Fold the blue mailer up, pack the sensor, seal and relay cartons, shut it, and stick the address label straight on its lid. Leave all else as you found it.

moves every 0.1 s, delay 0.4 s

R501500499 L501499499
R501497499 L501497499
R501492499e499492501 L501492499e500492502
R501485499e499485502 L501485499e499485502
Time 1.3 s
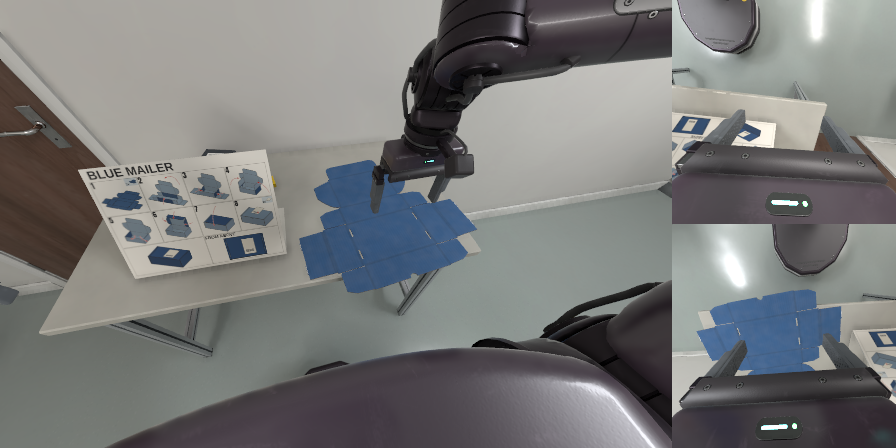C551 R534578325500600500403500477110e594494280 L366581277500600500402500478110e390500207

R501479499e499480501 L502478499e500480502
R502475499e498478499 L502474499e501478502
R502475499e498478499 L501474499e501478502
R501479499e499480501 L501478499e500479502
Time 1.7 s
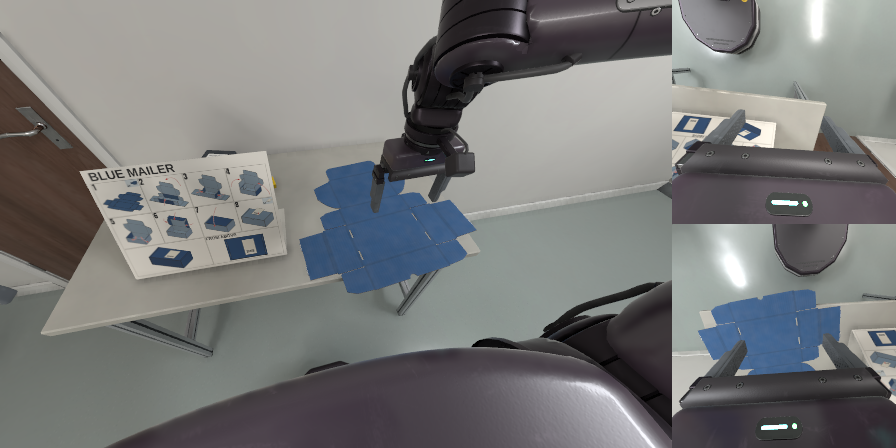C551 R534578325500600500403500477110e594495280 L366581277500600500402500478110e391501207

R501480499e499480502 L501480499e499480502
R501481499e499480502 L501480499e499480502
R501480499e499480501 L501479499e500480502
R501481499e499480501 L501480499e500480502
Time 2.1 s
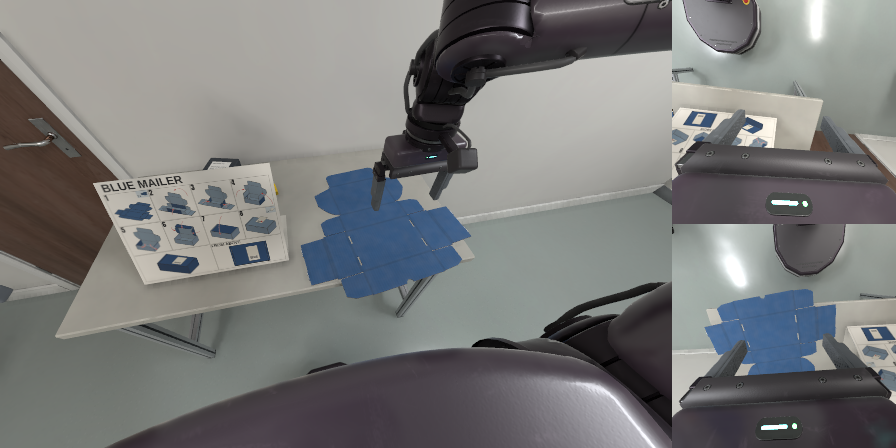C551 R533576325500600500403500477110e594494280 L366579278500600500402500478110e391499207

R502480499e499480501 L502480499e499480502
R502480499e499480502 L502480499e499480502
R501482499e499481503 L501482499e498481502
R501488499e499483504 L501487499e497484502
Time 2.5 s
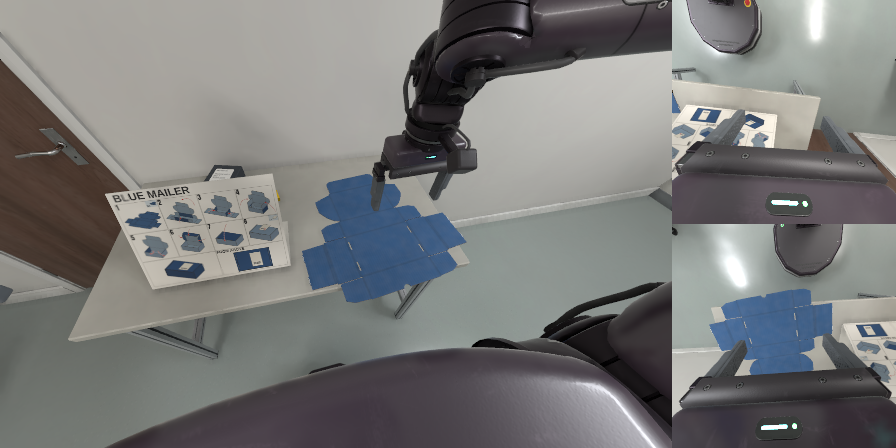C551 R533577325500600500403500477110e594495279 L366579277500600500402500478110e391500207

R501494499e499490503 L501493499e498491502
L501498499
hold
hold
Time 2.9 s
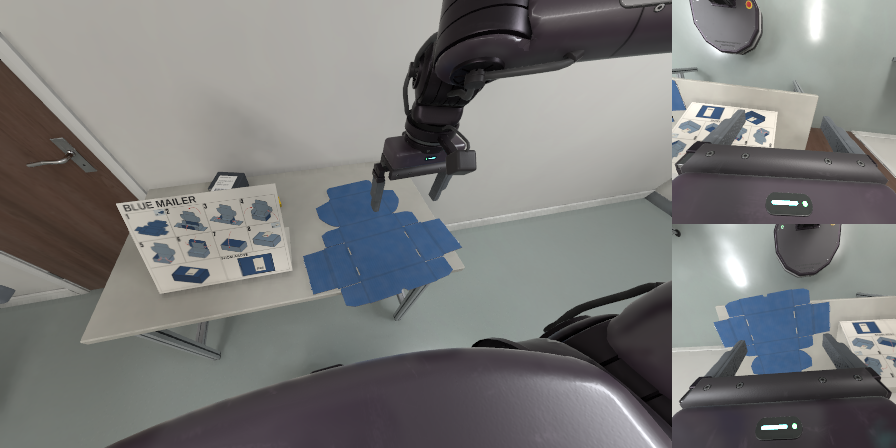C551 R534578325500600500403500477110e594494280 L366581278500600500402500478110e390500207

hold
hold
B500496500
B501489501
B502481502
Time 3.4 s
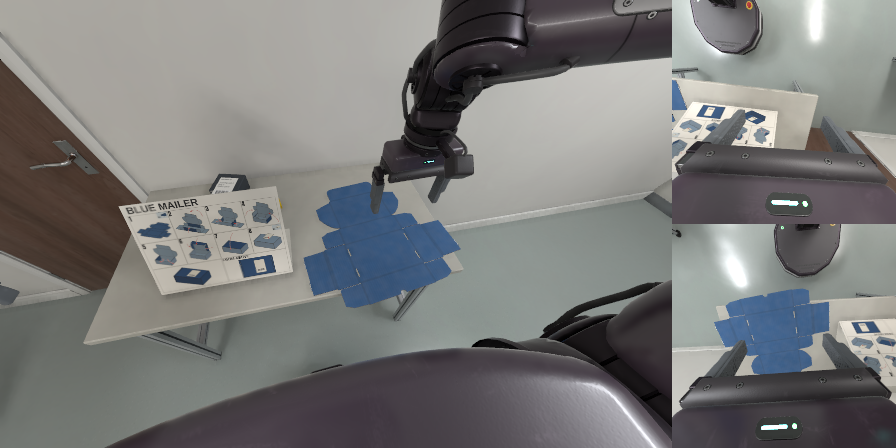C551 R534578325500600500403500477110e594494280 L366581277500600500402500478110e390500207

B503473503
B504465504
B504457505
B505452505
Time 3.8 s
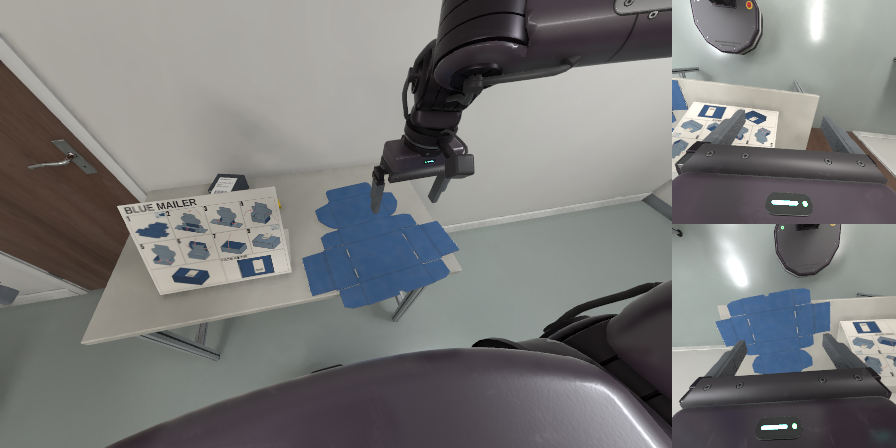C551 R534578326500600500403500477110e596494281 L366582278501600500402500478110e392500208

B506447505
B506443506
B506439507
B506437507
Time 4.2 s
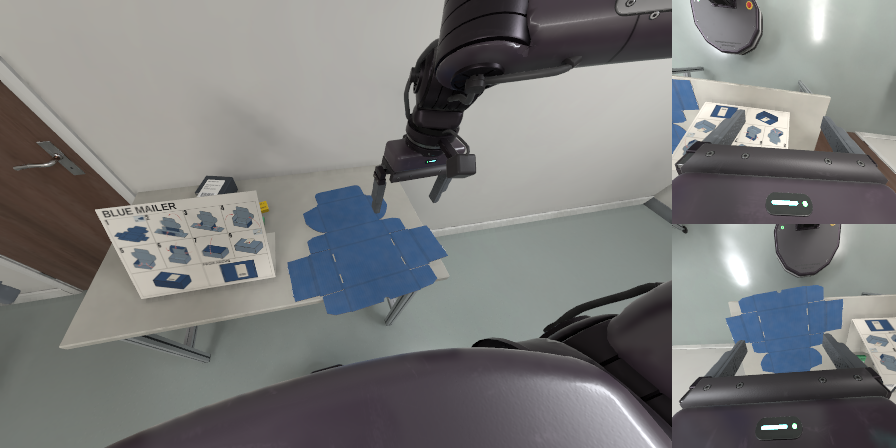C551 R534578326500600500403500477110e595494280 L366581278500600500402500478110e391500207

B507435507
B507434507
B507435507
B506437506
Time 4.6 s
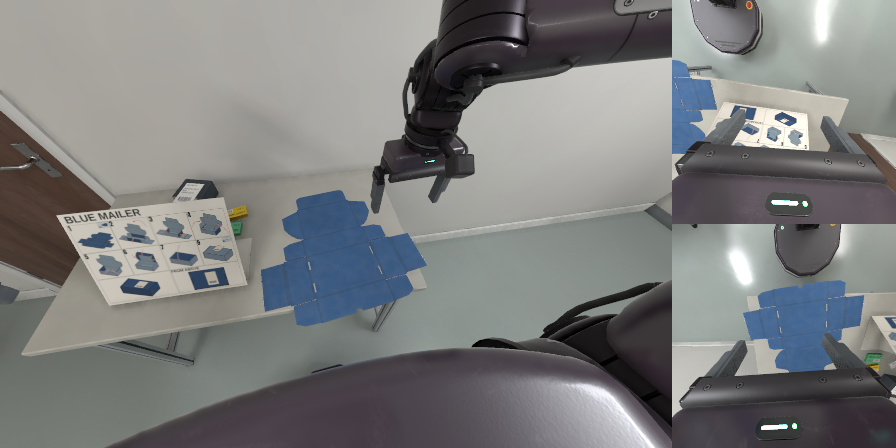C551 R534578325500600500403500477110e592494279 L366581278500600500402500478110e387500206

B506440506
B506444506
B506449506
B505455505
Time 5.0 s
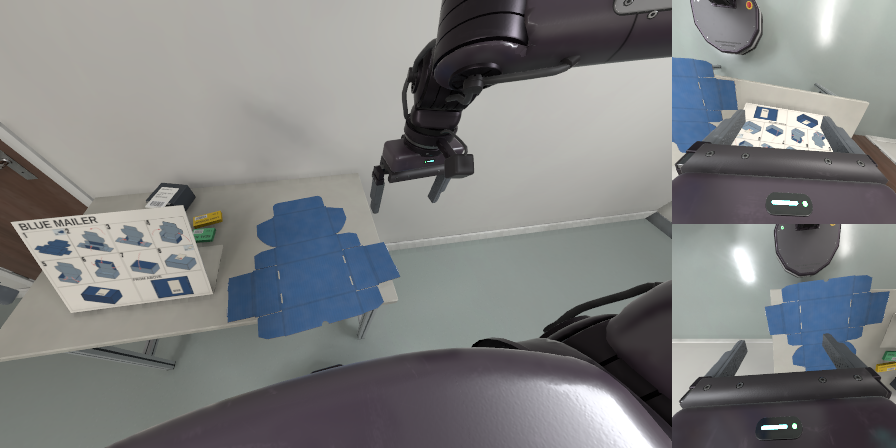C551 R533578325500600500403500477110e591494279 L365581278500600500402500478110e386500206

B504461504
B503468503
B502475503
B502484502
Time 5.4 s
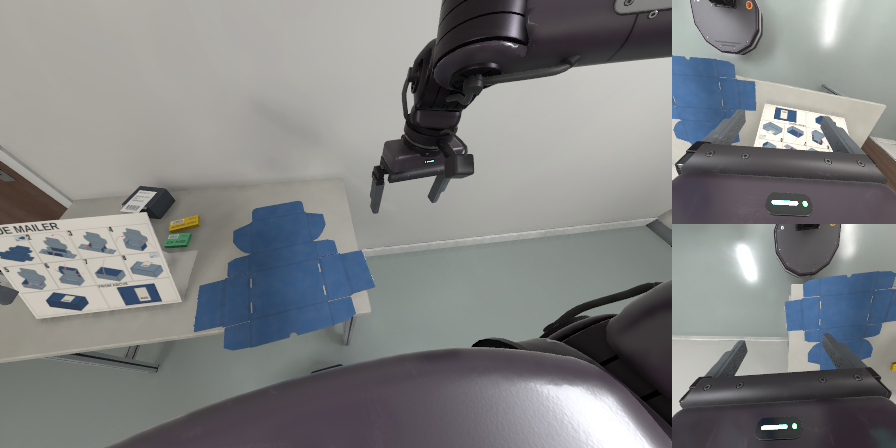C551 R533579325500600500403500477110e593494280 L365581277500600500402500478110e389500207

B501492501
hold
hold
hold
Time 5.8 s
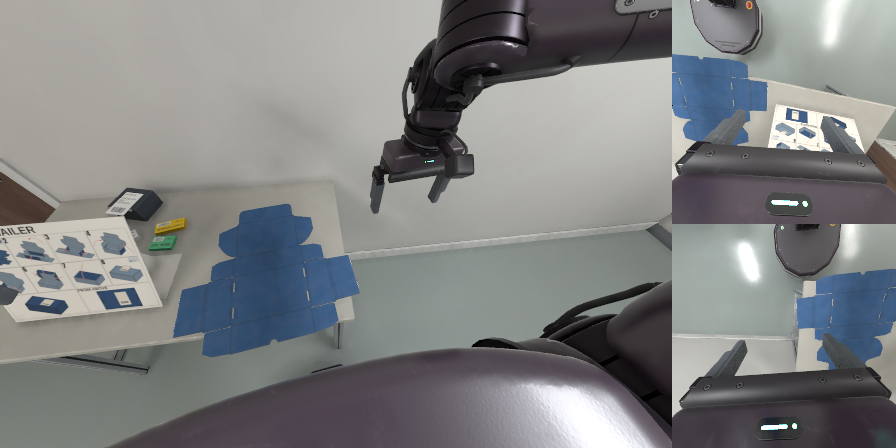C551 R533579325500600500403500477110e592494279 L365581277500600500402500478110e388500206

hold
hold
hold
hold
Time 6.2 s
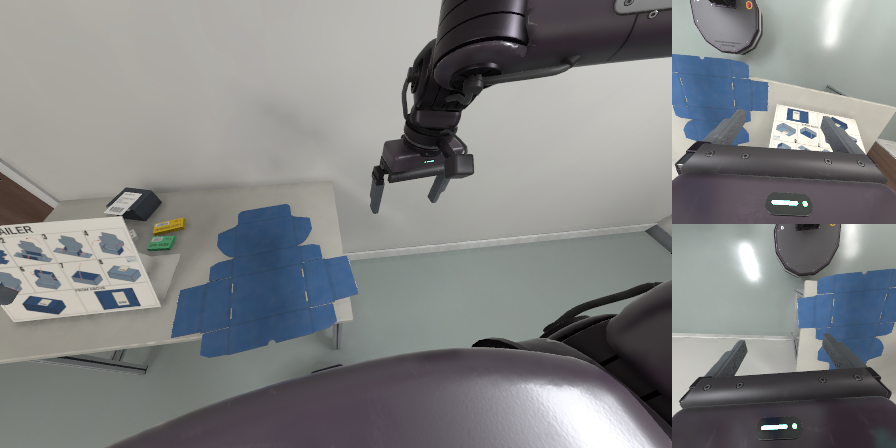C551 R534578325500600500403500477110e595494280 L366581277500600500402500478110e391500207

L500502498501500499500
L498505496502500498500
L497508494502501497500
L498512494503501497500e490515492
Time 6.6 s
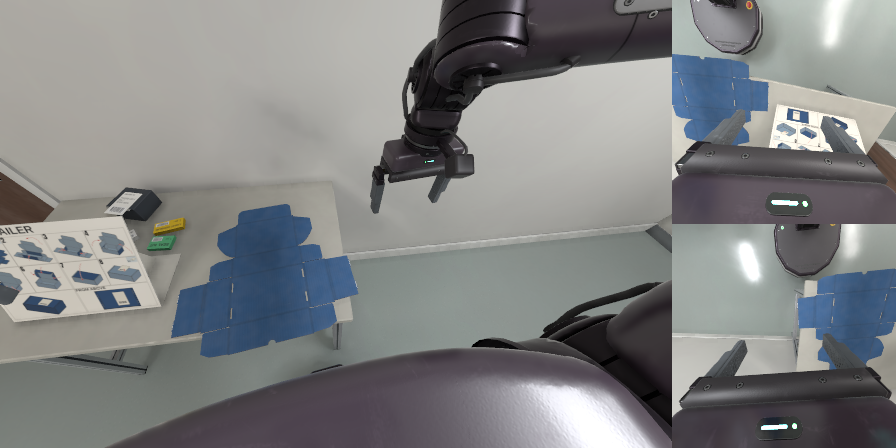C551 R534578325500600500403500477110e594494280 L366581278500600500402500478110e390500207

L499517494504501495500e487522489
L500522495505503494500e487525489
L503526498506504493500e486528489
L508530501506505492500e484533491
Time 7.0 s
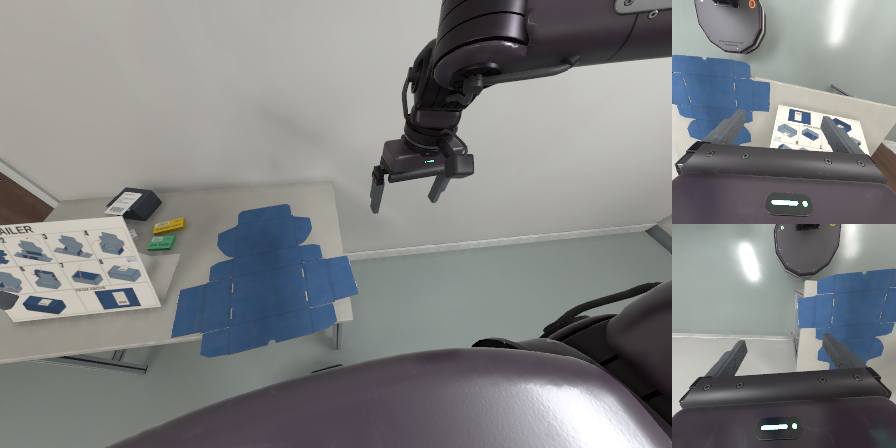C551 R534578325500600500403500477110e594494280 L365584276504600502402504479110e389502205

L513534505506508492500e483538495
L519537510507510492500e483542500
L526538516507512492500e484542503
L533537522507514493500e485542511
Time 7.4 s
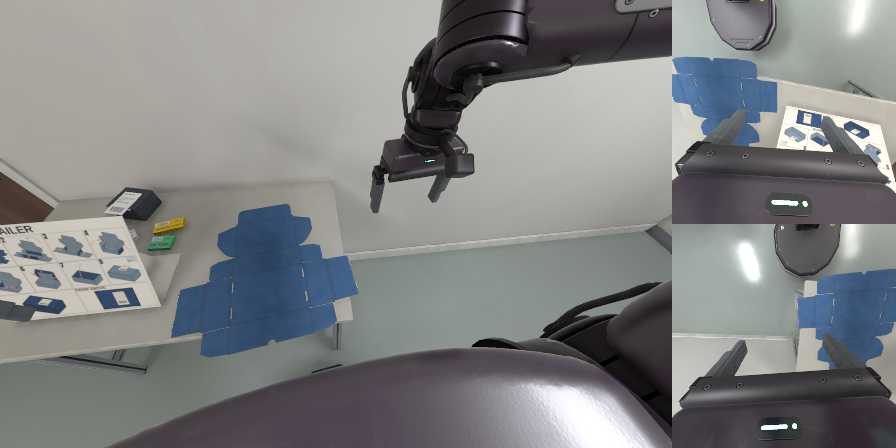C551 R534578325500600500403500477110e594494280 L365597275516598511403518485110e382517199

L539534526507517493500e485543517
L544530530508519494500e488541526
L548527533508521496500e490536532
L551523533508523498500e493532536
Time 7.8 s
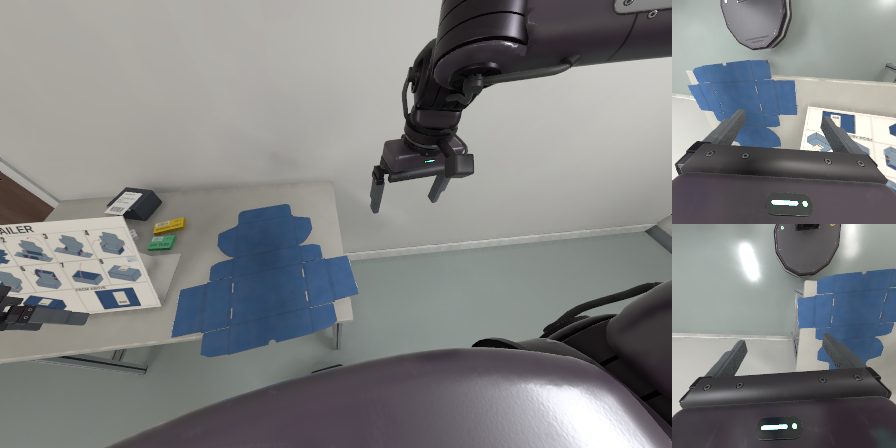C551 R534578325500600500403500477110e595494280 L376614283531594517405530506110e375535200

Re498500502 L552517531508524500500e495525541
L550512530508525502500e498518544
L546508528508525505500e500510548
L542506523507524506500e503504545
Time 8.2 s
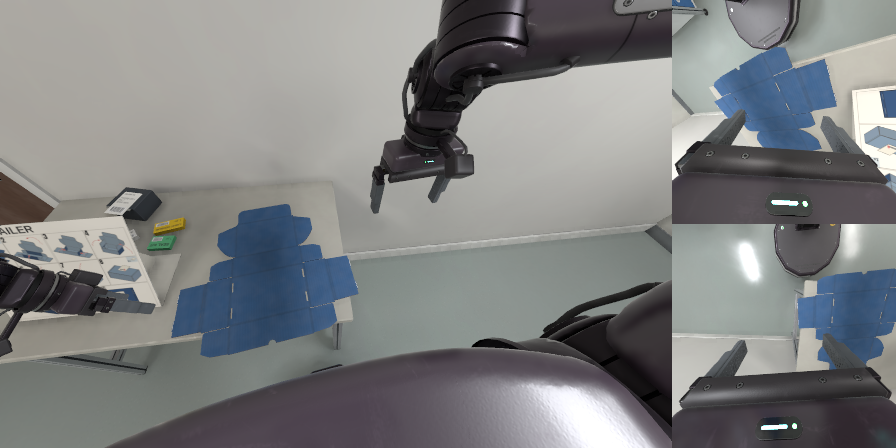C551 R534579325500600500403500477110e595494280 L397627297543589515415534540110e371552213

L537503521507524507500e505498545
L531502517506522509500e507492543
L524500515506520509500e508490538
L519500512505518509500e510488532
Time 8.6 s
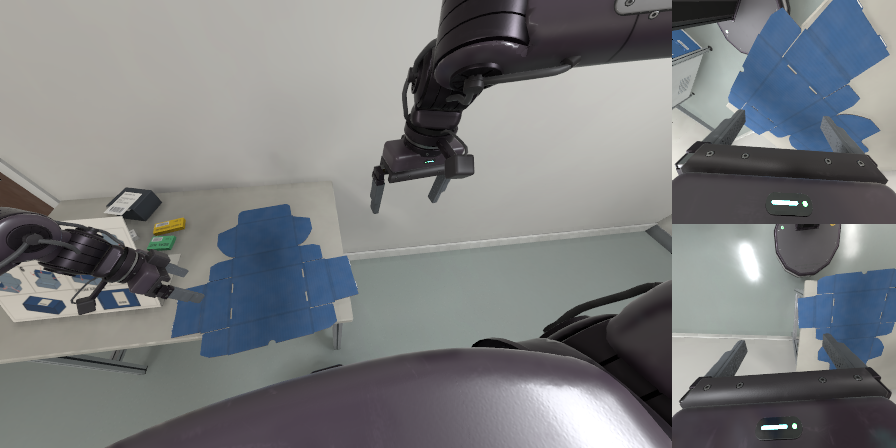C551 R534578325500600500403500477110e595494280 L415631308543590509432525569110e370556227

L514500510504516509500e511489528
L509499508504514508500e509489523
L505499506503511507500e507490518
L504498504503508506500e507490514
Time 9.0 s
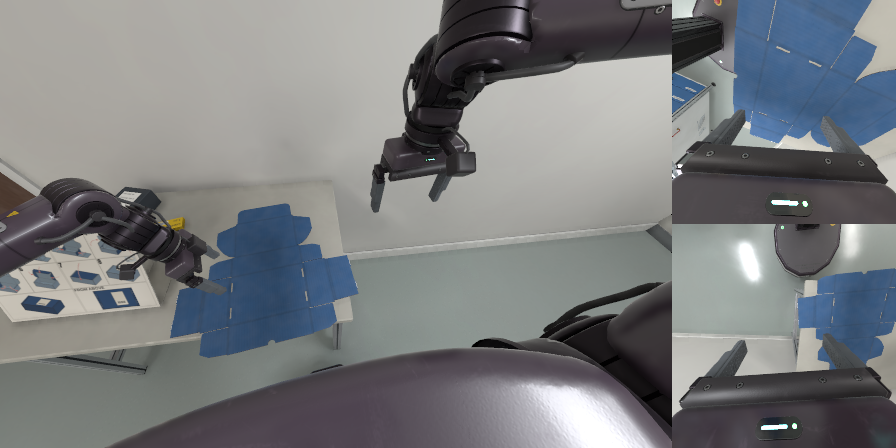C551 R534578325500600500403500477110e594494279 L427632316533594505457511590110e373553245

L503498503502505504500
hold
hold
L500499499500500500500
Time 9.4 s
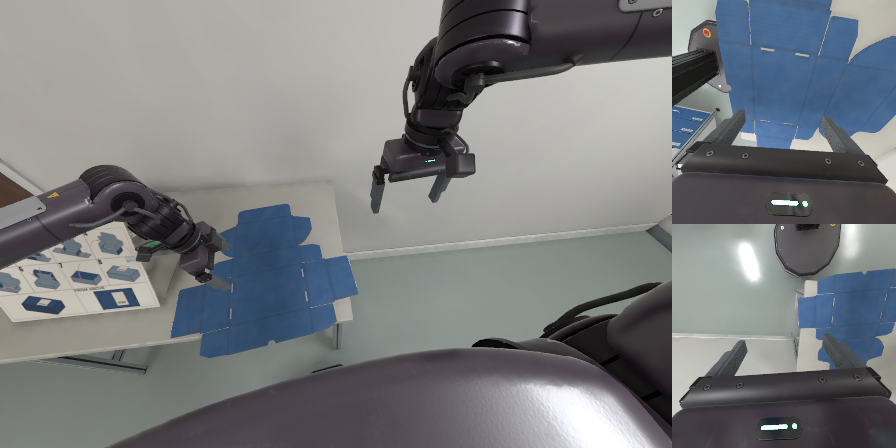C551 R534578325500600500403500477110e594494280 L431632320522598504476501597110e377547256

hold
hold
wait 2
L500499498
hold
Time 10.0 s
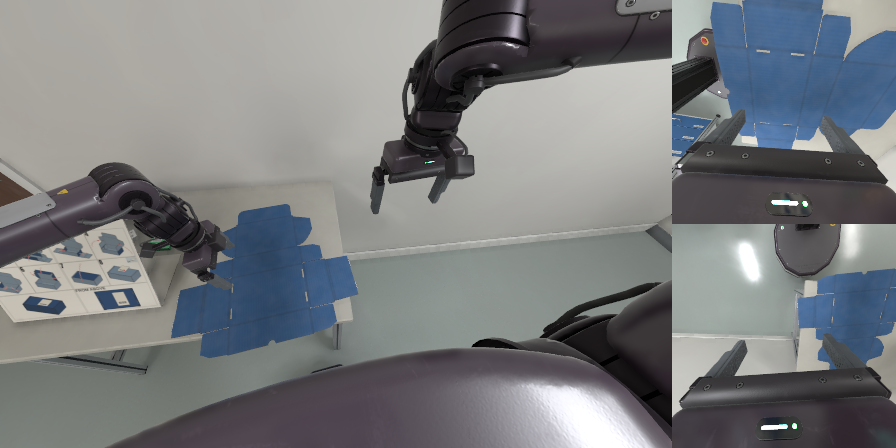C551 R534579325500600500403500477110e594494280 L431632320520598505478500597110e378547257

L501499498
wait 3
R501499499
R504499500
R508499502501501501500
R512500505502502502500
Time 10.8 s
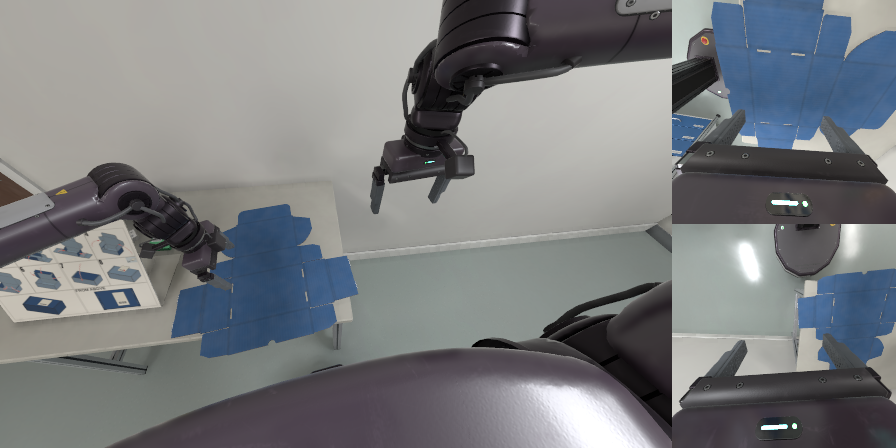C551 R534579325500600500403500477110e594494280 L431632320520598505478500597110e378547257

R516500506503503503500e510504492
R520500507503503503500e512505489
R522501507503503503500e515509490
R524503507503503504500e518512489 L500499499
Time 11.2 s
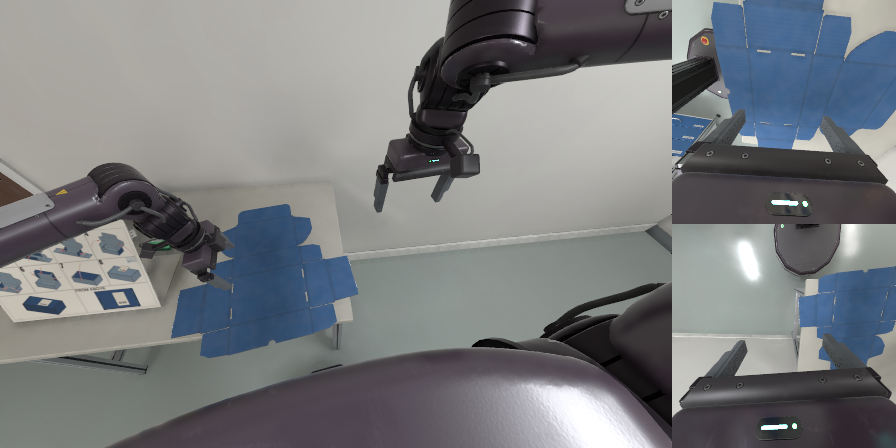C551 R536578326499600501402499478110e596495279 L431632320521598505478500597110e378547257

R526505507503503505500e520514488
R527508505503503505500e521517487
R526512504503503506500e522521487
R523516502503502506500e522525489
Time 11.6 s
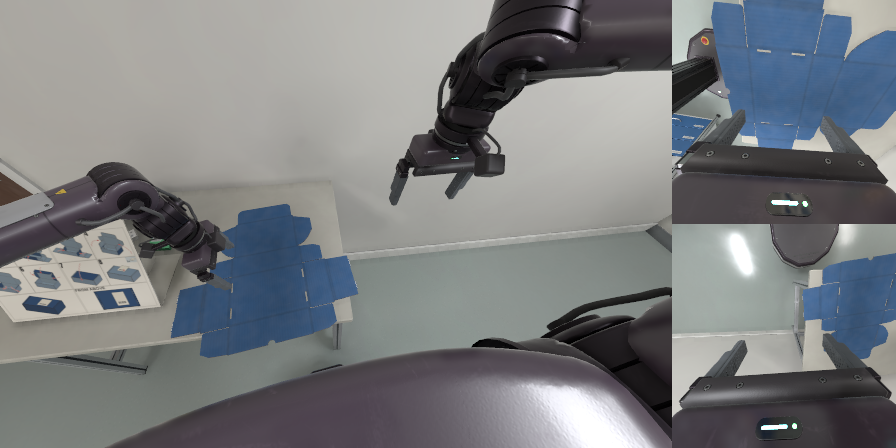C551 R544579330494600505402495483110e602498274 L431632320520598505478500597110e377547257

R519519500503500506500e521528491
R513523498502499507500e520532492
R506527496502497508500
R498530494501495508500
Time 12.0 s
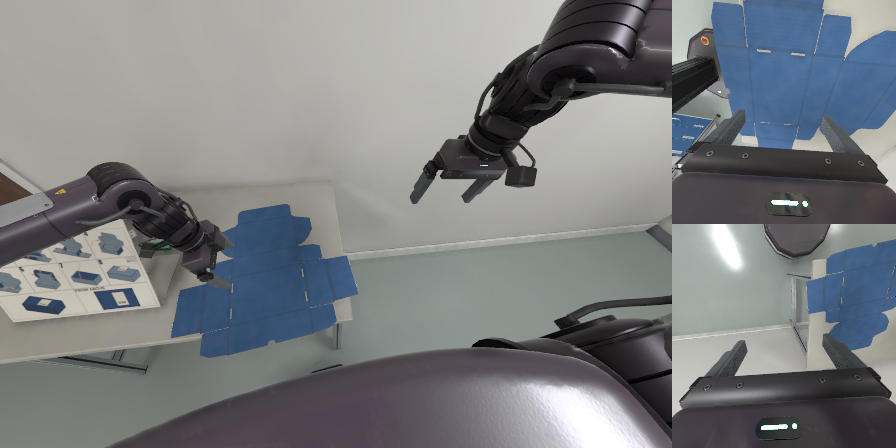C551 R557585333484598511402485487110e615510266 L431632320520598505478500597110e377547257

R490531493501493507500e512539504
R481532491501491507500e510542508
R472532489501488507500e506544513
R465530486502485507500e502544517
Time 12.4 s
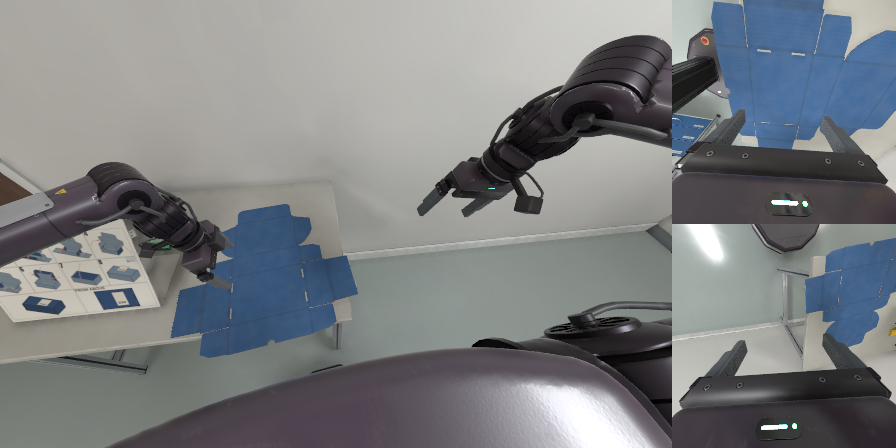C551 R560595332473595512405475482110e622522263 L431632320520598505478500597110e377547257

R459528484503483506500e497546519
R454524483504481505500e492543526
R451522480504480504500e486537531
R450518478505478503500e483531532
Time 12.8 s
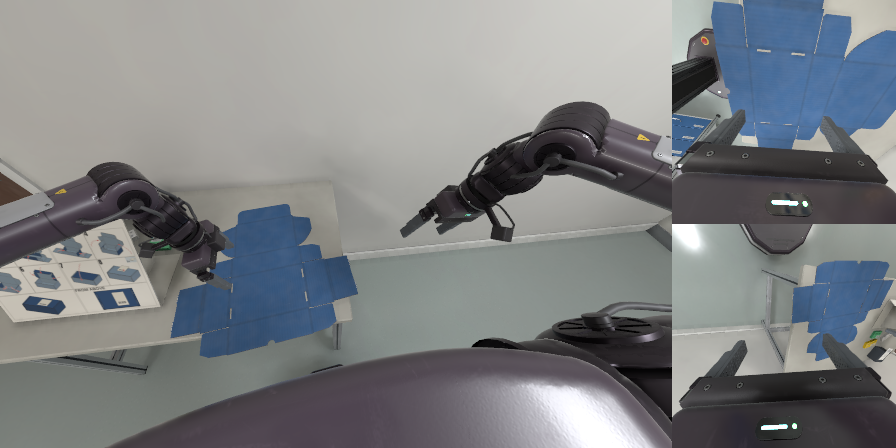C551 R548611328459591507414464464110e626544268 L431632320520598505478500597110e377547257

R452516475506477502500e480525533
R456513474507476501500e476520534
R460511473507475500500e475514534
R466511473508476499500e473508533
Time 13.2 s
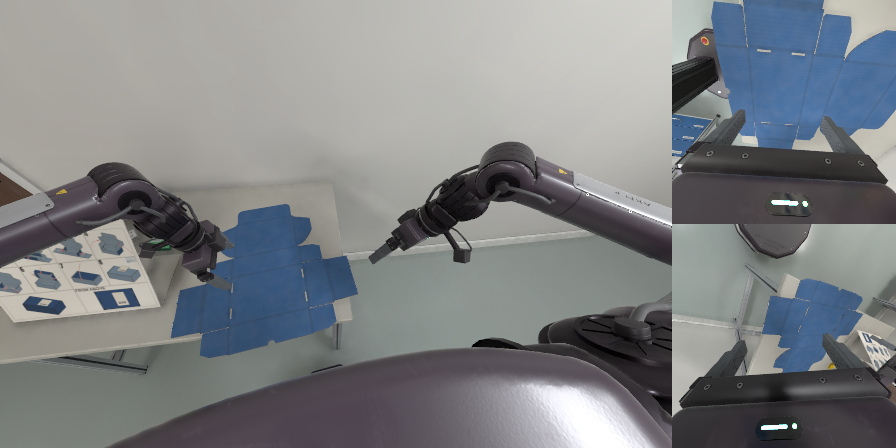C551 R527621320452588499432462437110e621560280 L431632320520598505478500597110e377547257

R472510474509477498500e474504530
R477509476509477497500e473500529
R483509478509479496500e473496527
R488510481509480496500e475495523
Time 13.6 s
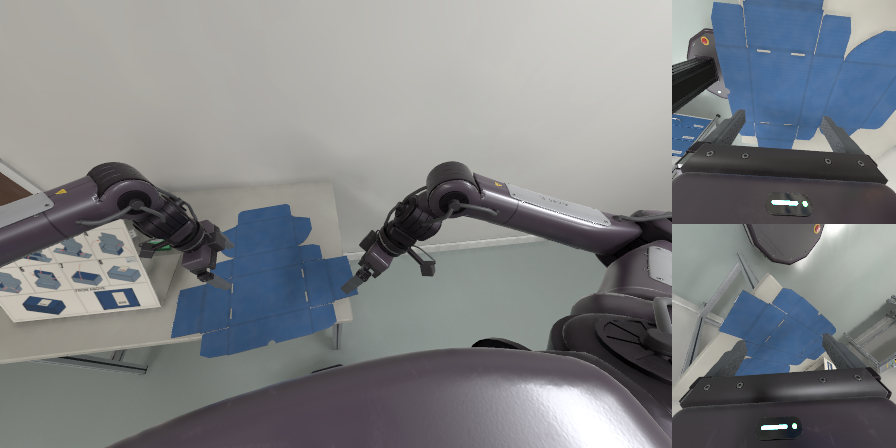C551 R509627309455589491461471413110e611566294 L431632320520598505478500597110e377547256

R493509484508482496500e476492520
R496508486508484496500e479492517
R499507489507485496500e481492514
R501506491506487496500e484491512
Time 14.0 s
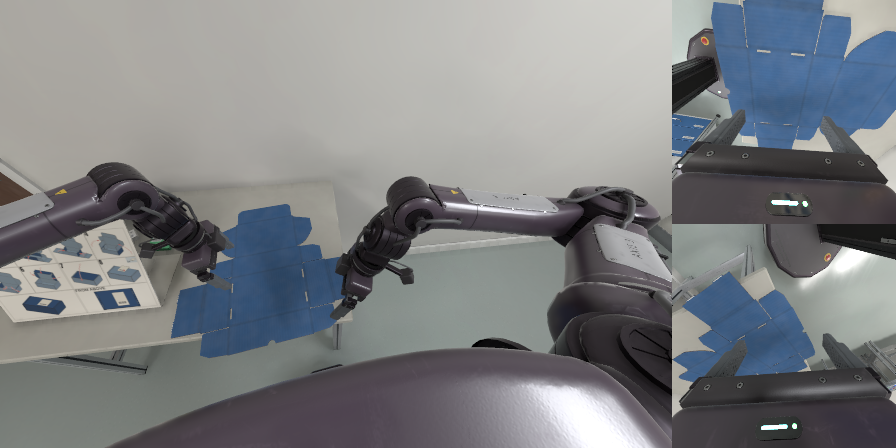C551 R501631300462592489488483402110e602566303 L431632320520598505478500597110e378547256

R501505494505490497500e486493509
R501504496504493498500e490495506
R502503497503495498500e493495505
R502501498502497499500
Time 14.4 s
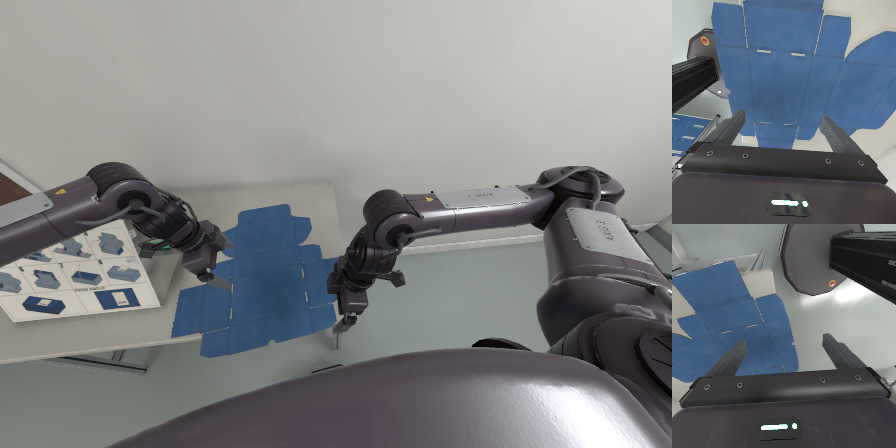C551 R500635295471595492514496401110e591561312 L431632320520598505478500597110e378547256

hold
hold
hold
hold
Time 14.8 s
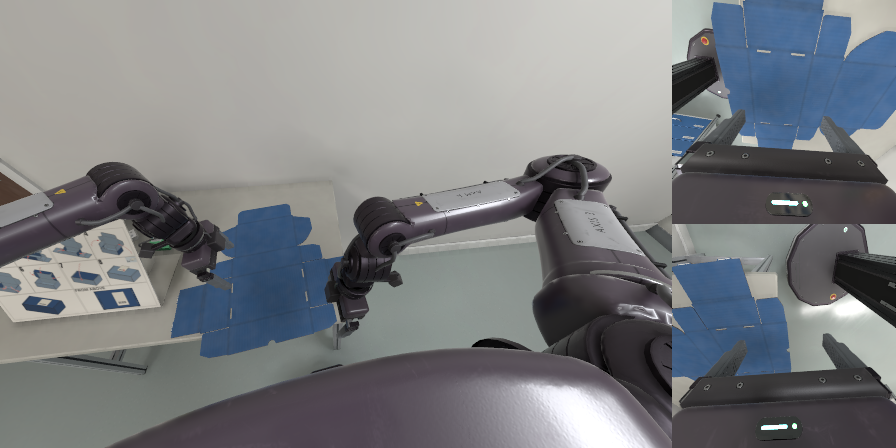C551 R500637293475597494522500402110e588559314 L431632320520598505478500597110e378547256

R501499498
hold
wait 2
R501501498500500500460 L506513504499500505460
R501503497500500500460 L510526509499500509460
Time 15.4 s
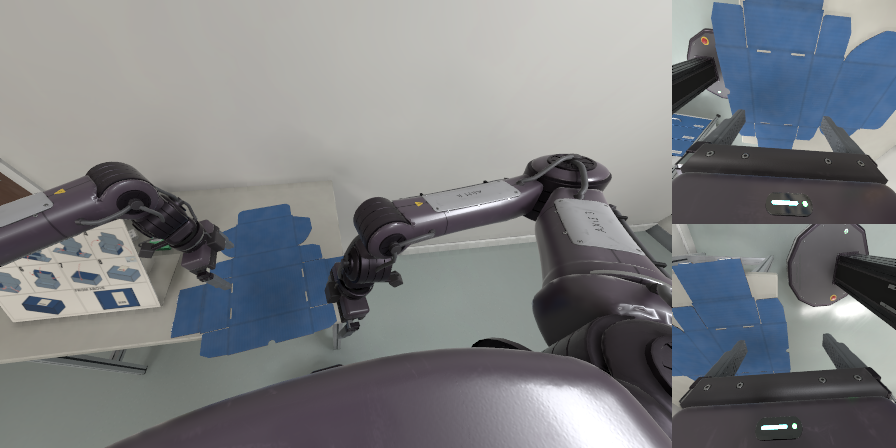C551 R500636293475597494522500403110e588559314 L431632320520598505478500597110e378547256

R501504498500500500460 L512531512499500510460
R501503498 L512530512499500510460
R501503496500500500460 L512530510499500510460e528508534
R501503496500500500460 L512529510499500510460
R501503496500500500460 L512528511499500510460
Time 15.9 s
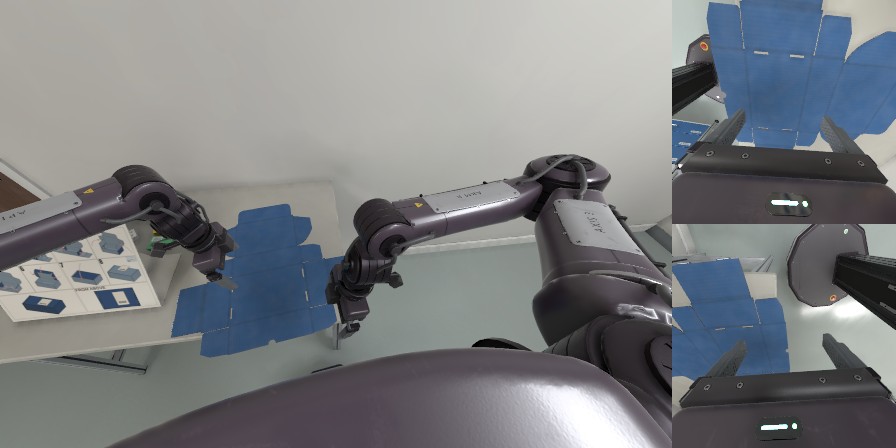C551 R500637293475597494522500403110e588560315 L433637322514599503478500597103e381548263

R501503497500500500460 L511530510499500510460
R501503497500500500460 L510530510499500511460
R501504497500500500466 L510530509499500510467
R501503497 L507532505499500510500
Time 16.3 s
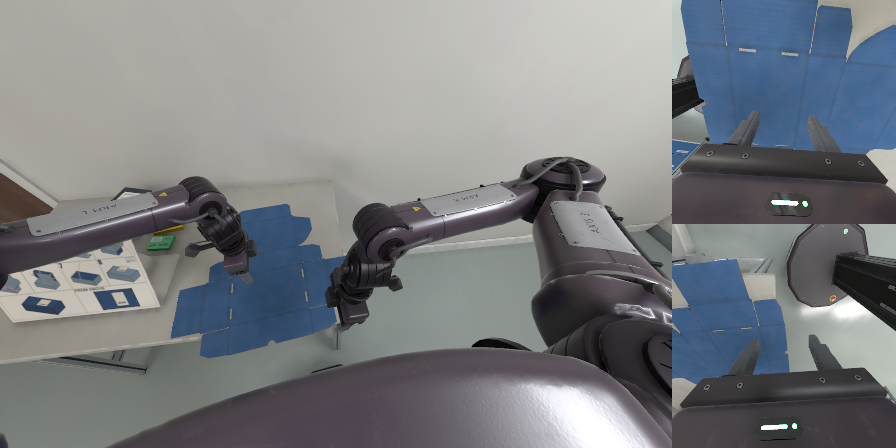C551 R500639292475597494522500402055e587561314 L439653328497600501478499598054e397554280

R500503497 L503531502499500509500
R500503496 L501521500500500506500
R500503496 L500511499
R500503496 L499507498
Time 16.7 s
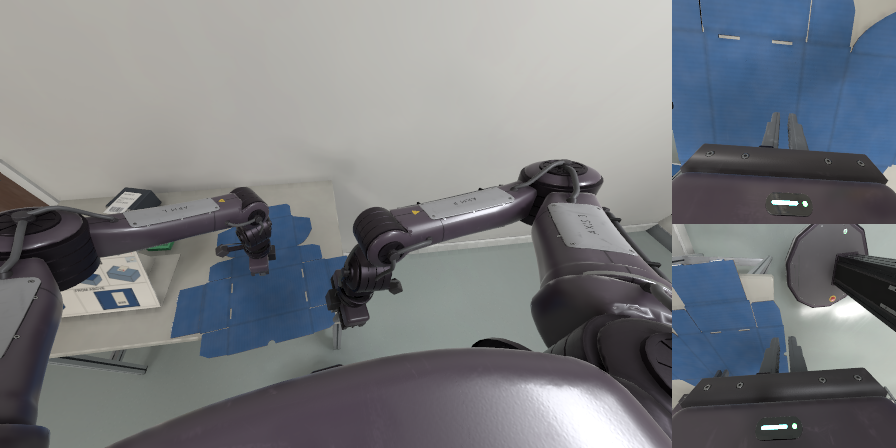C551 R500641291475597494522500402000e587562314 L443667332481598498478498598000e413563289

R499503497 L500507498
R499503498 L507508499
R500504498 L516508500
R501504498 L524508501
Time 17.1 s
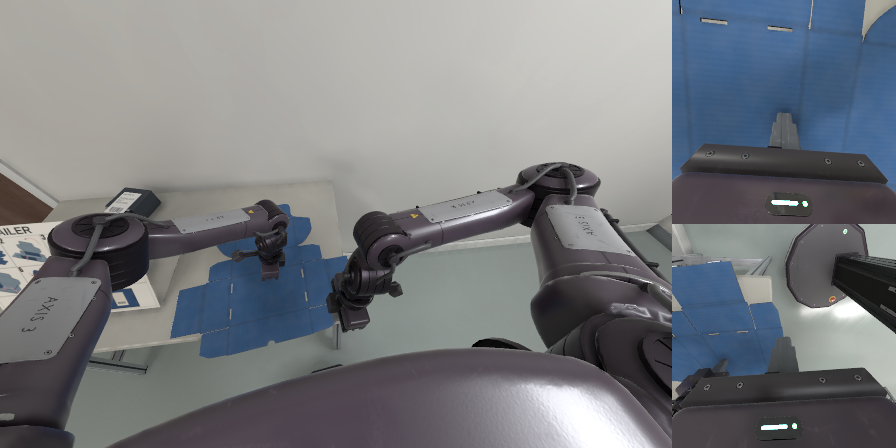C551 R500642290475597494522500403000e587563314 L443675333474596498478497598000e419567291

R502503498 L526508500
R501503498 L525508500e520506504
R501503497 L526508500
R500503498 L524508500
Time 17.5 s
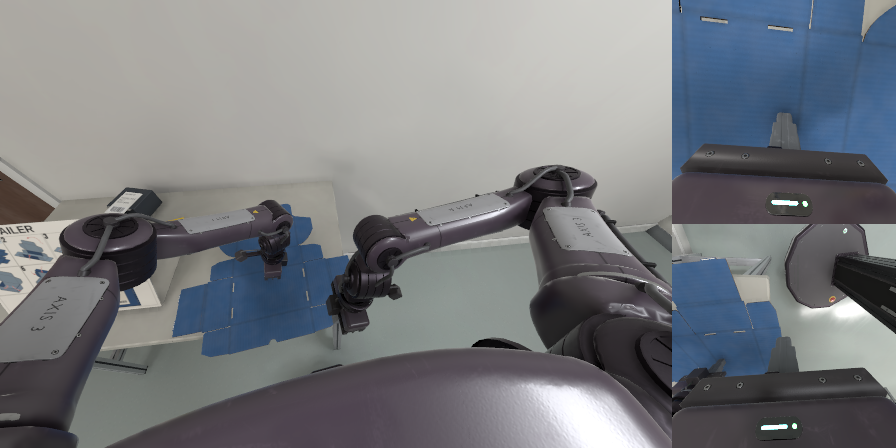C551 R501644290475597494522500402000e588565314 L447675334473596498478496597000e424568293

R500503498 L526508499
R500503498 L526508499
R501504499 L526508499
R502504499 L519508498
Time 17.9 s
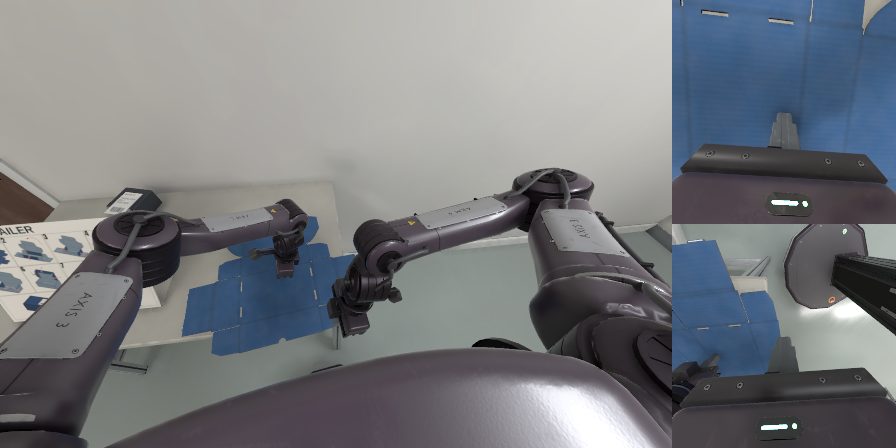C551 R501646288475597494522500403000e587566314 L455676336472596498478496597000e431569295

R502503498 L509507498
R500503497 L505500497
R499502497 L502494495500500497500
R500501498 L494493489501500489500
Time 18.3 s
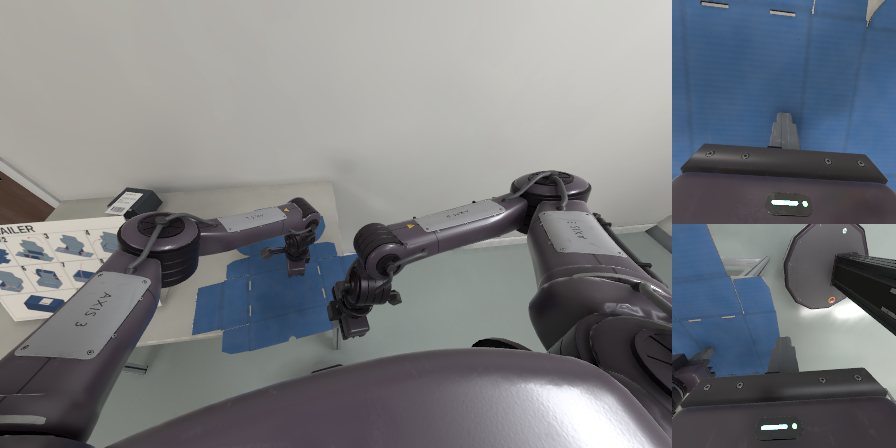C551 R501648288475597494522500402000e588567314 L464676336473596498478496598000e438570295

L489494482503500479500e430487486
L486496475504500473500e419488473
L486495473505500470500e420497459
L491495480504500477500
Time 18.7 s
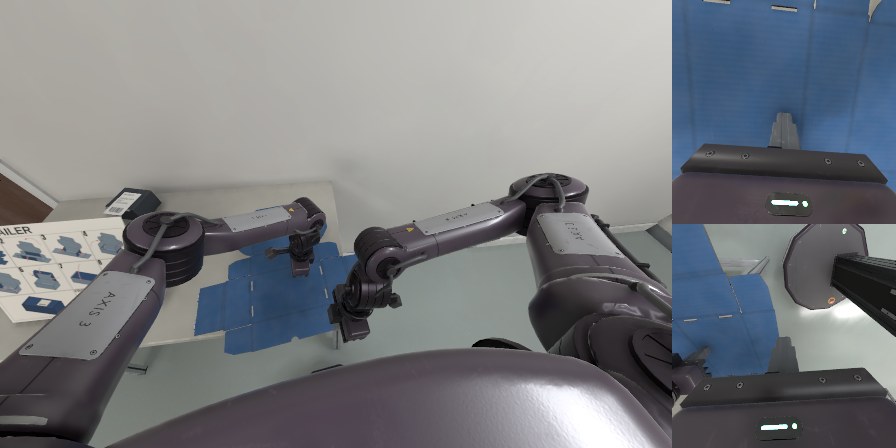C551 R501649286475597494522500402000e587567312 L465674334477597498478497598000e429569293

L497497491502501489500
R502500500
hold
hold
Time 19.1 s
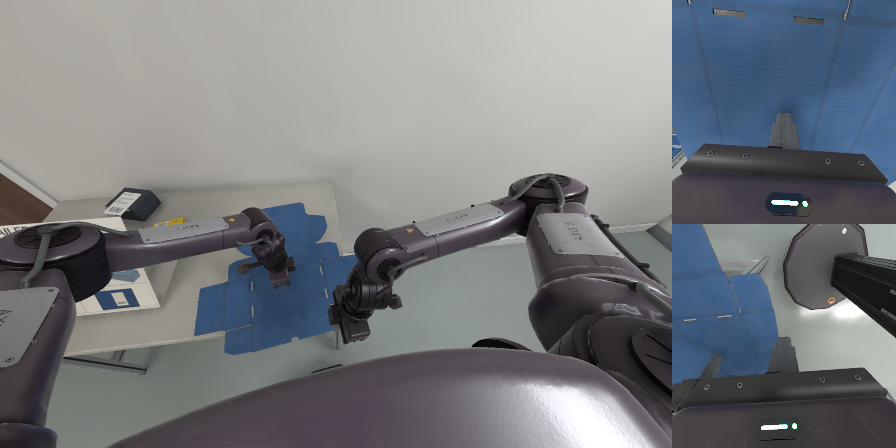C551 R501649286475597494522500402000e588567313 L460672325515599504477500597000e399566280

hold
hold
R498500497 L498499498
hold
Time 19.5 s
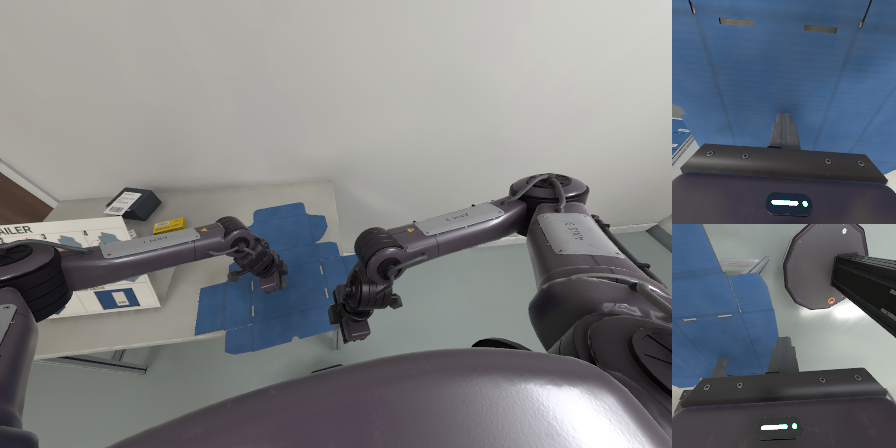C551 R501649286475597494522500402000e587567313 L459672324520598505478500598000e397566278

hold
R499502499501500501500 L499500499
R492513497503499506500 L494504499500499500500
R484524495505498512500 L489508498
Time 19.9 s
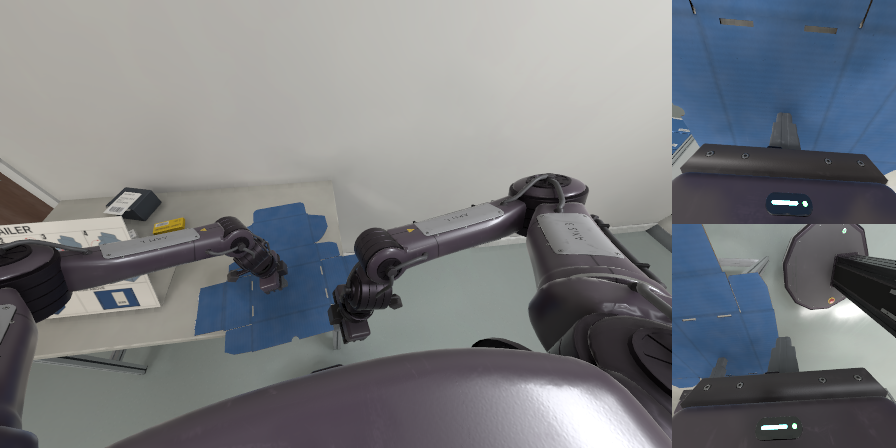C551 R501649286475597494522500402000e587568313 L459672324520598505478500598000e397566278

R482529494506497514500 L491509498500499500500
R482531494507497514500e516520481 L497508498
R482531495507498515500e512518483 L500508498
R482531496507498515500 L501510498
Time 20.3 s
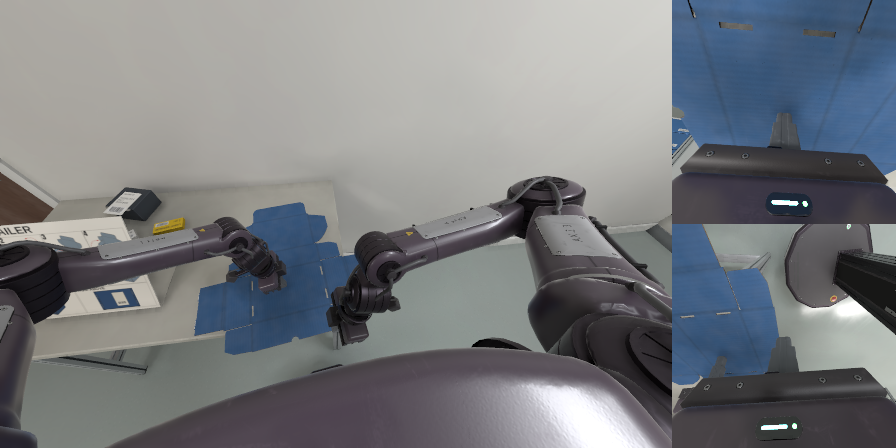C551 R499652285471596496523503403000e588570312 L458673324520598505477500597000e396566278

R482531497507497515500
R482530498507497515500 L500510498
R482527502508498515500
R484521506507498514500
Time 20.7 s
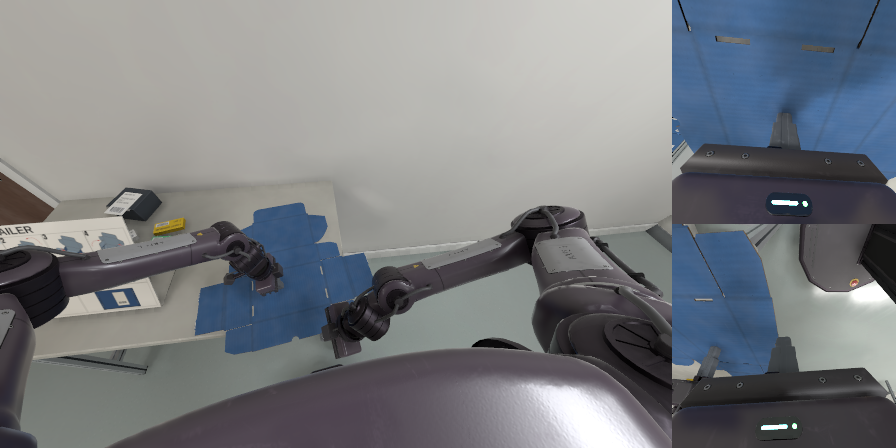C551 R490667284450586504524519405000e594582303 L455676325520598505477500597000e396568278

R490503507504498509500
R495486507
R497479507499500500500e504487507
R497477510e503486508
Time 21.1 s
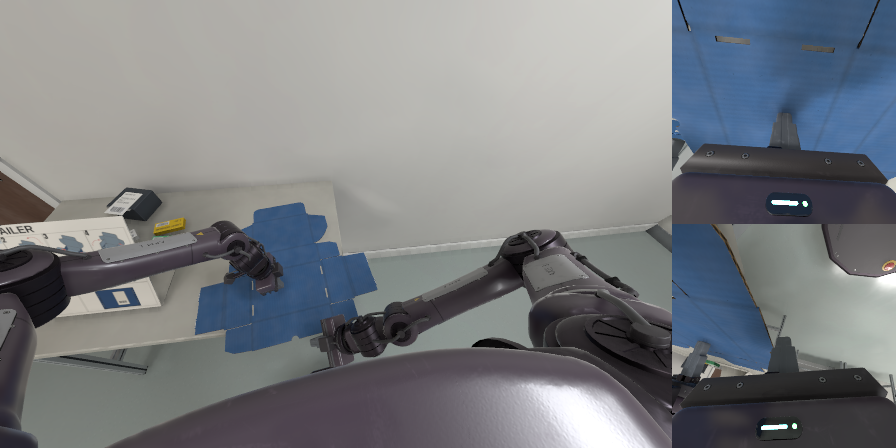C551 R482680284432573510523534409000e591591299 L455676325520598505477500597000e396568278

R495476516499501500500e504485508
R493475522
R491477528497501500500
R490482532495501499500 L501511496
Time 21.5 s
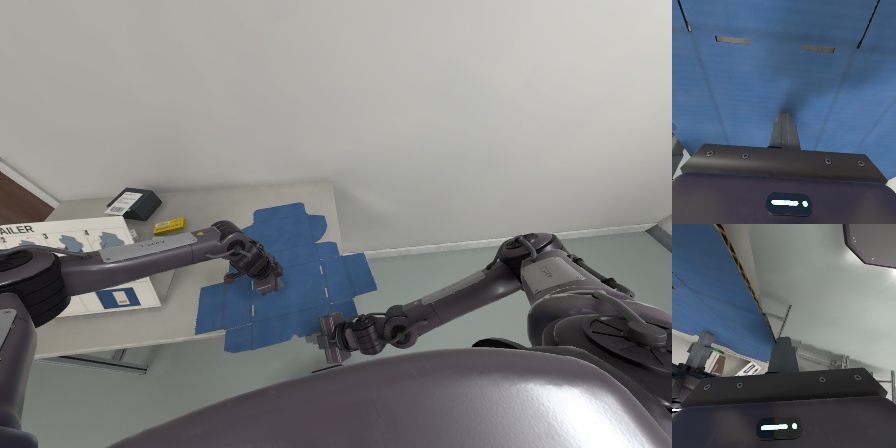C551 R480676286429570510522536409000e592589300 L455676325520598505477500597000e396568278

R490488533493501498500
R492493529491501497500
R493497527490501497500
R493502527489501497500
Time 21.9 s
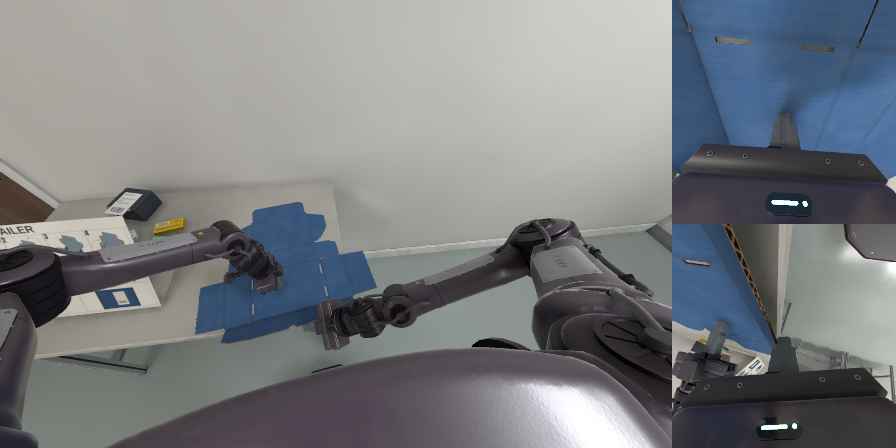C551 R478666292429570507523532408000e594582303 L455676326520598506476499597000e396568279

R494507528490501497500e482496512
R494511526490501497500
R495515523491501497500
R497517520494501497500
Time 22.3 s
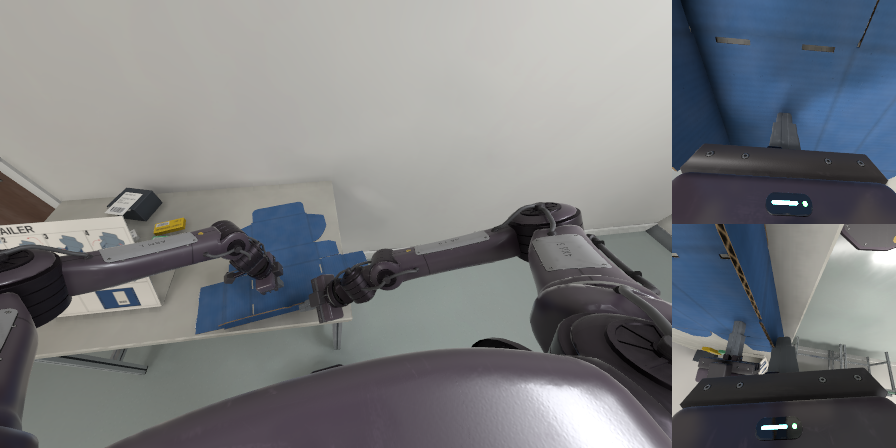C551 R475661304431573497524519405000e591577308 L455676326520598506476499597000e396568278

R499512513497501498500
hold
R500507508
hold
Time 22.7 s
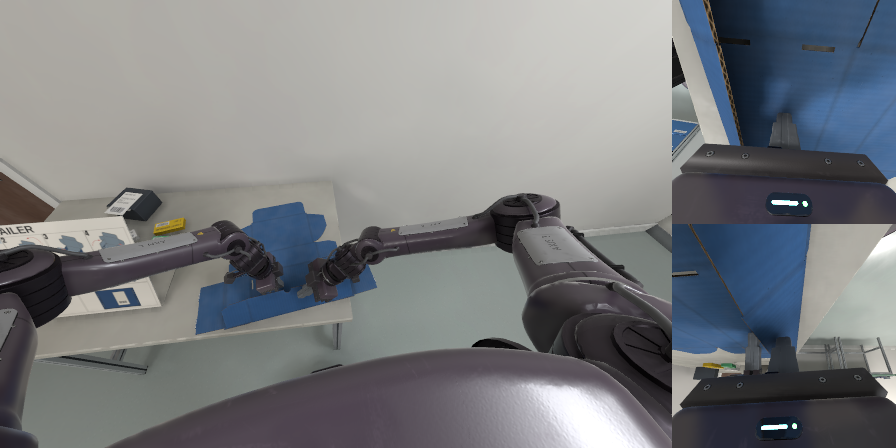C551 R473666315434574484525502403000e582578313 L455676325520598506476499597000e396568278

hold
hold
hold
hold
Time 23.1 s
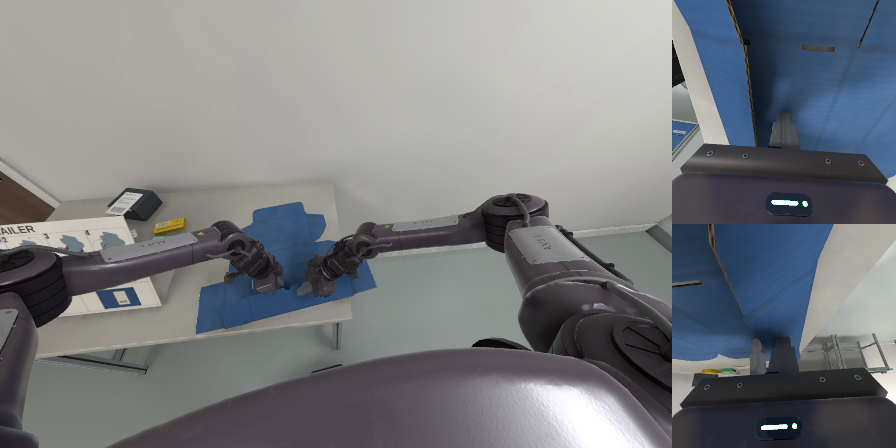C551 R472667316434573482525499403000e581578314 L455676326520598506476499597000e396568279

hold
hold
hold
hold
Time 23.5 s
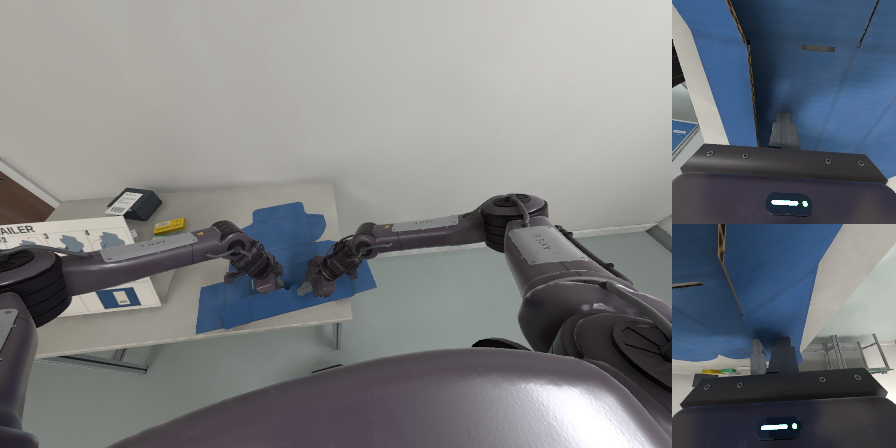C551 R472667316435574483525499403000e581578313 L455676326520598506476499597000e396568279

R509495500504502500500 L501510496
R518486493507502501500
R524486487509501501500
R525489482511500502500 L501509496
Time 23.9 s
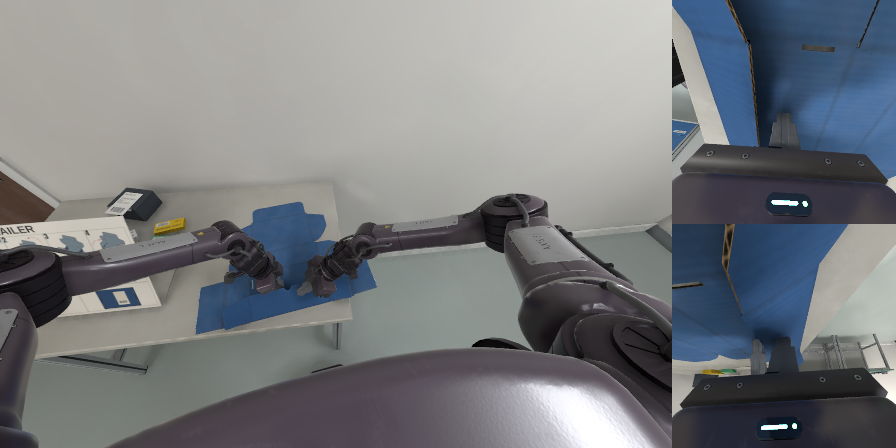C551 R472667316435574483525499403000e581578313 L455676326520598506476499597000e396568279

R524494479511500502500
R523499479511500502500e525495483
R522504479511500503500
R523508481510501501500
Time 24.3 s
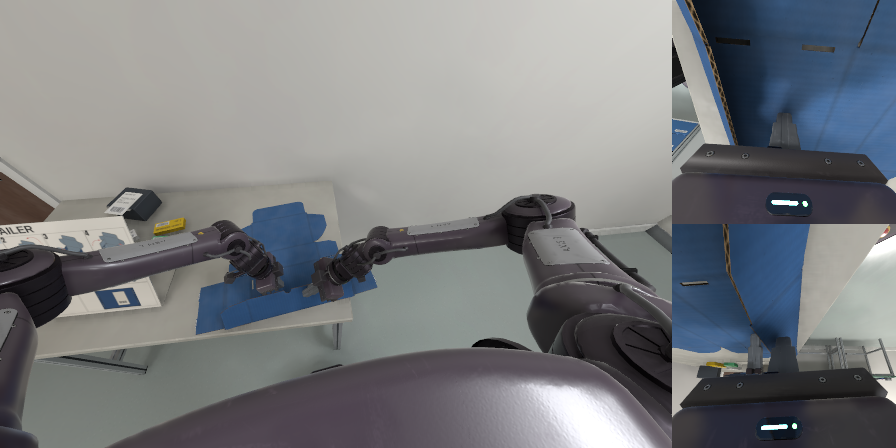C551 R480662311433574492523510403000e594575307 L455676325520598505476500597000e396568278

R531510484503503492500
R538511490496505483500
R538514505493506479500
R533514520493505479500
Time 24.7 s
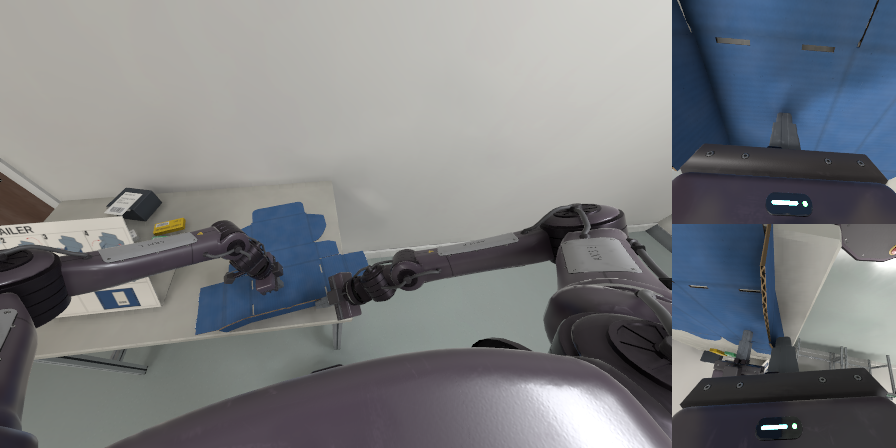C551 R490663302430572504522527406000e605574298 L455676325520598505476499597000e396568278

R520507527495503485500e486492517
R506499527497501492500e487492516
R498496525498500494500
R493496523497500494500
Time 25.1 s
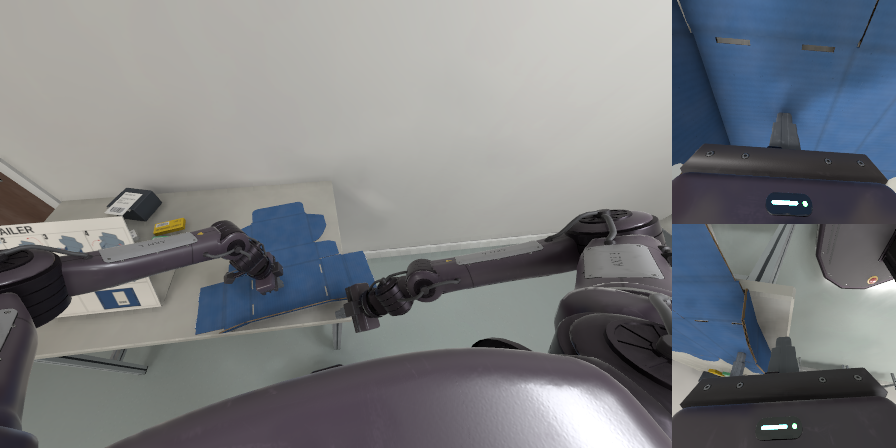C551 R506668302450587504521517404000e606570299 L455676326520598506476499597000e396568278

R487495522497500494500
R482495520497500494500
R476496515497499493500
R473497511497499494500
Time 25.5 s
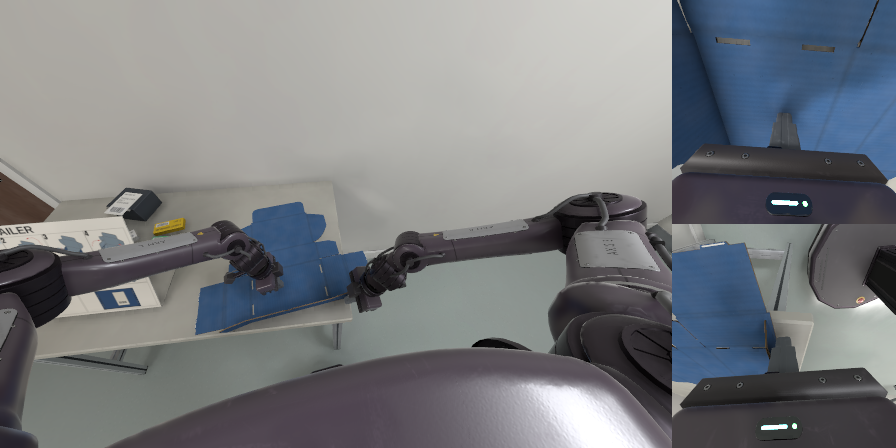C551 R509668311461592501522511403000e602568304 L455676325520598505476499597000e396568278

R473498505497500495500
R474500500498500495500e462501514
R475502494498499495500
R477503490497499495500
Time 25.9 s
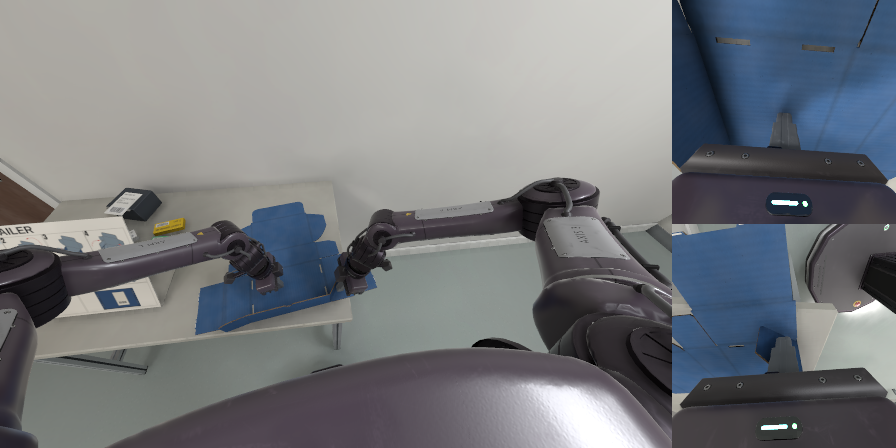C551 R500667320471596495523502403000e584568314 L455676325520598505476499597000e396568278

R479504484497500496500
R482506480497500496500
R488508476497500497500
R493507475498500497500
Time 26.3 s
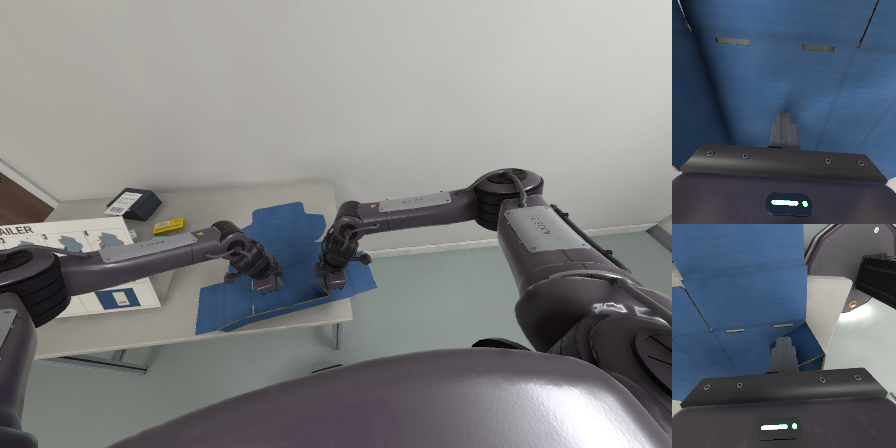C551 R490667320478597492524497403000e573569319 L455676325520598505476499597000e396568278

R497505483
hold
hold
hold
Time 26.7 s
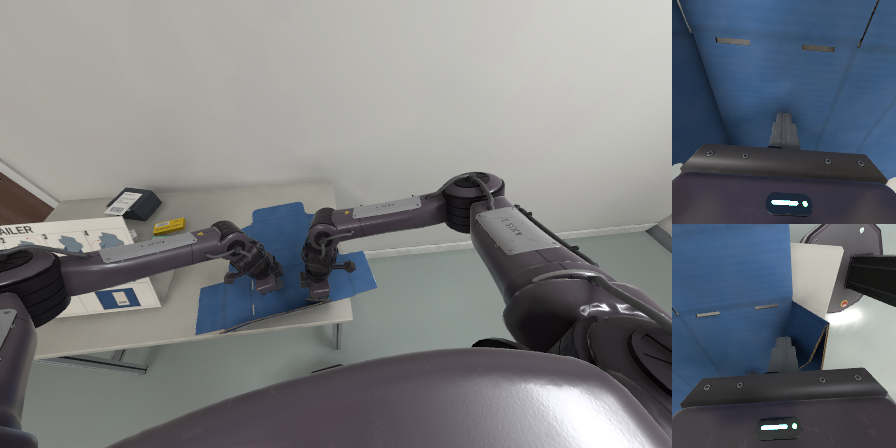C551 R482670310485598487523491403000e560573319 L456676325520598506476499597000e396568278

hold
R500497510500500501500
R500493521501500502500
R502491526502500503500
R504491527503500504500e510490502
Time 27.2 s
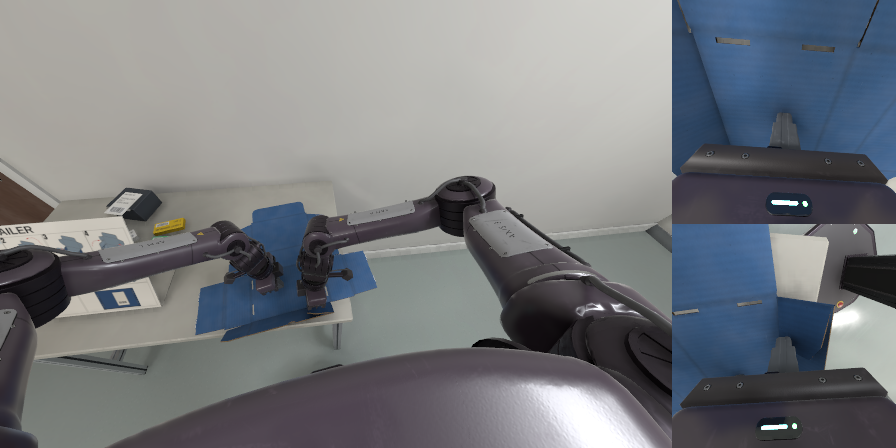C551 R481670308486598486524490403000e559574319 L455676325520598506476499597000e396568278

R506491529503500504500e511489502
R505492529503501504500
R494503516502501502500
R483515503502500500500
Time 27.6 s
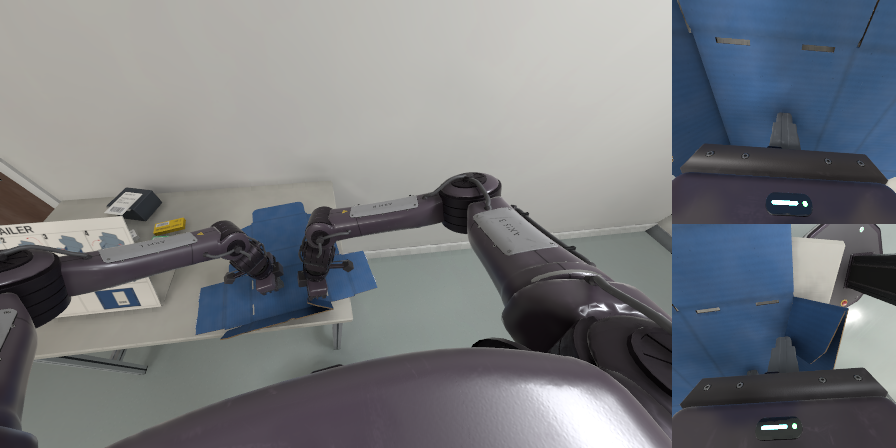C551 R482667316482598488524493403000e563570320 L456676325520598506477499597000e396568278

R477521495503500499500
R477521495503500499500 L501508496
R487516497502500499500 L501500496
R497511499 L498490495
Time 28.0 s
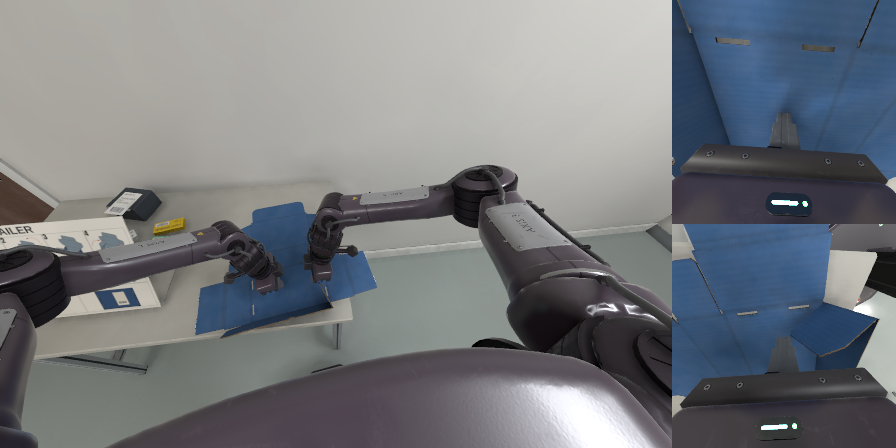C551 R482666326478597492523497403000e564569320 L455676325520598506476499597000e396568277

R501508499 L482481491501500499500
R501508499 L464478486503500497500
R501509499 L455485479503500496500
L453493475503500496500e469489457
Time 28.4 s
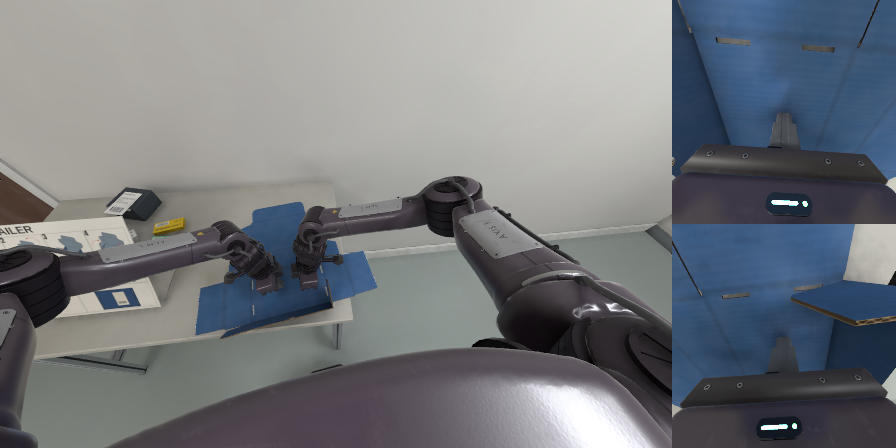C551 R474675324480598495524500403000e554574319 L456675324520598505477500597000e396568277

L454498473503500497500e473489455
L456498472503500497500e478490455
L457498471503500497500
L459499470503500497500
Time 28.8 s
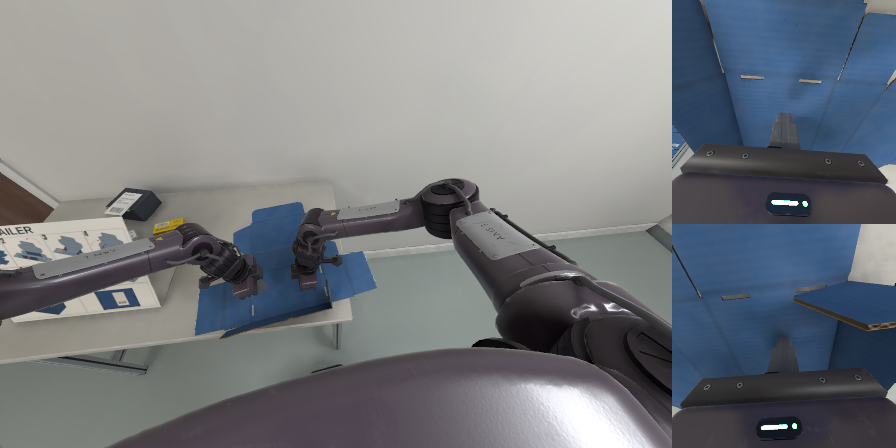C551 R473676325480598496524500403000e553575319 L442668319523597508476498597000e383562265

L469501463503499497500
L483501457503499496500
L500502453503500497500
L515504456503500497500
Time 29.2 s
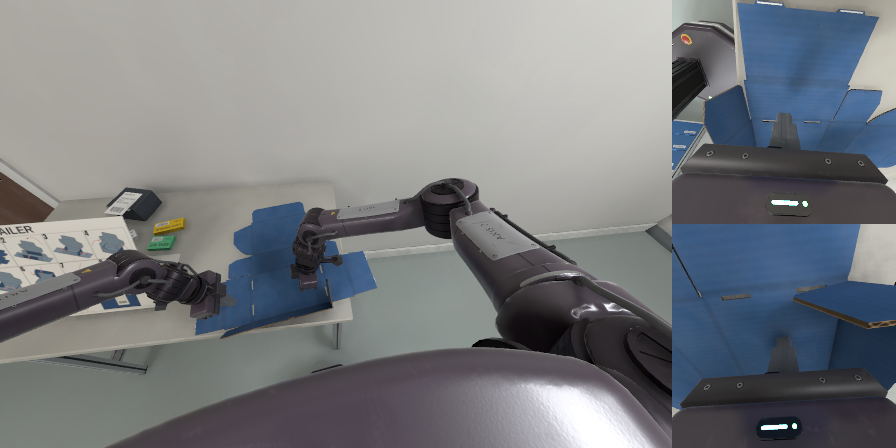C551 R473676325480598495524500403000e553575319 L419667305528595514476493597000e371557238

L531506480503500497500
L539506505503500497500
L523502518500500499500
R499509496 L507497527499500500500
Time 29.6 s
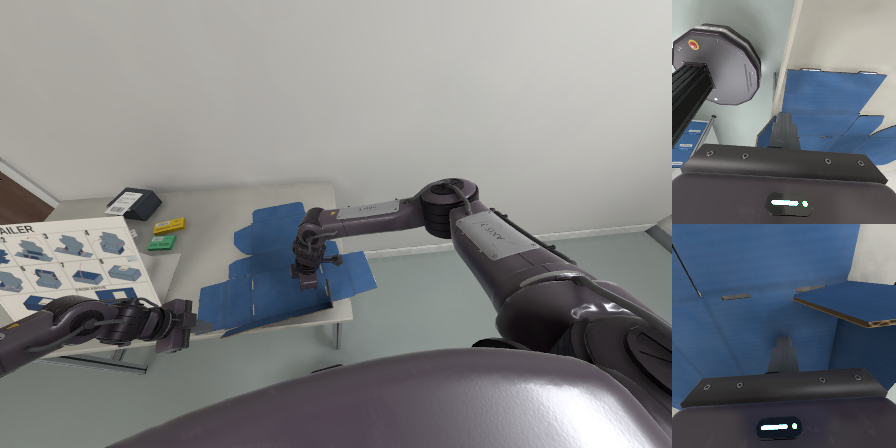C551 R473676325480598495523500403000e553575320 L414667286533593518475490596000e370555218

L502497533498501502500e501503531
L504499532496501502500e502502536
L508500529495501503500e505503541
L513500526494502503500
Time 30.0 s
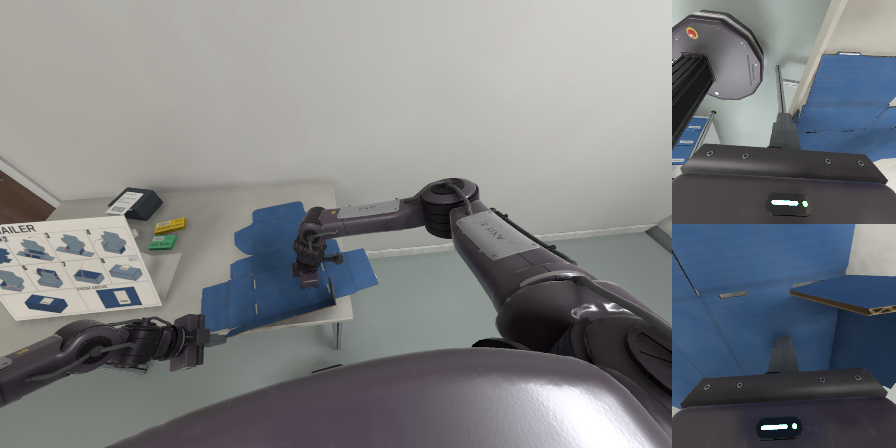C551 R474676327481598497523501403000e554575321 L423668286535592520474489596000e370557225

L521500522494502503500
R501500500500500500510 L497499495502499500500
R501499500500500500505
hold
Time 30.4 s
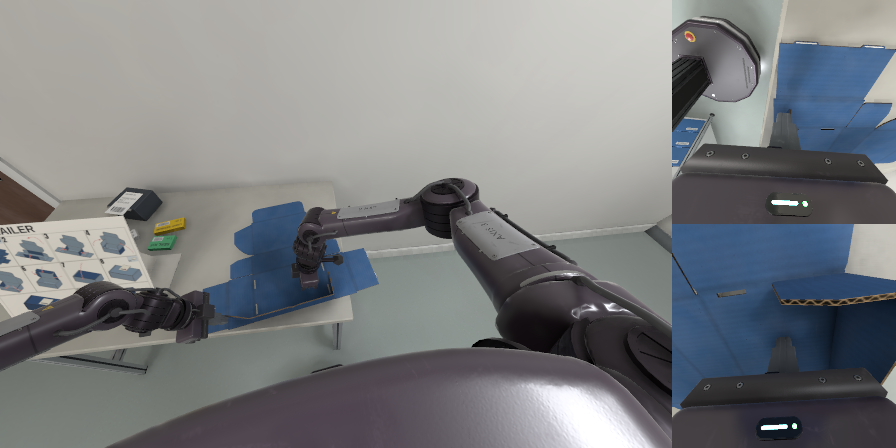C551 R474676326481598496523500403000e554575320 L423666299530594515475493597000e372557239

hold
R502500501
hold
hold
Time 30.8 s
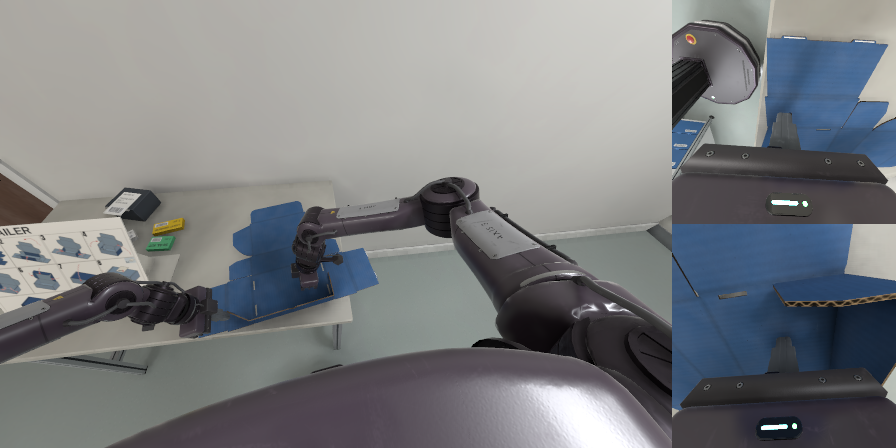C551 R474675325481598496523500403005e554575319 L423666298529594515475492596000e371557235

hold
hold
L495500489501500499500
R501501500 L492501480502499498500
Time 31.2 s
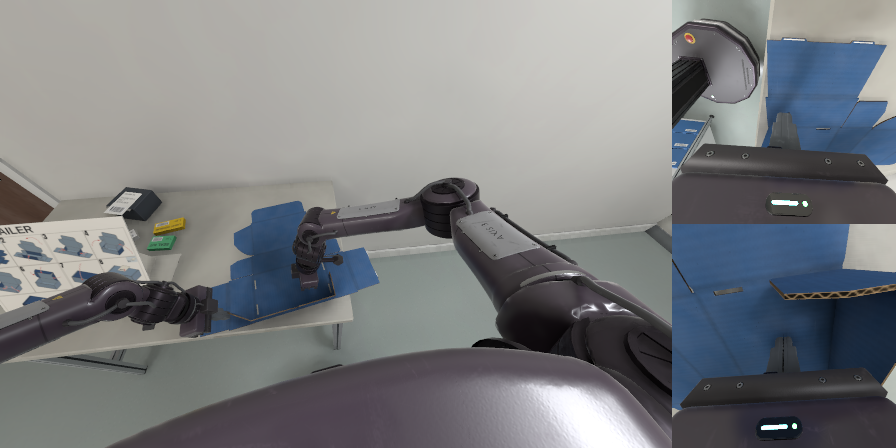C551 R474676325481598495523500403000e554575319 L423666298529594515475493596000e371557235

R501505499 L498502474502498498500
R501509499 L507503475503498498500
R501510499 L514504480503498497500
R502510499500500500500 L518504487502498497500
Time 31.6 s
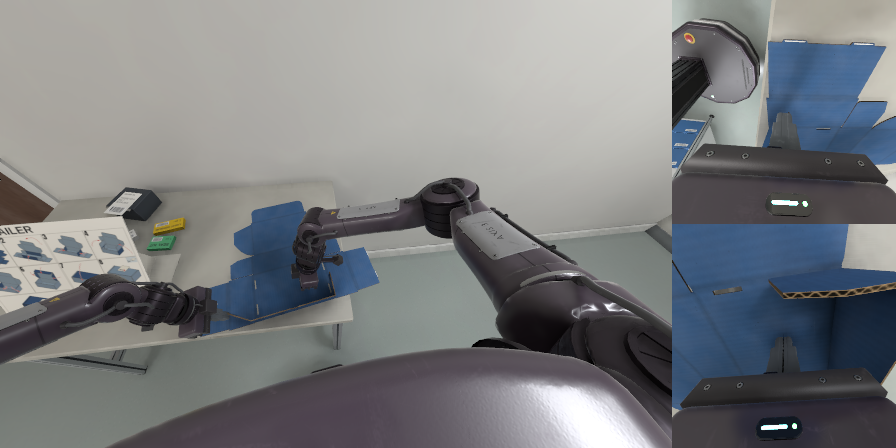C551 R474676325481598495523500403000e554575319 L422666296530594516475492596000e371557232

L522504499502499498500
L523503508502499498500
L515501508
hold
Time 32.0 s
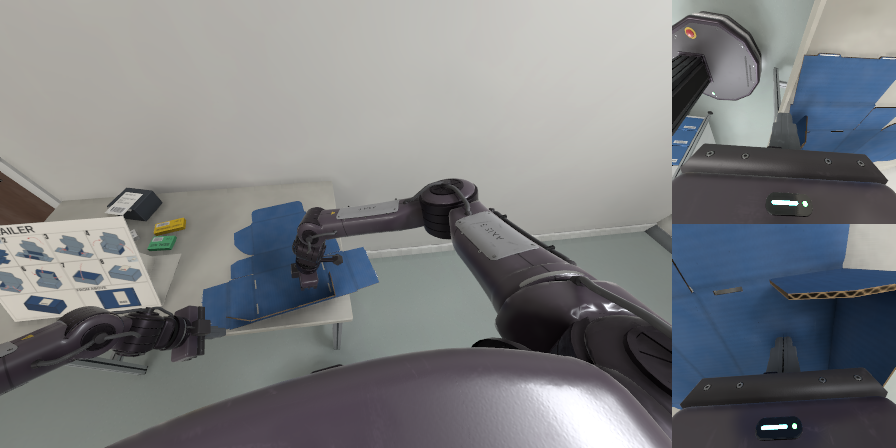C551 R474676326481598496523501403000e553575320 L424668286533592521471489595000e370557223

hold
L500499500
hold
hold
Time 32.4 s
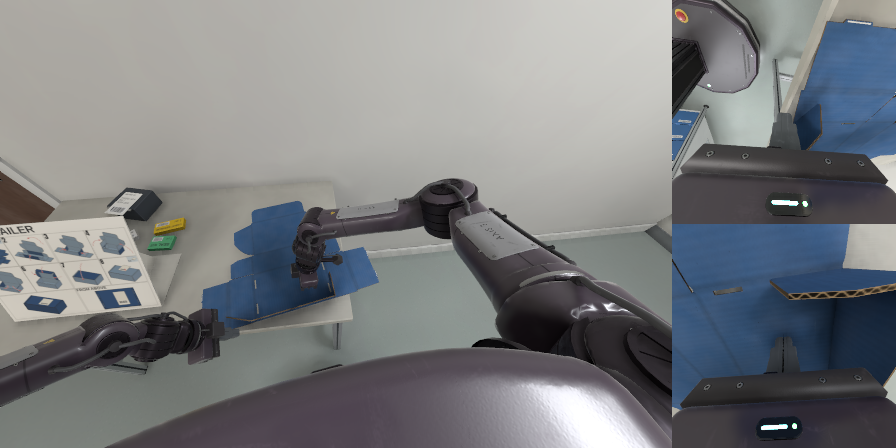C551 R474676326481598496523501403000e553575320 L432669288535591523470488594000e370558227

L501500501
L502500502
L502500502
hold
hold
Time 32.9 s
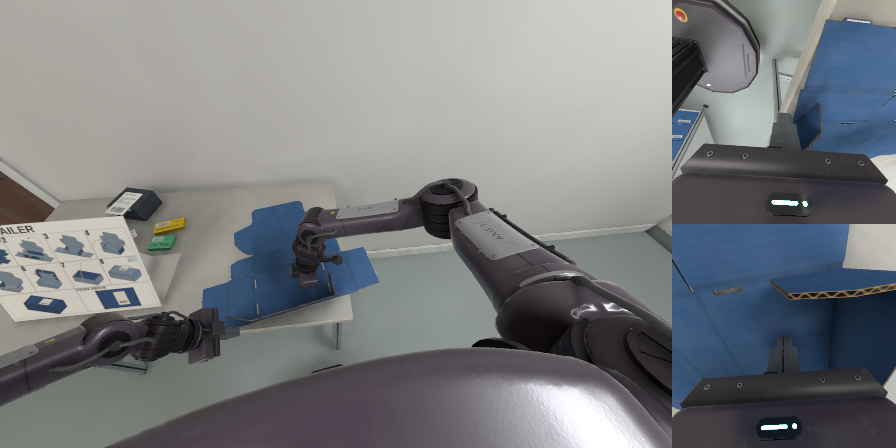C551 R474676326481598496523501403000e553575320 L431669288535591523469488594000e370558227

L497500508499500501500
L493501516497500502500e501499518
L493500520496500503500e503500525
L497497522495501503500e504500527
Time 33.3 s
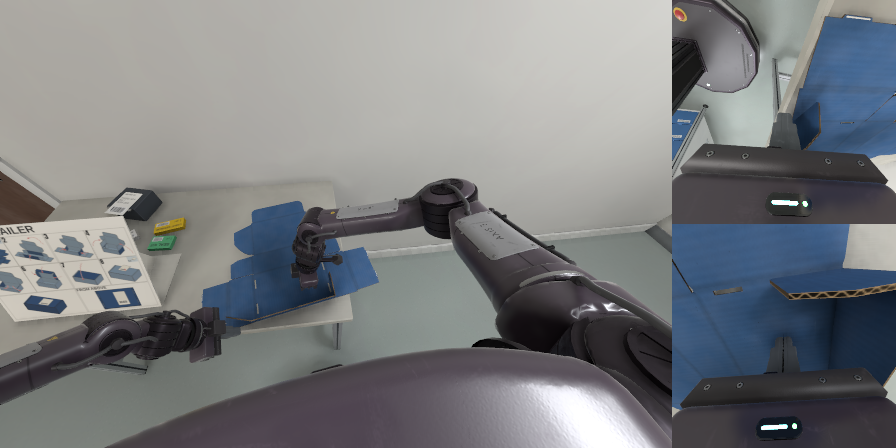C551 R474676326481598496523501403000e553575320 L432669289535591523469488594000e370559228

L502495521495501504500e505500528
L506493520495500504500
L512493520495500504500
L515493518495501503500
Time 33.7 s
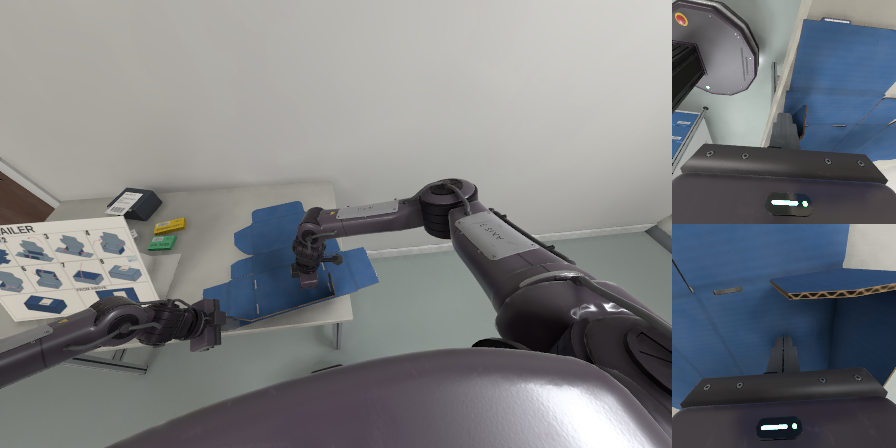C551 R474676326481598496523501403000e553575320 L429669295533593519470491595000e371559237

L510495511
L504498503499500501500
hold
hold
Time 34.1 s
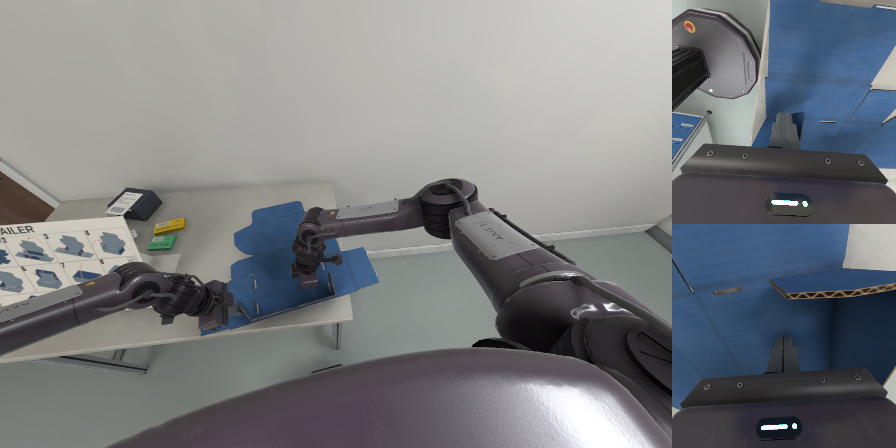C551 R474676326481598496523501403000e553575320 L432667303528595512471496596000e374559247

L501500500
hold
L501501500
hold
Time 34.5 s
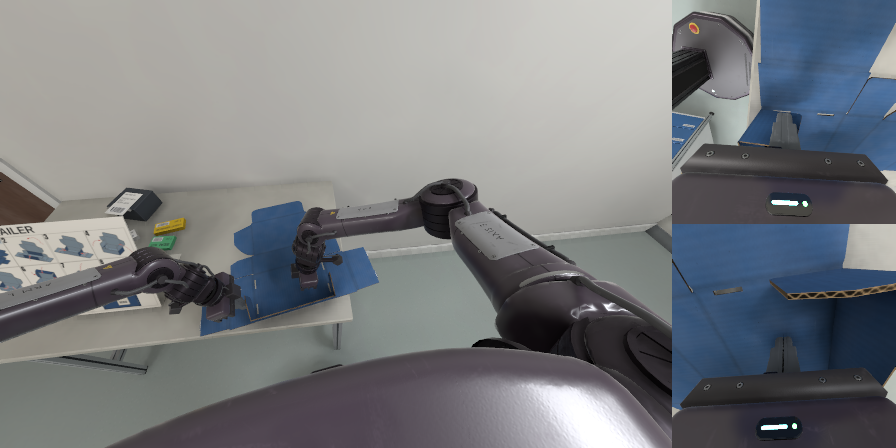C551 R474676326481598496523501403000e553575320 L434666306526596509471499596000e376559251

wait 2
L511499505498500501500
L521498509495500503500
L526501509494501503500
L526504505495501502500
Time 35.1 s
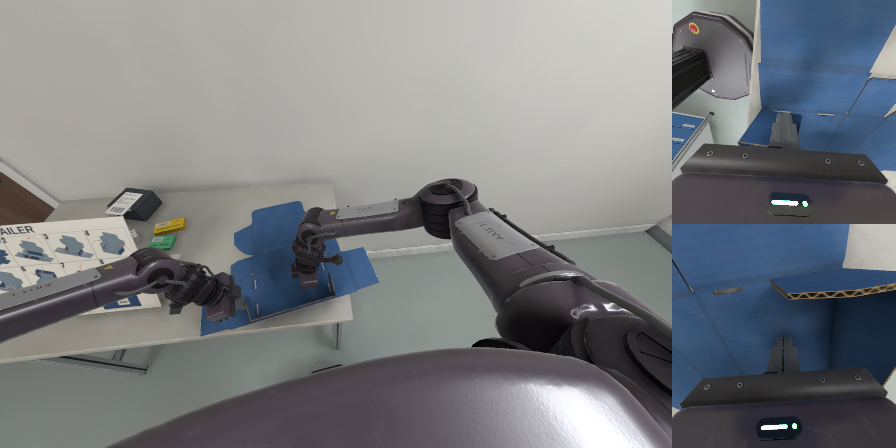C551 R474676326481598496523501403000e553575320 L434666306526596509472499596000e376559251

L525507499495500502500e517506525
L524508494496500502500e517505523
L523508488496501502500
L520508484496501502500
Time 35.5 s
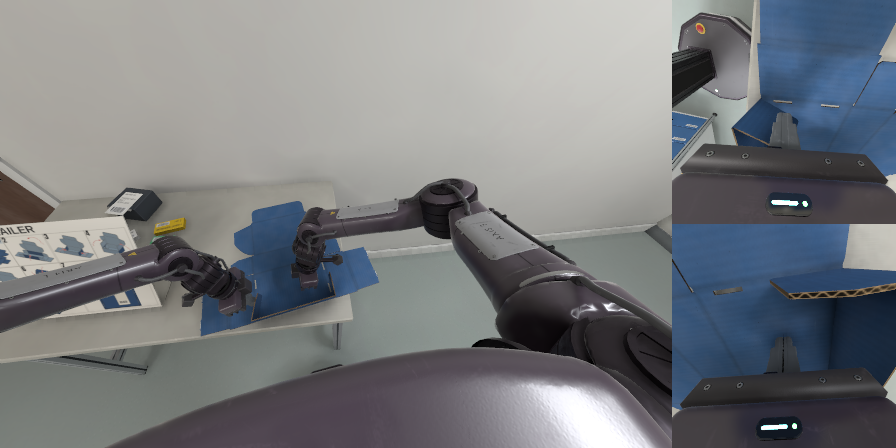C551 R474676326481598496523501403000e553575319 L443667308523597502472504596000e382561263

L512505489
hold
hold
L500501499
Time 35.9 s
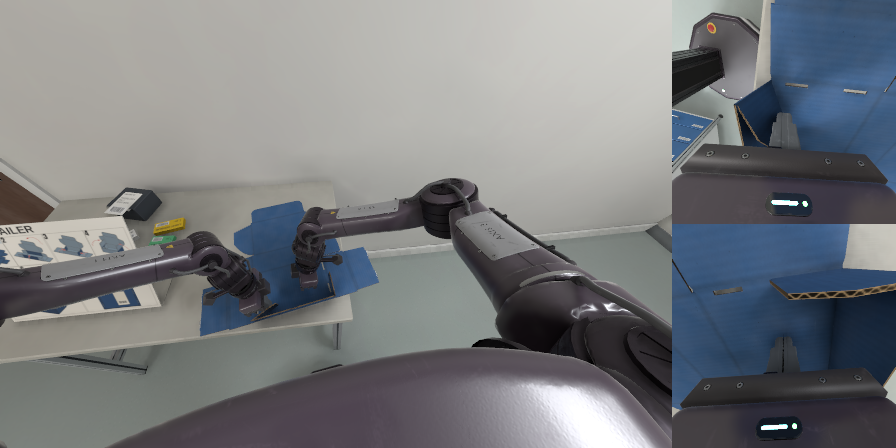C551 R473676326481598496523501403000e553575319 L453670305520598496473510596000e388564271

hold
hold
hold
L489496510502500499500
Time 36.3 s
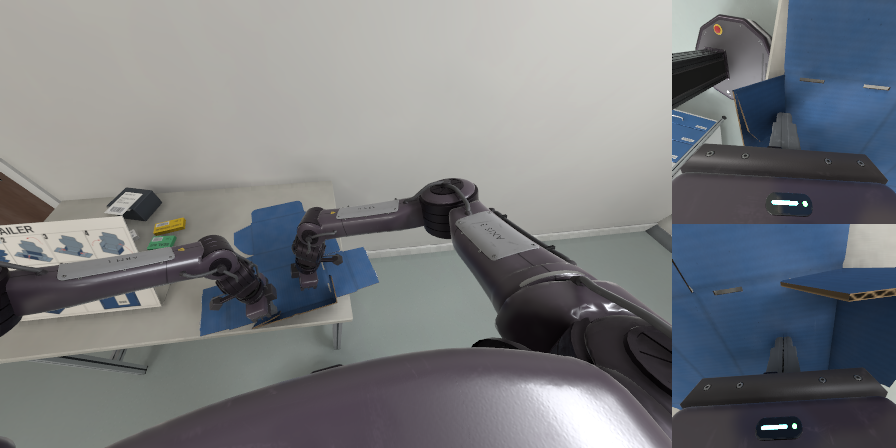C551 R474676326481598496523501403000e553575319 L455670303520598495473511596000e388564271

L477491518504499498500
L470488515506499498500
L469490506506500497500
L470494497506499497500
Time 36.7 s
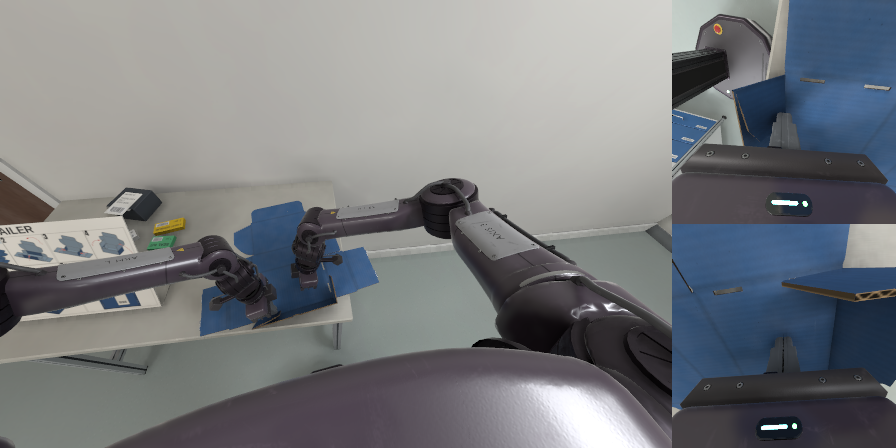C551 R473676326481598496523501403000e553575319 L454670303520598495473511596000e387563270

R501508501 L470498494506499498517
R499495511500499500500 L465502504503501502500e493494487
R497482525500498501500 L461505518499504506500e503493508
R494482541 L462504529498504508500
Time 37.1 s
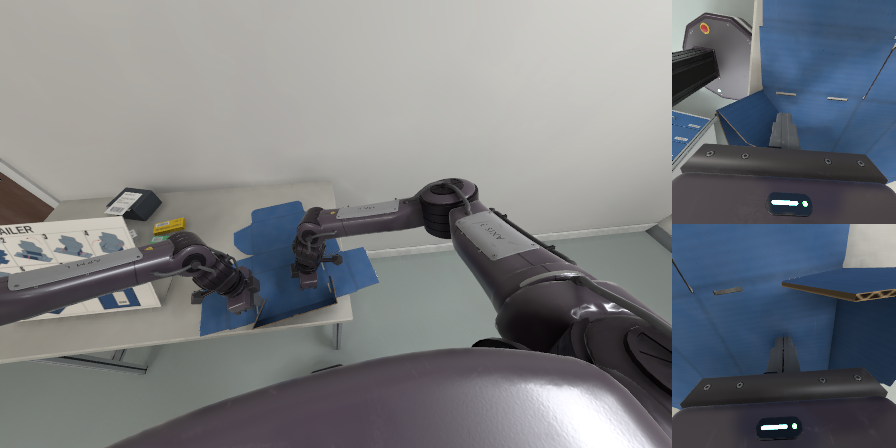C551 R474676326481598496523501403000e553575319 L441666308524597504472503596000e379560258

R493494551500498501500 L464504532498504509500
R493506550500497501500 L465503533498504509500
R494514542e457503491 L465503532498504509500
R497513523e467503492 L465503533498504509500
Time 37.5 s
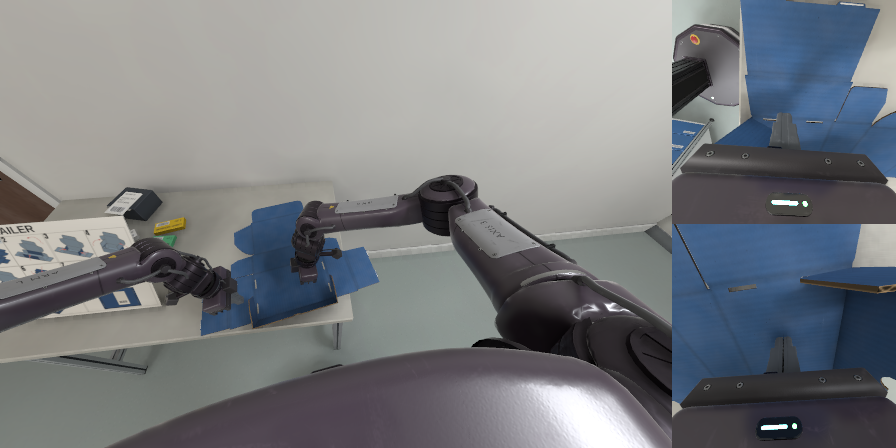C551 R473671333481598495525500403000e551571320 L425668312520598505475500597002e379558257

R499508507 L468502531498503509500
R502509499 L482500519499502506500
R503512498
hold
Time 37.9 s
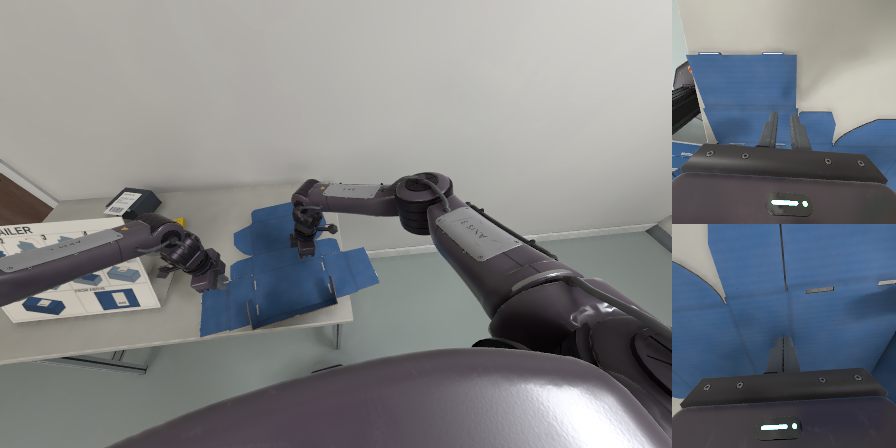C551 R470675353480598494528500404000e536571317 L409669327507600501481500598017e386558268

hold
R503512498
hold
L502502501
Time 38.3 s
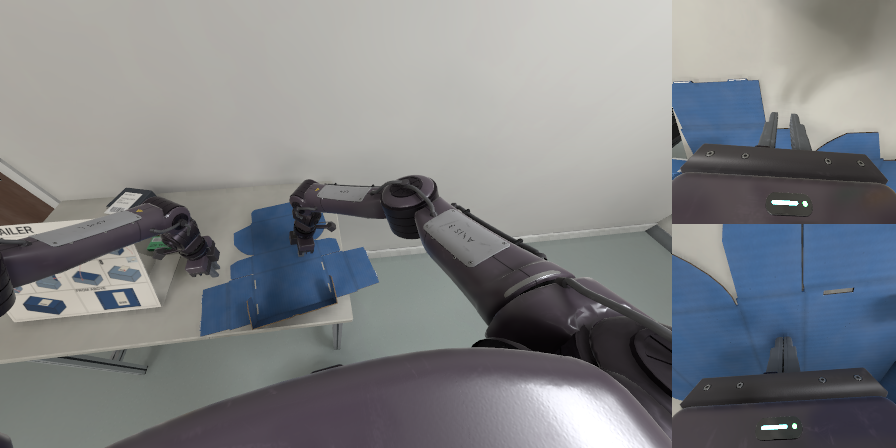C551 R468676355479598495528501404000e534572318 L402670334500600500484500599017e390559274

L506512503
R503512498500500500500 L509522506
L510518506
L510508504
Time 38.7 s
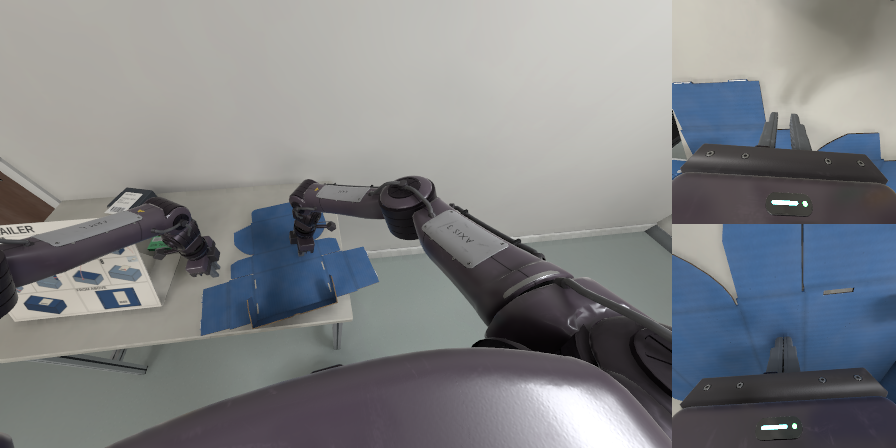C551 R469676355480598495528501404000e534572318 L402670335500600500484500599017e390559275

L510502503
L510502503
L510502503500500500500e507499507
L508502502e505499505
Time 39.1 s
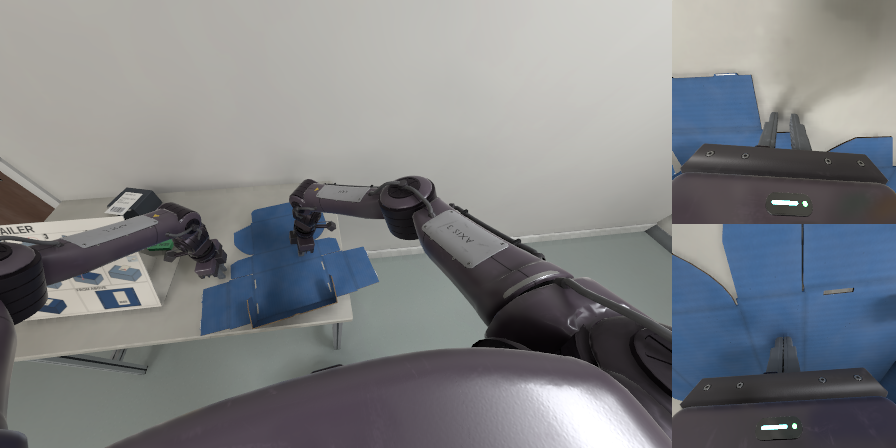C551 R469676355480598495528500404000e534572318 L405677337500600500484500599017e395564278

hold
L508501502
L508497502
L508493502501500499500
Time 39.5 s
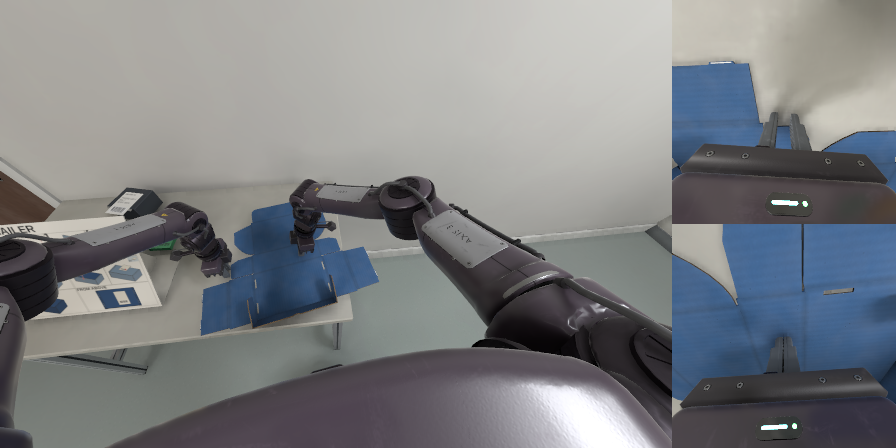C551 R469676356480598495528501404000e534572318 L407677338499600500483500599017e396563280

L508494503508499500500
L508498503514497501500
L508499502513490496500
L509499502510486488500
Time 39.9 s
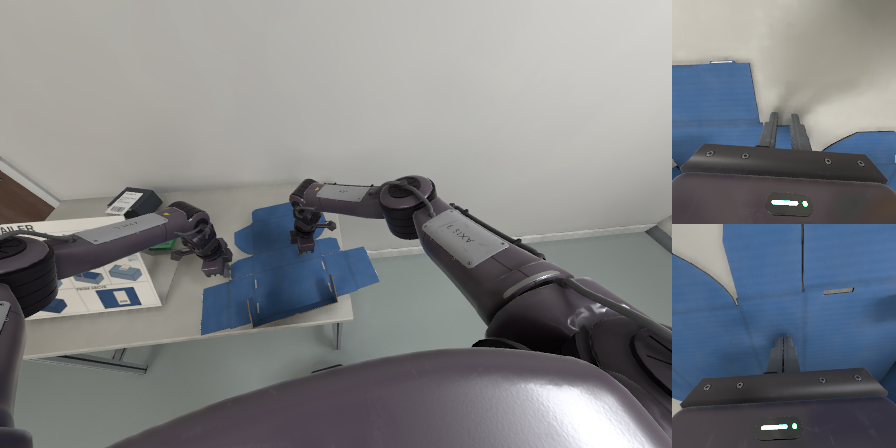C551 R469676356480598495528500404000e534572318 L408676338498600500482500598017e396562279

L509499503508492480500
L510496504507500476500
L510491504502504476500
L511488504497506479500
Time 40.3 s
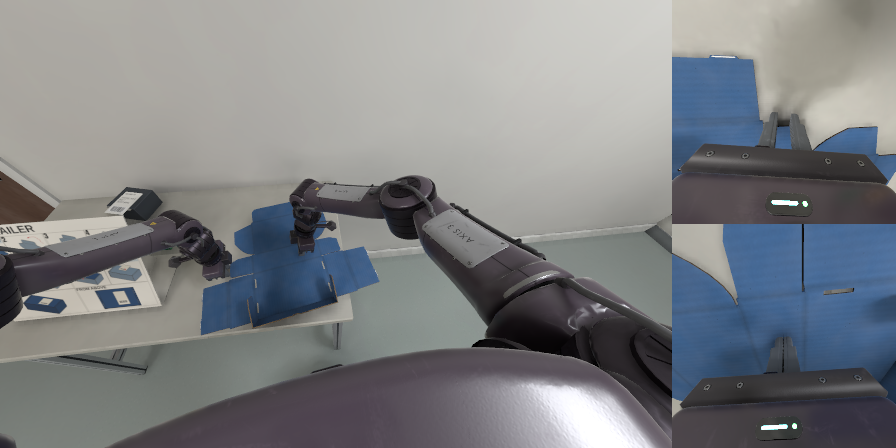C551 R469676356480598495528501404000e534572318 L408675338499599516471485594017e387562270

L513487505495506487500
L515486506496505494500
L520484508497503498500
L527482509497502500500e509490515
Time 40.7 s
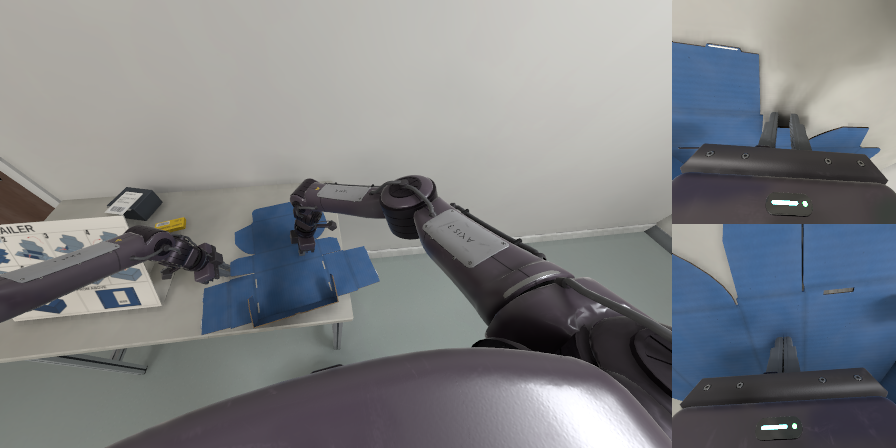C551 R470676356480598495528501404000e535572318 L410673338530593520465491593017e384564264

L529484509497501503500
L529488510498500504500
L530495510499500504500
L531502510499500504500
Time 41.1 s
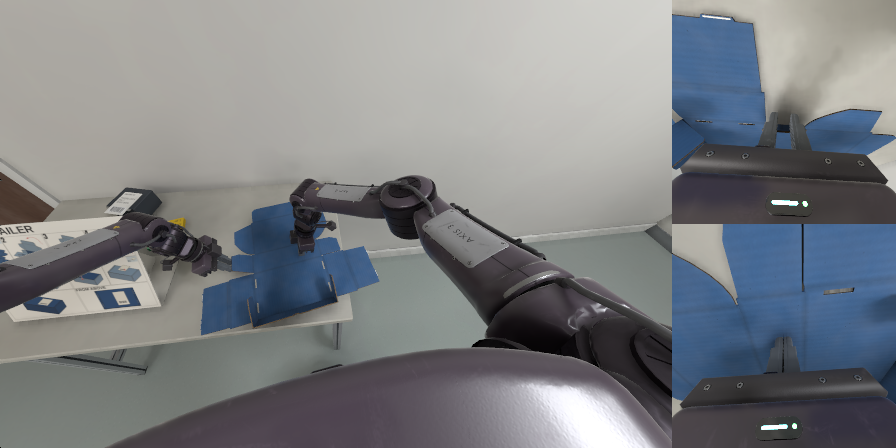C551 R469676356480598495528501404000e534572318 L417667341539591513471499596017e386561269

L530511509497500508500
L527519508496500513500
L521525506496500513500
L514525504497500511500
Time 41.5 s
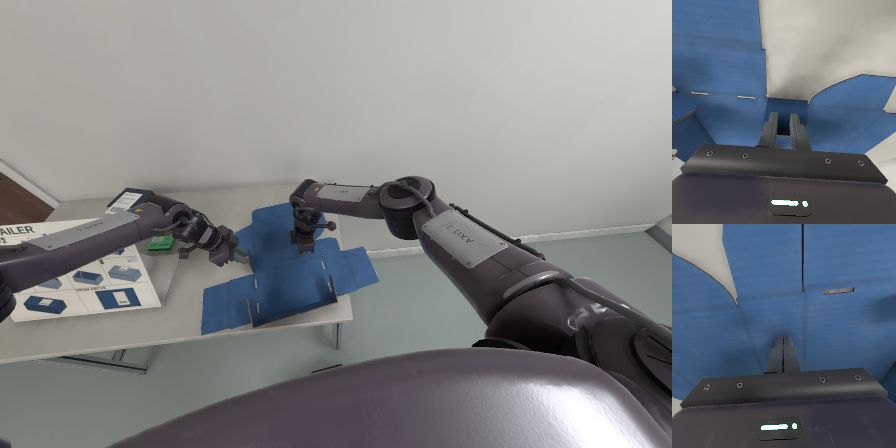C551 R469676356480598495528501404000e534572318 L430663345534594510471500596017e391561275

L506516502498500507500
hold
L500502500
hold
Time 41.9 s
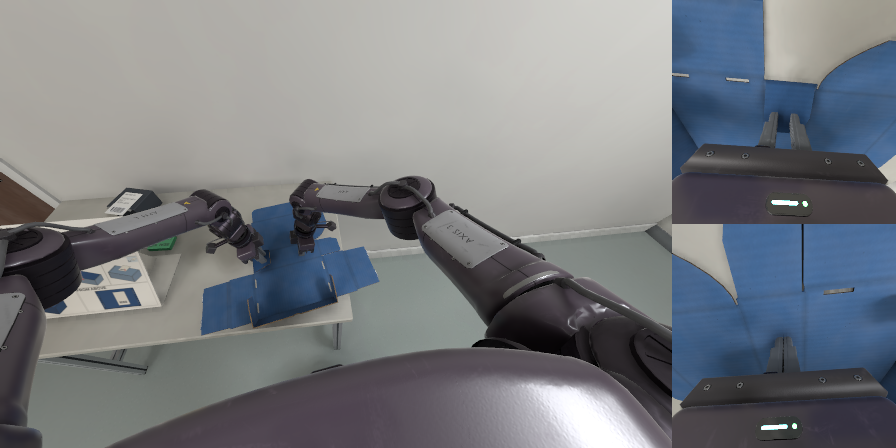C551 R469676356480598495528501404000e533572317 L440672348518598505471500596017e406565286

hold
L492486498502500493500
R502510495 L484472495504500487540e462484478
R504497486 L475472493504500486540
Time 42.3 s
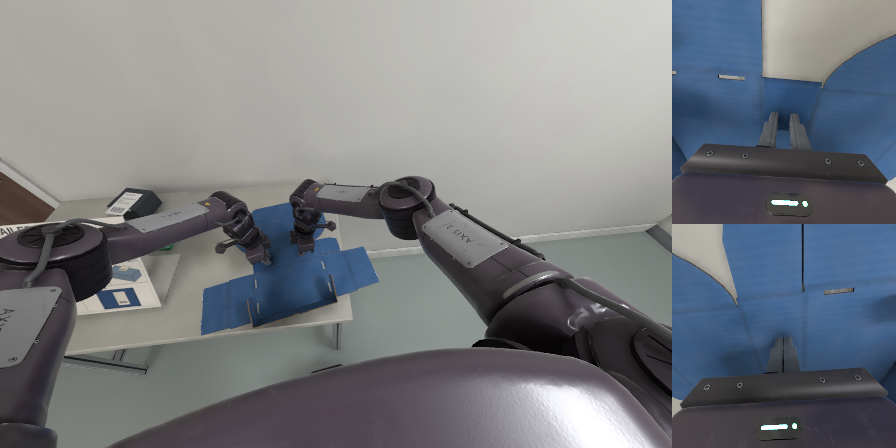C551 R469676356480598495528501404000e533572318 L441675348513599504471500596017e408566287

R508484474 L471480490504500487540
R512483462 L471488489503500491540
R516492451 L475494489501500496540
R516505450 L484499491499500505540
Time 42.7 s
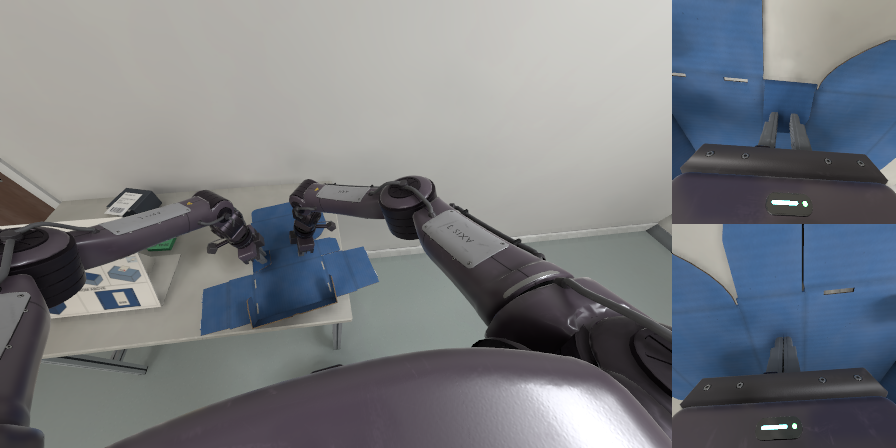C551 R469676355480598495528501404000e537572318 L436667346525597507471500596017e395561278

R513513460 L492501493496500513540
R507514477499499500500 L497502496495500516534
R502510493 L498504496495500516500
R501508499e494500500 L499505495495500516500
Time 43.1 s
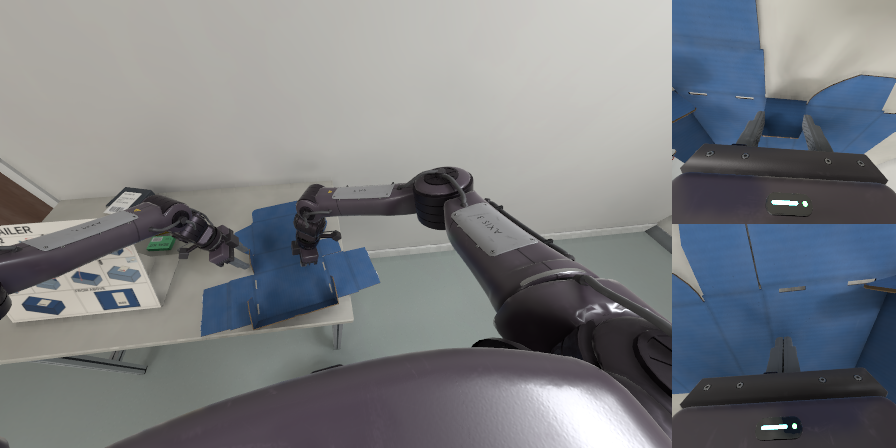C551 R474671339480598495528501404000e551570320 L426663342535593510471500596061e388560270

R501510499e495502499 L500505496495500516500
L501504498497500510500
hold
hold
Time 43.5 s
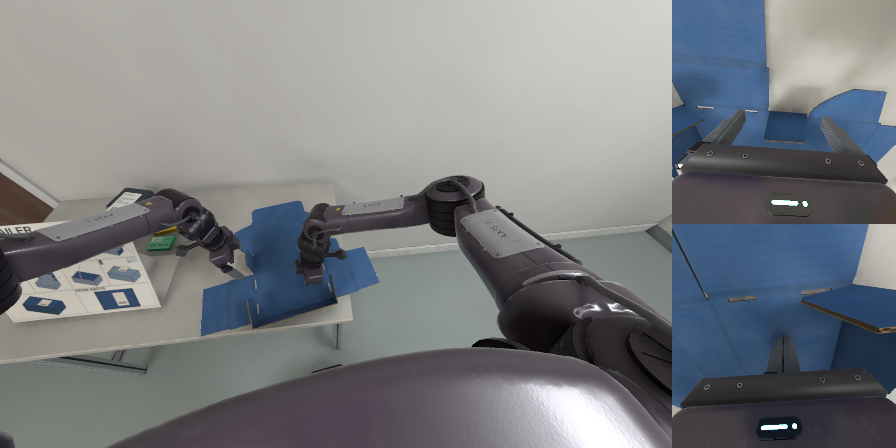C551 R476676328480598494528500404000e555574319 L422664340515599504471500596110e392557275

hold
hold
hold
L511501504
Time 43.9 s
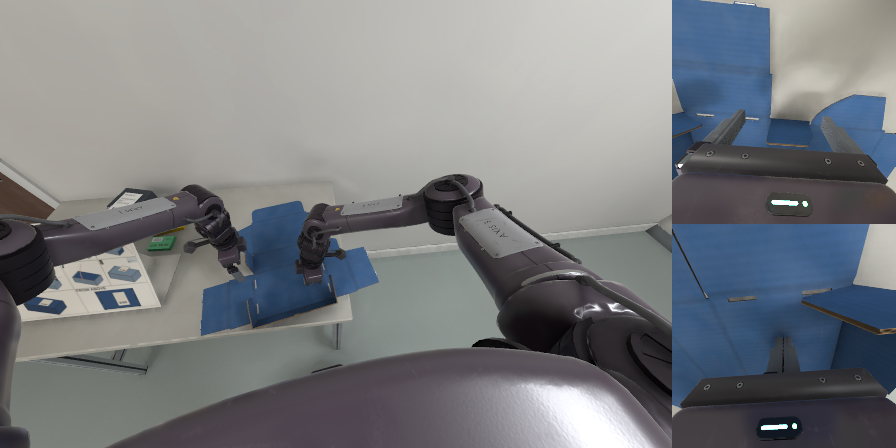C551 R476676329480598494528501404000e554573320 L422666340500600500471500596110e397557281

L521501505500501500500
L518496498499501500500
L509491491498500500500e500494501
L503490489498500499500e497492500
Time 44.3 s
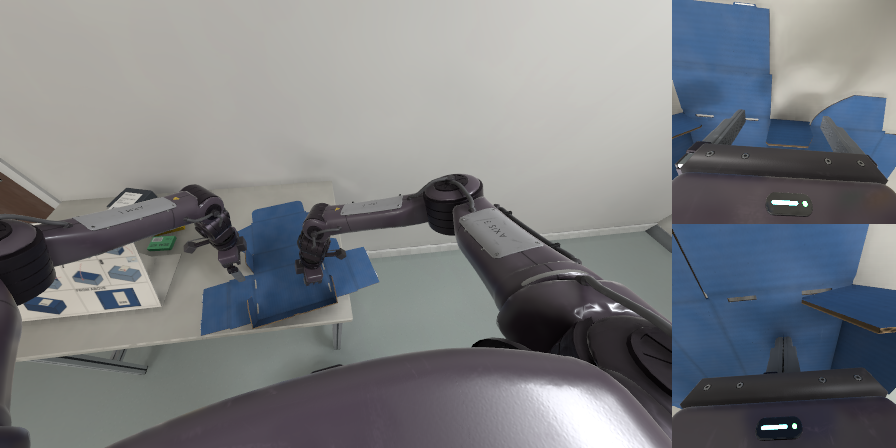C551 R476676329480598494528500404000e554573320 L423666340500600500471500596110e398557282

L502490490497500499500
L503489488496500499500
L504489486495500498500
R501510499 L504491483493500498500
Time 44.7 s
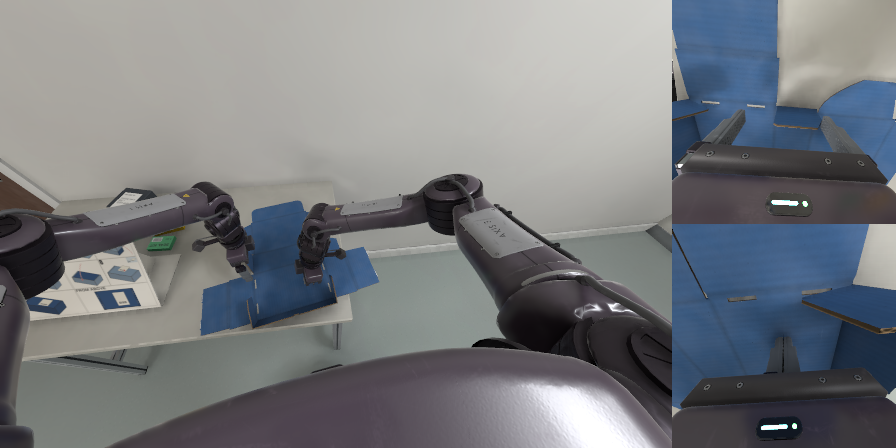C551 R476676329480598494529500404000e554573320 L429663338501600498472502596110e399555283

L505492481493500498500
L506494480492501498500
L506497479492501498500
L507499476494500498500
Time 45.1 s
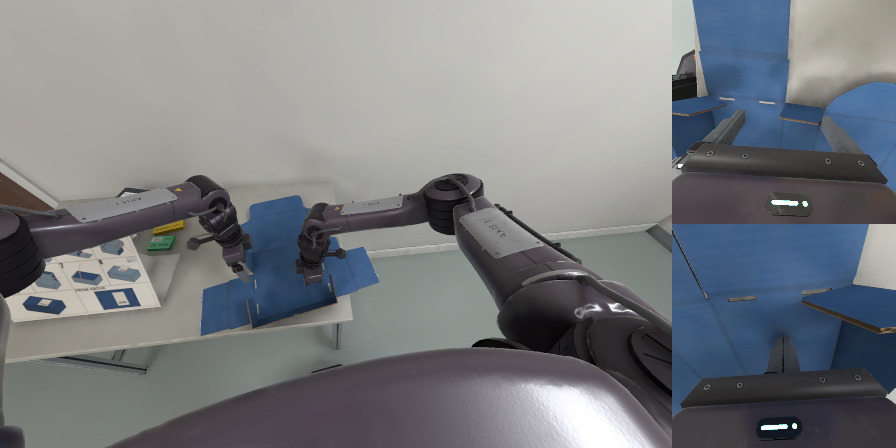C551 R476676329480598494529500404000e554573320 L430657334502600493472507596110e398552282

L507501473494500499500
L507505472
L507509472494500498500
L506514471
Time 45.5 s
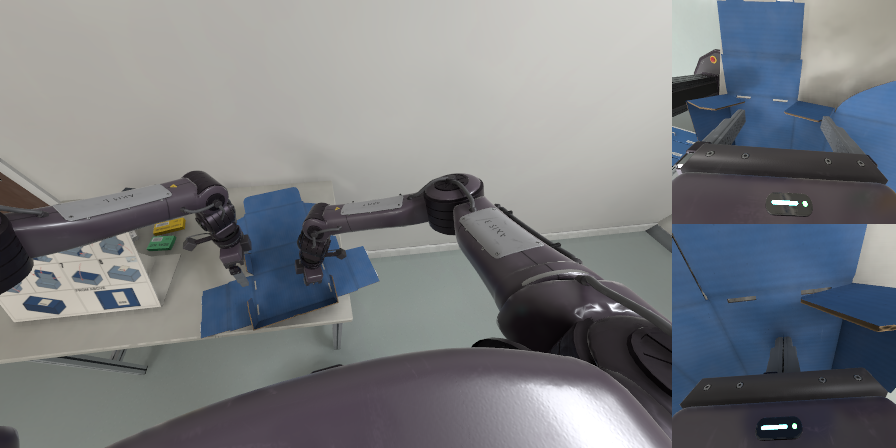C551 R476676329480598494529500404000e554573320 L432653329504599489472512595110e396551281

L505517472495501499500
L504520477497501500500
L503520485498500500500
L500519494499500499500e502505502
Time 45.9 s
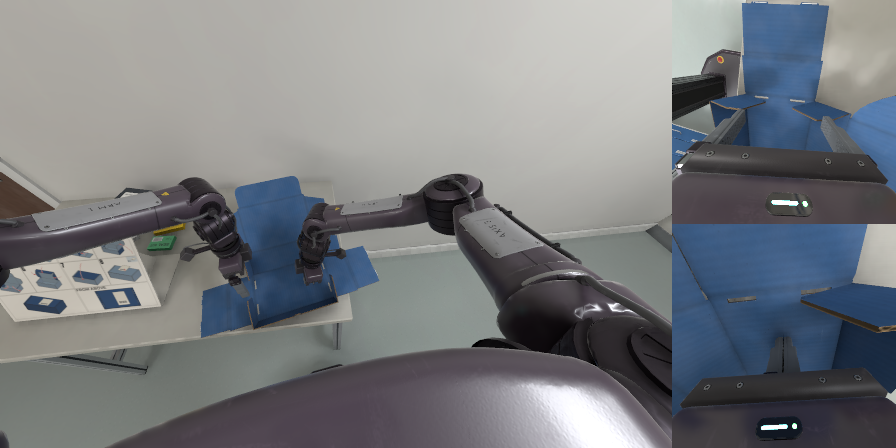C551 R476676330480598495529501404000e554573321 L435652319504599488472512595109e391551277

L497517502499500499483e503504503
L495518507500500500500
L494520508501500501462
L494522505499501500500
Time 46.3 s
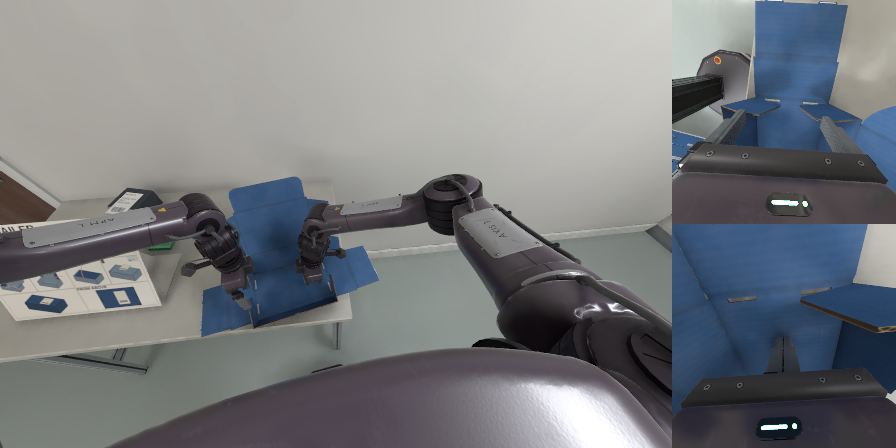C551 R475676331480598495529501404000e553573322 L437655315502600494472506596108e388552275

L496522501497500499460
L497521500495500499477
L496519500
L496518501
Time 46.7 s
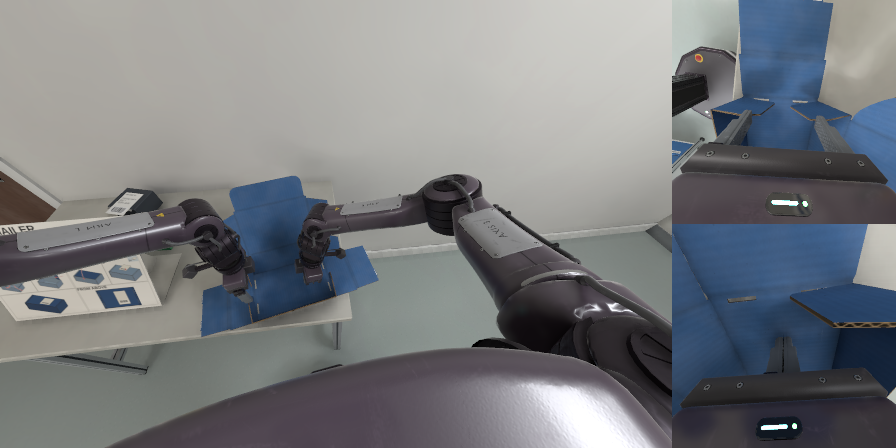C551 R475676330479598495528501404000e553573321 L435656319499600504472496596073e387552274

L496519501
hold
L496519502
hold
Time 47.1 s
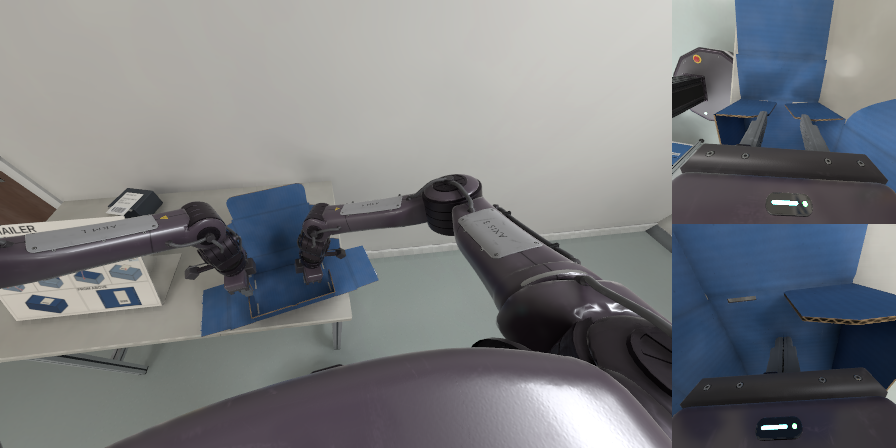C551 R475676331479598495528501404000e553573322 L436658319499600503472497596047e388553276

hold
L495519502497500499487
hold
hold
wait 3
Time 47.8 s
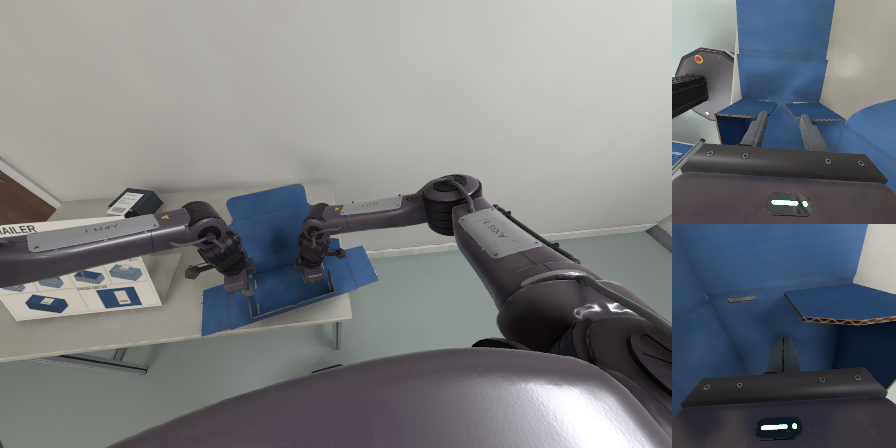C551 R475676331479598495528502404000e553573322 L436658319499600502473498596047e388553276

L496514503
L496516503
L496517503499499500494
hold
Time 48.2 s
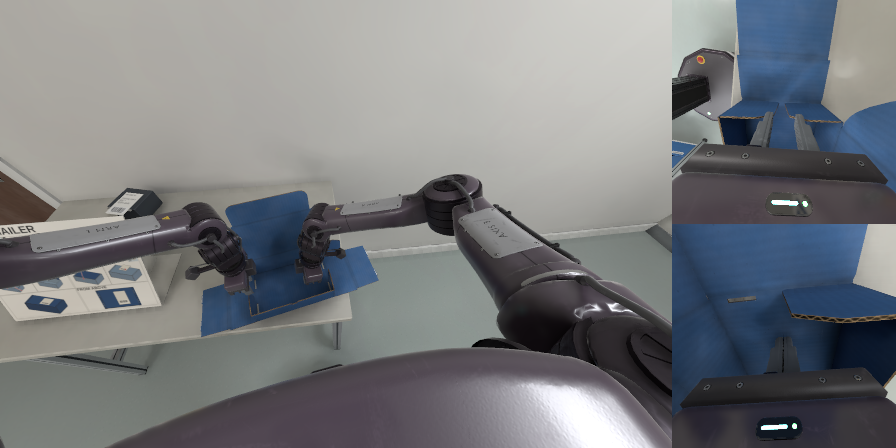C551 R475676331479598495528501404000e553573322 L435659318500600501473499596031e388554276

hold
hold
hold
hold
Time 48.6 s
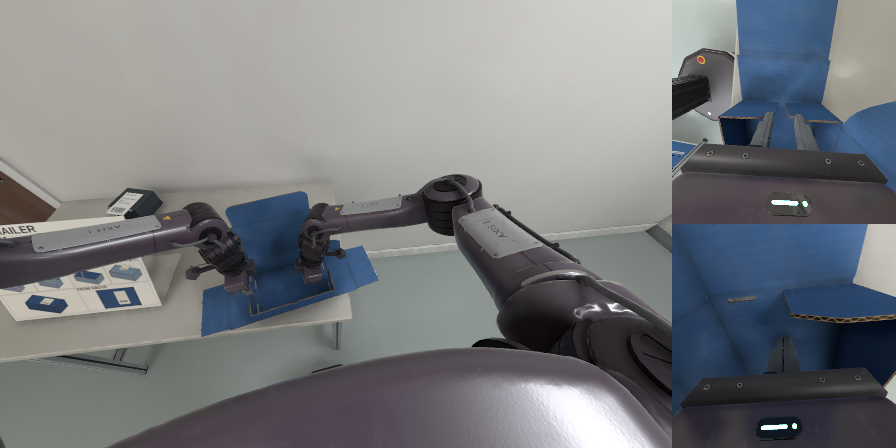C551 R475676331479598495528501404000e553573322 L436659318499600501473499596030e388554276

hold
L496514504
hold
hold
L497514504500500500494
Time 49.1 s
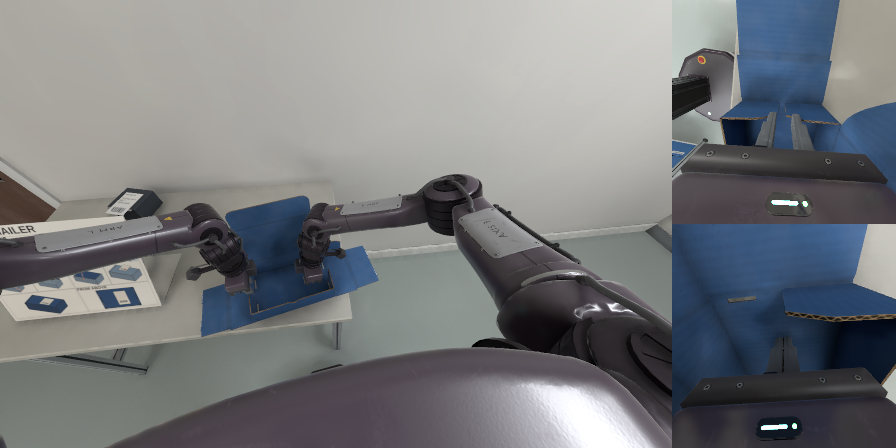C551 R475676331479598495528501404000e553573322 L436660318500600500472500596021e389554276

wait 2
L497513503
hold
L497512502
hold
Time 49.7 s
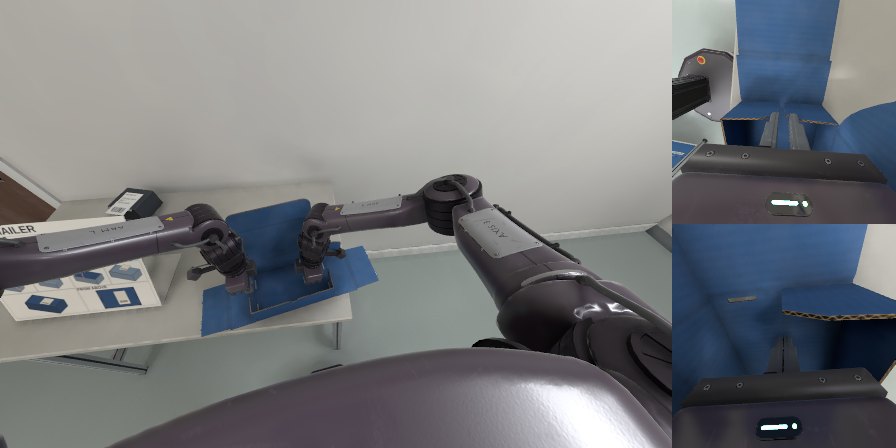C551 R476676330480598495528501404000e553573321 L436661318499600499473500596012e389554276

L497513501
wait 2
R501500499 L497513501500499499503
R503491501499500500500 L497512501500499499503
R514481514499500505500 L497512501500499500503
R530477525498500509500 L497512501500500500503
R543484527496500511500 L498512501500500500503
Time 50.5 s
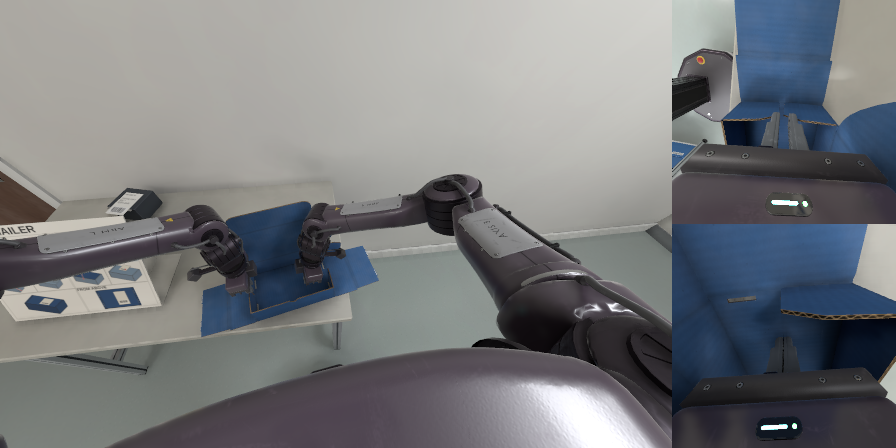C551 R475676330480598495528501404000e553573321 L436661318499600500473500596012e389555276

R548494525496499511500e550490490 L498513501499499501503
R550499523496499511500 L498513501499499500503
R548498524496500511500 L497514501500500500503
R539499530496500511500 L497514501500500500503
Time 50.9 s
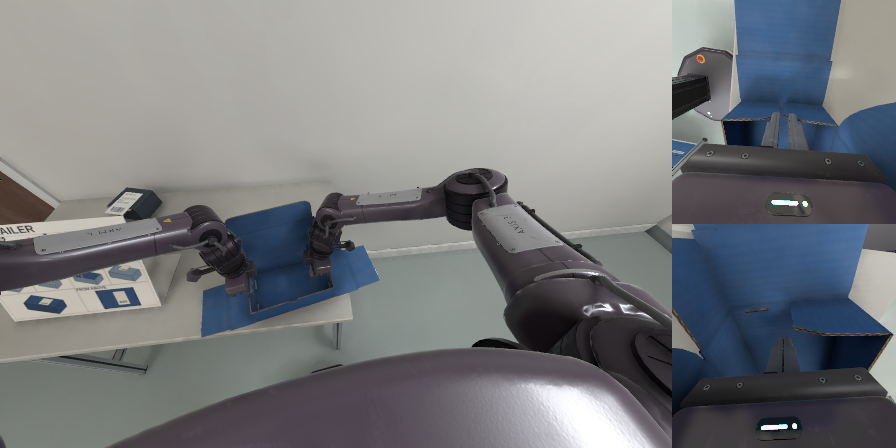C551 R485668337471595492528501404000e571569320 L436661317500600500473500596012e389554274

R526500539497500511500 L497514501500500499503
R505501545497500510500 L497514501500500499503
R485500545497500510500 L497514501500500500503
R466499524497499510500 L497514501499500499503
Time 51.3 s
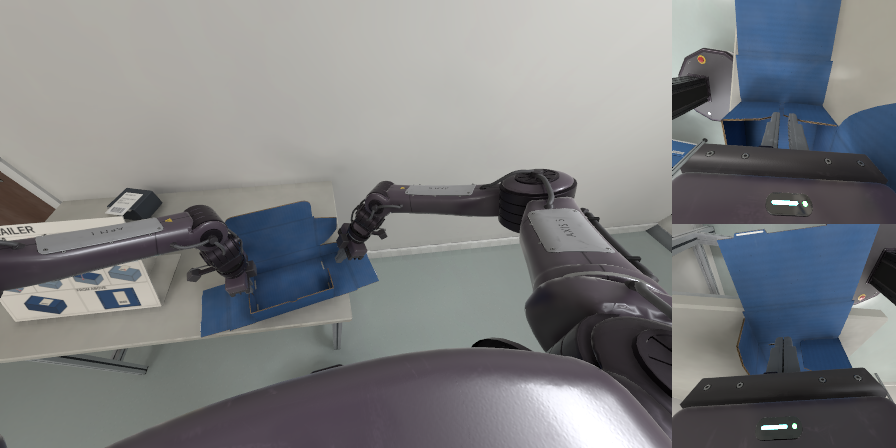C551 R507667347456589487529500404000e587567314 L435661317499600500472500596012e389555275

R457500499497499510500 L497514501499500499503
R474501483 L497514501500499500503
R500501478500501500500 L497514501500499500503
R510500478501501498500 L498514501500500500503
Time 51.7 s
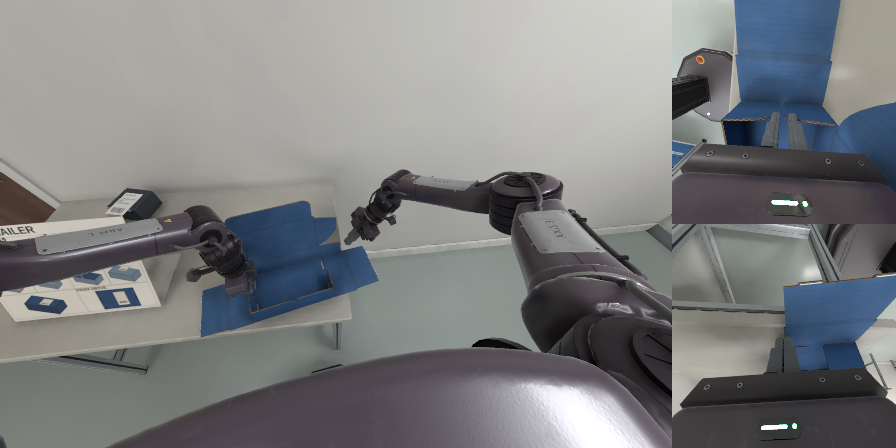C551 R507666365442579483529501404000e574571318 L435661317499600500472500596011e388555275

R506500477501500497500e522495493 L498514501500500500503
R499502475502500496500e518495494 L498514501500500499503
R495502474504501496500 L497514501500500499503
R489501475508503498500 L497514501500500499503
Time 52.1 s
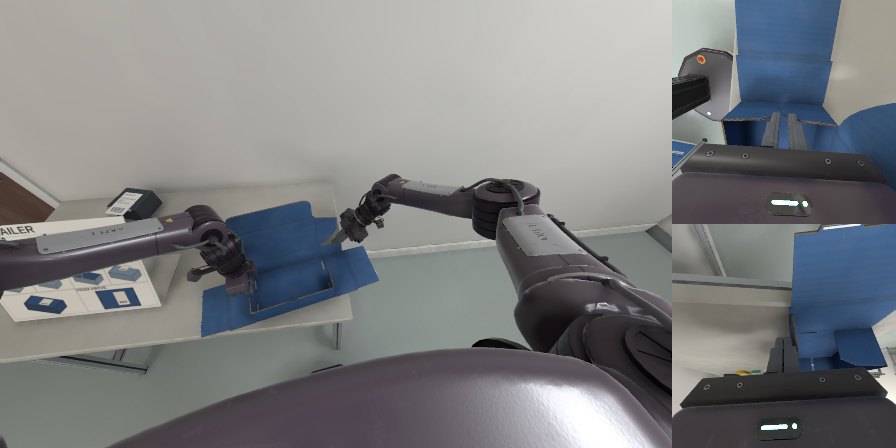C551 R500667358437575481530501405000e580573316 L436661317500600500472500596011e389555275

R483500478512504499500 L497514501499500500503
R479501482514504498500 L497514501499500500503
R475501487515504497500 L497514501500500499503
R473501491516505496500 L498514501500500499503
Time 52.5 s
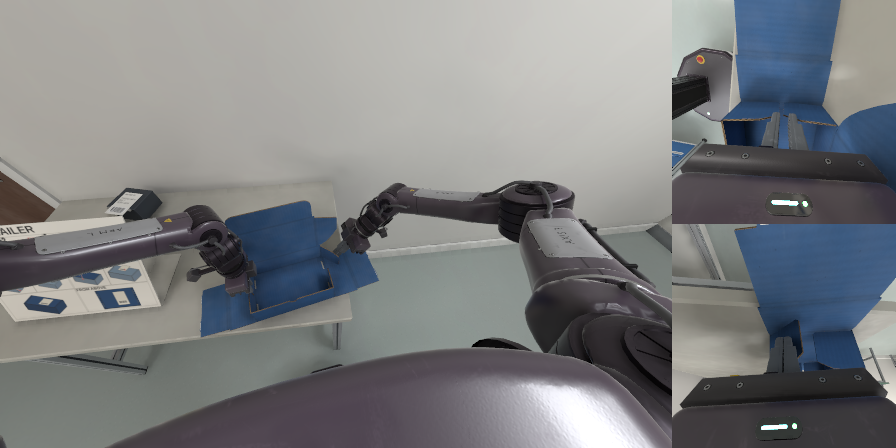C551 R499666347441579487528505404000e589572312 L436661317500600500472500596011e388555274

R470499496517506495500 L497514501500500500503
R472500502518506495500 L496514500500500500503
R473500508518505495500e476509508 L496514500499499500503
R476501514517505495500e473507509 L496514500499499500503
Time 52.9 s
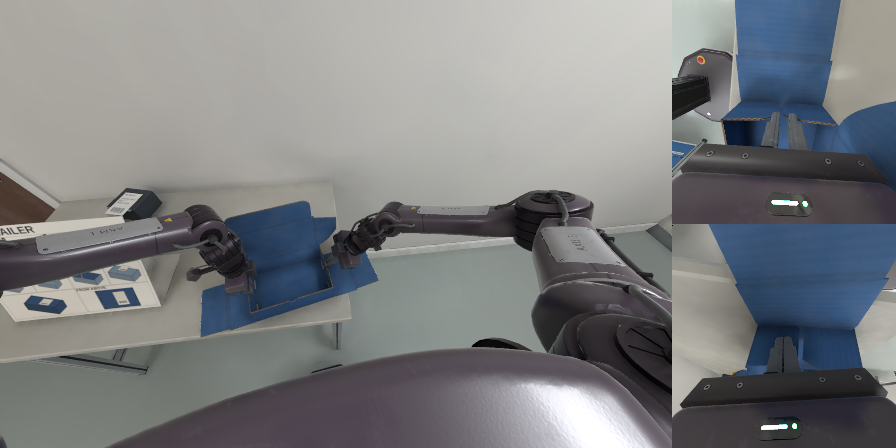C551 R490667340444582509522525406000e589574310 L435661318500600500472500596011e388555275

R478501519515505496500 L496514500499500499503
R486501514509503498500 L496514500499500499503
L498514498499500500500
hold
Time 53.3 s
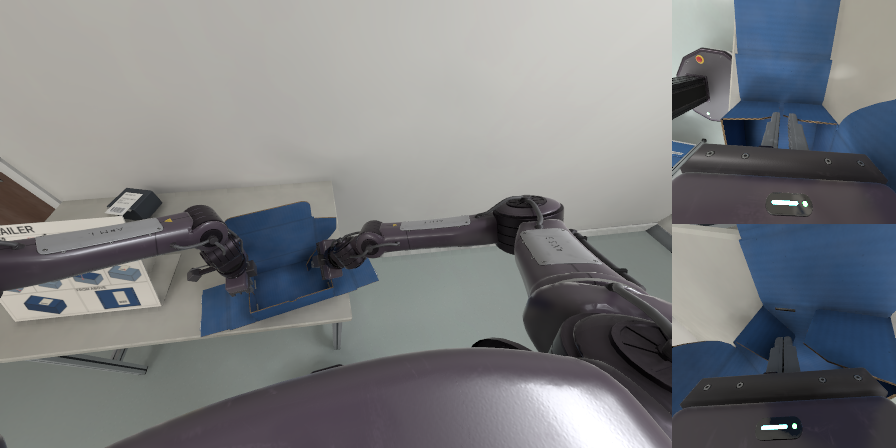C551 R480666341451581532518545413000e583578312 L436661318499600500472499596011e389555275

hold
hold
L497514498499500499503
L497514498499500499503
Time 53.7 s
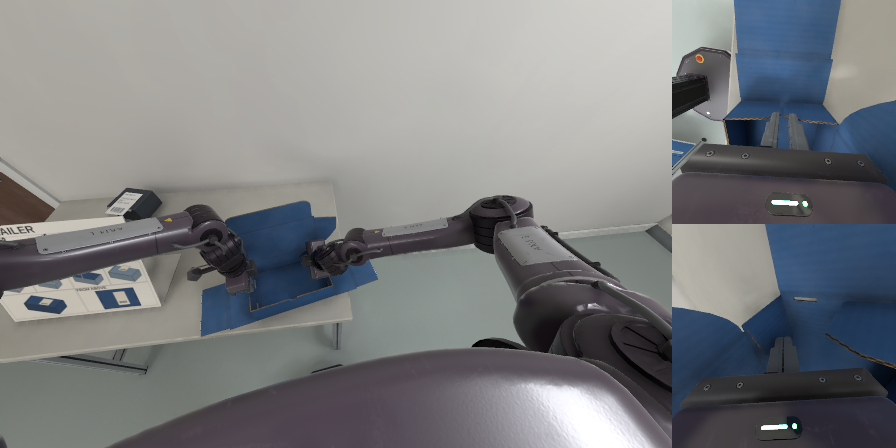C551 R475667346456577546516557419000e577580314 L436661318500600501472499596013e389555275

L497514498498500500503
R499500501 L497514498498500500503
L497514498499500500503
L497514498499499500503
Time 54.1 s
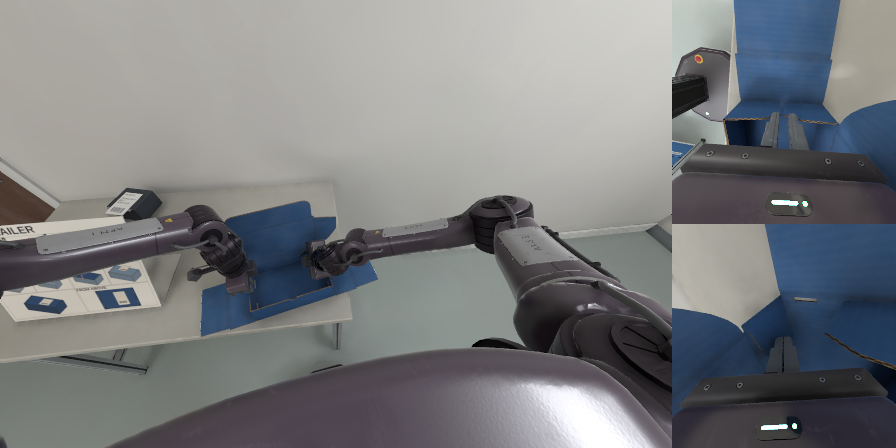C551 R475667346456577546516557419000e576580314 L436661318500600501472499596013e389555274

L497514498499499500503
L497514498499500499503
L497514498498500499503
L497514498498500500503
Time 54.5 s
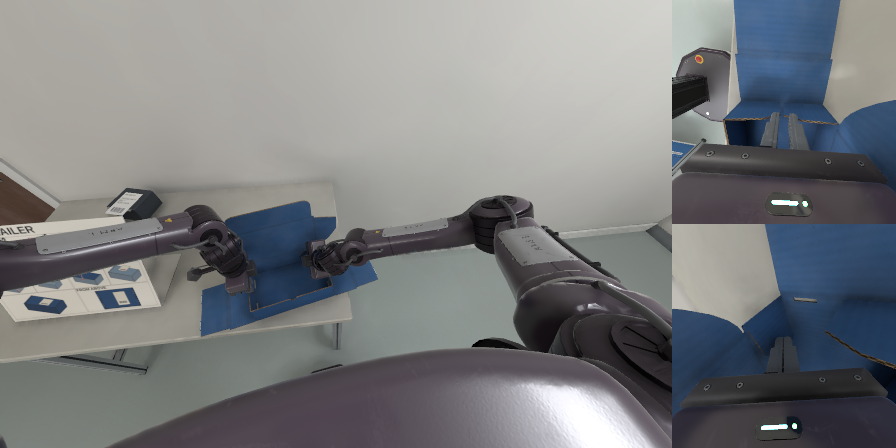C551 R475667346456577546516557419000e576580314 L436661318500600501472499596013e389555275

L497514498499500500503
L497514498499500500503
L497514498499499500503
L497514498499499500503
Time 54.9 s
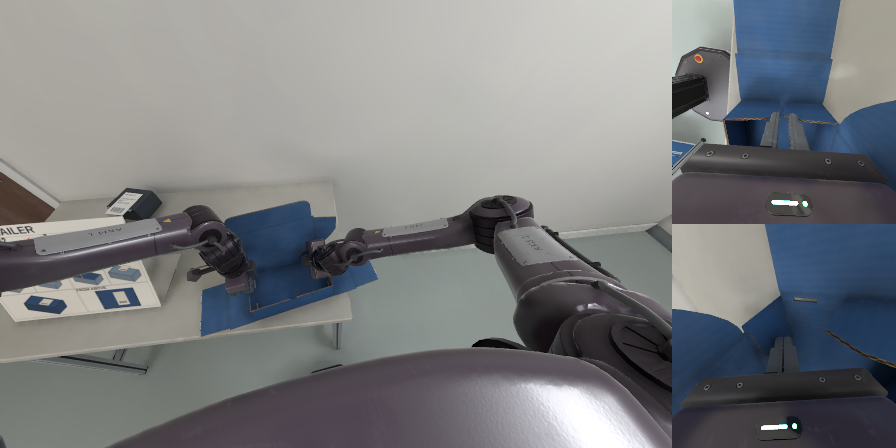C551 R475667346456577546516557419000e576580314 L436661318500600501472499596013e389555275

R499501502 L497514498499500500503
L497514498499500500497
R499501502
hold
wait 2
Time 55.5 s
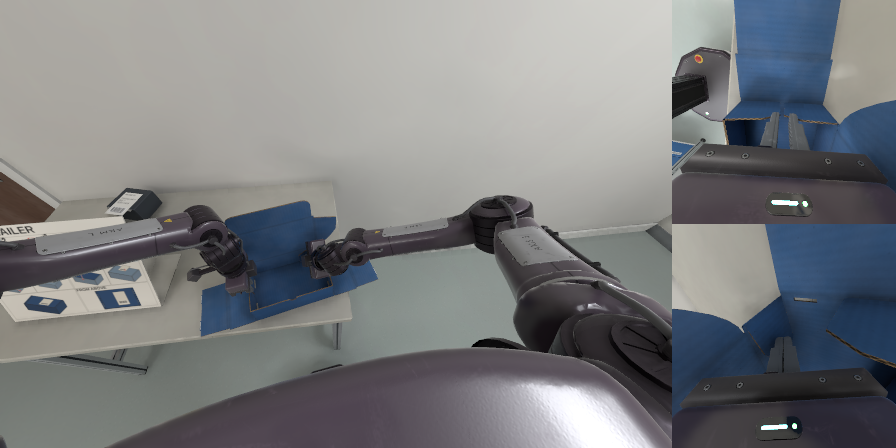C551 R475667346456577545516557419000e576580314 L435661318499600501472499596013e388555275

hold
R511501491492498502500
R523501482484495504500
R529501484479493505500
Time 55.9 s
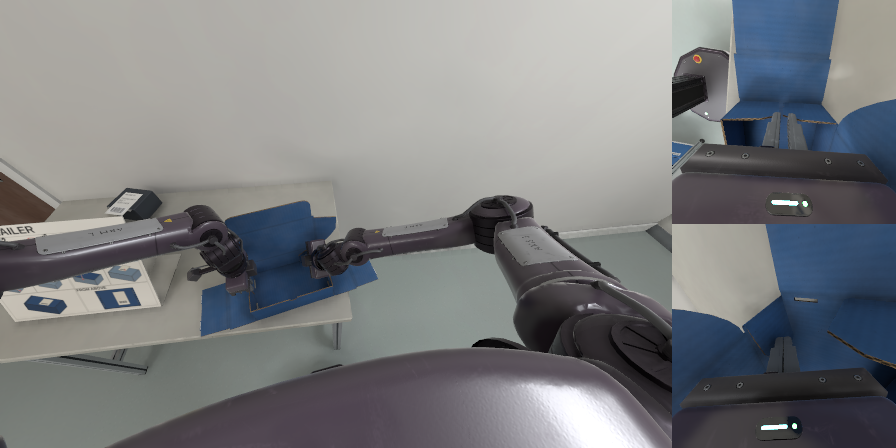C551 R475667346456577545516557419000e576580314 L435661318499600502472498596010e389555274

R531501491477492506500
R531501500477492507500
R532500507479493505517
R539499507488495495500e507484502
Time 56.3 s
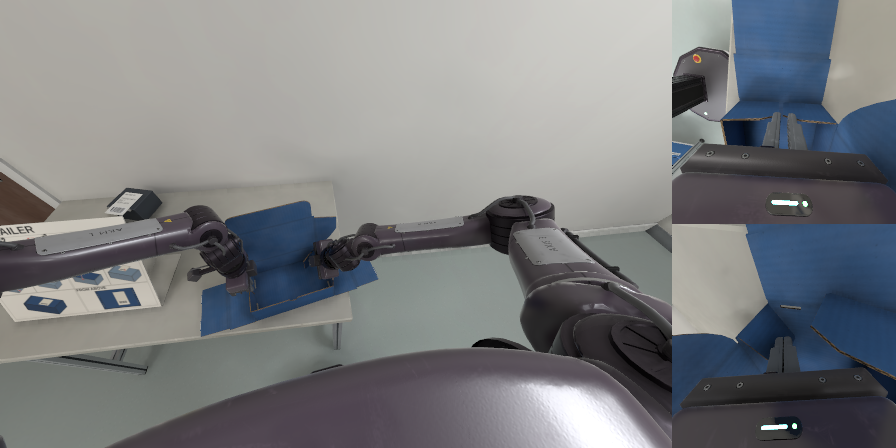C551 R483667341449582526519540410000e586577311 L435661318499600502472498596010e388555274

R547500503497496484500e507479503
R551502504501496480500e505480503
R552504508502496479500
R551505511502496478500
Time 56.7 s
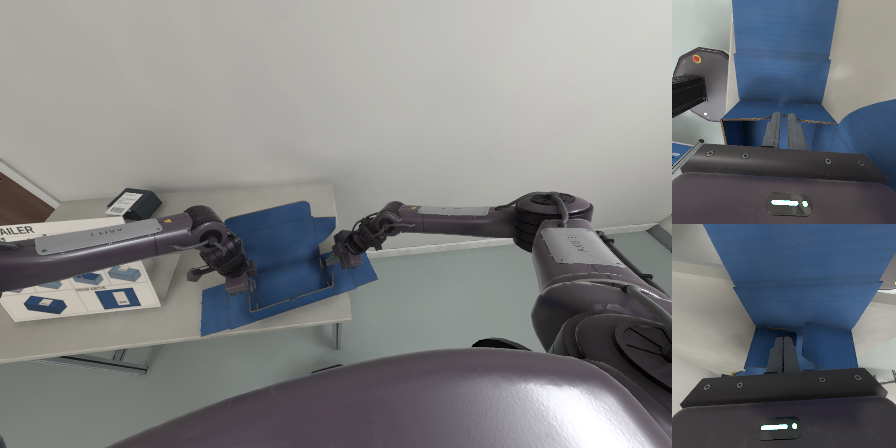C551 R496667342443582500525517405000e591574309 L435661318499600502472498596010e388555274

R550505512502496478500
R550505513502496479500
R548504512502496480500
R530502507502498487500
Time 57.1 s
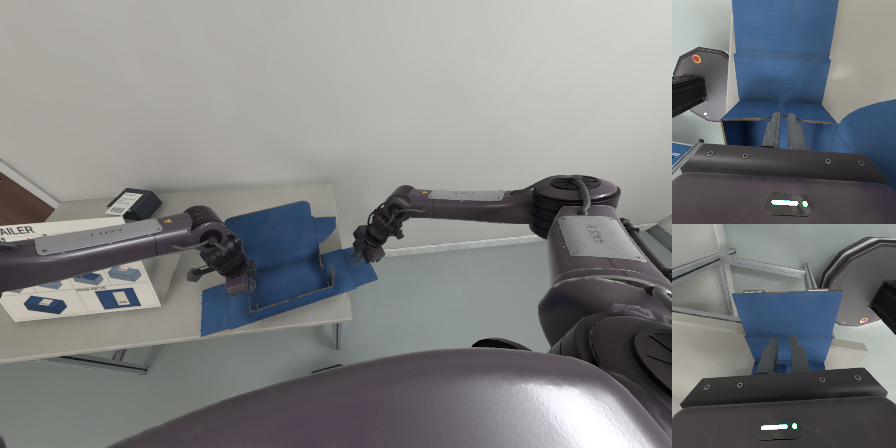C551 R522668346473596498535508407017e593564311 L435661318499600502472498596010e388555274

hold
R500500500
hold
R495500498
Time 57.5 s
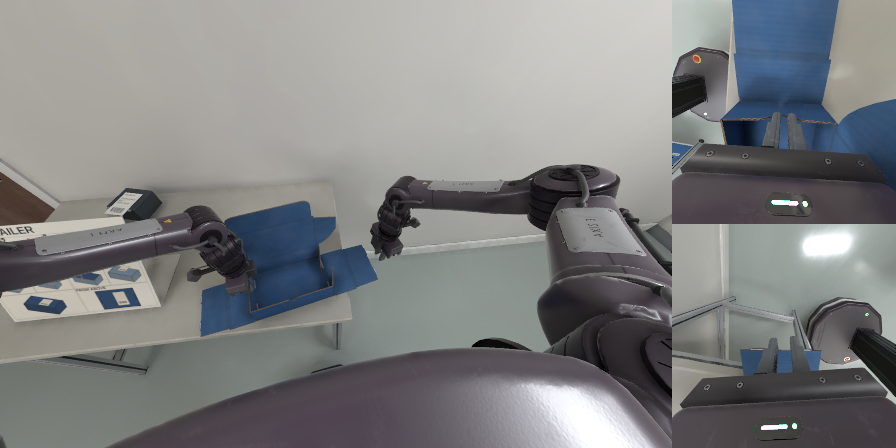C551 R540670350498600500541501409017e592562312 L435661318499600502472498596010e388555274

R476499488e488499507
R455498478500499499500
R446497473
R445498472
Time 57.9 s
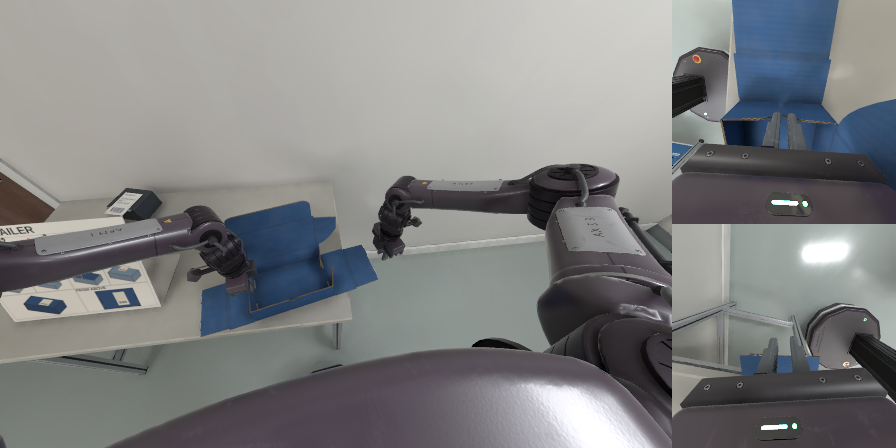C551 R541670350499600501541501409017e592562312 L435661318499600502472498596010e388555274

R446498472
R449498473
R461498482
R474497491e477500505
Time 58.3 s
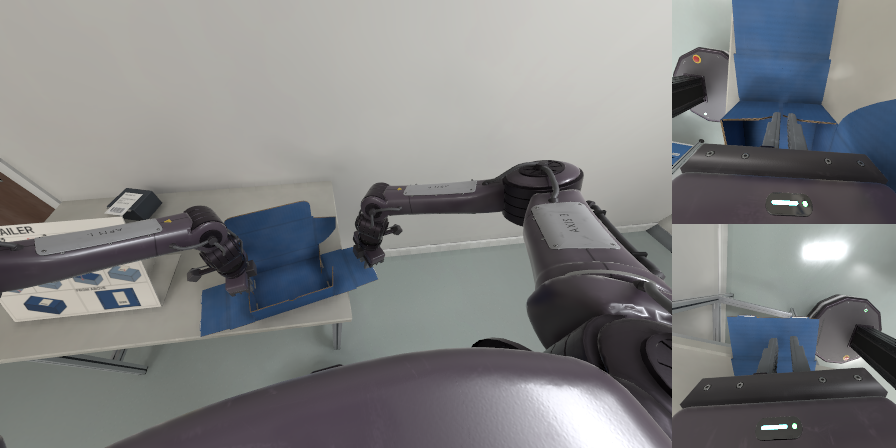C551 R519669339500600501542501409017e580564318 L435661318499600502472498596010e388555274

R481498494
R483498495
R489499496
R500500500
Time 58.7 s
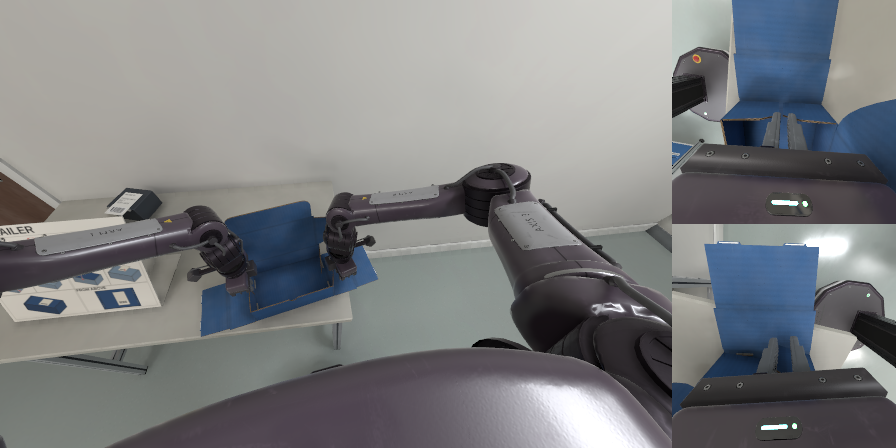C551 R502668331500600501542501409017e567567321 L436661318499600502472498596010e389555274

R521501509
R540502519
R549503524
R549503525
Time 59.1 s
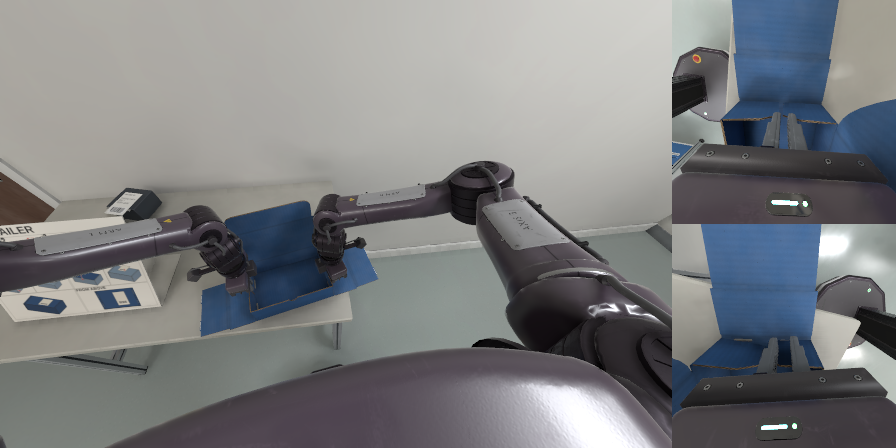C551 R498667329500600501542500409017e564567321 L436661318499600502472498596010e389555274

R546503526
R546503526e524491492
R546503526
R543502524
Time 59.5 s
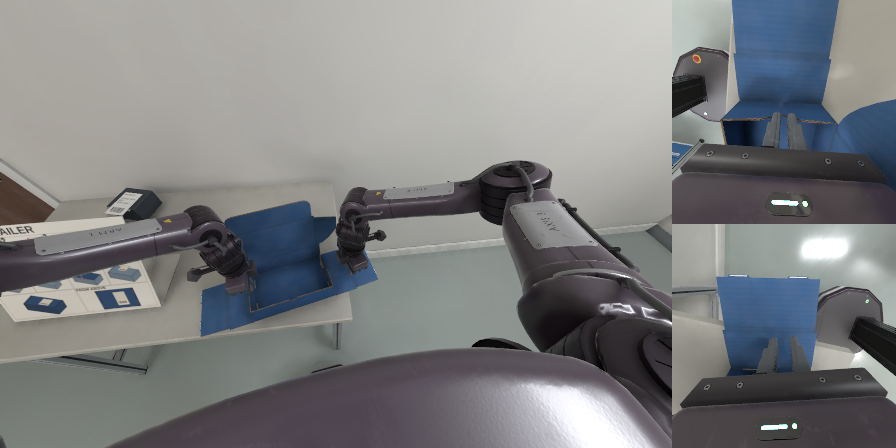C551 R517668339500600501542501409017e579565318 L435661318499600502472498596010e388555274

R527501514
R508500505
hold
hold
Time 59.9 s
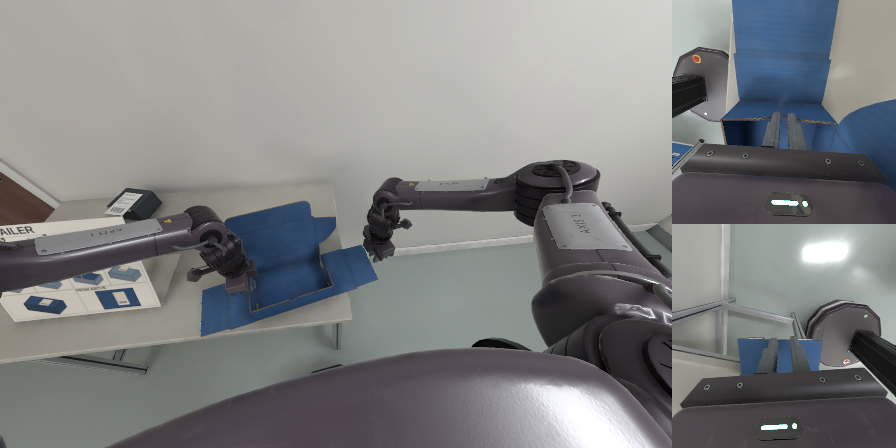C551 R538670350500600500542500409017e589562314 L435661318499600502472498596010e388555274

R498500500
hold
R495508499
R489521496
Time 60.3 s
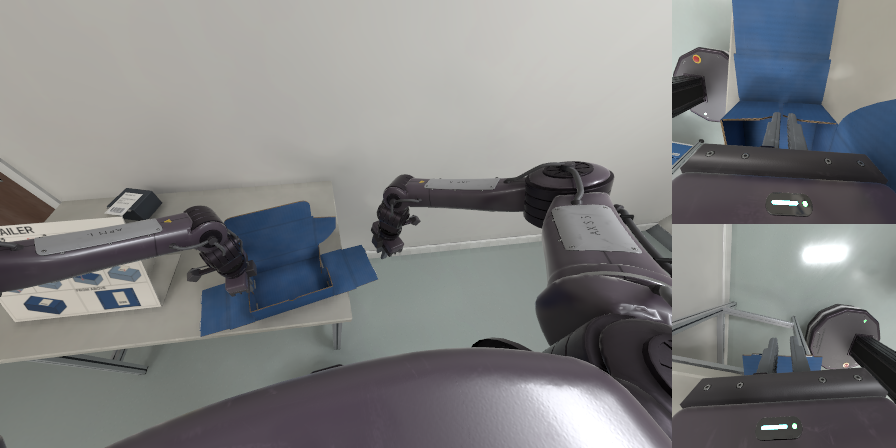C551 R540670351500600501542501409017e590561313 L435661318499600502472498596010e388555274

R486524495499500499500
R488514497
R490505497
R490501496
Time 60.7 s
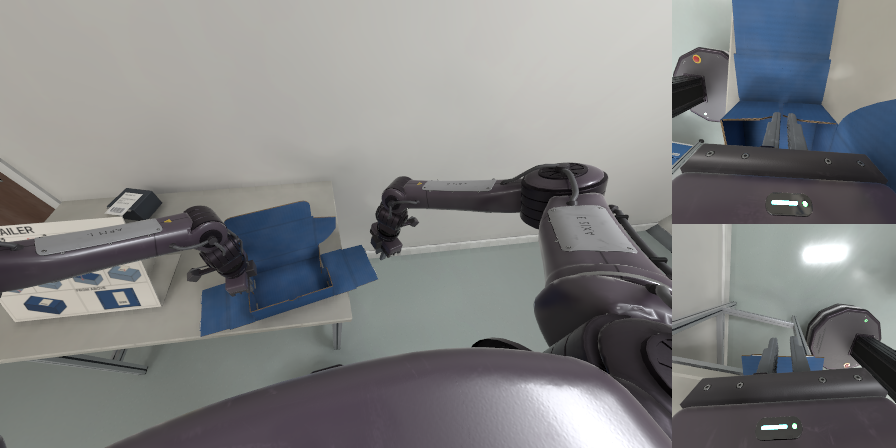C551 R538674351500600500542500409017e588564314 L435661318499600502472498596010e388555274

R490500497
R492500498
R494500499
R494499499500499501500
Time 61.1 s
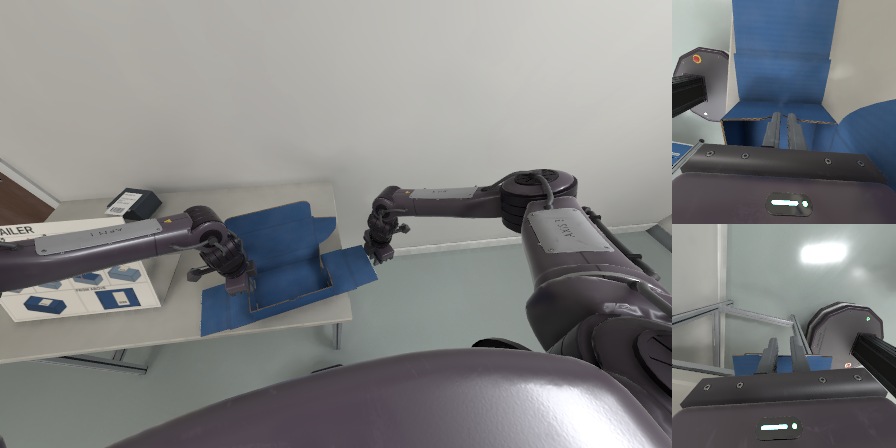C551 R534679349501600500542499409017e584567315 L435661318499600502472498596010e388555274

R494496498
R494492498
R494492499504500502500
R493496500511502505500
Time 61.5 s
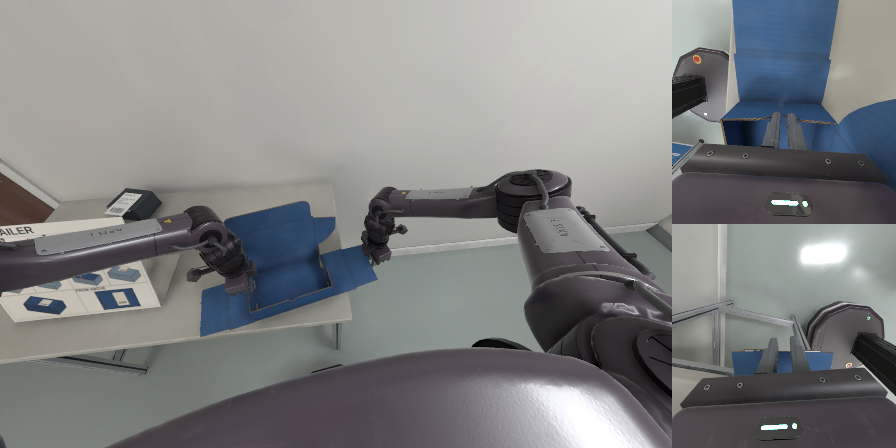C551 R533679349501600500541499409017e582567316 L435661318499600502472498596010e388555274

R493499500511507509500
R493499499505514513500e523500487
R493498498498513517500
R492496498494504522500
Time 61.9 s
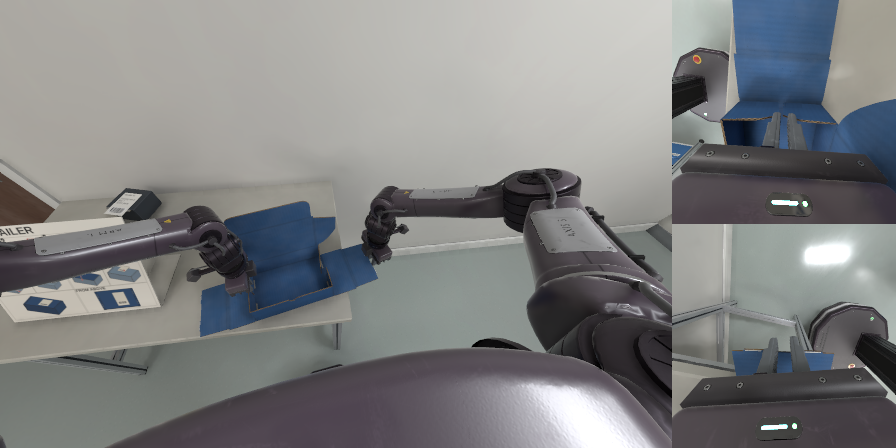C551 R533676349499600508540508409017e587566314 L435661318499600502472498596009e388555274

R491493498490497523500
R491490498486494520500
R491488498486492516500
R491488498492489512500
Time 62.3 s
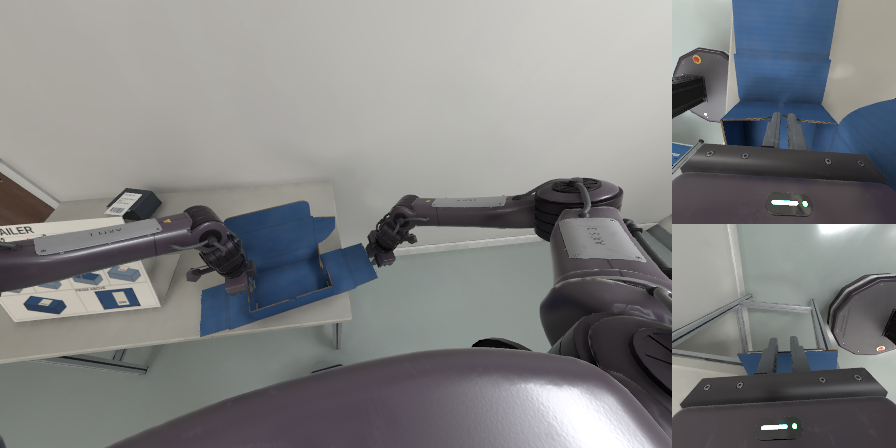C551 R532676349477597510522515404017e598566307 L435661318499600502472498596010e388555274

R491490498502480510500
R490493498513470511500
R487495498521464511500e497493505
R482495496524461509500
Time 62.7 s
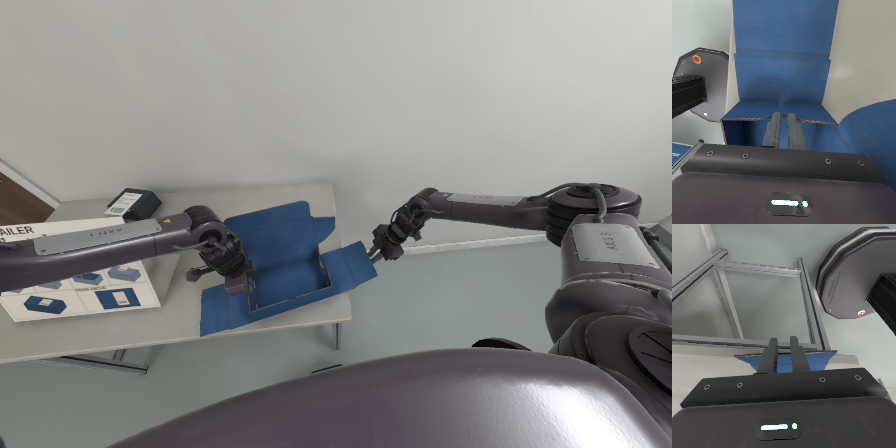C551 R529671348454588489532505405017e599566306 L435661318499600502472498596009e388555274

R477492495526460506500
R474489494528461502500
R472484493529463498518
R469476493529466494500
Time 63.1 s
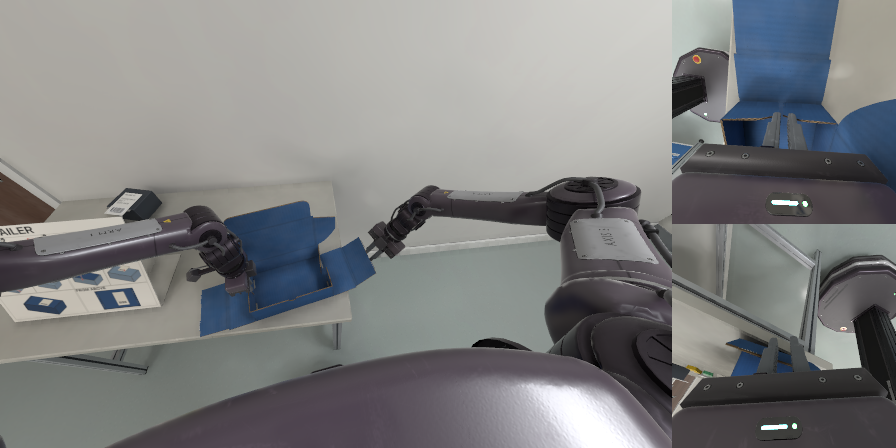C551 R526669348448584487566531432017e598564307 L435661318499600502472498596009e388555274

R470474493527473489538
R470476494526481485500e478479515
R471479494523489483540e467480520
R472482494519496483535
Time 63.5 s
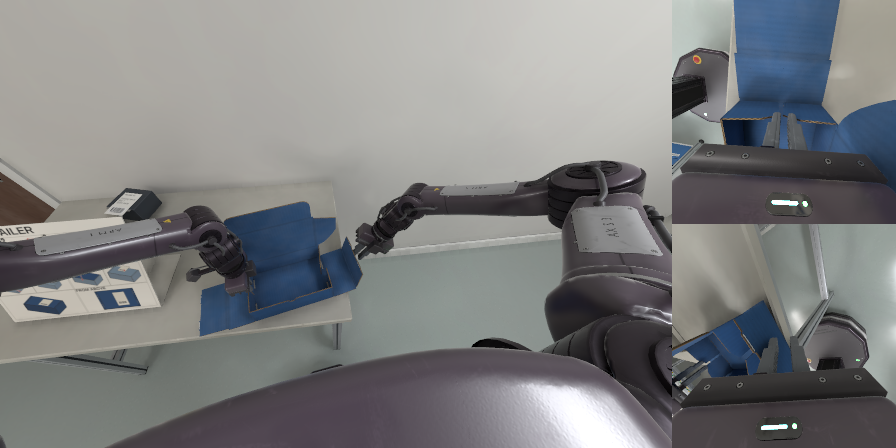C551 R514661346455589498589545503017e595556311 L435661318499600502472498596009e388555274

R476485495515500485500
R482485497510501487500
R483489497505502491500
R481497496503502495500
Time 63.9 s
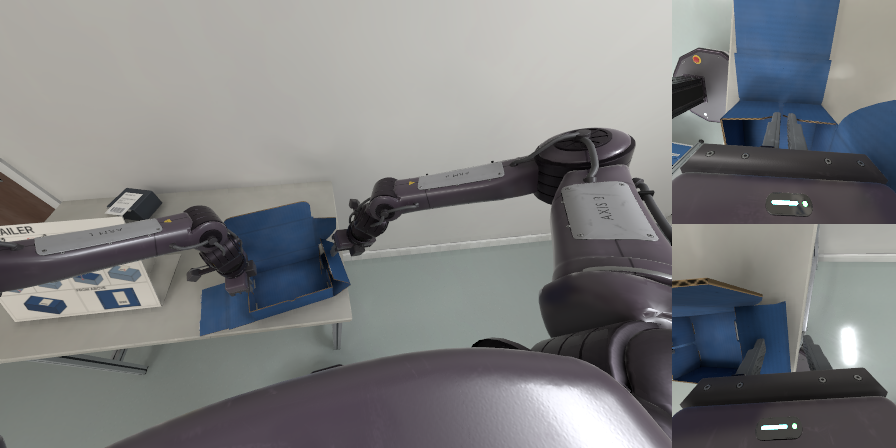C551 R502652343476594522593517531068e582548318 L435661318499600502472498596009e388555274

R480505496
R483512498500500499500
R485518498
R485522498502500500500
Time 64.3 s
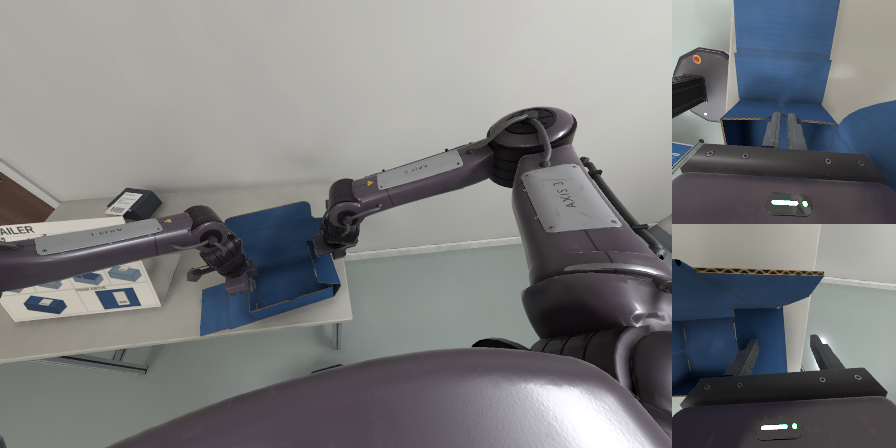C551 R494648341489594532595500530074e566546323 L435661318499600502472498596009e389555274

R488523500503500501500
R495523502502500501500
R503522504502500501500
R508521505504500501500
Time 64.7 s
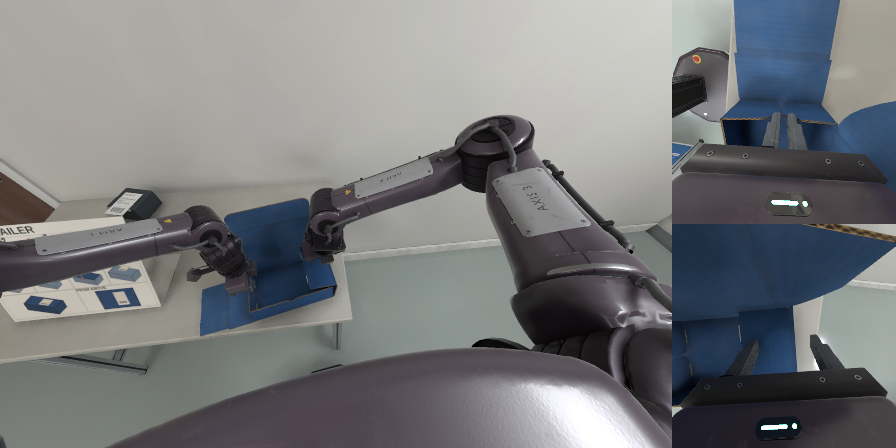C551 R488653340490594533595499531074e560549324 L435661318499600502472498596010e388555274

R508515505
L499514496497500499500
R503502502
hold
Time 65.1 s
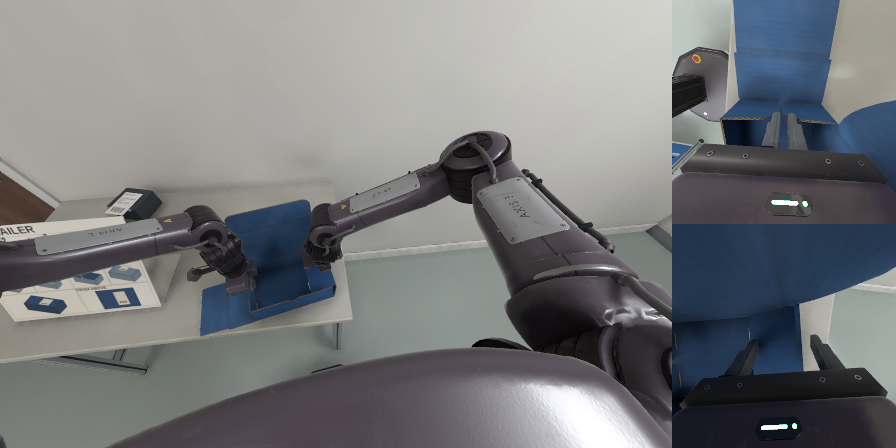C551 R488664341488592537595500531075e557557324 L436661318499600502472498596010e389555274

R502501501
hold
R502503501502500500460e497499500
R504507501504501500460
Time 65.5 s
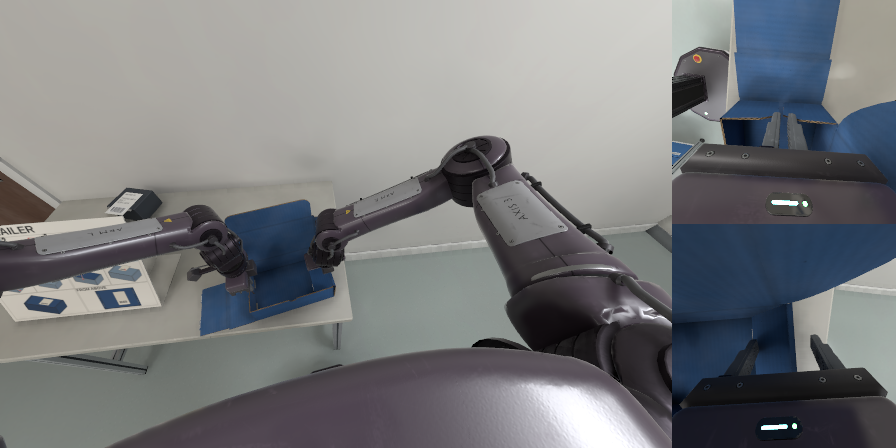C551 R489665342488592538595500531075e558557324 L436661318500600502472498596010e389555274

R505510501504501501460
R505511501504501501500
R505509501503500500500
R504504501502500499460
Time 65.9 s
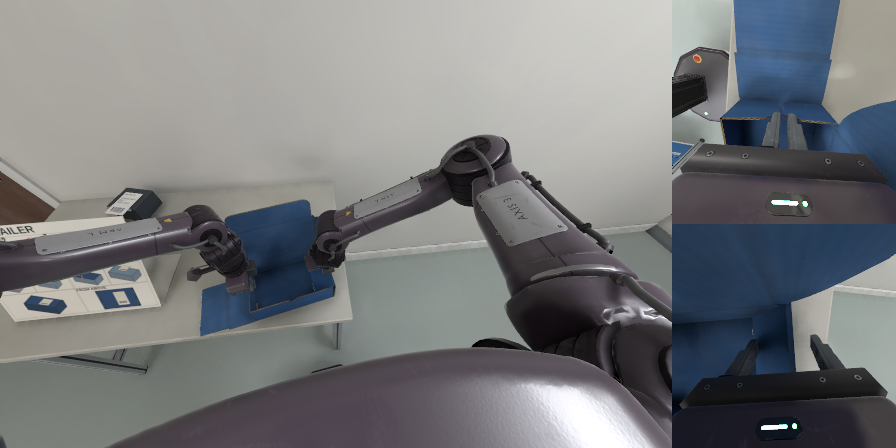C551 R489666342487590541595500530075e558557324 L436661318500600502472498596010e389555274

R503501501500500499467
hold
R503500502500500499488
hold
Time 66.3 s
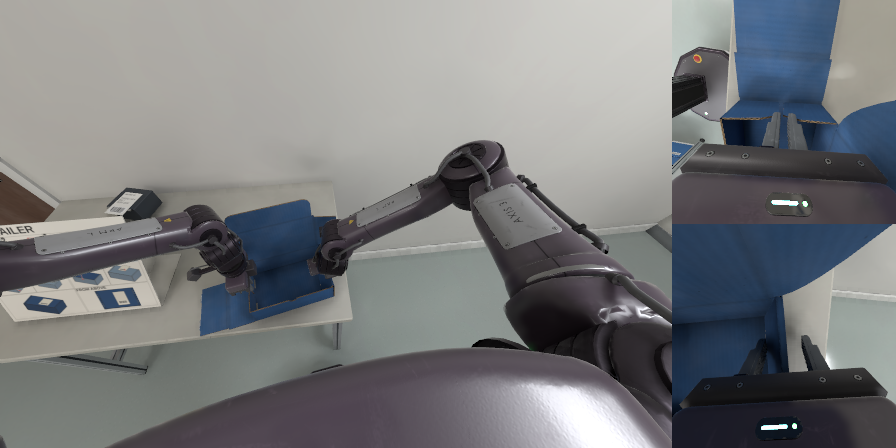C551 R490669342486588545596500530035e558559323 L436661318500600502472498596010e389555274

R505500502501501499496
hold
R504499502500500499500
R504498502
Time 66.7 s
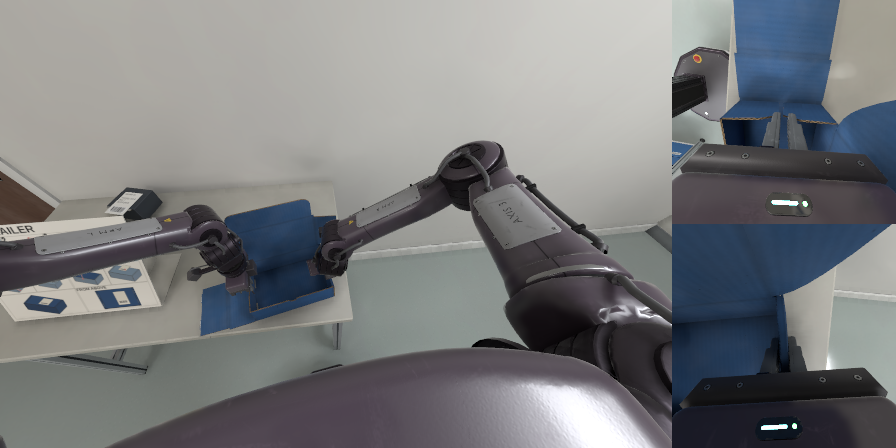C551 R490669342486589544595500530011e558560323 L436661318500600502472498596010e389555274

R504498502
hold
hold
hold
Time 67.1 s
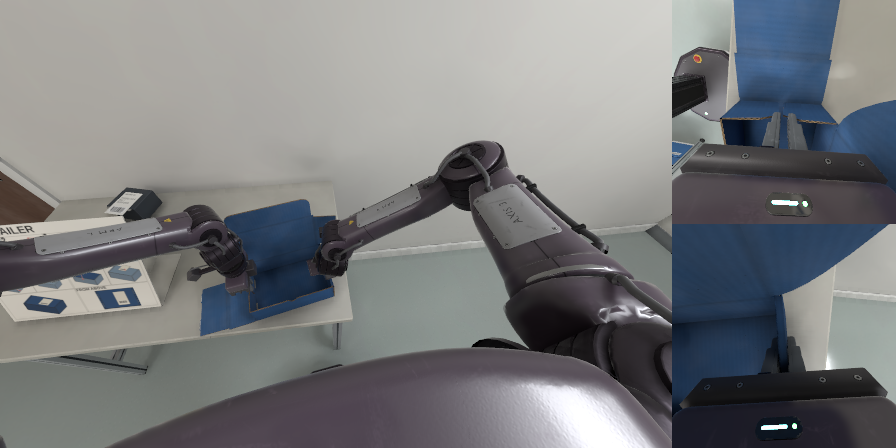C551 R490669342486588544595500530009e559559323 L436661318500600502472498596010e389555274

hold
R504507502
R504514502
R504515502
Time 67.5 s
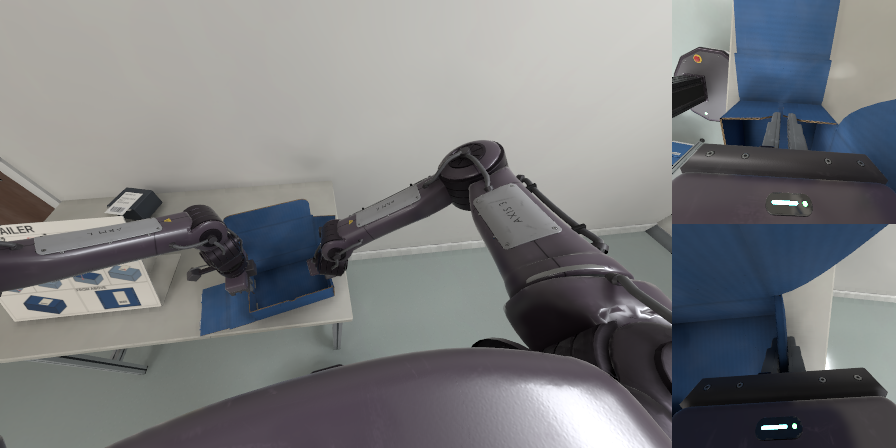C551 R490669342486588544595500530009e558559323 L436661318500600502472498596010e389555274

R504517502 L499513497
R504520502 L499508497
R504523502e499516497 L499502497497500500540
L499496497498500499540
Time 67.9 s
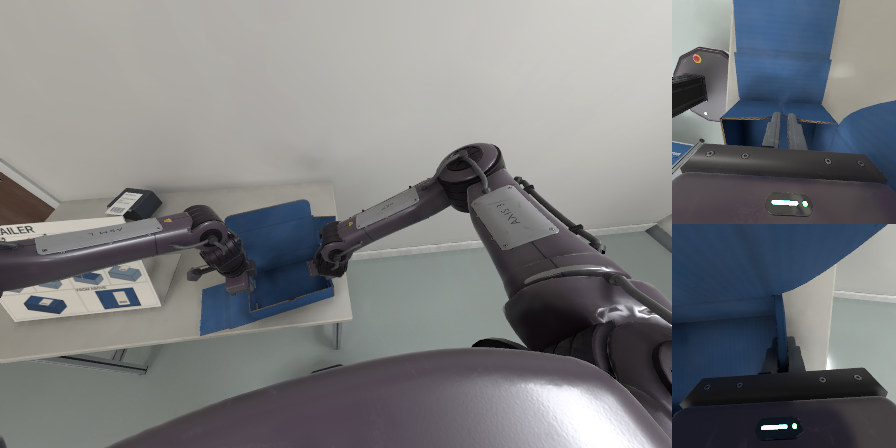C551 R490671343486588545595500530009e557561324 L435661319499600502472498596010e389555275

L498487498498500499506
L488475498499501500500
Re495510498 L477469495500502500500e484480480
R503518504 L463481490500503500500e480485472
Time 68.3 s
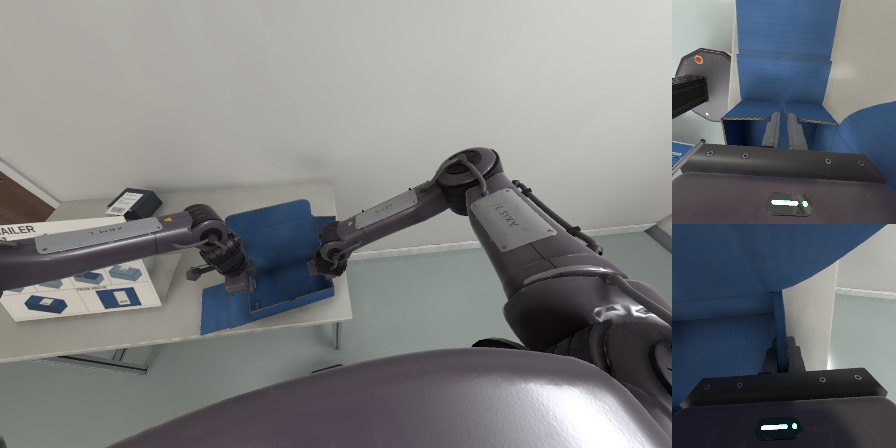C551 R490673343487590542595500530009e558562324 L435660318499600501472499596010e389555275

L453499487499503500500e478494467
L451514485499502500500e482501469
L453523486500503500500
L455528487500503500500
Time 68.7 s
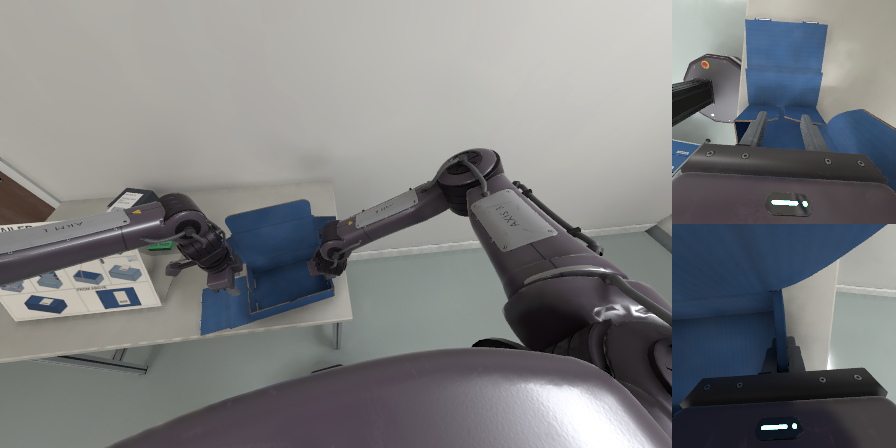C551 R490673342487590541595500530009e558563324 L425650315500600501475499597033e382548266

L457530487499503500500
L457531487
L460528489500502500500
L476517493e497510489
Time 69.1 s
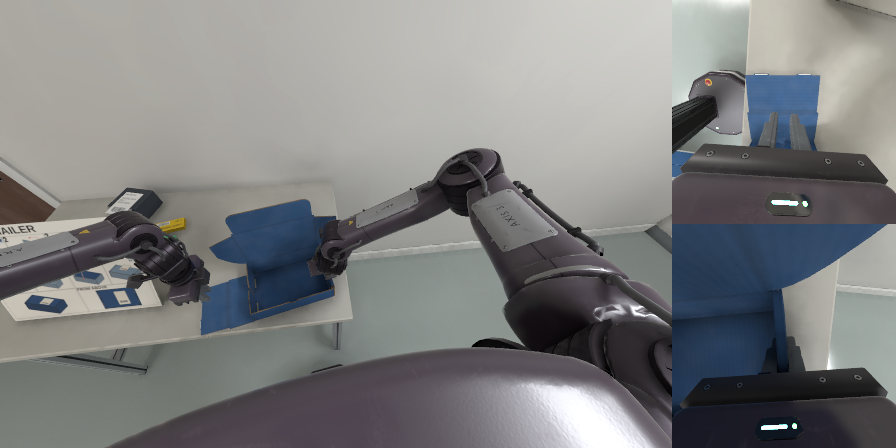C551 R490673342487590541595500530009e559563324 L407657309500600500479500598016e376549256

hold
L501500501500500501500
hold
hold
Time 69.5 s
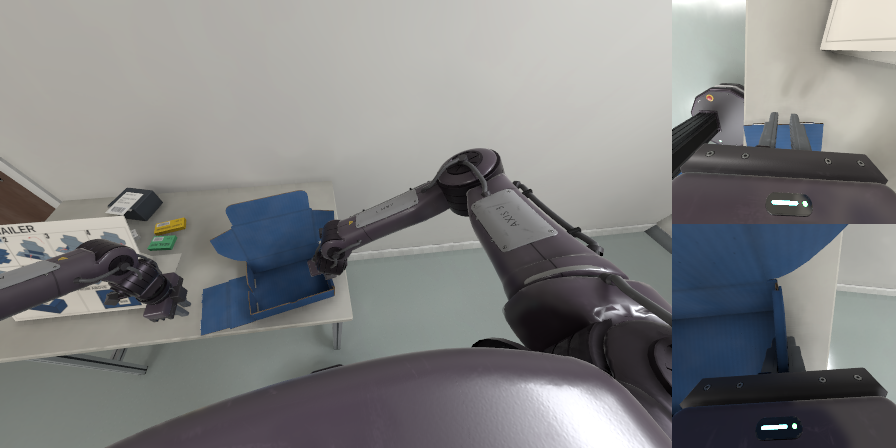C551 R491673342487591540595500530009e559563324 L389669304501600499482501598016e374554249

hold
R503518504
hold
hold
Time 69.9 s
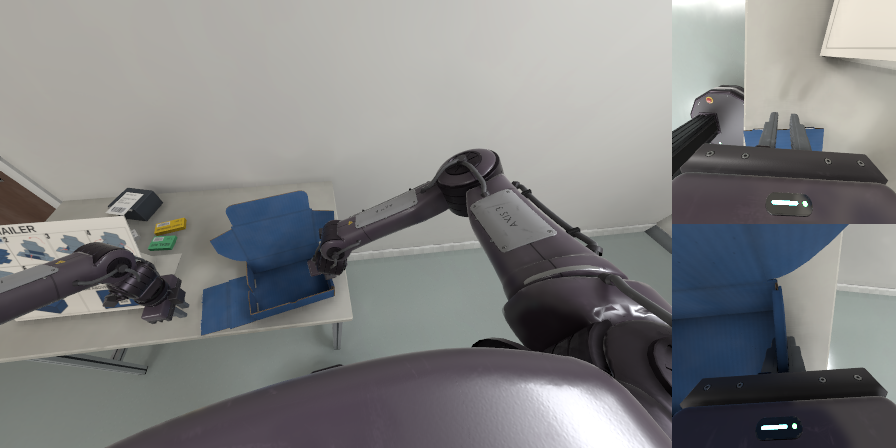C551 R491673342488591540595500530009e559563324 L388670304500600500482500598016e373555248

R503518504
hold
hold
hold
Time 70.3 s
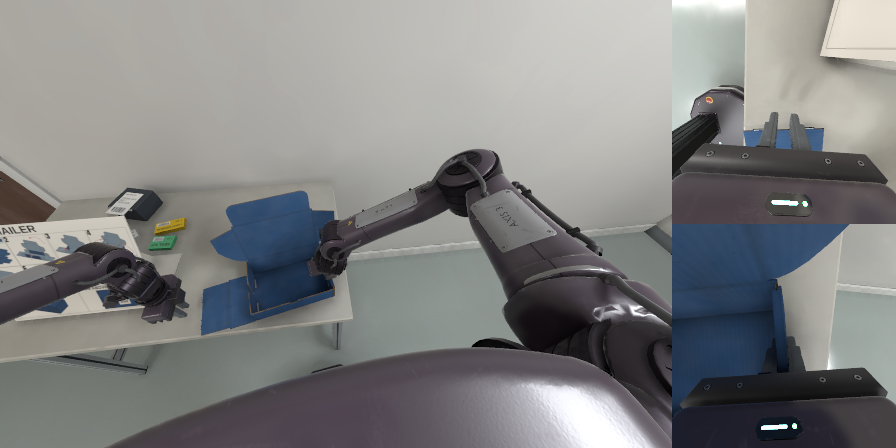C551 R491673342488591540595500530009e559563324 L388670304500600500482500598016e374555248

hold
hold
hold
hold
hold
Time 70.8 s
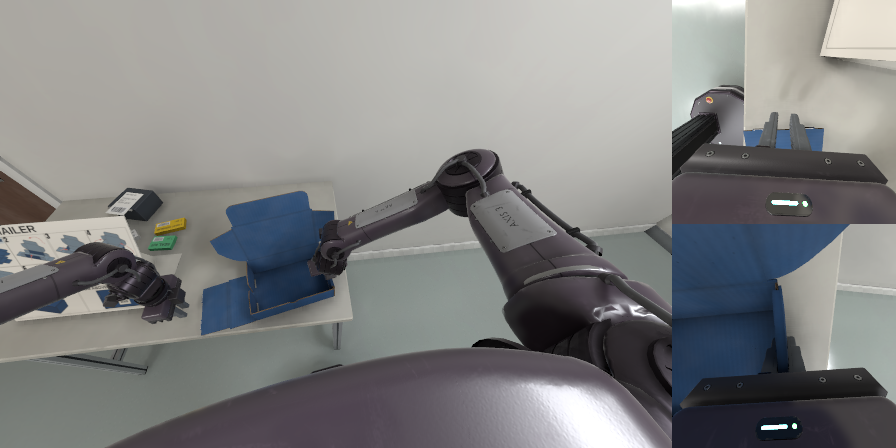C551 R491674342488591540595500530009e559563324 L388670304500600500482500598016e374555248

hold
hold
hold
hold
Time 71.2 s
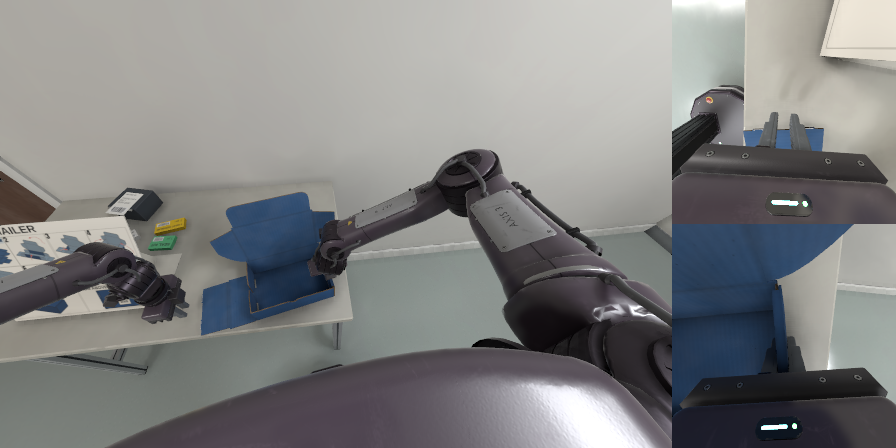C551 R491674342488591540595500530009e559563324 L388670304500600500482500598016e374555248

R503518505507500502506
hold
hold
hold
hold
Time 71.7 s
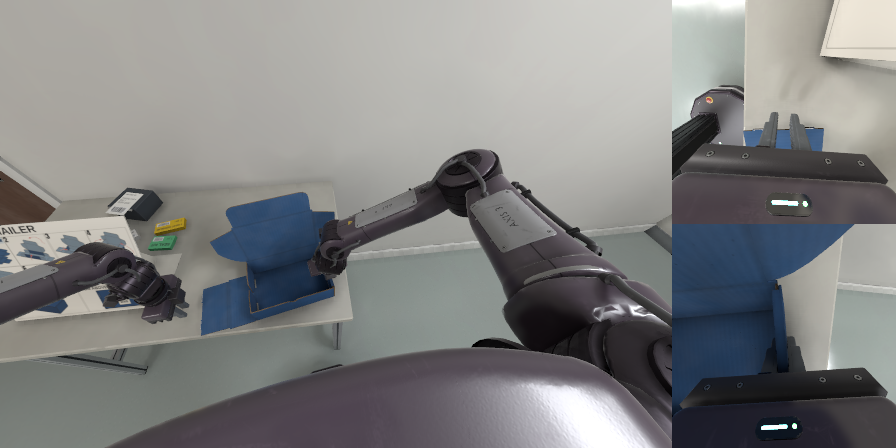C551 R491674342488591539595500530009e559563324 L388670304500600500482500598016e374555248

R503517505
R503514505 L503506501
R503508505 L507518502
R503505505 L510522502500501500500
R502505505 L511514502
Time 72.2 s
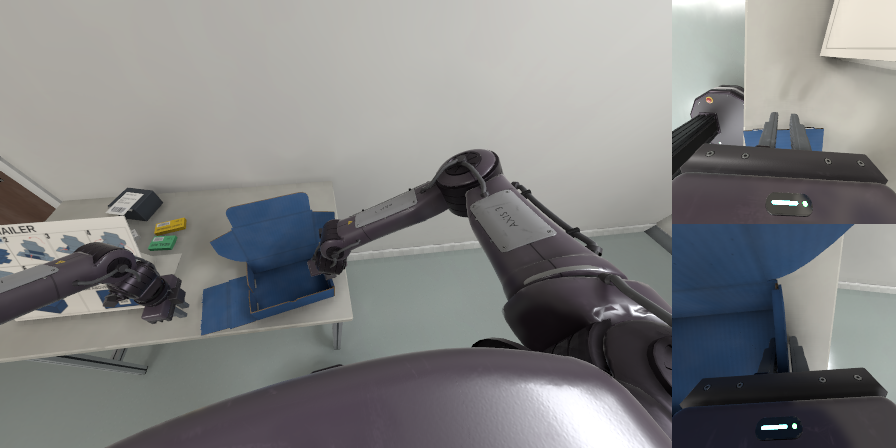C551 R491674342488591539595500530015e559563324 L388670304500600500482500598016e374555248

R502506504506500502485 L510505502
R502506504 L511502503
L511502503
L510502503500500500500
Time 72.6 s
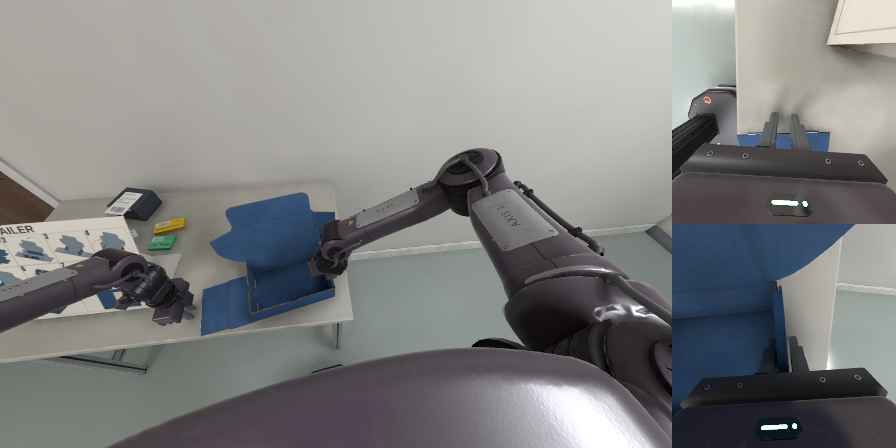C551 R491673341487591541595500530015e560562323 L392677303500600499483501599016e375558250

L507502502
hold
L505499502
L505495502
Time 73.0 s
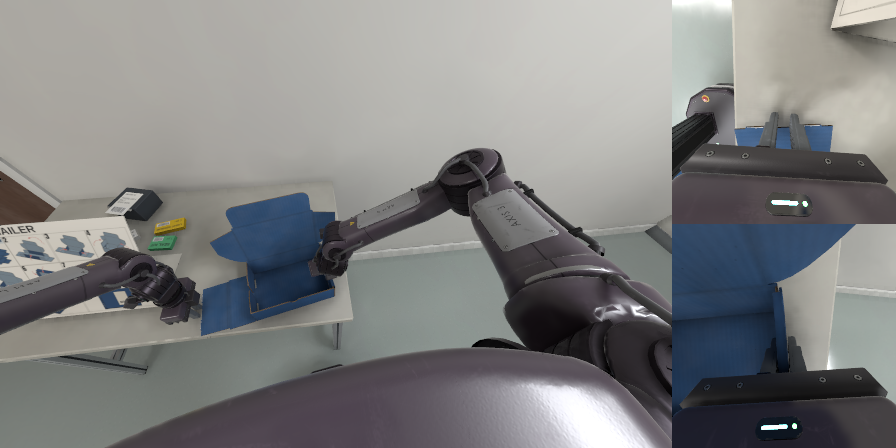C551 R491673342487590542595500530009e560562323 L394677305500600500483500598016e376559252

L505493502504500500500
L506495502511498502500
L505499501514493500500
L505499501512487494500
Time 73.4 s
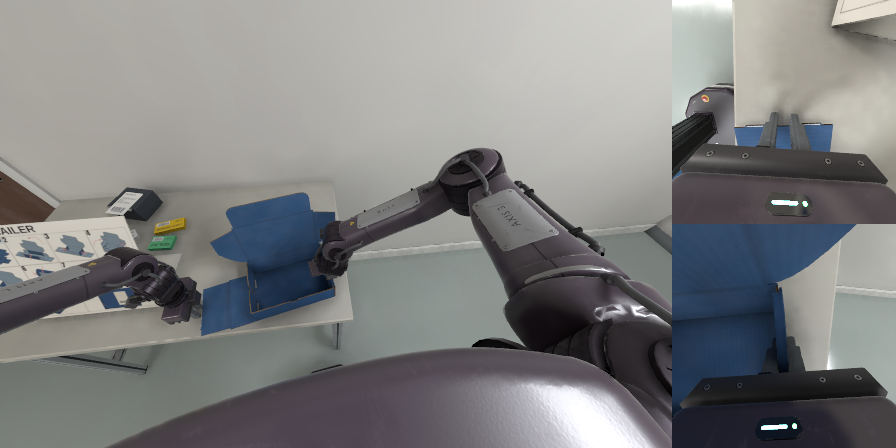C551 R491673342487590542595500530009e560562323 L395677305499600500482500598016e376559252

L505498502509487486500
L505497502507495479500
L506495503505503475500
L507492503501505475500
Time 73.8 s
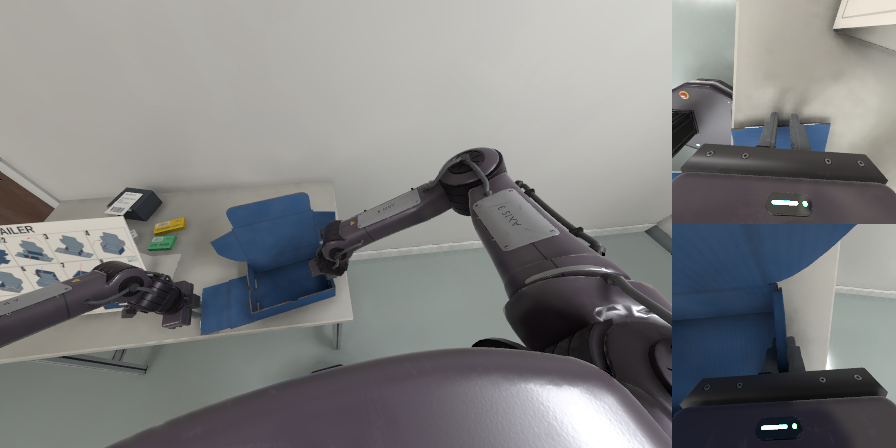C551 R491673342487590542595500530009e560562323 L396676305499599516471485594016e373559242

L507489502498507479500e501500511
L508489503500512486500
L509491504507519493500
L510493503516529498500
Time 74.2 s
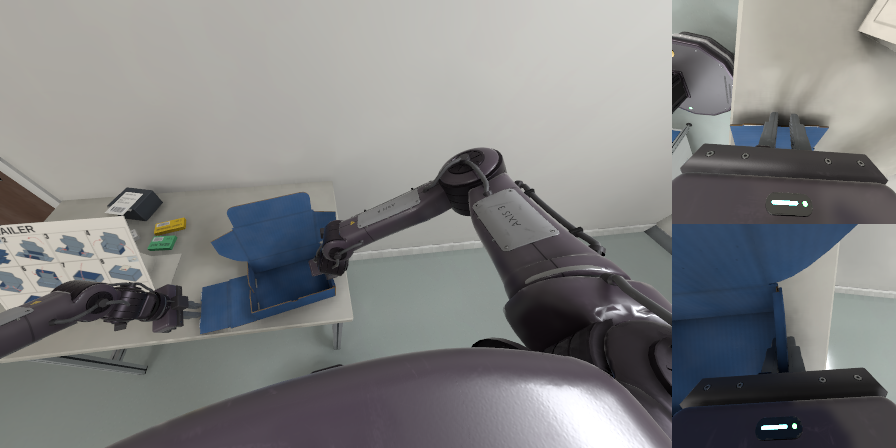C551 R492673342487590542595500530009e560562323 L396675305528594522464489593016e372559235

L512494505523536502500
L517494507525539506500
L521492509525540510500
L524489510525539514500
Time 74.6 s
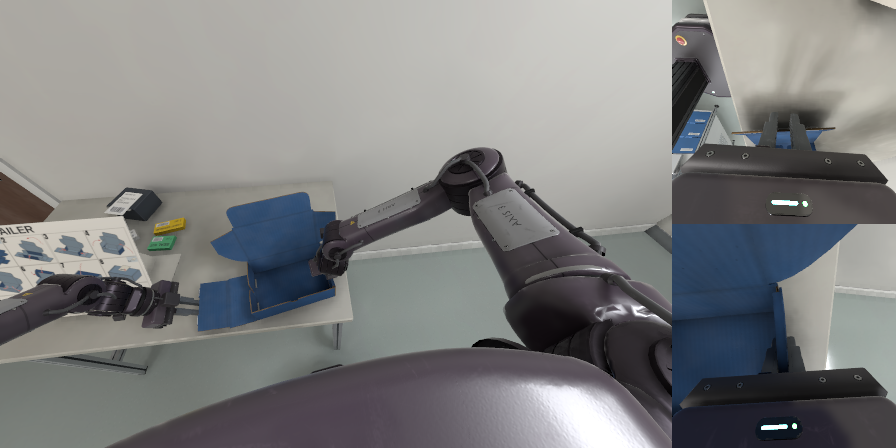C551 R491673342487590542595500530009e560562323 L399670306549585518492484598017e372558238

L527484509523537518518
R501507501504501501500 L528476511520534522500
L529473512517528525538
L528475512514520527500
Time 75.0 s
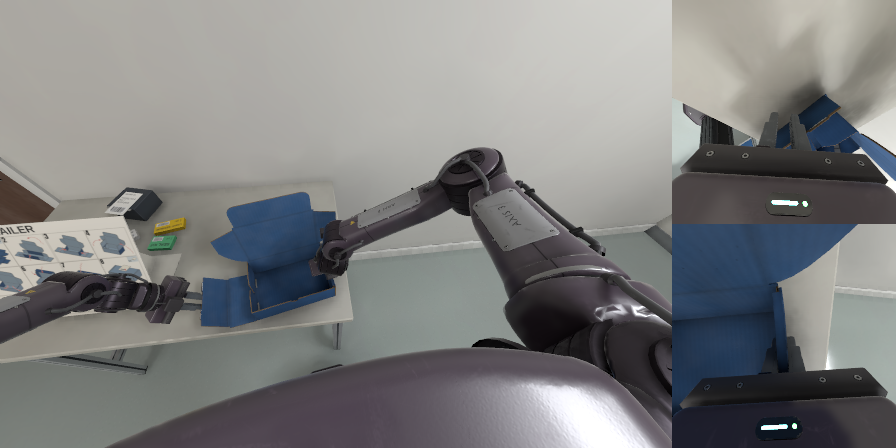C551 R491673342487590542595500530009e560562323 L406667310548585521550454573016e372556238

L527478511510512527540
L526482510505505525527
L523484509503500522500
L518484508501499516500
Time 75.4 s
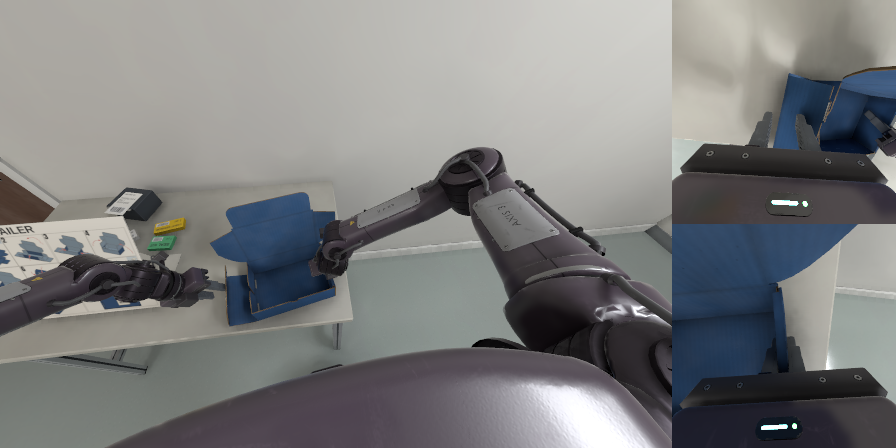C551 R491673342487590542595500531009e560562323 L418656315525592529588466533048e371551239

L515487507500499511500
L517496507499499506500
L518504508499499503500
L515512507
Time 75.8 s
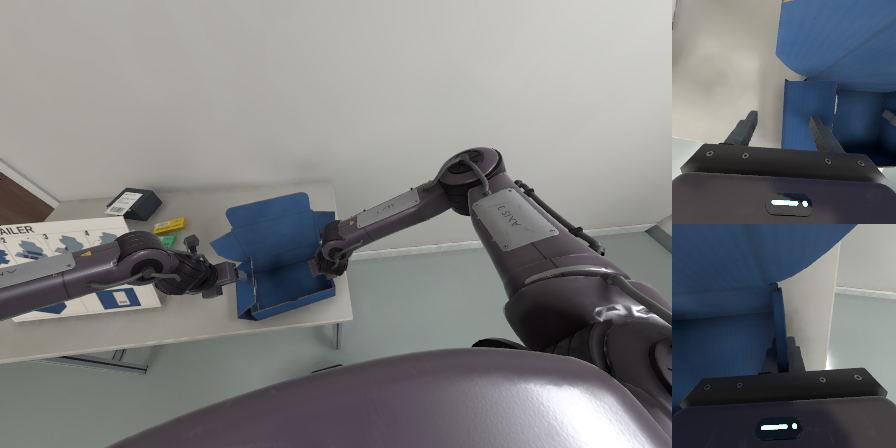C551 R491673342487590542595500531009e559562323 L426650318498594534596492528075e375548252

L513517507501500501500
L513521506502500501500
L509522505502500501500e511511514
L502522503502500501500e506510508
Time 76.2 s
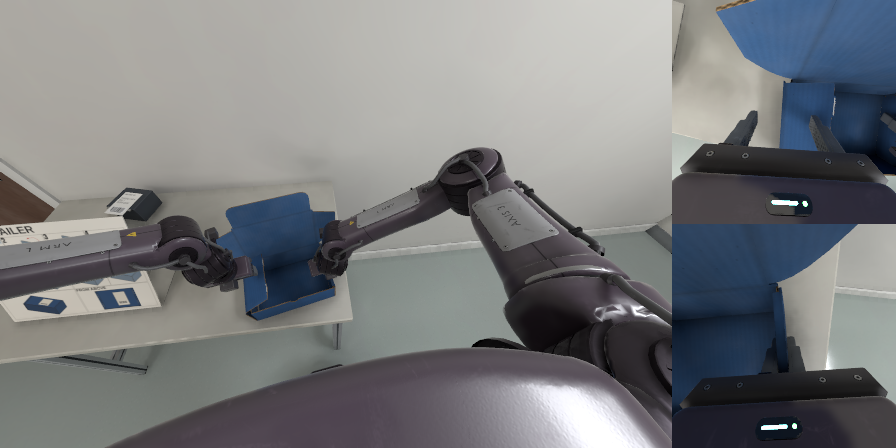C551 R491673342487590542595500530009e559562323 L434650321490594532596500529075e384548267

L496521501503500501500e501511501
L492519499504500501500e498509497
L491514499503500501500
hold
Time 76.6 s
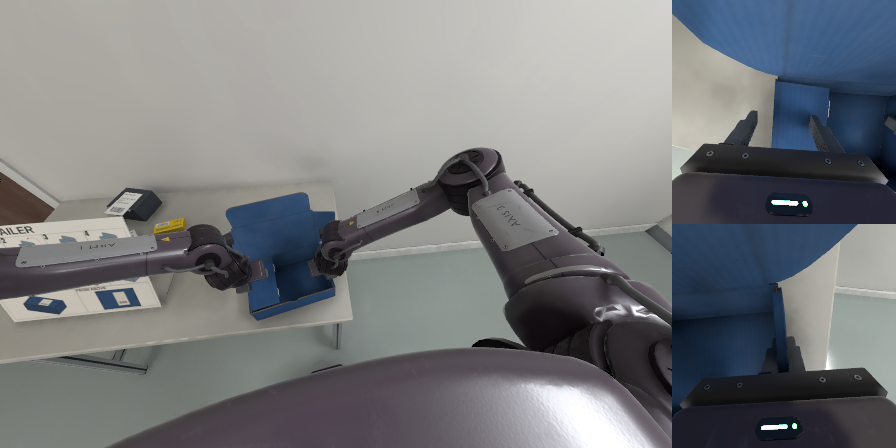C551 R491673342487590542595500530009e559562322 L437658323489593535596500529075e387552272

L498502499
hold
hold
hold
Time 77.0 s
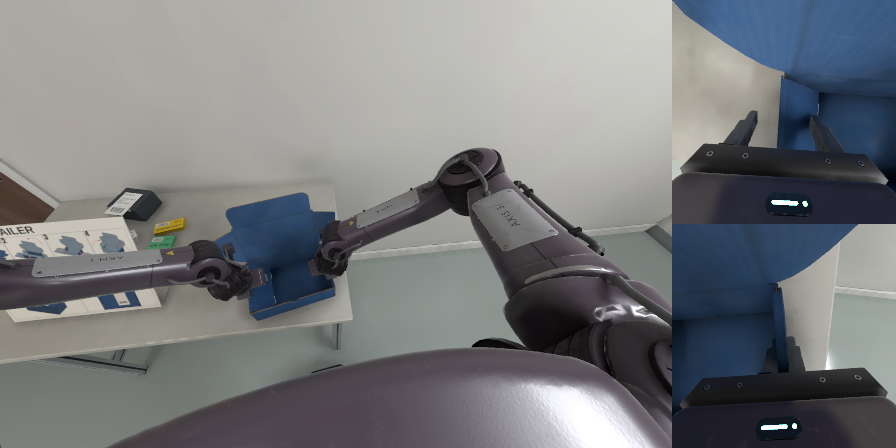C551 R491673342487590542595500530009e559562323 L435665324488591539596500529075e387556271

R500500500500500500500
hold
hold
hold
R501499499500500500500
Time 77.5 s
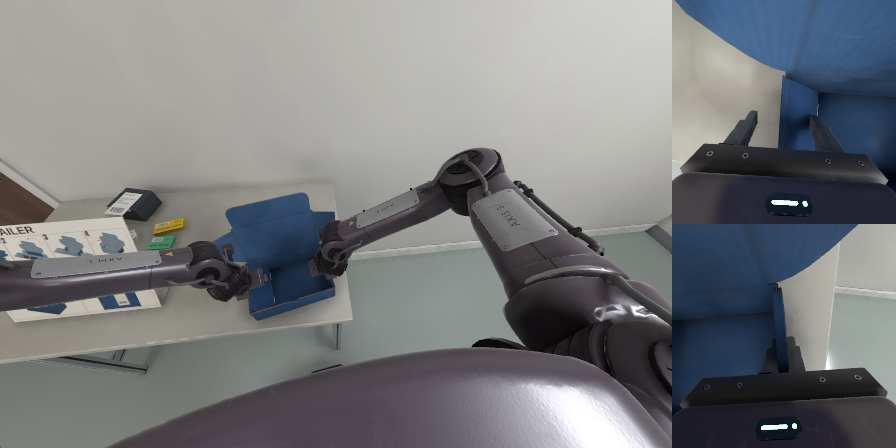C551 R491673342487590542595500530009e559562322 L434665323488591539596500529075e387556271

hold
hold
hold
hold
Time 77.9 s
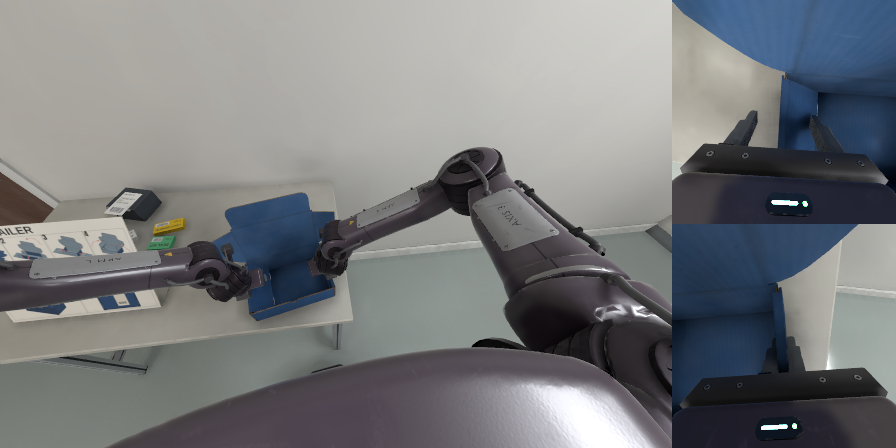C551 R491673341487590541595500531009e559562322 L435665323488591539596500529075e387556270

R501499499500500500510 L501504500502500501460
R501499499500500500507 L501508500504500501460
L500510500504500502460
L499510500504500502460e501513498
L499506500503500501460e499509497
hold
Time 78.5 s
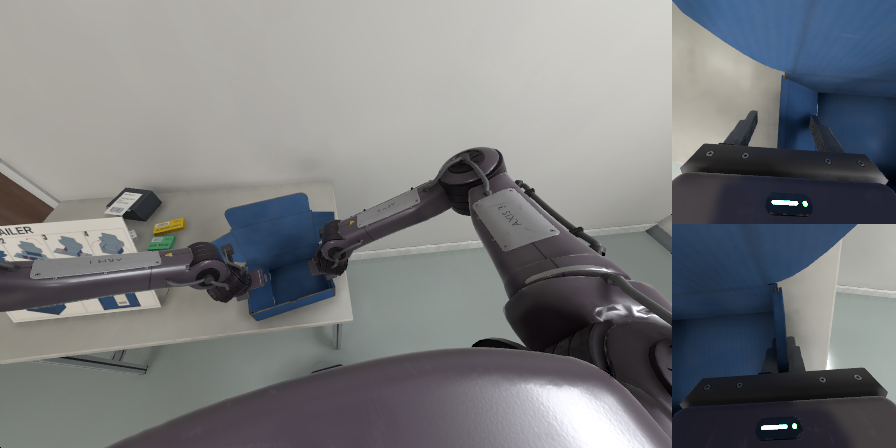C551 R491673341487590541595500531009e560562322 L435667323488591541596500529075e387557270

hold
L499500499500500501490
L500500499500500502490
L500500499499500502490
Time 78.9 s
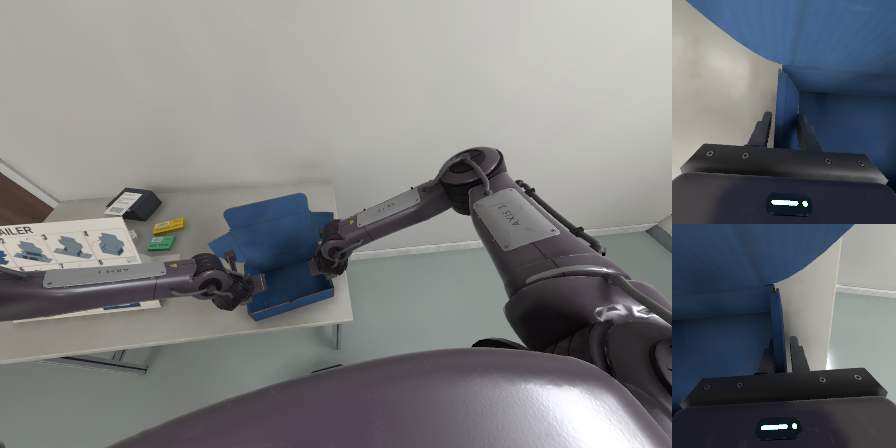C551 R491672341487590541595500531016e559562322 L435670323487588545596499529025e387560269

L500499499499500502490
L501499499
L502499499
hold
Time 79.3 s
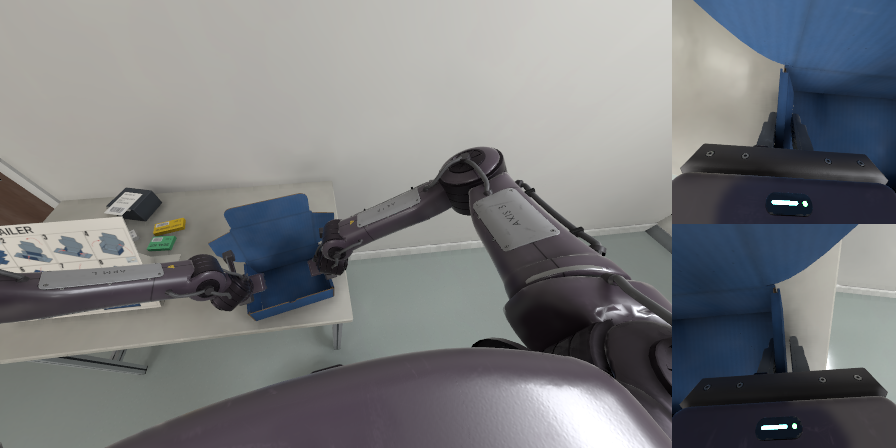C551 R491672341487590541595500531016e560562322 L434669323487588545595498530019e386559269

R500500499501500500500
L501499499500500501490
hold
L501499500500500501497
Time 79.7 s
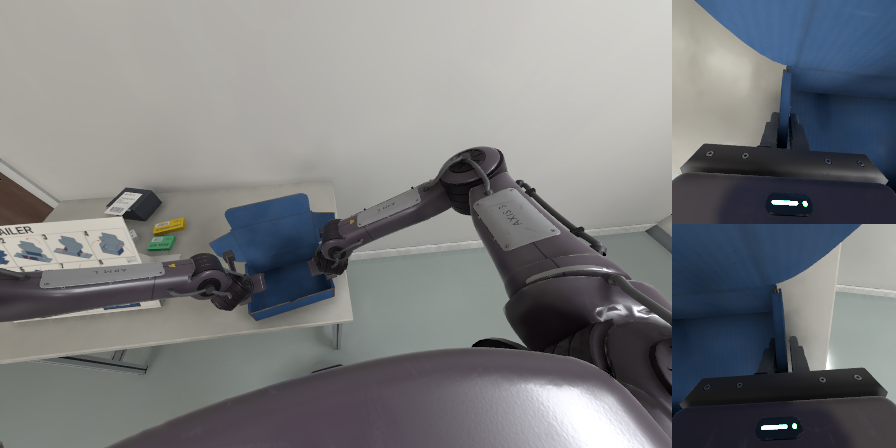C551 R491672341487591540595500531016e560562322 L434669323487588545595499530014e387559269

hold
L501503500
L500511499
R501504500502500501500 L500516499e502514499
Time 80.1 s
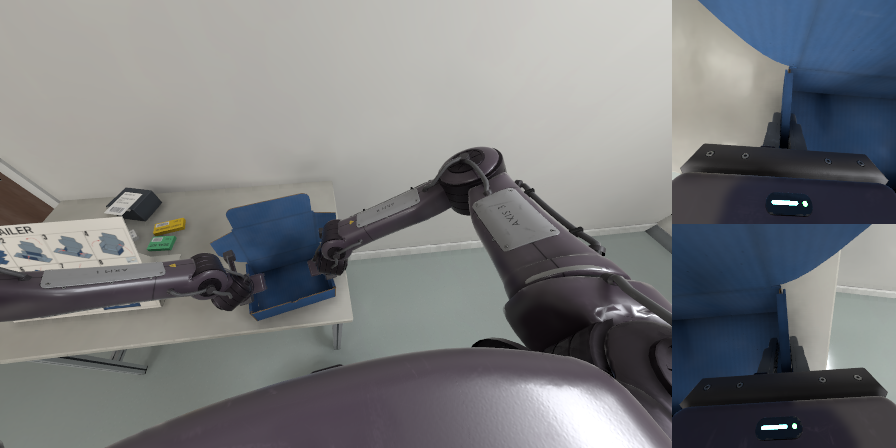C551 R491672341487590541595500531016e559562322 L435669323486588545595500530009e387560269

R502510502503501501500 L500520499e501518497
R503514502503501500500 L500521499e502515499
R503516502503501500500 L499521498
R502516502 L499522499
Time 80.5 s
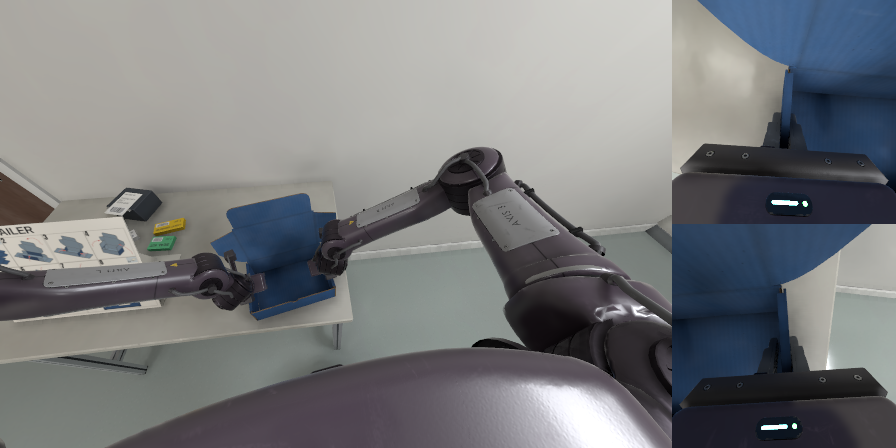C551 R491672341487590541595500531016e559562322 L434670324486588545595500530008e387560270

R502516502 L499521499
L499520499501500500506
L499519500
hold
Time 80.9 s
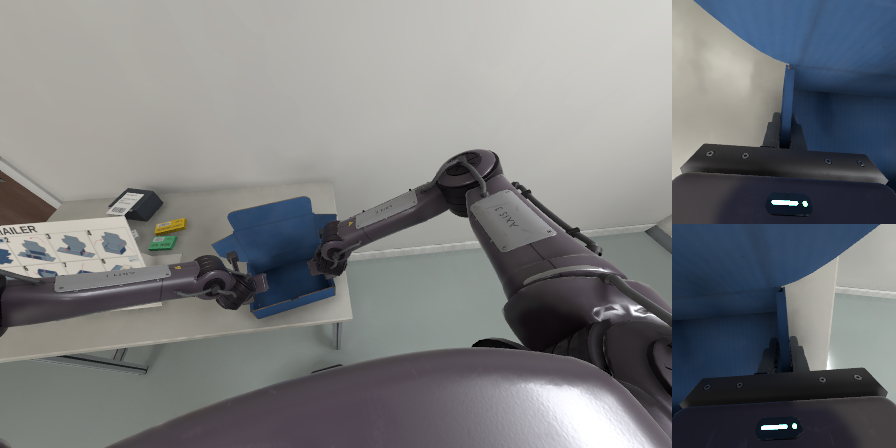C551 R490674344487590541596500530016e558563324 L434673326486589544595500530010e387564272

hold
hold
L499517501505500502508
L499516502505500502506
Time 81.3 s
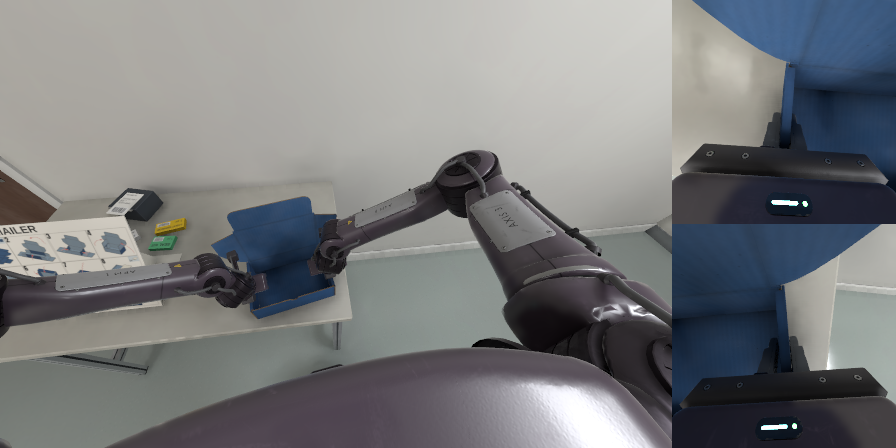C551 R490674343488591540596500530016e558563324 L434673326487589543595500530009e387564271

L499516502
hold
hold
R502507503507500502512 L498509502506500502518
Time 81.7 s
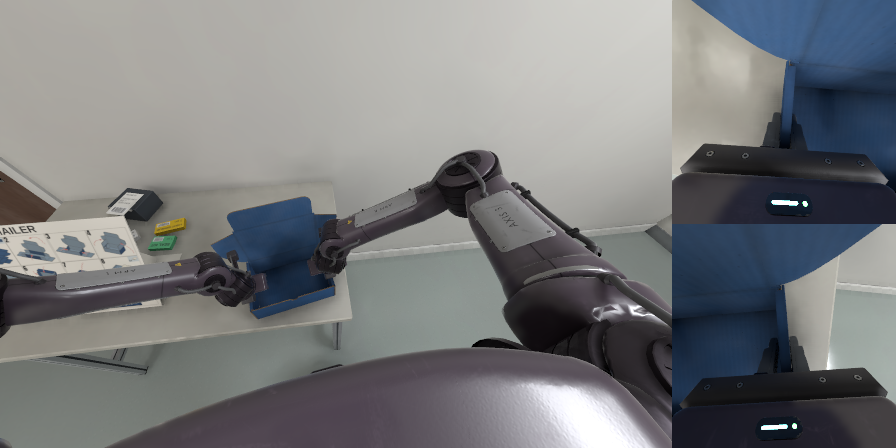C551 R490674343488591539596500530016e558563324 L434673325487591540595500530010e387564271

R502502503507500502519 L499502502506500502526
R501502503 L499501502
hold
R501503502
hold
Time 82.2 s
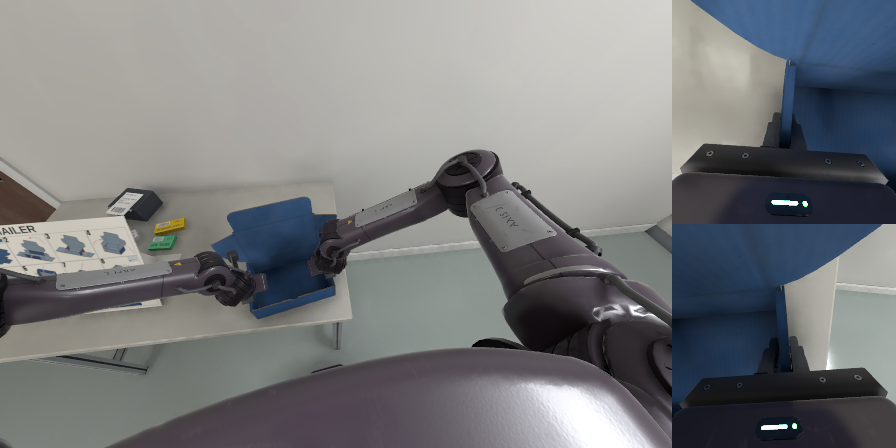C551 R491673342488591540596500530016e559563323 L434673324488591540595500530009e387564270

hold
hold
hold
R502502499 L500501498
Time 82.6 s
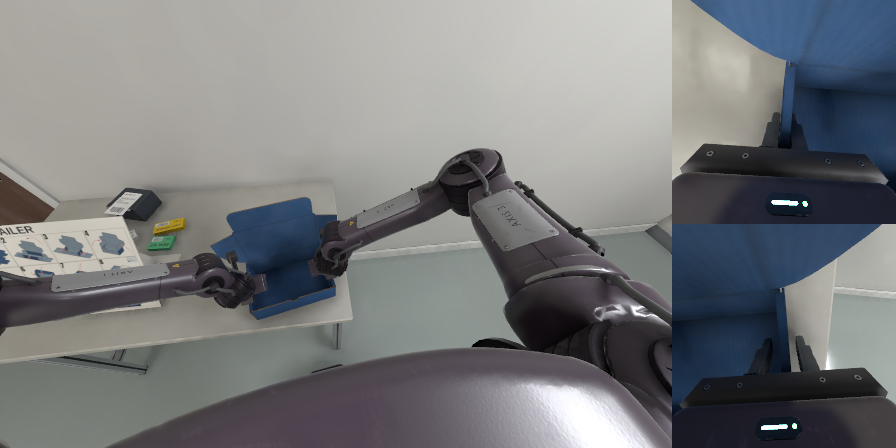C551 R491672342487590543596500529035e559563323 L435673324487590541595500530018e387564269

R505484490 L503482489
R508463479 L506461478
R508449473502500501500e513476501 L508449472502499500500e489481487
R509449471e509476501 L507452467499495499500e493483493
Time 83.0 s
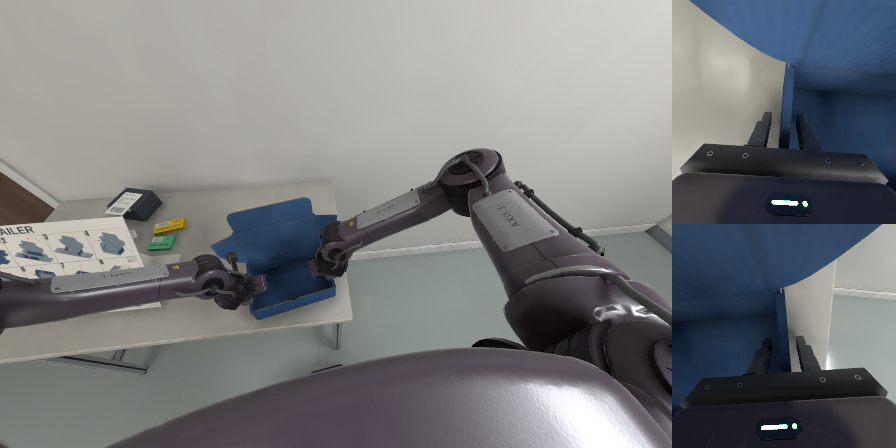C551 R491672342487589543596500529035e560562322 L435672323487589543595500530035e386564268

R511455468e505480500 L499467462495486496500e495488494
R511463467 L490484457492476493537
R507479479 L484497453490471491500
R502493493 L482503451490471491500
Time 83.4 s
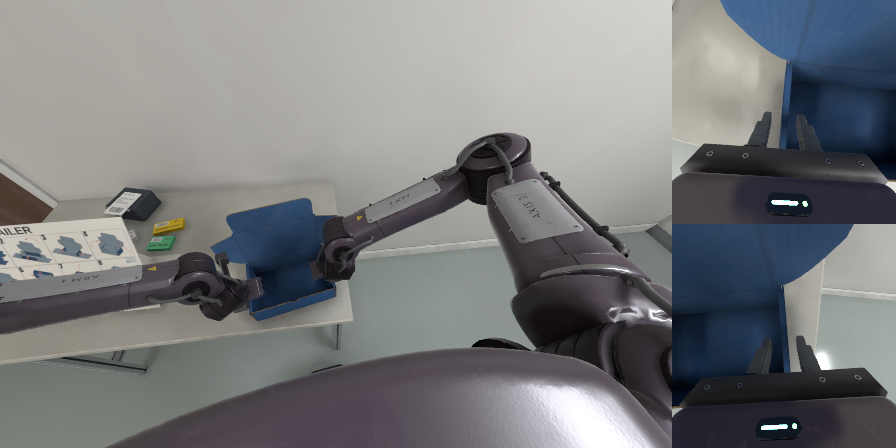C551 R494653331486588544595500530035e566553322 L437653312486589543595499533035e381557263

L482505450490471491500
L482506449489471491500
L482505450490471491500
L484504453491473492500
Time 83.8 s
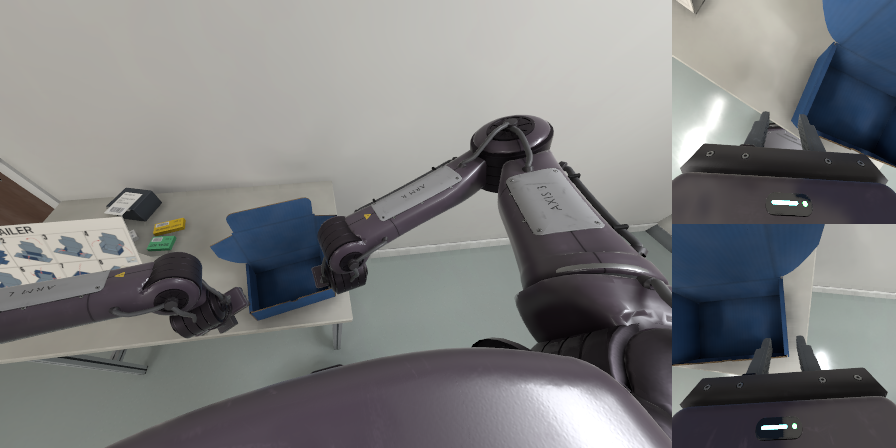C551 R497643322486588545596500530035e566549322 L431650292485596525574494567055e376555254

L491503471494484495500
hold
hold
hold
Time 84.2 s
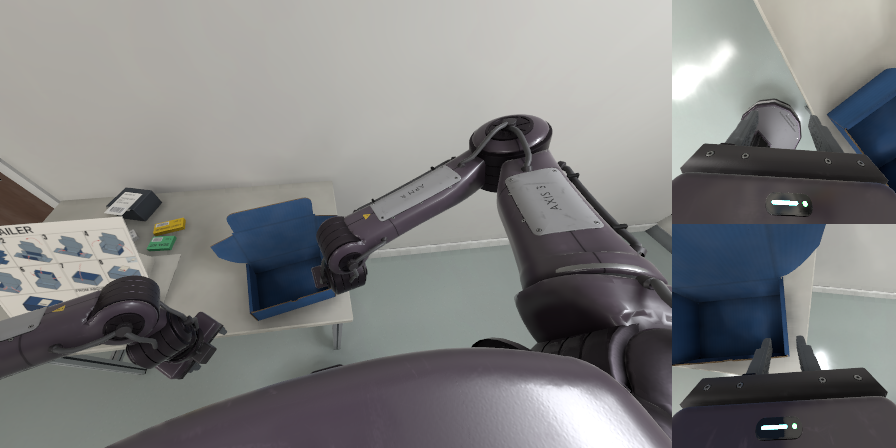C551 R497643322486588545596500530035e566549322 L424652273491599507543498590072e372555238

L501500499500500500500
hold
R501499497
R502499496
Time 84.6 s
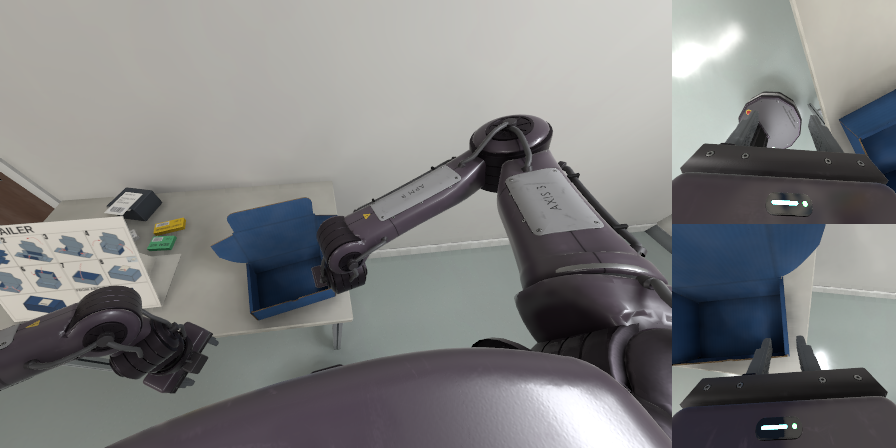C551 R497643322486588545596500529035e566549323 L422652269493600502534500594072e370555230

hold
hold
R501500499
hold
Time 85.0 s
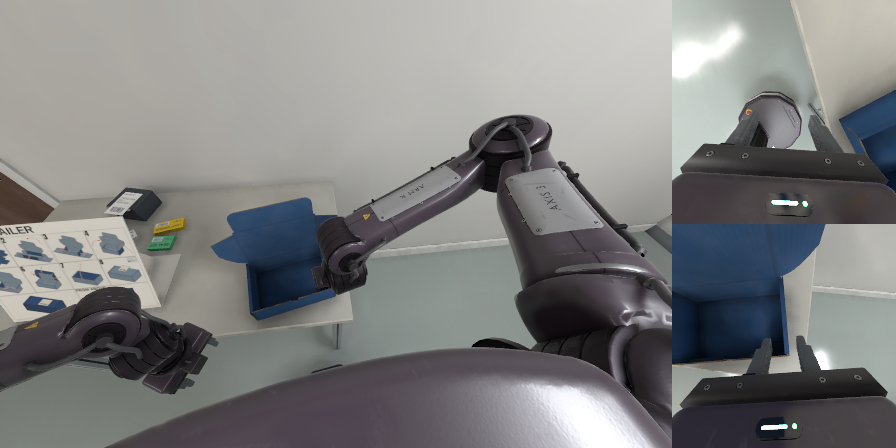C551 R498643321487588545596500529035e566549323 L422652268493600503534500594072e370555229

L501499499
B499503496
B497509488
B495516478
B493524468
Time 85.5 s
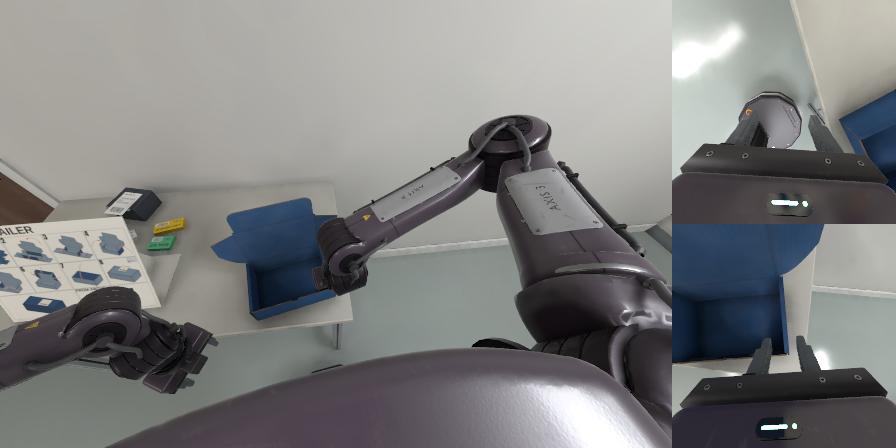C551 R498643321487588545596500529035e565549323 L422652268493600502534500594072e370555229

B492531459
B490537450
B489543443
B488548436
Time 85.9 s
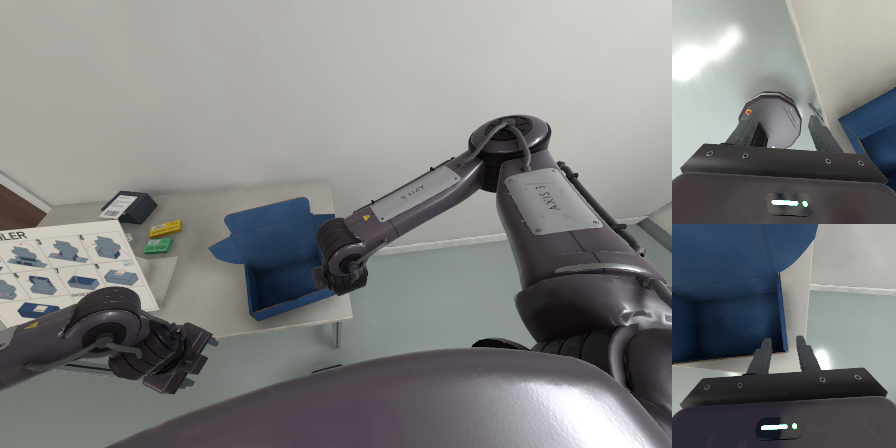C551 R497643321486588545596500530035e564549320 L422652268493600502534500594072e368555230

B487551431
B486554427
B486557424
B486558422
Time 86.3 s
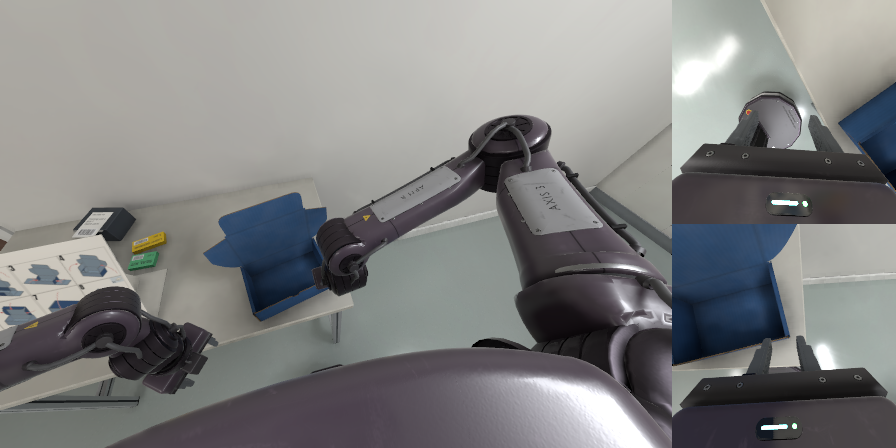C551 R497643321486588545596500530035e565549320 L422652268493600503534500594072e367555231

B486559422
B486558423
B487555426
B487553429
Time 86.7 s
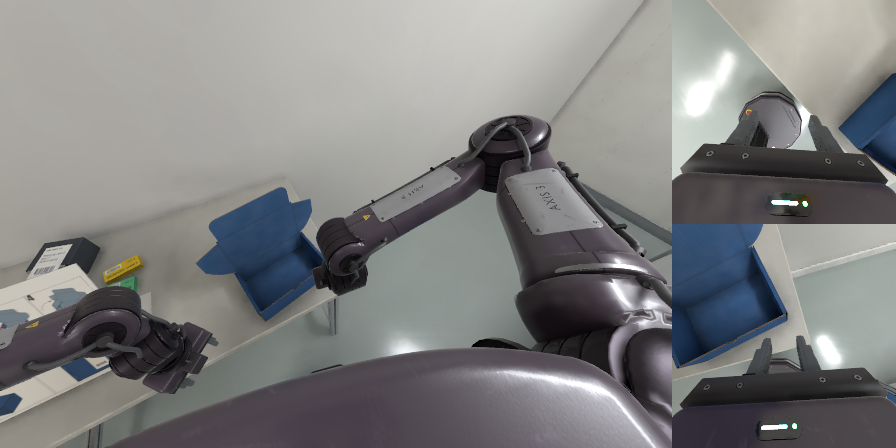C551 R497643321486588545596500530035e565549319 L422652269493600503534500594072e367555232

B488550434
B489545440
B490539447
B491533455
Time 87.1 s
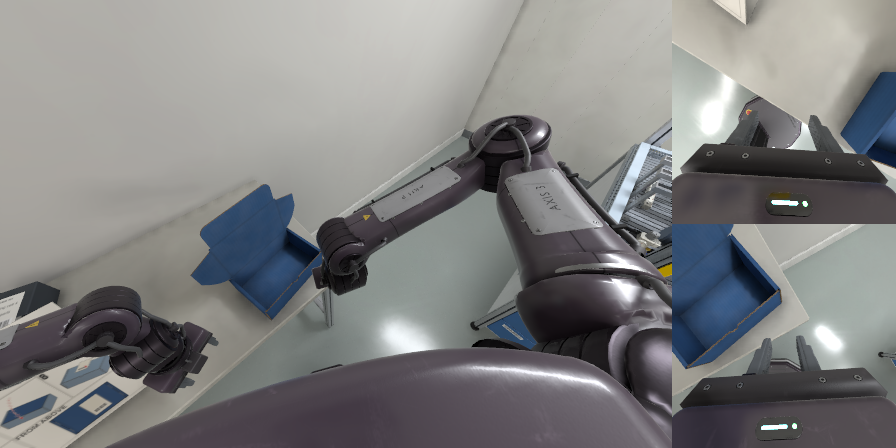C551 R498643322487588545596500530035e566549320 L422652269494600503534500594072e368555232

B492526464
B494519473
B496512483
B499505493
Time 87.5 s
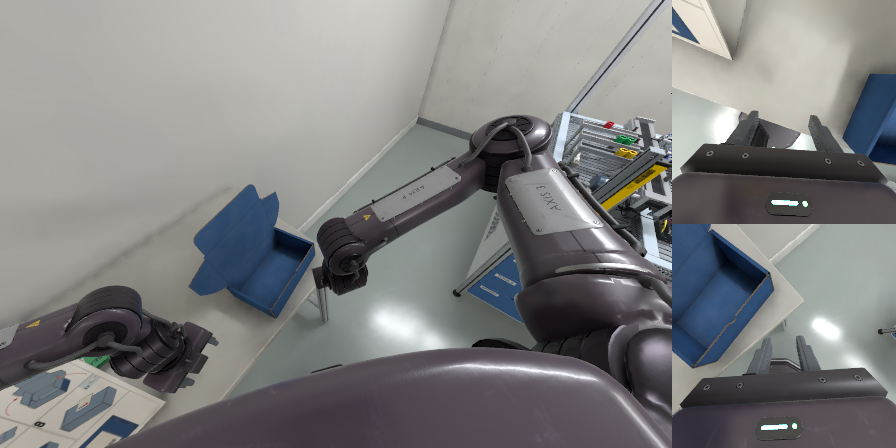C551 R498643322487588545596500529035e567549321 L423652269494600503534500594072e370555232

hold
hold
hold
hold
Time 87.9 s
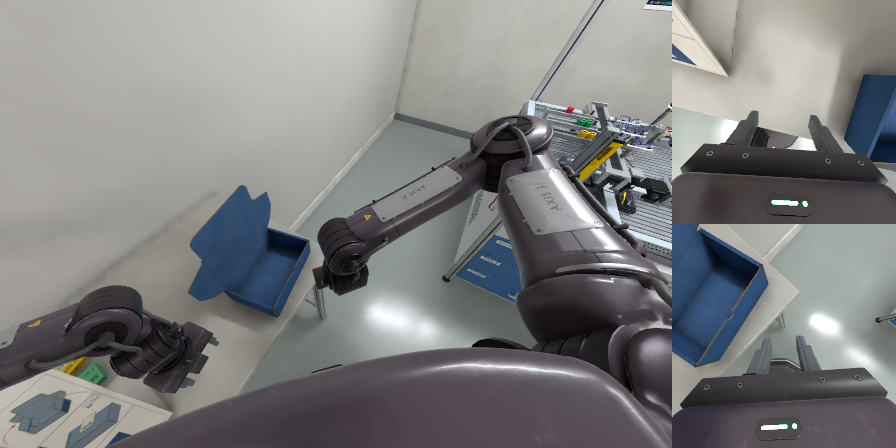C551 R498643322487588545596500529035e567549323 L423652269493600503534500594072e371555231

hold
hold
hold
hold
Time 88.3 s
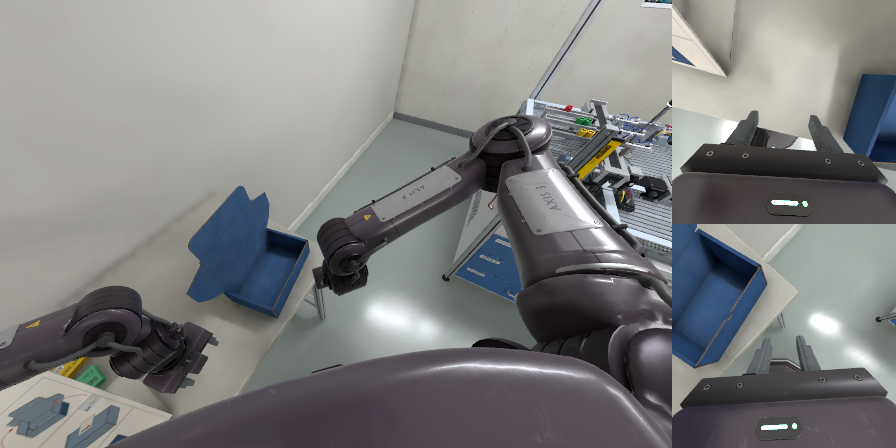C551 R498643321486588545596500529035e565549322 L422652268493600502534500594072e370555229

L479501509
L456503519
L447504522
L447504523
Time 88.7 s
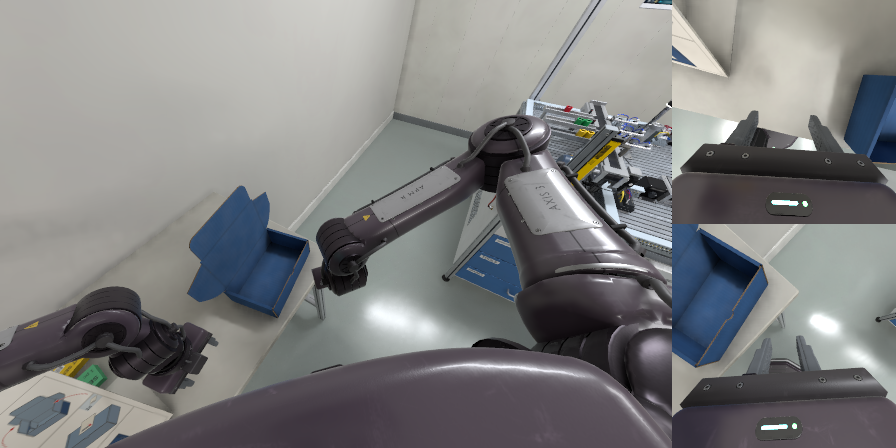C551 R498643321487588545596500530035e566549323 L422652268493600503534500594072e370555229

L449504523
L449504523500498500500
L451503522500490500500
L453503520501481501500
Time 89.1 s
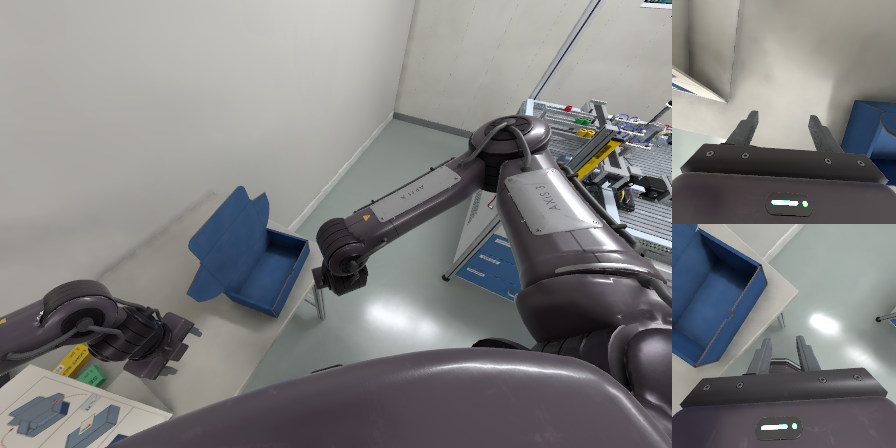C551 R498643321487588545596500530035e566549323 L404654277494600502534500594072e370553220

L453503516501471501500
L453502512500463501500e500500518
L452502505500461501500e501501516
L452501499500461501500e501501511
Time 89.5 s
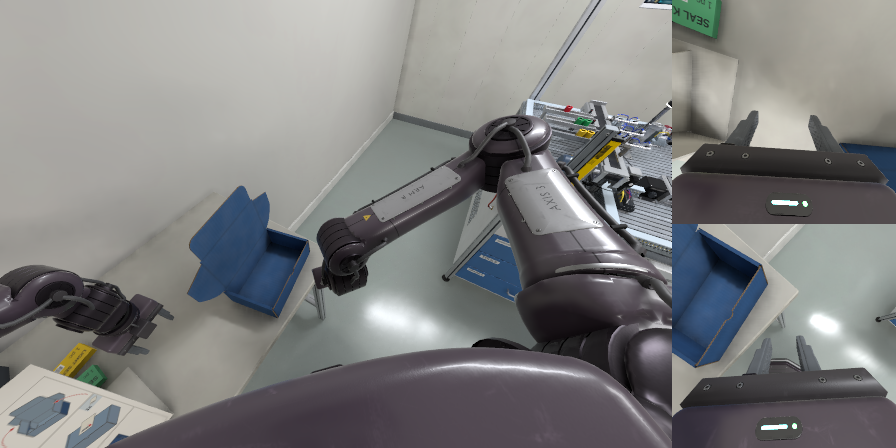C551 R498643321486588545596500529035e566549323 L381656287494600501524500597072e370553222

L454501489500461500500e501502506
L455499482501461501500e500502501
L458499475500461501500
L460498472500461500500
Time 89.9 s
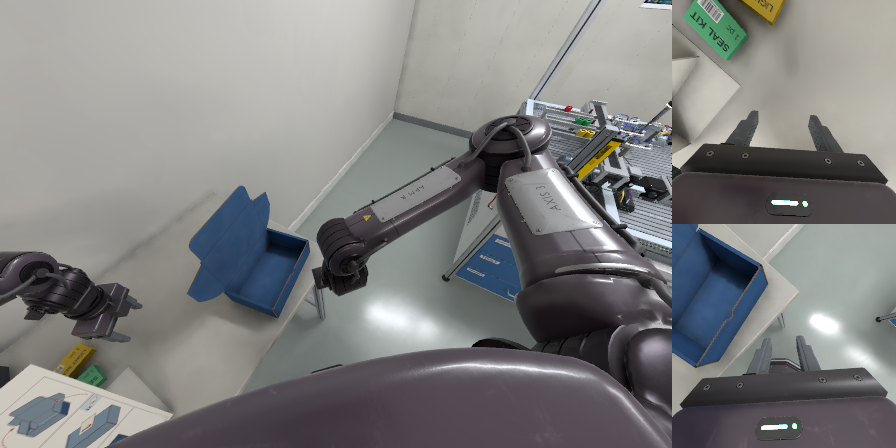C551 R498643321487588545596500530035e566549322 L359658291494600498469500595072e370554228

L460498470500465500500
L463498471500471501500
L478498482500484501500
L494499493500495500500
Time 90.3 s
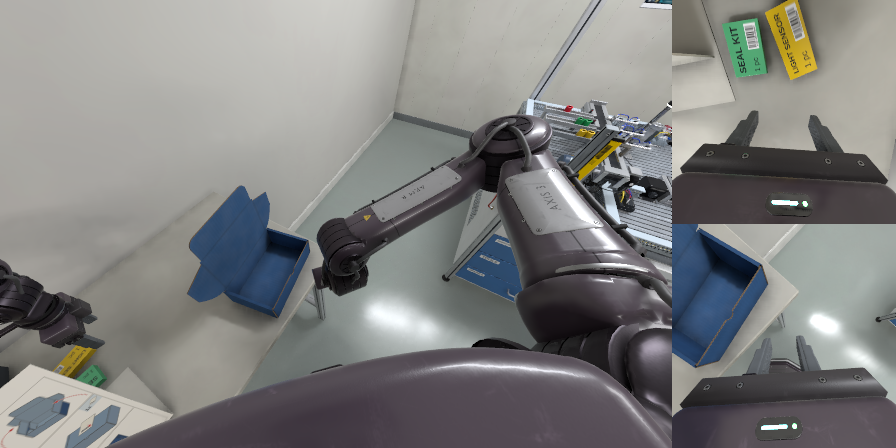C551 R498643321486588545596500530035e566549323 L339658283496600494420500560072e370554227

hold
hold
hold
hold
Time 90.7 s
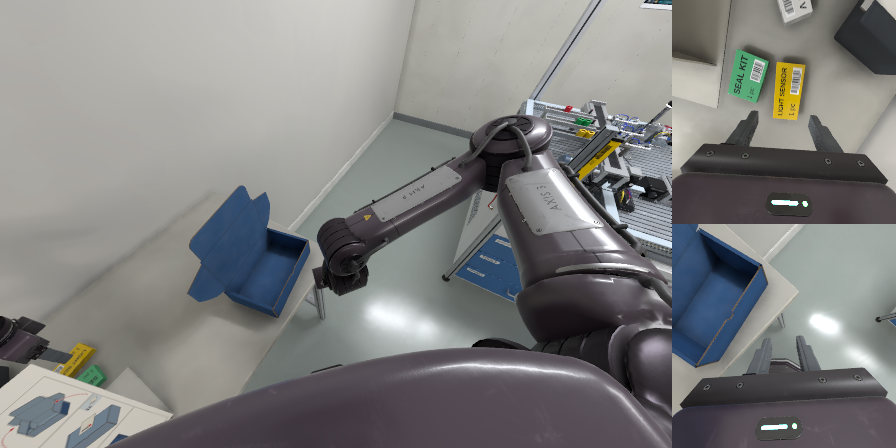C551 R498643321487588545596500530035e567549323 L326658274498600494404500529072e371555227

L501498498
hold
L502498499
L502498499
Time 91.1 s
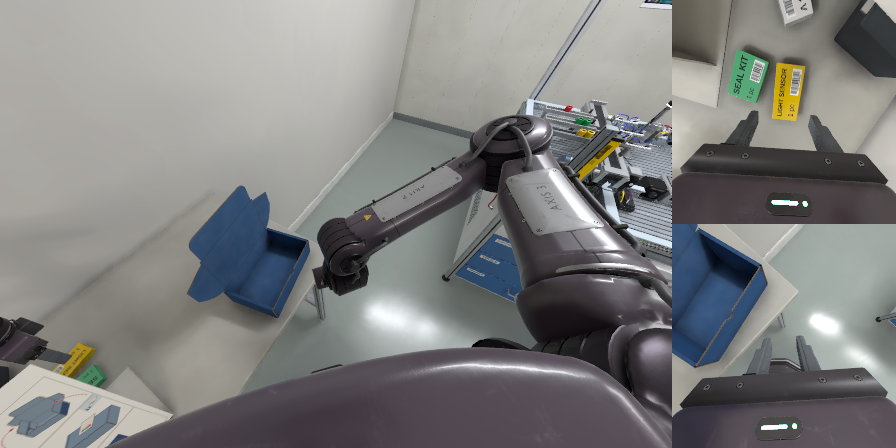C551 R498643321487588545596500529035e566549323 L326658274498600493404500529072e370555227

hold
hold
L500513501500502501500
L498527502500503501500
L499532502500502500500
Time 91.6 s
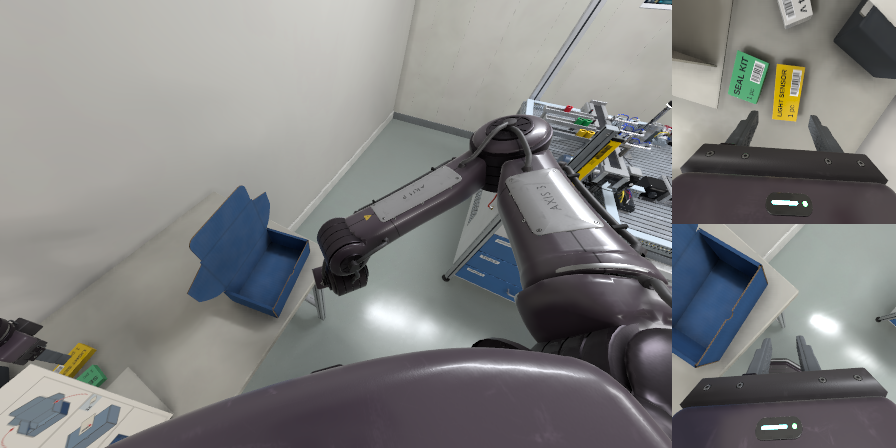C551 R498643321487588545596500530035e566549323 L326658273498600493404500529072e370555227

L500531501
L501523499
L501514498
L501505499
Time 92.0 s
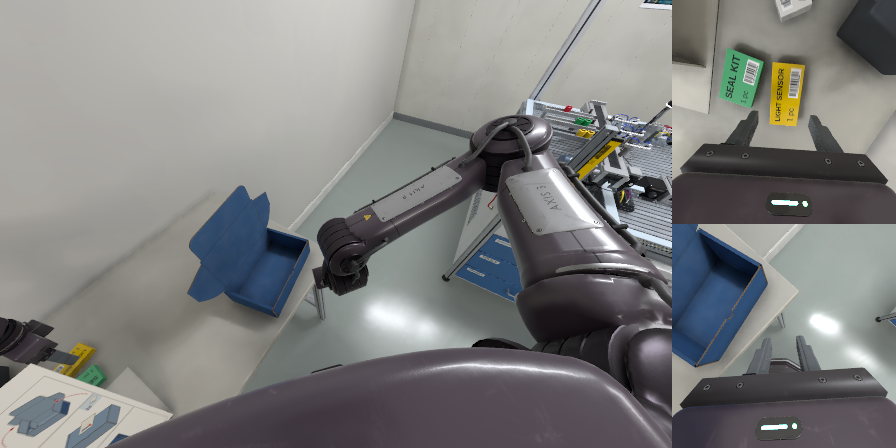C551 R498643321487588545596500529035e566549323 L325668274498600493405500532072e371559232

L502501500
hold
L502498499500501500460
L501498499500501500460
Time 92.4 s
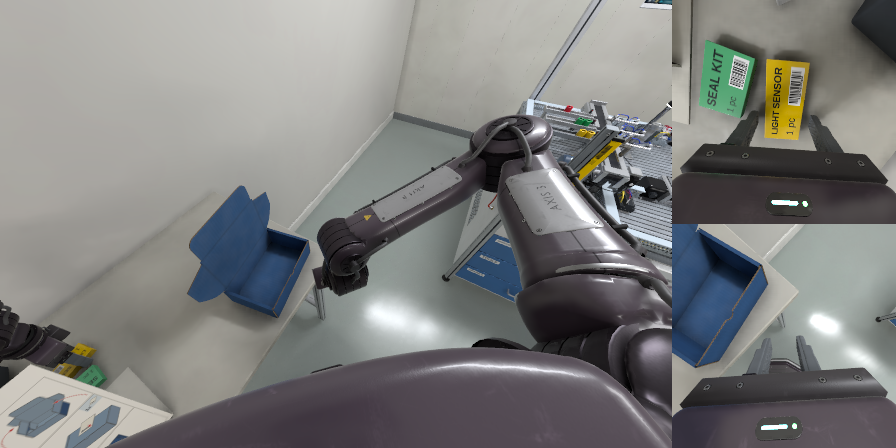C551 R498643321487588545596500529035e566549322 L325675274498600493405500532072e373563236

L501498498500500500460
hold
hold
L502499500500500501460
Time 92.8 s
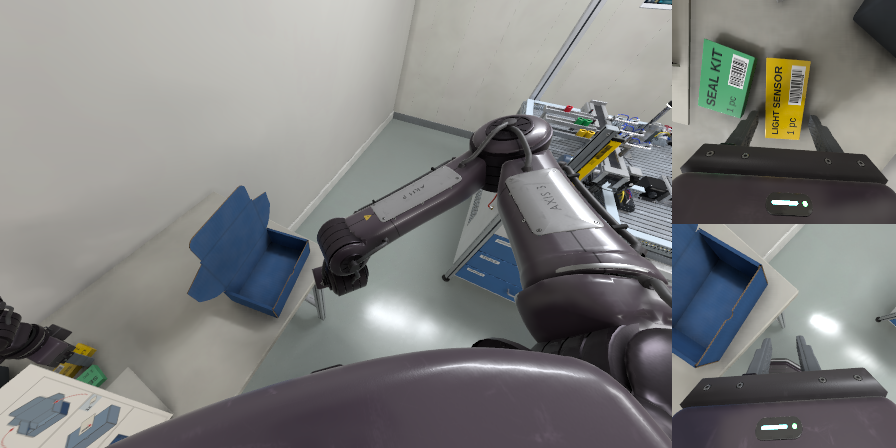C551 R498643321487588545596500529035e566549322 L325675274498600493405500533072e373564236

L501499500500500501460
L501499500500500500490
L502499499500500500490
L502499499500500500490
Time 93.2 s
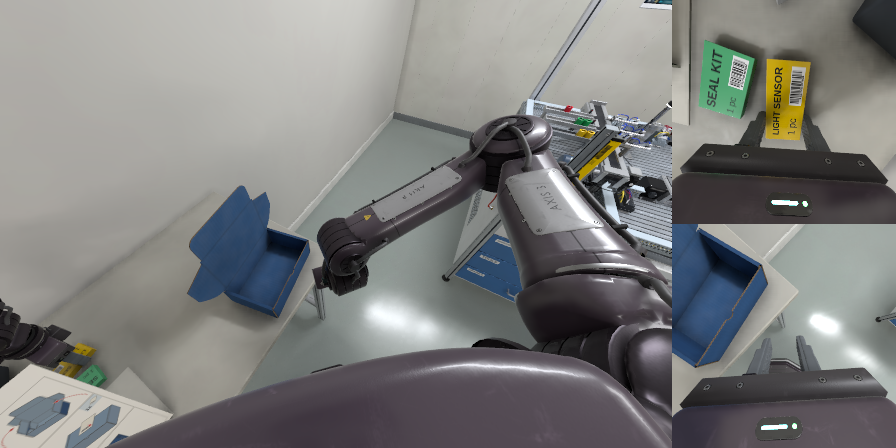C551 R498643321487588545596500529035e566549323 L325675274498600493405500532049e373563236

hold
hold
hold
hold
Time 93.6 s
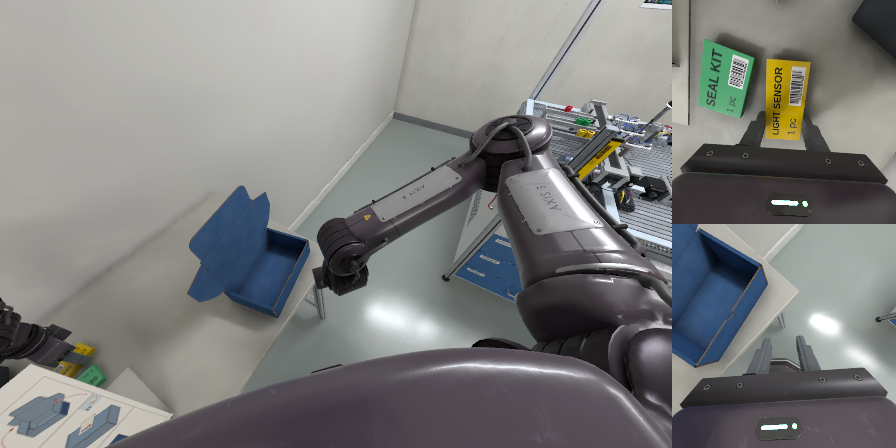C551 R498643321487588545596500529035e566549323 L325675274497600493405500532049e373563236

hold
L504474501500502500500
L509452504500507500500
L522459512500522500500e496477483
L536478522500536500500
L542489528500542500500
L544494528500543500500
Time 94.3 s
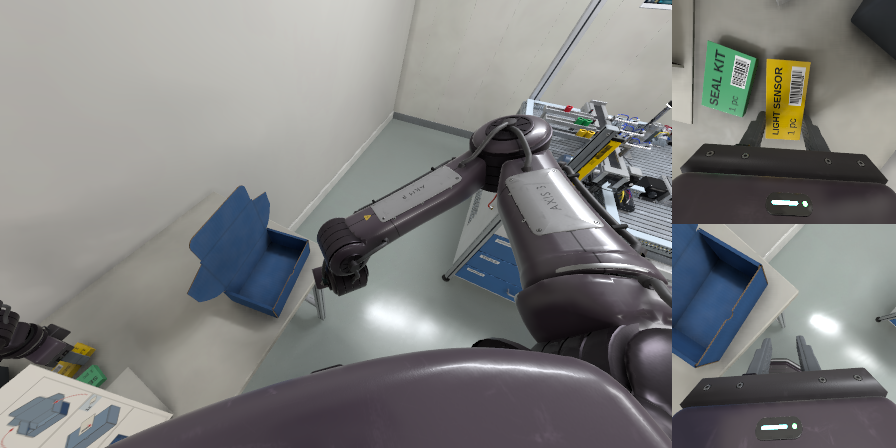C551 R498643321487588545596500530035e567549322 L326668275497600494406500535049e371558230

L547496523500543500500
L550497515500543500500
L552497506500543500500
L553497498500542500500
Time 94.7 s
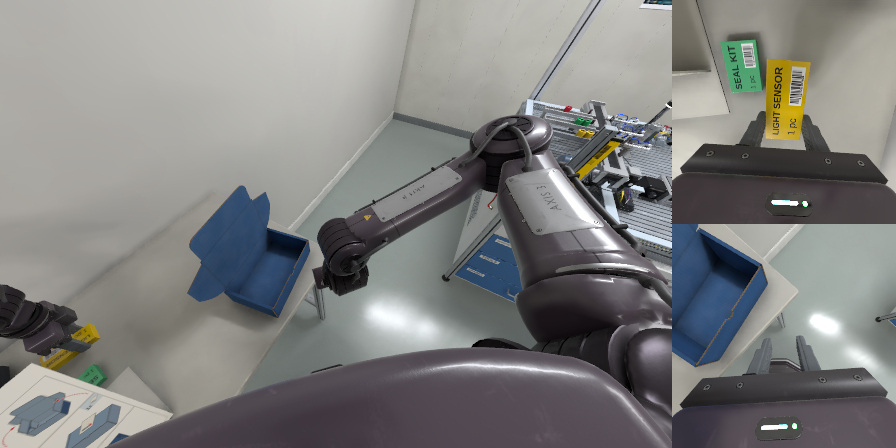C551 R498643321487588545596500529035e566549323 L341659285494600496438500578049e370554228

L553498489500536500500
L553500482500527500500
L554500478500515499500
L555500476
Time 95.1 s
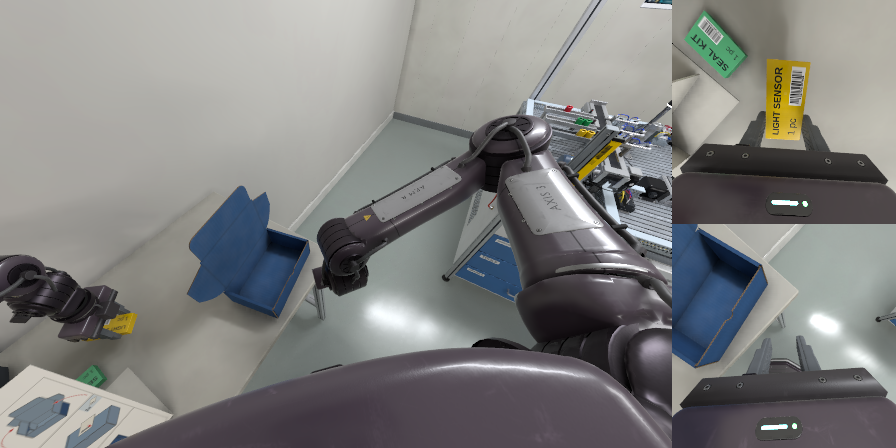C551 R498643321487588545596500529035e566549322 L363659290492600500500500600049e370553224

L555500475
L555499475e499500507
L556499474
L555499476
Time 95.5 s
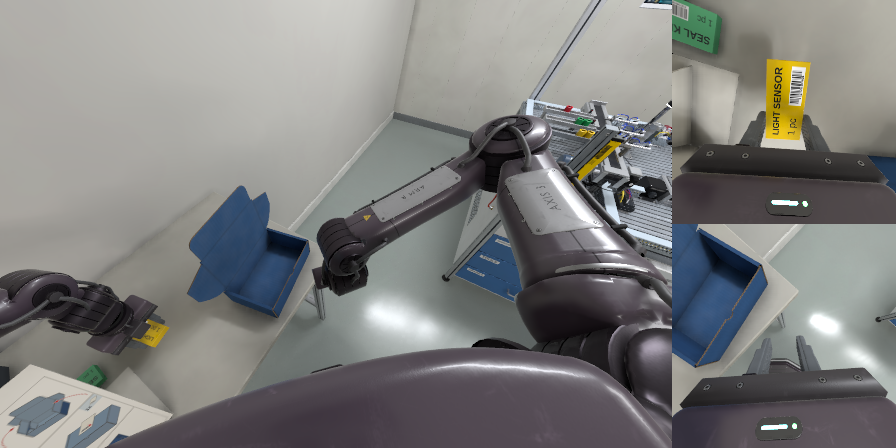C551 R498643321487588545596500529035e566549323 L384658284493600503533500594049e370553220

L557500478
L557498485
L555493502e515511570
L550489520
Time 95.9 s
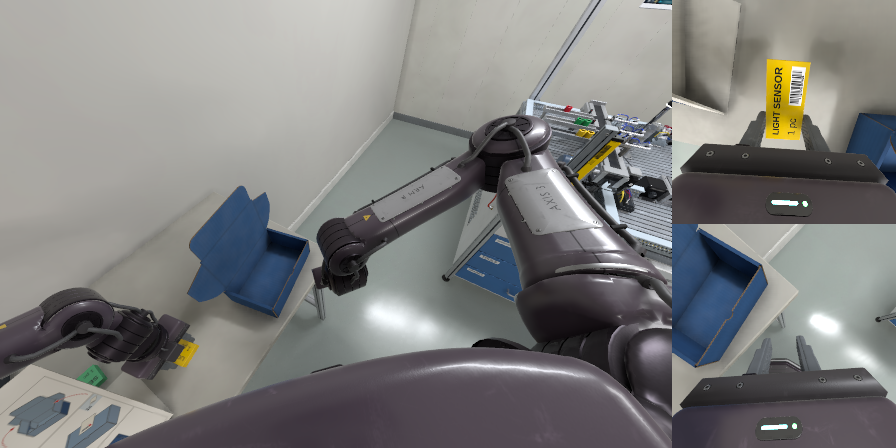C551 R498643321487588545596500529035e566549323 L411659272493600503533499594049e370555224

L538486538e528496569
L527485549e530481557
L521486554e528476546
L519489555e527485536
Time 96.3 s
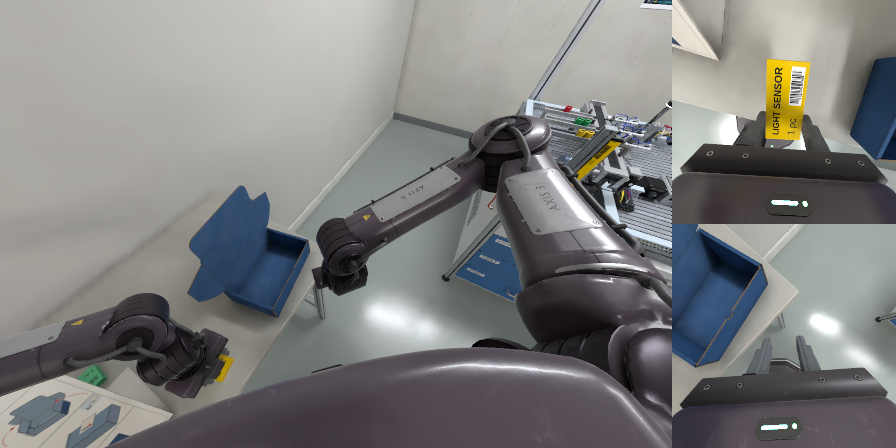C551 R498643321487588545596500529035e566549323 L435657269494600503533499594049e376559252

L518493555e529485534
L518496556e533487533
L519498557e534494529
L519499557
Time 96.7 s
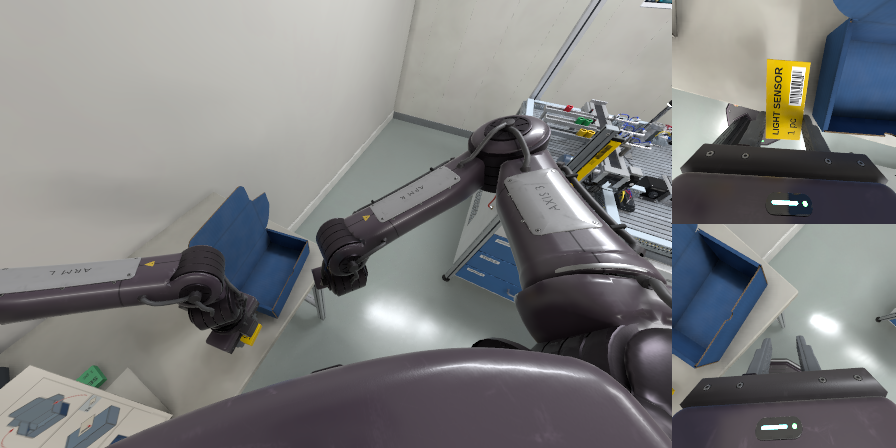C551 R497643321486588545596500529035e565549322 L446651291493600502533500594049e388552272

L519499556
L518499555
L518499555
L517499552
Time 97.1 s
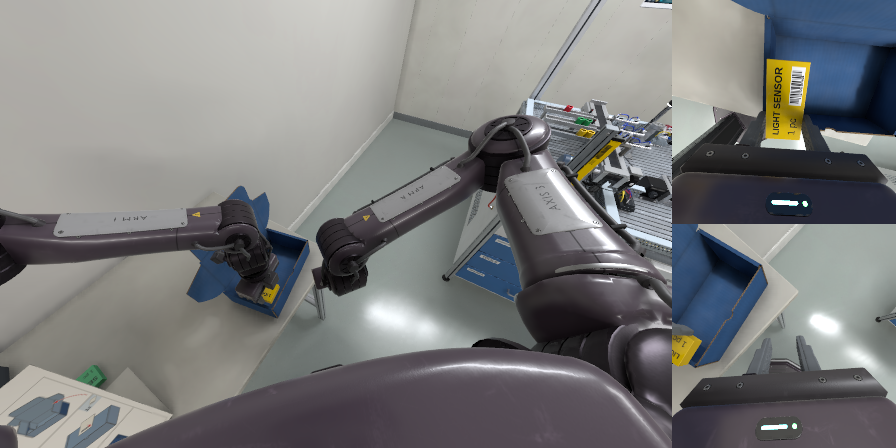C551 R497643321486588545596500529035e565549322 L455650316493600502533501594049e403549285

L510499531
L503499509
hold
hold
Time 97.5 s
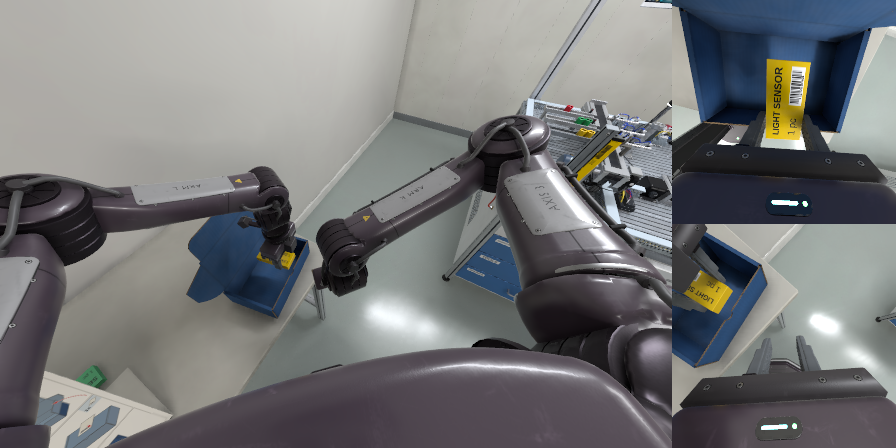C551 R497643321486588545596500529035e565549322 L462650338494600502533501594049e417550292

L498499498
hold
L499500499
L498500499
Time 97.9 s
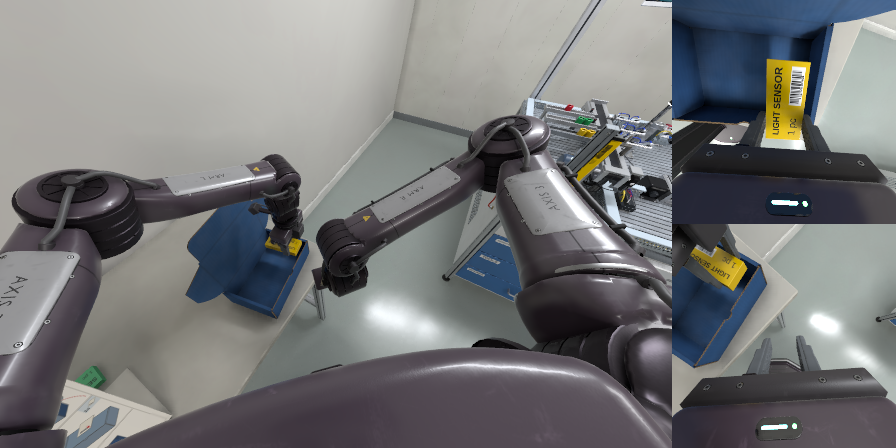C551 R497643321486588545596500530035e565549322 L465650346494600502533500594049e424551294

hold
hold
hold
hold
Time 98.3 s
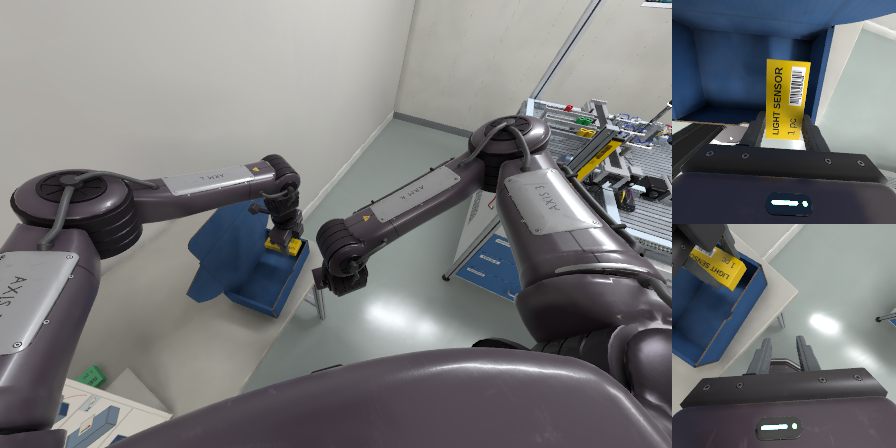C551 R497643321486588545596500529035e565549322 L464650346494600502533500594049e423551294

L494519501
L489539503
L492549502e514528501
L497547501e519527501
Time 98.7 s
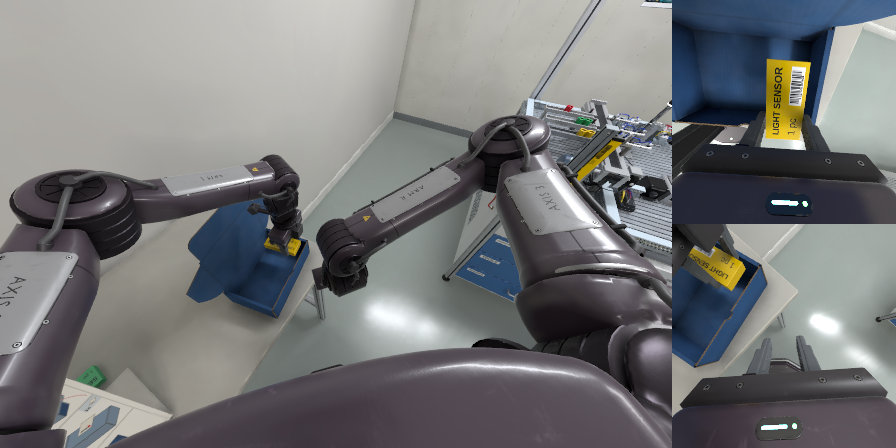C551 R497643321486588545596500529035e565549322 L464651346494600502533500594049e423551294

L500533499
L500518498501501501510
L500507498501500501509
hold
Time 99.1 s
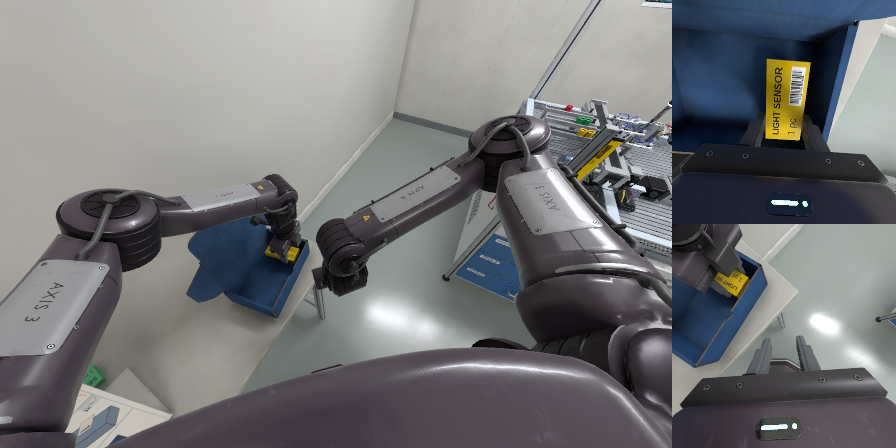C552 R497643321486588545596500529035e565549322 L461670348494600502533501594049e429562294

hold
hold
hold
hold
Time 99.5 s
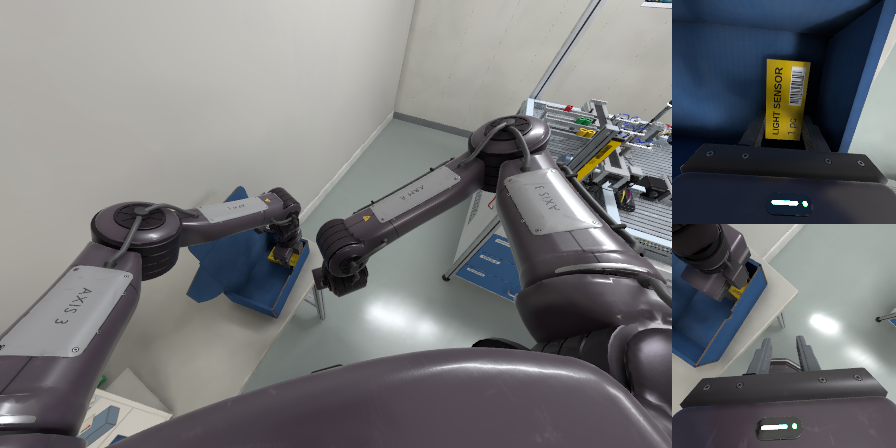C551 R497643321486588545596500530035e565549322 L461675348493600503533500594049e430565295

hold
L499499498
hold
L500485499
L500460499
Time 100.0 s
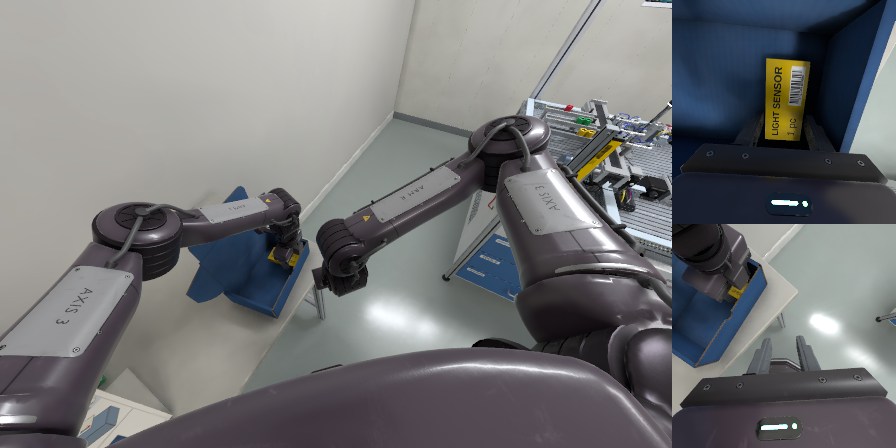C551 R497643321486588545596500529035e565549322 L461675348493600503533500594058e431565294

L501444492
L503444481
L500459467e473474492
L493478451e465484487
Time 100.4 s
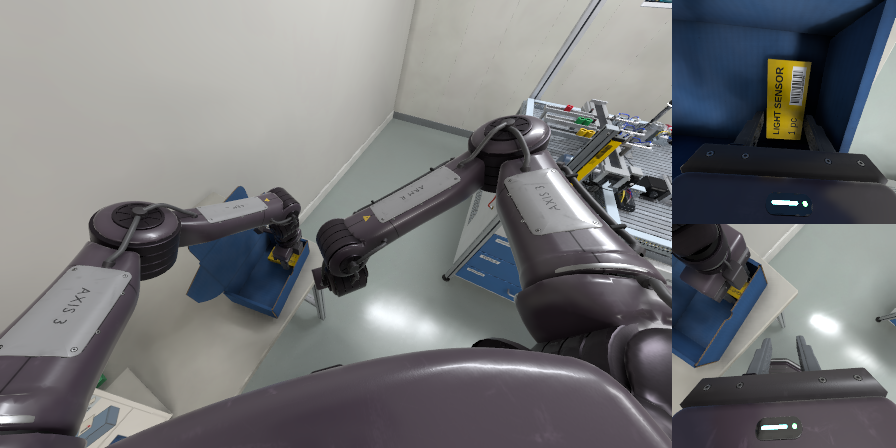C551 R497643321486588545596500530035e565549322 L461673348493600503533500594058e429564294

L486492442e461493482
L481499440e461497478
L479501440499500500519
L479502440
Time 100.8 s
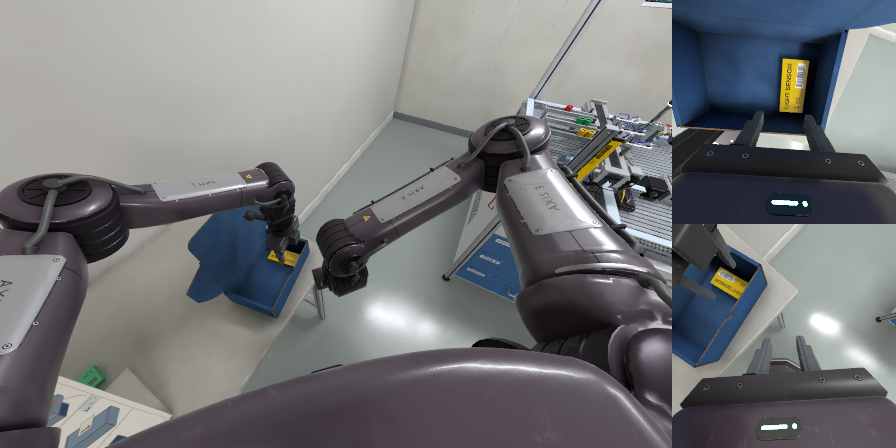C551 R497643321486588545596500530035e565549322 L461650338493600503533499594058e413549291

L480503440
L481504440
L481507441e474503472
L481510442
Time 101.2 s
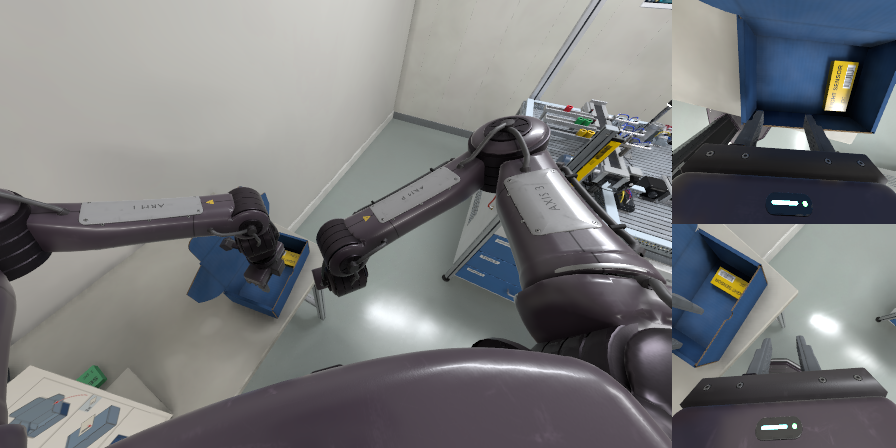C551 R498643321486588545596500530035e565549322 L454649315493600503533499594058e400548283

L478513445
L473515448
L463513461e469512431
L451509481e472508416
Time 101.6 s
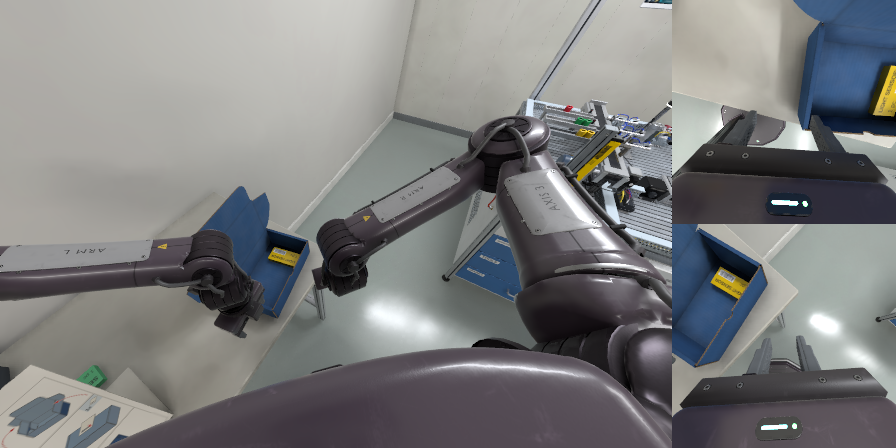C551 R497643321486588545596500530035e565549322 L444652286493600503533500594077e384550267

L443505499
L442501514
L444499523
L446499526
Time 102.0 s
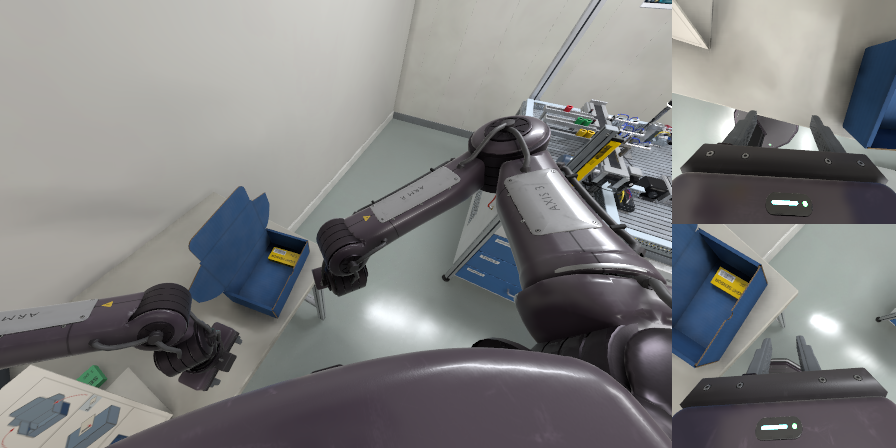C551 R497643321486588545596500530035e565549322 L432657268493600503533500594077e374554247

L446499525
L445498524500500500500
L446498523500492500500
L449498522500478500500
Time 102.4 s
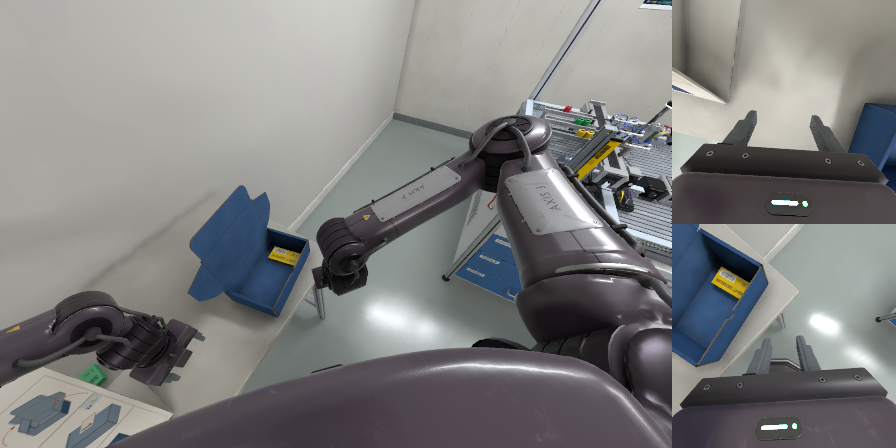C551 R498643322486588545596500530035e566549323 L407659273493600503533500594077e370553223

L450498517500468501500
L449498510500463501500
L451498496501461501500e499497506
L455498480501461501500
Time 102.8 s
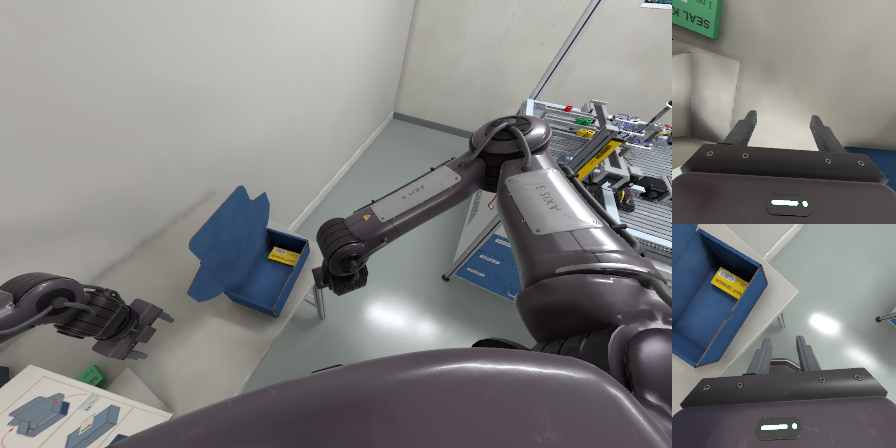C551 R498643321487588545596500529035e566549323 L382658284494600502529500596077e370552221

L462498465500461501500
L471499455500462500500
L476498450501466500500
L478498448500474501500
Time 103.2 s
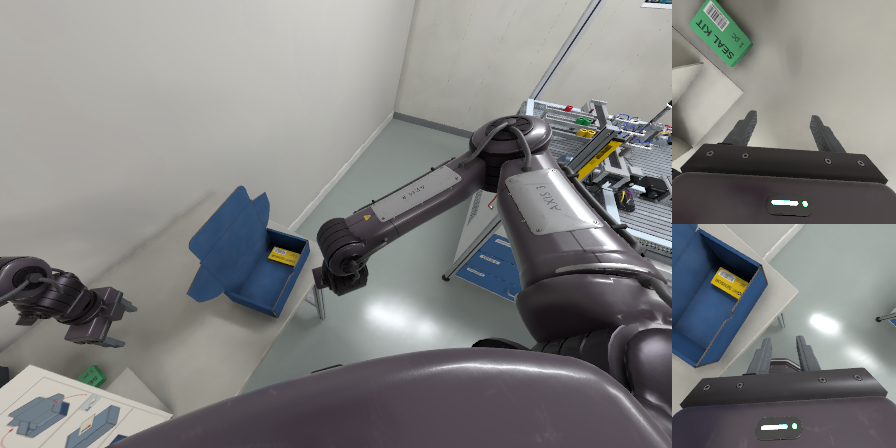C551 R498643321487588545596500529035e566549322 L357658287493600498467500595077e370551223

L484499459500484501500
L494499481500494500500
hold
hold
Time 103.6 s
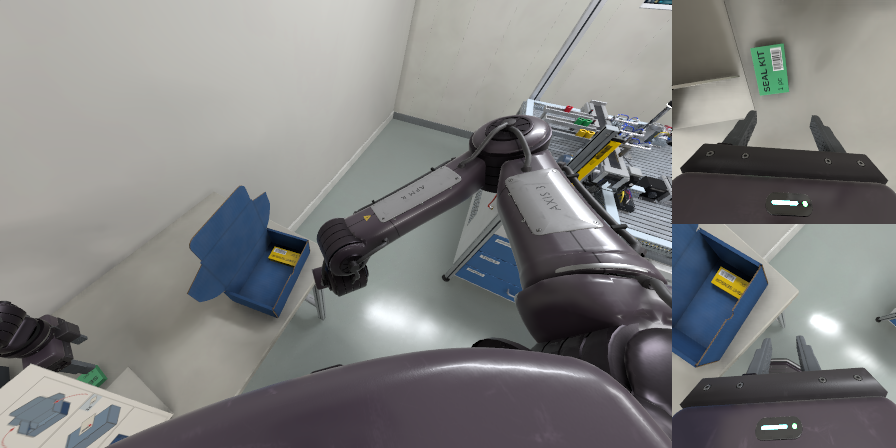C551 R498643321487588545596500530035e566549323 L343658268496600495423500564077e371552209

hold
hold
hold
L502498498
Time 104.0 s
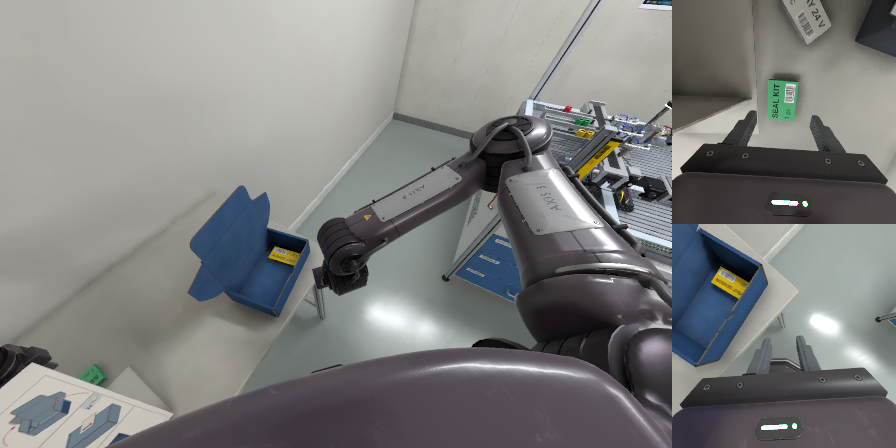C551 R498643322487588545596500530035e566549323 L340658260496600495417500556077e372551207

L503498499
hold
hold
hold
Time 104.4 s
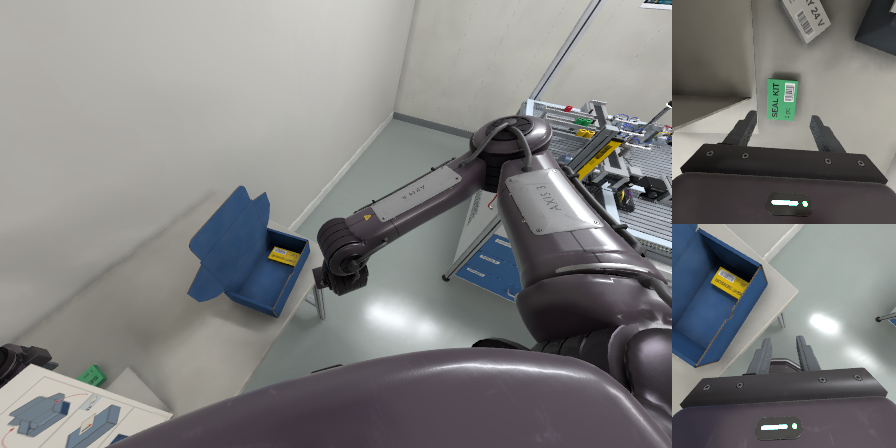C551 R498643321487588545596500529035e566549323 L340658260496600495417500556077e372551206

L502513499500499500500
L503527498
L502532498
L501531499
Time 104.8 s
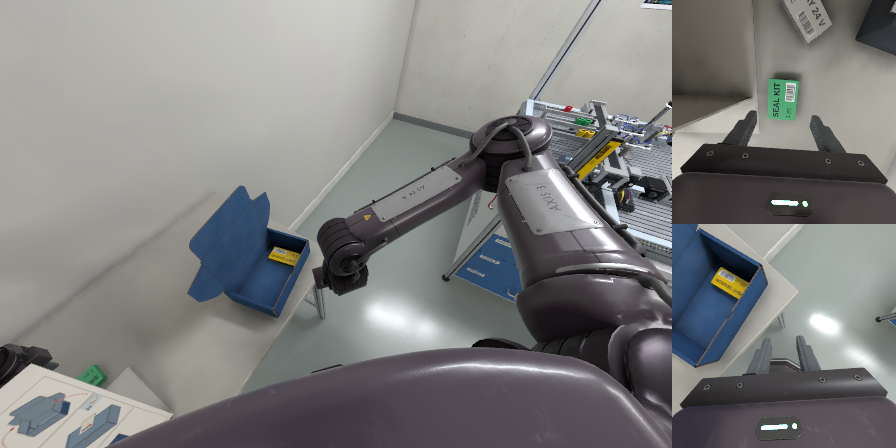C551 R498643321487588545596500530035e566549323 L341658260496600495417500556077e372551206

L501523500
L501514499
L502506499
hold
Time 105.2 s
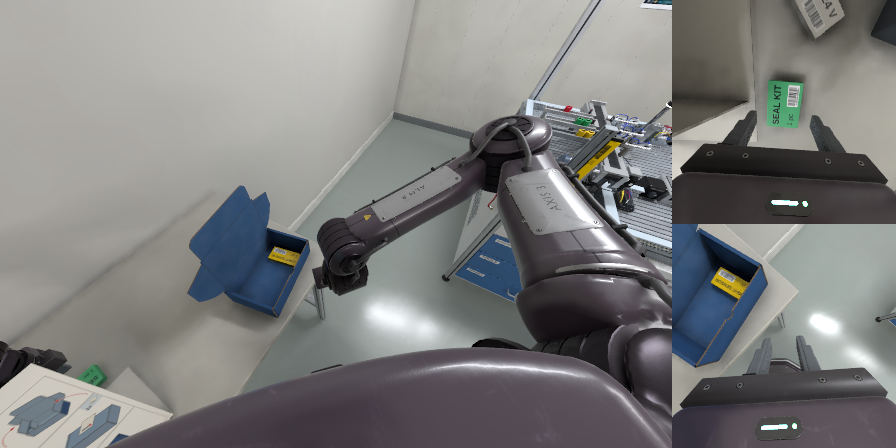C551 R498643321487588545596500529035e566549323 L341670260496600494417500555077e371553214

hold
L501499499500500500460
L501499499500500500460
L501499499500500500460
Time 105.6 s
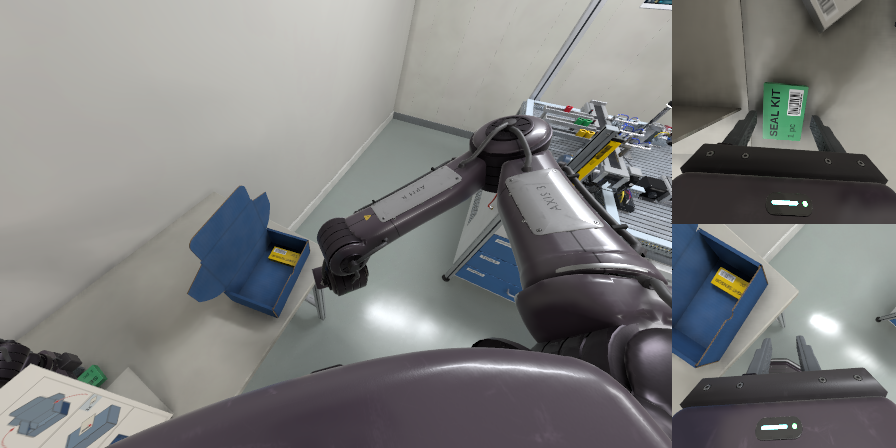C551 R498643321487588545596500529035e566549323 L341676260496600494417500555077e371554216

hold
hold
L501499499500500501460
L501499499500500501460
L501499499500500500490
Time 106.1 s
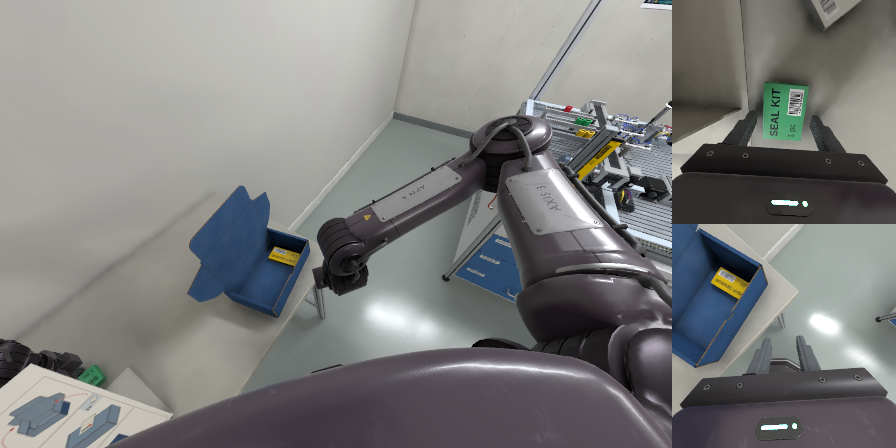C551 R498643321487588545596500529035e566549323 L341676260496600494417500555076e371554216

L501499499500500500490
L501499500500500500490
hold
hold
hold
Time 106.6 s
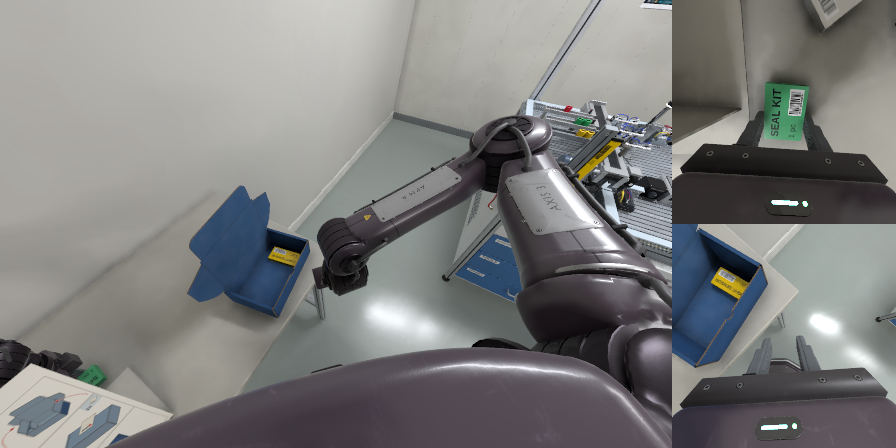C551 R498643321487588545596500529035e566549323 L341676260496600494417500555054e371554216

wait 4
L501499500
hold
hold
hold
L503474503500503500500
L505452508500508500500
L512459523500520500500
L519478539500532500500
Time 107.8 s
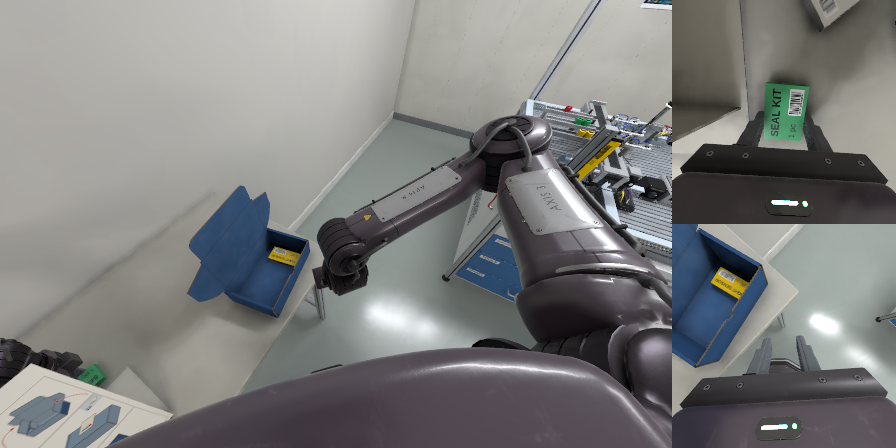C551 R498643321487588545596500529035e566549323 L341676260496600494417500555054e370554217

L522490548499537501500
L524495549499538500500
L532496542500538500500e498497529
L541496530501537500500e500497520
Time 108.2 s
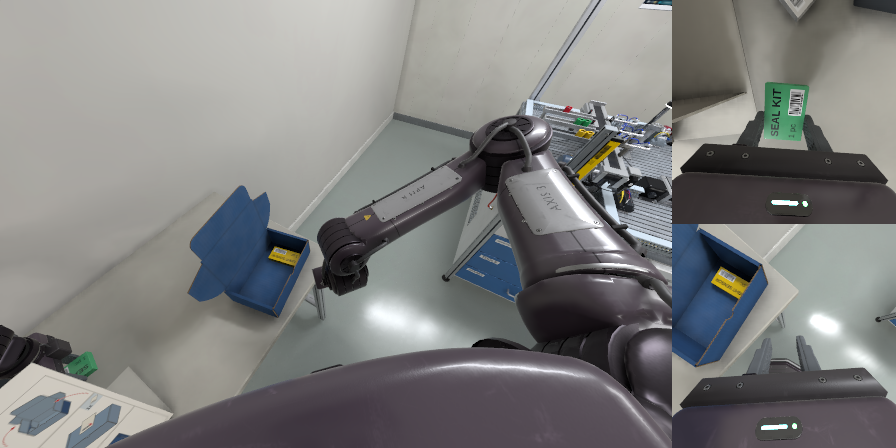C551 R498643322486588545596500530035e566549323 L346660271495600496437500577054e371552214

L548496514501537500500
L553497498500536500500
L554498486500527500500
L555500479500516500500
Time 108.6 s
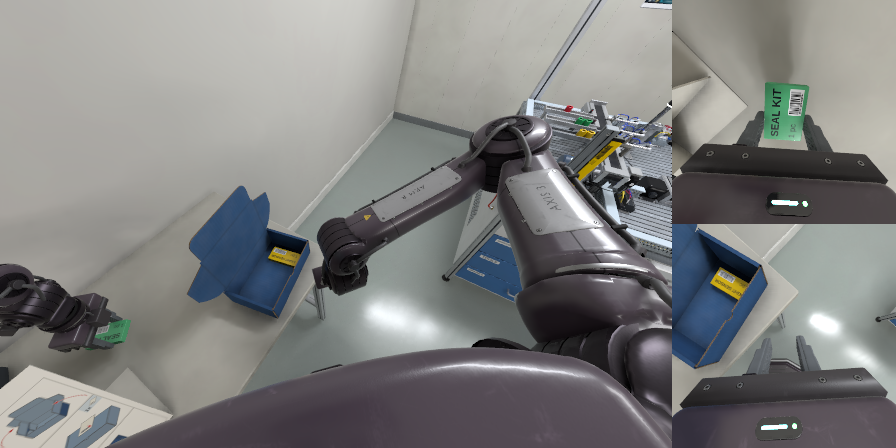C551 R498643321487589545596500529035e566549322 L360659288493600499490500600054e370552225

L556500476500507500500
L557500475
L557500474
L556500474
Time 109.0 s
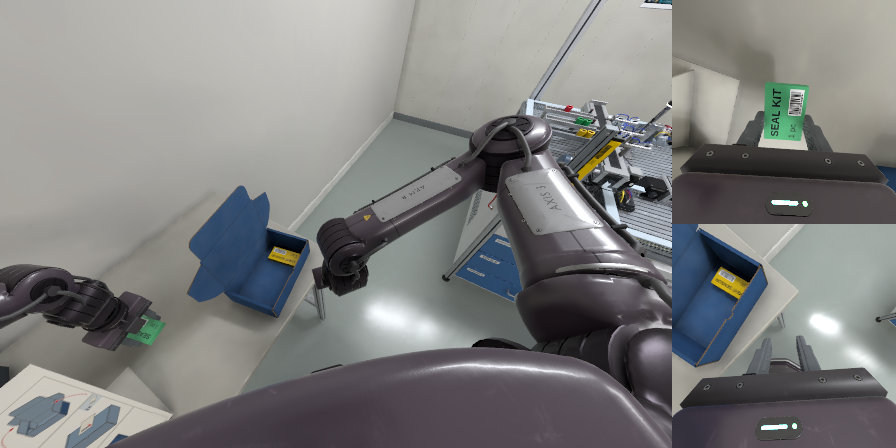C551 R498643321486588545596500530035e566549323 L383658284492600502532500595054e370552221

L556500475e501503525
L557499479e501505538
L558496489e507509556
L557493501e516511571
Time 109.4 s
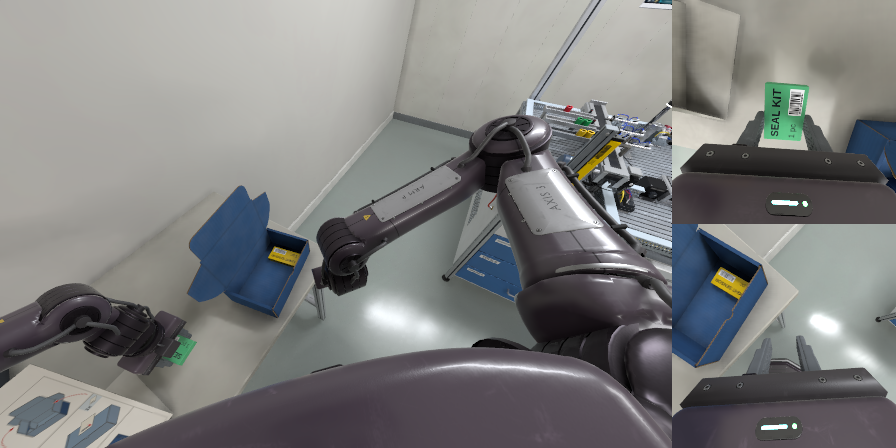C551 R498643321487588545596500529035e566549323 L408659273492600502533500594054e370553223

L547489523e523505572
L537486541e527498562
L527485551e528485552
L521486555e526482542
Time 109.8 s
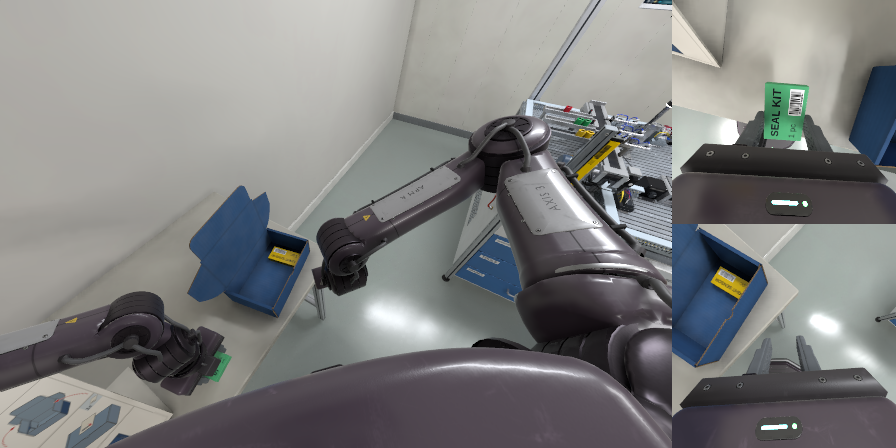C551 R498643321487588545596500529035e566549323 L433657269493600503533500594054e374557247

L519490557e527487535
L519494557501500499500e529485533
L519497558e532488531
L518498558e534497528
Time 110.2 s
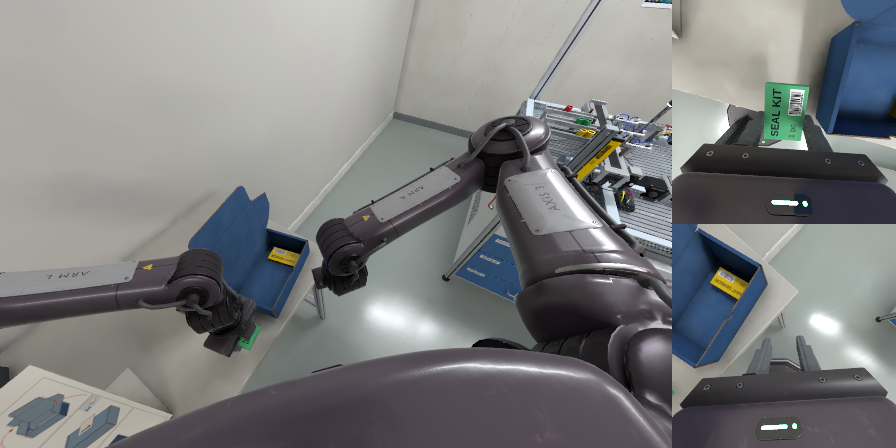C551 R497643321486588545596500529035e565549322 L445651289493600502533501594054e386553270

L518499557e535501525
L517500553
L510499532
L503499509
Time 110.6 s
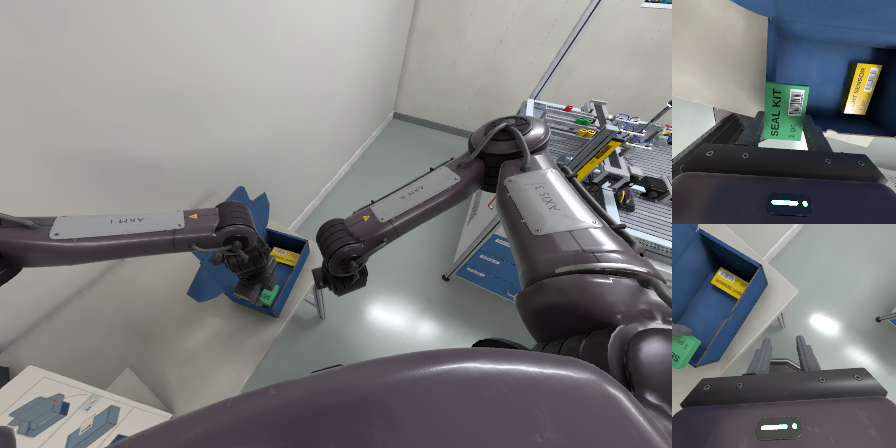C551 R497643321486588545596500529035e565549322 L454650315493600502533501594054e400549283

hold
L499499497
hold
hold
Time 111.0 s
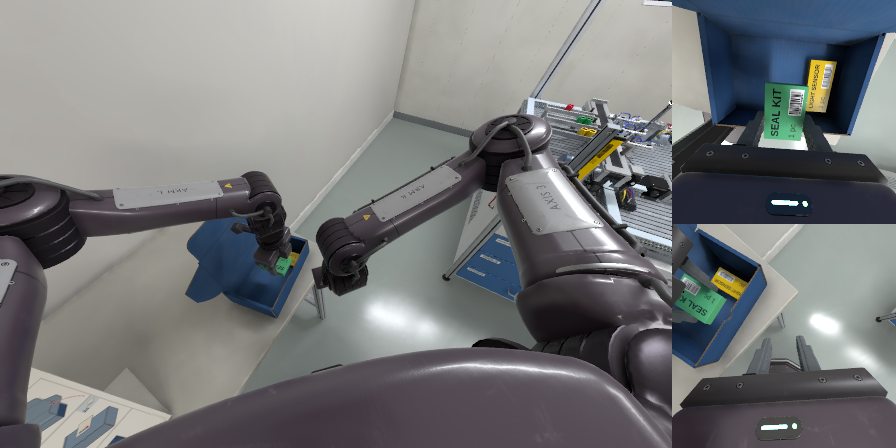C552 R497642321486588545596500530035e565549322 L458650330493600502533500594054e409548288

L500500499
hold
L499500498
hold
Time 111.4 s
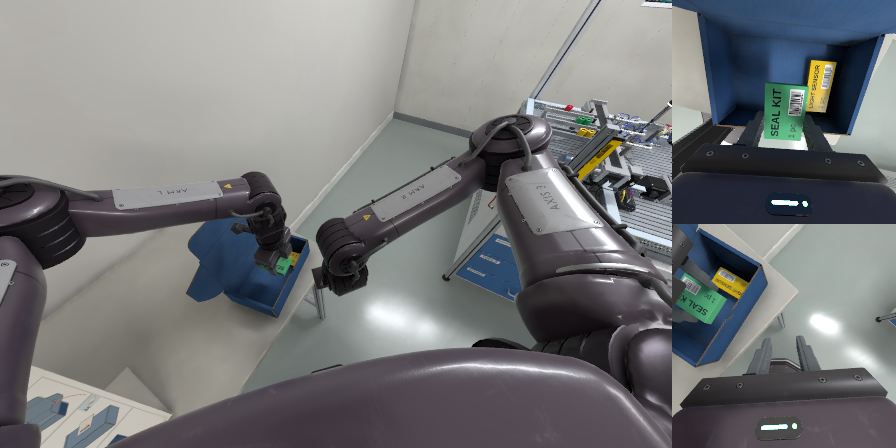C551 R497642321486588545596500530035e565549322 L458650330494600503533500594054e410549289

hold
hold
L495519501
L490539502
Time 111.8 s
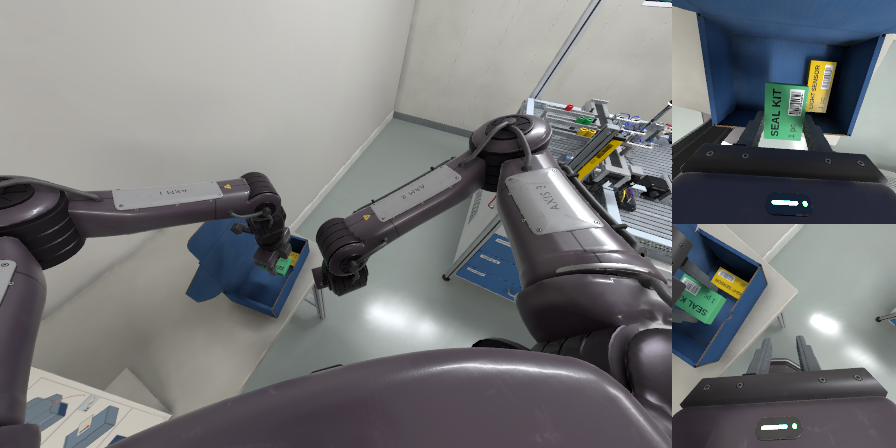C551 R497642321486588545596500530035e565549322 L458650330493600502533500594054e409549289

L491548501
L496547500
L500534499
L501518498500501501510
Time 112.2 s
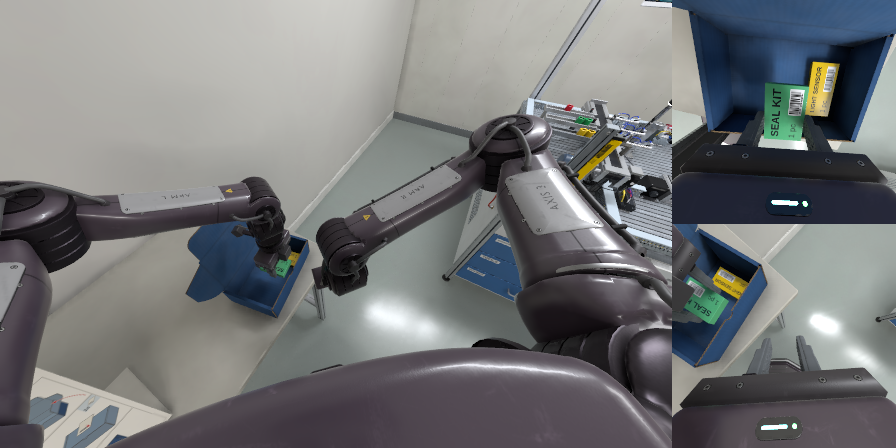C551 R497642321486588545596500530035e565549322 L456659331493600502533500594054e410554289

L500506499500501501509
L500501499e503499501
Le503498501
hold
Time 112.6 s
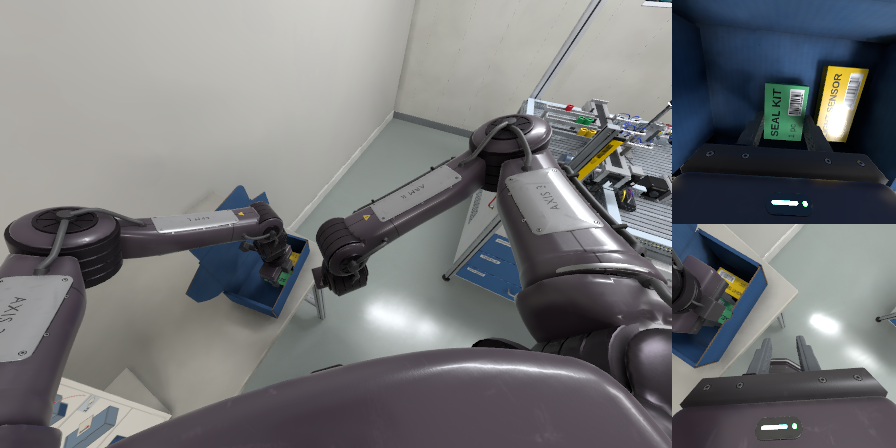C551 R498642321486588545596500529035e565549322 L455674331493600502533500594054e413562289

hold
hold
hold
hold
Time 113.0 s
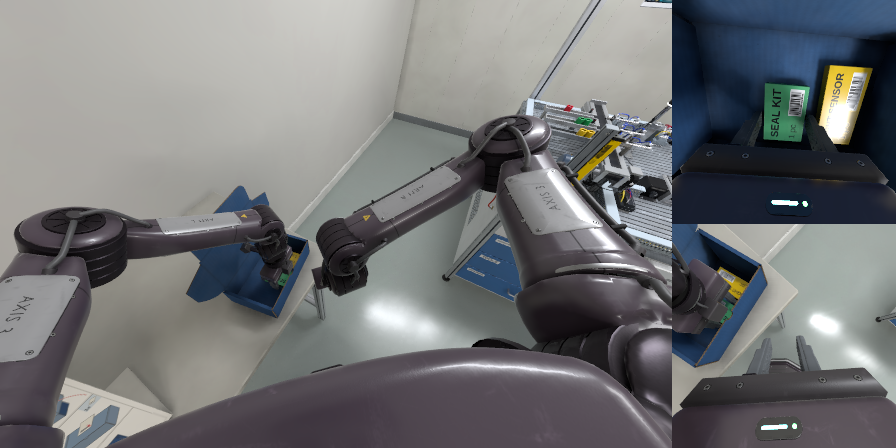C551 R497643321486588545596500529035e565549322 L455675331493600502534500594063e414563290

hold
L500499499
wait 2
L500472498
L500447497
L502442489
L503450476e482473492
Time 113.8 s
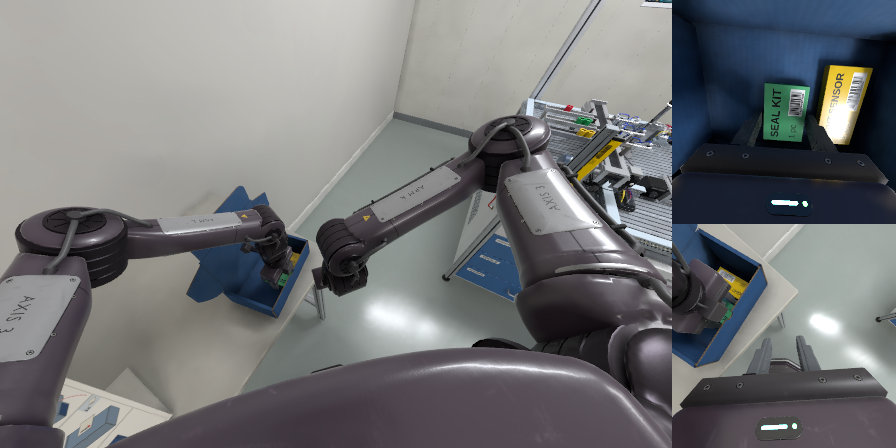C551 R497643321486588545596500530035e565549322 L455675331493600502534501594063e414563290

L497467460e476481486
L490485447e471490480
L484496441e470497477
L481502440500499500512e470501474
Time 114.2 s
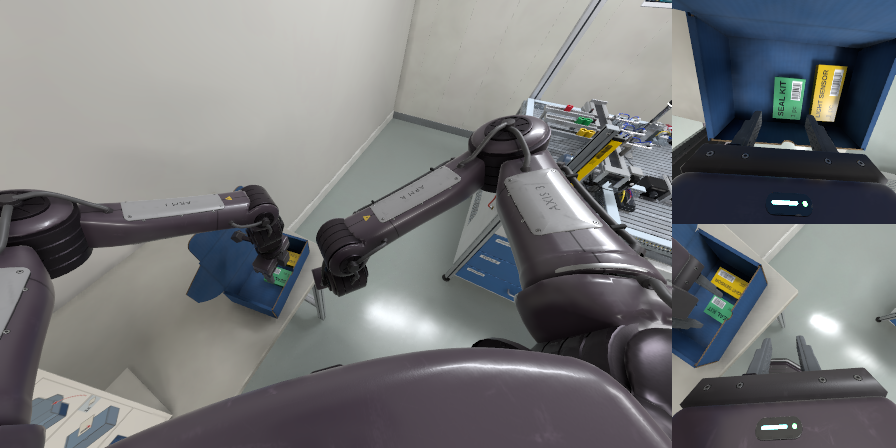C551 R497643321486588545596500530035e565549322 L456652326493600503534500594063e406550287

L480505441
L480507442499500500500
L481510443
L480513444
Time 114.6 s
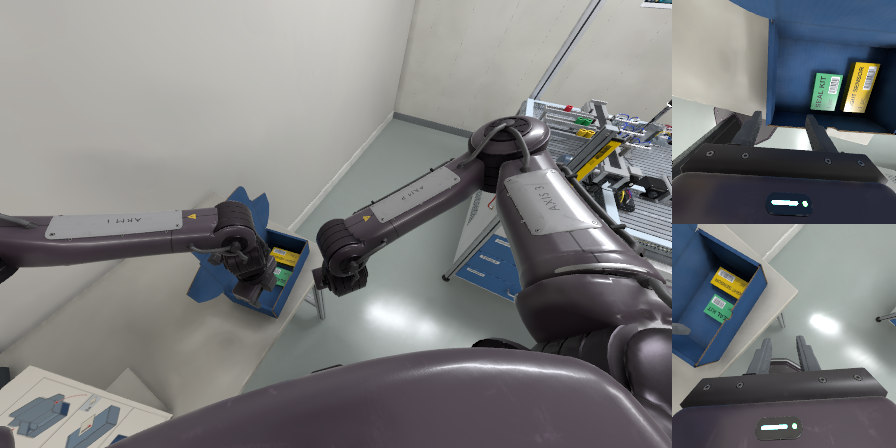C551 R498643321486588545596500530035e565549322 L450650302493600503533500594063e393548277

L473514451
L463513460e469511431
L452509480e473508418
L444505500
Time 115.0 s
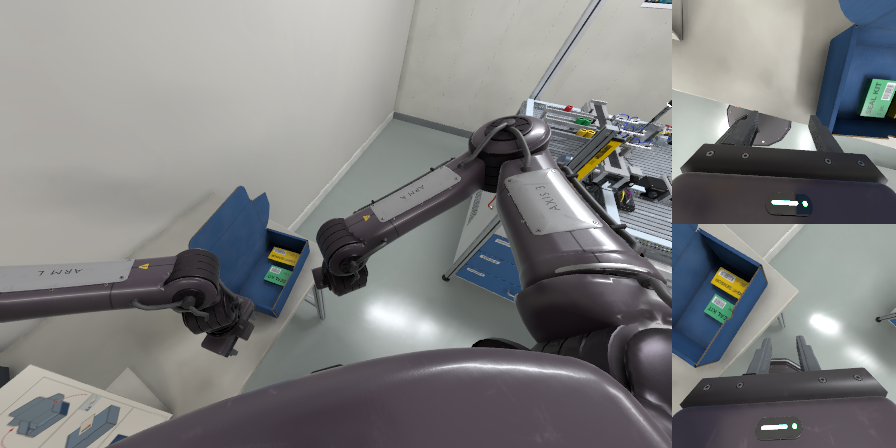C551 R497643321486588545596500530035e565549322 L440654277493600502533500594075e381552262

L442502514
L445499522
L446498525
L446499525
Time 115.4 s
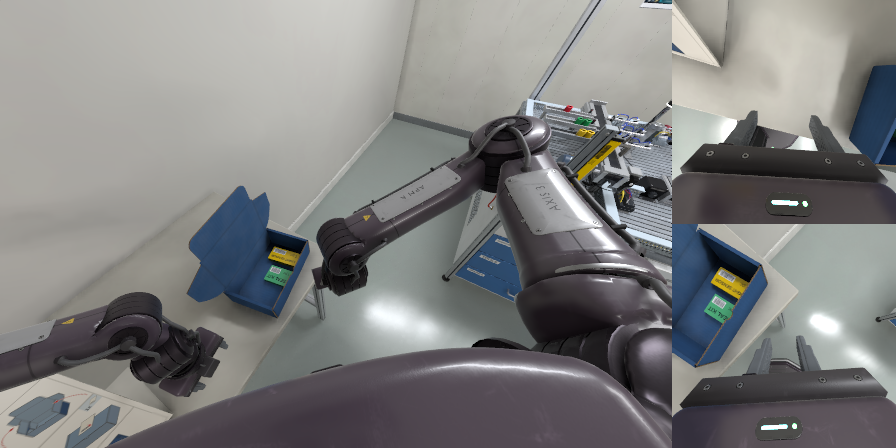C551 R498643321486588545596500530035e566549323 L420658268493600502533500594075e370554230

L445499525
L445498523500501500500
L447498522500507500500
L448498519501514500500
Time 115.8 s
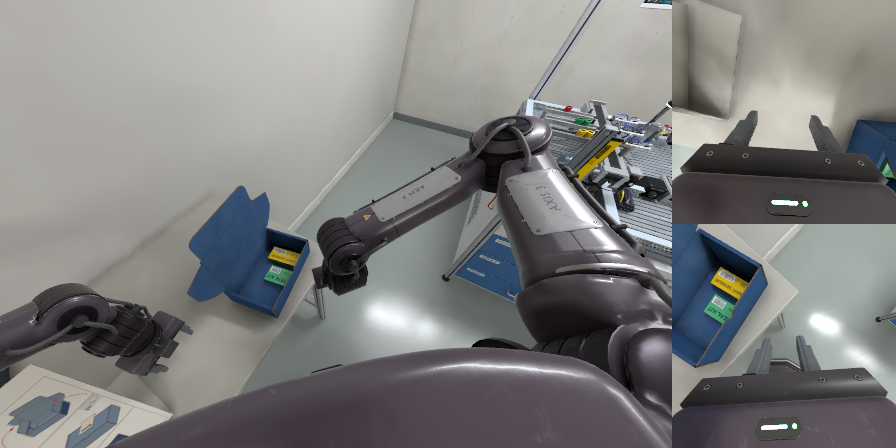C551 R498643321487588545596500529035e566549323 L395658279493600502533501594075e370552220

L447497510501518501500e499497507
L446497499500519501500
L450497484500520501500
L456497468500520500500
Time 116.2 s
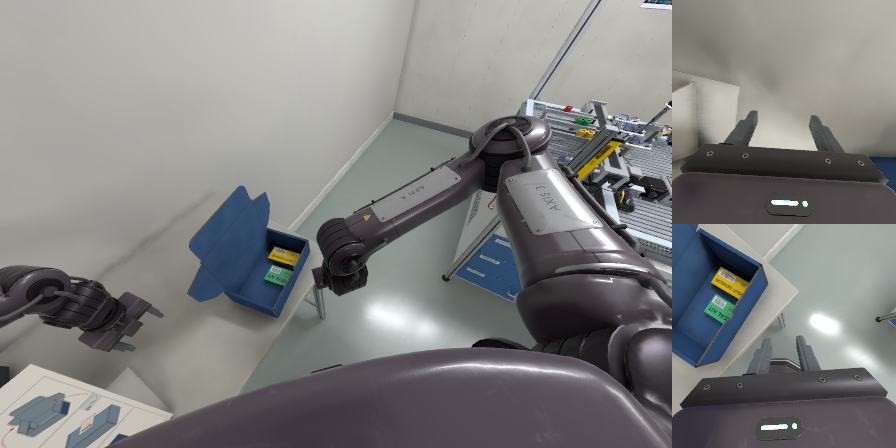C551 R498643321487588545596500530035e566549323 L374658288494600502540500591075e370552222

L463497458501520500500
L467497453501520501500
L470498451500520501500
L472498452500520500500
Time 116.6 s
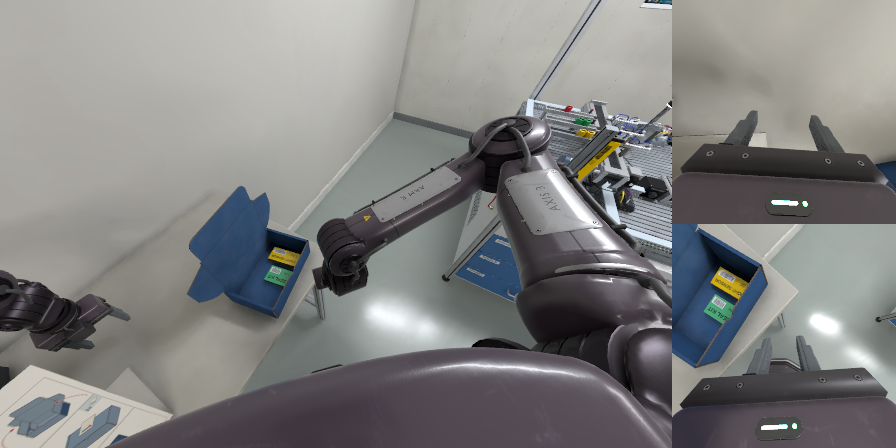C551 R498643321487588545596500529035e566549322 L348658282495600504568500573075e370551217

L473499451500520500500e506503479
L473499450500520500500e505503482
L474500449500520500500e504501487
L474500448499519501500e502499492
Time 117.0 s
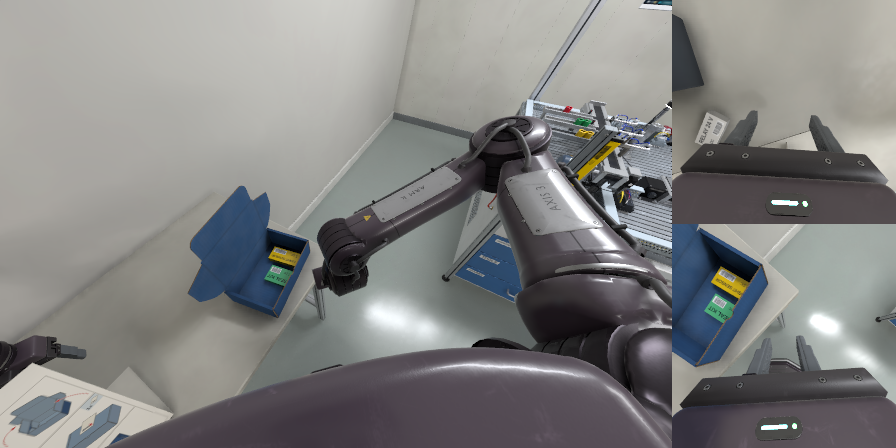C551 R498643321486588545596500530035e566549323 L333657262497600506587500549075e373551204

L474500448500515501500
L476499452500510500500
L486499470500505500500
L496499491500502501500
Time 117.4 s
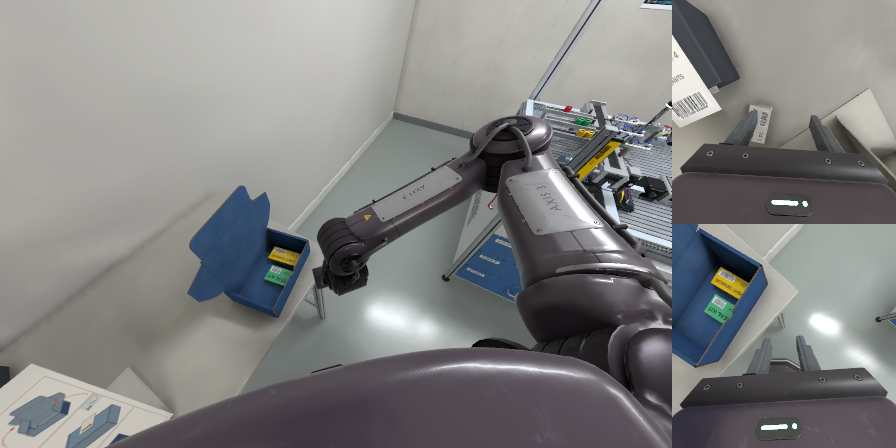C551 R498643321487588545596500530035e566549323 L321657240498600507598500521075e375552196

hold
hold
hold
hold
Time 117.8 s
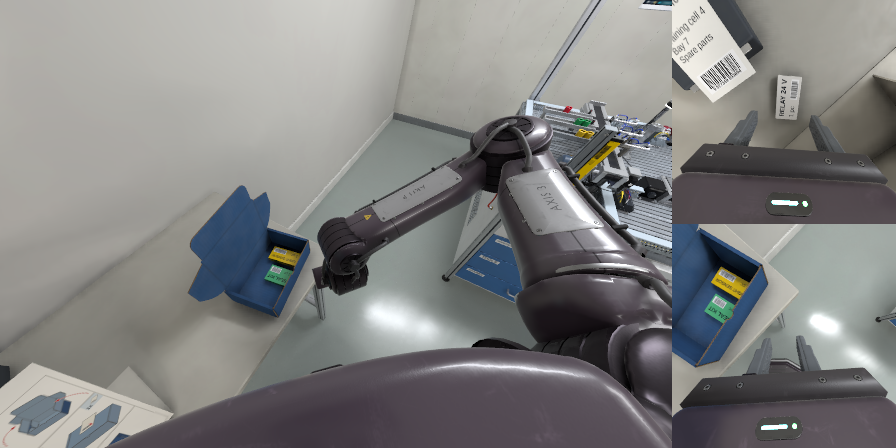C551 R498643322487588545596500530035e567549323 L314658227499600507599500511075e376551196

hold
L503499500
hold
hold
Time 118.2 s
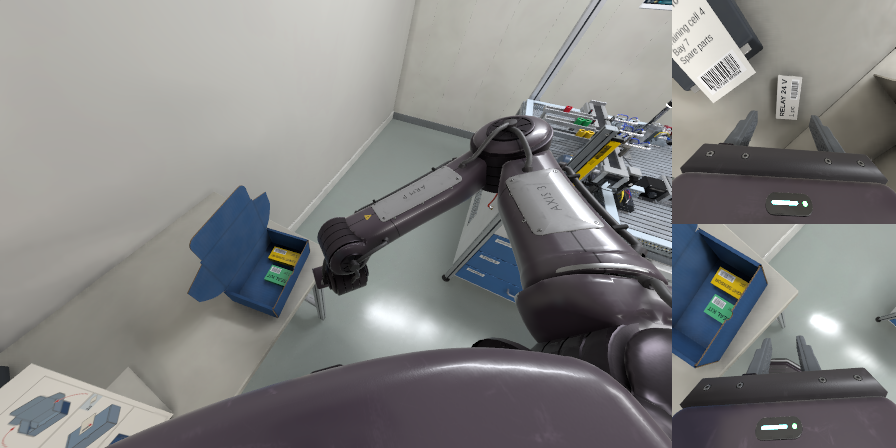C551 R498643321487588545596500529035e566549323 L314657227499600507599501511075e375551196

hold
L503513499
L504527500
L503532500
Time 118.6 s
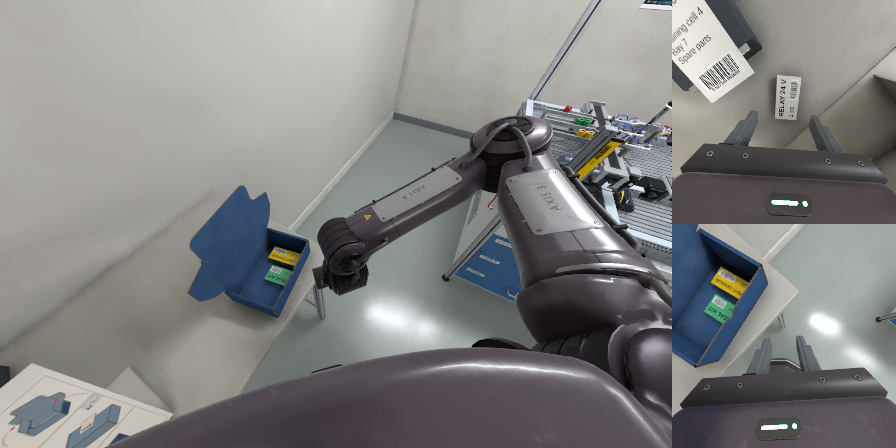C551 R498643321487588545596500530035e567549323 L314658227499600507599501511075e376551195

L502530500500500500500
L501523499
L502514500
L502506499
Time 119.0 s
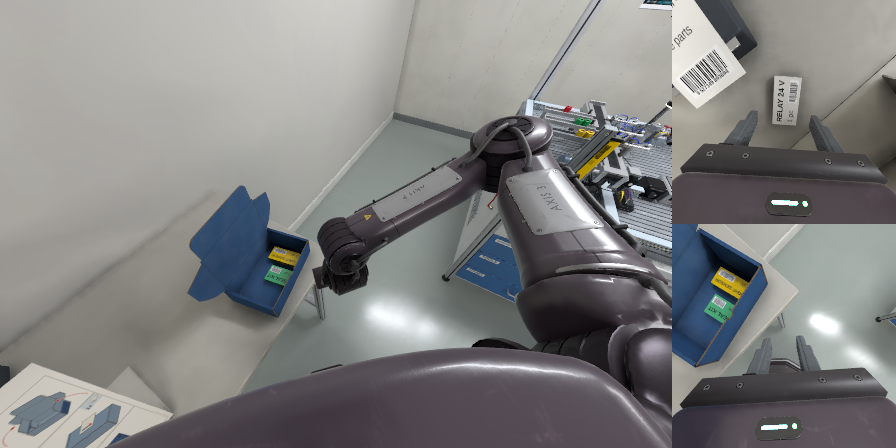C551 R498643322487588545596500530035e566549323 L315668227499600507599500511075e374552201

hold
hold
L502498500500500500460
L502498500500500500460
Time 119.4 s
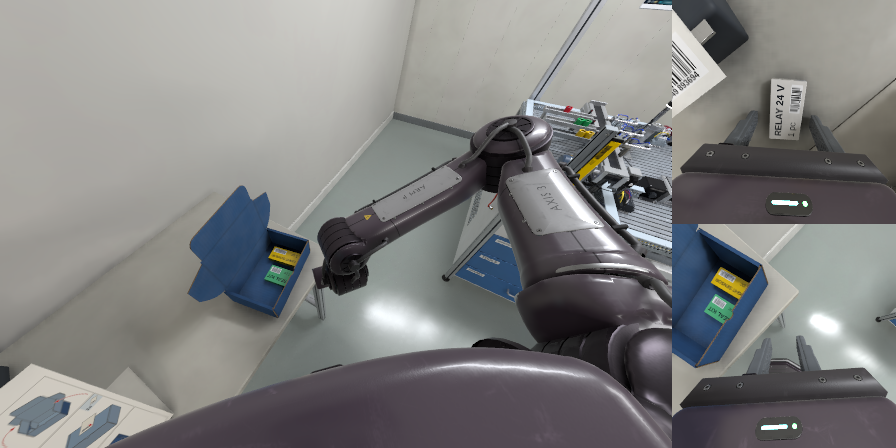C551 R498643321487588545596500529035e567549323 L315676227499600507599500511075e372553208

L501499500500500500460
L501499499500500500460
L502498499500500500460
L502498499500500500460
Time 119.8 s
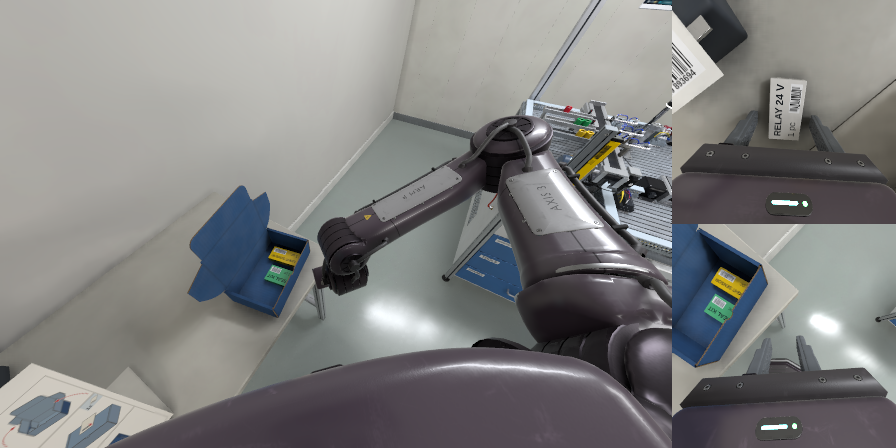C551 R498643321487588545596500529035e567549323 L315676227499600507599500511072e372553208

L501498499500500500490
L501498499500500500490
L502498500500500500490
hold
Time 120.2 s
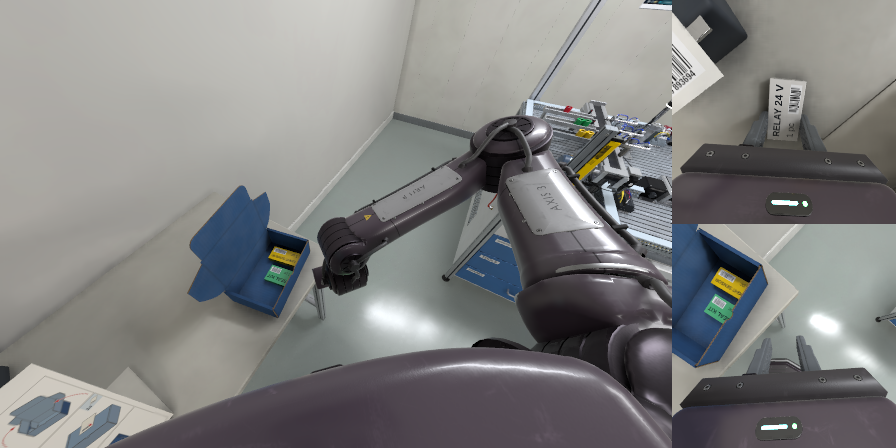C551 R498643321487588545596500529035e567549323 L315676227500600506599500511043e372553208

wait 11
L502474502501499501500
L505452507501497501500
L516457520500490499500
L524475537499484499500
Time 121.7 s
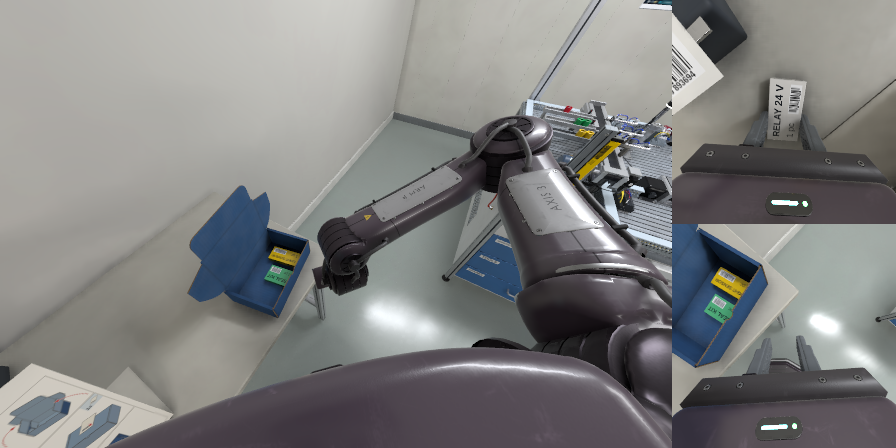C551 R498643321487588545596500529035e567549323 L315676227500600506599500511043e372553208

L526488549499481500500
L526493552500481500500
L527495551500481500500
L529495548500480500500
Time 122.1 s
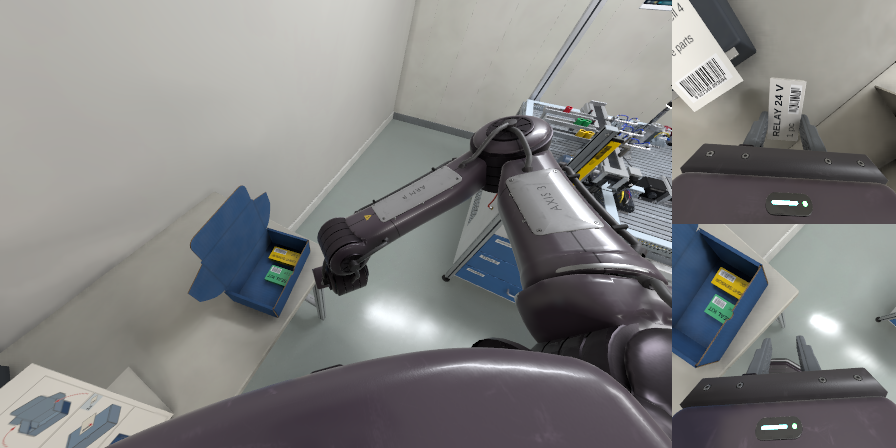C551 R498643322486588545596500530035e566549323 L319661234498600507598500522043e375552197

L530496547501481500500
L531496548501481500500
L532498548500480500500
L533500546500480500500
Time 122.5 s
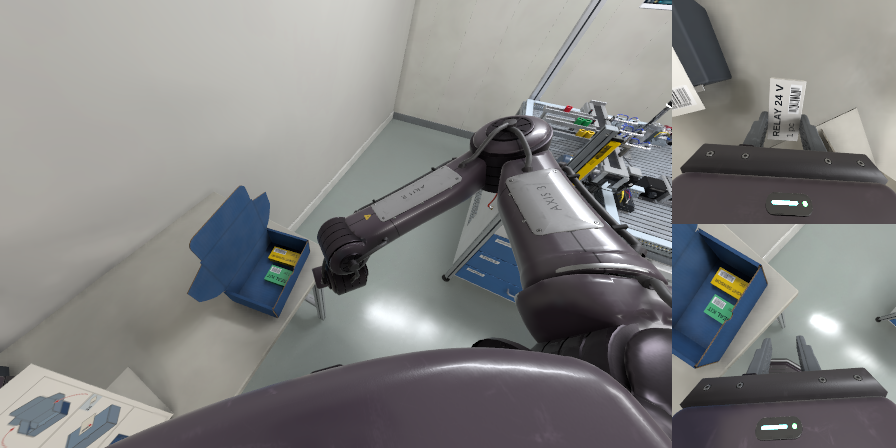C551 R498643321487589545596500529035e567549322 L331658256496600505587501550043e373552202

L538500540500481500500
L545500533501481500500e497499530
L551500519501480500500e499498520
L555499504501481500500e500500510
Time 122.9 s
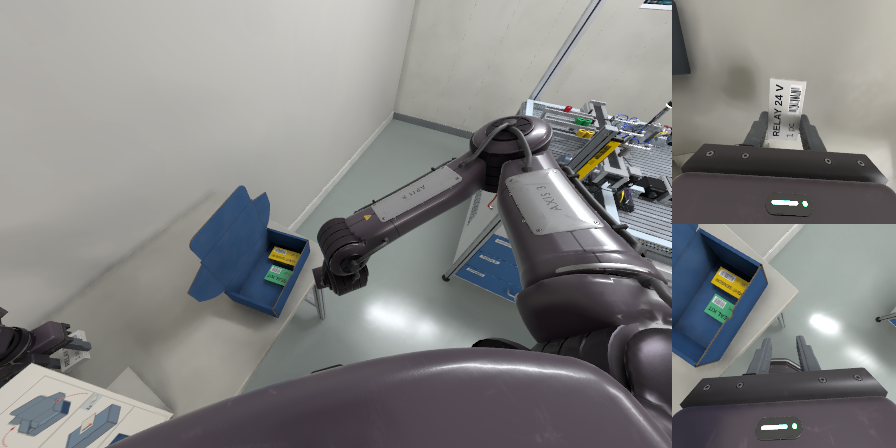C551 R498643321487588545596500529035e566549323 L344657278495600504568500573043e370552216

L556499489500486500500
L556499480500492500500
L556500476500496499500
L556500475
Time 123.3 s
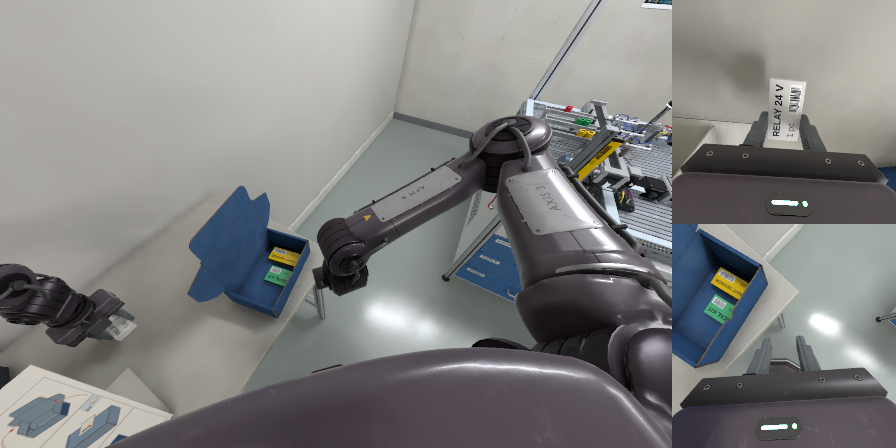C551 R498643321487588545596500529035e566549322 L362658289494600503547500588043e370551223

L556500475
L557499475
L557499475
L556499476e501502531
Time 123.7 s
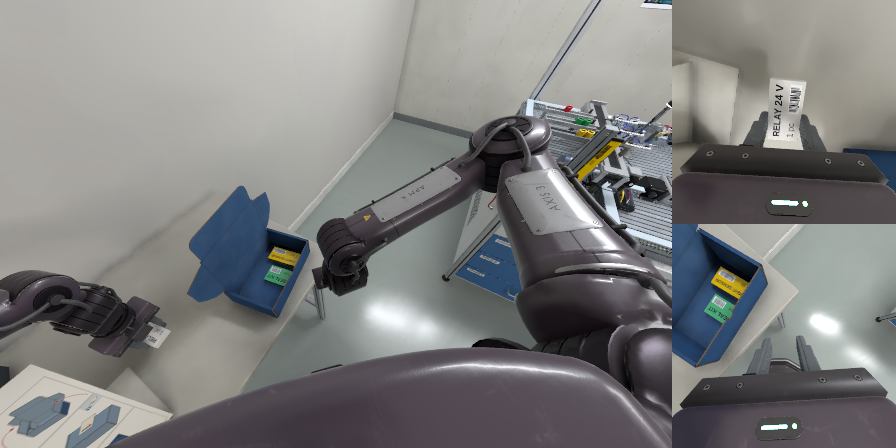C551 R498643321487588545596500530035e566549323 L386658283493600503533500594043e370552220

L557498482e504504549
L557495493e512508565
L552491512e521507573
L544487532500500500500
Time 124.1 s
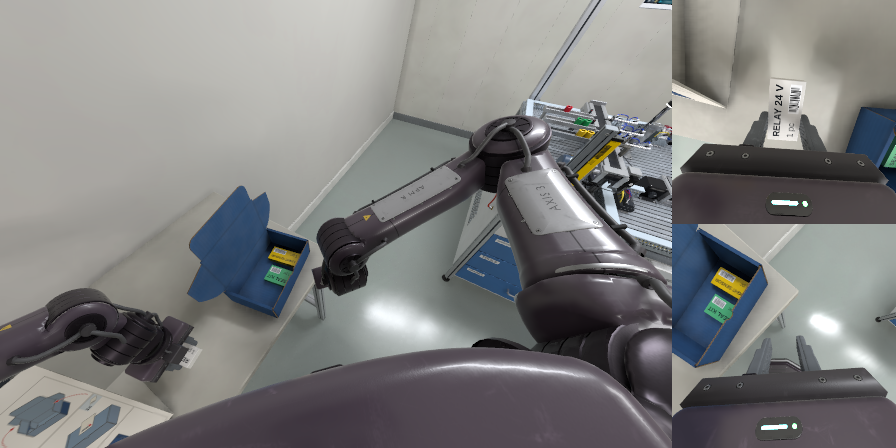C551 R498643321487588545596500529035e566549323 L414658270494600502533500594043e370553227

L533486545
L524485552e529485546
L519487556e527481539
L517491557e527489532
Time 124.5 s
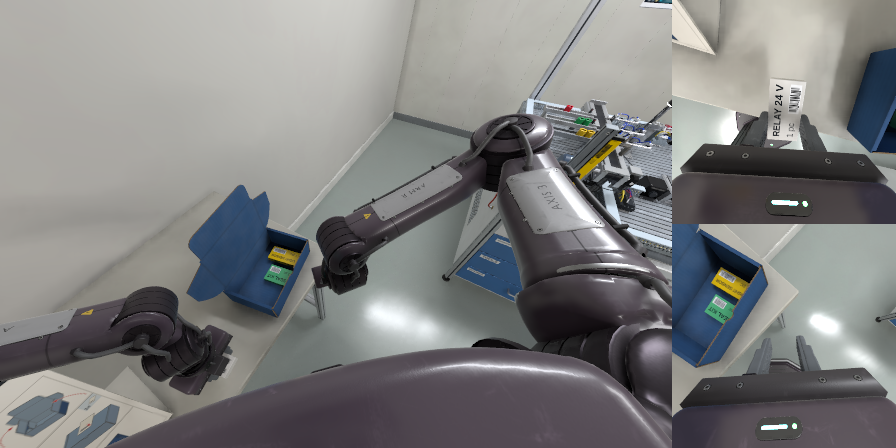C551 R497643321486588545596500529035e566549323 L435656270494600502534500594043e375555250

L517496557e527496529
L516499555
L511499535
L504498511
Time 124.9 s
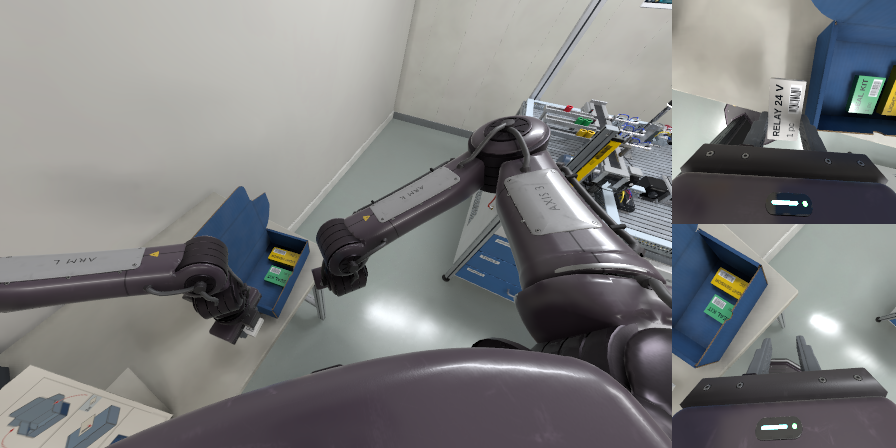C551 R497643321486588545596500529035e565549322 L447650295494600502533500594043e390551274

L500499499
hold
hold
hold
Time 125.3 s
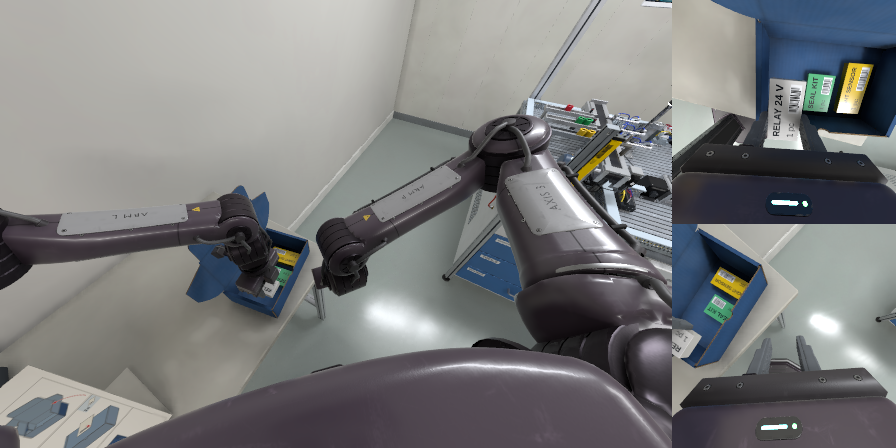C552 R497643321486588545596500529035e565549322 L453649313494600502533501594043e398550281

L500500500
L499501500
L499501499
hold
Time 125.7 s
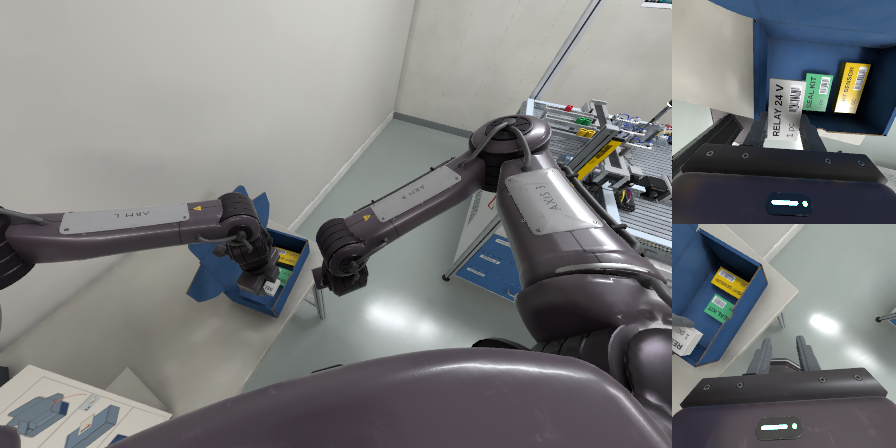C551 R497643321486588545596500530035e565549322 L453649314494600502533500594043e398550282

hold
hold
L495520500
L490540502
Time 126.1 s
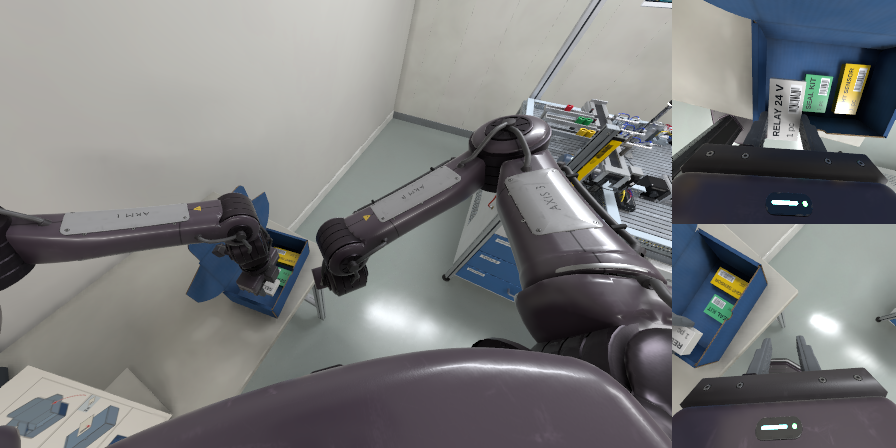C551 R497643321486588545596500529035e565549322 L452650314494600502533500594043e398550281

L492549501
L497547500e512525505
L500534499e510518504
L501518499501500500510e506511502
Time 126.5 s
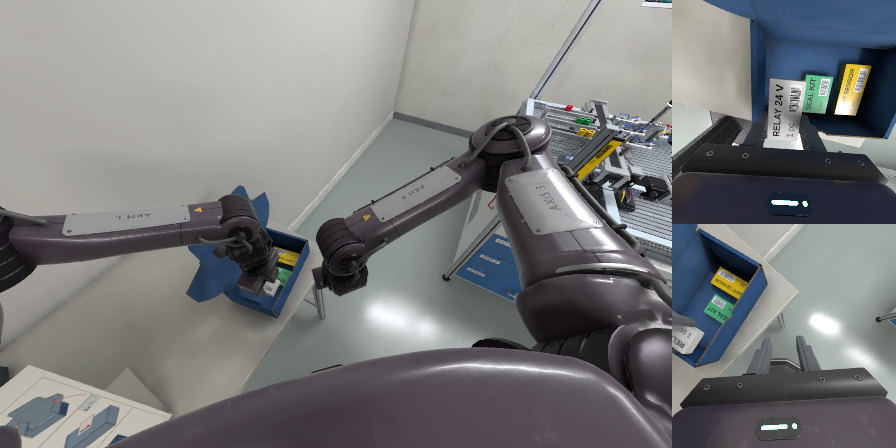C551 R497643321486588545596500530035e565549322 L451656314494600502533500594043e398555281

L500507498500500500509e503505501
L500501499500500500500
L500500499
hold
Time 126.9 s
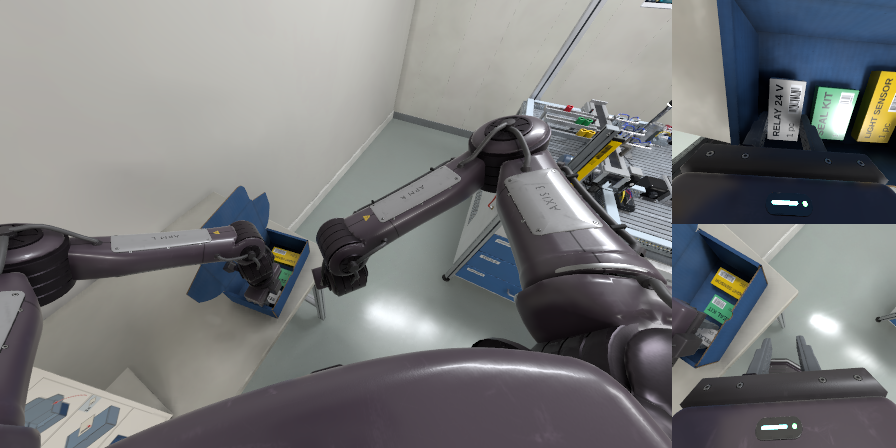C551 R498643321486588545596500529035e565549322 L449674314494600502533500594043e401563282

hold
hold
hold
hold
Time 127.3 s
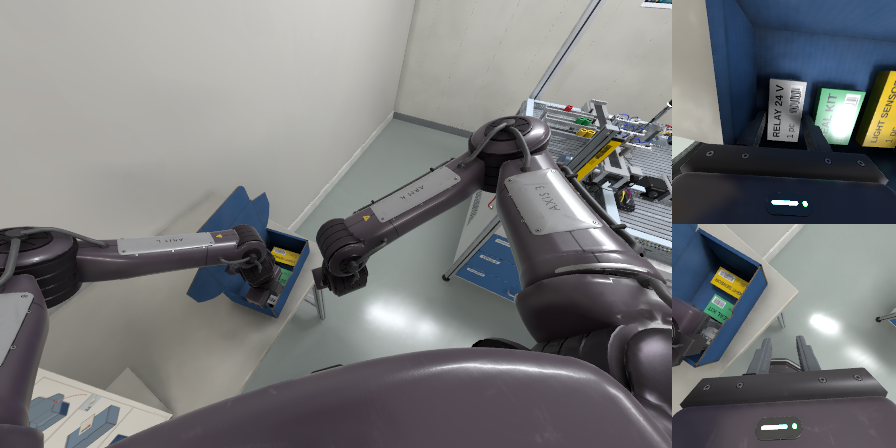C551 R497643321486588545596500530035e565549322 L449675315494600502533500594052e402563282

hold
L501499499
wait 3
R505490511485510507515e537488492 L500477499500500500478
R508479523470519515500e567484482 L501454499
R509472529464522520500 L506445498
R509471530462523521500 L512446495
R509471531461524522500 L524454491
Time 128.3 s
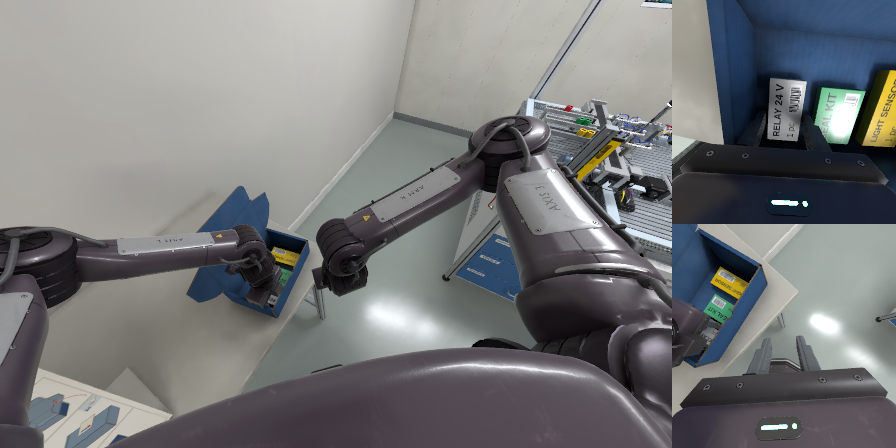C551 R498643321487590542596502528035e572547321 L450674314494600502533500594052e401561282

R508472531461525521500 L536466486
R509472531461525520500 L528480489e524470516
R508471530462524521500 L511492495e515473509
R508472530462524521500 L501498498e504493502
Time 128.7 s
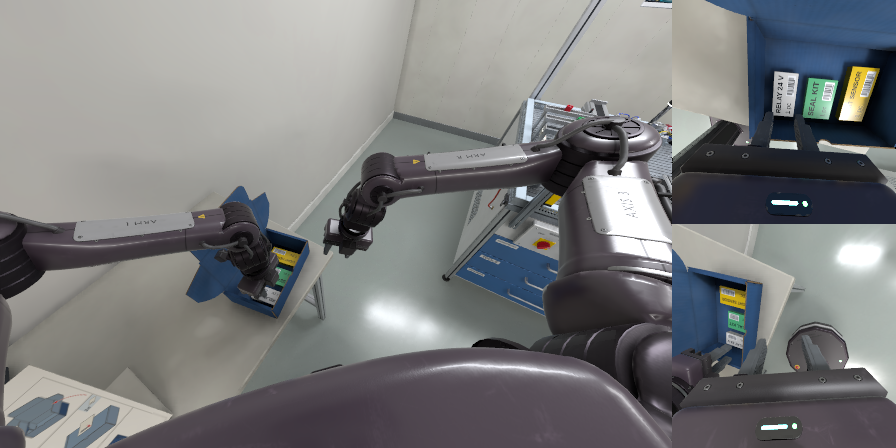C551 R501633333470595503595530490050e591546313 L452653314494600503533500594030e397552281

R507472529462524520500
R506471528461524520500
R507473527462523520500
R506483518475515514500
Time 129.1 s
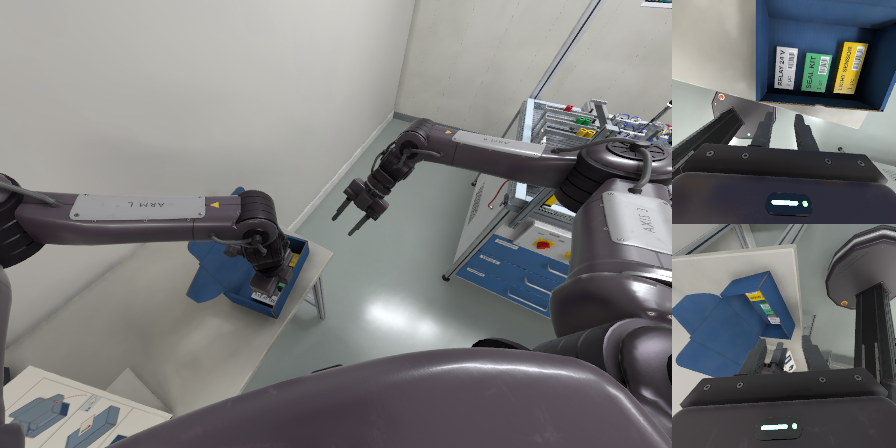C551 R505621347436571470569535437050e597551309 L462644310493600502533500594030e404543286

R502493505491506506500
hold
hold
hold
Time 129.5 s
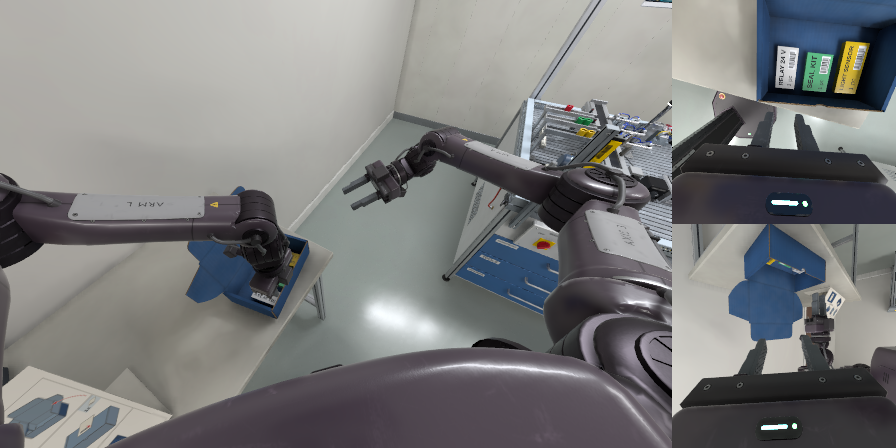C551 R510608362407524471530499404050e598565306 L462644310493600502533500594030e404543286

hold
R498500499
hold
L499500499
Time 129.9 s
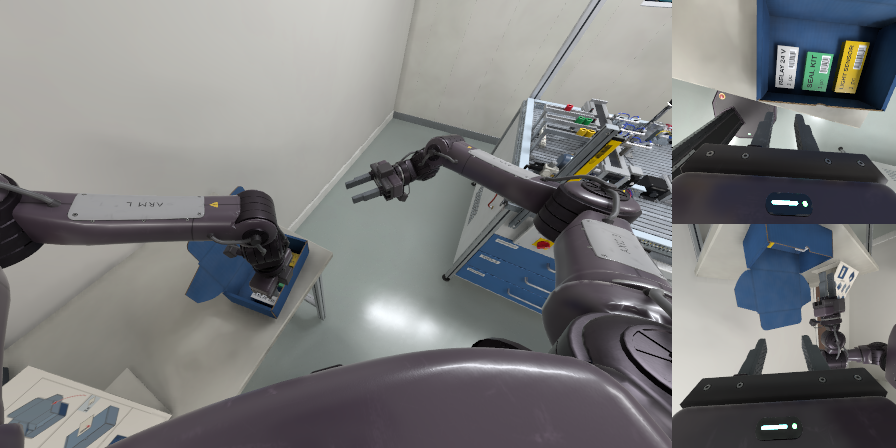C551 R510607363406520473527497404050e598566306 L462643310493600502533500594030e404543286

R498498498
hold
R499499498
B500499502
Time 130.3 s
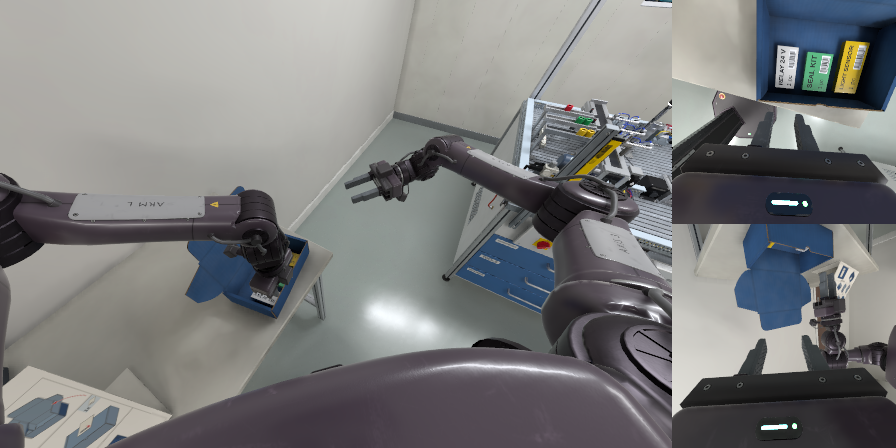C551 R509607363406520473527497404050e597566306 L462644310493600502533500594030e404543286

B501495507
B503489517
B505483527
B507477536
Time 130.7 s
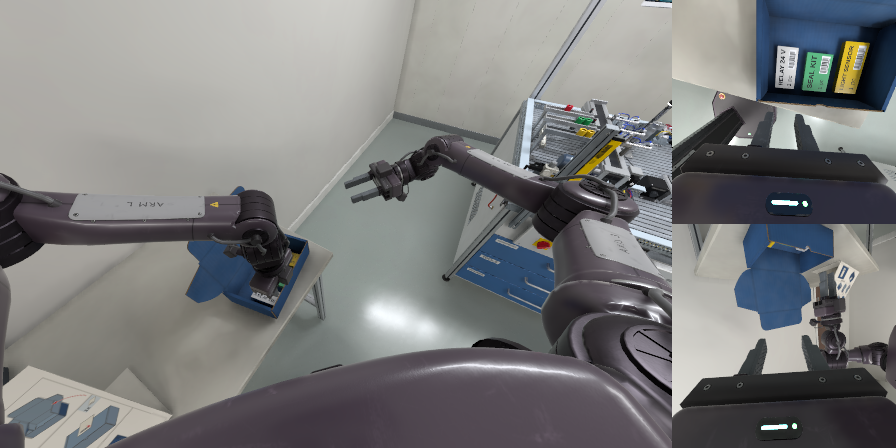C551 R509607363406520473527497404050e598566306 L462644310493600502533500594030e404543286

B509471545
B510466553
B511461560
B513458566
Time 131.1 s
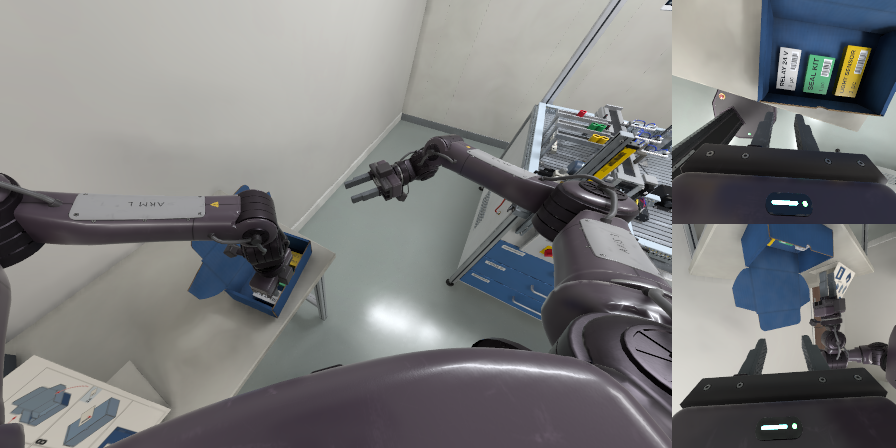C551 R509607363406521473527497404050e598566309 L462644310494600502533500594030e405543285

B515455571
B516453574
B516451577
B516451579
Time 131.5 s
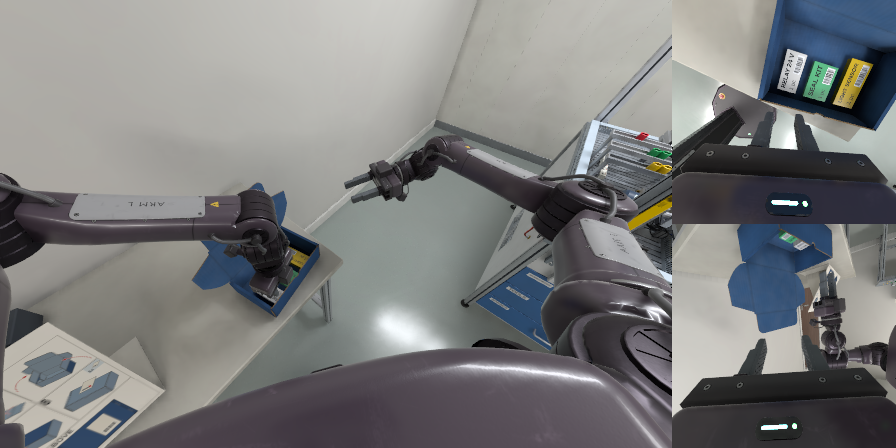C551 R509607363406520473527497404050e598566307 L462644310494600502533500594030e405543286

B516451579
B516451577
B515453574
B514456570
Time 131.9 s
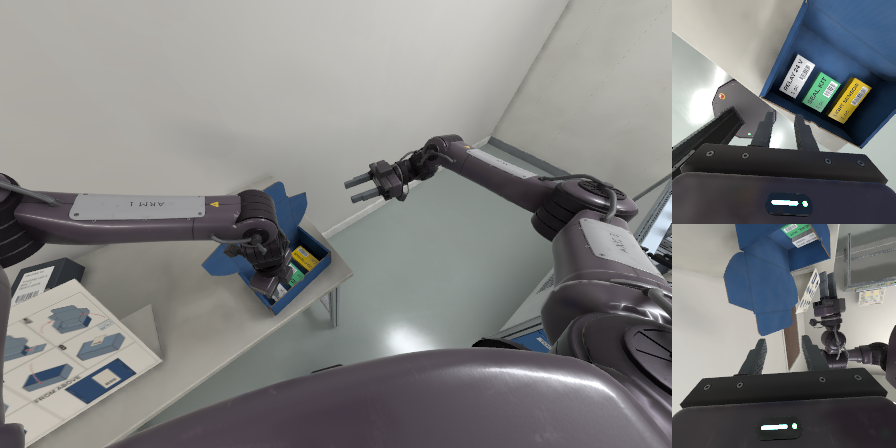C551 R509607363406520473527497404050e597566307 L462644310493600502533500594030e404543286

B513459565
B512462560
B510466553
B508472544
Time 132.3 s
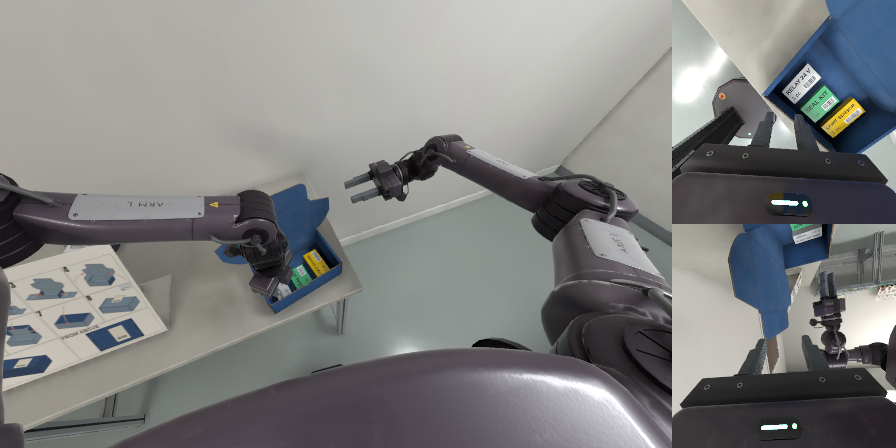C551 R509607363406520473527497404050e597566310 L462644310493600502533500594030e404543284

L499499498 B507478536
B505483526
B503489517
hold
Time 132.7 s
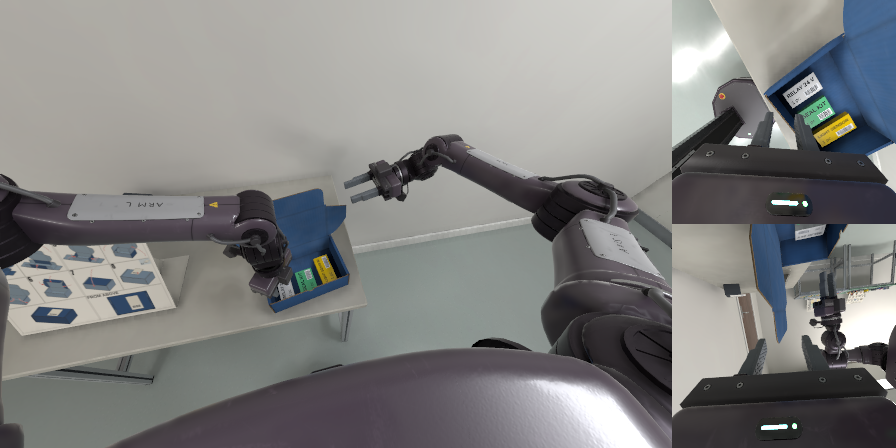C552 R509607363406520473527497404050e597566308 L462644310493600502533500594030e404543284

hold
hold
hold
hold
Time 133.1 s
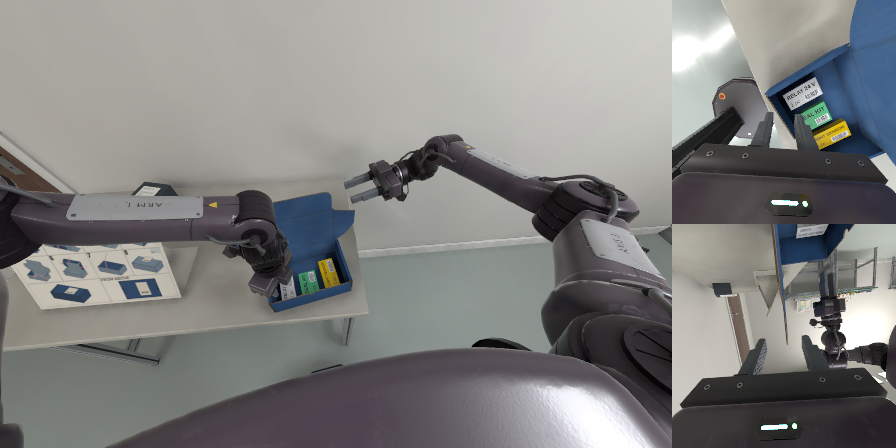C552 R509607362406520473527497404050e597566306 L462644309493600502533500594030e403543285

hold
L493501496500493486500e467502476
L487502492499486471500e437511447
L482502490499484465500e432520430
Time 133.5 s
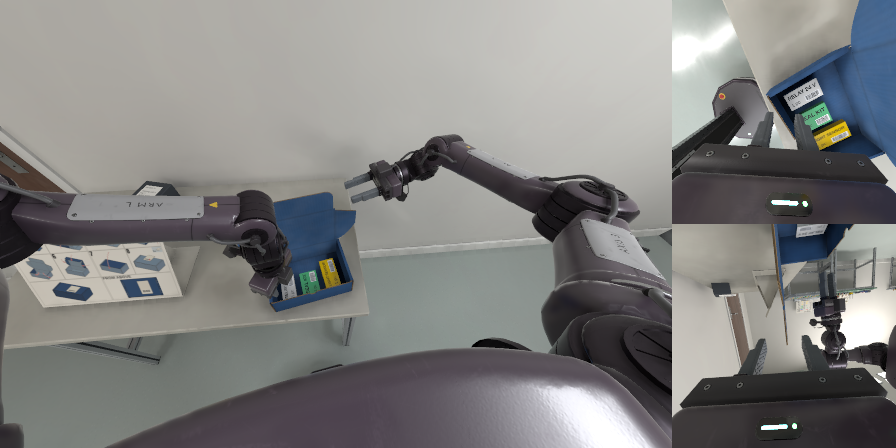C551 R509607363406520473527497404050e598566307 L462644310494600502533500594030e404543286

L482503490499483463500e447524424
L485503491499482462500
L486503492499482462500
L486502492499482463500
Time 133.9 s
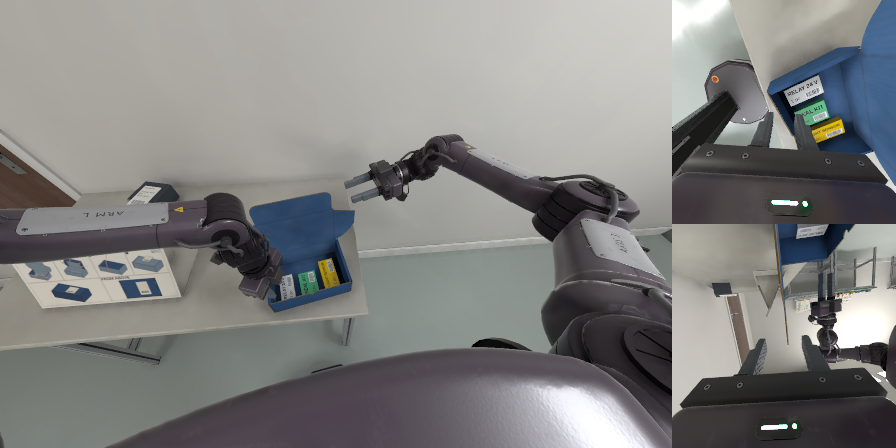C552 R509607363406520473527497404050e597566306 L458644308520598501520494598030e383547266

L485502492500483464500
L488502494500489476500
L493501496500495490500
L499499499
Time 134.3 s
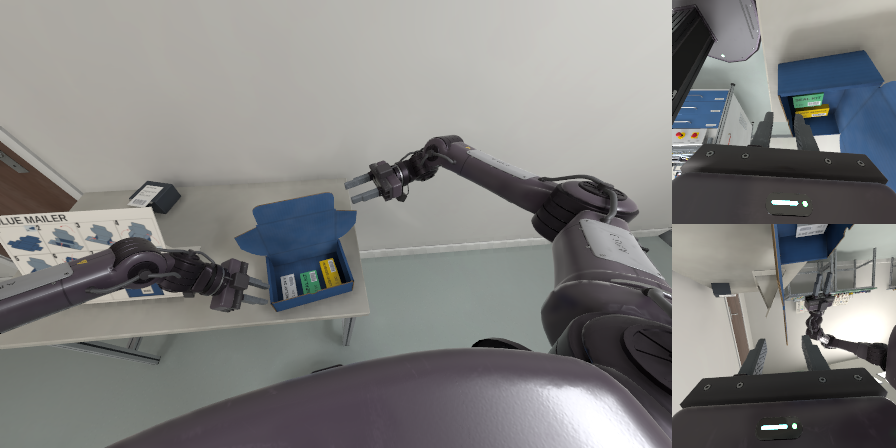C551 R509607363406521473527497404050e598566307 L453646305568572512489494599030e372557238

hold
hold
hold
R492501495500500500480 L512508501
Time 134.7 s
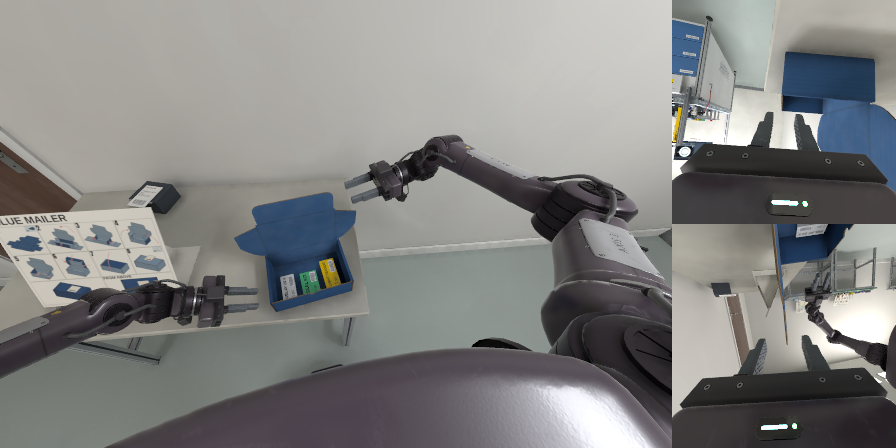C551 R509607363406521473527497404050e598566307 L449647304584550522475500597030e371560232

R483503493 L524516505
R480504492 L528519506
R481504493500501500500 L528519506e508514525
R482504492 L528518505e510515526
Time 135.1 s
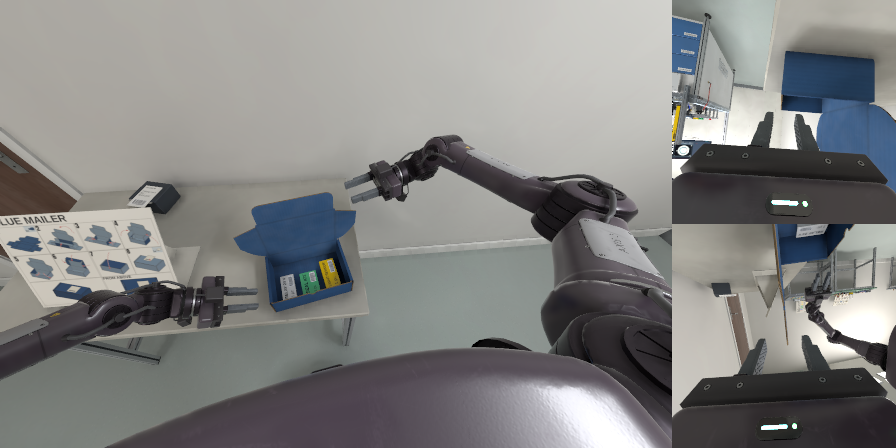C551 R509607363406520473527497404050e598566307 L448647303584550522474500597030e371560231

R483503492500501500460 L526516505501499501470
R490501495500500500470 L515510502
R497500497 L505503499500500500500
hold
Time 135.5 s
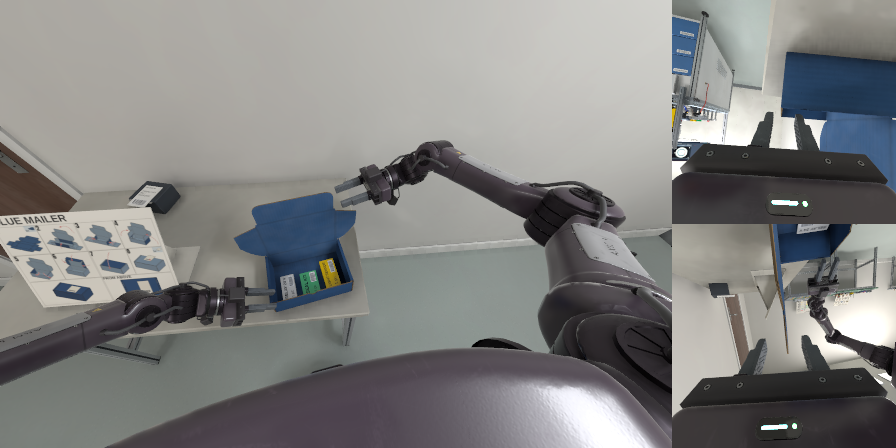C551 R500609360406520473527497404036e596571306 L462656306584550522474500597030e375567243

hold
hold
hold
L500499499
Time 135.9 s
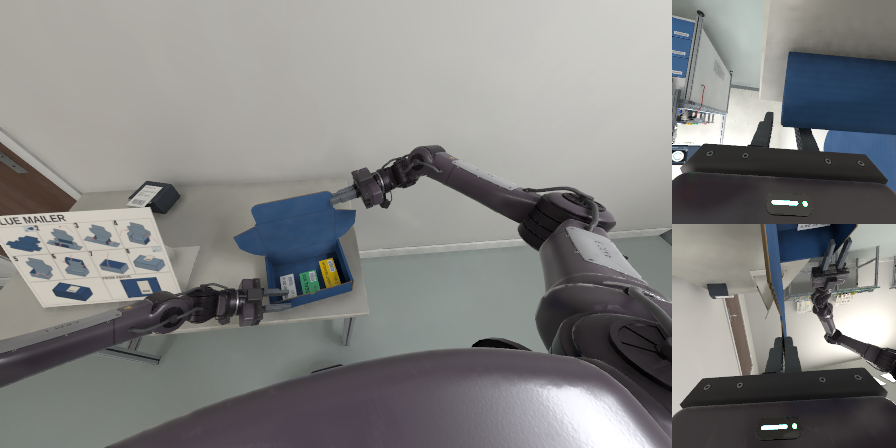C551 R496610359406521473527496404002e595572306 L467659308583550523474500596030e376570246

R500499498503500501500
R501500494520500505500
R503502491537500510500
R504505489545501513500
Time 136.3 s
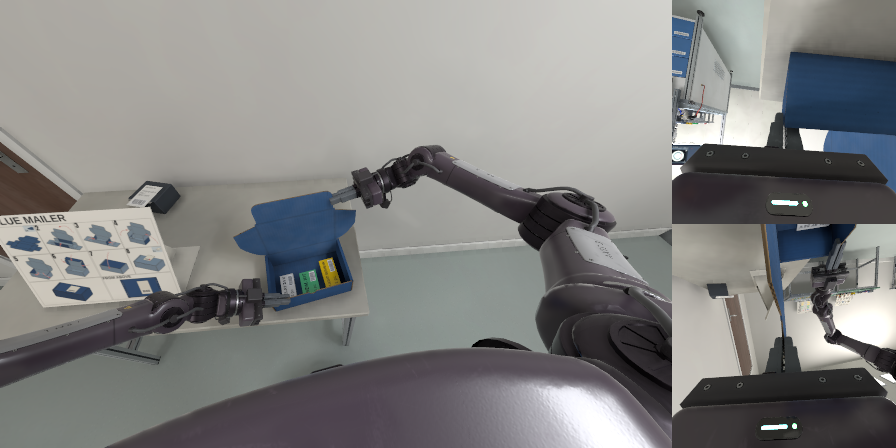C551 R496610359406521473527496404002e595572306 L467659308583550523474500596002e376570246

R503507491547501513500
R502509493547500513500
R501511495547500512500
R501513497547500512500
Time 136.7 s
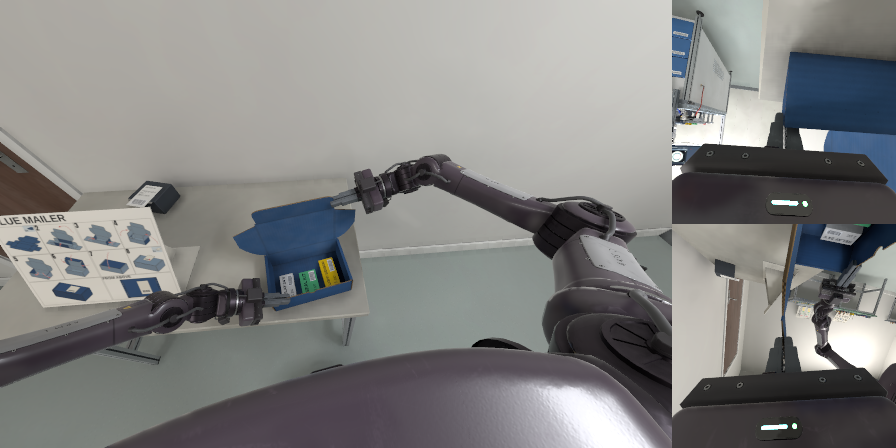C551 R497611356403518483524543413002e603574299 L467659308583550524473500596002e376570246

R500515499547500513500
R499515502546500513500
R499516504546501512500
R498515506546501512500
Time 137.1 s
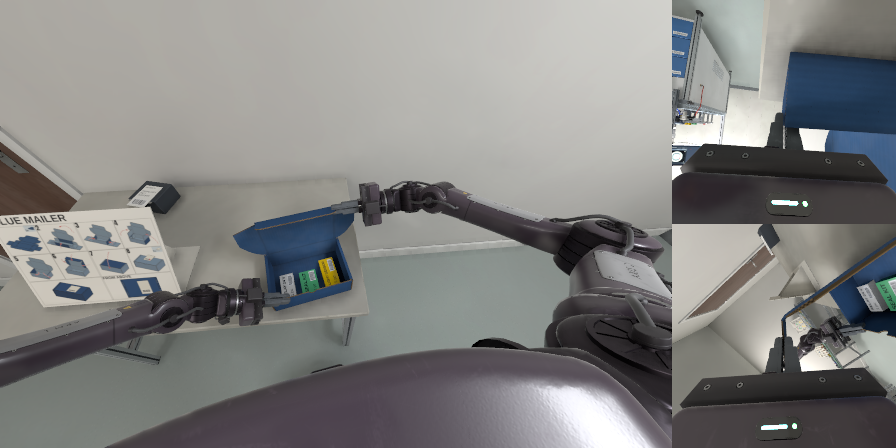C551 R498615354401509492512589456002e607576295 L467659308583550523473500596002e376570246

R498514507543501510500
R498509505526501506500
R499504502509501502500
hold
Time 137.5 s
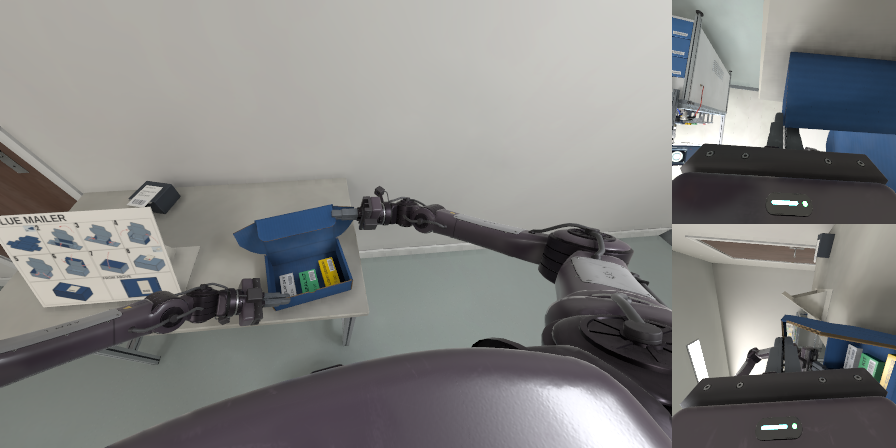C551 R497622355401492492489594533002e601583296 L467659308583550523473500596002e376570246

hold
hold
R502496494481500494500
R503490488463500489500
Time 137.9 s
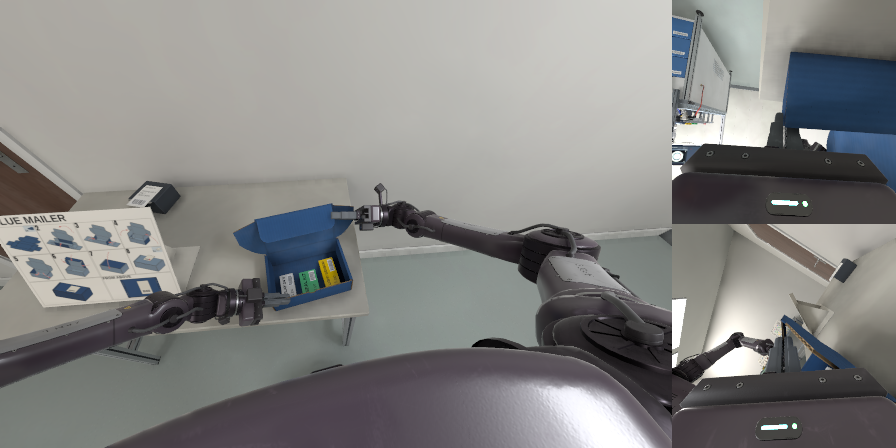C551 R497624357401488490485582555002e597585298 L467659308583550523473500596002e376570246

R504487486458500488500e521483491
R503487488458500488533e515484494
R502487492459500489500e510487497
R502488494463500490500
R506490498471500492500
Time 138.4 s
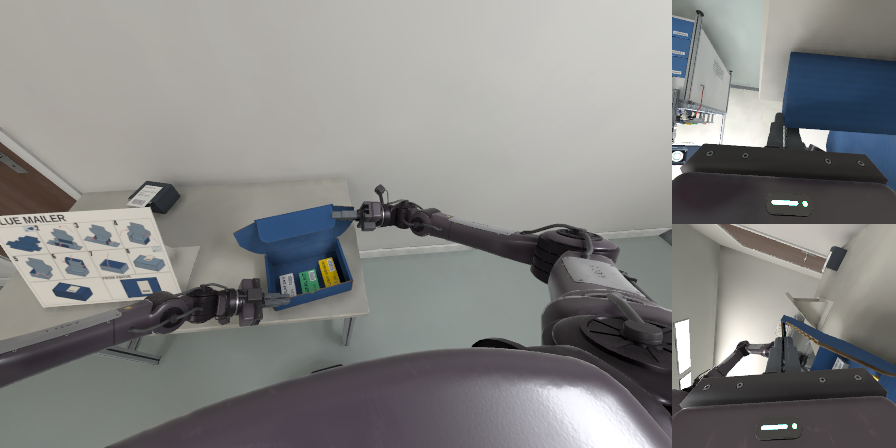C551 R498621354400495494494597522002e605580294 L467659308583550523473500596002e376570246

R513490502479500495500
R525489505479499495500
R536489508477500493465
R540499515480504492500
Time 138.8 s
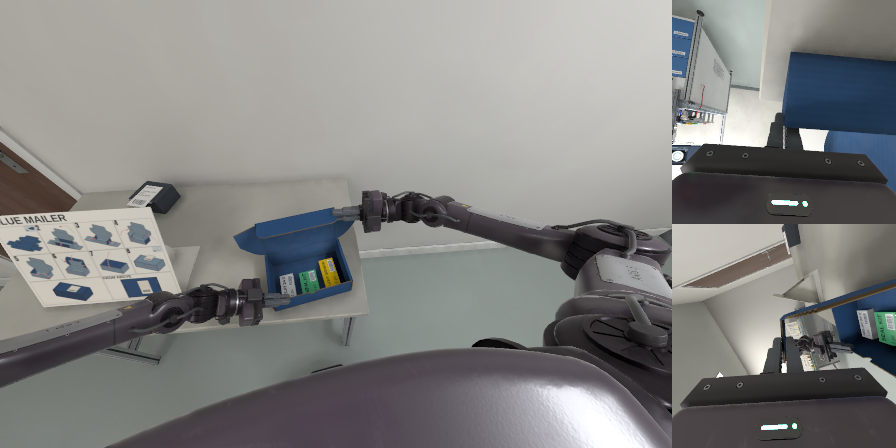C551 R499616351401508493510593464020e609575292 L467659308583550523473500596002e376570246

R537511521485507491500
R527522523487508490500
R516530523488508489500
R504537522488508489500
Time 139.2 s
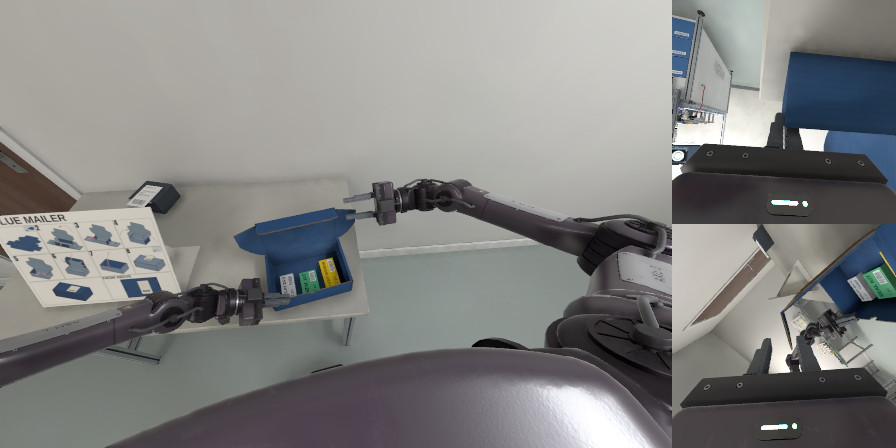C551 R511612354402515491517574435035e613569290 L467659308583550523474500596002e376570246

R494540520488509489500
R489541519488509489500
R487539515488509489500
R477527500488509489500
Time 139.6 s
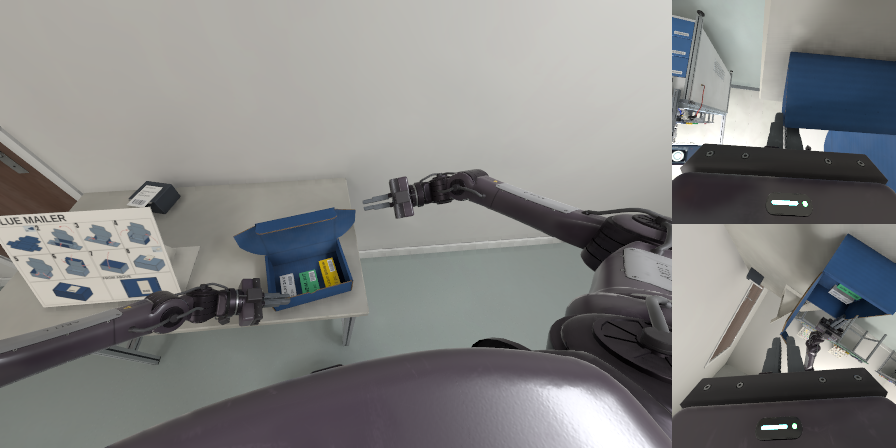C551 R522623365404529498518556419000e609571295 L467659308583550523474500596002e376570246

R471514486489508490500
R485503479493505493500
R504497478
R511497476
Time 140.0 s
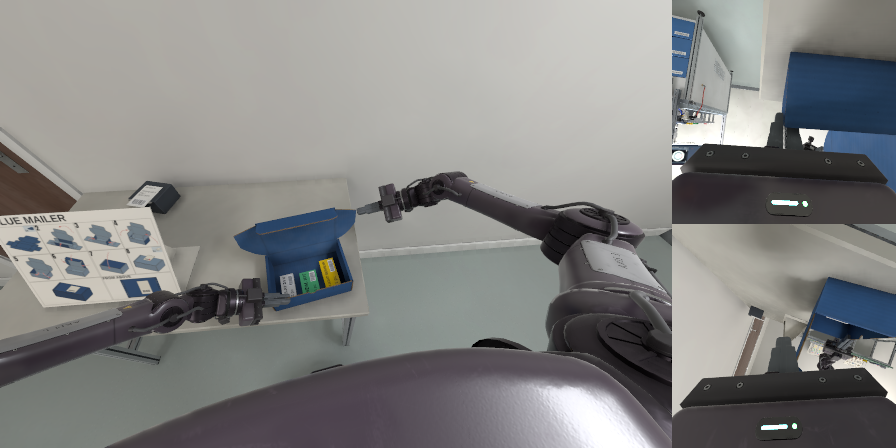C551 R517641372410544503514536408000e601576300 L467659308583550523474500596002e376570246

R509498475
R503500473
R497500473
R490500474
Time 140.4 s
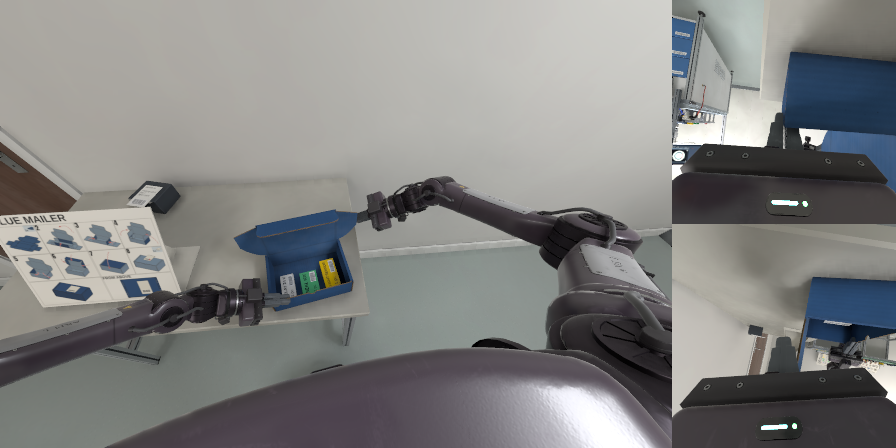C551 R512643364414552505511527404000e606575296 L467659307584550522474500597002e376570246

R484499477e502499498
R479498483
R475496489
R474496495
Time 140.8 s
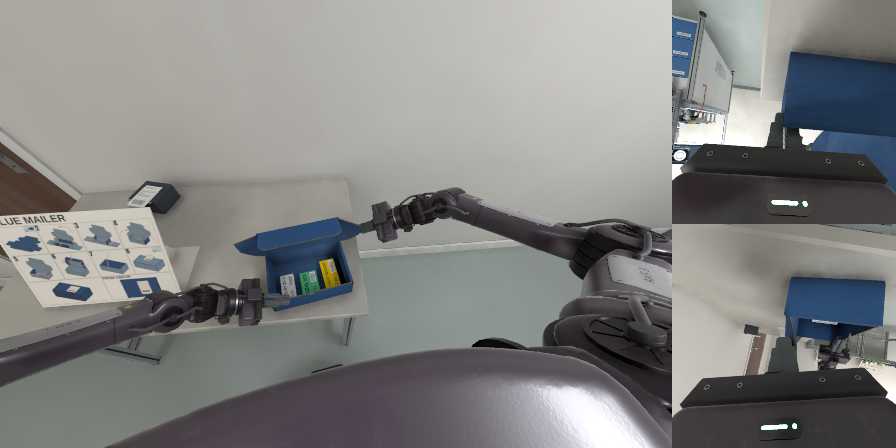C551 R513643355414552505511527404000e611574291 L466659307584550522474500597002e376570246

R476495501
R477496506
R477498510
R479500514
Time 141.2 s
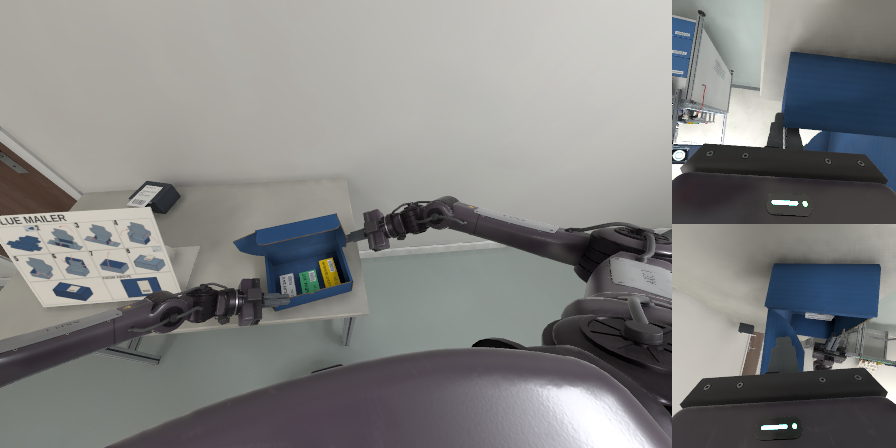C551 R504642348414552505511527404000e610576291 L467659308584550523474500597002e376570246

R483500514
R490500508
hold
hold
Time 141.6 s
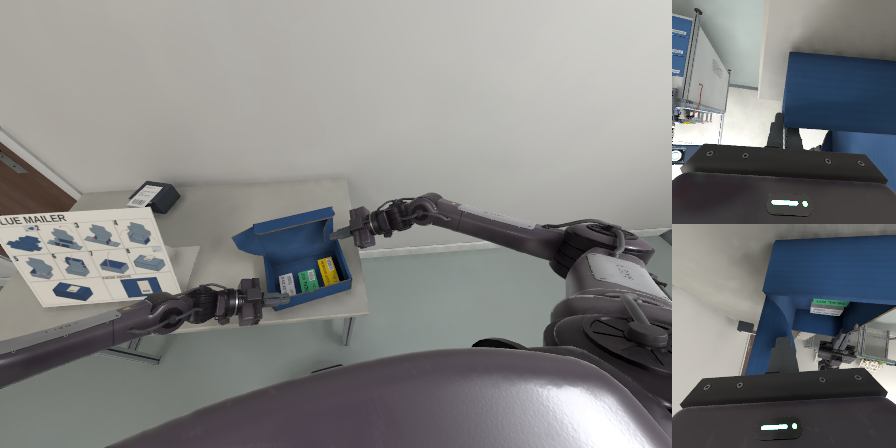C551 R494642351414551505511527404000e603579297 L466659308583550524472500596002e376570246

hold
hold
hold
hold
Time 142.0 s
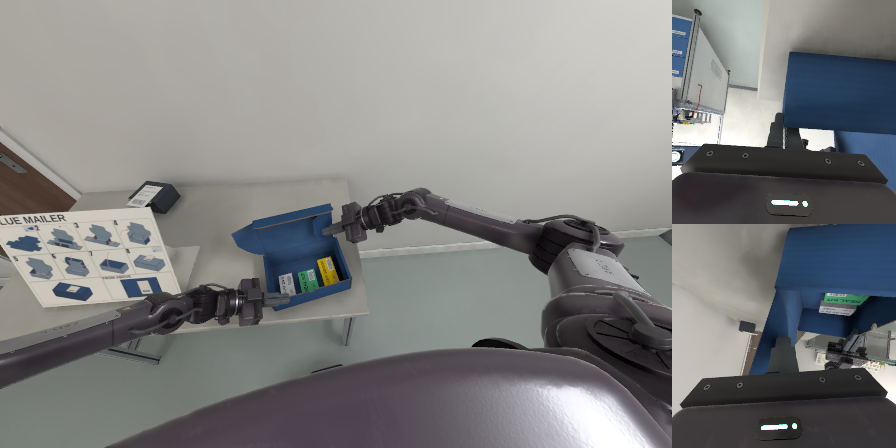C551 R491642354414551505511527404000e601580298 L466659308583550525472500596002e376570245

R510498490 L502499497500502500517
R520497480
R525499474
R525500470 L499498498
R522501467 L488491496
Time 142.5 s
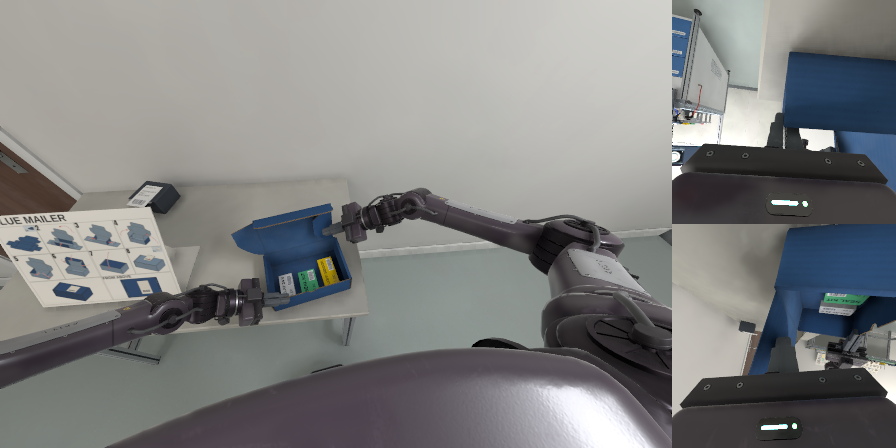C551 R493642353414551504511527404000e603579297 L467659308583550525472500596002e376570245

R520503466499499500530 L476483494500500500500
R522507467492495500500 L471480492
R526511470485491499500 L469480493500499500480
R529513473482489499500 L463481504502498502500
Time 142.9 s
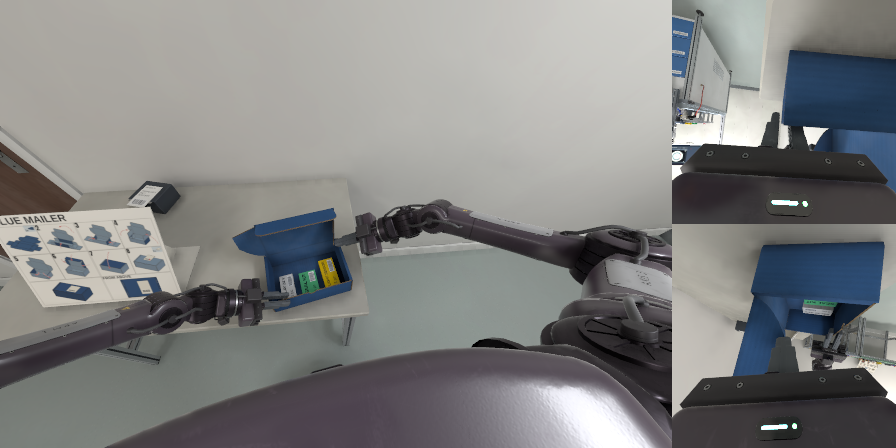C551 R503642340414551505511527404000e613574287 L464658307583550523473500596019e375569244

R527513475483489499500 L457481515504497504500
R508514481489493499500 L454482519505497505500
R487515488e489510511 L454482520506497506500
R477516491 L458485526506496506500
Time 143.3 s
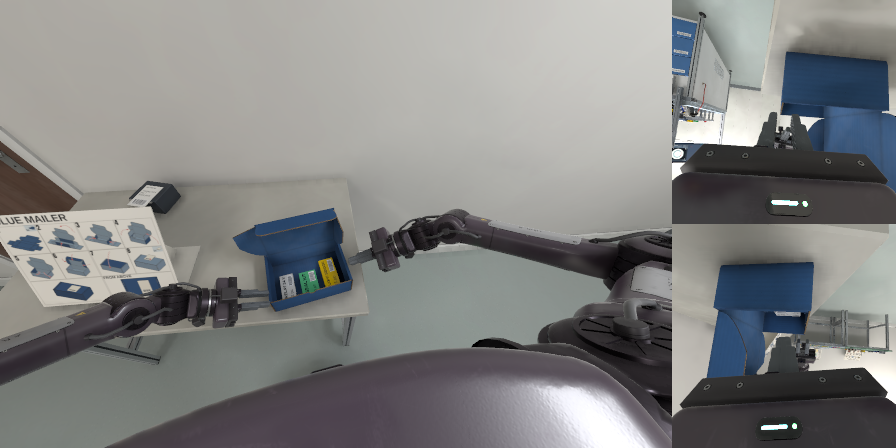C551 R513645329415552490520513403003e616572285 L453650306583551525472499596019e372563236

R476516493 L465489533505496505500
R477517492 L480496542505496505500e503499524
R479516494500500500470 L493503550505496506500
R488510496 L500506553506496506500
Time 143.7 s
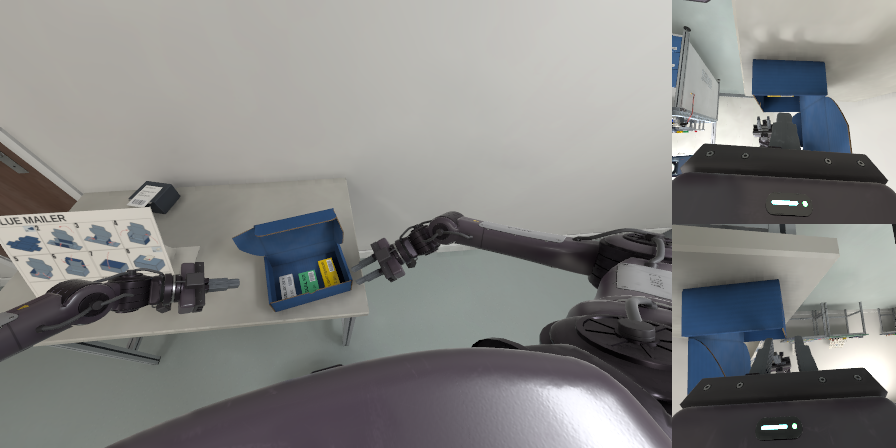C551 R512653321417550476528500404030e612575288 L430642317576555535466487593000e370557228

L505507550506496506500
L521504536505496506500
L534501519505496505500
L526498497504498501500
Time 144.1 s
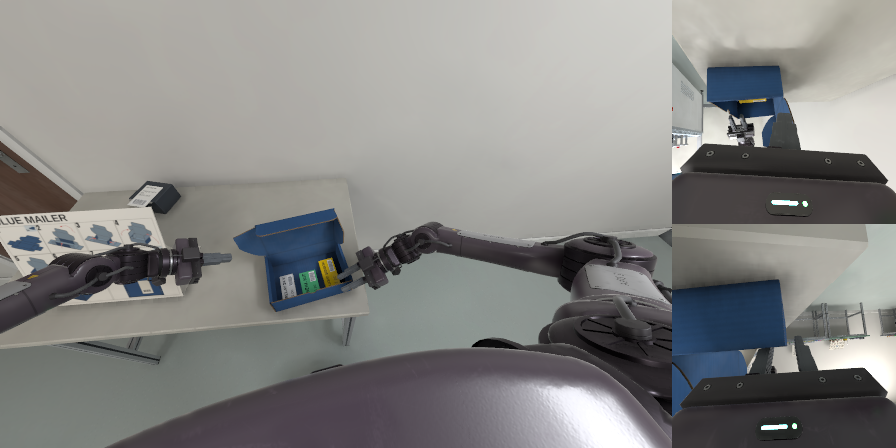C551 R503659319417550475528500404030e608581290 L425642335570558542463479591000e372557237

L510497481502500497500
L503497475501501495500
L506499474500501494500e496498488
L511500476500502494500e497499490
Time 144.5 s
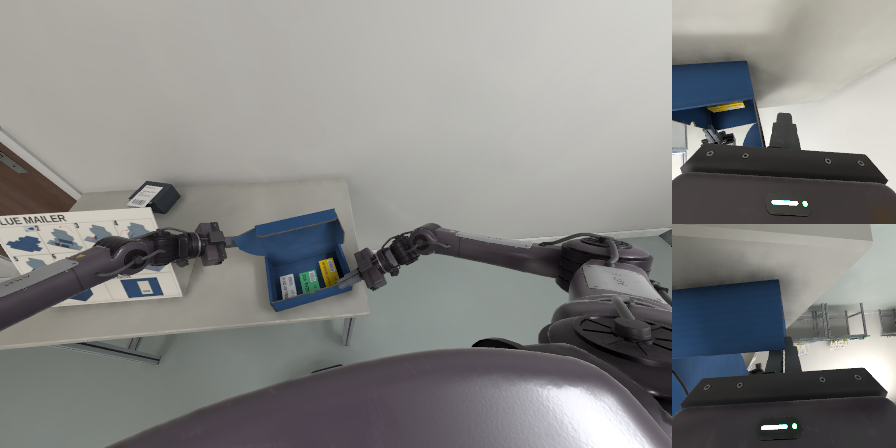C551 R503659318417550476528500404003e607581290 L434643347564559550461469587000e375562247

L516500478500502495500
L522501482
L525499489
L528498496
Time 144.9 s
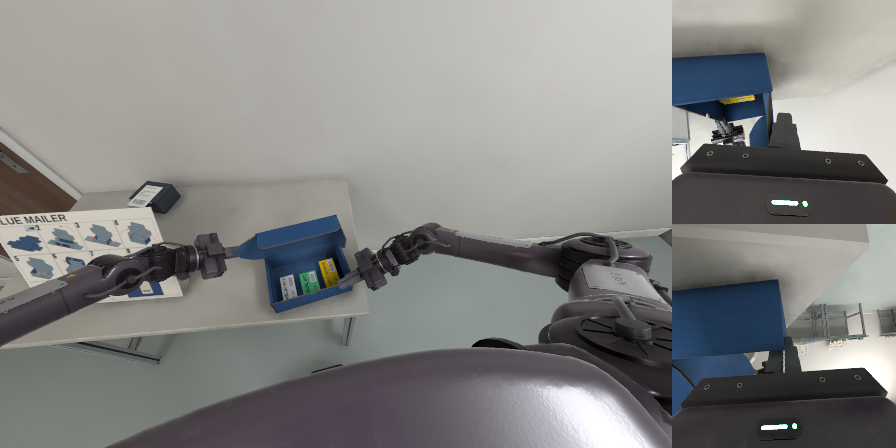C551 R503659318417550475529499404003e608581291 L436643338568554550459471587000e373561242

L529497503
L525496509
L521495514
L517496519
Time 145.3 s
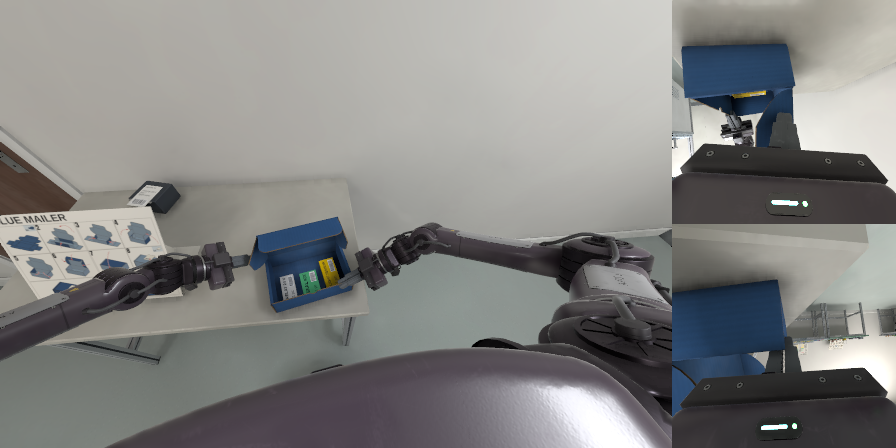C551 R503659318417550475529500404002e608581291 L446643332570552549459473587000e373562240

L514497521
L510499522e510503523
L507500520
L503500512
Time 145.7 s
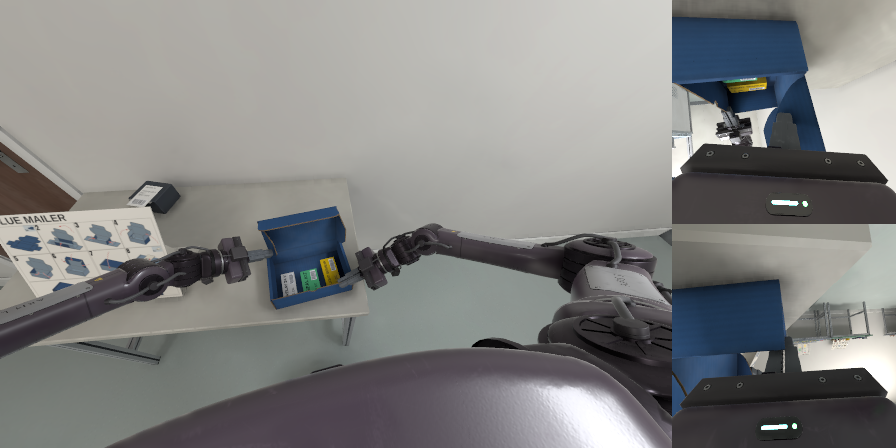C551 R503659319416549477526500404003e608581290 L454642337571552548460473587000e374564245

R499500496500498500500 L501499504
hold
hold
hold
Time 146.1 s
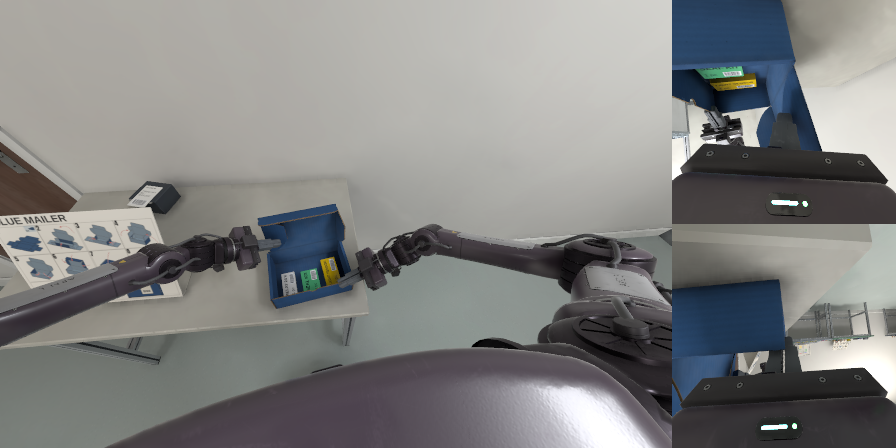C551 R503659319416550478526500403003e608581289 L458642346571552548460473588000e378566254

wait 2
L496498486
L493497472
L492499464
L494501461
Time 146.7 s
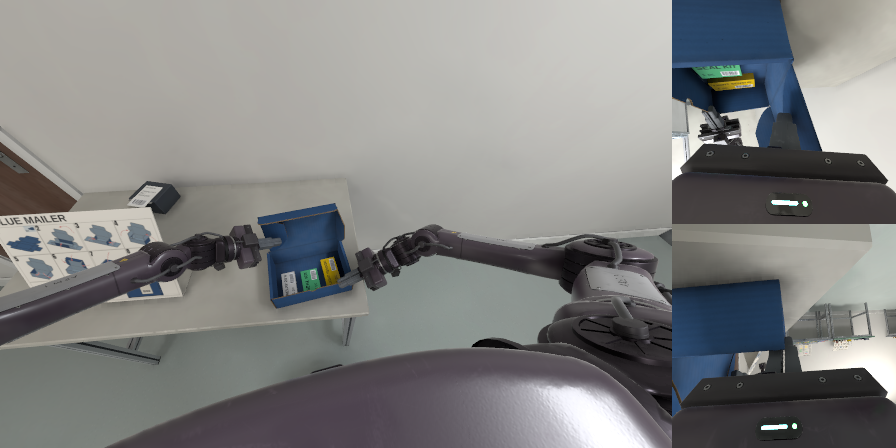C551 R503659319416550478525500403003e608581289 L458642346571552548460473588000e378566254

L499502460
L501499463499501500540
L496479474495501504540
L489458486491501509540
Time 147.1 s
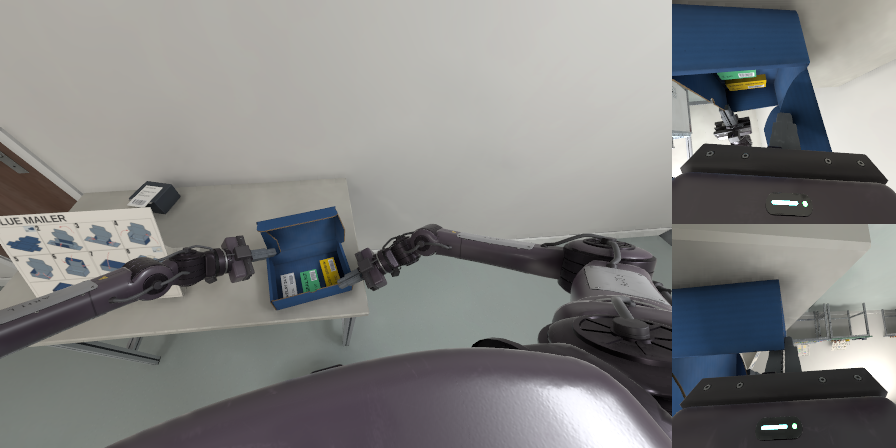C551 R503659318417550477527500404003e608581290 L455642332571551549460473587000e374564243

L485449492489502512540e495471489
L485448494488502512540
L488448499487502512540
L495452506487502512540
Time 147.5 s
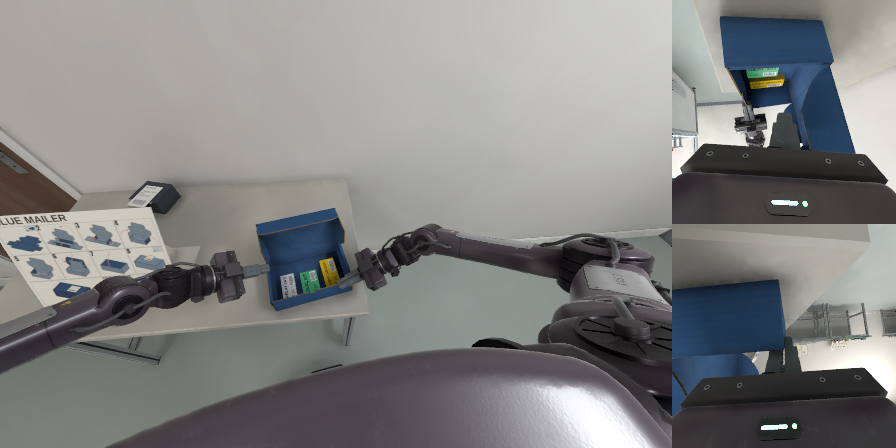C551 R503659319417550476527500404002e608581290 L453633321567559544462476589006e370557232

L509466522487502512540
L524482537488502511540
L532492545488502512532
L531496541489502511500
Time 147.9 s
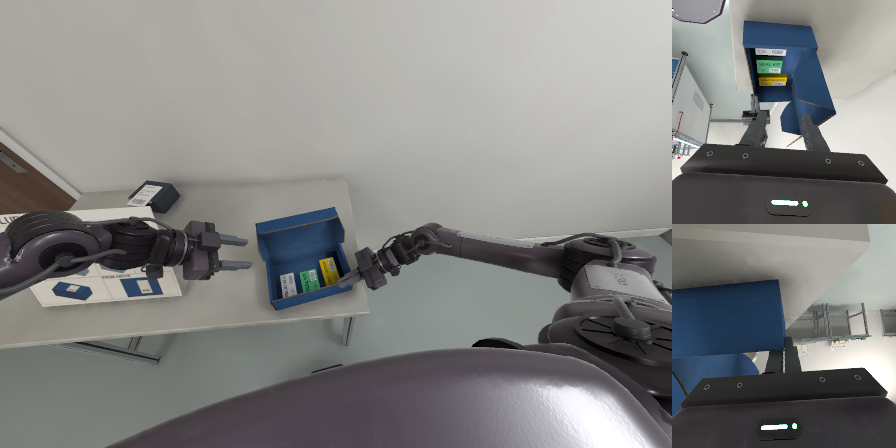C551 R503659319417550476527500404002e608581290 L448613320558575532467485593056e370549232

L520497523494501507500
L506498505
hold
hold
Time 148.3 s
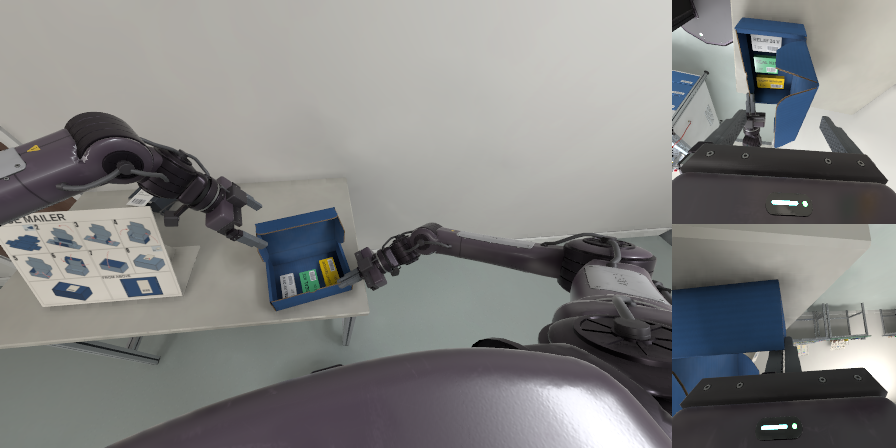C551 R503659318417550476527500404002e608581290 L458606336544588515472498596110e380539261

L499499499500500500500
L501500500
L504509502
L510524504500499500500
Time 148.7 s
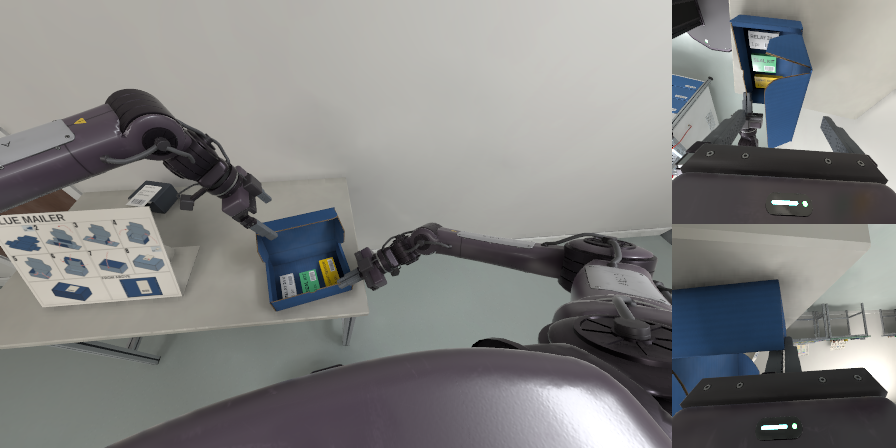C551 R503659318417550476527500404002e608581290 L461605339540591512472499596110e388536271

L514533505500498500500e510513514
L516536505e510513514
L517528487500499500485
L519515455
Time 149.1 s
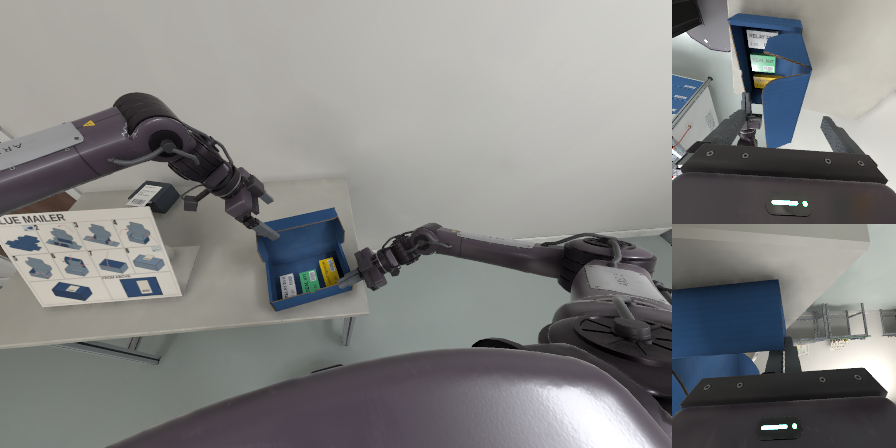C551 R503659318417550476528500404002e608581290 L463610341540591512472500596110e390539273

L517507445501500500483
L511510459
L507515475499500499500
L506518482499500499510
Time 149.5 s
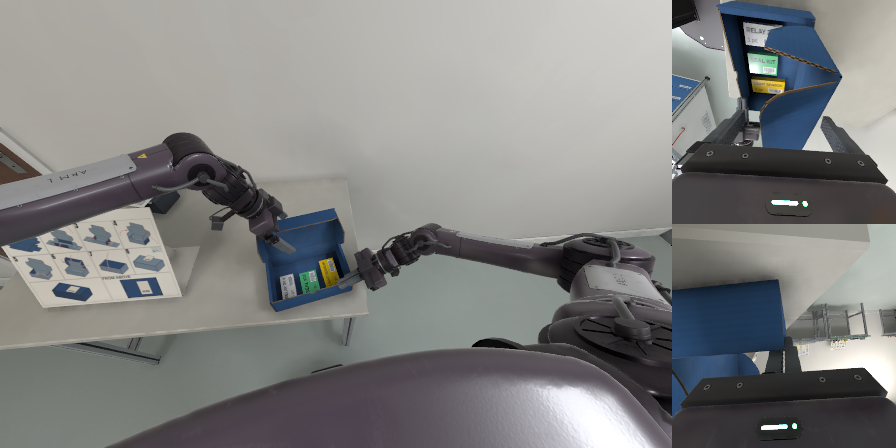C552 R503659318417550476528500404002e607581289 L471623333540591512470500596110e390545274

L504525484499500500512e500508502
L504538483
L502533492499501500511
L498522499500500500500
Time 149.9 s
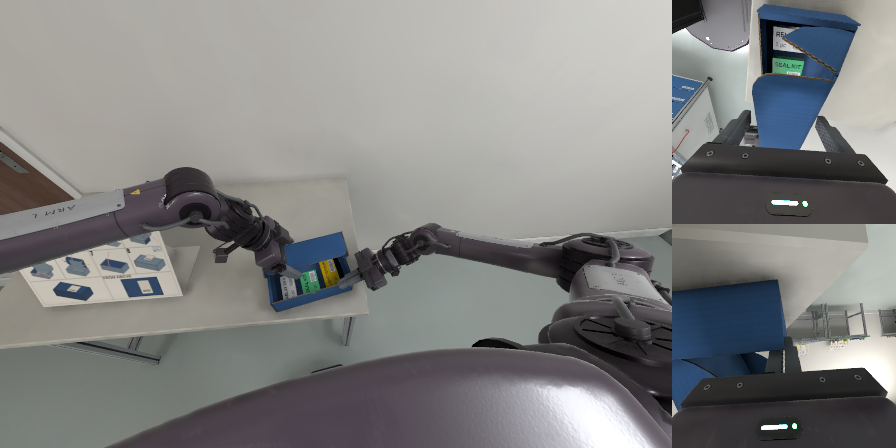C551 R503659318417550475529499404003e607581290 L475628322540590515470498595094e386549271

L497511505502500500483
L497511505501500501500
L498515503498500501490
L496516506497499500490
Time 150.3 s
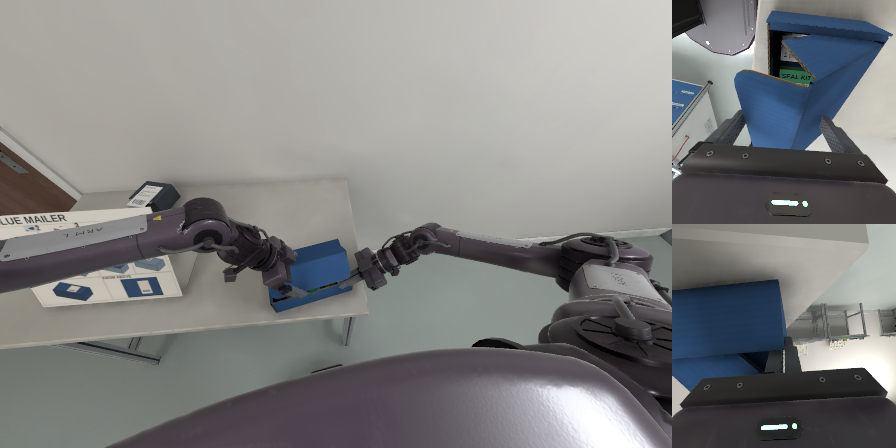C551 R503659319417550475528500404003e607581291 L476640318540590515471497596107e387554272

R499500501500501500513 L496514507495499499490
L496507507495500498490
L497500507497500499490
R500500498 L497499505499500500480
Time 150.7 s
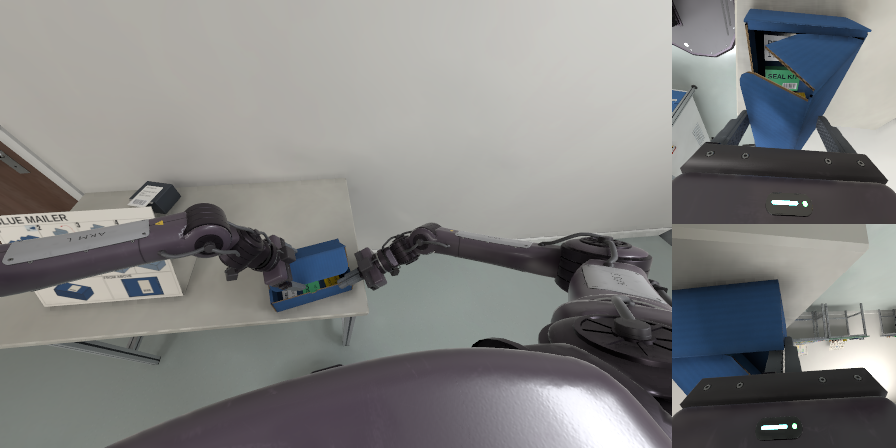C551 R503659319417550475528500404002e607581291 L474642323537590524471487595091e387555272

R510492500500500500500 L498500502
R528479504500498500500
R537473507 L499500500
R535475508
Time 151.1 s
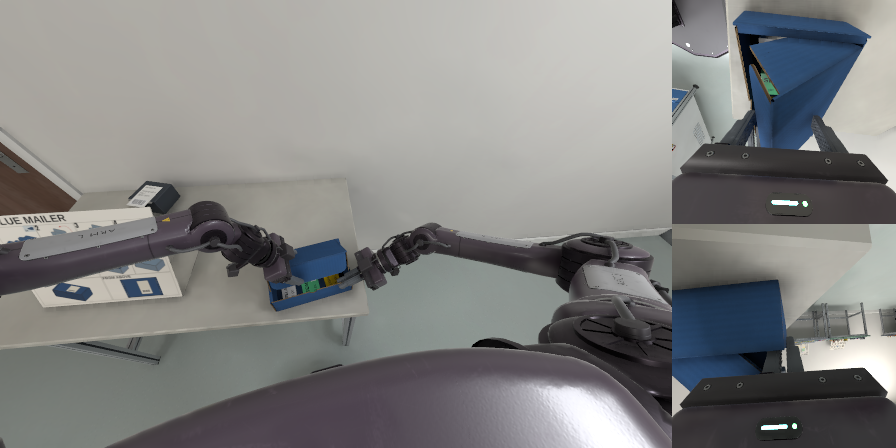C551 R503659319417550476528500404016e607581290 L473644325537590521471490595071e388555272

R530477508
R529478508
R522482506
R510491502
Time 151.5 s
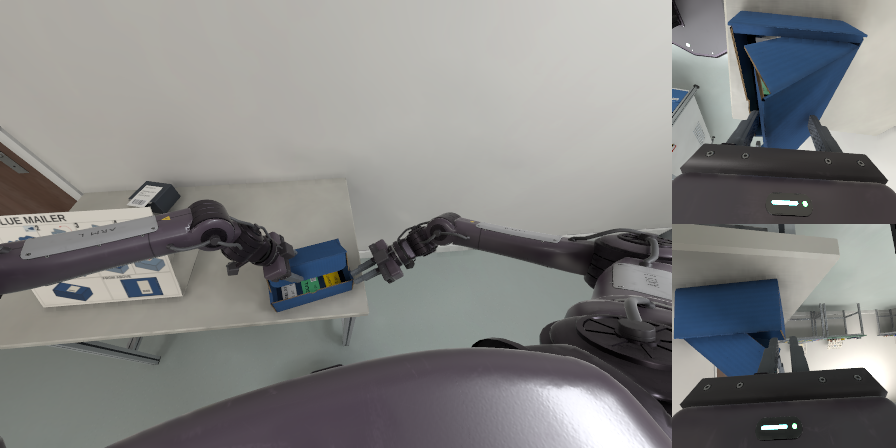C551 R517650322417550475529500404015e614572286 L473644326538590520471491595071e388555273

hold
hold
hold
hold
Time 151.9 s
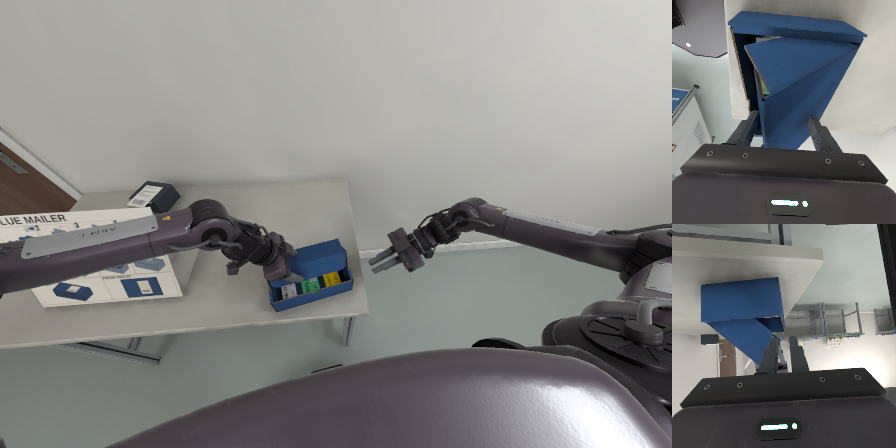C551 R526643324417550475529500404015e618567284 L473644326538590520471491595071e388555273

R499500500
hold
hold
R500499499
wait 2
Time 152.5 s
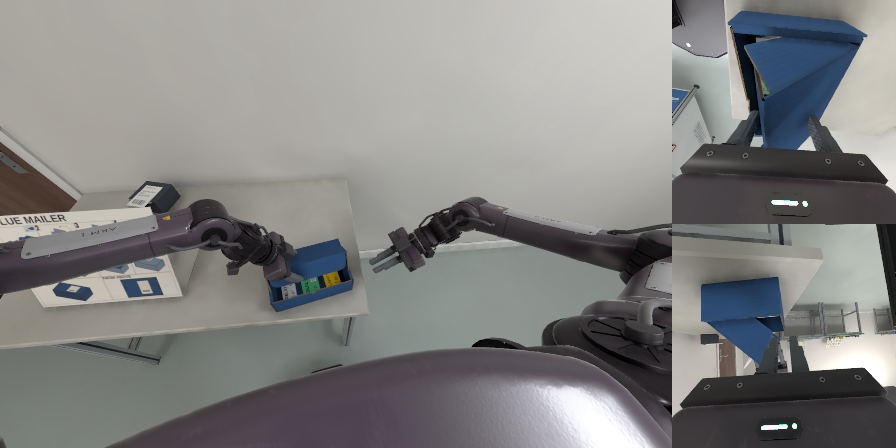C551 R526643325417550474529500404015e618567284 L473644326538590520471491595071e388555273

L500503499501500500504
L501506498502501500500
L501508496
L501508494501500500500
L500507494501500501497
L500507494500501500503
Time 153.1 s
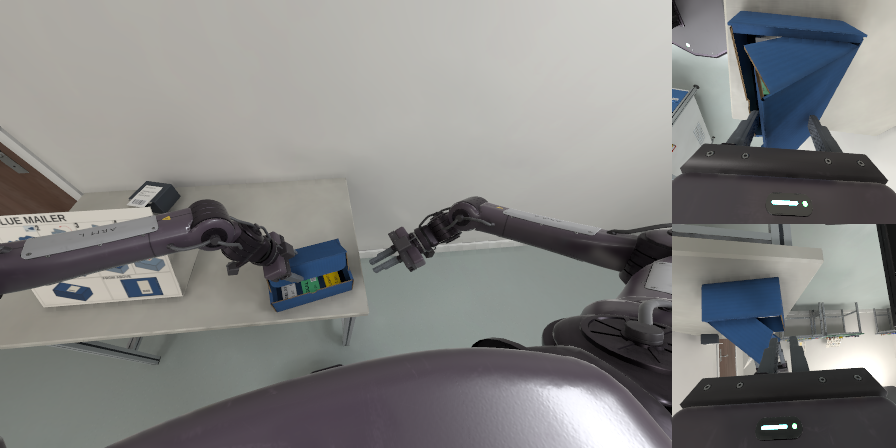C551 R526643325417550474529500404015e618567284 L473644326537590521471489595071e388556273

L500507494
L500508495499500500508
L501511494497500500500
L501513494495500499500
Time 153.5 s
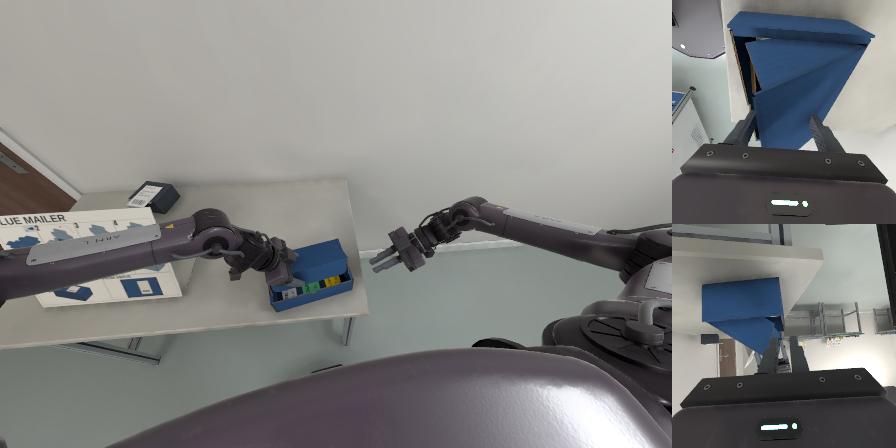C551 R526643325417550474529500404015e618567284 L474647324537590523472487595076e388558272

L500513494493500498500e505503505
L500511494491500497500
L500509496492500498500
L499508496493500498500
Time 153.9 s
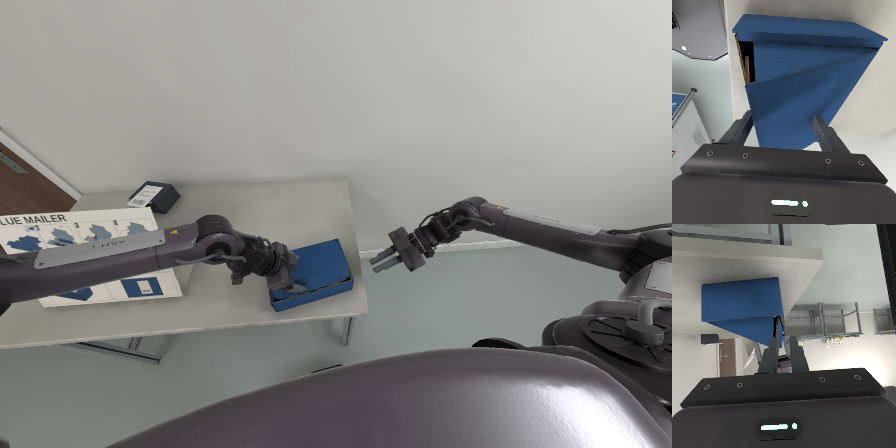C551 R526643325417550474529500404015e618567284 L474651322537590522472489595085e389560273

L499508497494500498500
L499508497494500499500
L499506497495500499503
hold
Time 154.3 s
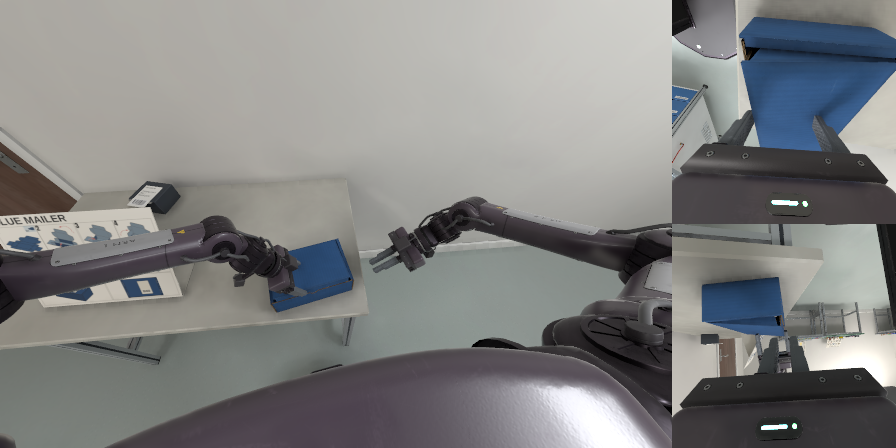C551 R526643325417550474529500404015e618567284 L475655321540591513472498596085e390561274

hold
hold
hold
hold
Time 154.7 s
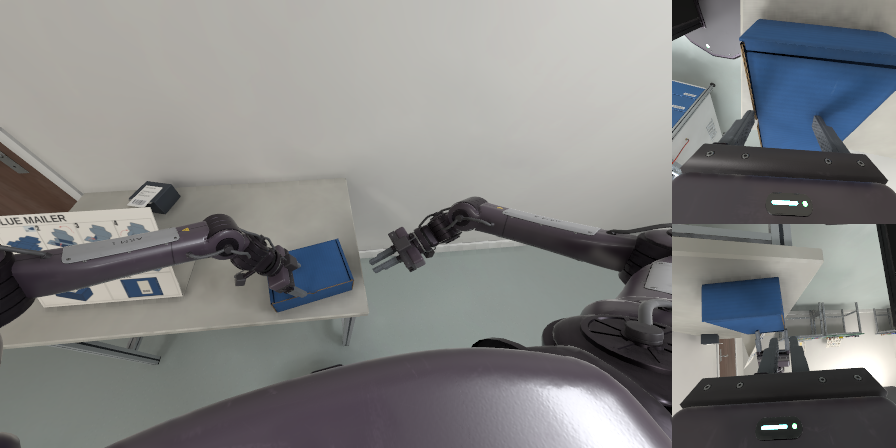C551 R526643325417550474529500404015e618567284 L475656321542591509472504596084e391561274

R505498502502501495484 L488482499498500500460
R512497504503502489500 L477461500500500500460
R514495503503503487500 L474452506511503500460
R514495502502503487500 L472456511521506502500e475478468
R514495503503503487500 L472458515526507503500e476481464
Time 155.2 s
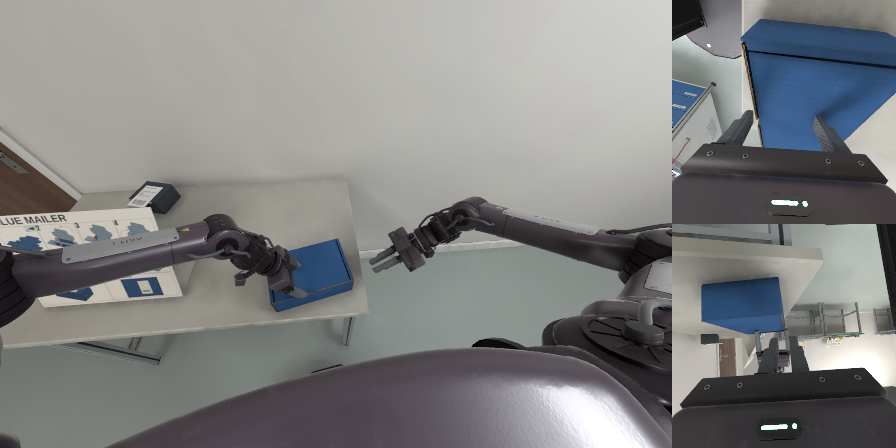C551 R526643325418551475529500404015e618566283 L474656320542591508472504596087e389560273

R514496504503503488500 L473460517527508503460
R513497505502503488500 L473461519528508502464
R514496506502503487500 L472460519528508502500
R514496504503503487500 L472461518528508502500
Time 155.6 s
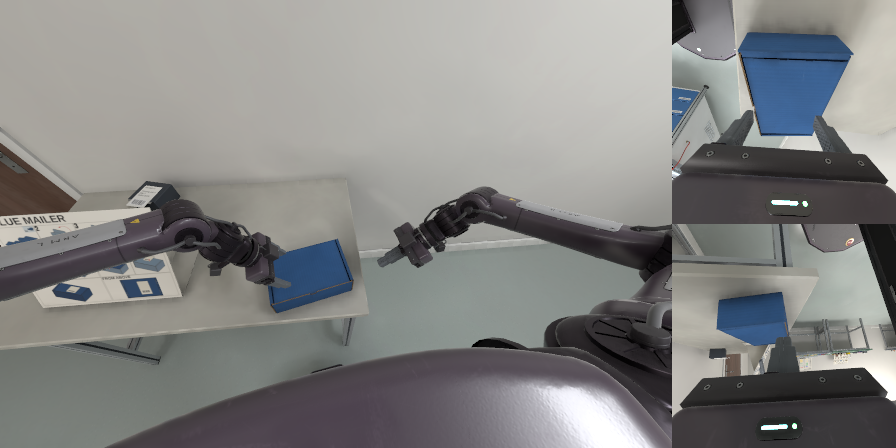C551 R532642327426565480525498403000e620562281 L464639323541589521476488596080e381552263

R514496504503503488500 L472461518529508502500
R514496504503503488500 L473461517529508502500
R514496504503503487500 L473461517528507503500
R514497504502503487500 L472461518528507503500
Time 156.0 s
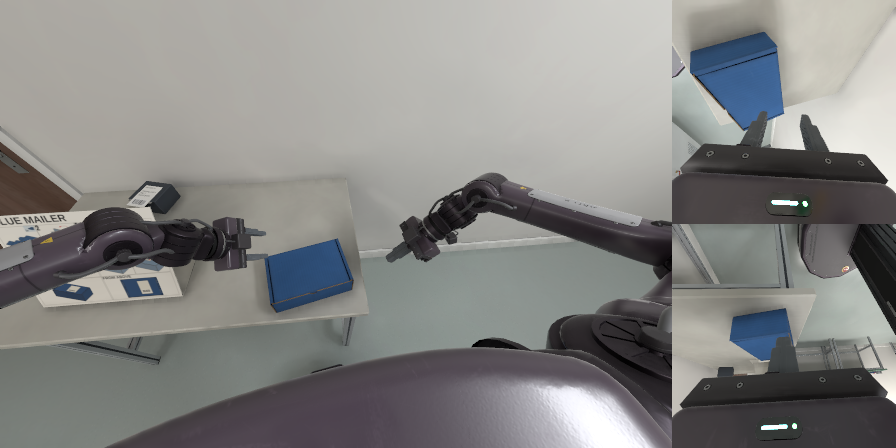C551 R540640330441580487519498402000e621559280 L451618333543572554490444582045e371549238

R514497505502503487500 L473461519529508502500
R514496505502503487500 L473461519529508502500
R513496504503503489500 L475464516526508502500
R508498502502502493500 L484477509516505501500
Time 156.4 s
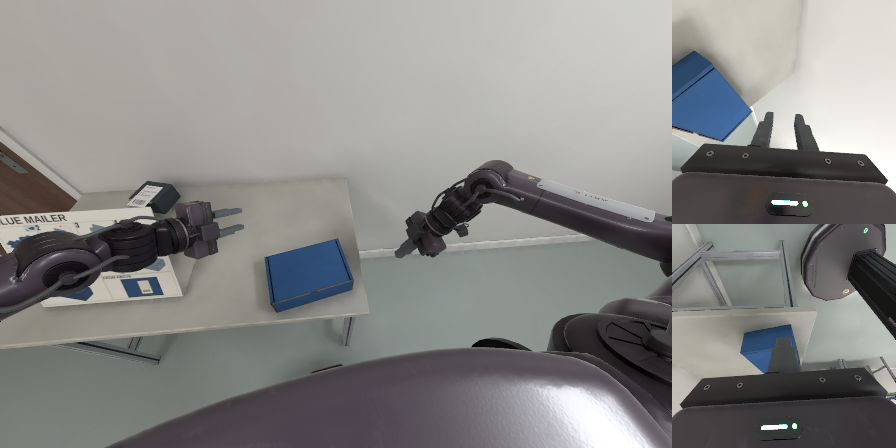C551 R546638332457590493514499401000e621558281 L439601341548546575501414552030e369551224

R503499500 L495492502506501500500
hold
L502500498500500500500
hold
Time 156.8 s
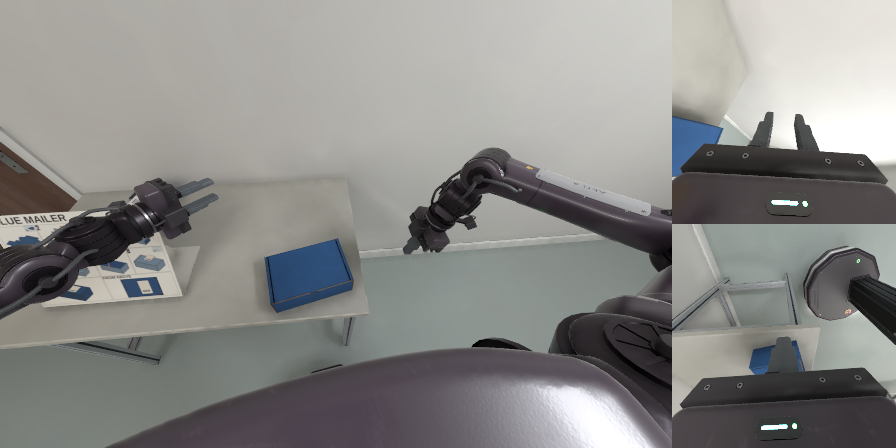C551 R552637334473596498510500400000e620558283 L427585349556516581508401514030e370552221

hold
B500501500
B501505499
B502511497
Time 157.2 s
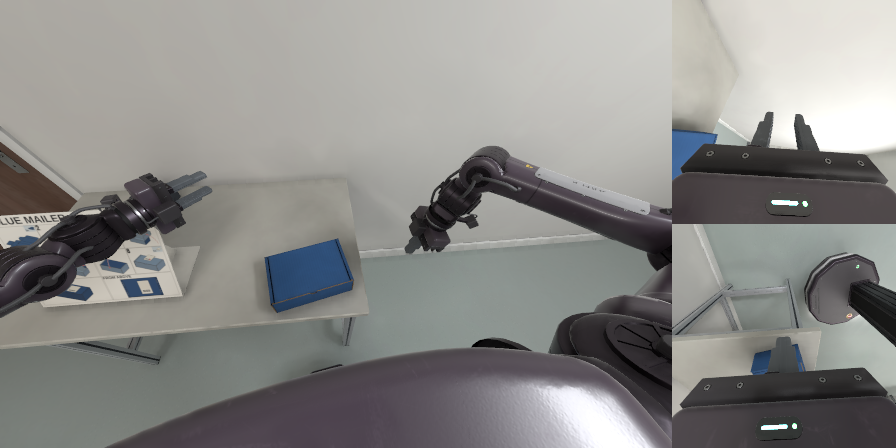C551 R552637334474597498509500400000e620558283 L427585349556514581508401511030e369552221

B503517495
B504522494
B505527492
B506531491
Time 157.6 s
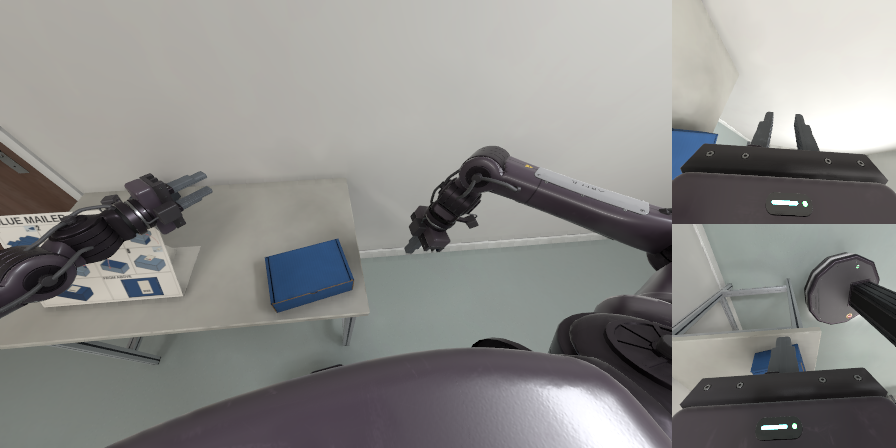C551 R552637334474597498509500400000e618558283 L427584349556514581508401511030e368552222

B507536489
B508541488
B509545487
B510549486
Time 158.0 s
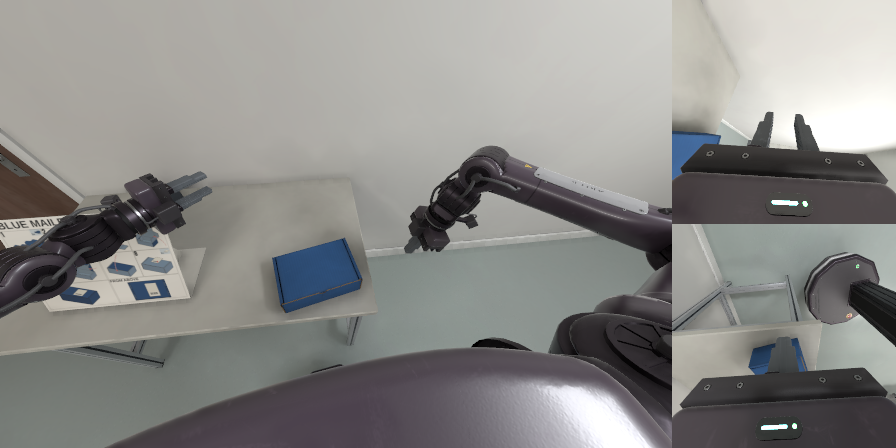C551 R552637334474597498509500400000e618558283 L427585349556514581508401511030e367552222

B510553485
B511556484
B511559483
B512561482
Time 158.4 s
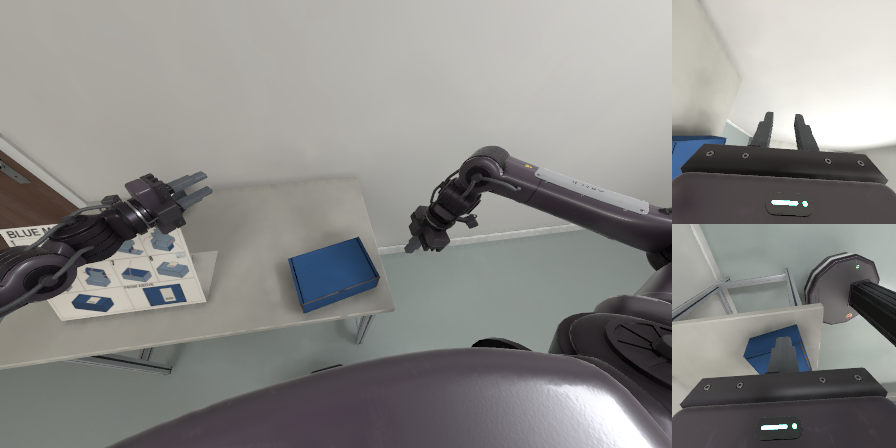C551 R552637335474597498509500400000e619558283 L427585349556514581508401511030e369552222

B513563482
B513565481
B513566481
B513567481
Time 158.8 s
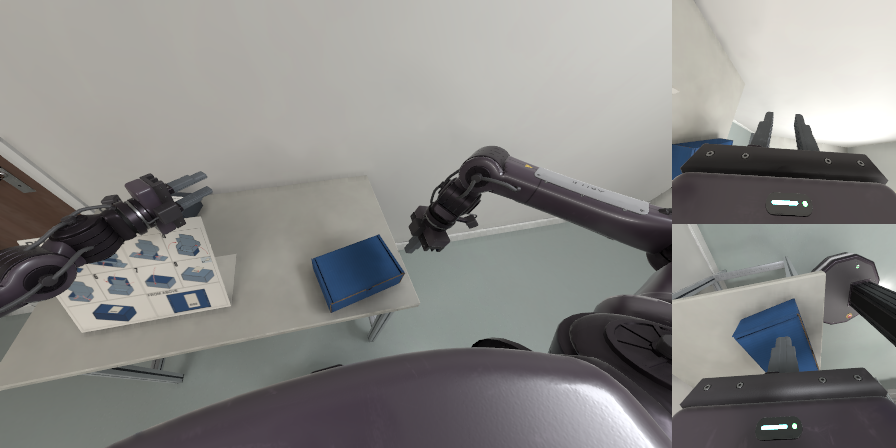C551 R552637335474597498509500400000e617558282 L427585349556514581508401511030e366552222

B513566481
B513566480
B513566481
B513565481
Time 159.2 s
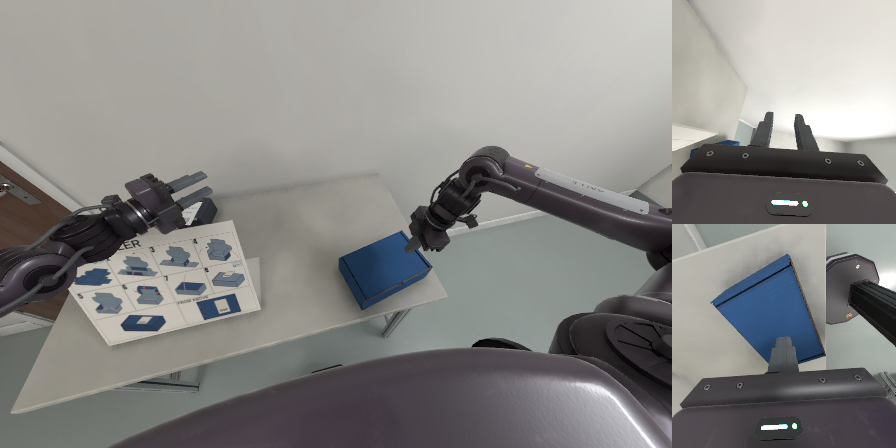C551 R552637335474597498509500400000e617558282 L427585349556514581508401511030e366552222

B513563482
B512561482
B512559483
B511556484
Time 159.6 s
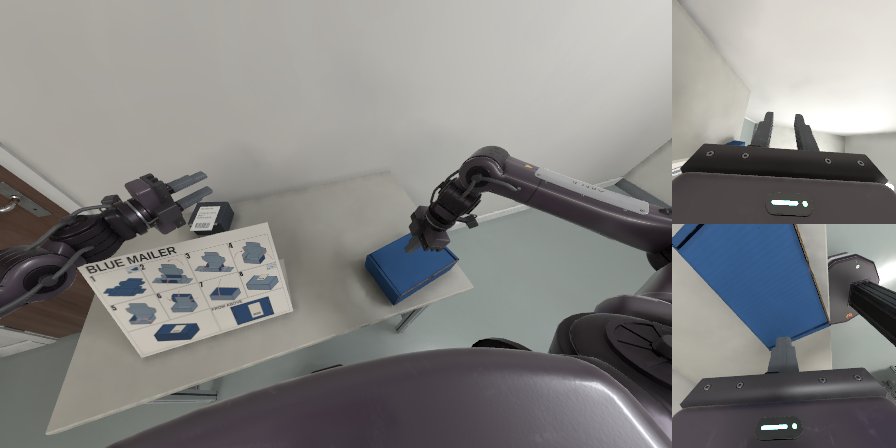C551 R552637335474597498509500400000e617558282 L427585349556514581508401511030e366552223

B510553485
B509549486
B509545487
R502500499 B508541488
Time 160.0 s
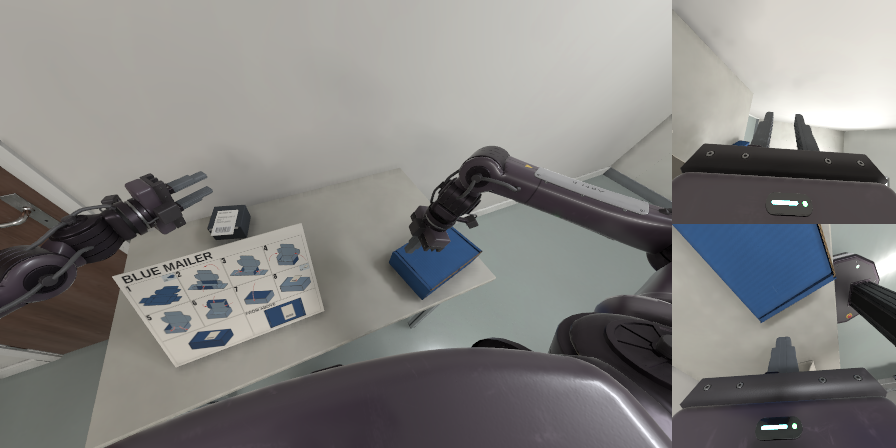C551 R552637335474597498509500400000e618558283 L427585349556514581508401511030e367552222

B507537489
B506531491
B505526492
B504522494
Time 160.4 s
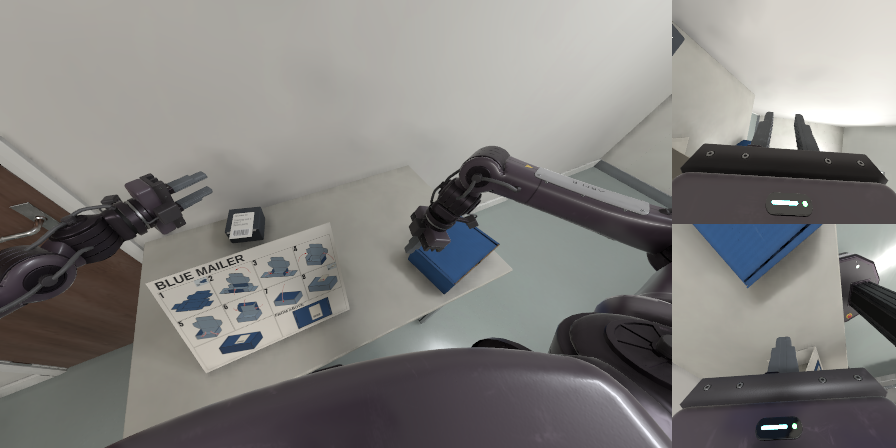C551 R552637335474597498509500400000e619558283 L427585349556514581508401511030e368552222

B503517495
B502511497
hold
hold
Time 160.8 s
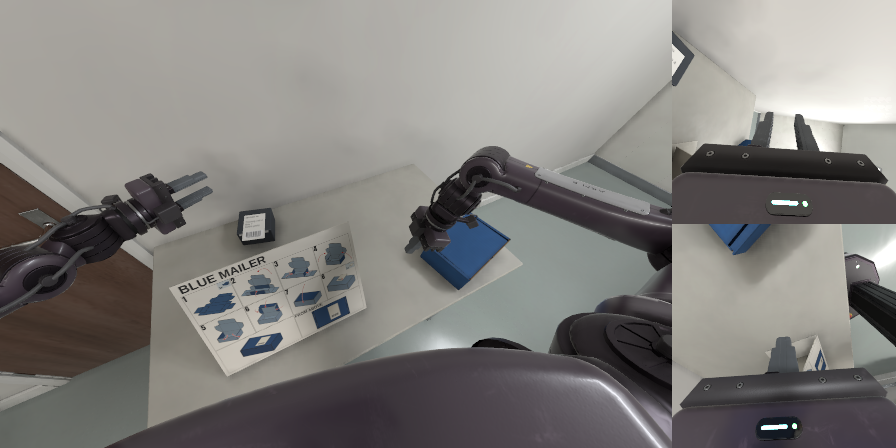C551 R553637334474597498509500400000e620558283 L427585349557514581508401511030e369552222

hold
hold
hold
hold
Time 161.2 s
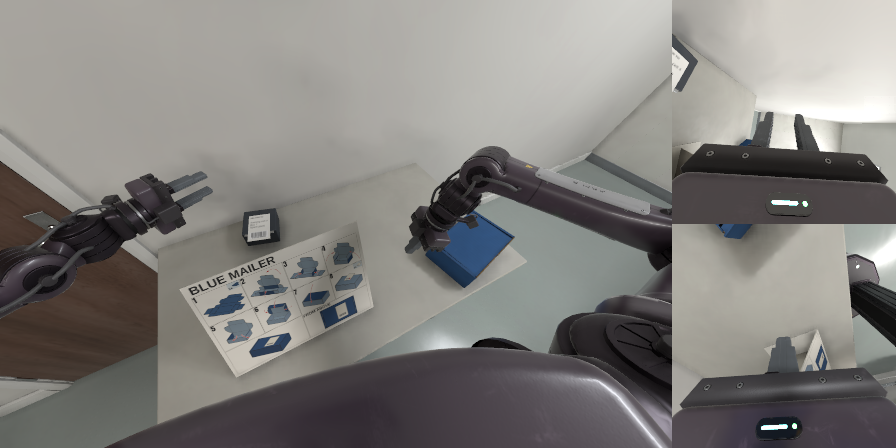C551 R553637334475597498509500400000e621558283 L427585349556514581508401511030e370552221

L495525499
L493550500
L494559500
L497558499
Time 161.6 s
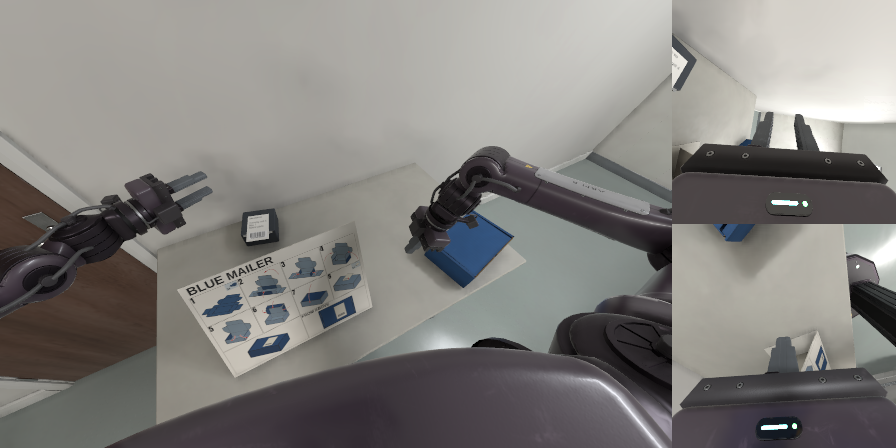C551 R552637334474597498509500400000e620558283 L427585349556514581508401511030e369552221

L499558499
L500558498e508524529
L500558498500500500500e510525529
L500554499
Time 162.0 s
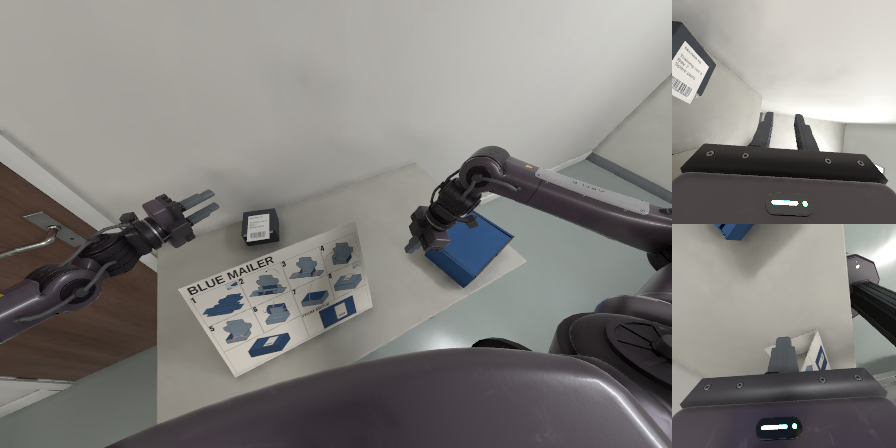C551 R552637334474597498509500400000e620558283 L424606350557514581508401512030e370558229

L501534499500500500500
hold
hold
hold
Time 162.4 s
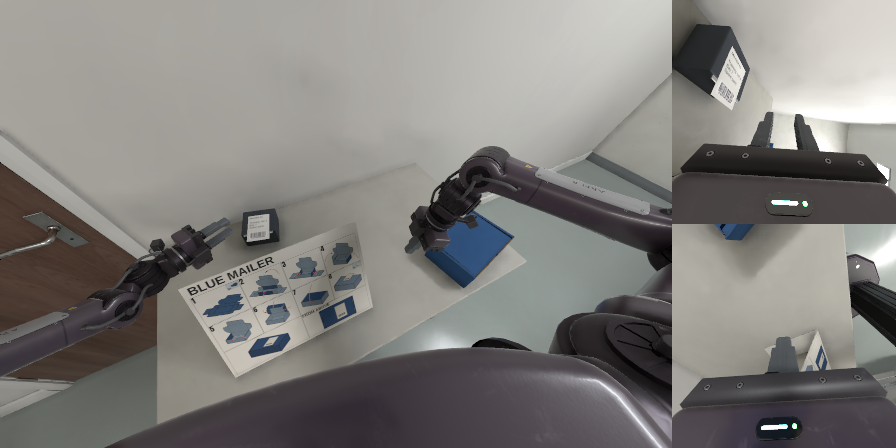C551 R552637334474597498509500400000e620558283 L424632350557514581508401511030e374569241

hold
hold
L502517502
L505534505
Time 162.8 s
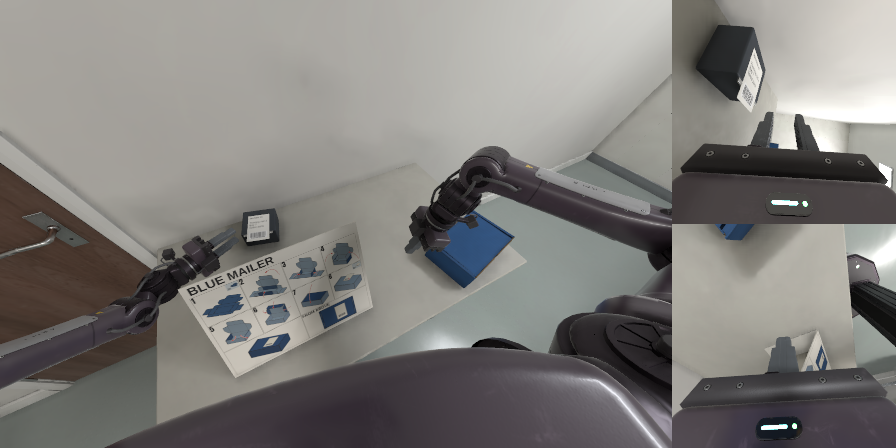C551 R552637334474597498509500400000e620558283 L424637350557514581508401511030e375571242

L507540507
L509537509
L514529516500500500500
L518517523
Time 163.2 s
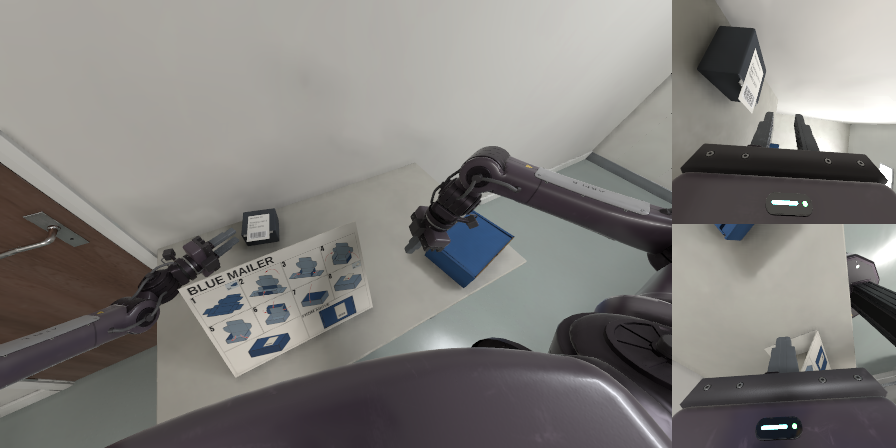C551 R552637334474597498509500400000e620558283 L425643351557514581508401512030e378576245

L515507520
L510502512
L504499505
L500498501
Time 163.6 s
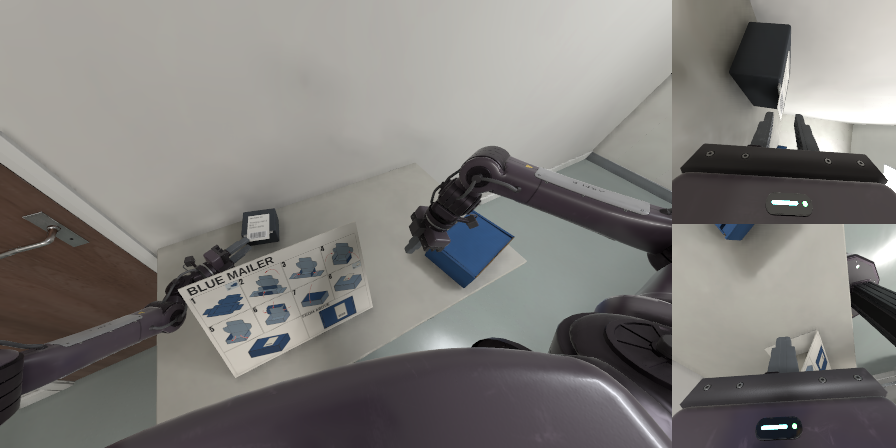C551 R552637334474597498509500400000e620558283 L429656355557514581508401511030e386586251

hold
L499499499500500500470
L500499499
hold
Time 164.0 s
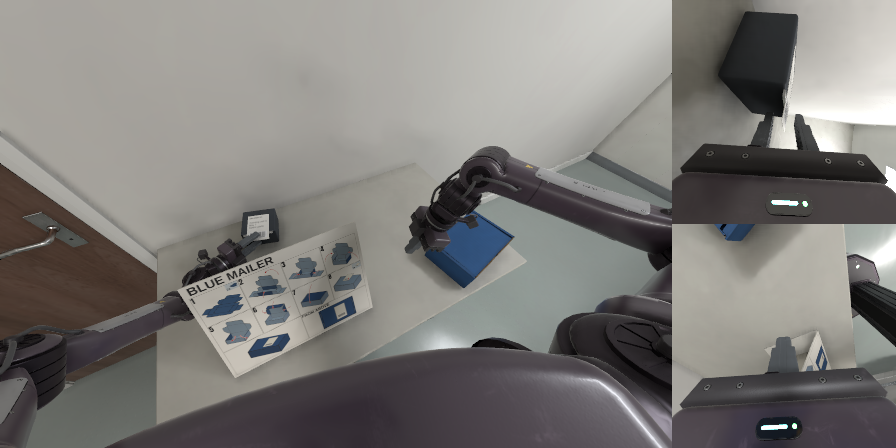C551 R552637334474597498509500400000e620558283 L434658362557514581508401511030e390590256

hold
hold
hold
hold
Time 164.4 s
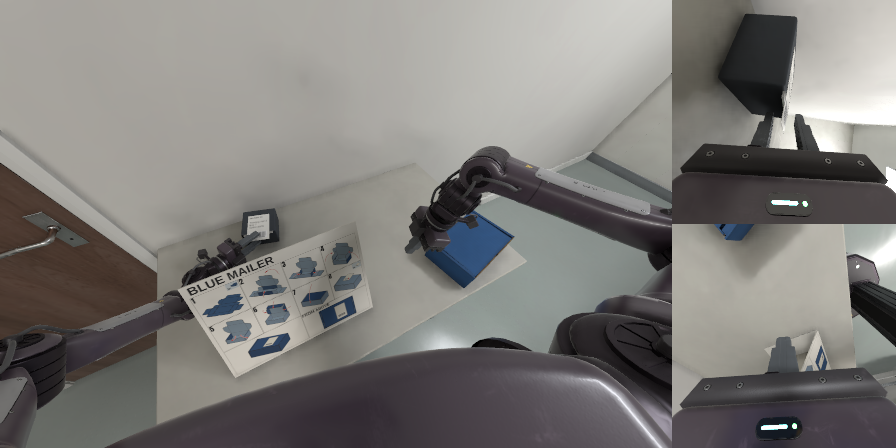C551 R552637334474597498509500400000e620558283 L434658362557514581508401511030e391590256

hold
hold
hold
L500498496
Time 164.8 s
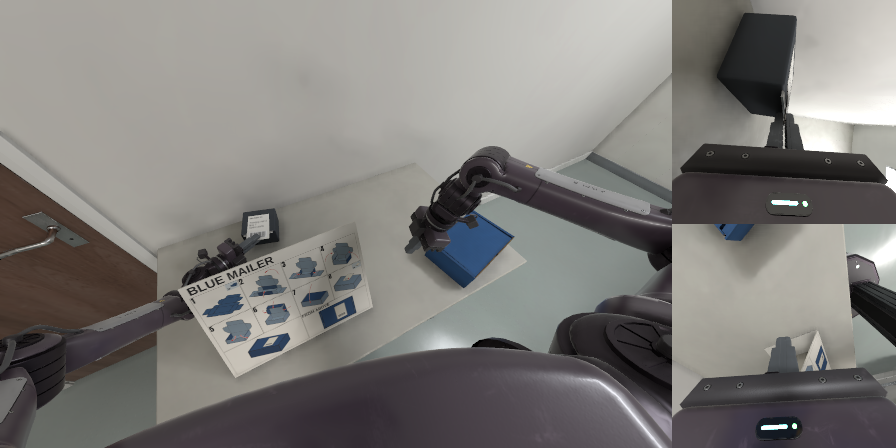C551 R552637334474597498509500400000e620558283 L434658362557513581507401511001e391590256

L501495493
L501492491e492488500
L501489491
L501484489
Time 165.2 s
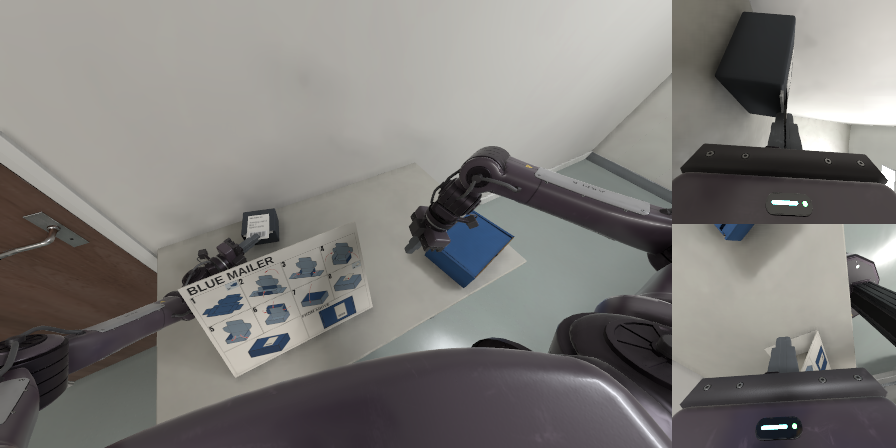C551 R552637334474597498509500400000e620558283 L434657362557512581506401511000e390590255

L502479485
L500473485
L497467487
L489459490
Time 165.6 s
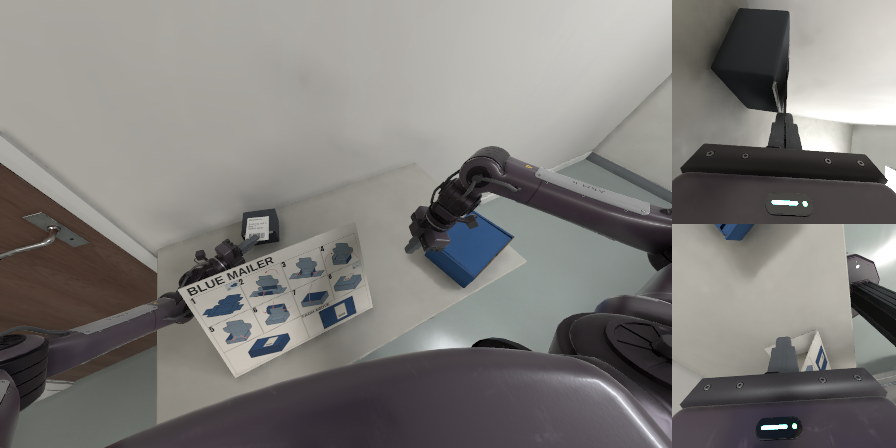C551 R552637334474597498509500400000e620558283 L434654359557514581508401511000e385584253

L482454492
L482451492
L485449493
L490447494
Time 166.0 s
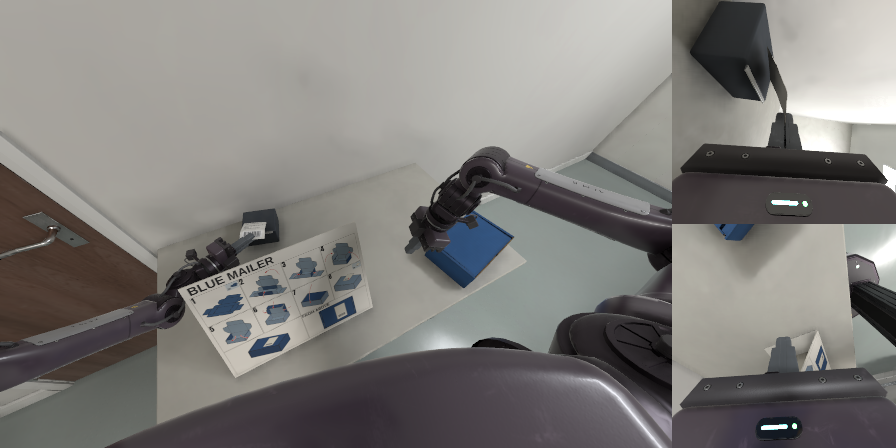C551 R552637334474597498509500400000e620558283 L434641353557514581508401512000e377573246

L495446495e493476478
L500447495
L502446495
L502446495
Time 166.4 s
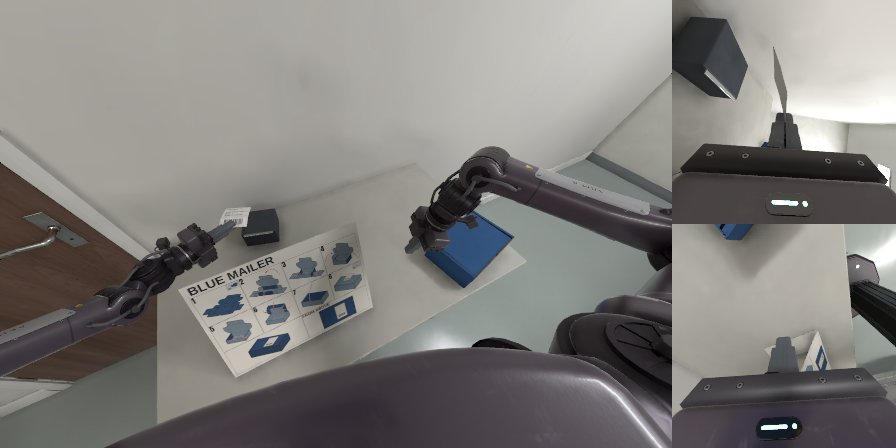C551 R552637334474597498509500400000e620558283 L426619350557514581508401511000e371561233

L502450496
L501470497
L501490498
hold
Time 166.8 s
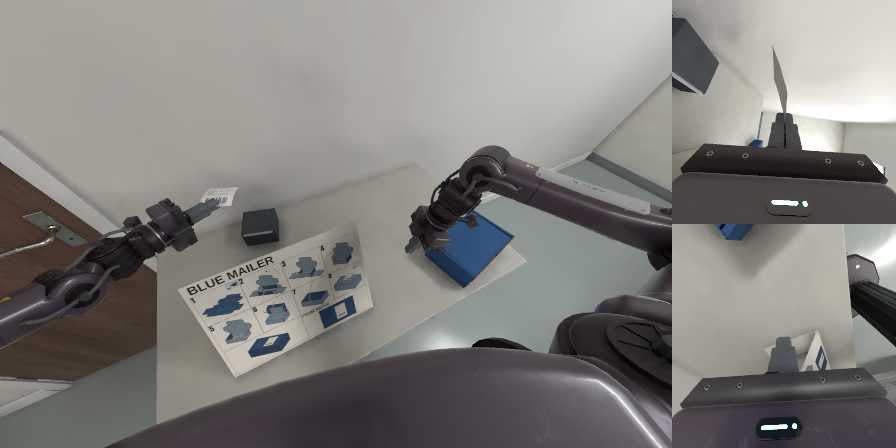C551 R552636334474597498509500400000e620558283 L426595348557514581508401511000e369553222

hold
hold
L500499498
hold
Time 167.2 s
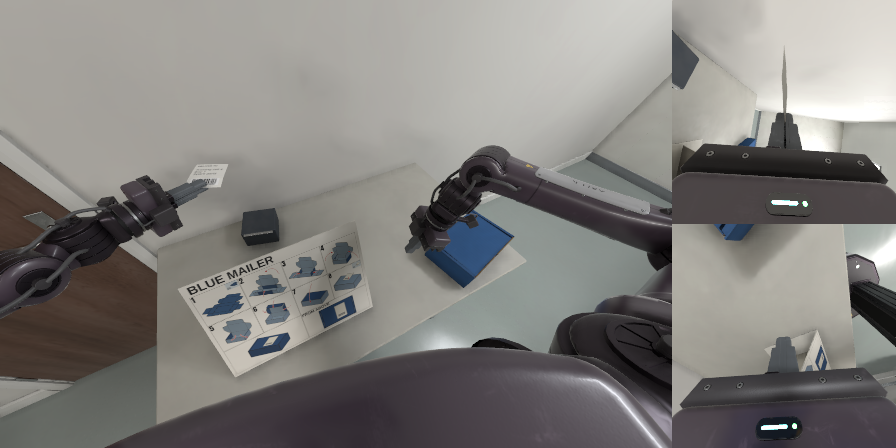C551 R552636335474597498509500400000e620558283 L426584348557514581508401511000e369552220

hold
L501499499
hold
hold
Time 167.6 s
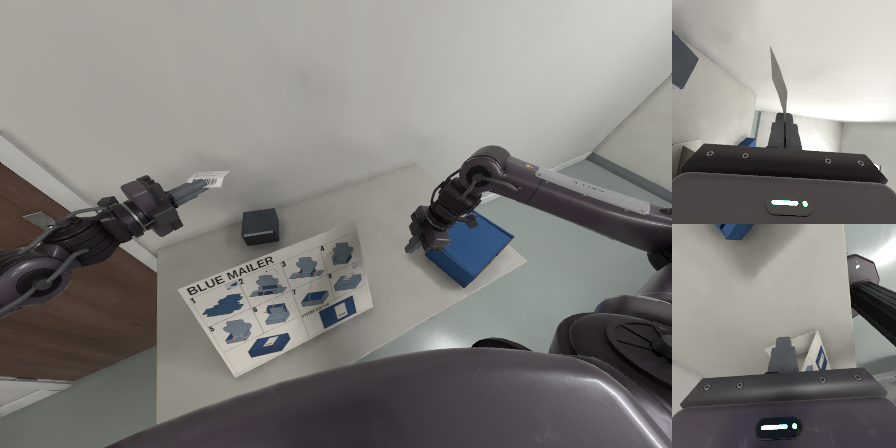C551 R552636334474597498509500400000e620558283 L426584348557514581508401511000e369552220

hold
L500499498 B500498501
B498494503
B497489505
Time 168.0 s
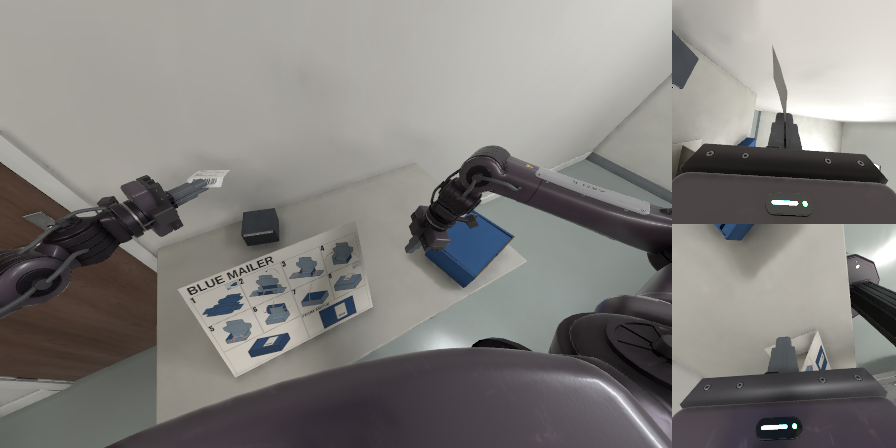C551 R552637334474597498509500400000e620558283 L426584348557514581508401511000e369552220

B495483508
B493477511
B492471514
B491466516
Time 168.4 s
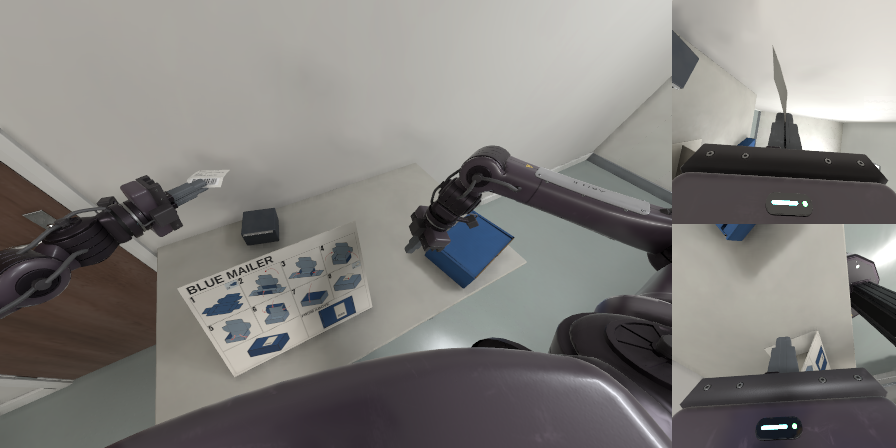C551 R553636334475597498509500400000e621558283 L427585347557514581508401511000e370552219

B489461519
B488456521
B487452524
B486449525
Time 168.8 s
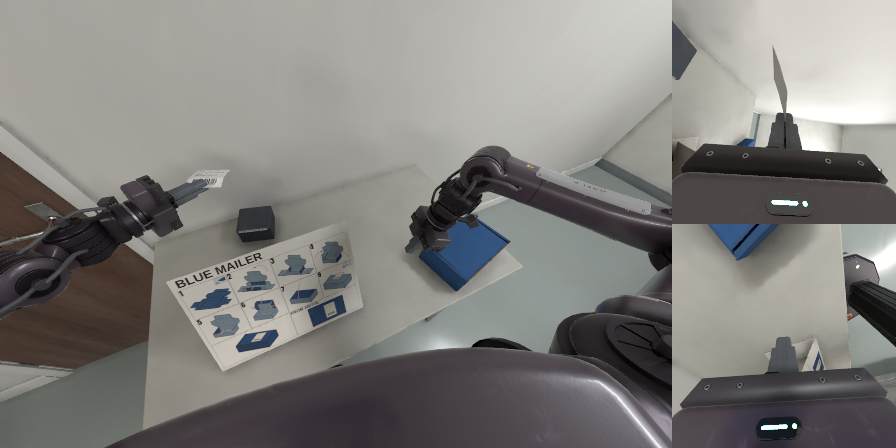C551 R553636334474597498509500400000e621558283 L427584347557514581508401511000e370552220

B485445527
B485441528
B484438530
B483437531
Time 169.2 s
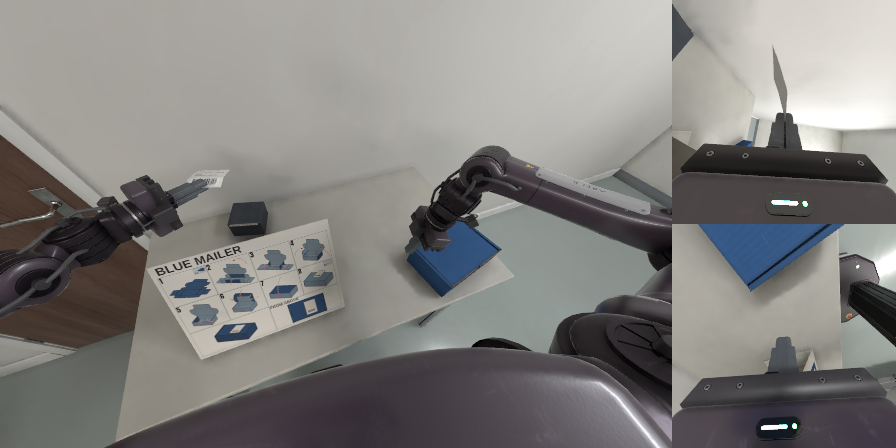C551 R552636334474597498509500400000e621558283 L427584347557514581508401511000e370552220

B483435532
B483434532
B482433532
B482433532
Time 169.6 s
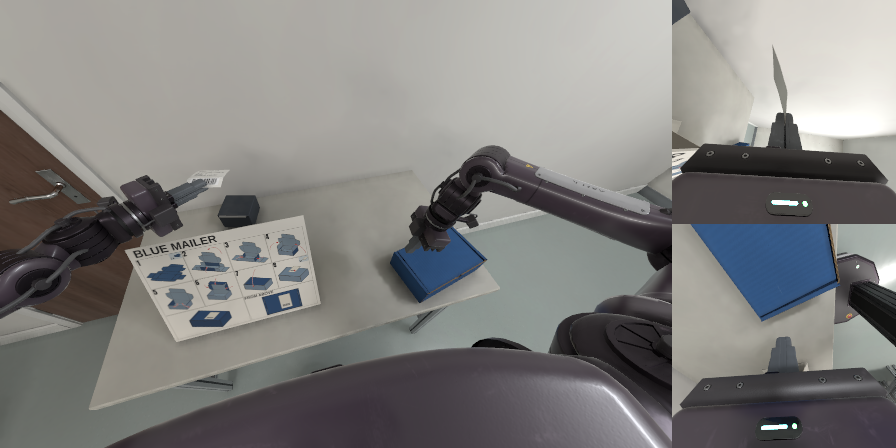C551 R552637334474597498509500400000e620558283 L426584348557514581508401511000e370552220

B483434532
B483435532
B483436531
B484439530
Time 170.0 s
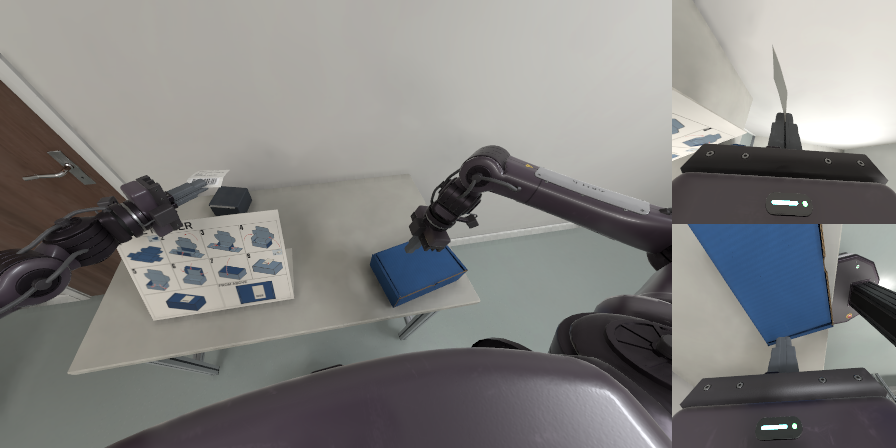C551 R552636335474597498509500400000e620558283 L426584348557514581508401511000e370552220

B484441529
B485444527
B486447526
B487452524
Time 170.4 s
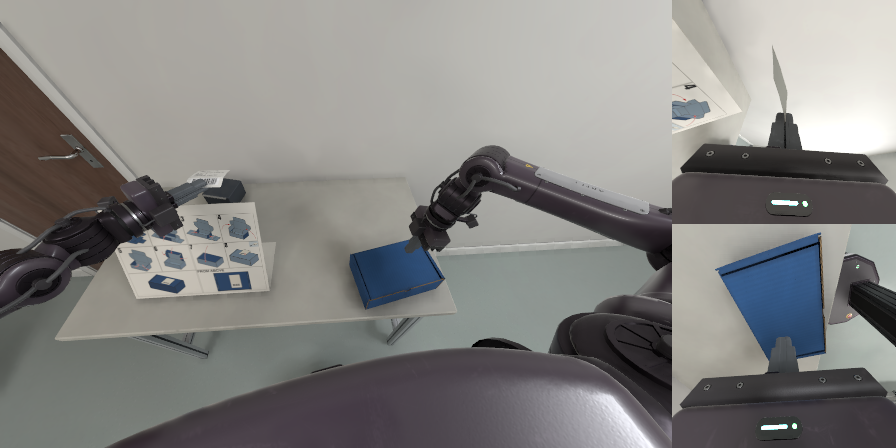C551 R552637335474597498509500400000e620558284 L426584348557514581508401511000e369552220

B488456521
B489460519
B490465517
B492471514
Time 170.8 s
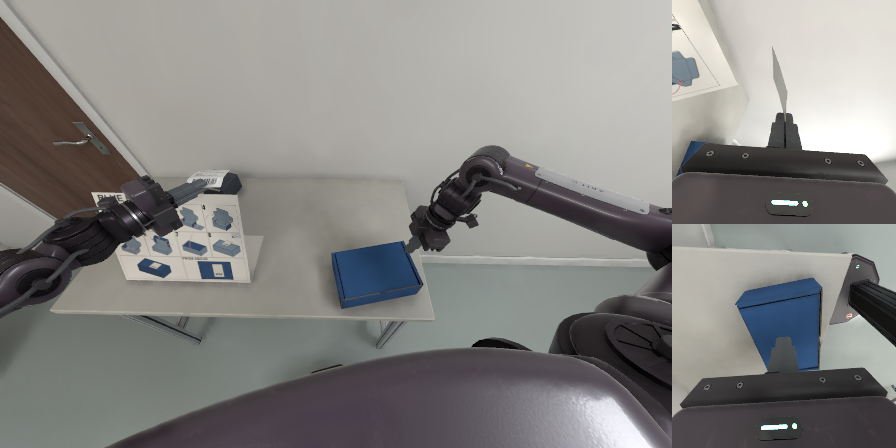C551 R552637335474597498509500400000e619558283 L426584348557514581508401511000e369552220

B494477511
B495482509
B496488507
B498494504
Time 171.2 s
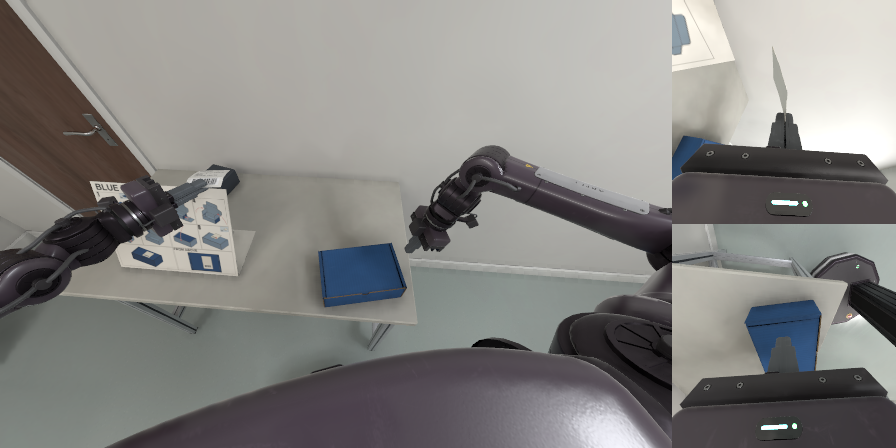C551 R552637335474597498509500400000e619558283 L426584348557514581508401511000e369552220

hold
hold
hold
hold
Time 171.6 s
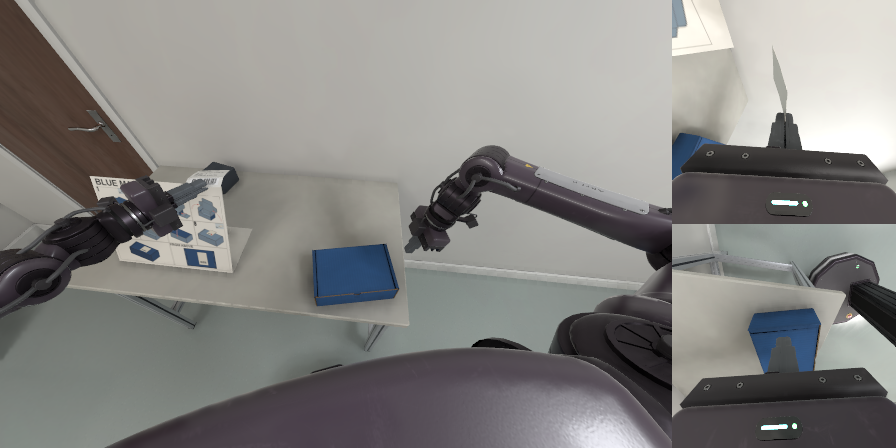C551 R552637334474597498509500400000e619558283 L426584348557514581508401511000e369552220

hold
R499500500 L522510493
R496500502 L542522487500501500500
R495501502 L549526485
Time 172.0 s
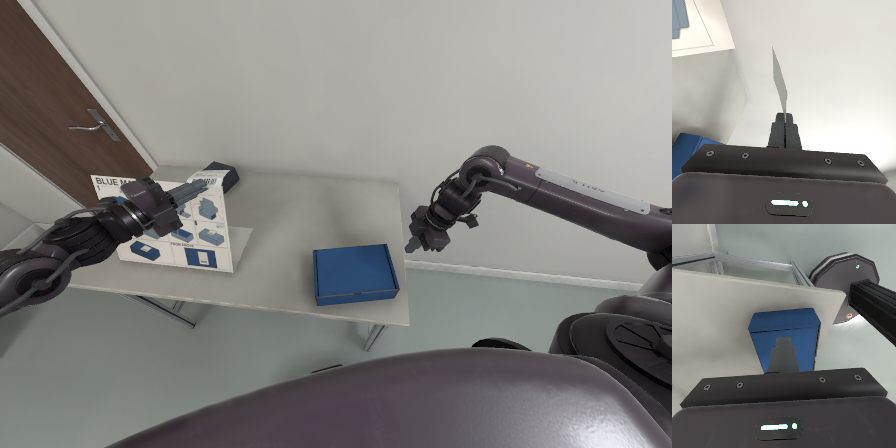C551 R552636334474597498509500400000e620558283 L427584347557514581508401511000e370552219

R495501502 L549525485500501500500
R495501502 L549525484500502500500
R495500502 L548525484
R495500502 L548525485e507517534
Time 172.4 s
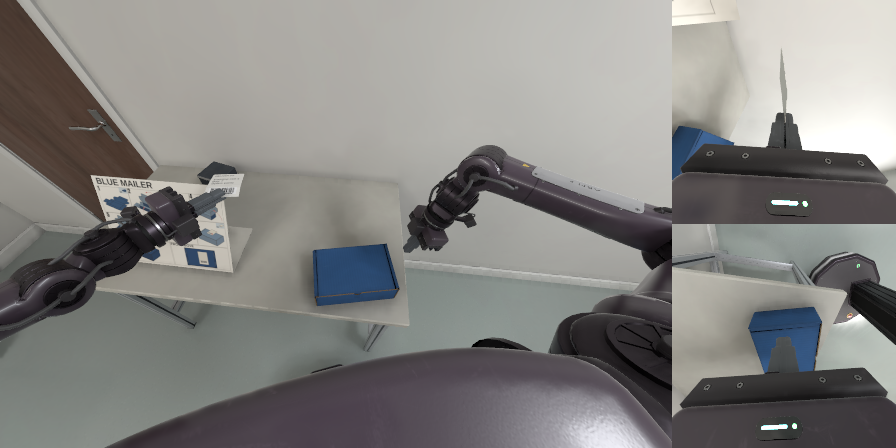C551 R551637335474597498509500400000e619559285 L441592343558514580508401511000e369554224

R495501502 L549525484501501500500
R495501502 L548525485501502500500
R495501502 L548526485
R495500501 L547526485500501500500
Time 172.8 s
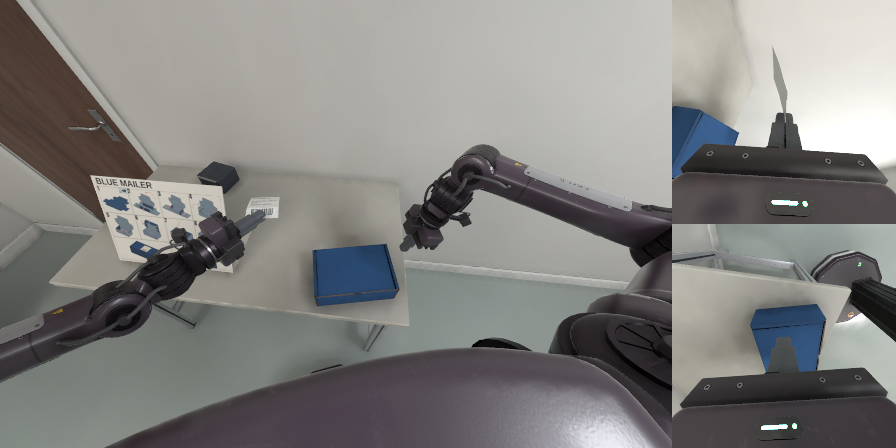C551 R549637337474597498509500400000e618560287 L462604337559514579508401511000e371560236

R495500501 L547527484e525532532
R495500502500501500500 L546528484500501500500
R495501502 L545529485500501500500
R494501502 L543531486500501500500
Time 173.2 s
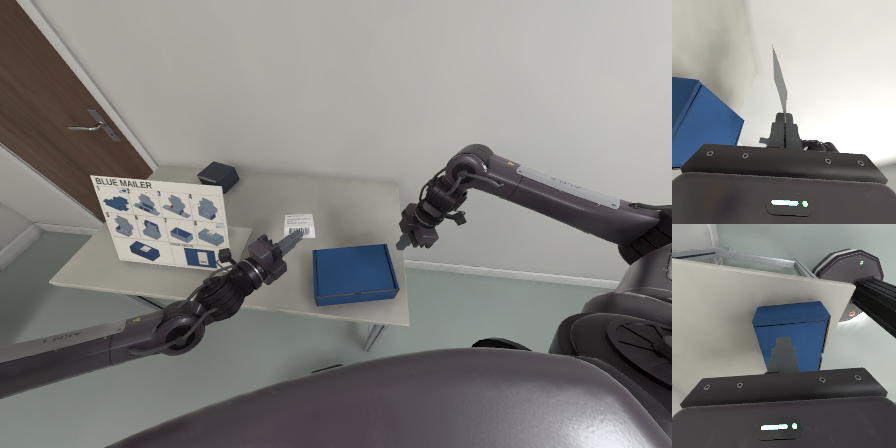C551 R546638338474597498509500400000e616561289 L484615331561514578508401511000e379574250

R494500501 L542533486500502500500
R494500501 L542534486e539532511
R494500501 L538532487500501500500e538528507
R496500501 L523519491
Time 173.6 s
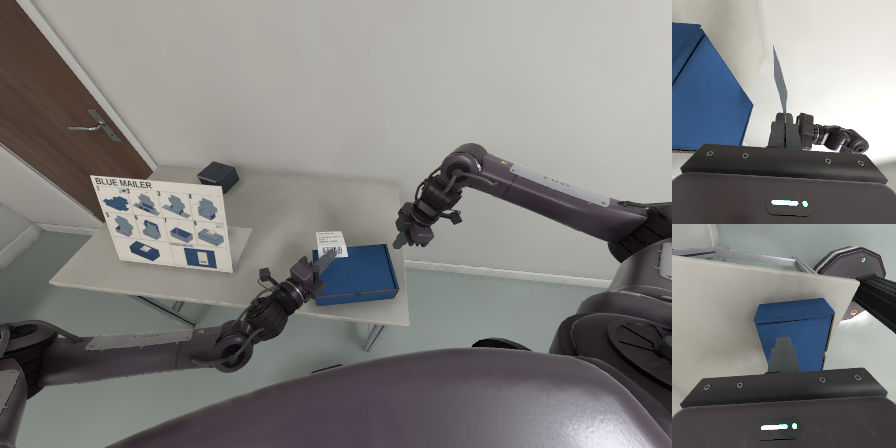C551 R544639339474597498508500400000e615562290 L502627325562514577509401511000e389585258

hold
L498500499
hold
hold
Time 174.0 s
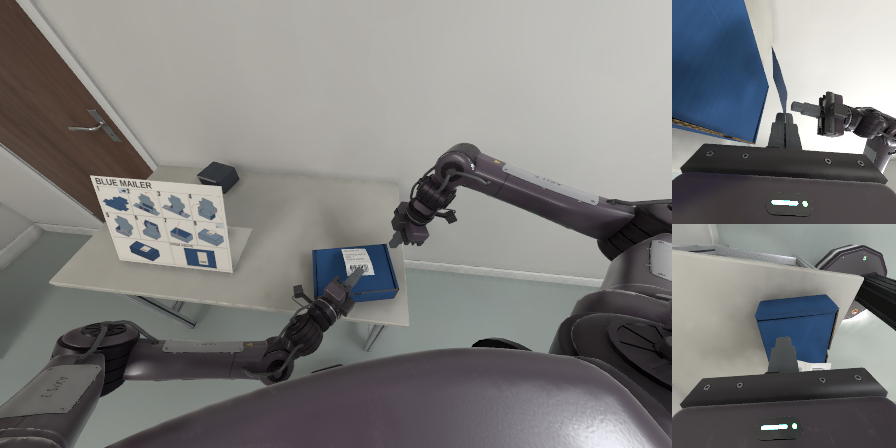C551 R542639340474597498509500400000e612563292 L519642320564514576509401511000e407601262

L500499499
R501499498
R501499498 L499500499
hold
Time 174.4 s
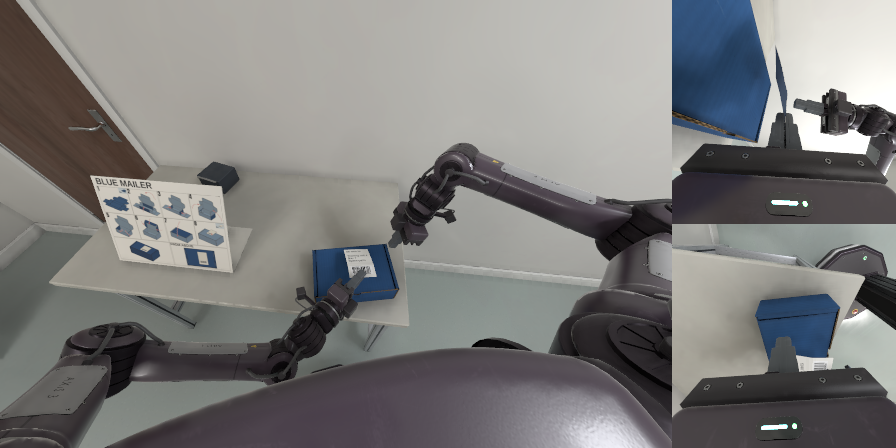C551 R542639341474597498509500400000e613563292 L519642320564514576509401511000e407601262

hold
hold
L499505499498500502500
R496500499 L499510498496501504500
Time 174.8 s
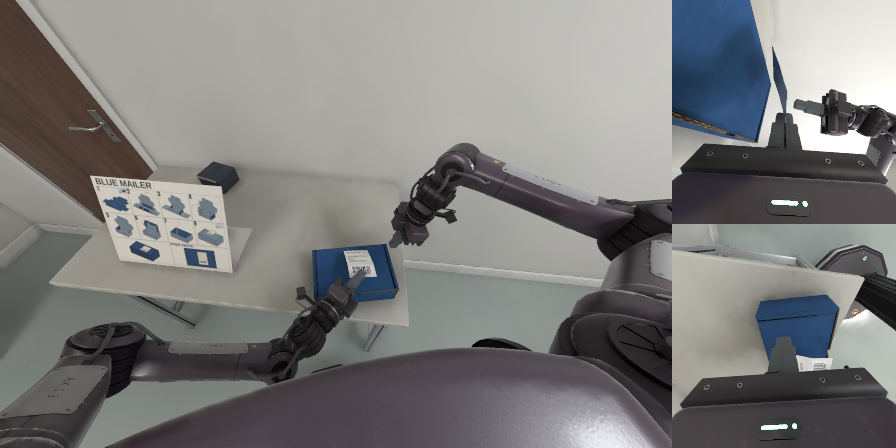C551 R542639340474597498509500400000e613563292 L519642320564514576509401511000e407601262

R481504497 L499512498
R464510496 L499513499
R457514495 L499513499
R458516495 L499512499
R466524495500499500500 L500512499
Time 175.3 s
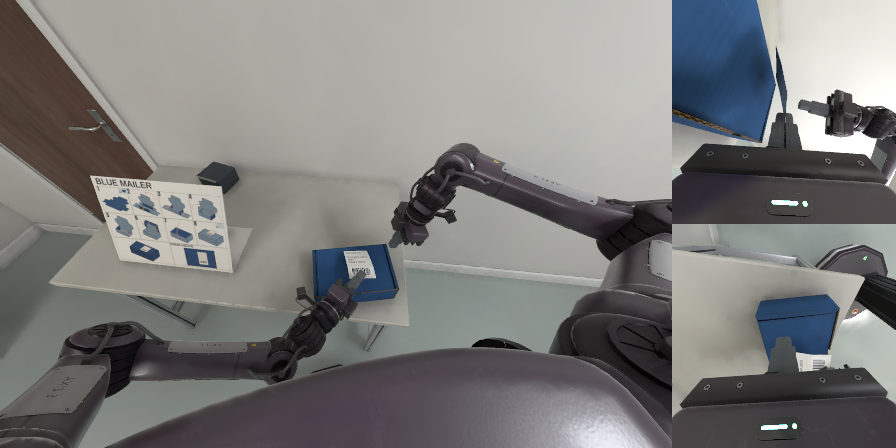C551 R540640341474597498508500400000e611564294 L519645320564519575513402514000e407601262

R475530496 L501512498
R487523497501500500500 L500507498
R495512499
R497508499
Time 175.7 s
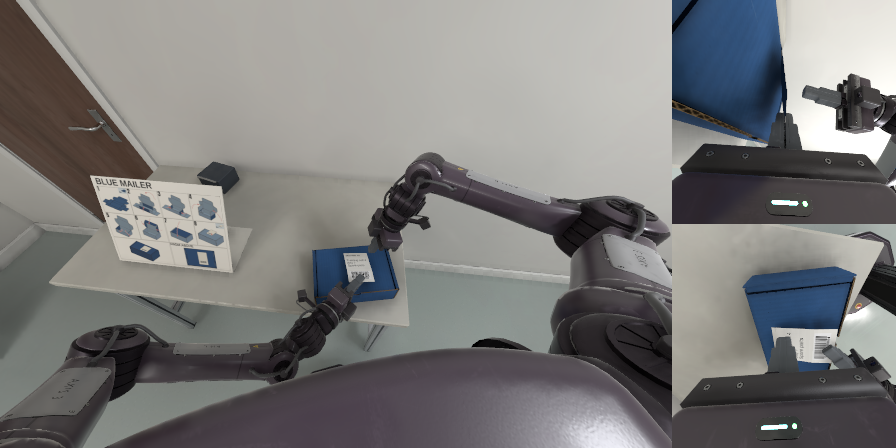C551 R523647339474597497509500400000e601572302 L519651320564519575512402514000e410604261

R498507499
R499504499
hold
hold
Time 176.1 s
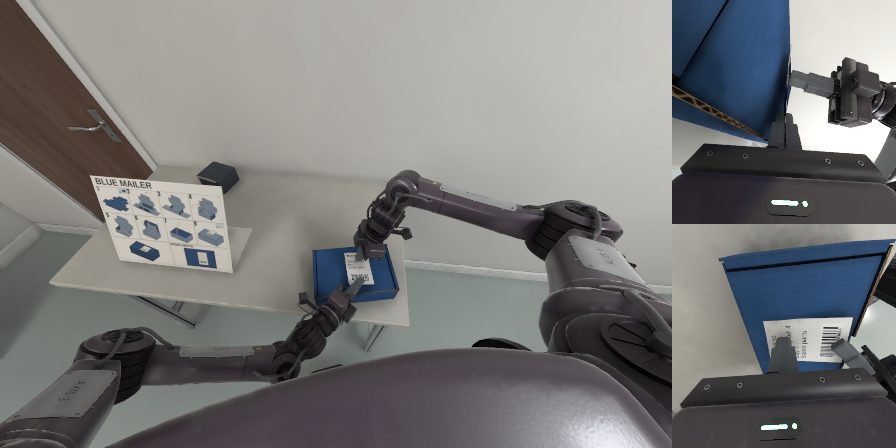C551 R518655338474597498509500400000e598575303 L519654320564519575512402514000e410604261

L500499499500500500513
hold
hold
hold
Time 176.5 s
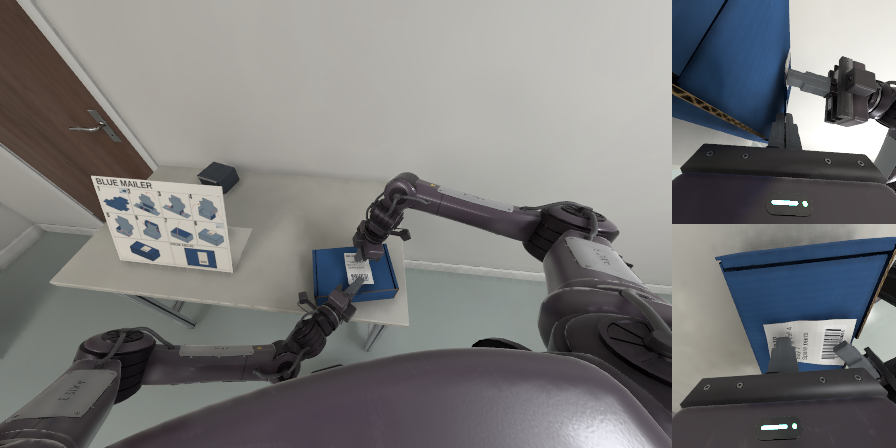C551 R517656339474597498509500400000e597576304 L519654320564519575513402514000e410604261

hold
hold
L497500497
L493499493e495497500
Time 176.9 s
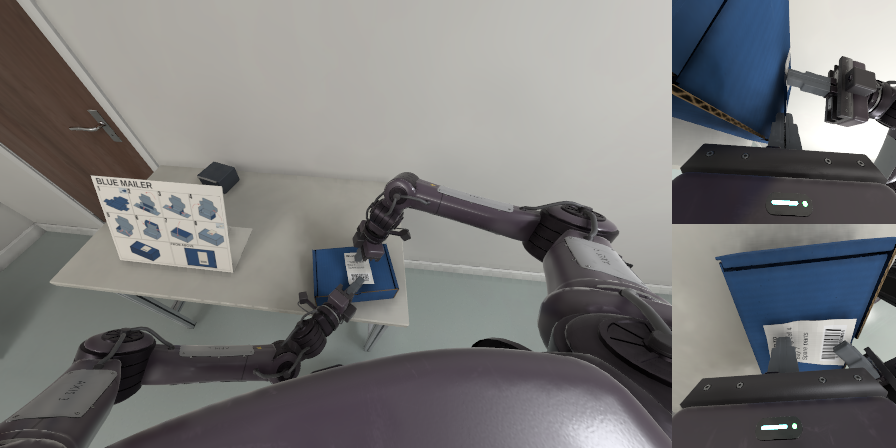C551 R518656339474597498509500400000e597576304 L519654320564519575513402514009e410604261

L487499485e489495496
L480498477e483495490
R500499496500500500525 L469494474e473490486
R503490493 L455487478e462479483
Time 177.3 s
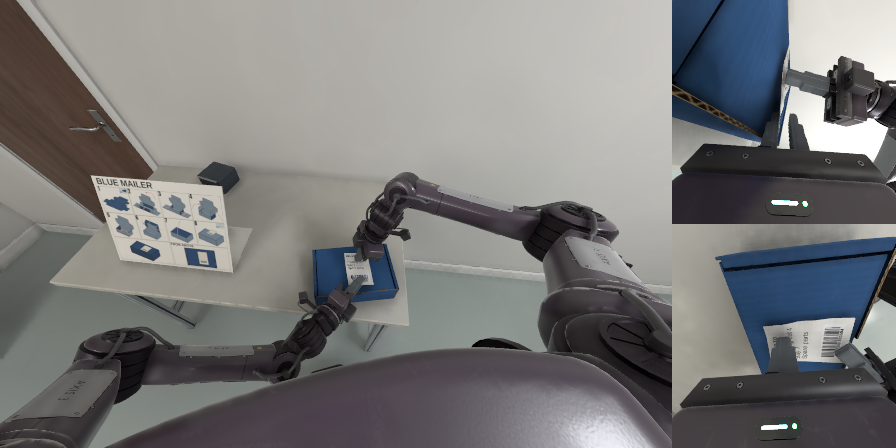C551 R517656339474597498509500400000e597576304 L519653320564519575512402514013e409604261

R504486487 L446481487e456468482
R503490479 L443477497e456460481
R503497473 L456481501e469467485
R503499473 L480491501
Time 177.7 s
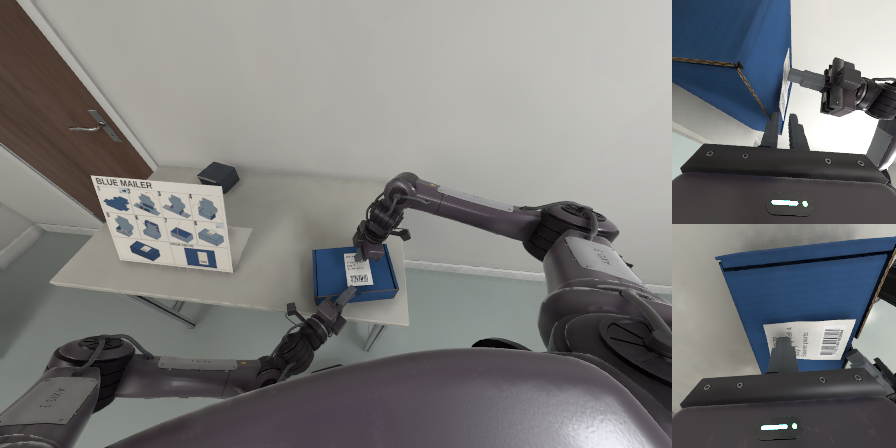C551 R518656338474597497509500400000e599575303 L508651310564519575513402514013e397598255

R502502479
R500507490
R498510497
R497510499
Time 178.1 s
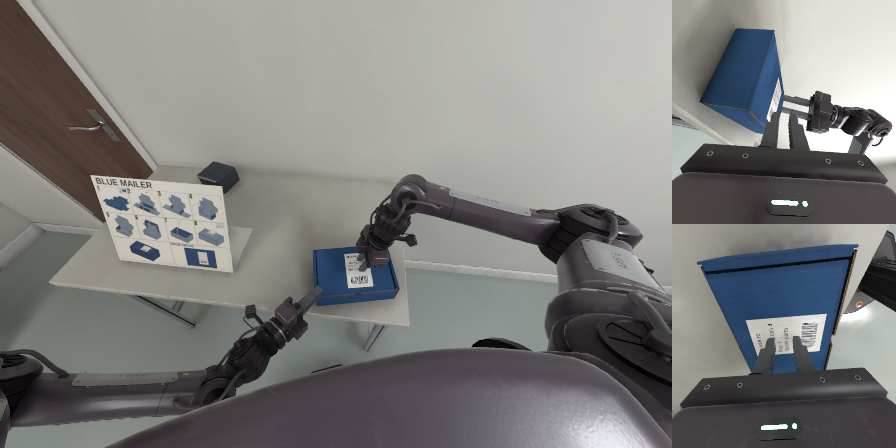C551 R520653329474597498509500400025e604574299 L487644309564519575513402514013e384586249

R498507499
R499503498
hold
hold
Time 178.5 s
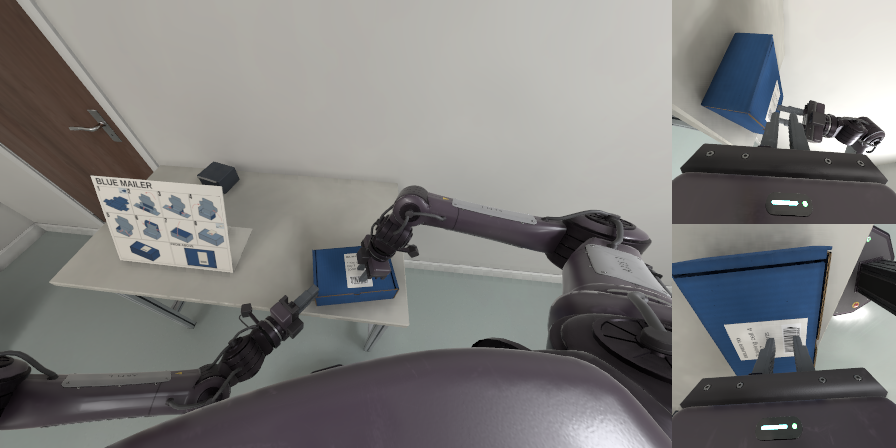C551 R519655325474597498509500400025e604575298 L487644309564519575513402514013e384586249

hold
hold
R499491498e499494504 L492490498500500500540e491493490
R501477499499500500540 L484481498500500500540e484485480
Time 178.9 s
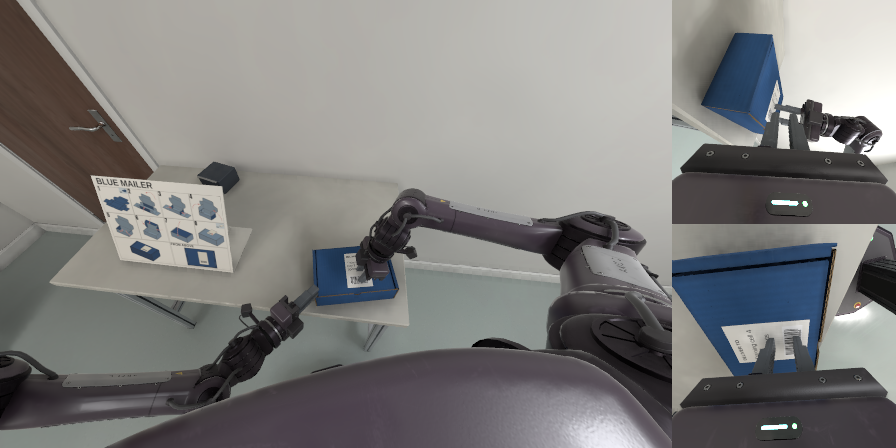C551 R519657325474597498509501400025e603576298 L487644309564519575513402514013e384586249

R512460501500500500540 L481478497500500500540
R524450500500500500540e519473491 L481479496500500500540
R529447501500500500540e521461490 L482479496500500500530
R528450502500500500538e518462489 L484480497
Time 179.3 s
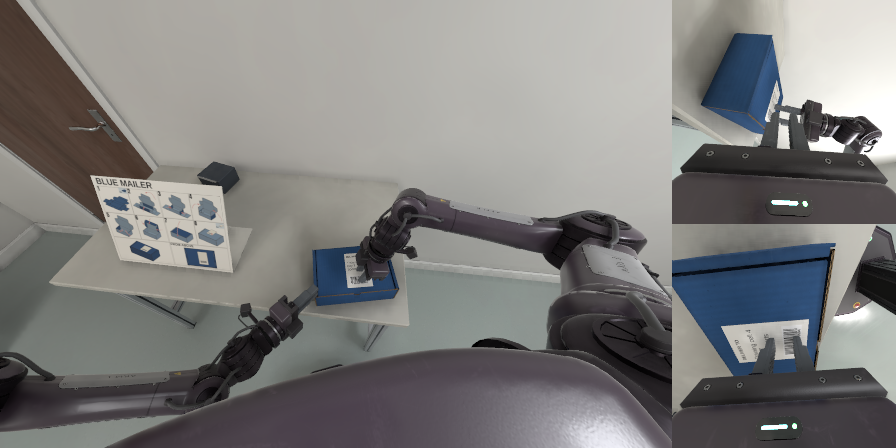C551 R519654325474597498509500400025e604573299 L485641309564519575513402514013e380583244

R517469501 L490488498
R505490499
hold
R500500500
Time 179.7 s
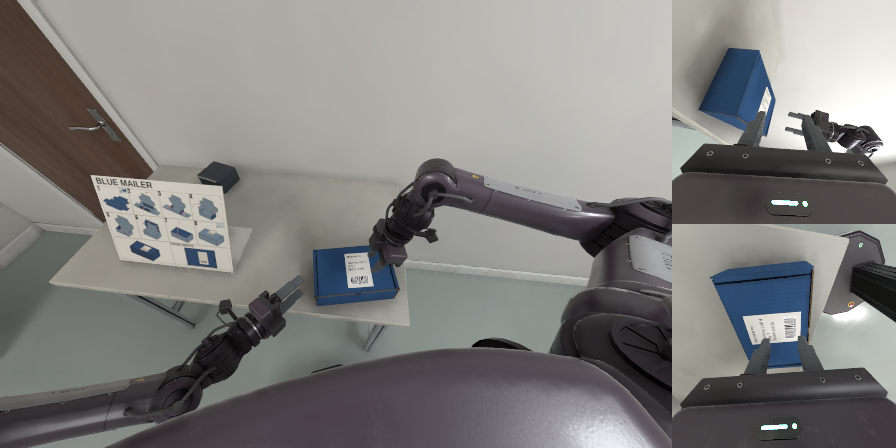C551 R527635326474597498509501400046e611562295 L478633308563519575513402515059e376575238

L500499499
hold
hold
L500500499
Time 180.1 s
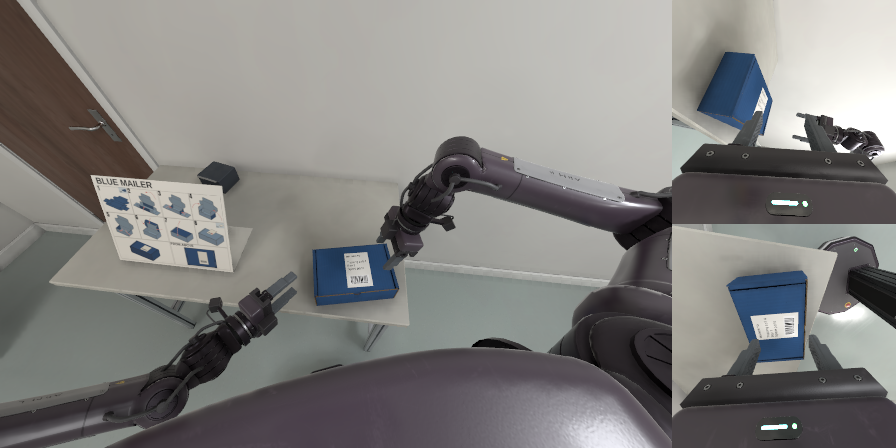C551 R532627326474597498509500400070e614557293 L475630308564519575513402515060e374572236

hold
R500500499
hold
hold
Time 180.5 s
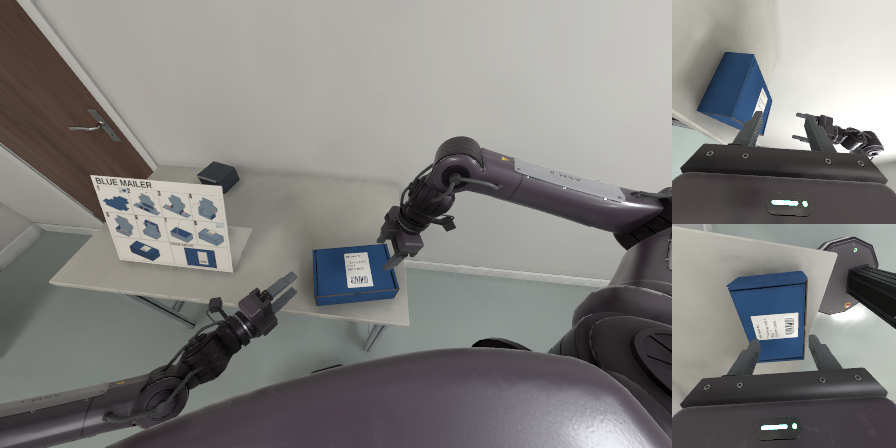C551 R532627326474597498509500400070e614557293 L475630308564519575513402514060e374572236

hold
hold
hold
hold
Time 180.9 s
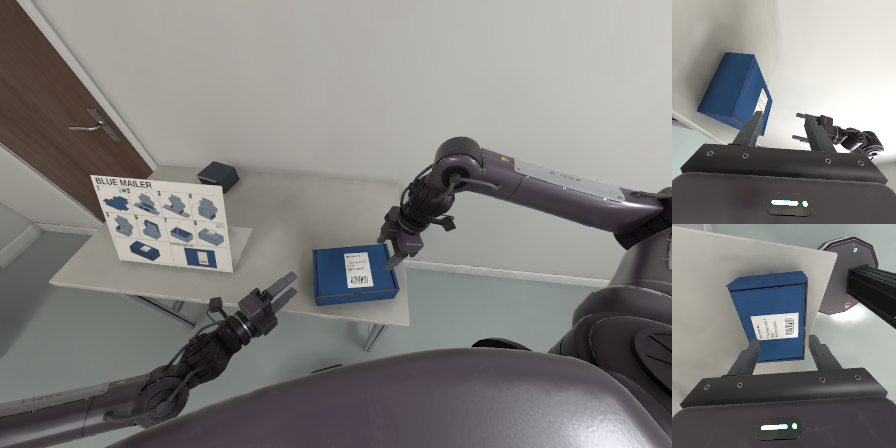C551 R532628326474597498509500400070e614557293 L475630308564519575513402515060e374572235

hold
hold
hold
hold
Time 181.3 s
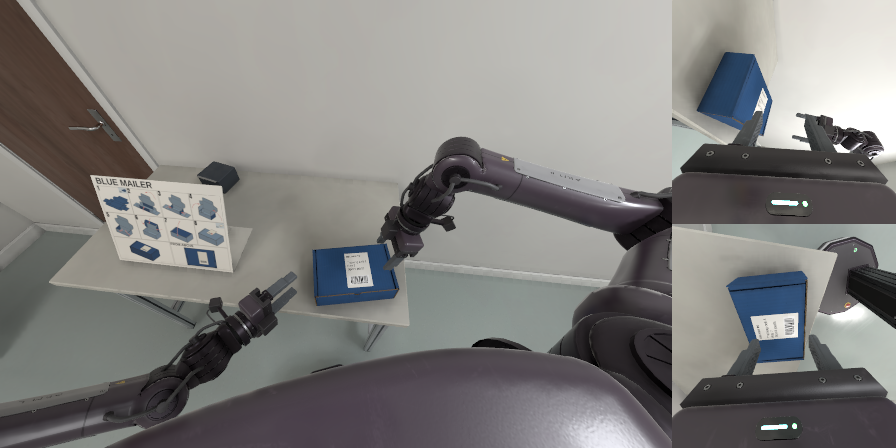C551 R532628326474597498509500400070e614557293 L475630308564519575513402515060e374572236

hold
hold
hold
hold
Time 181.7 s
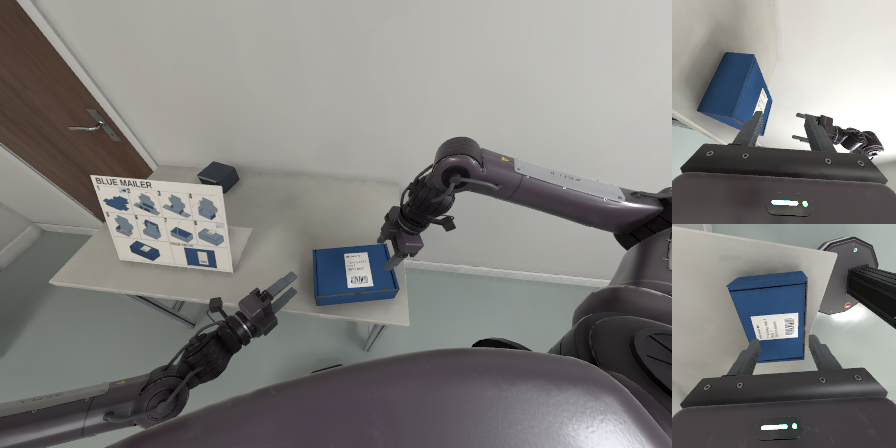C551 R532628326474597498509500400070e614557293 L475630308564519575513402515060e374572235

done
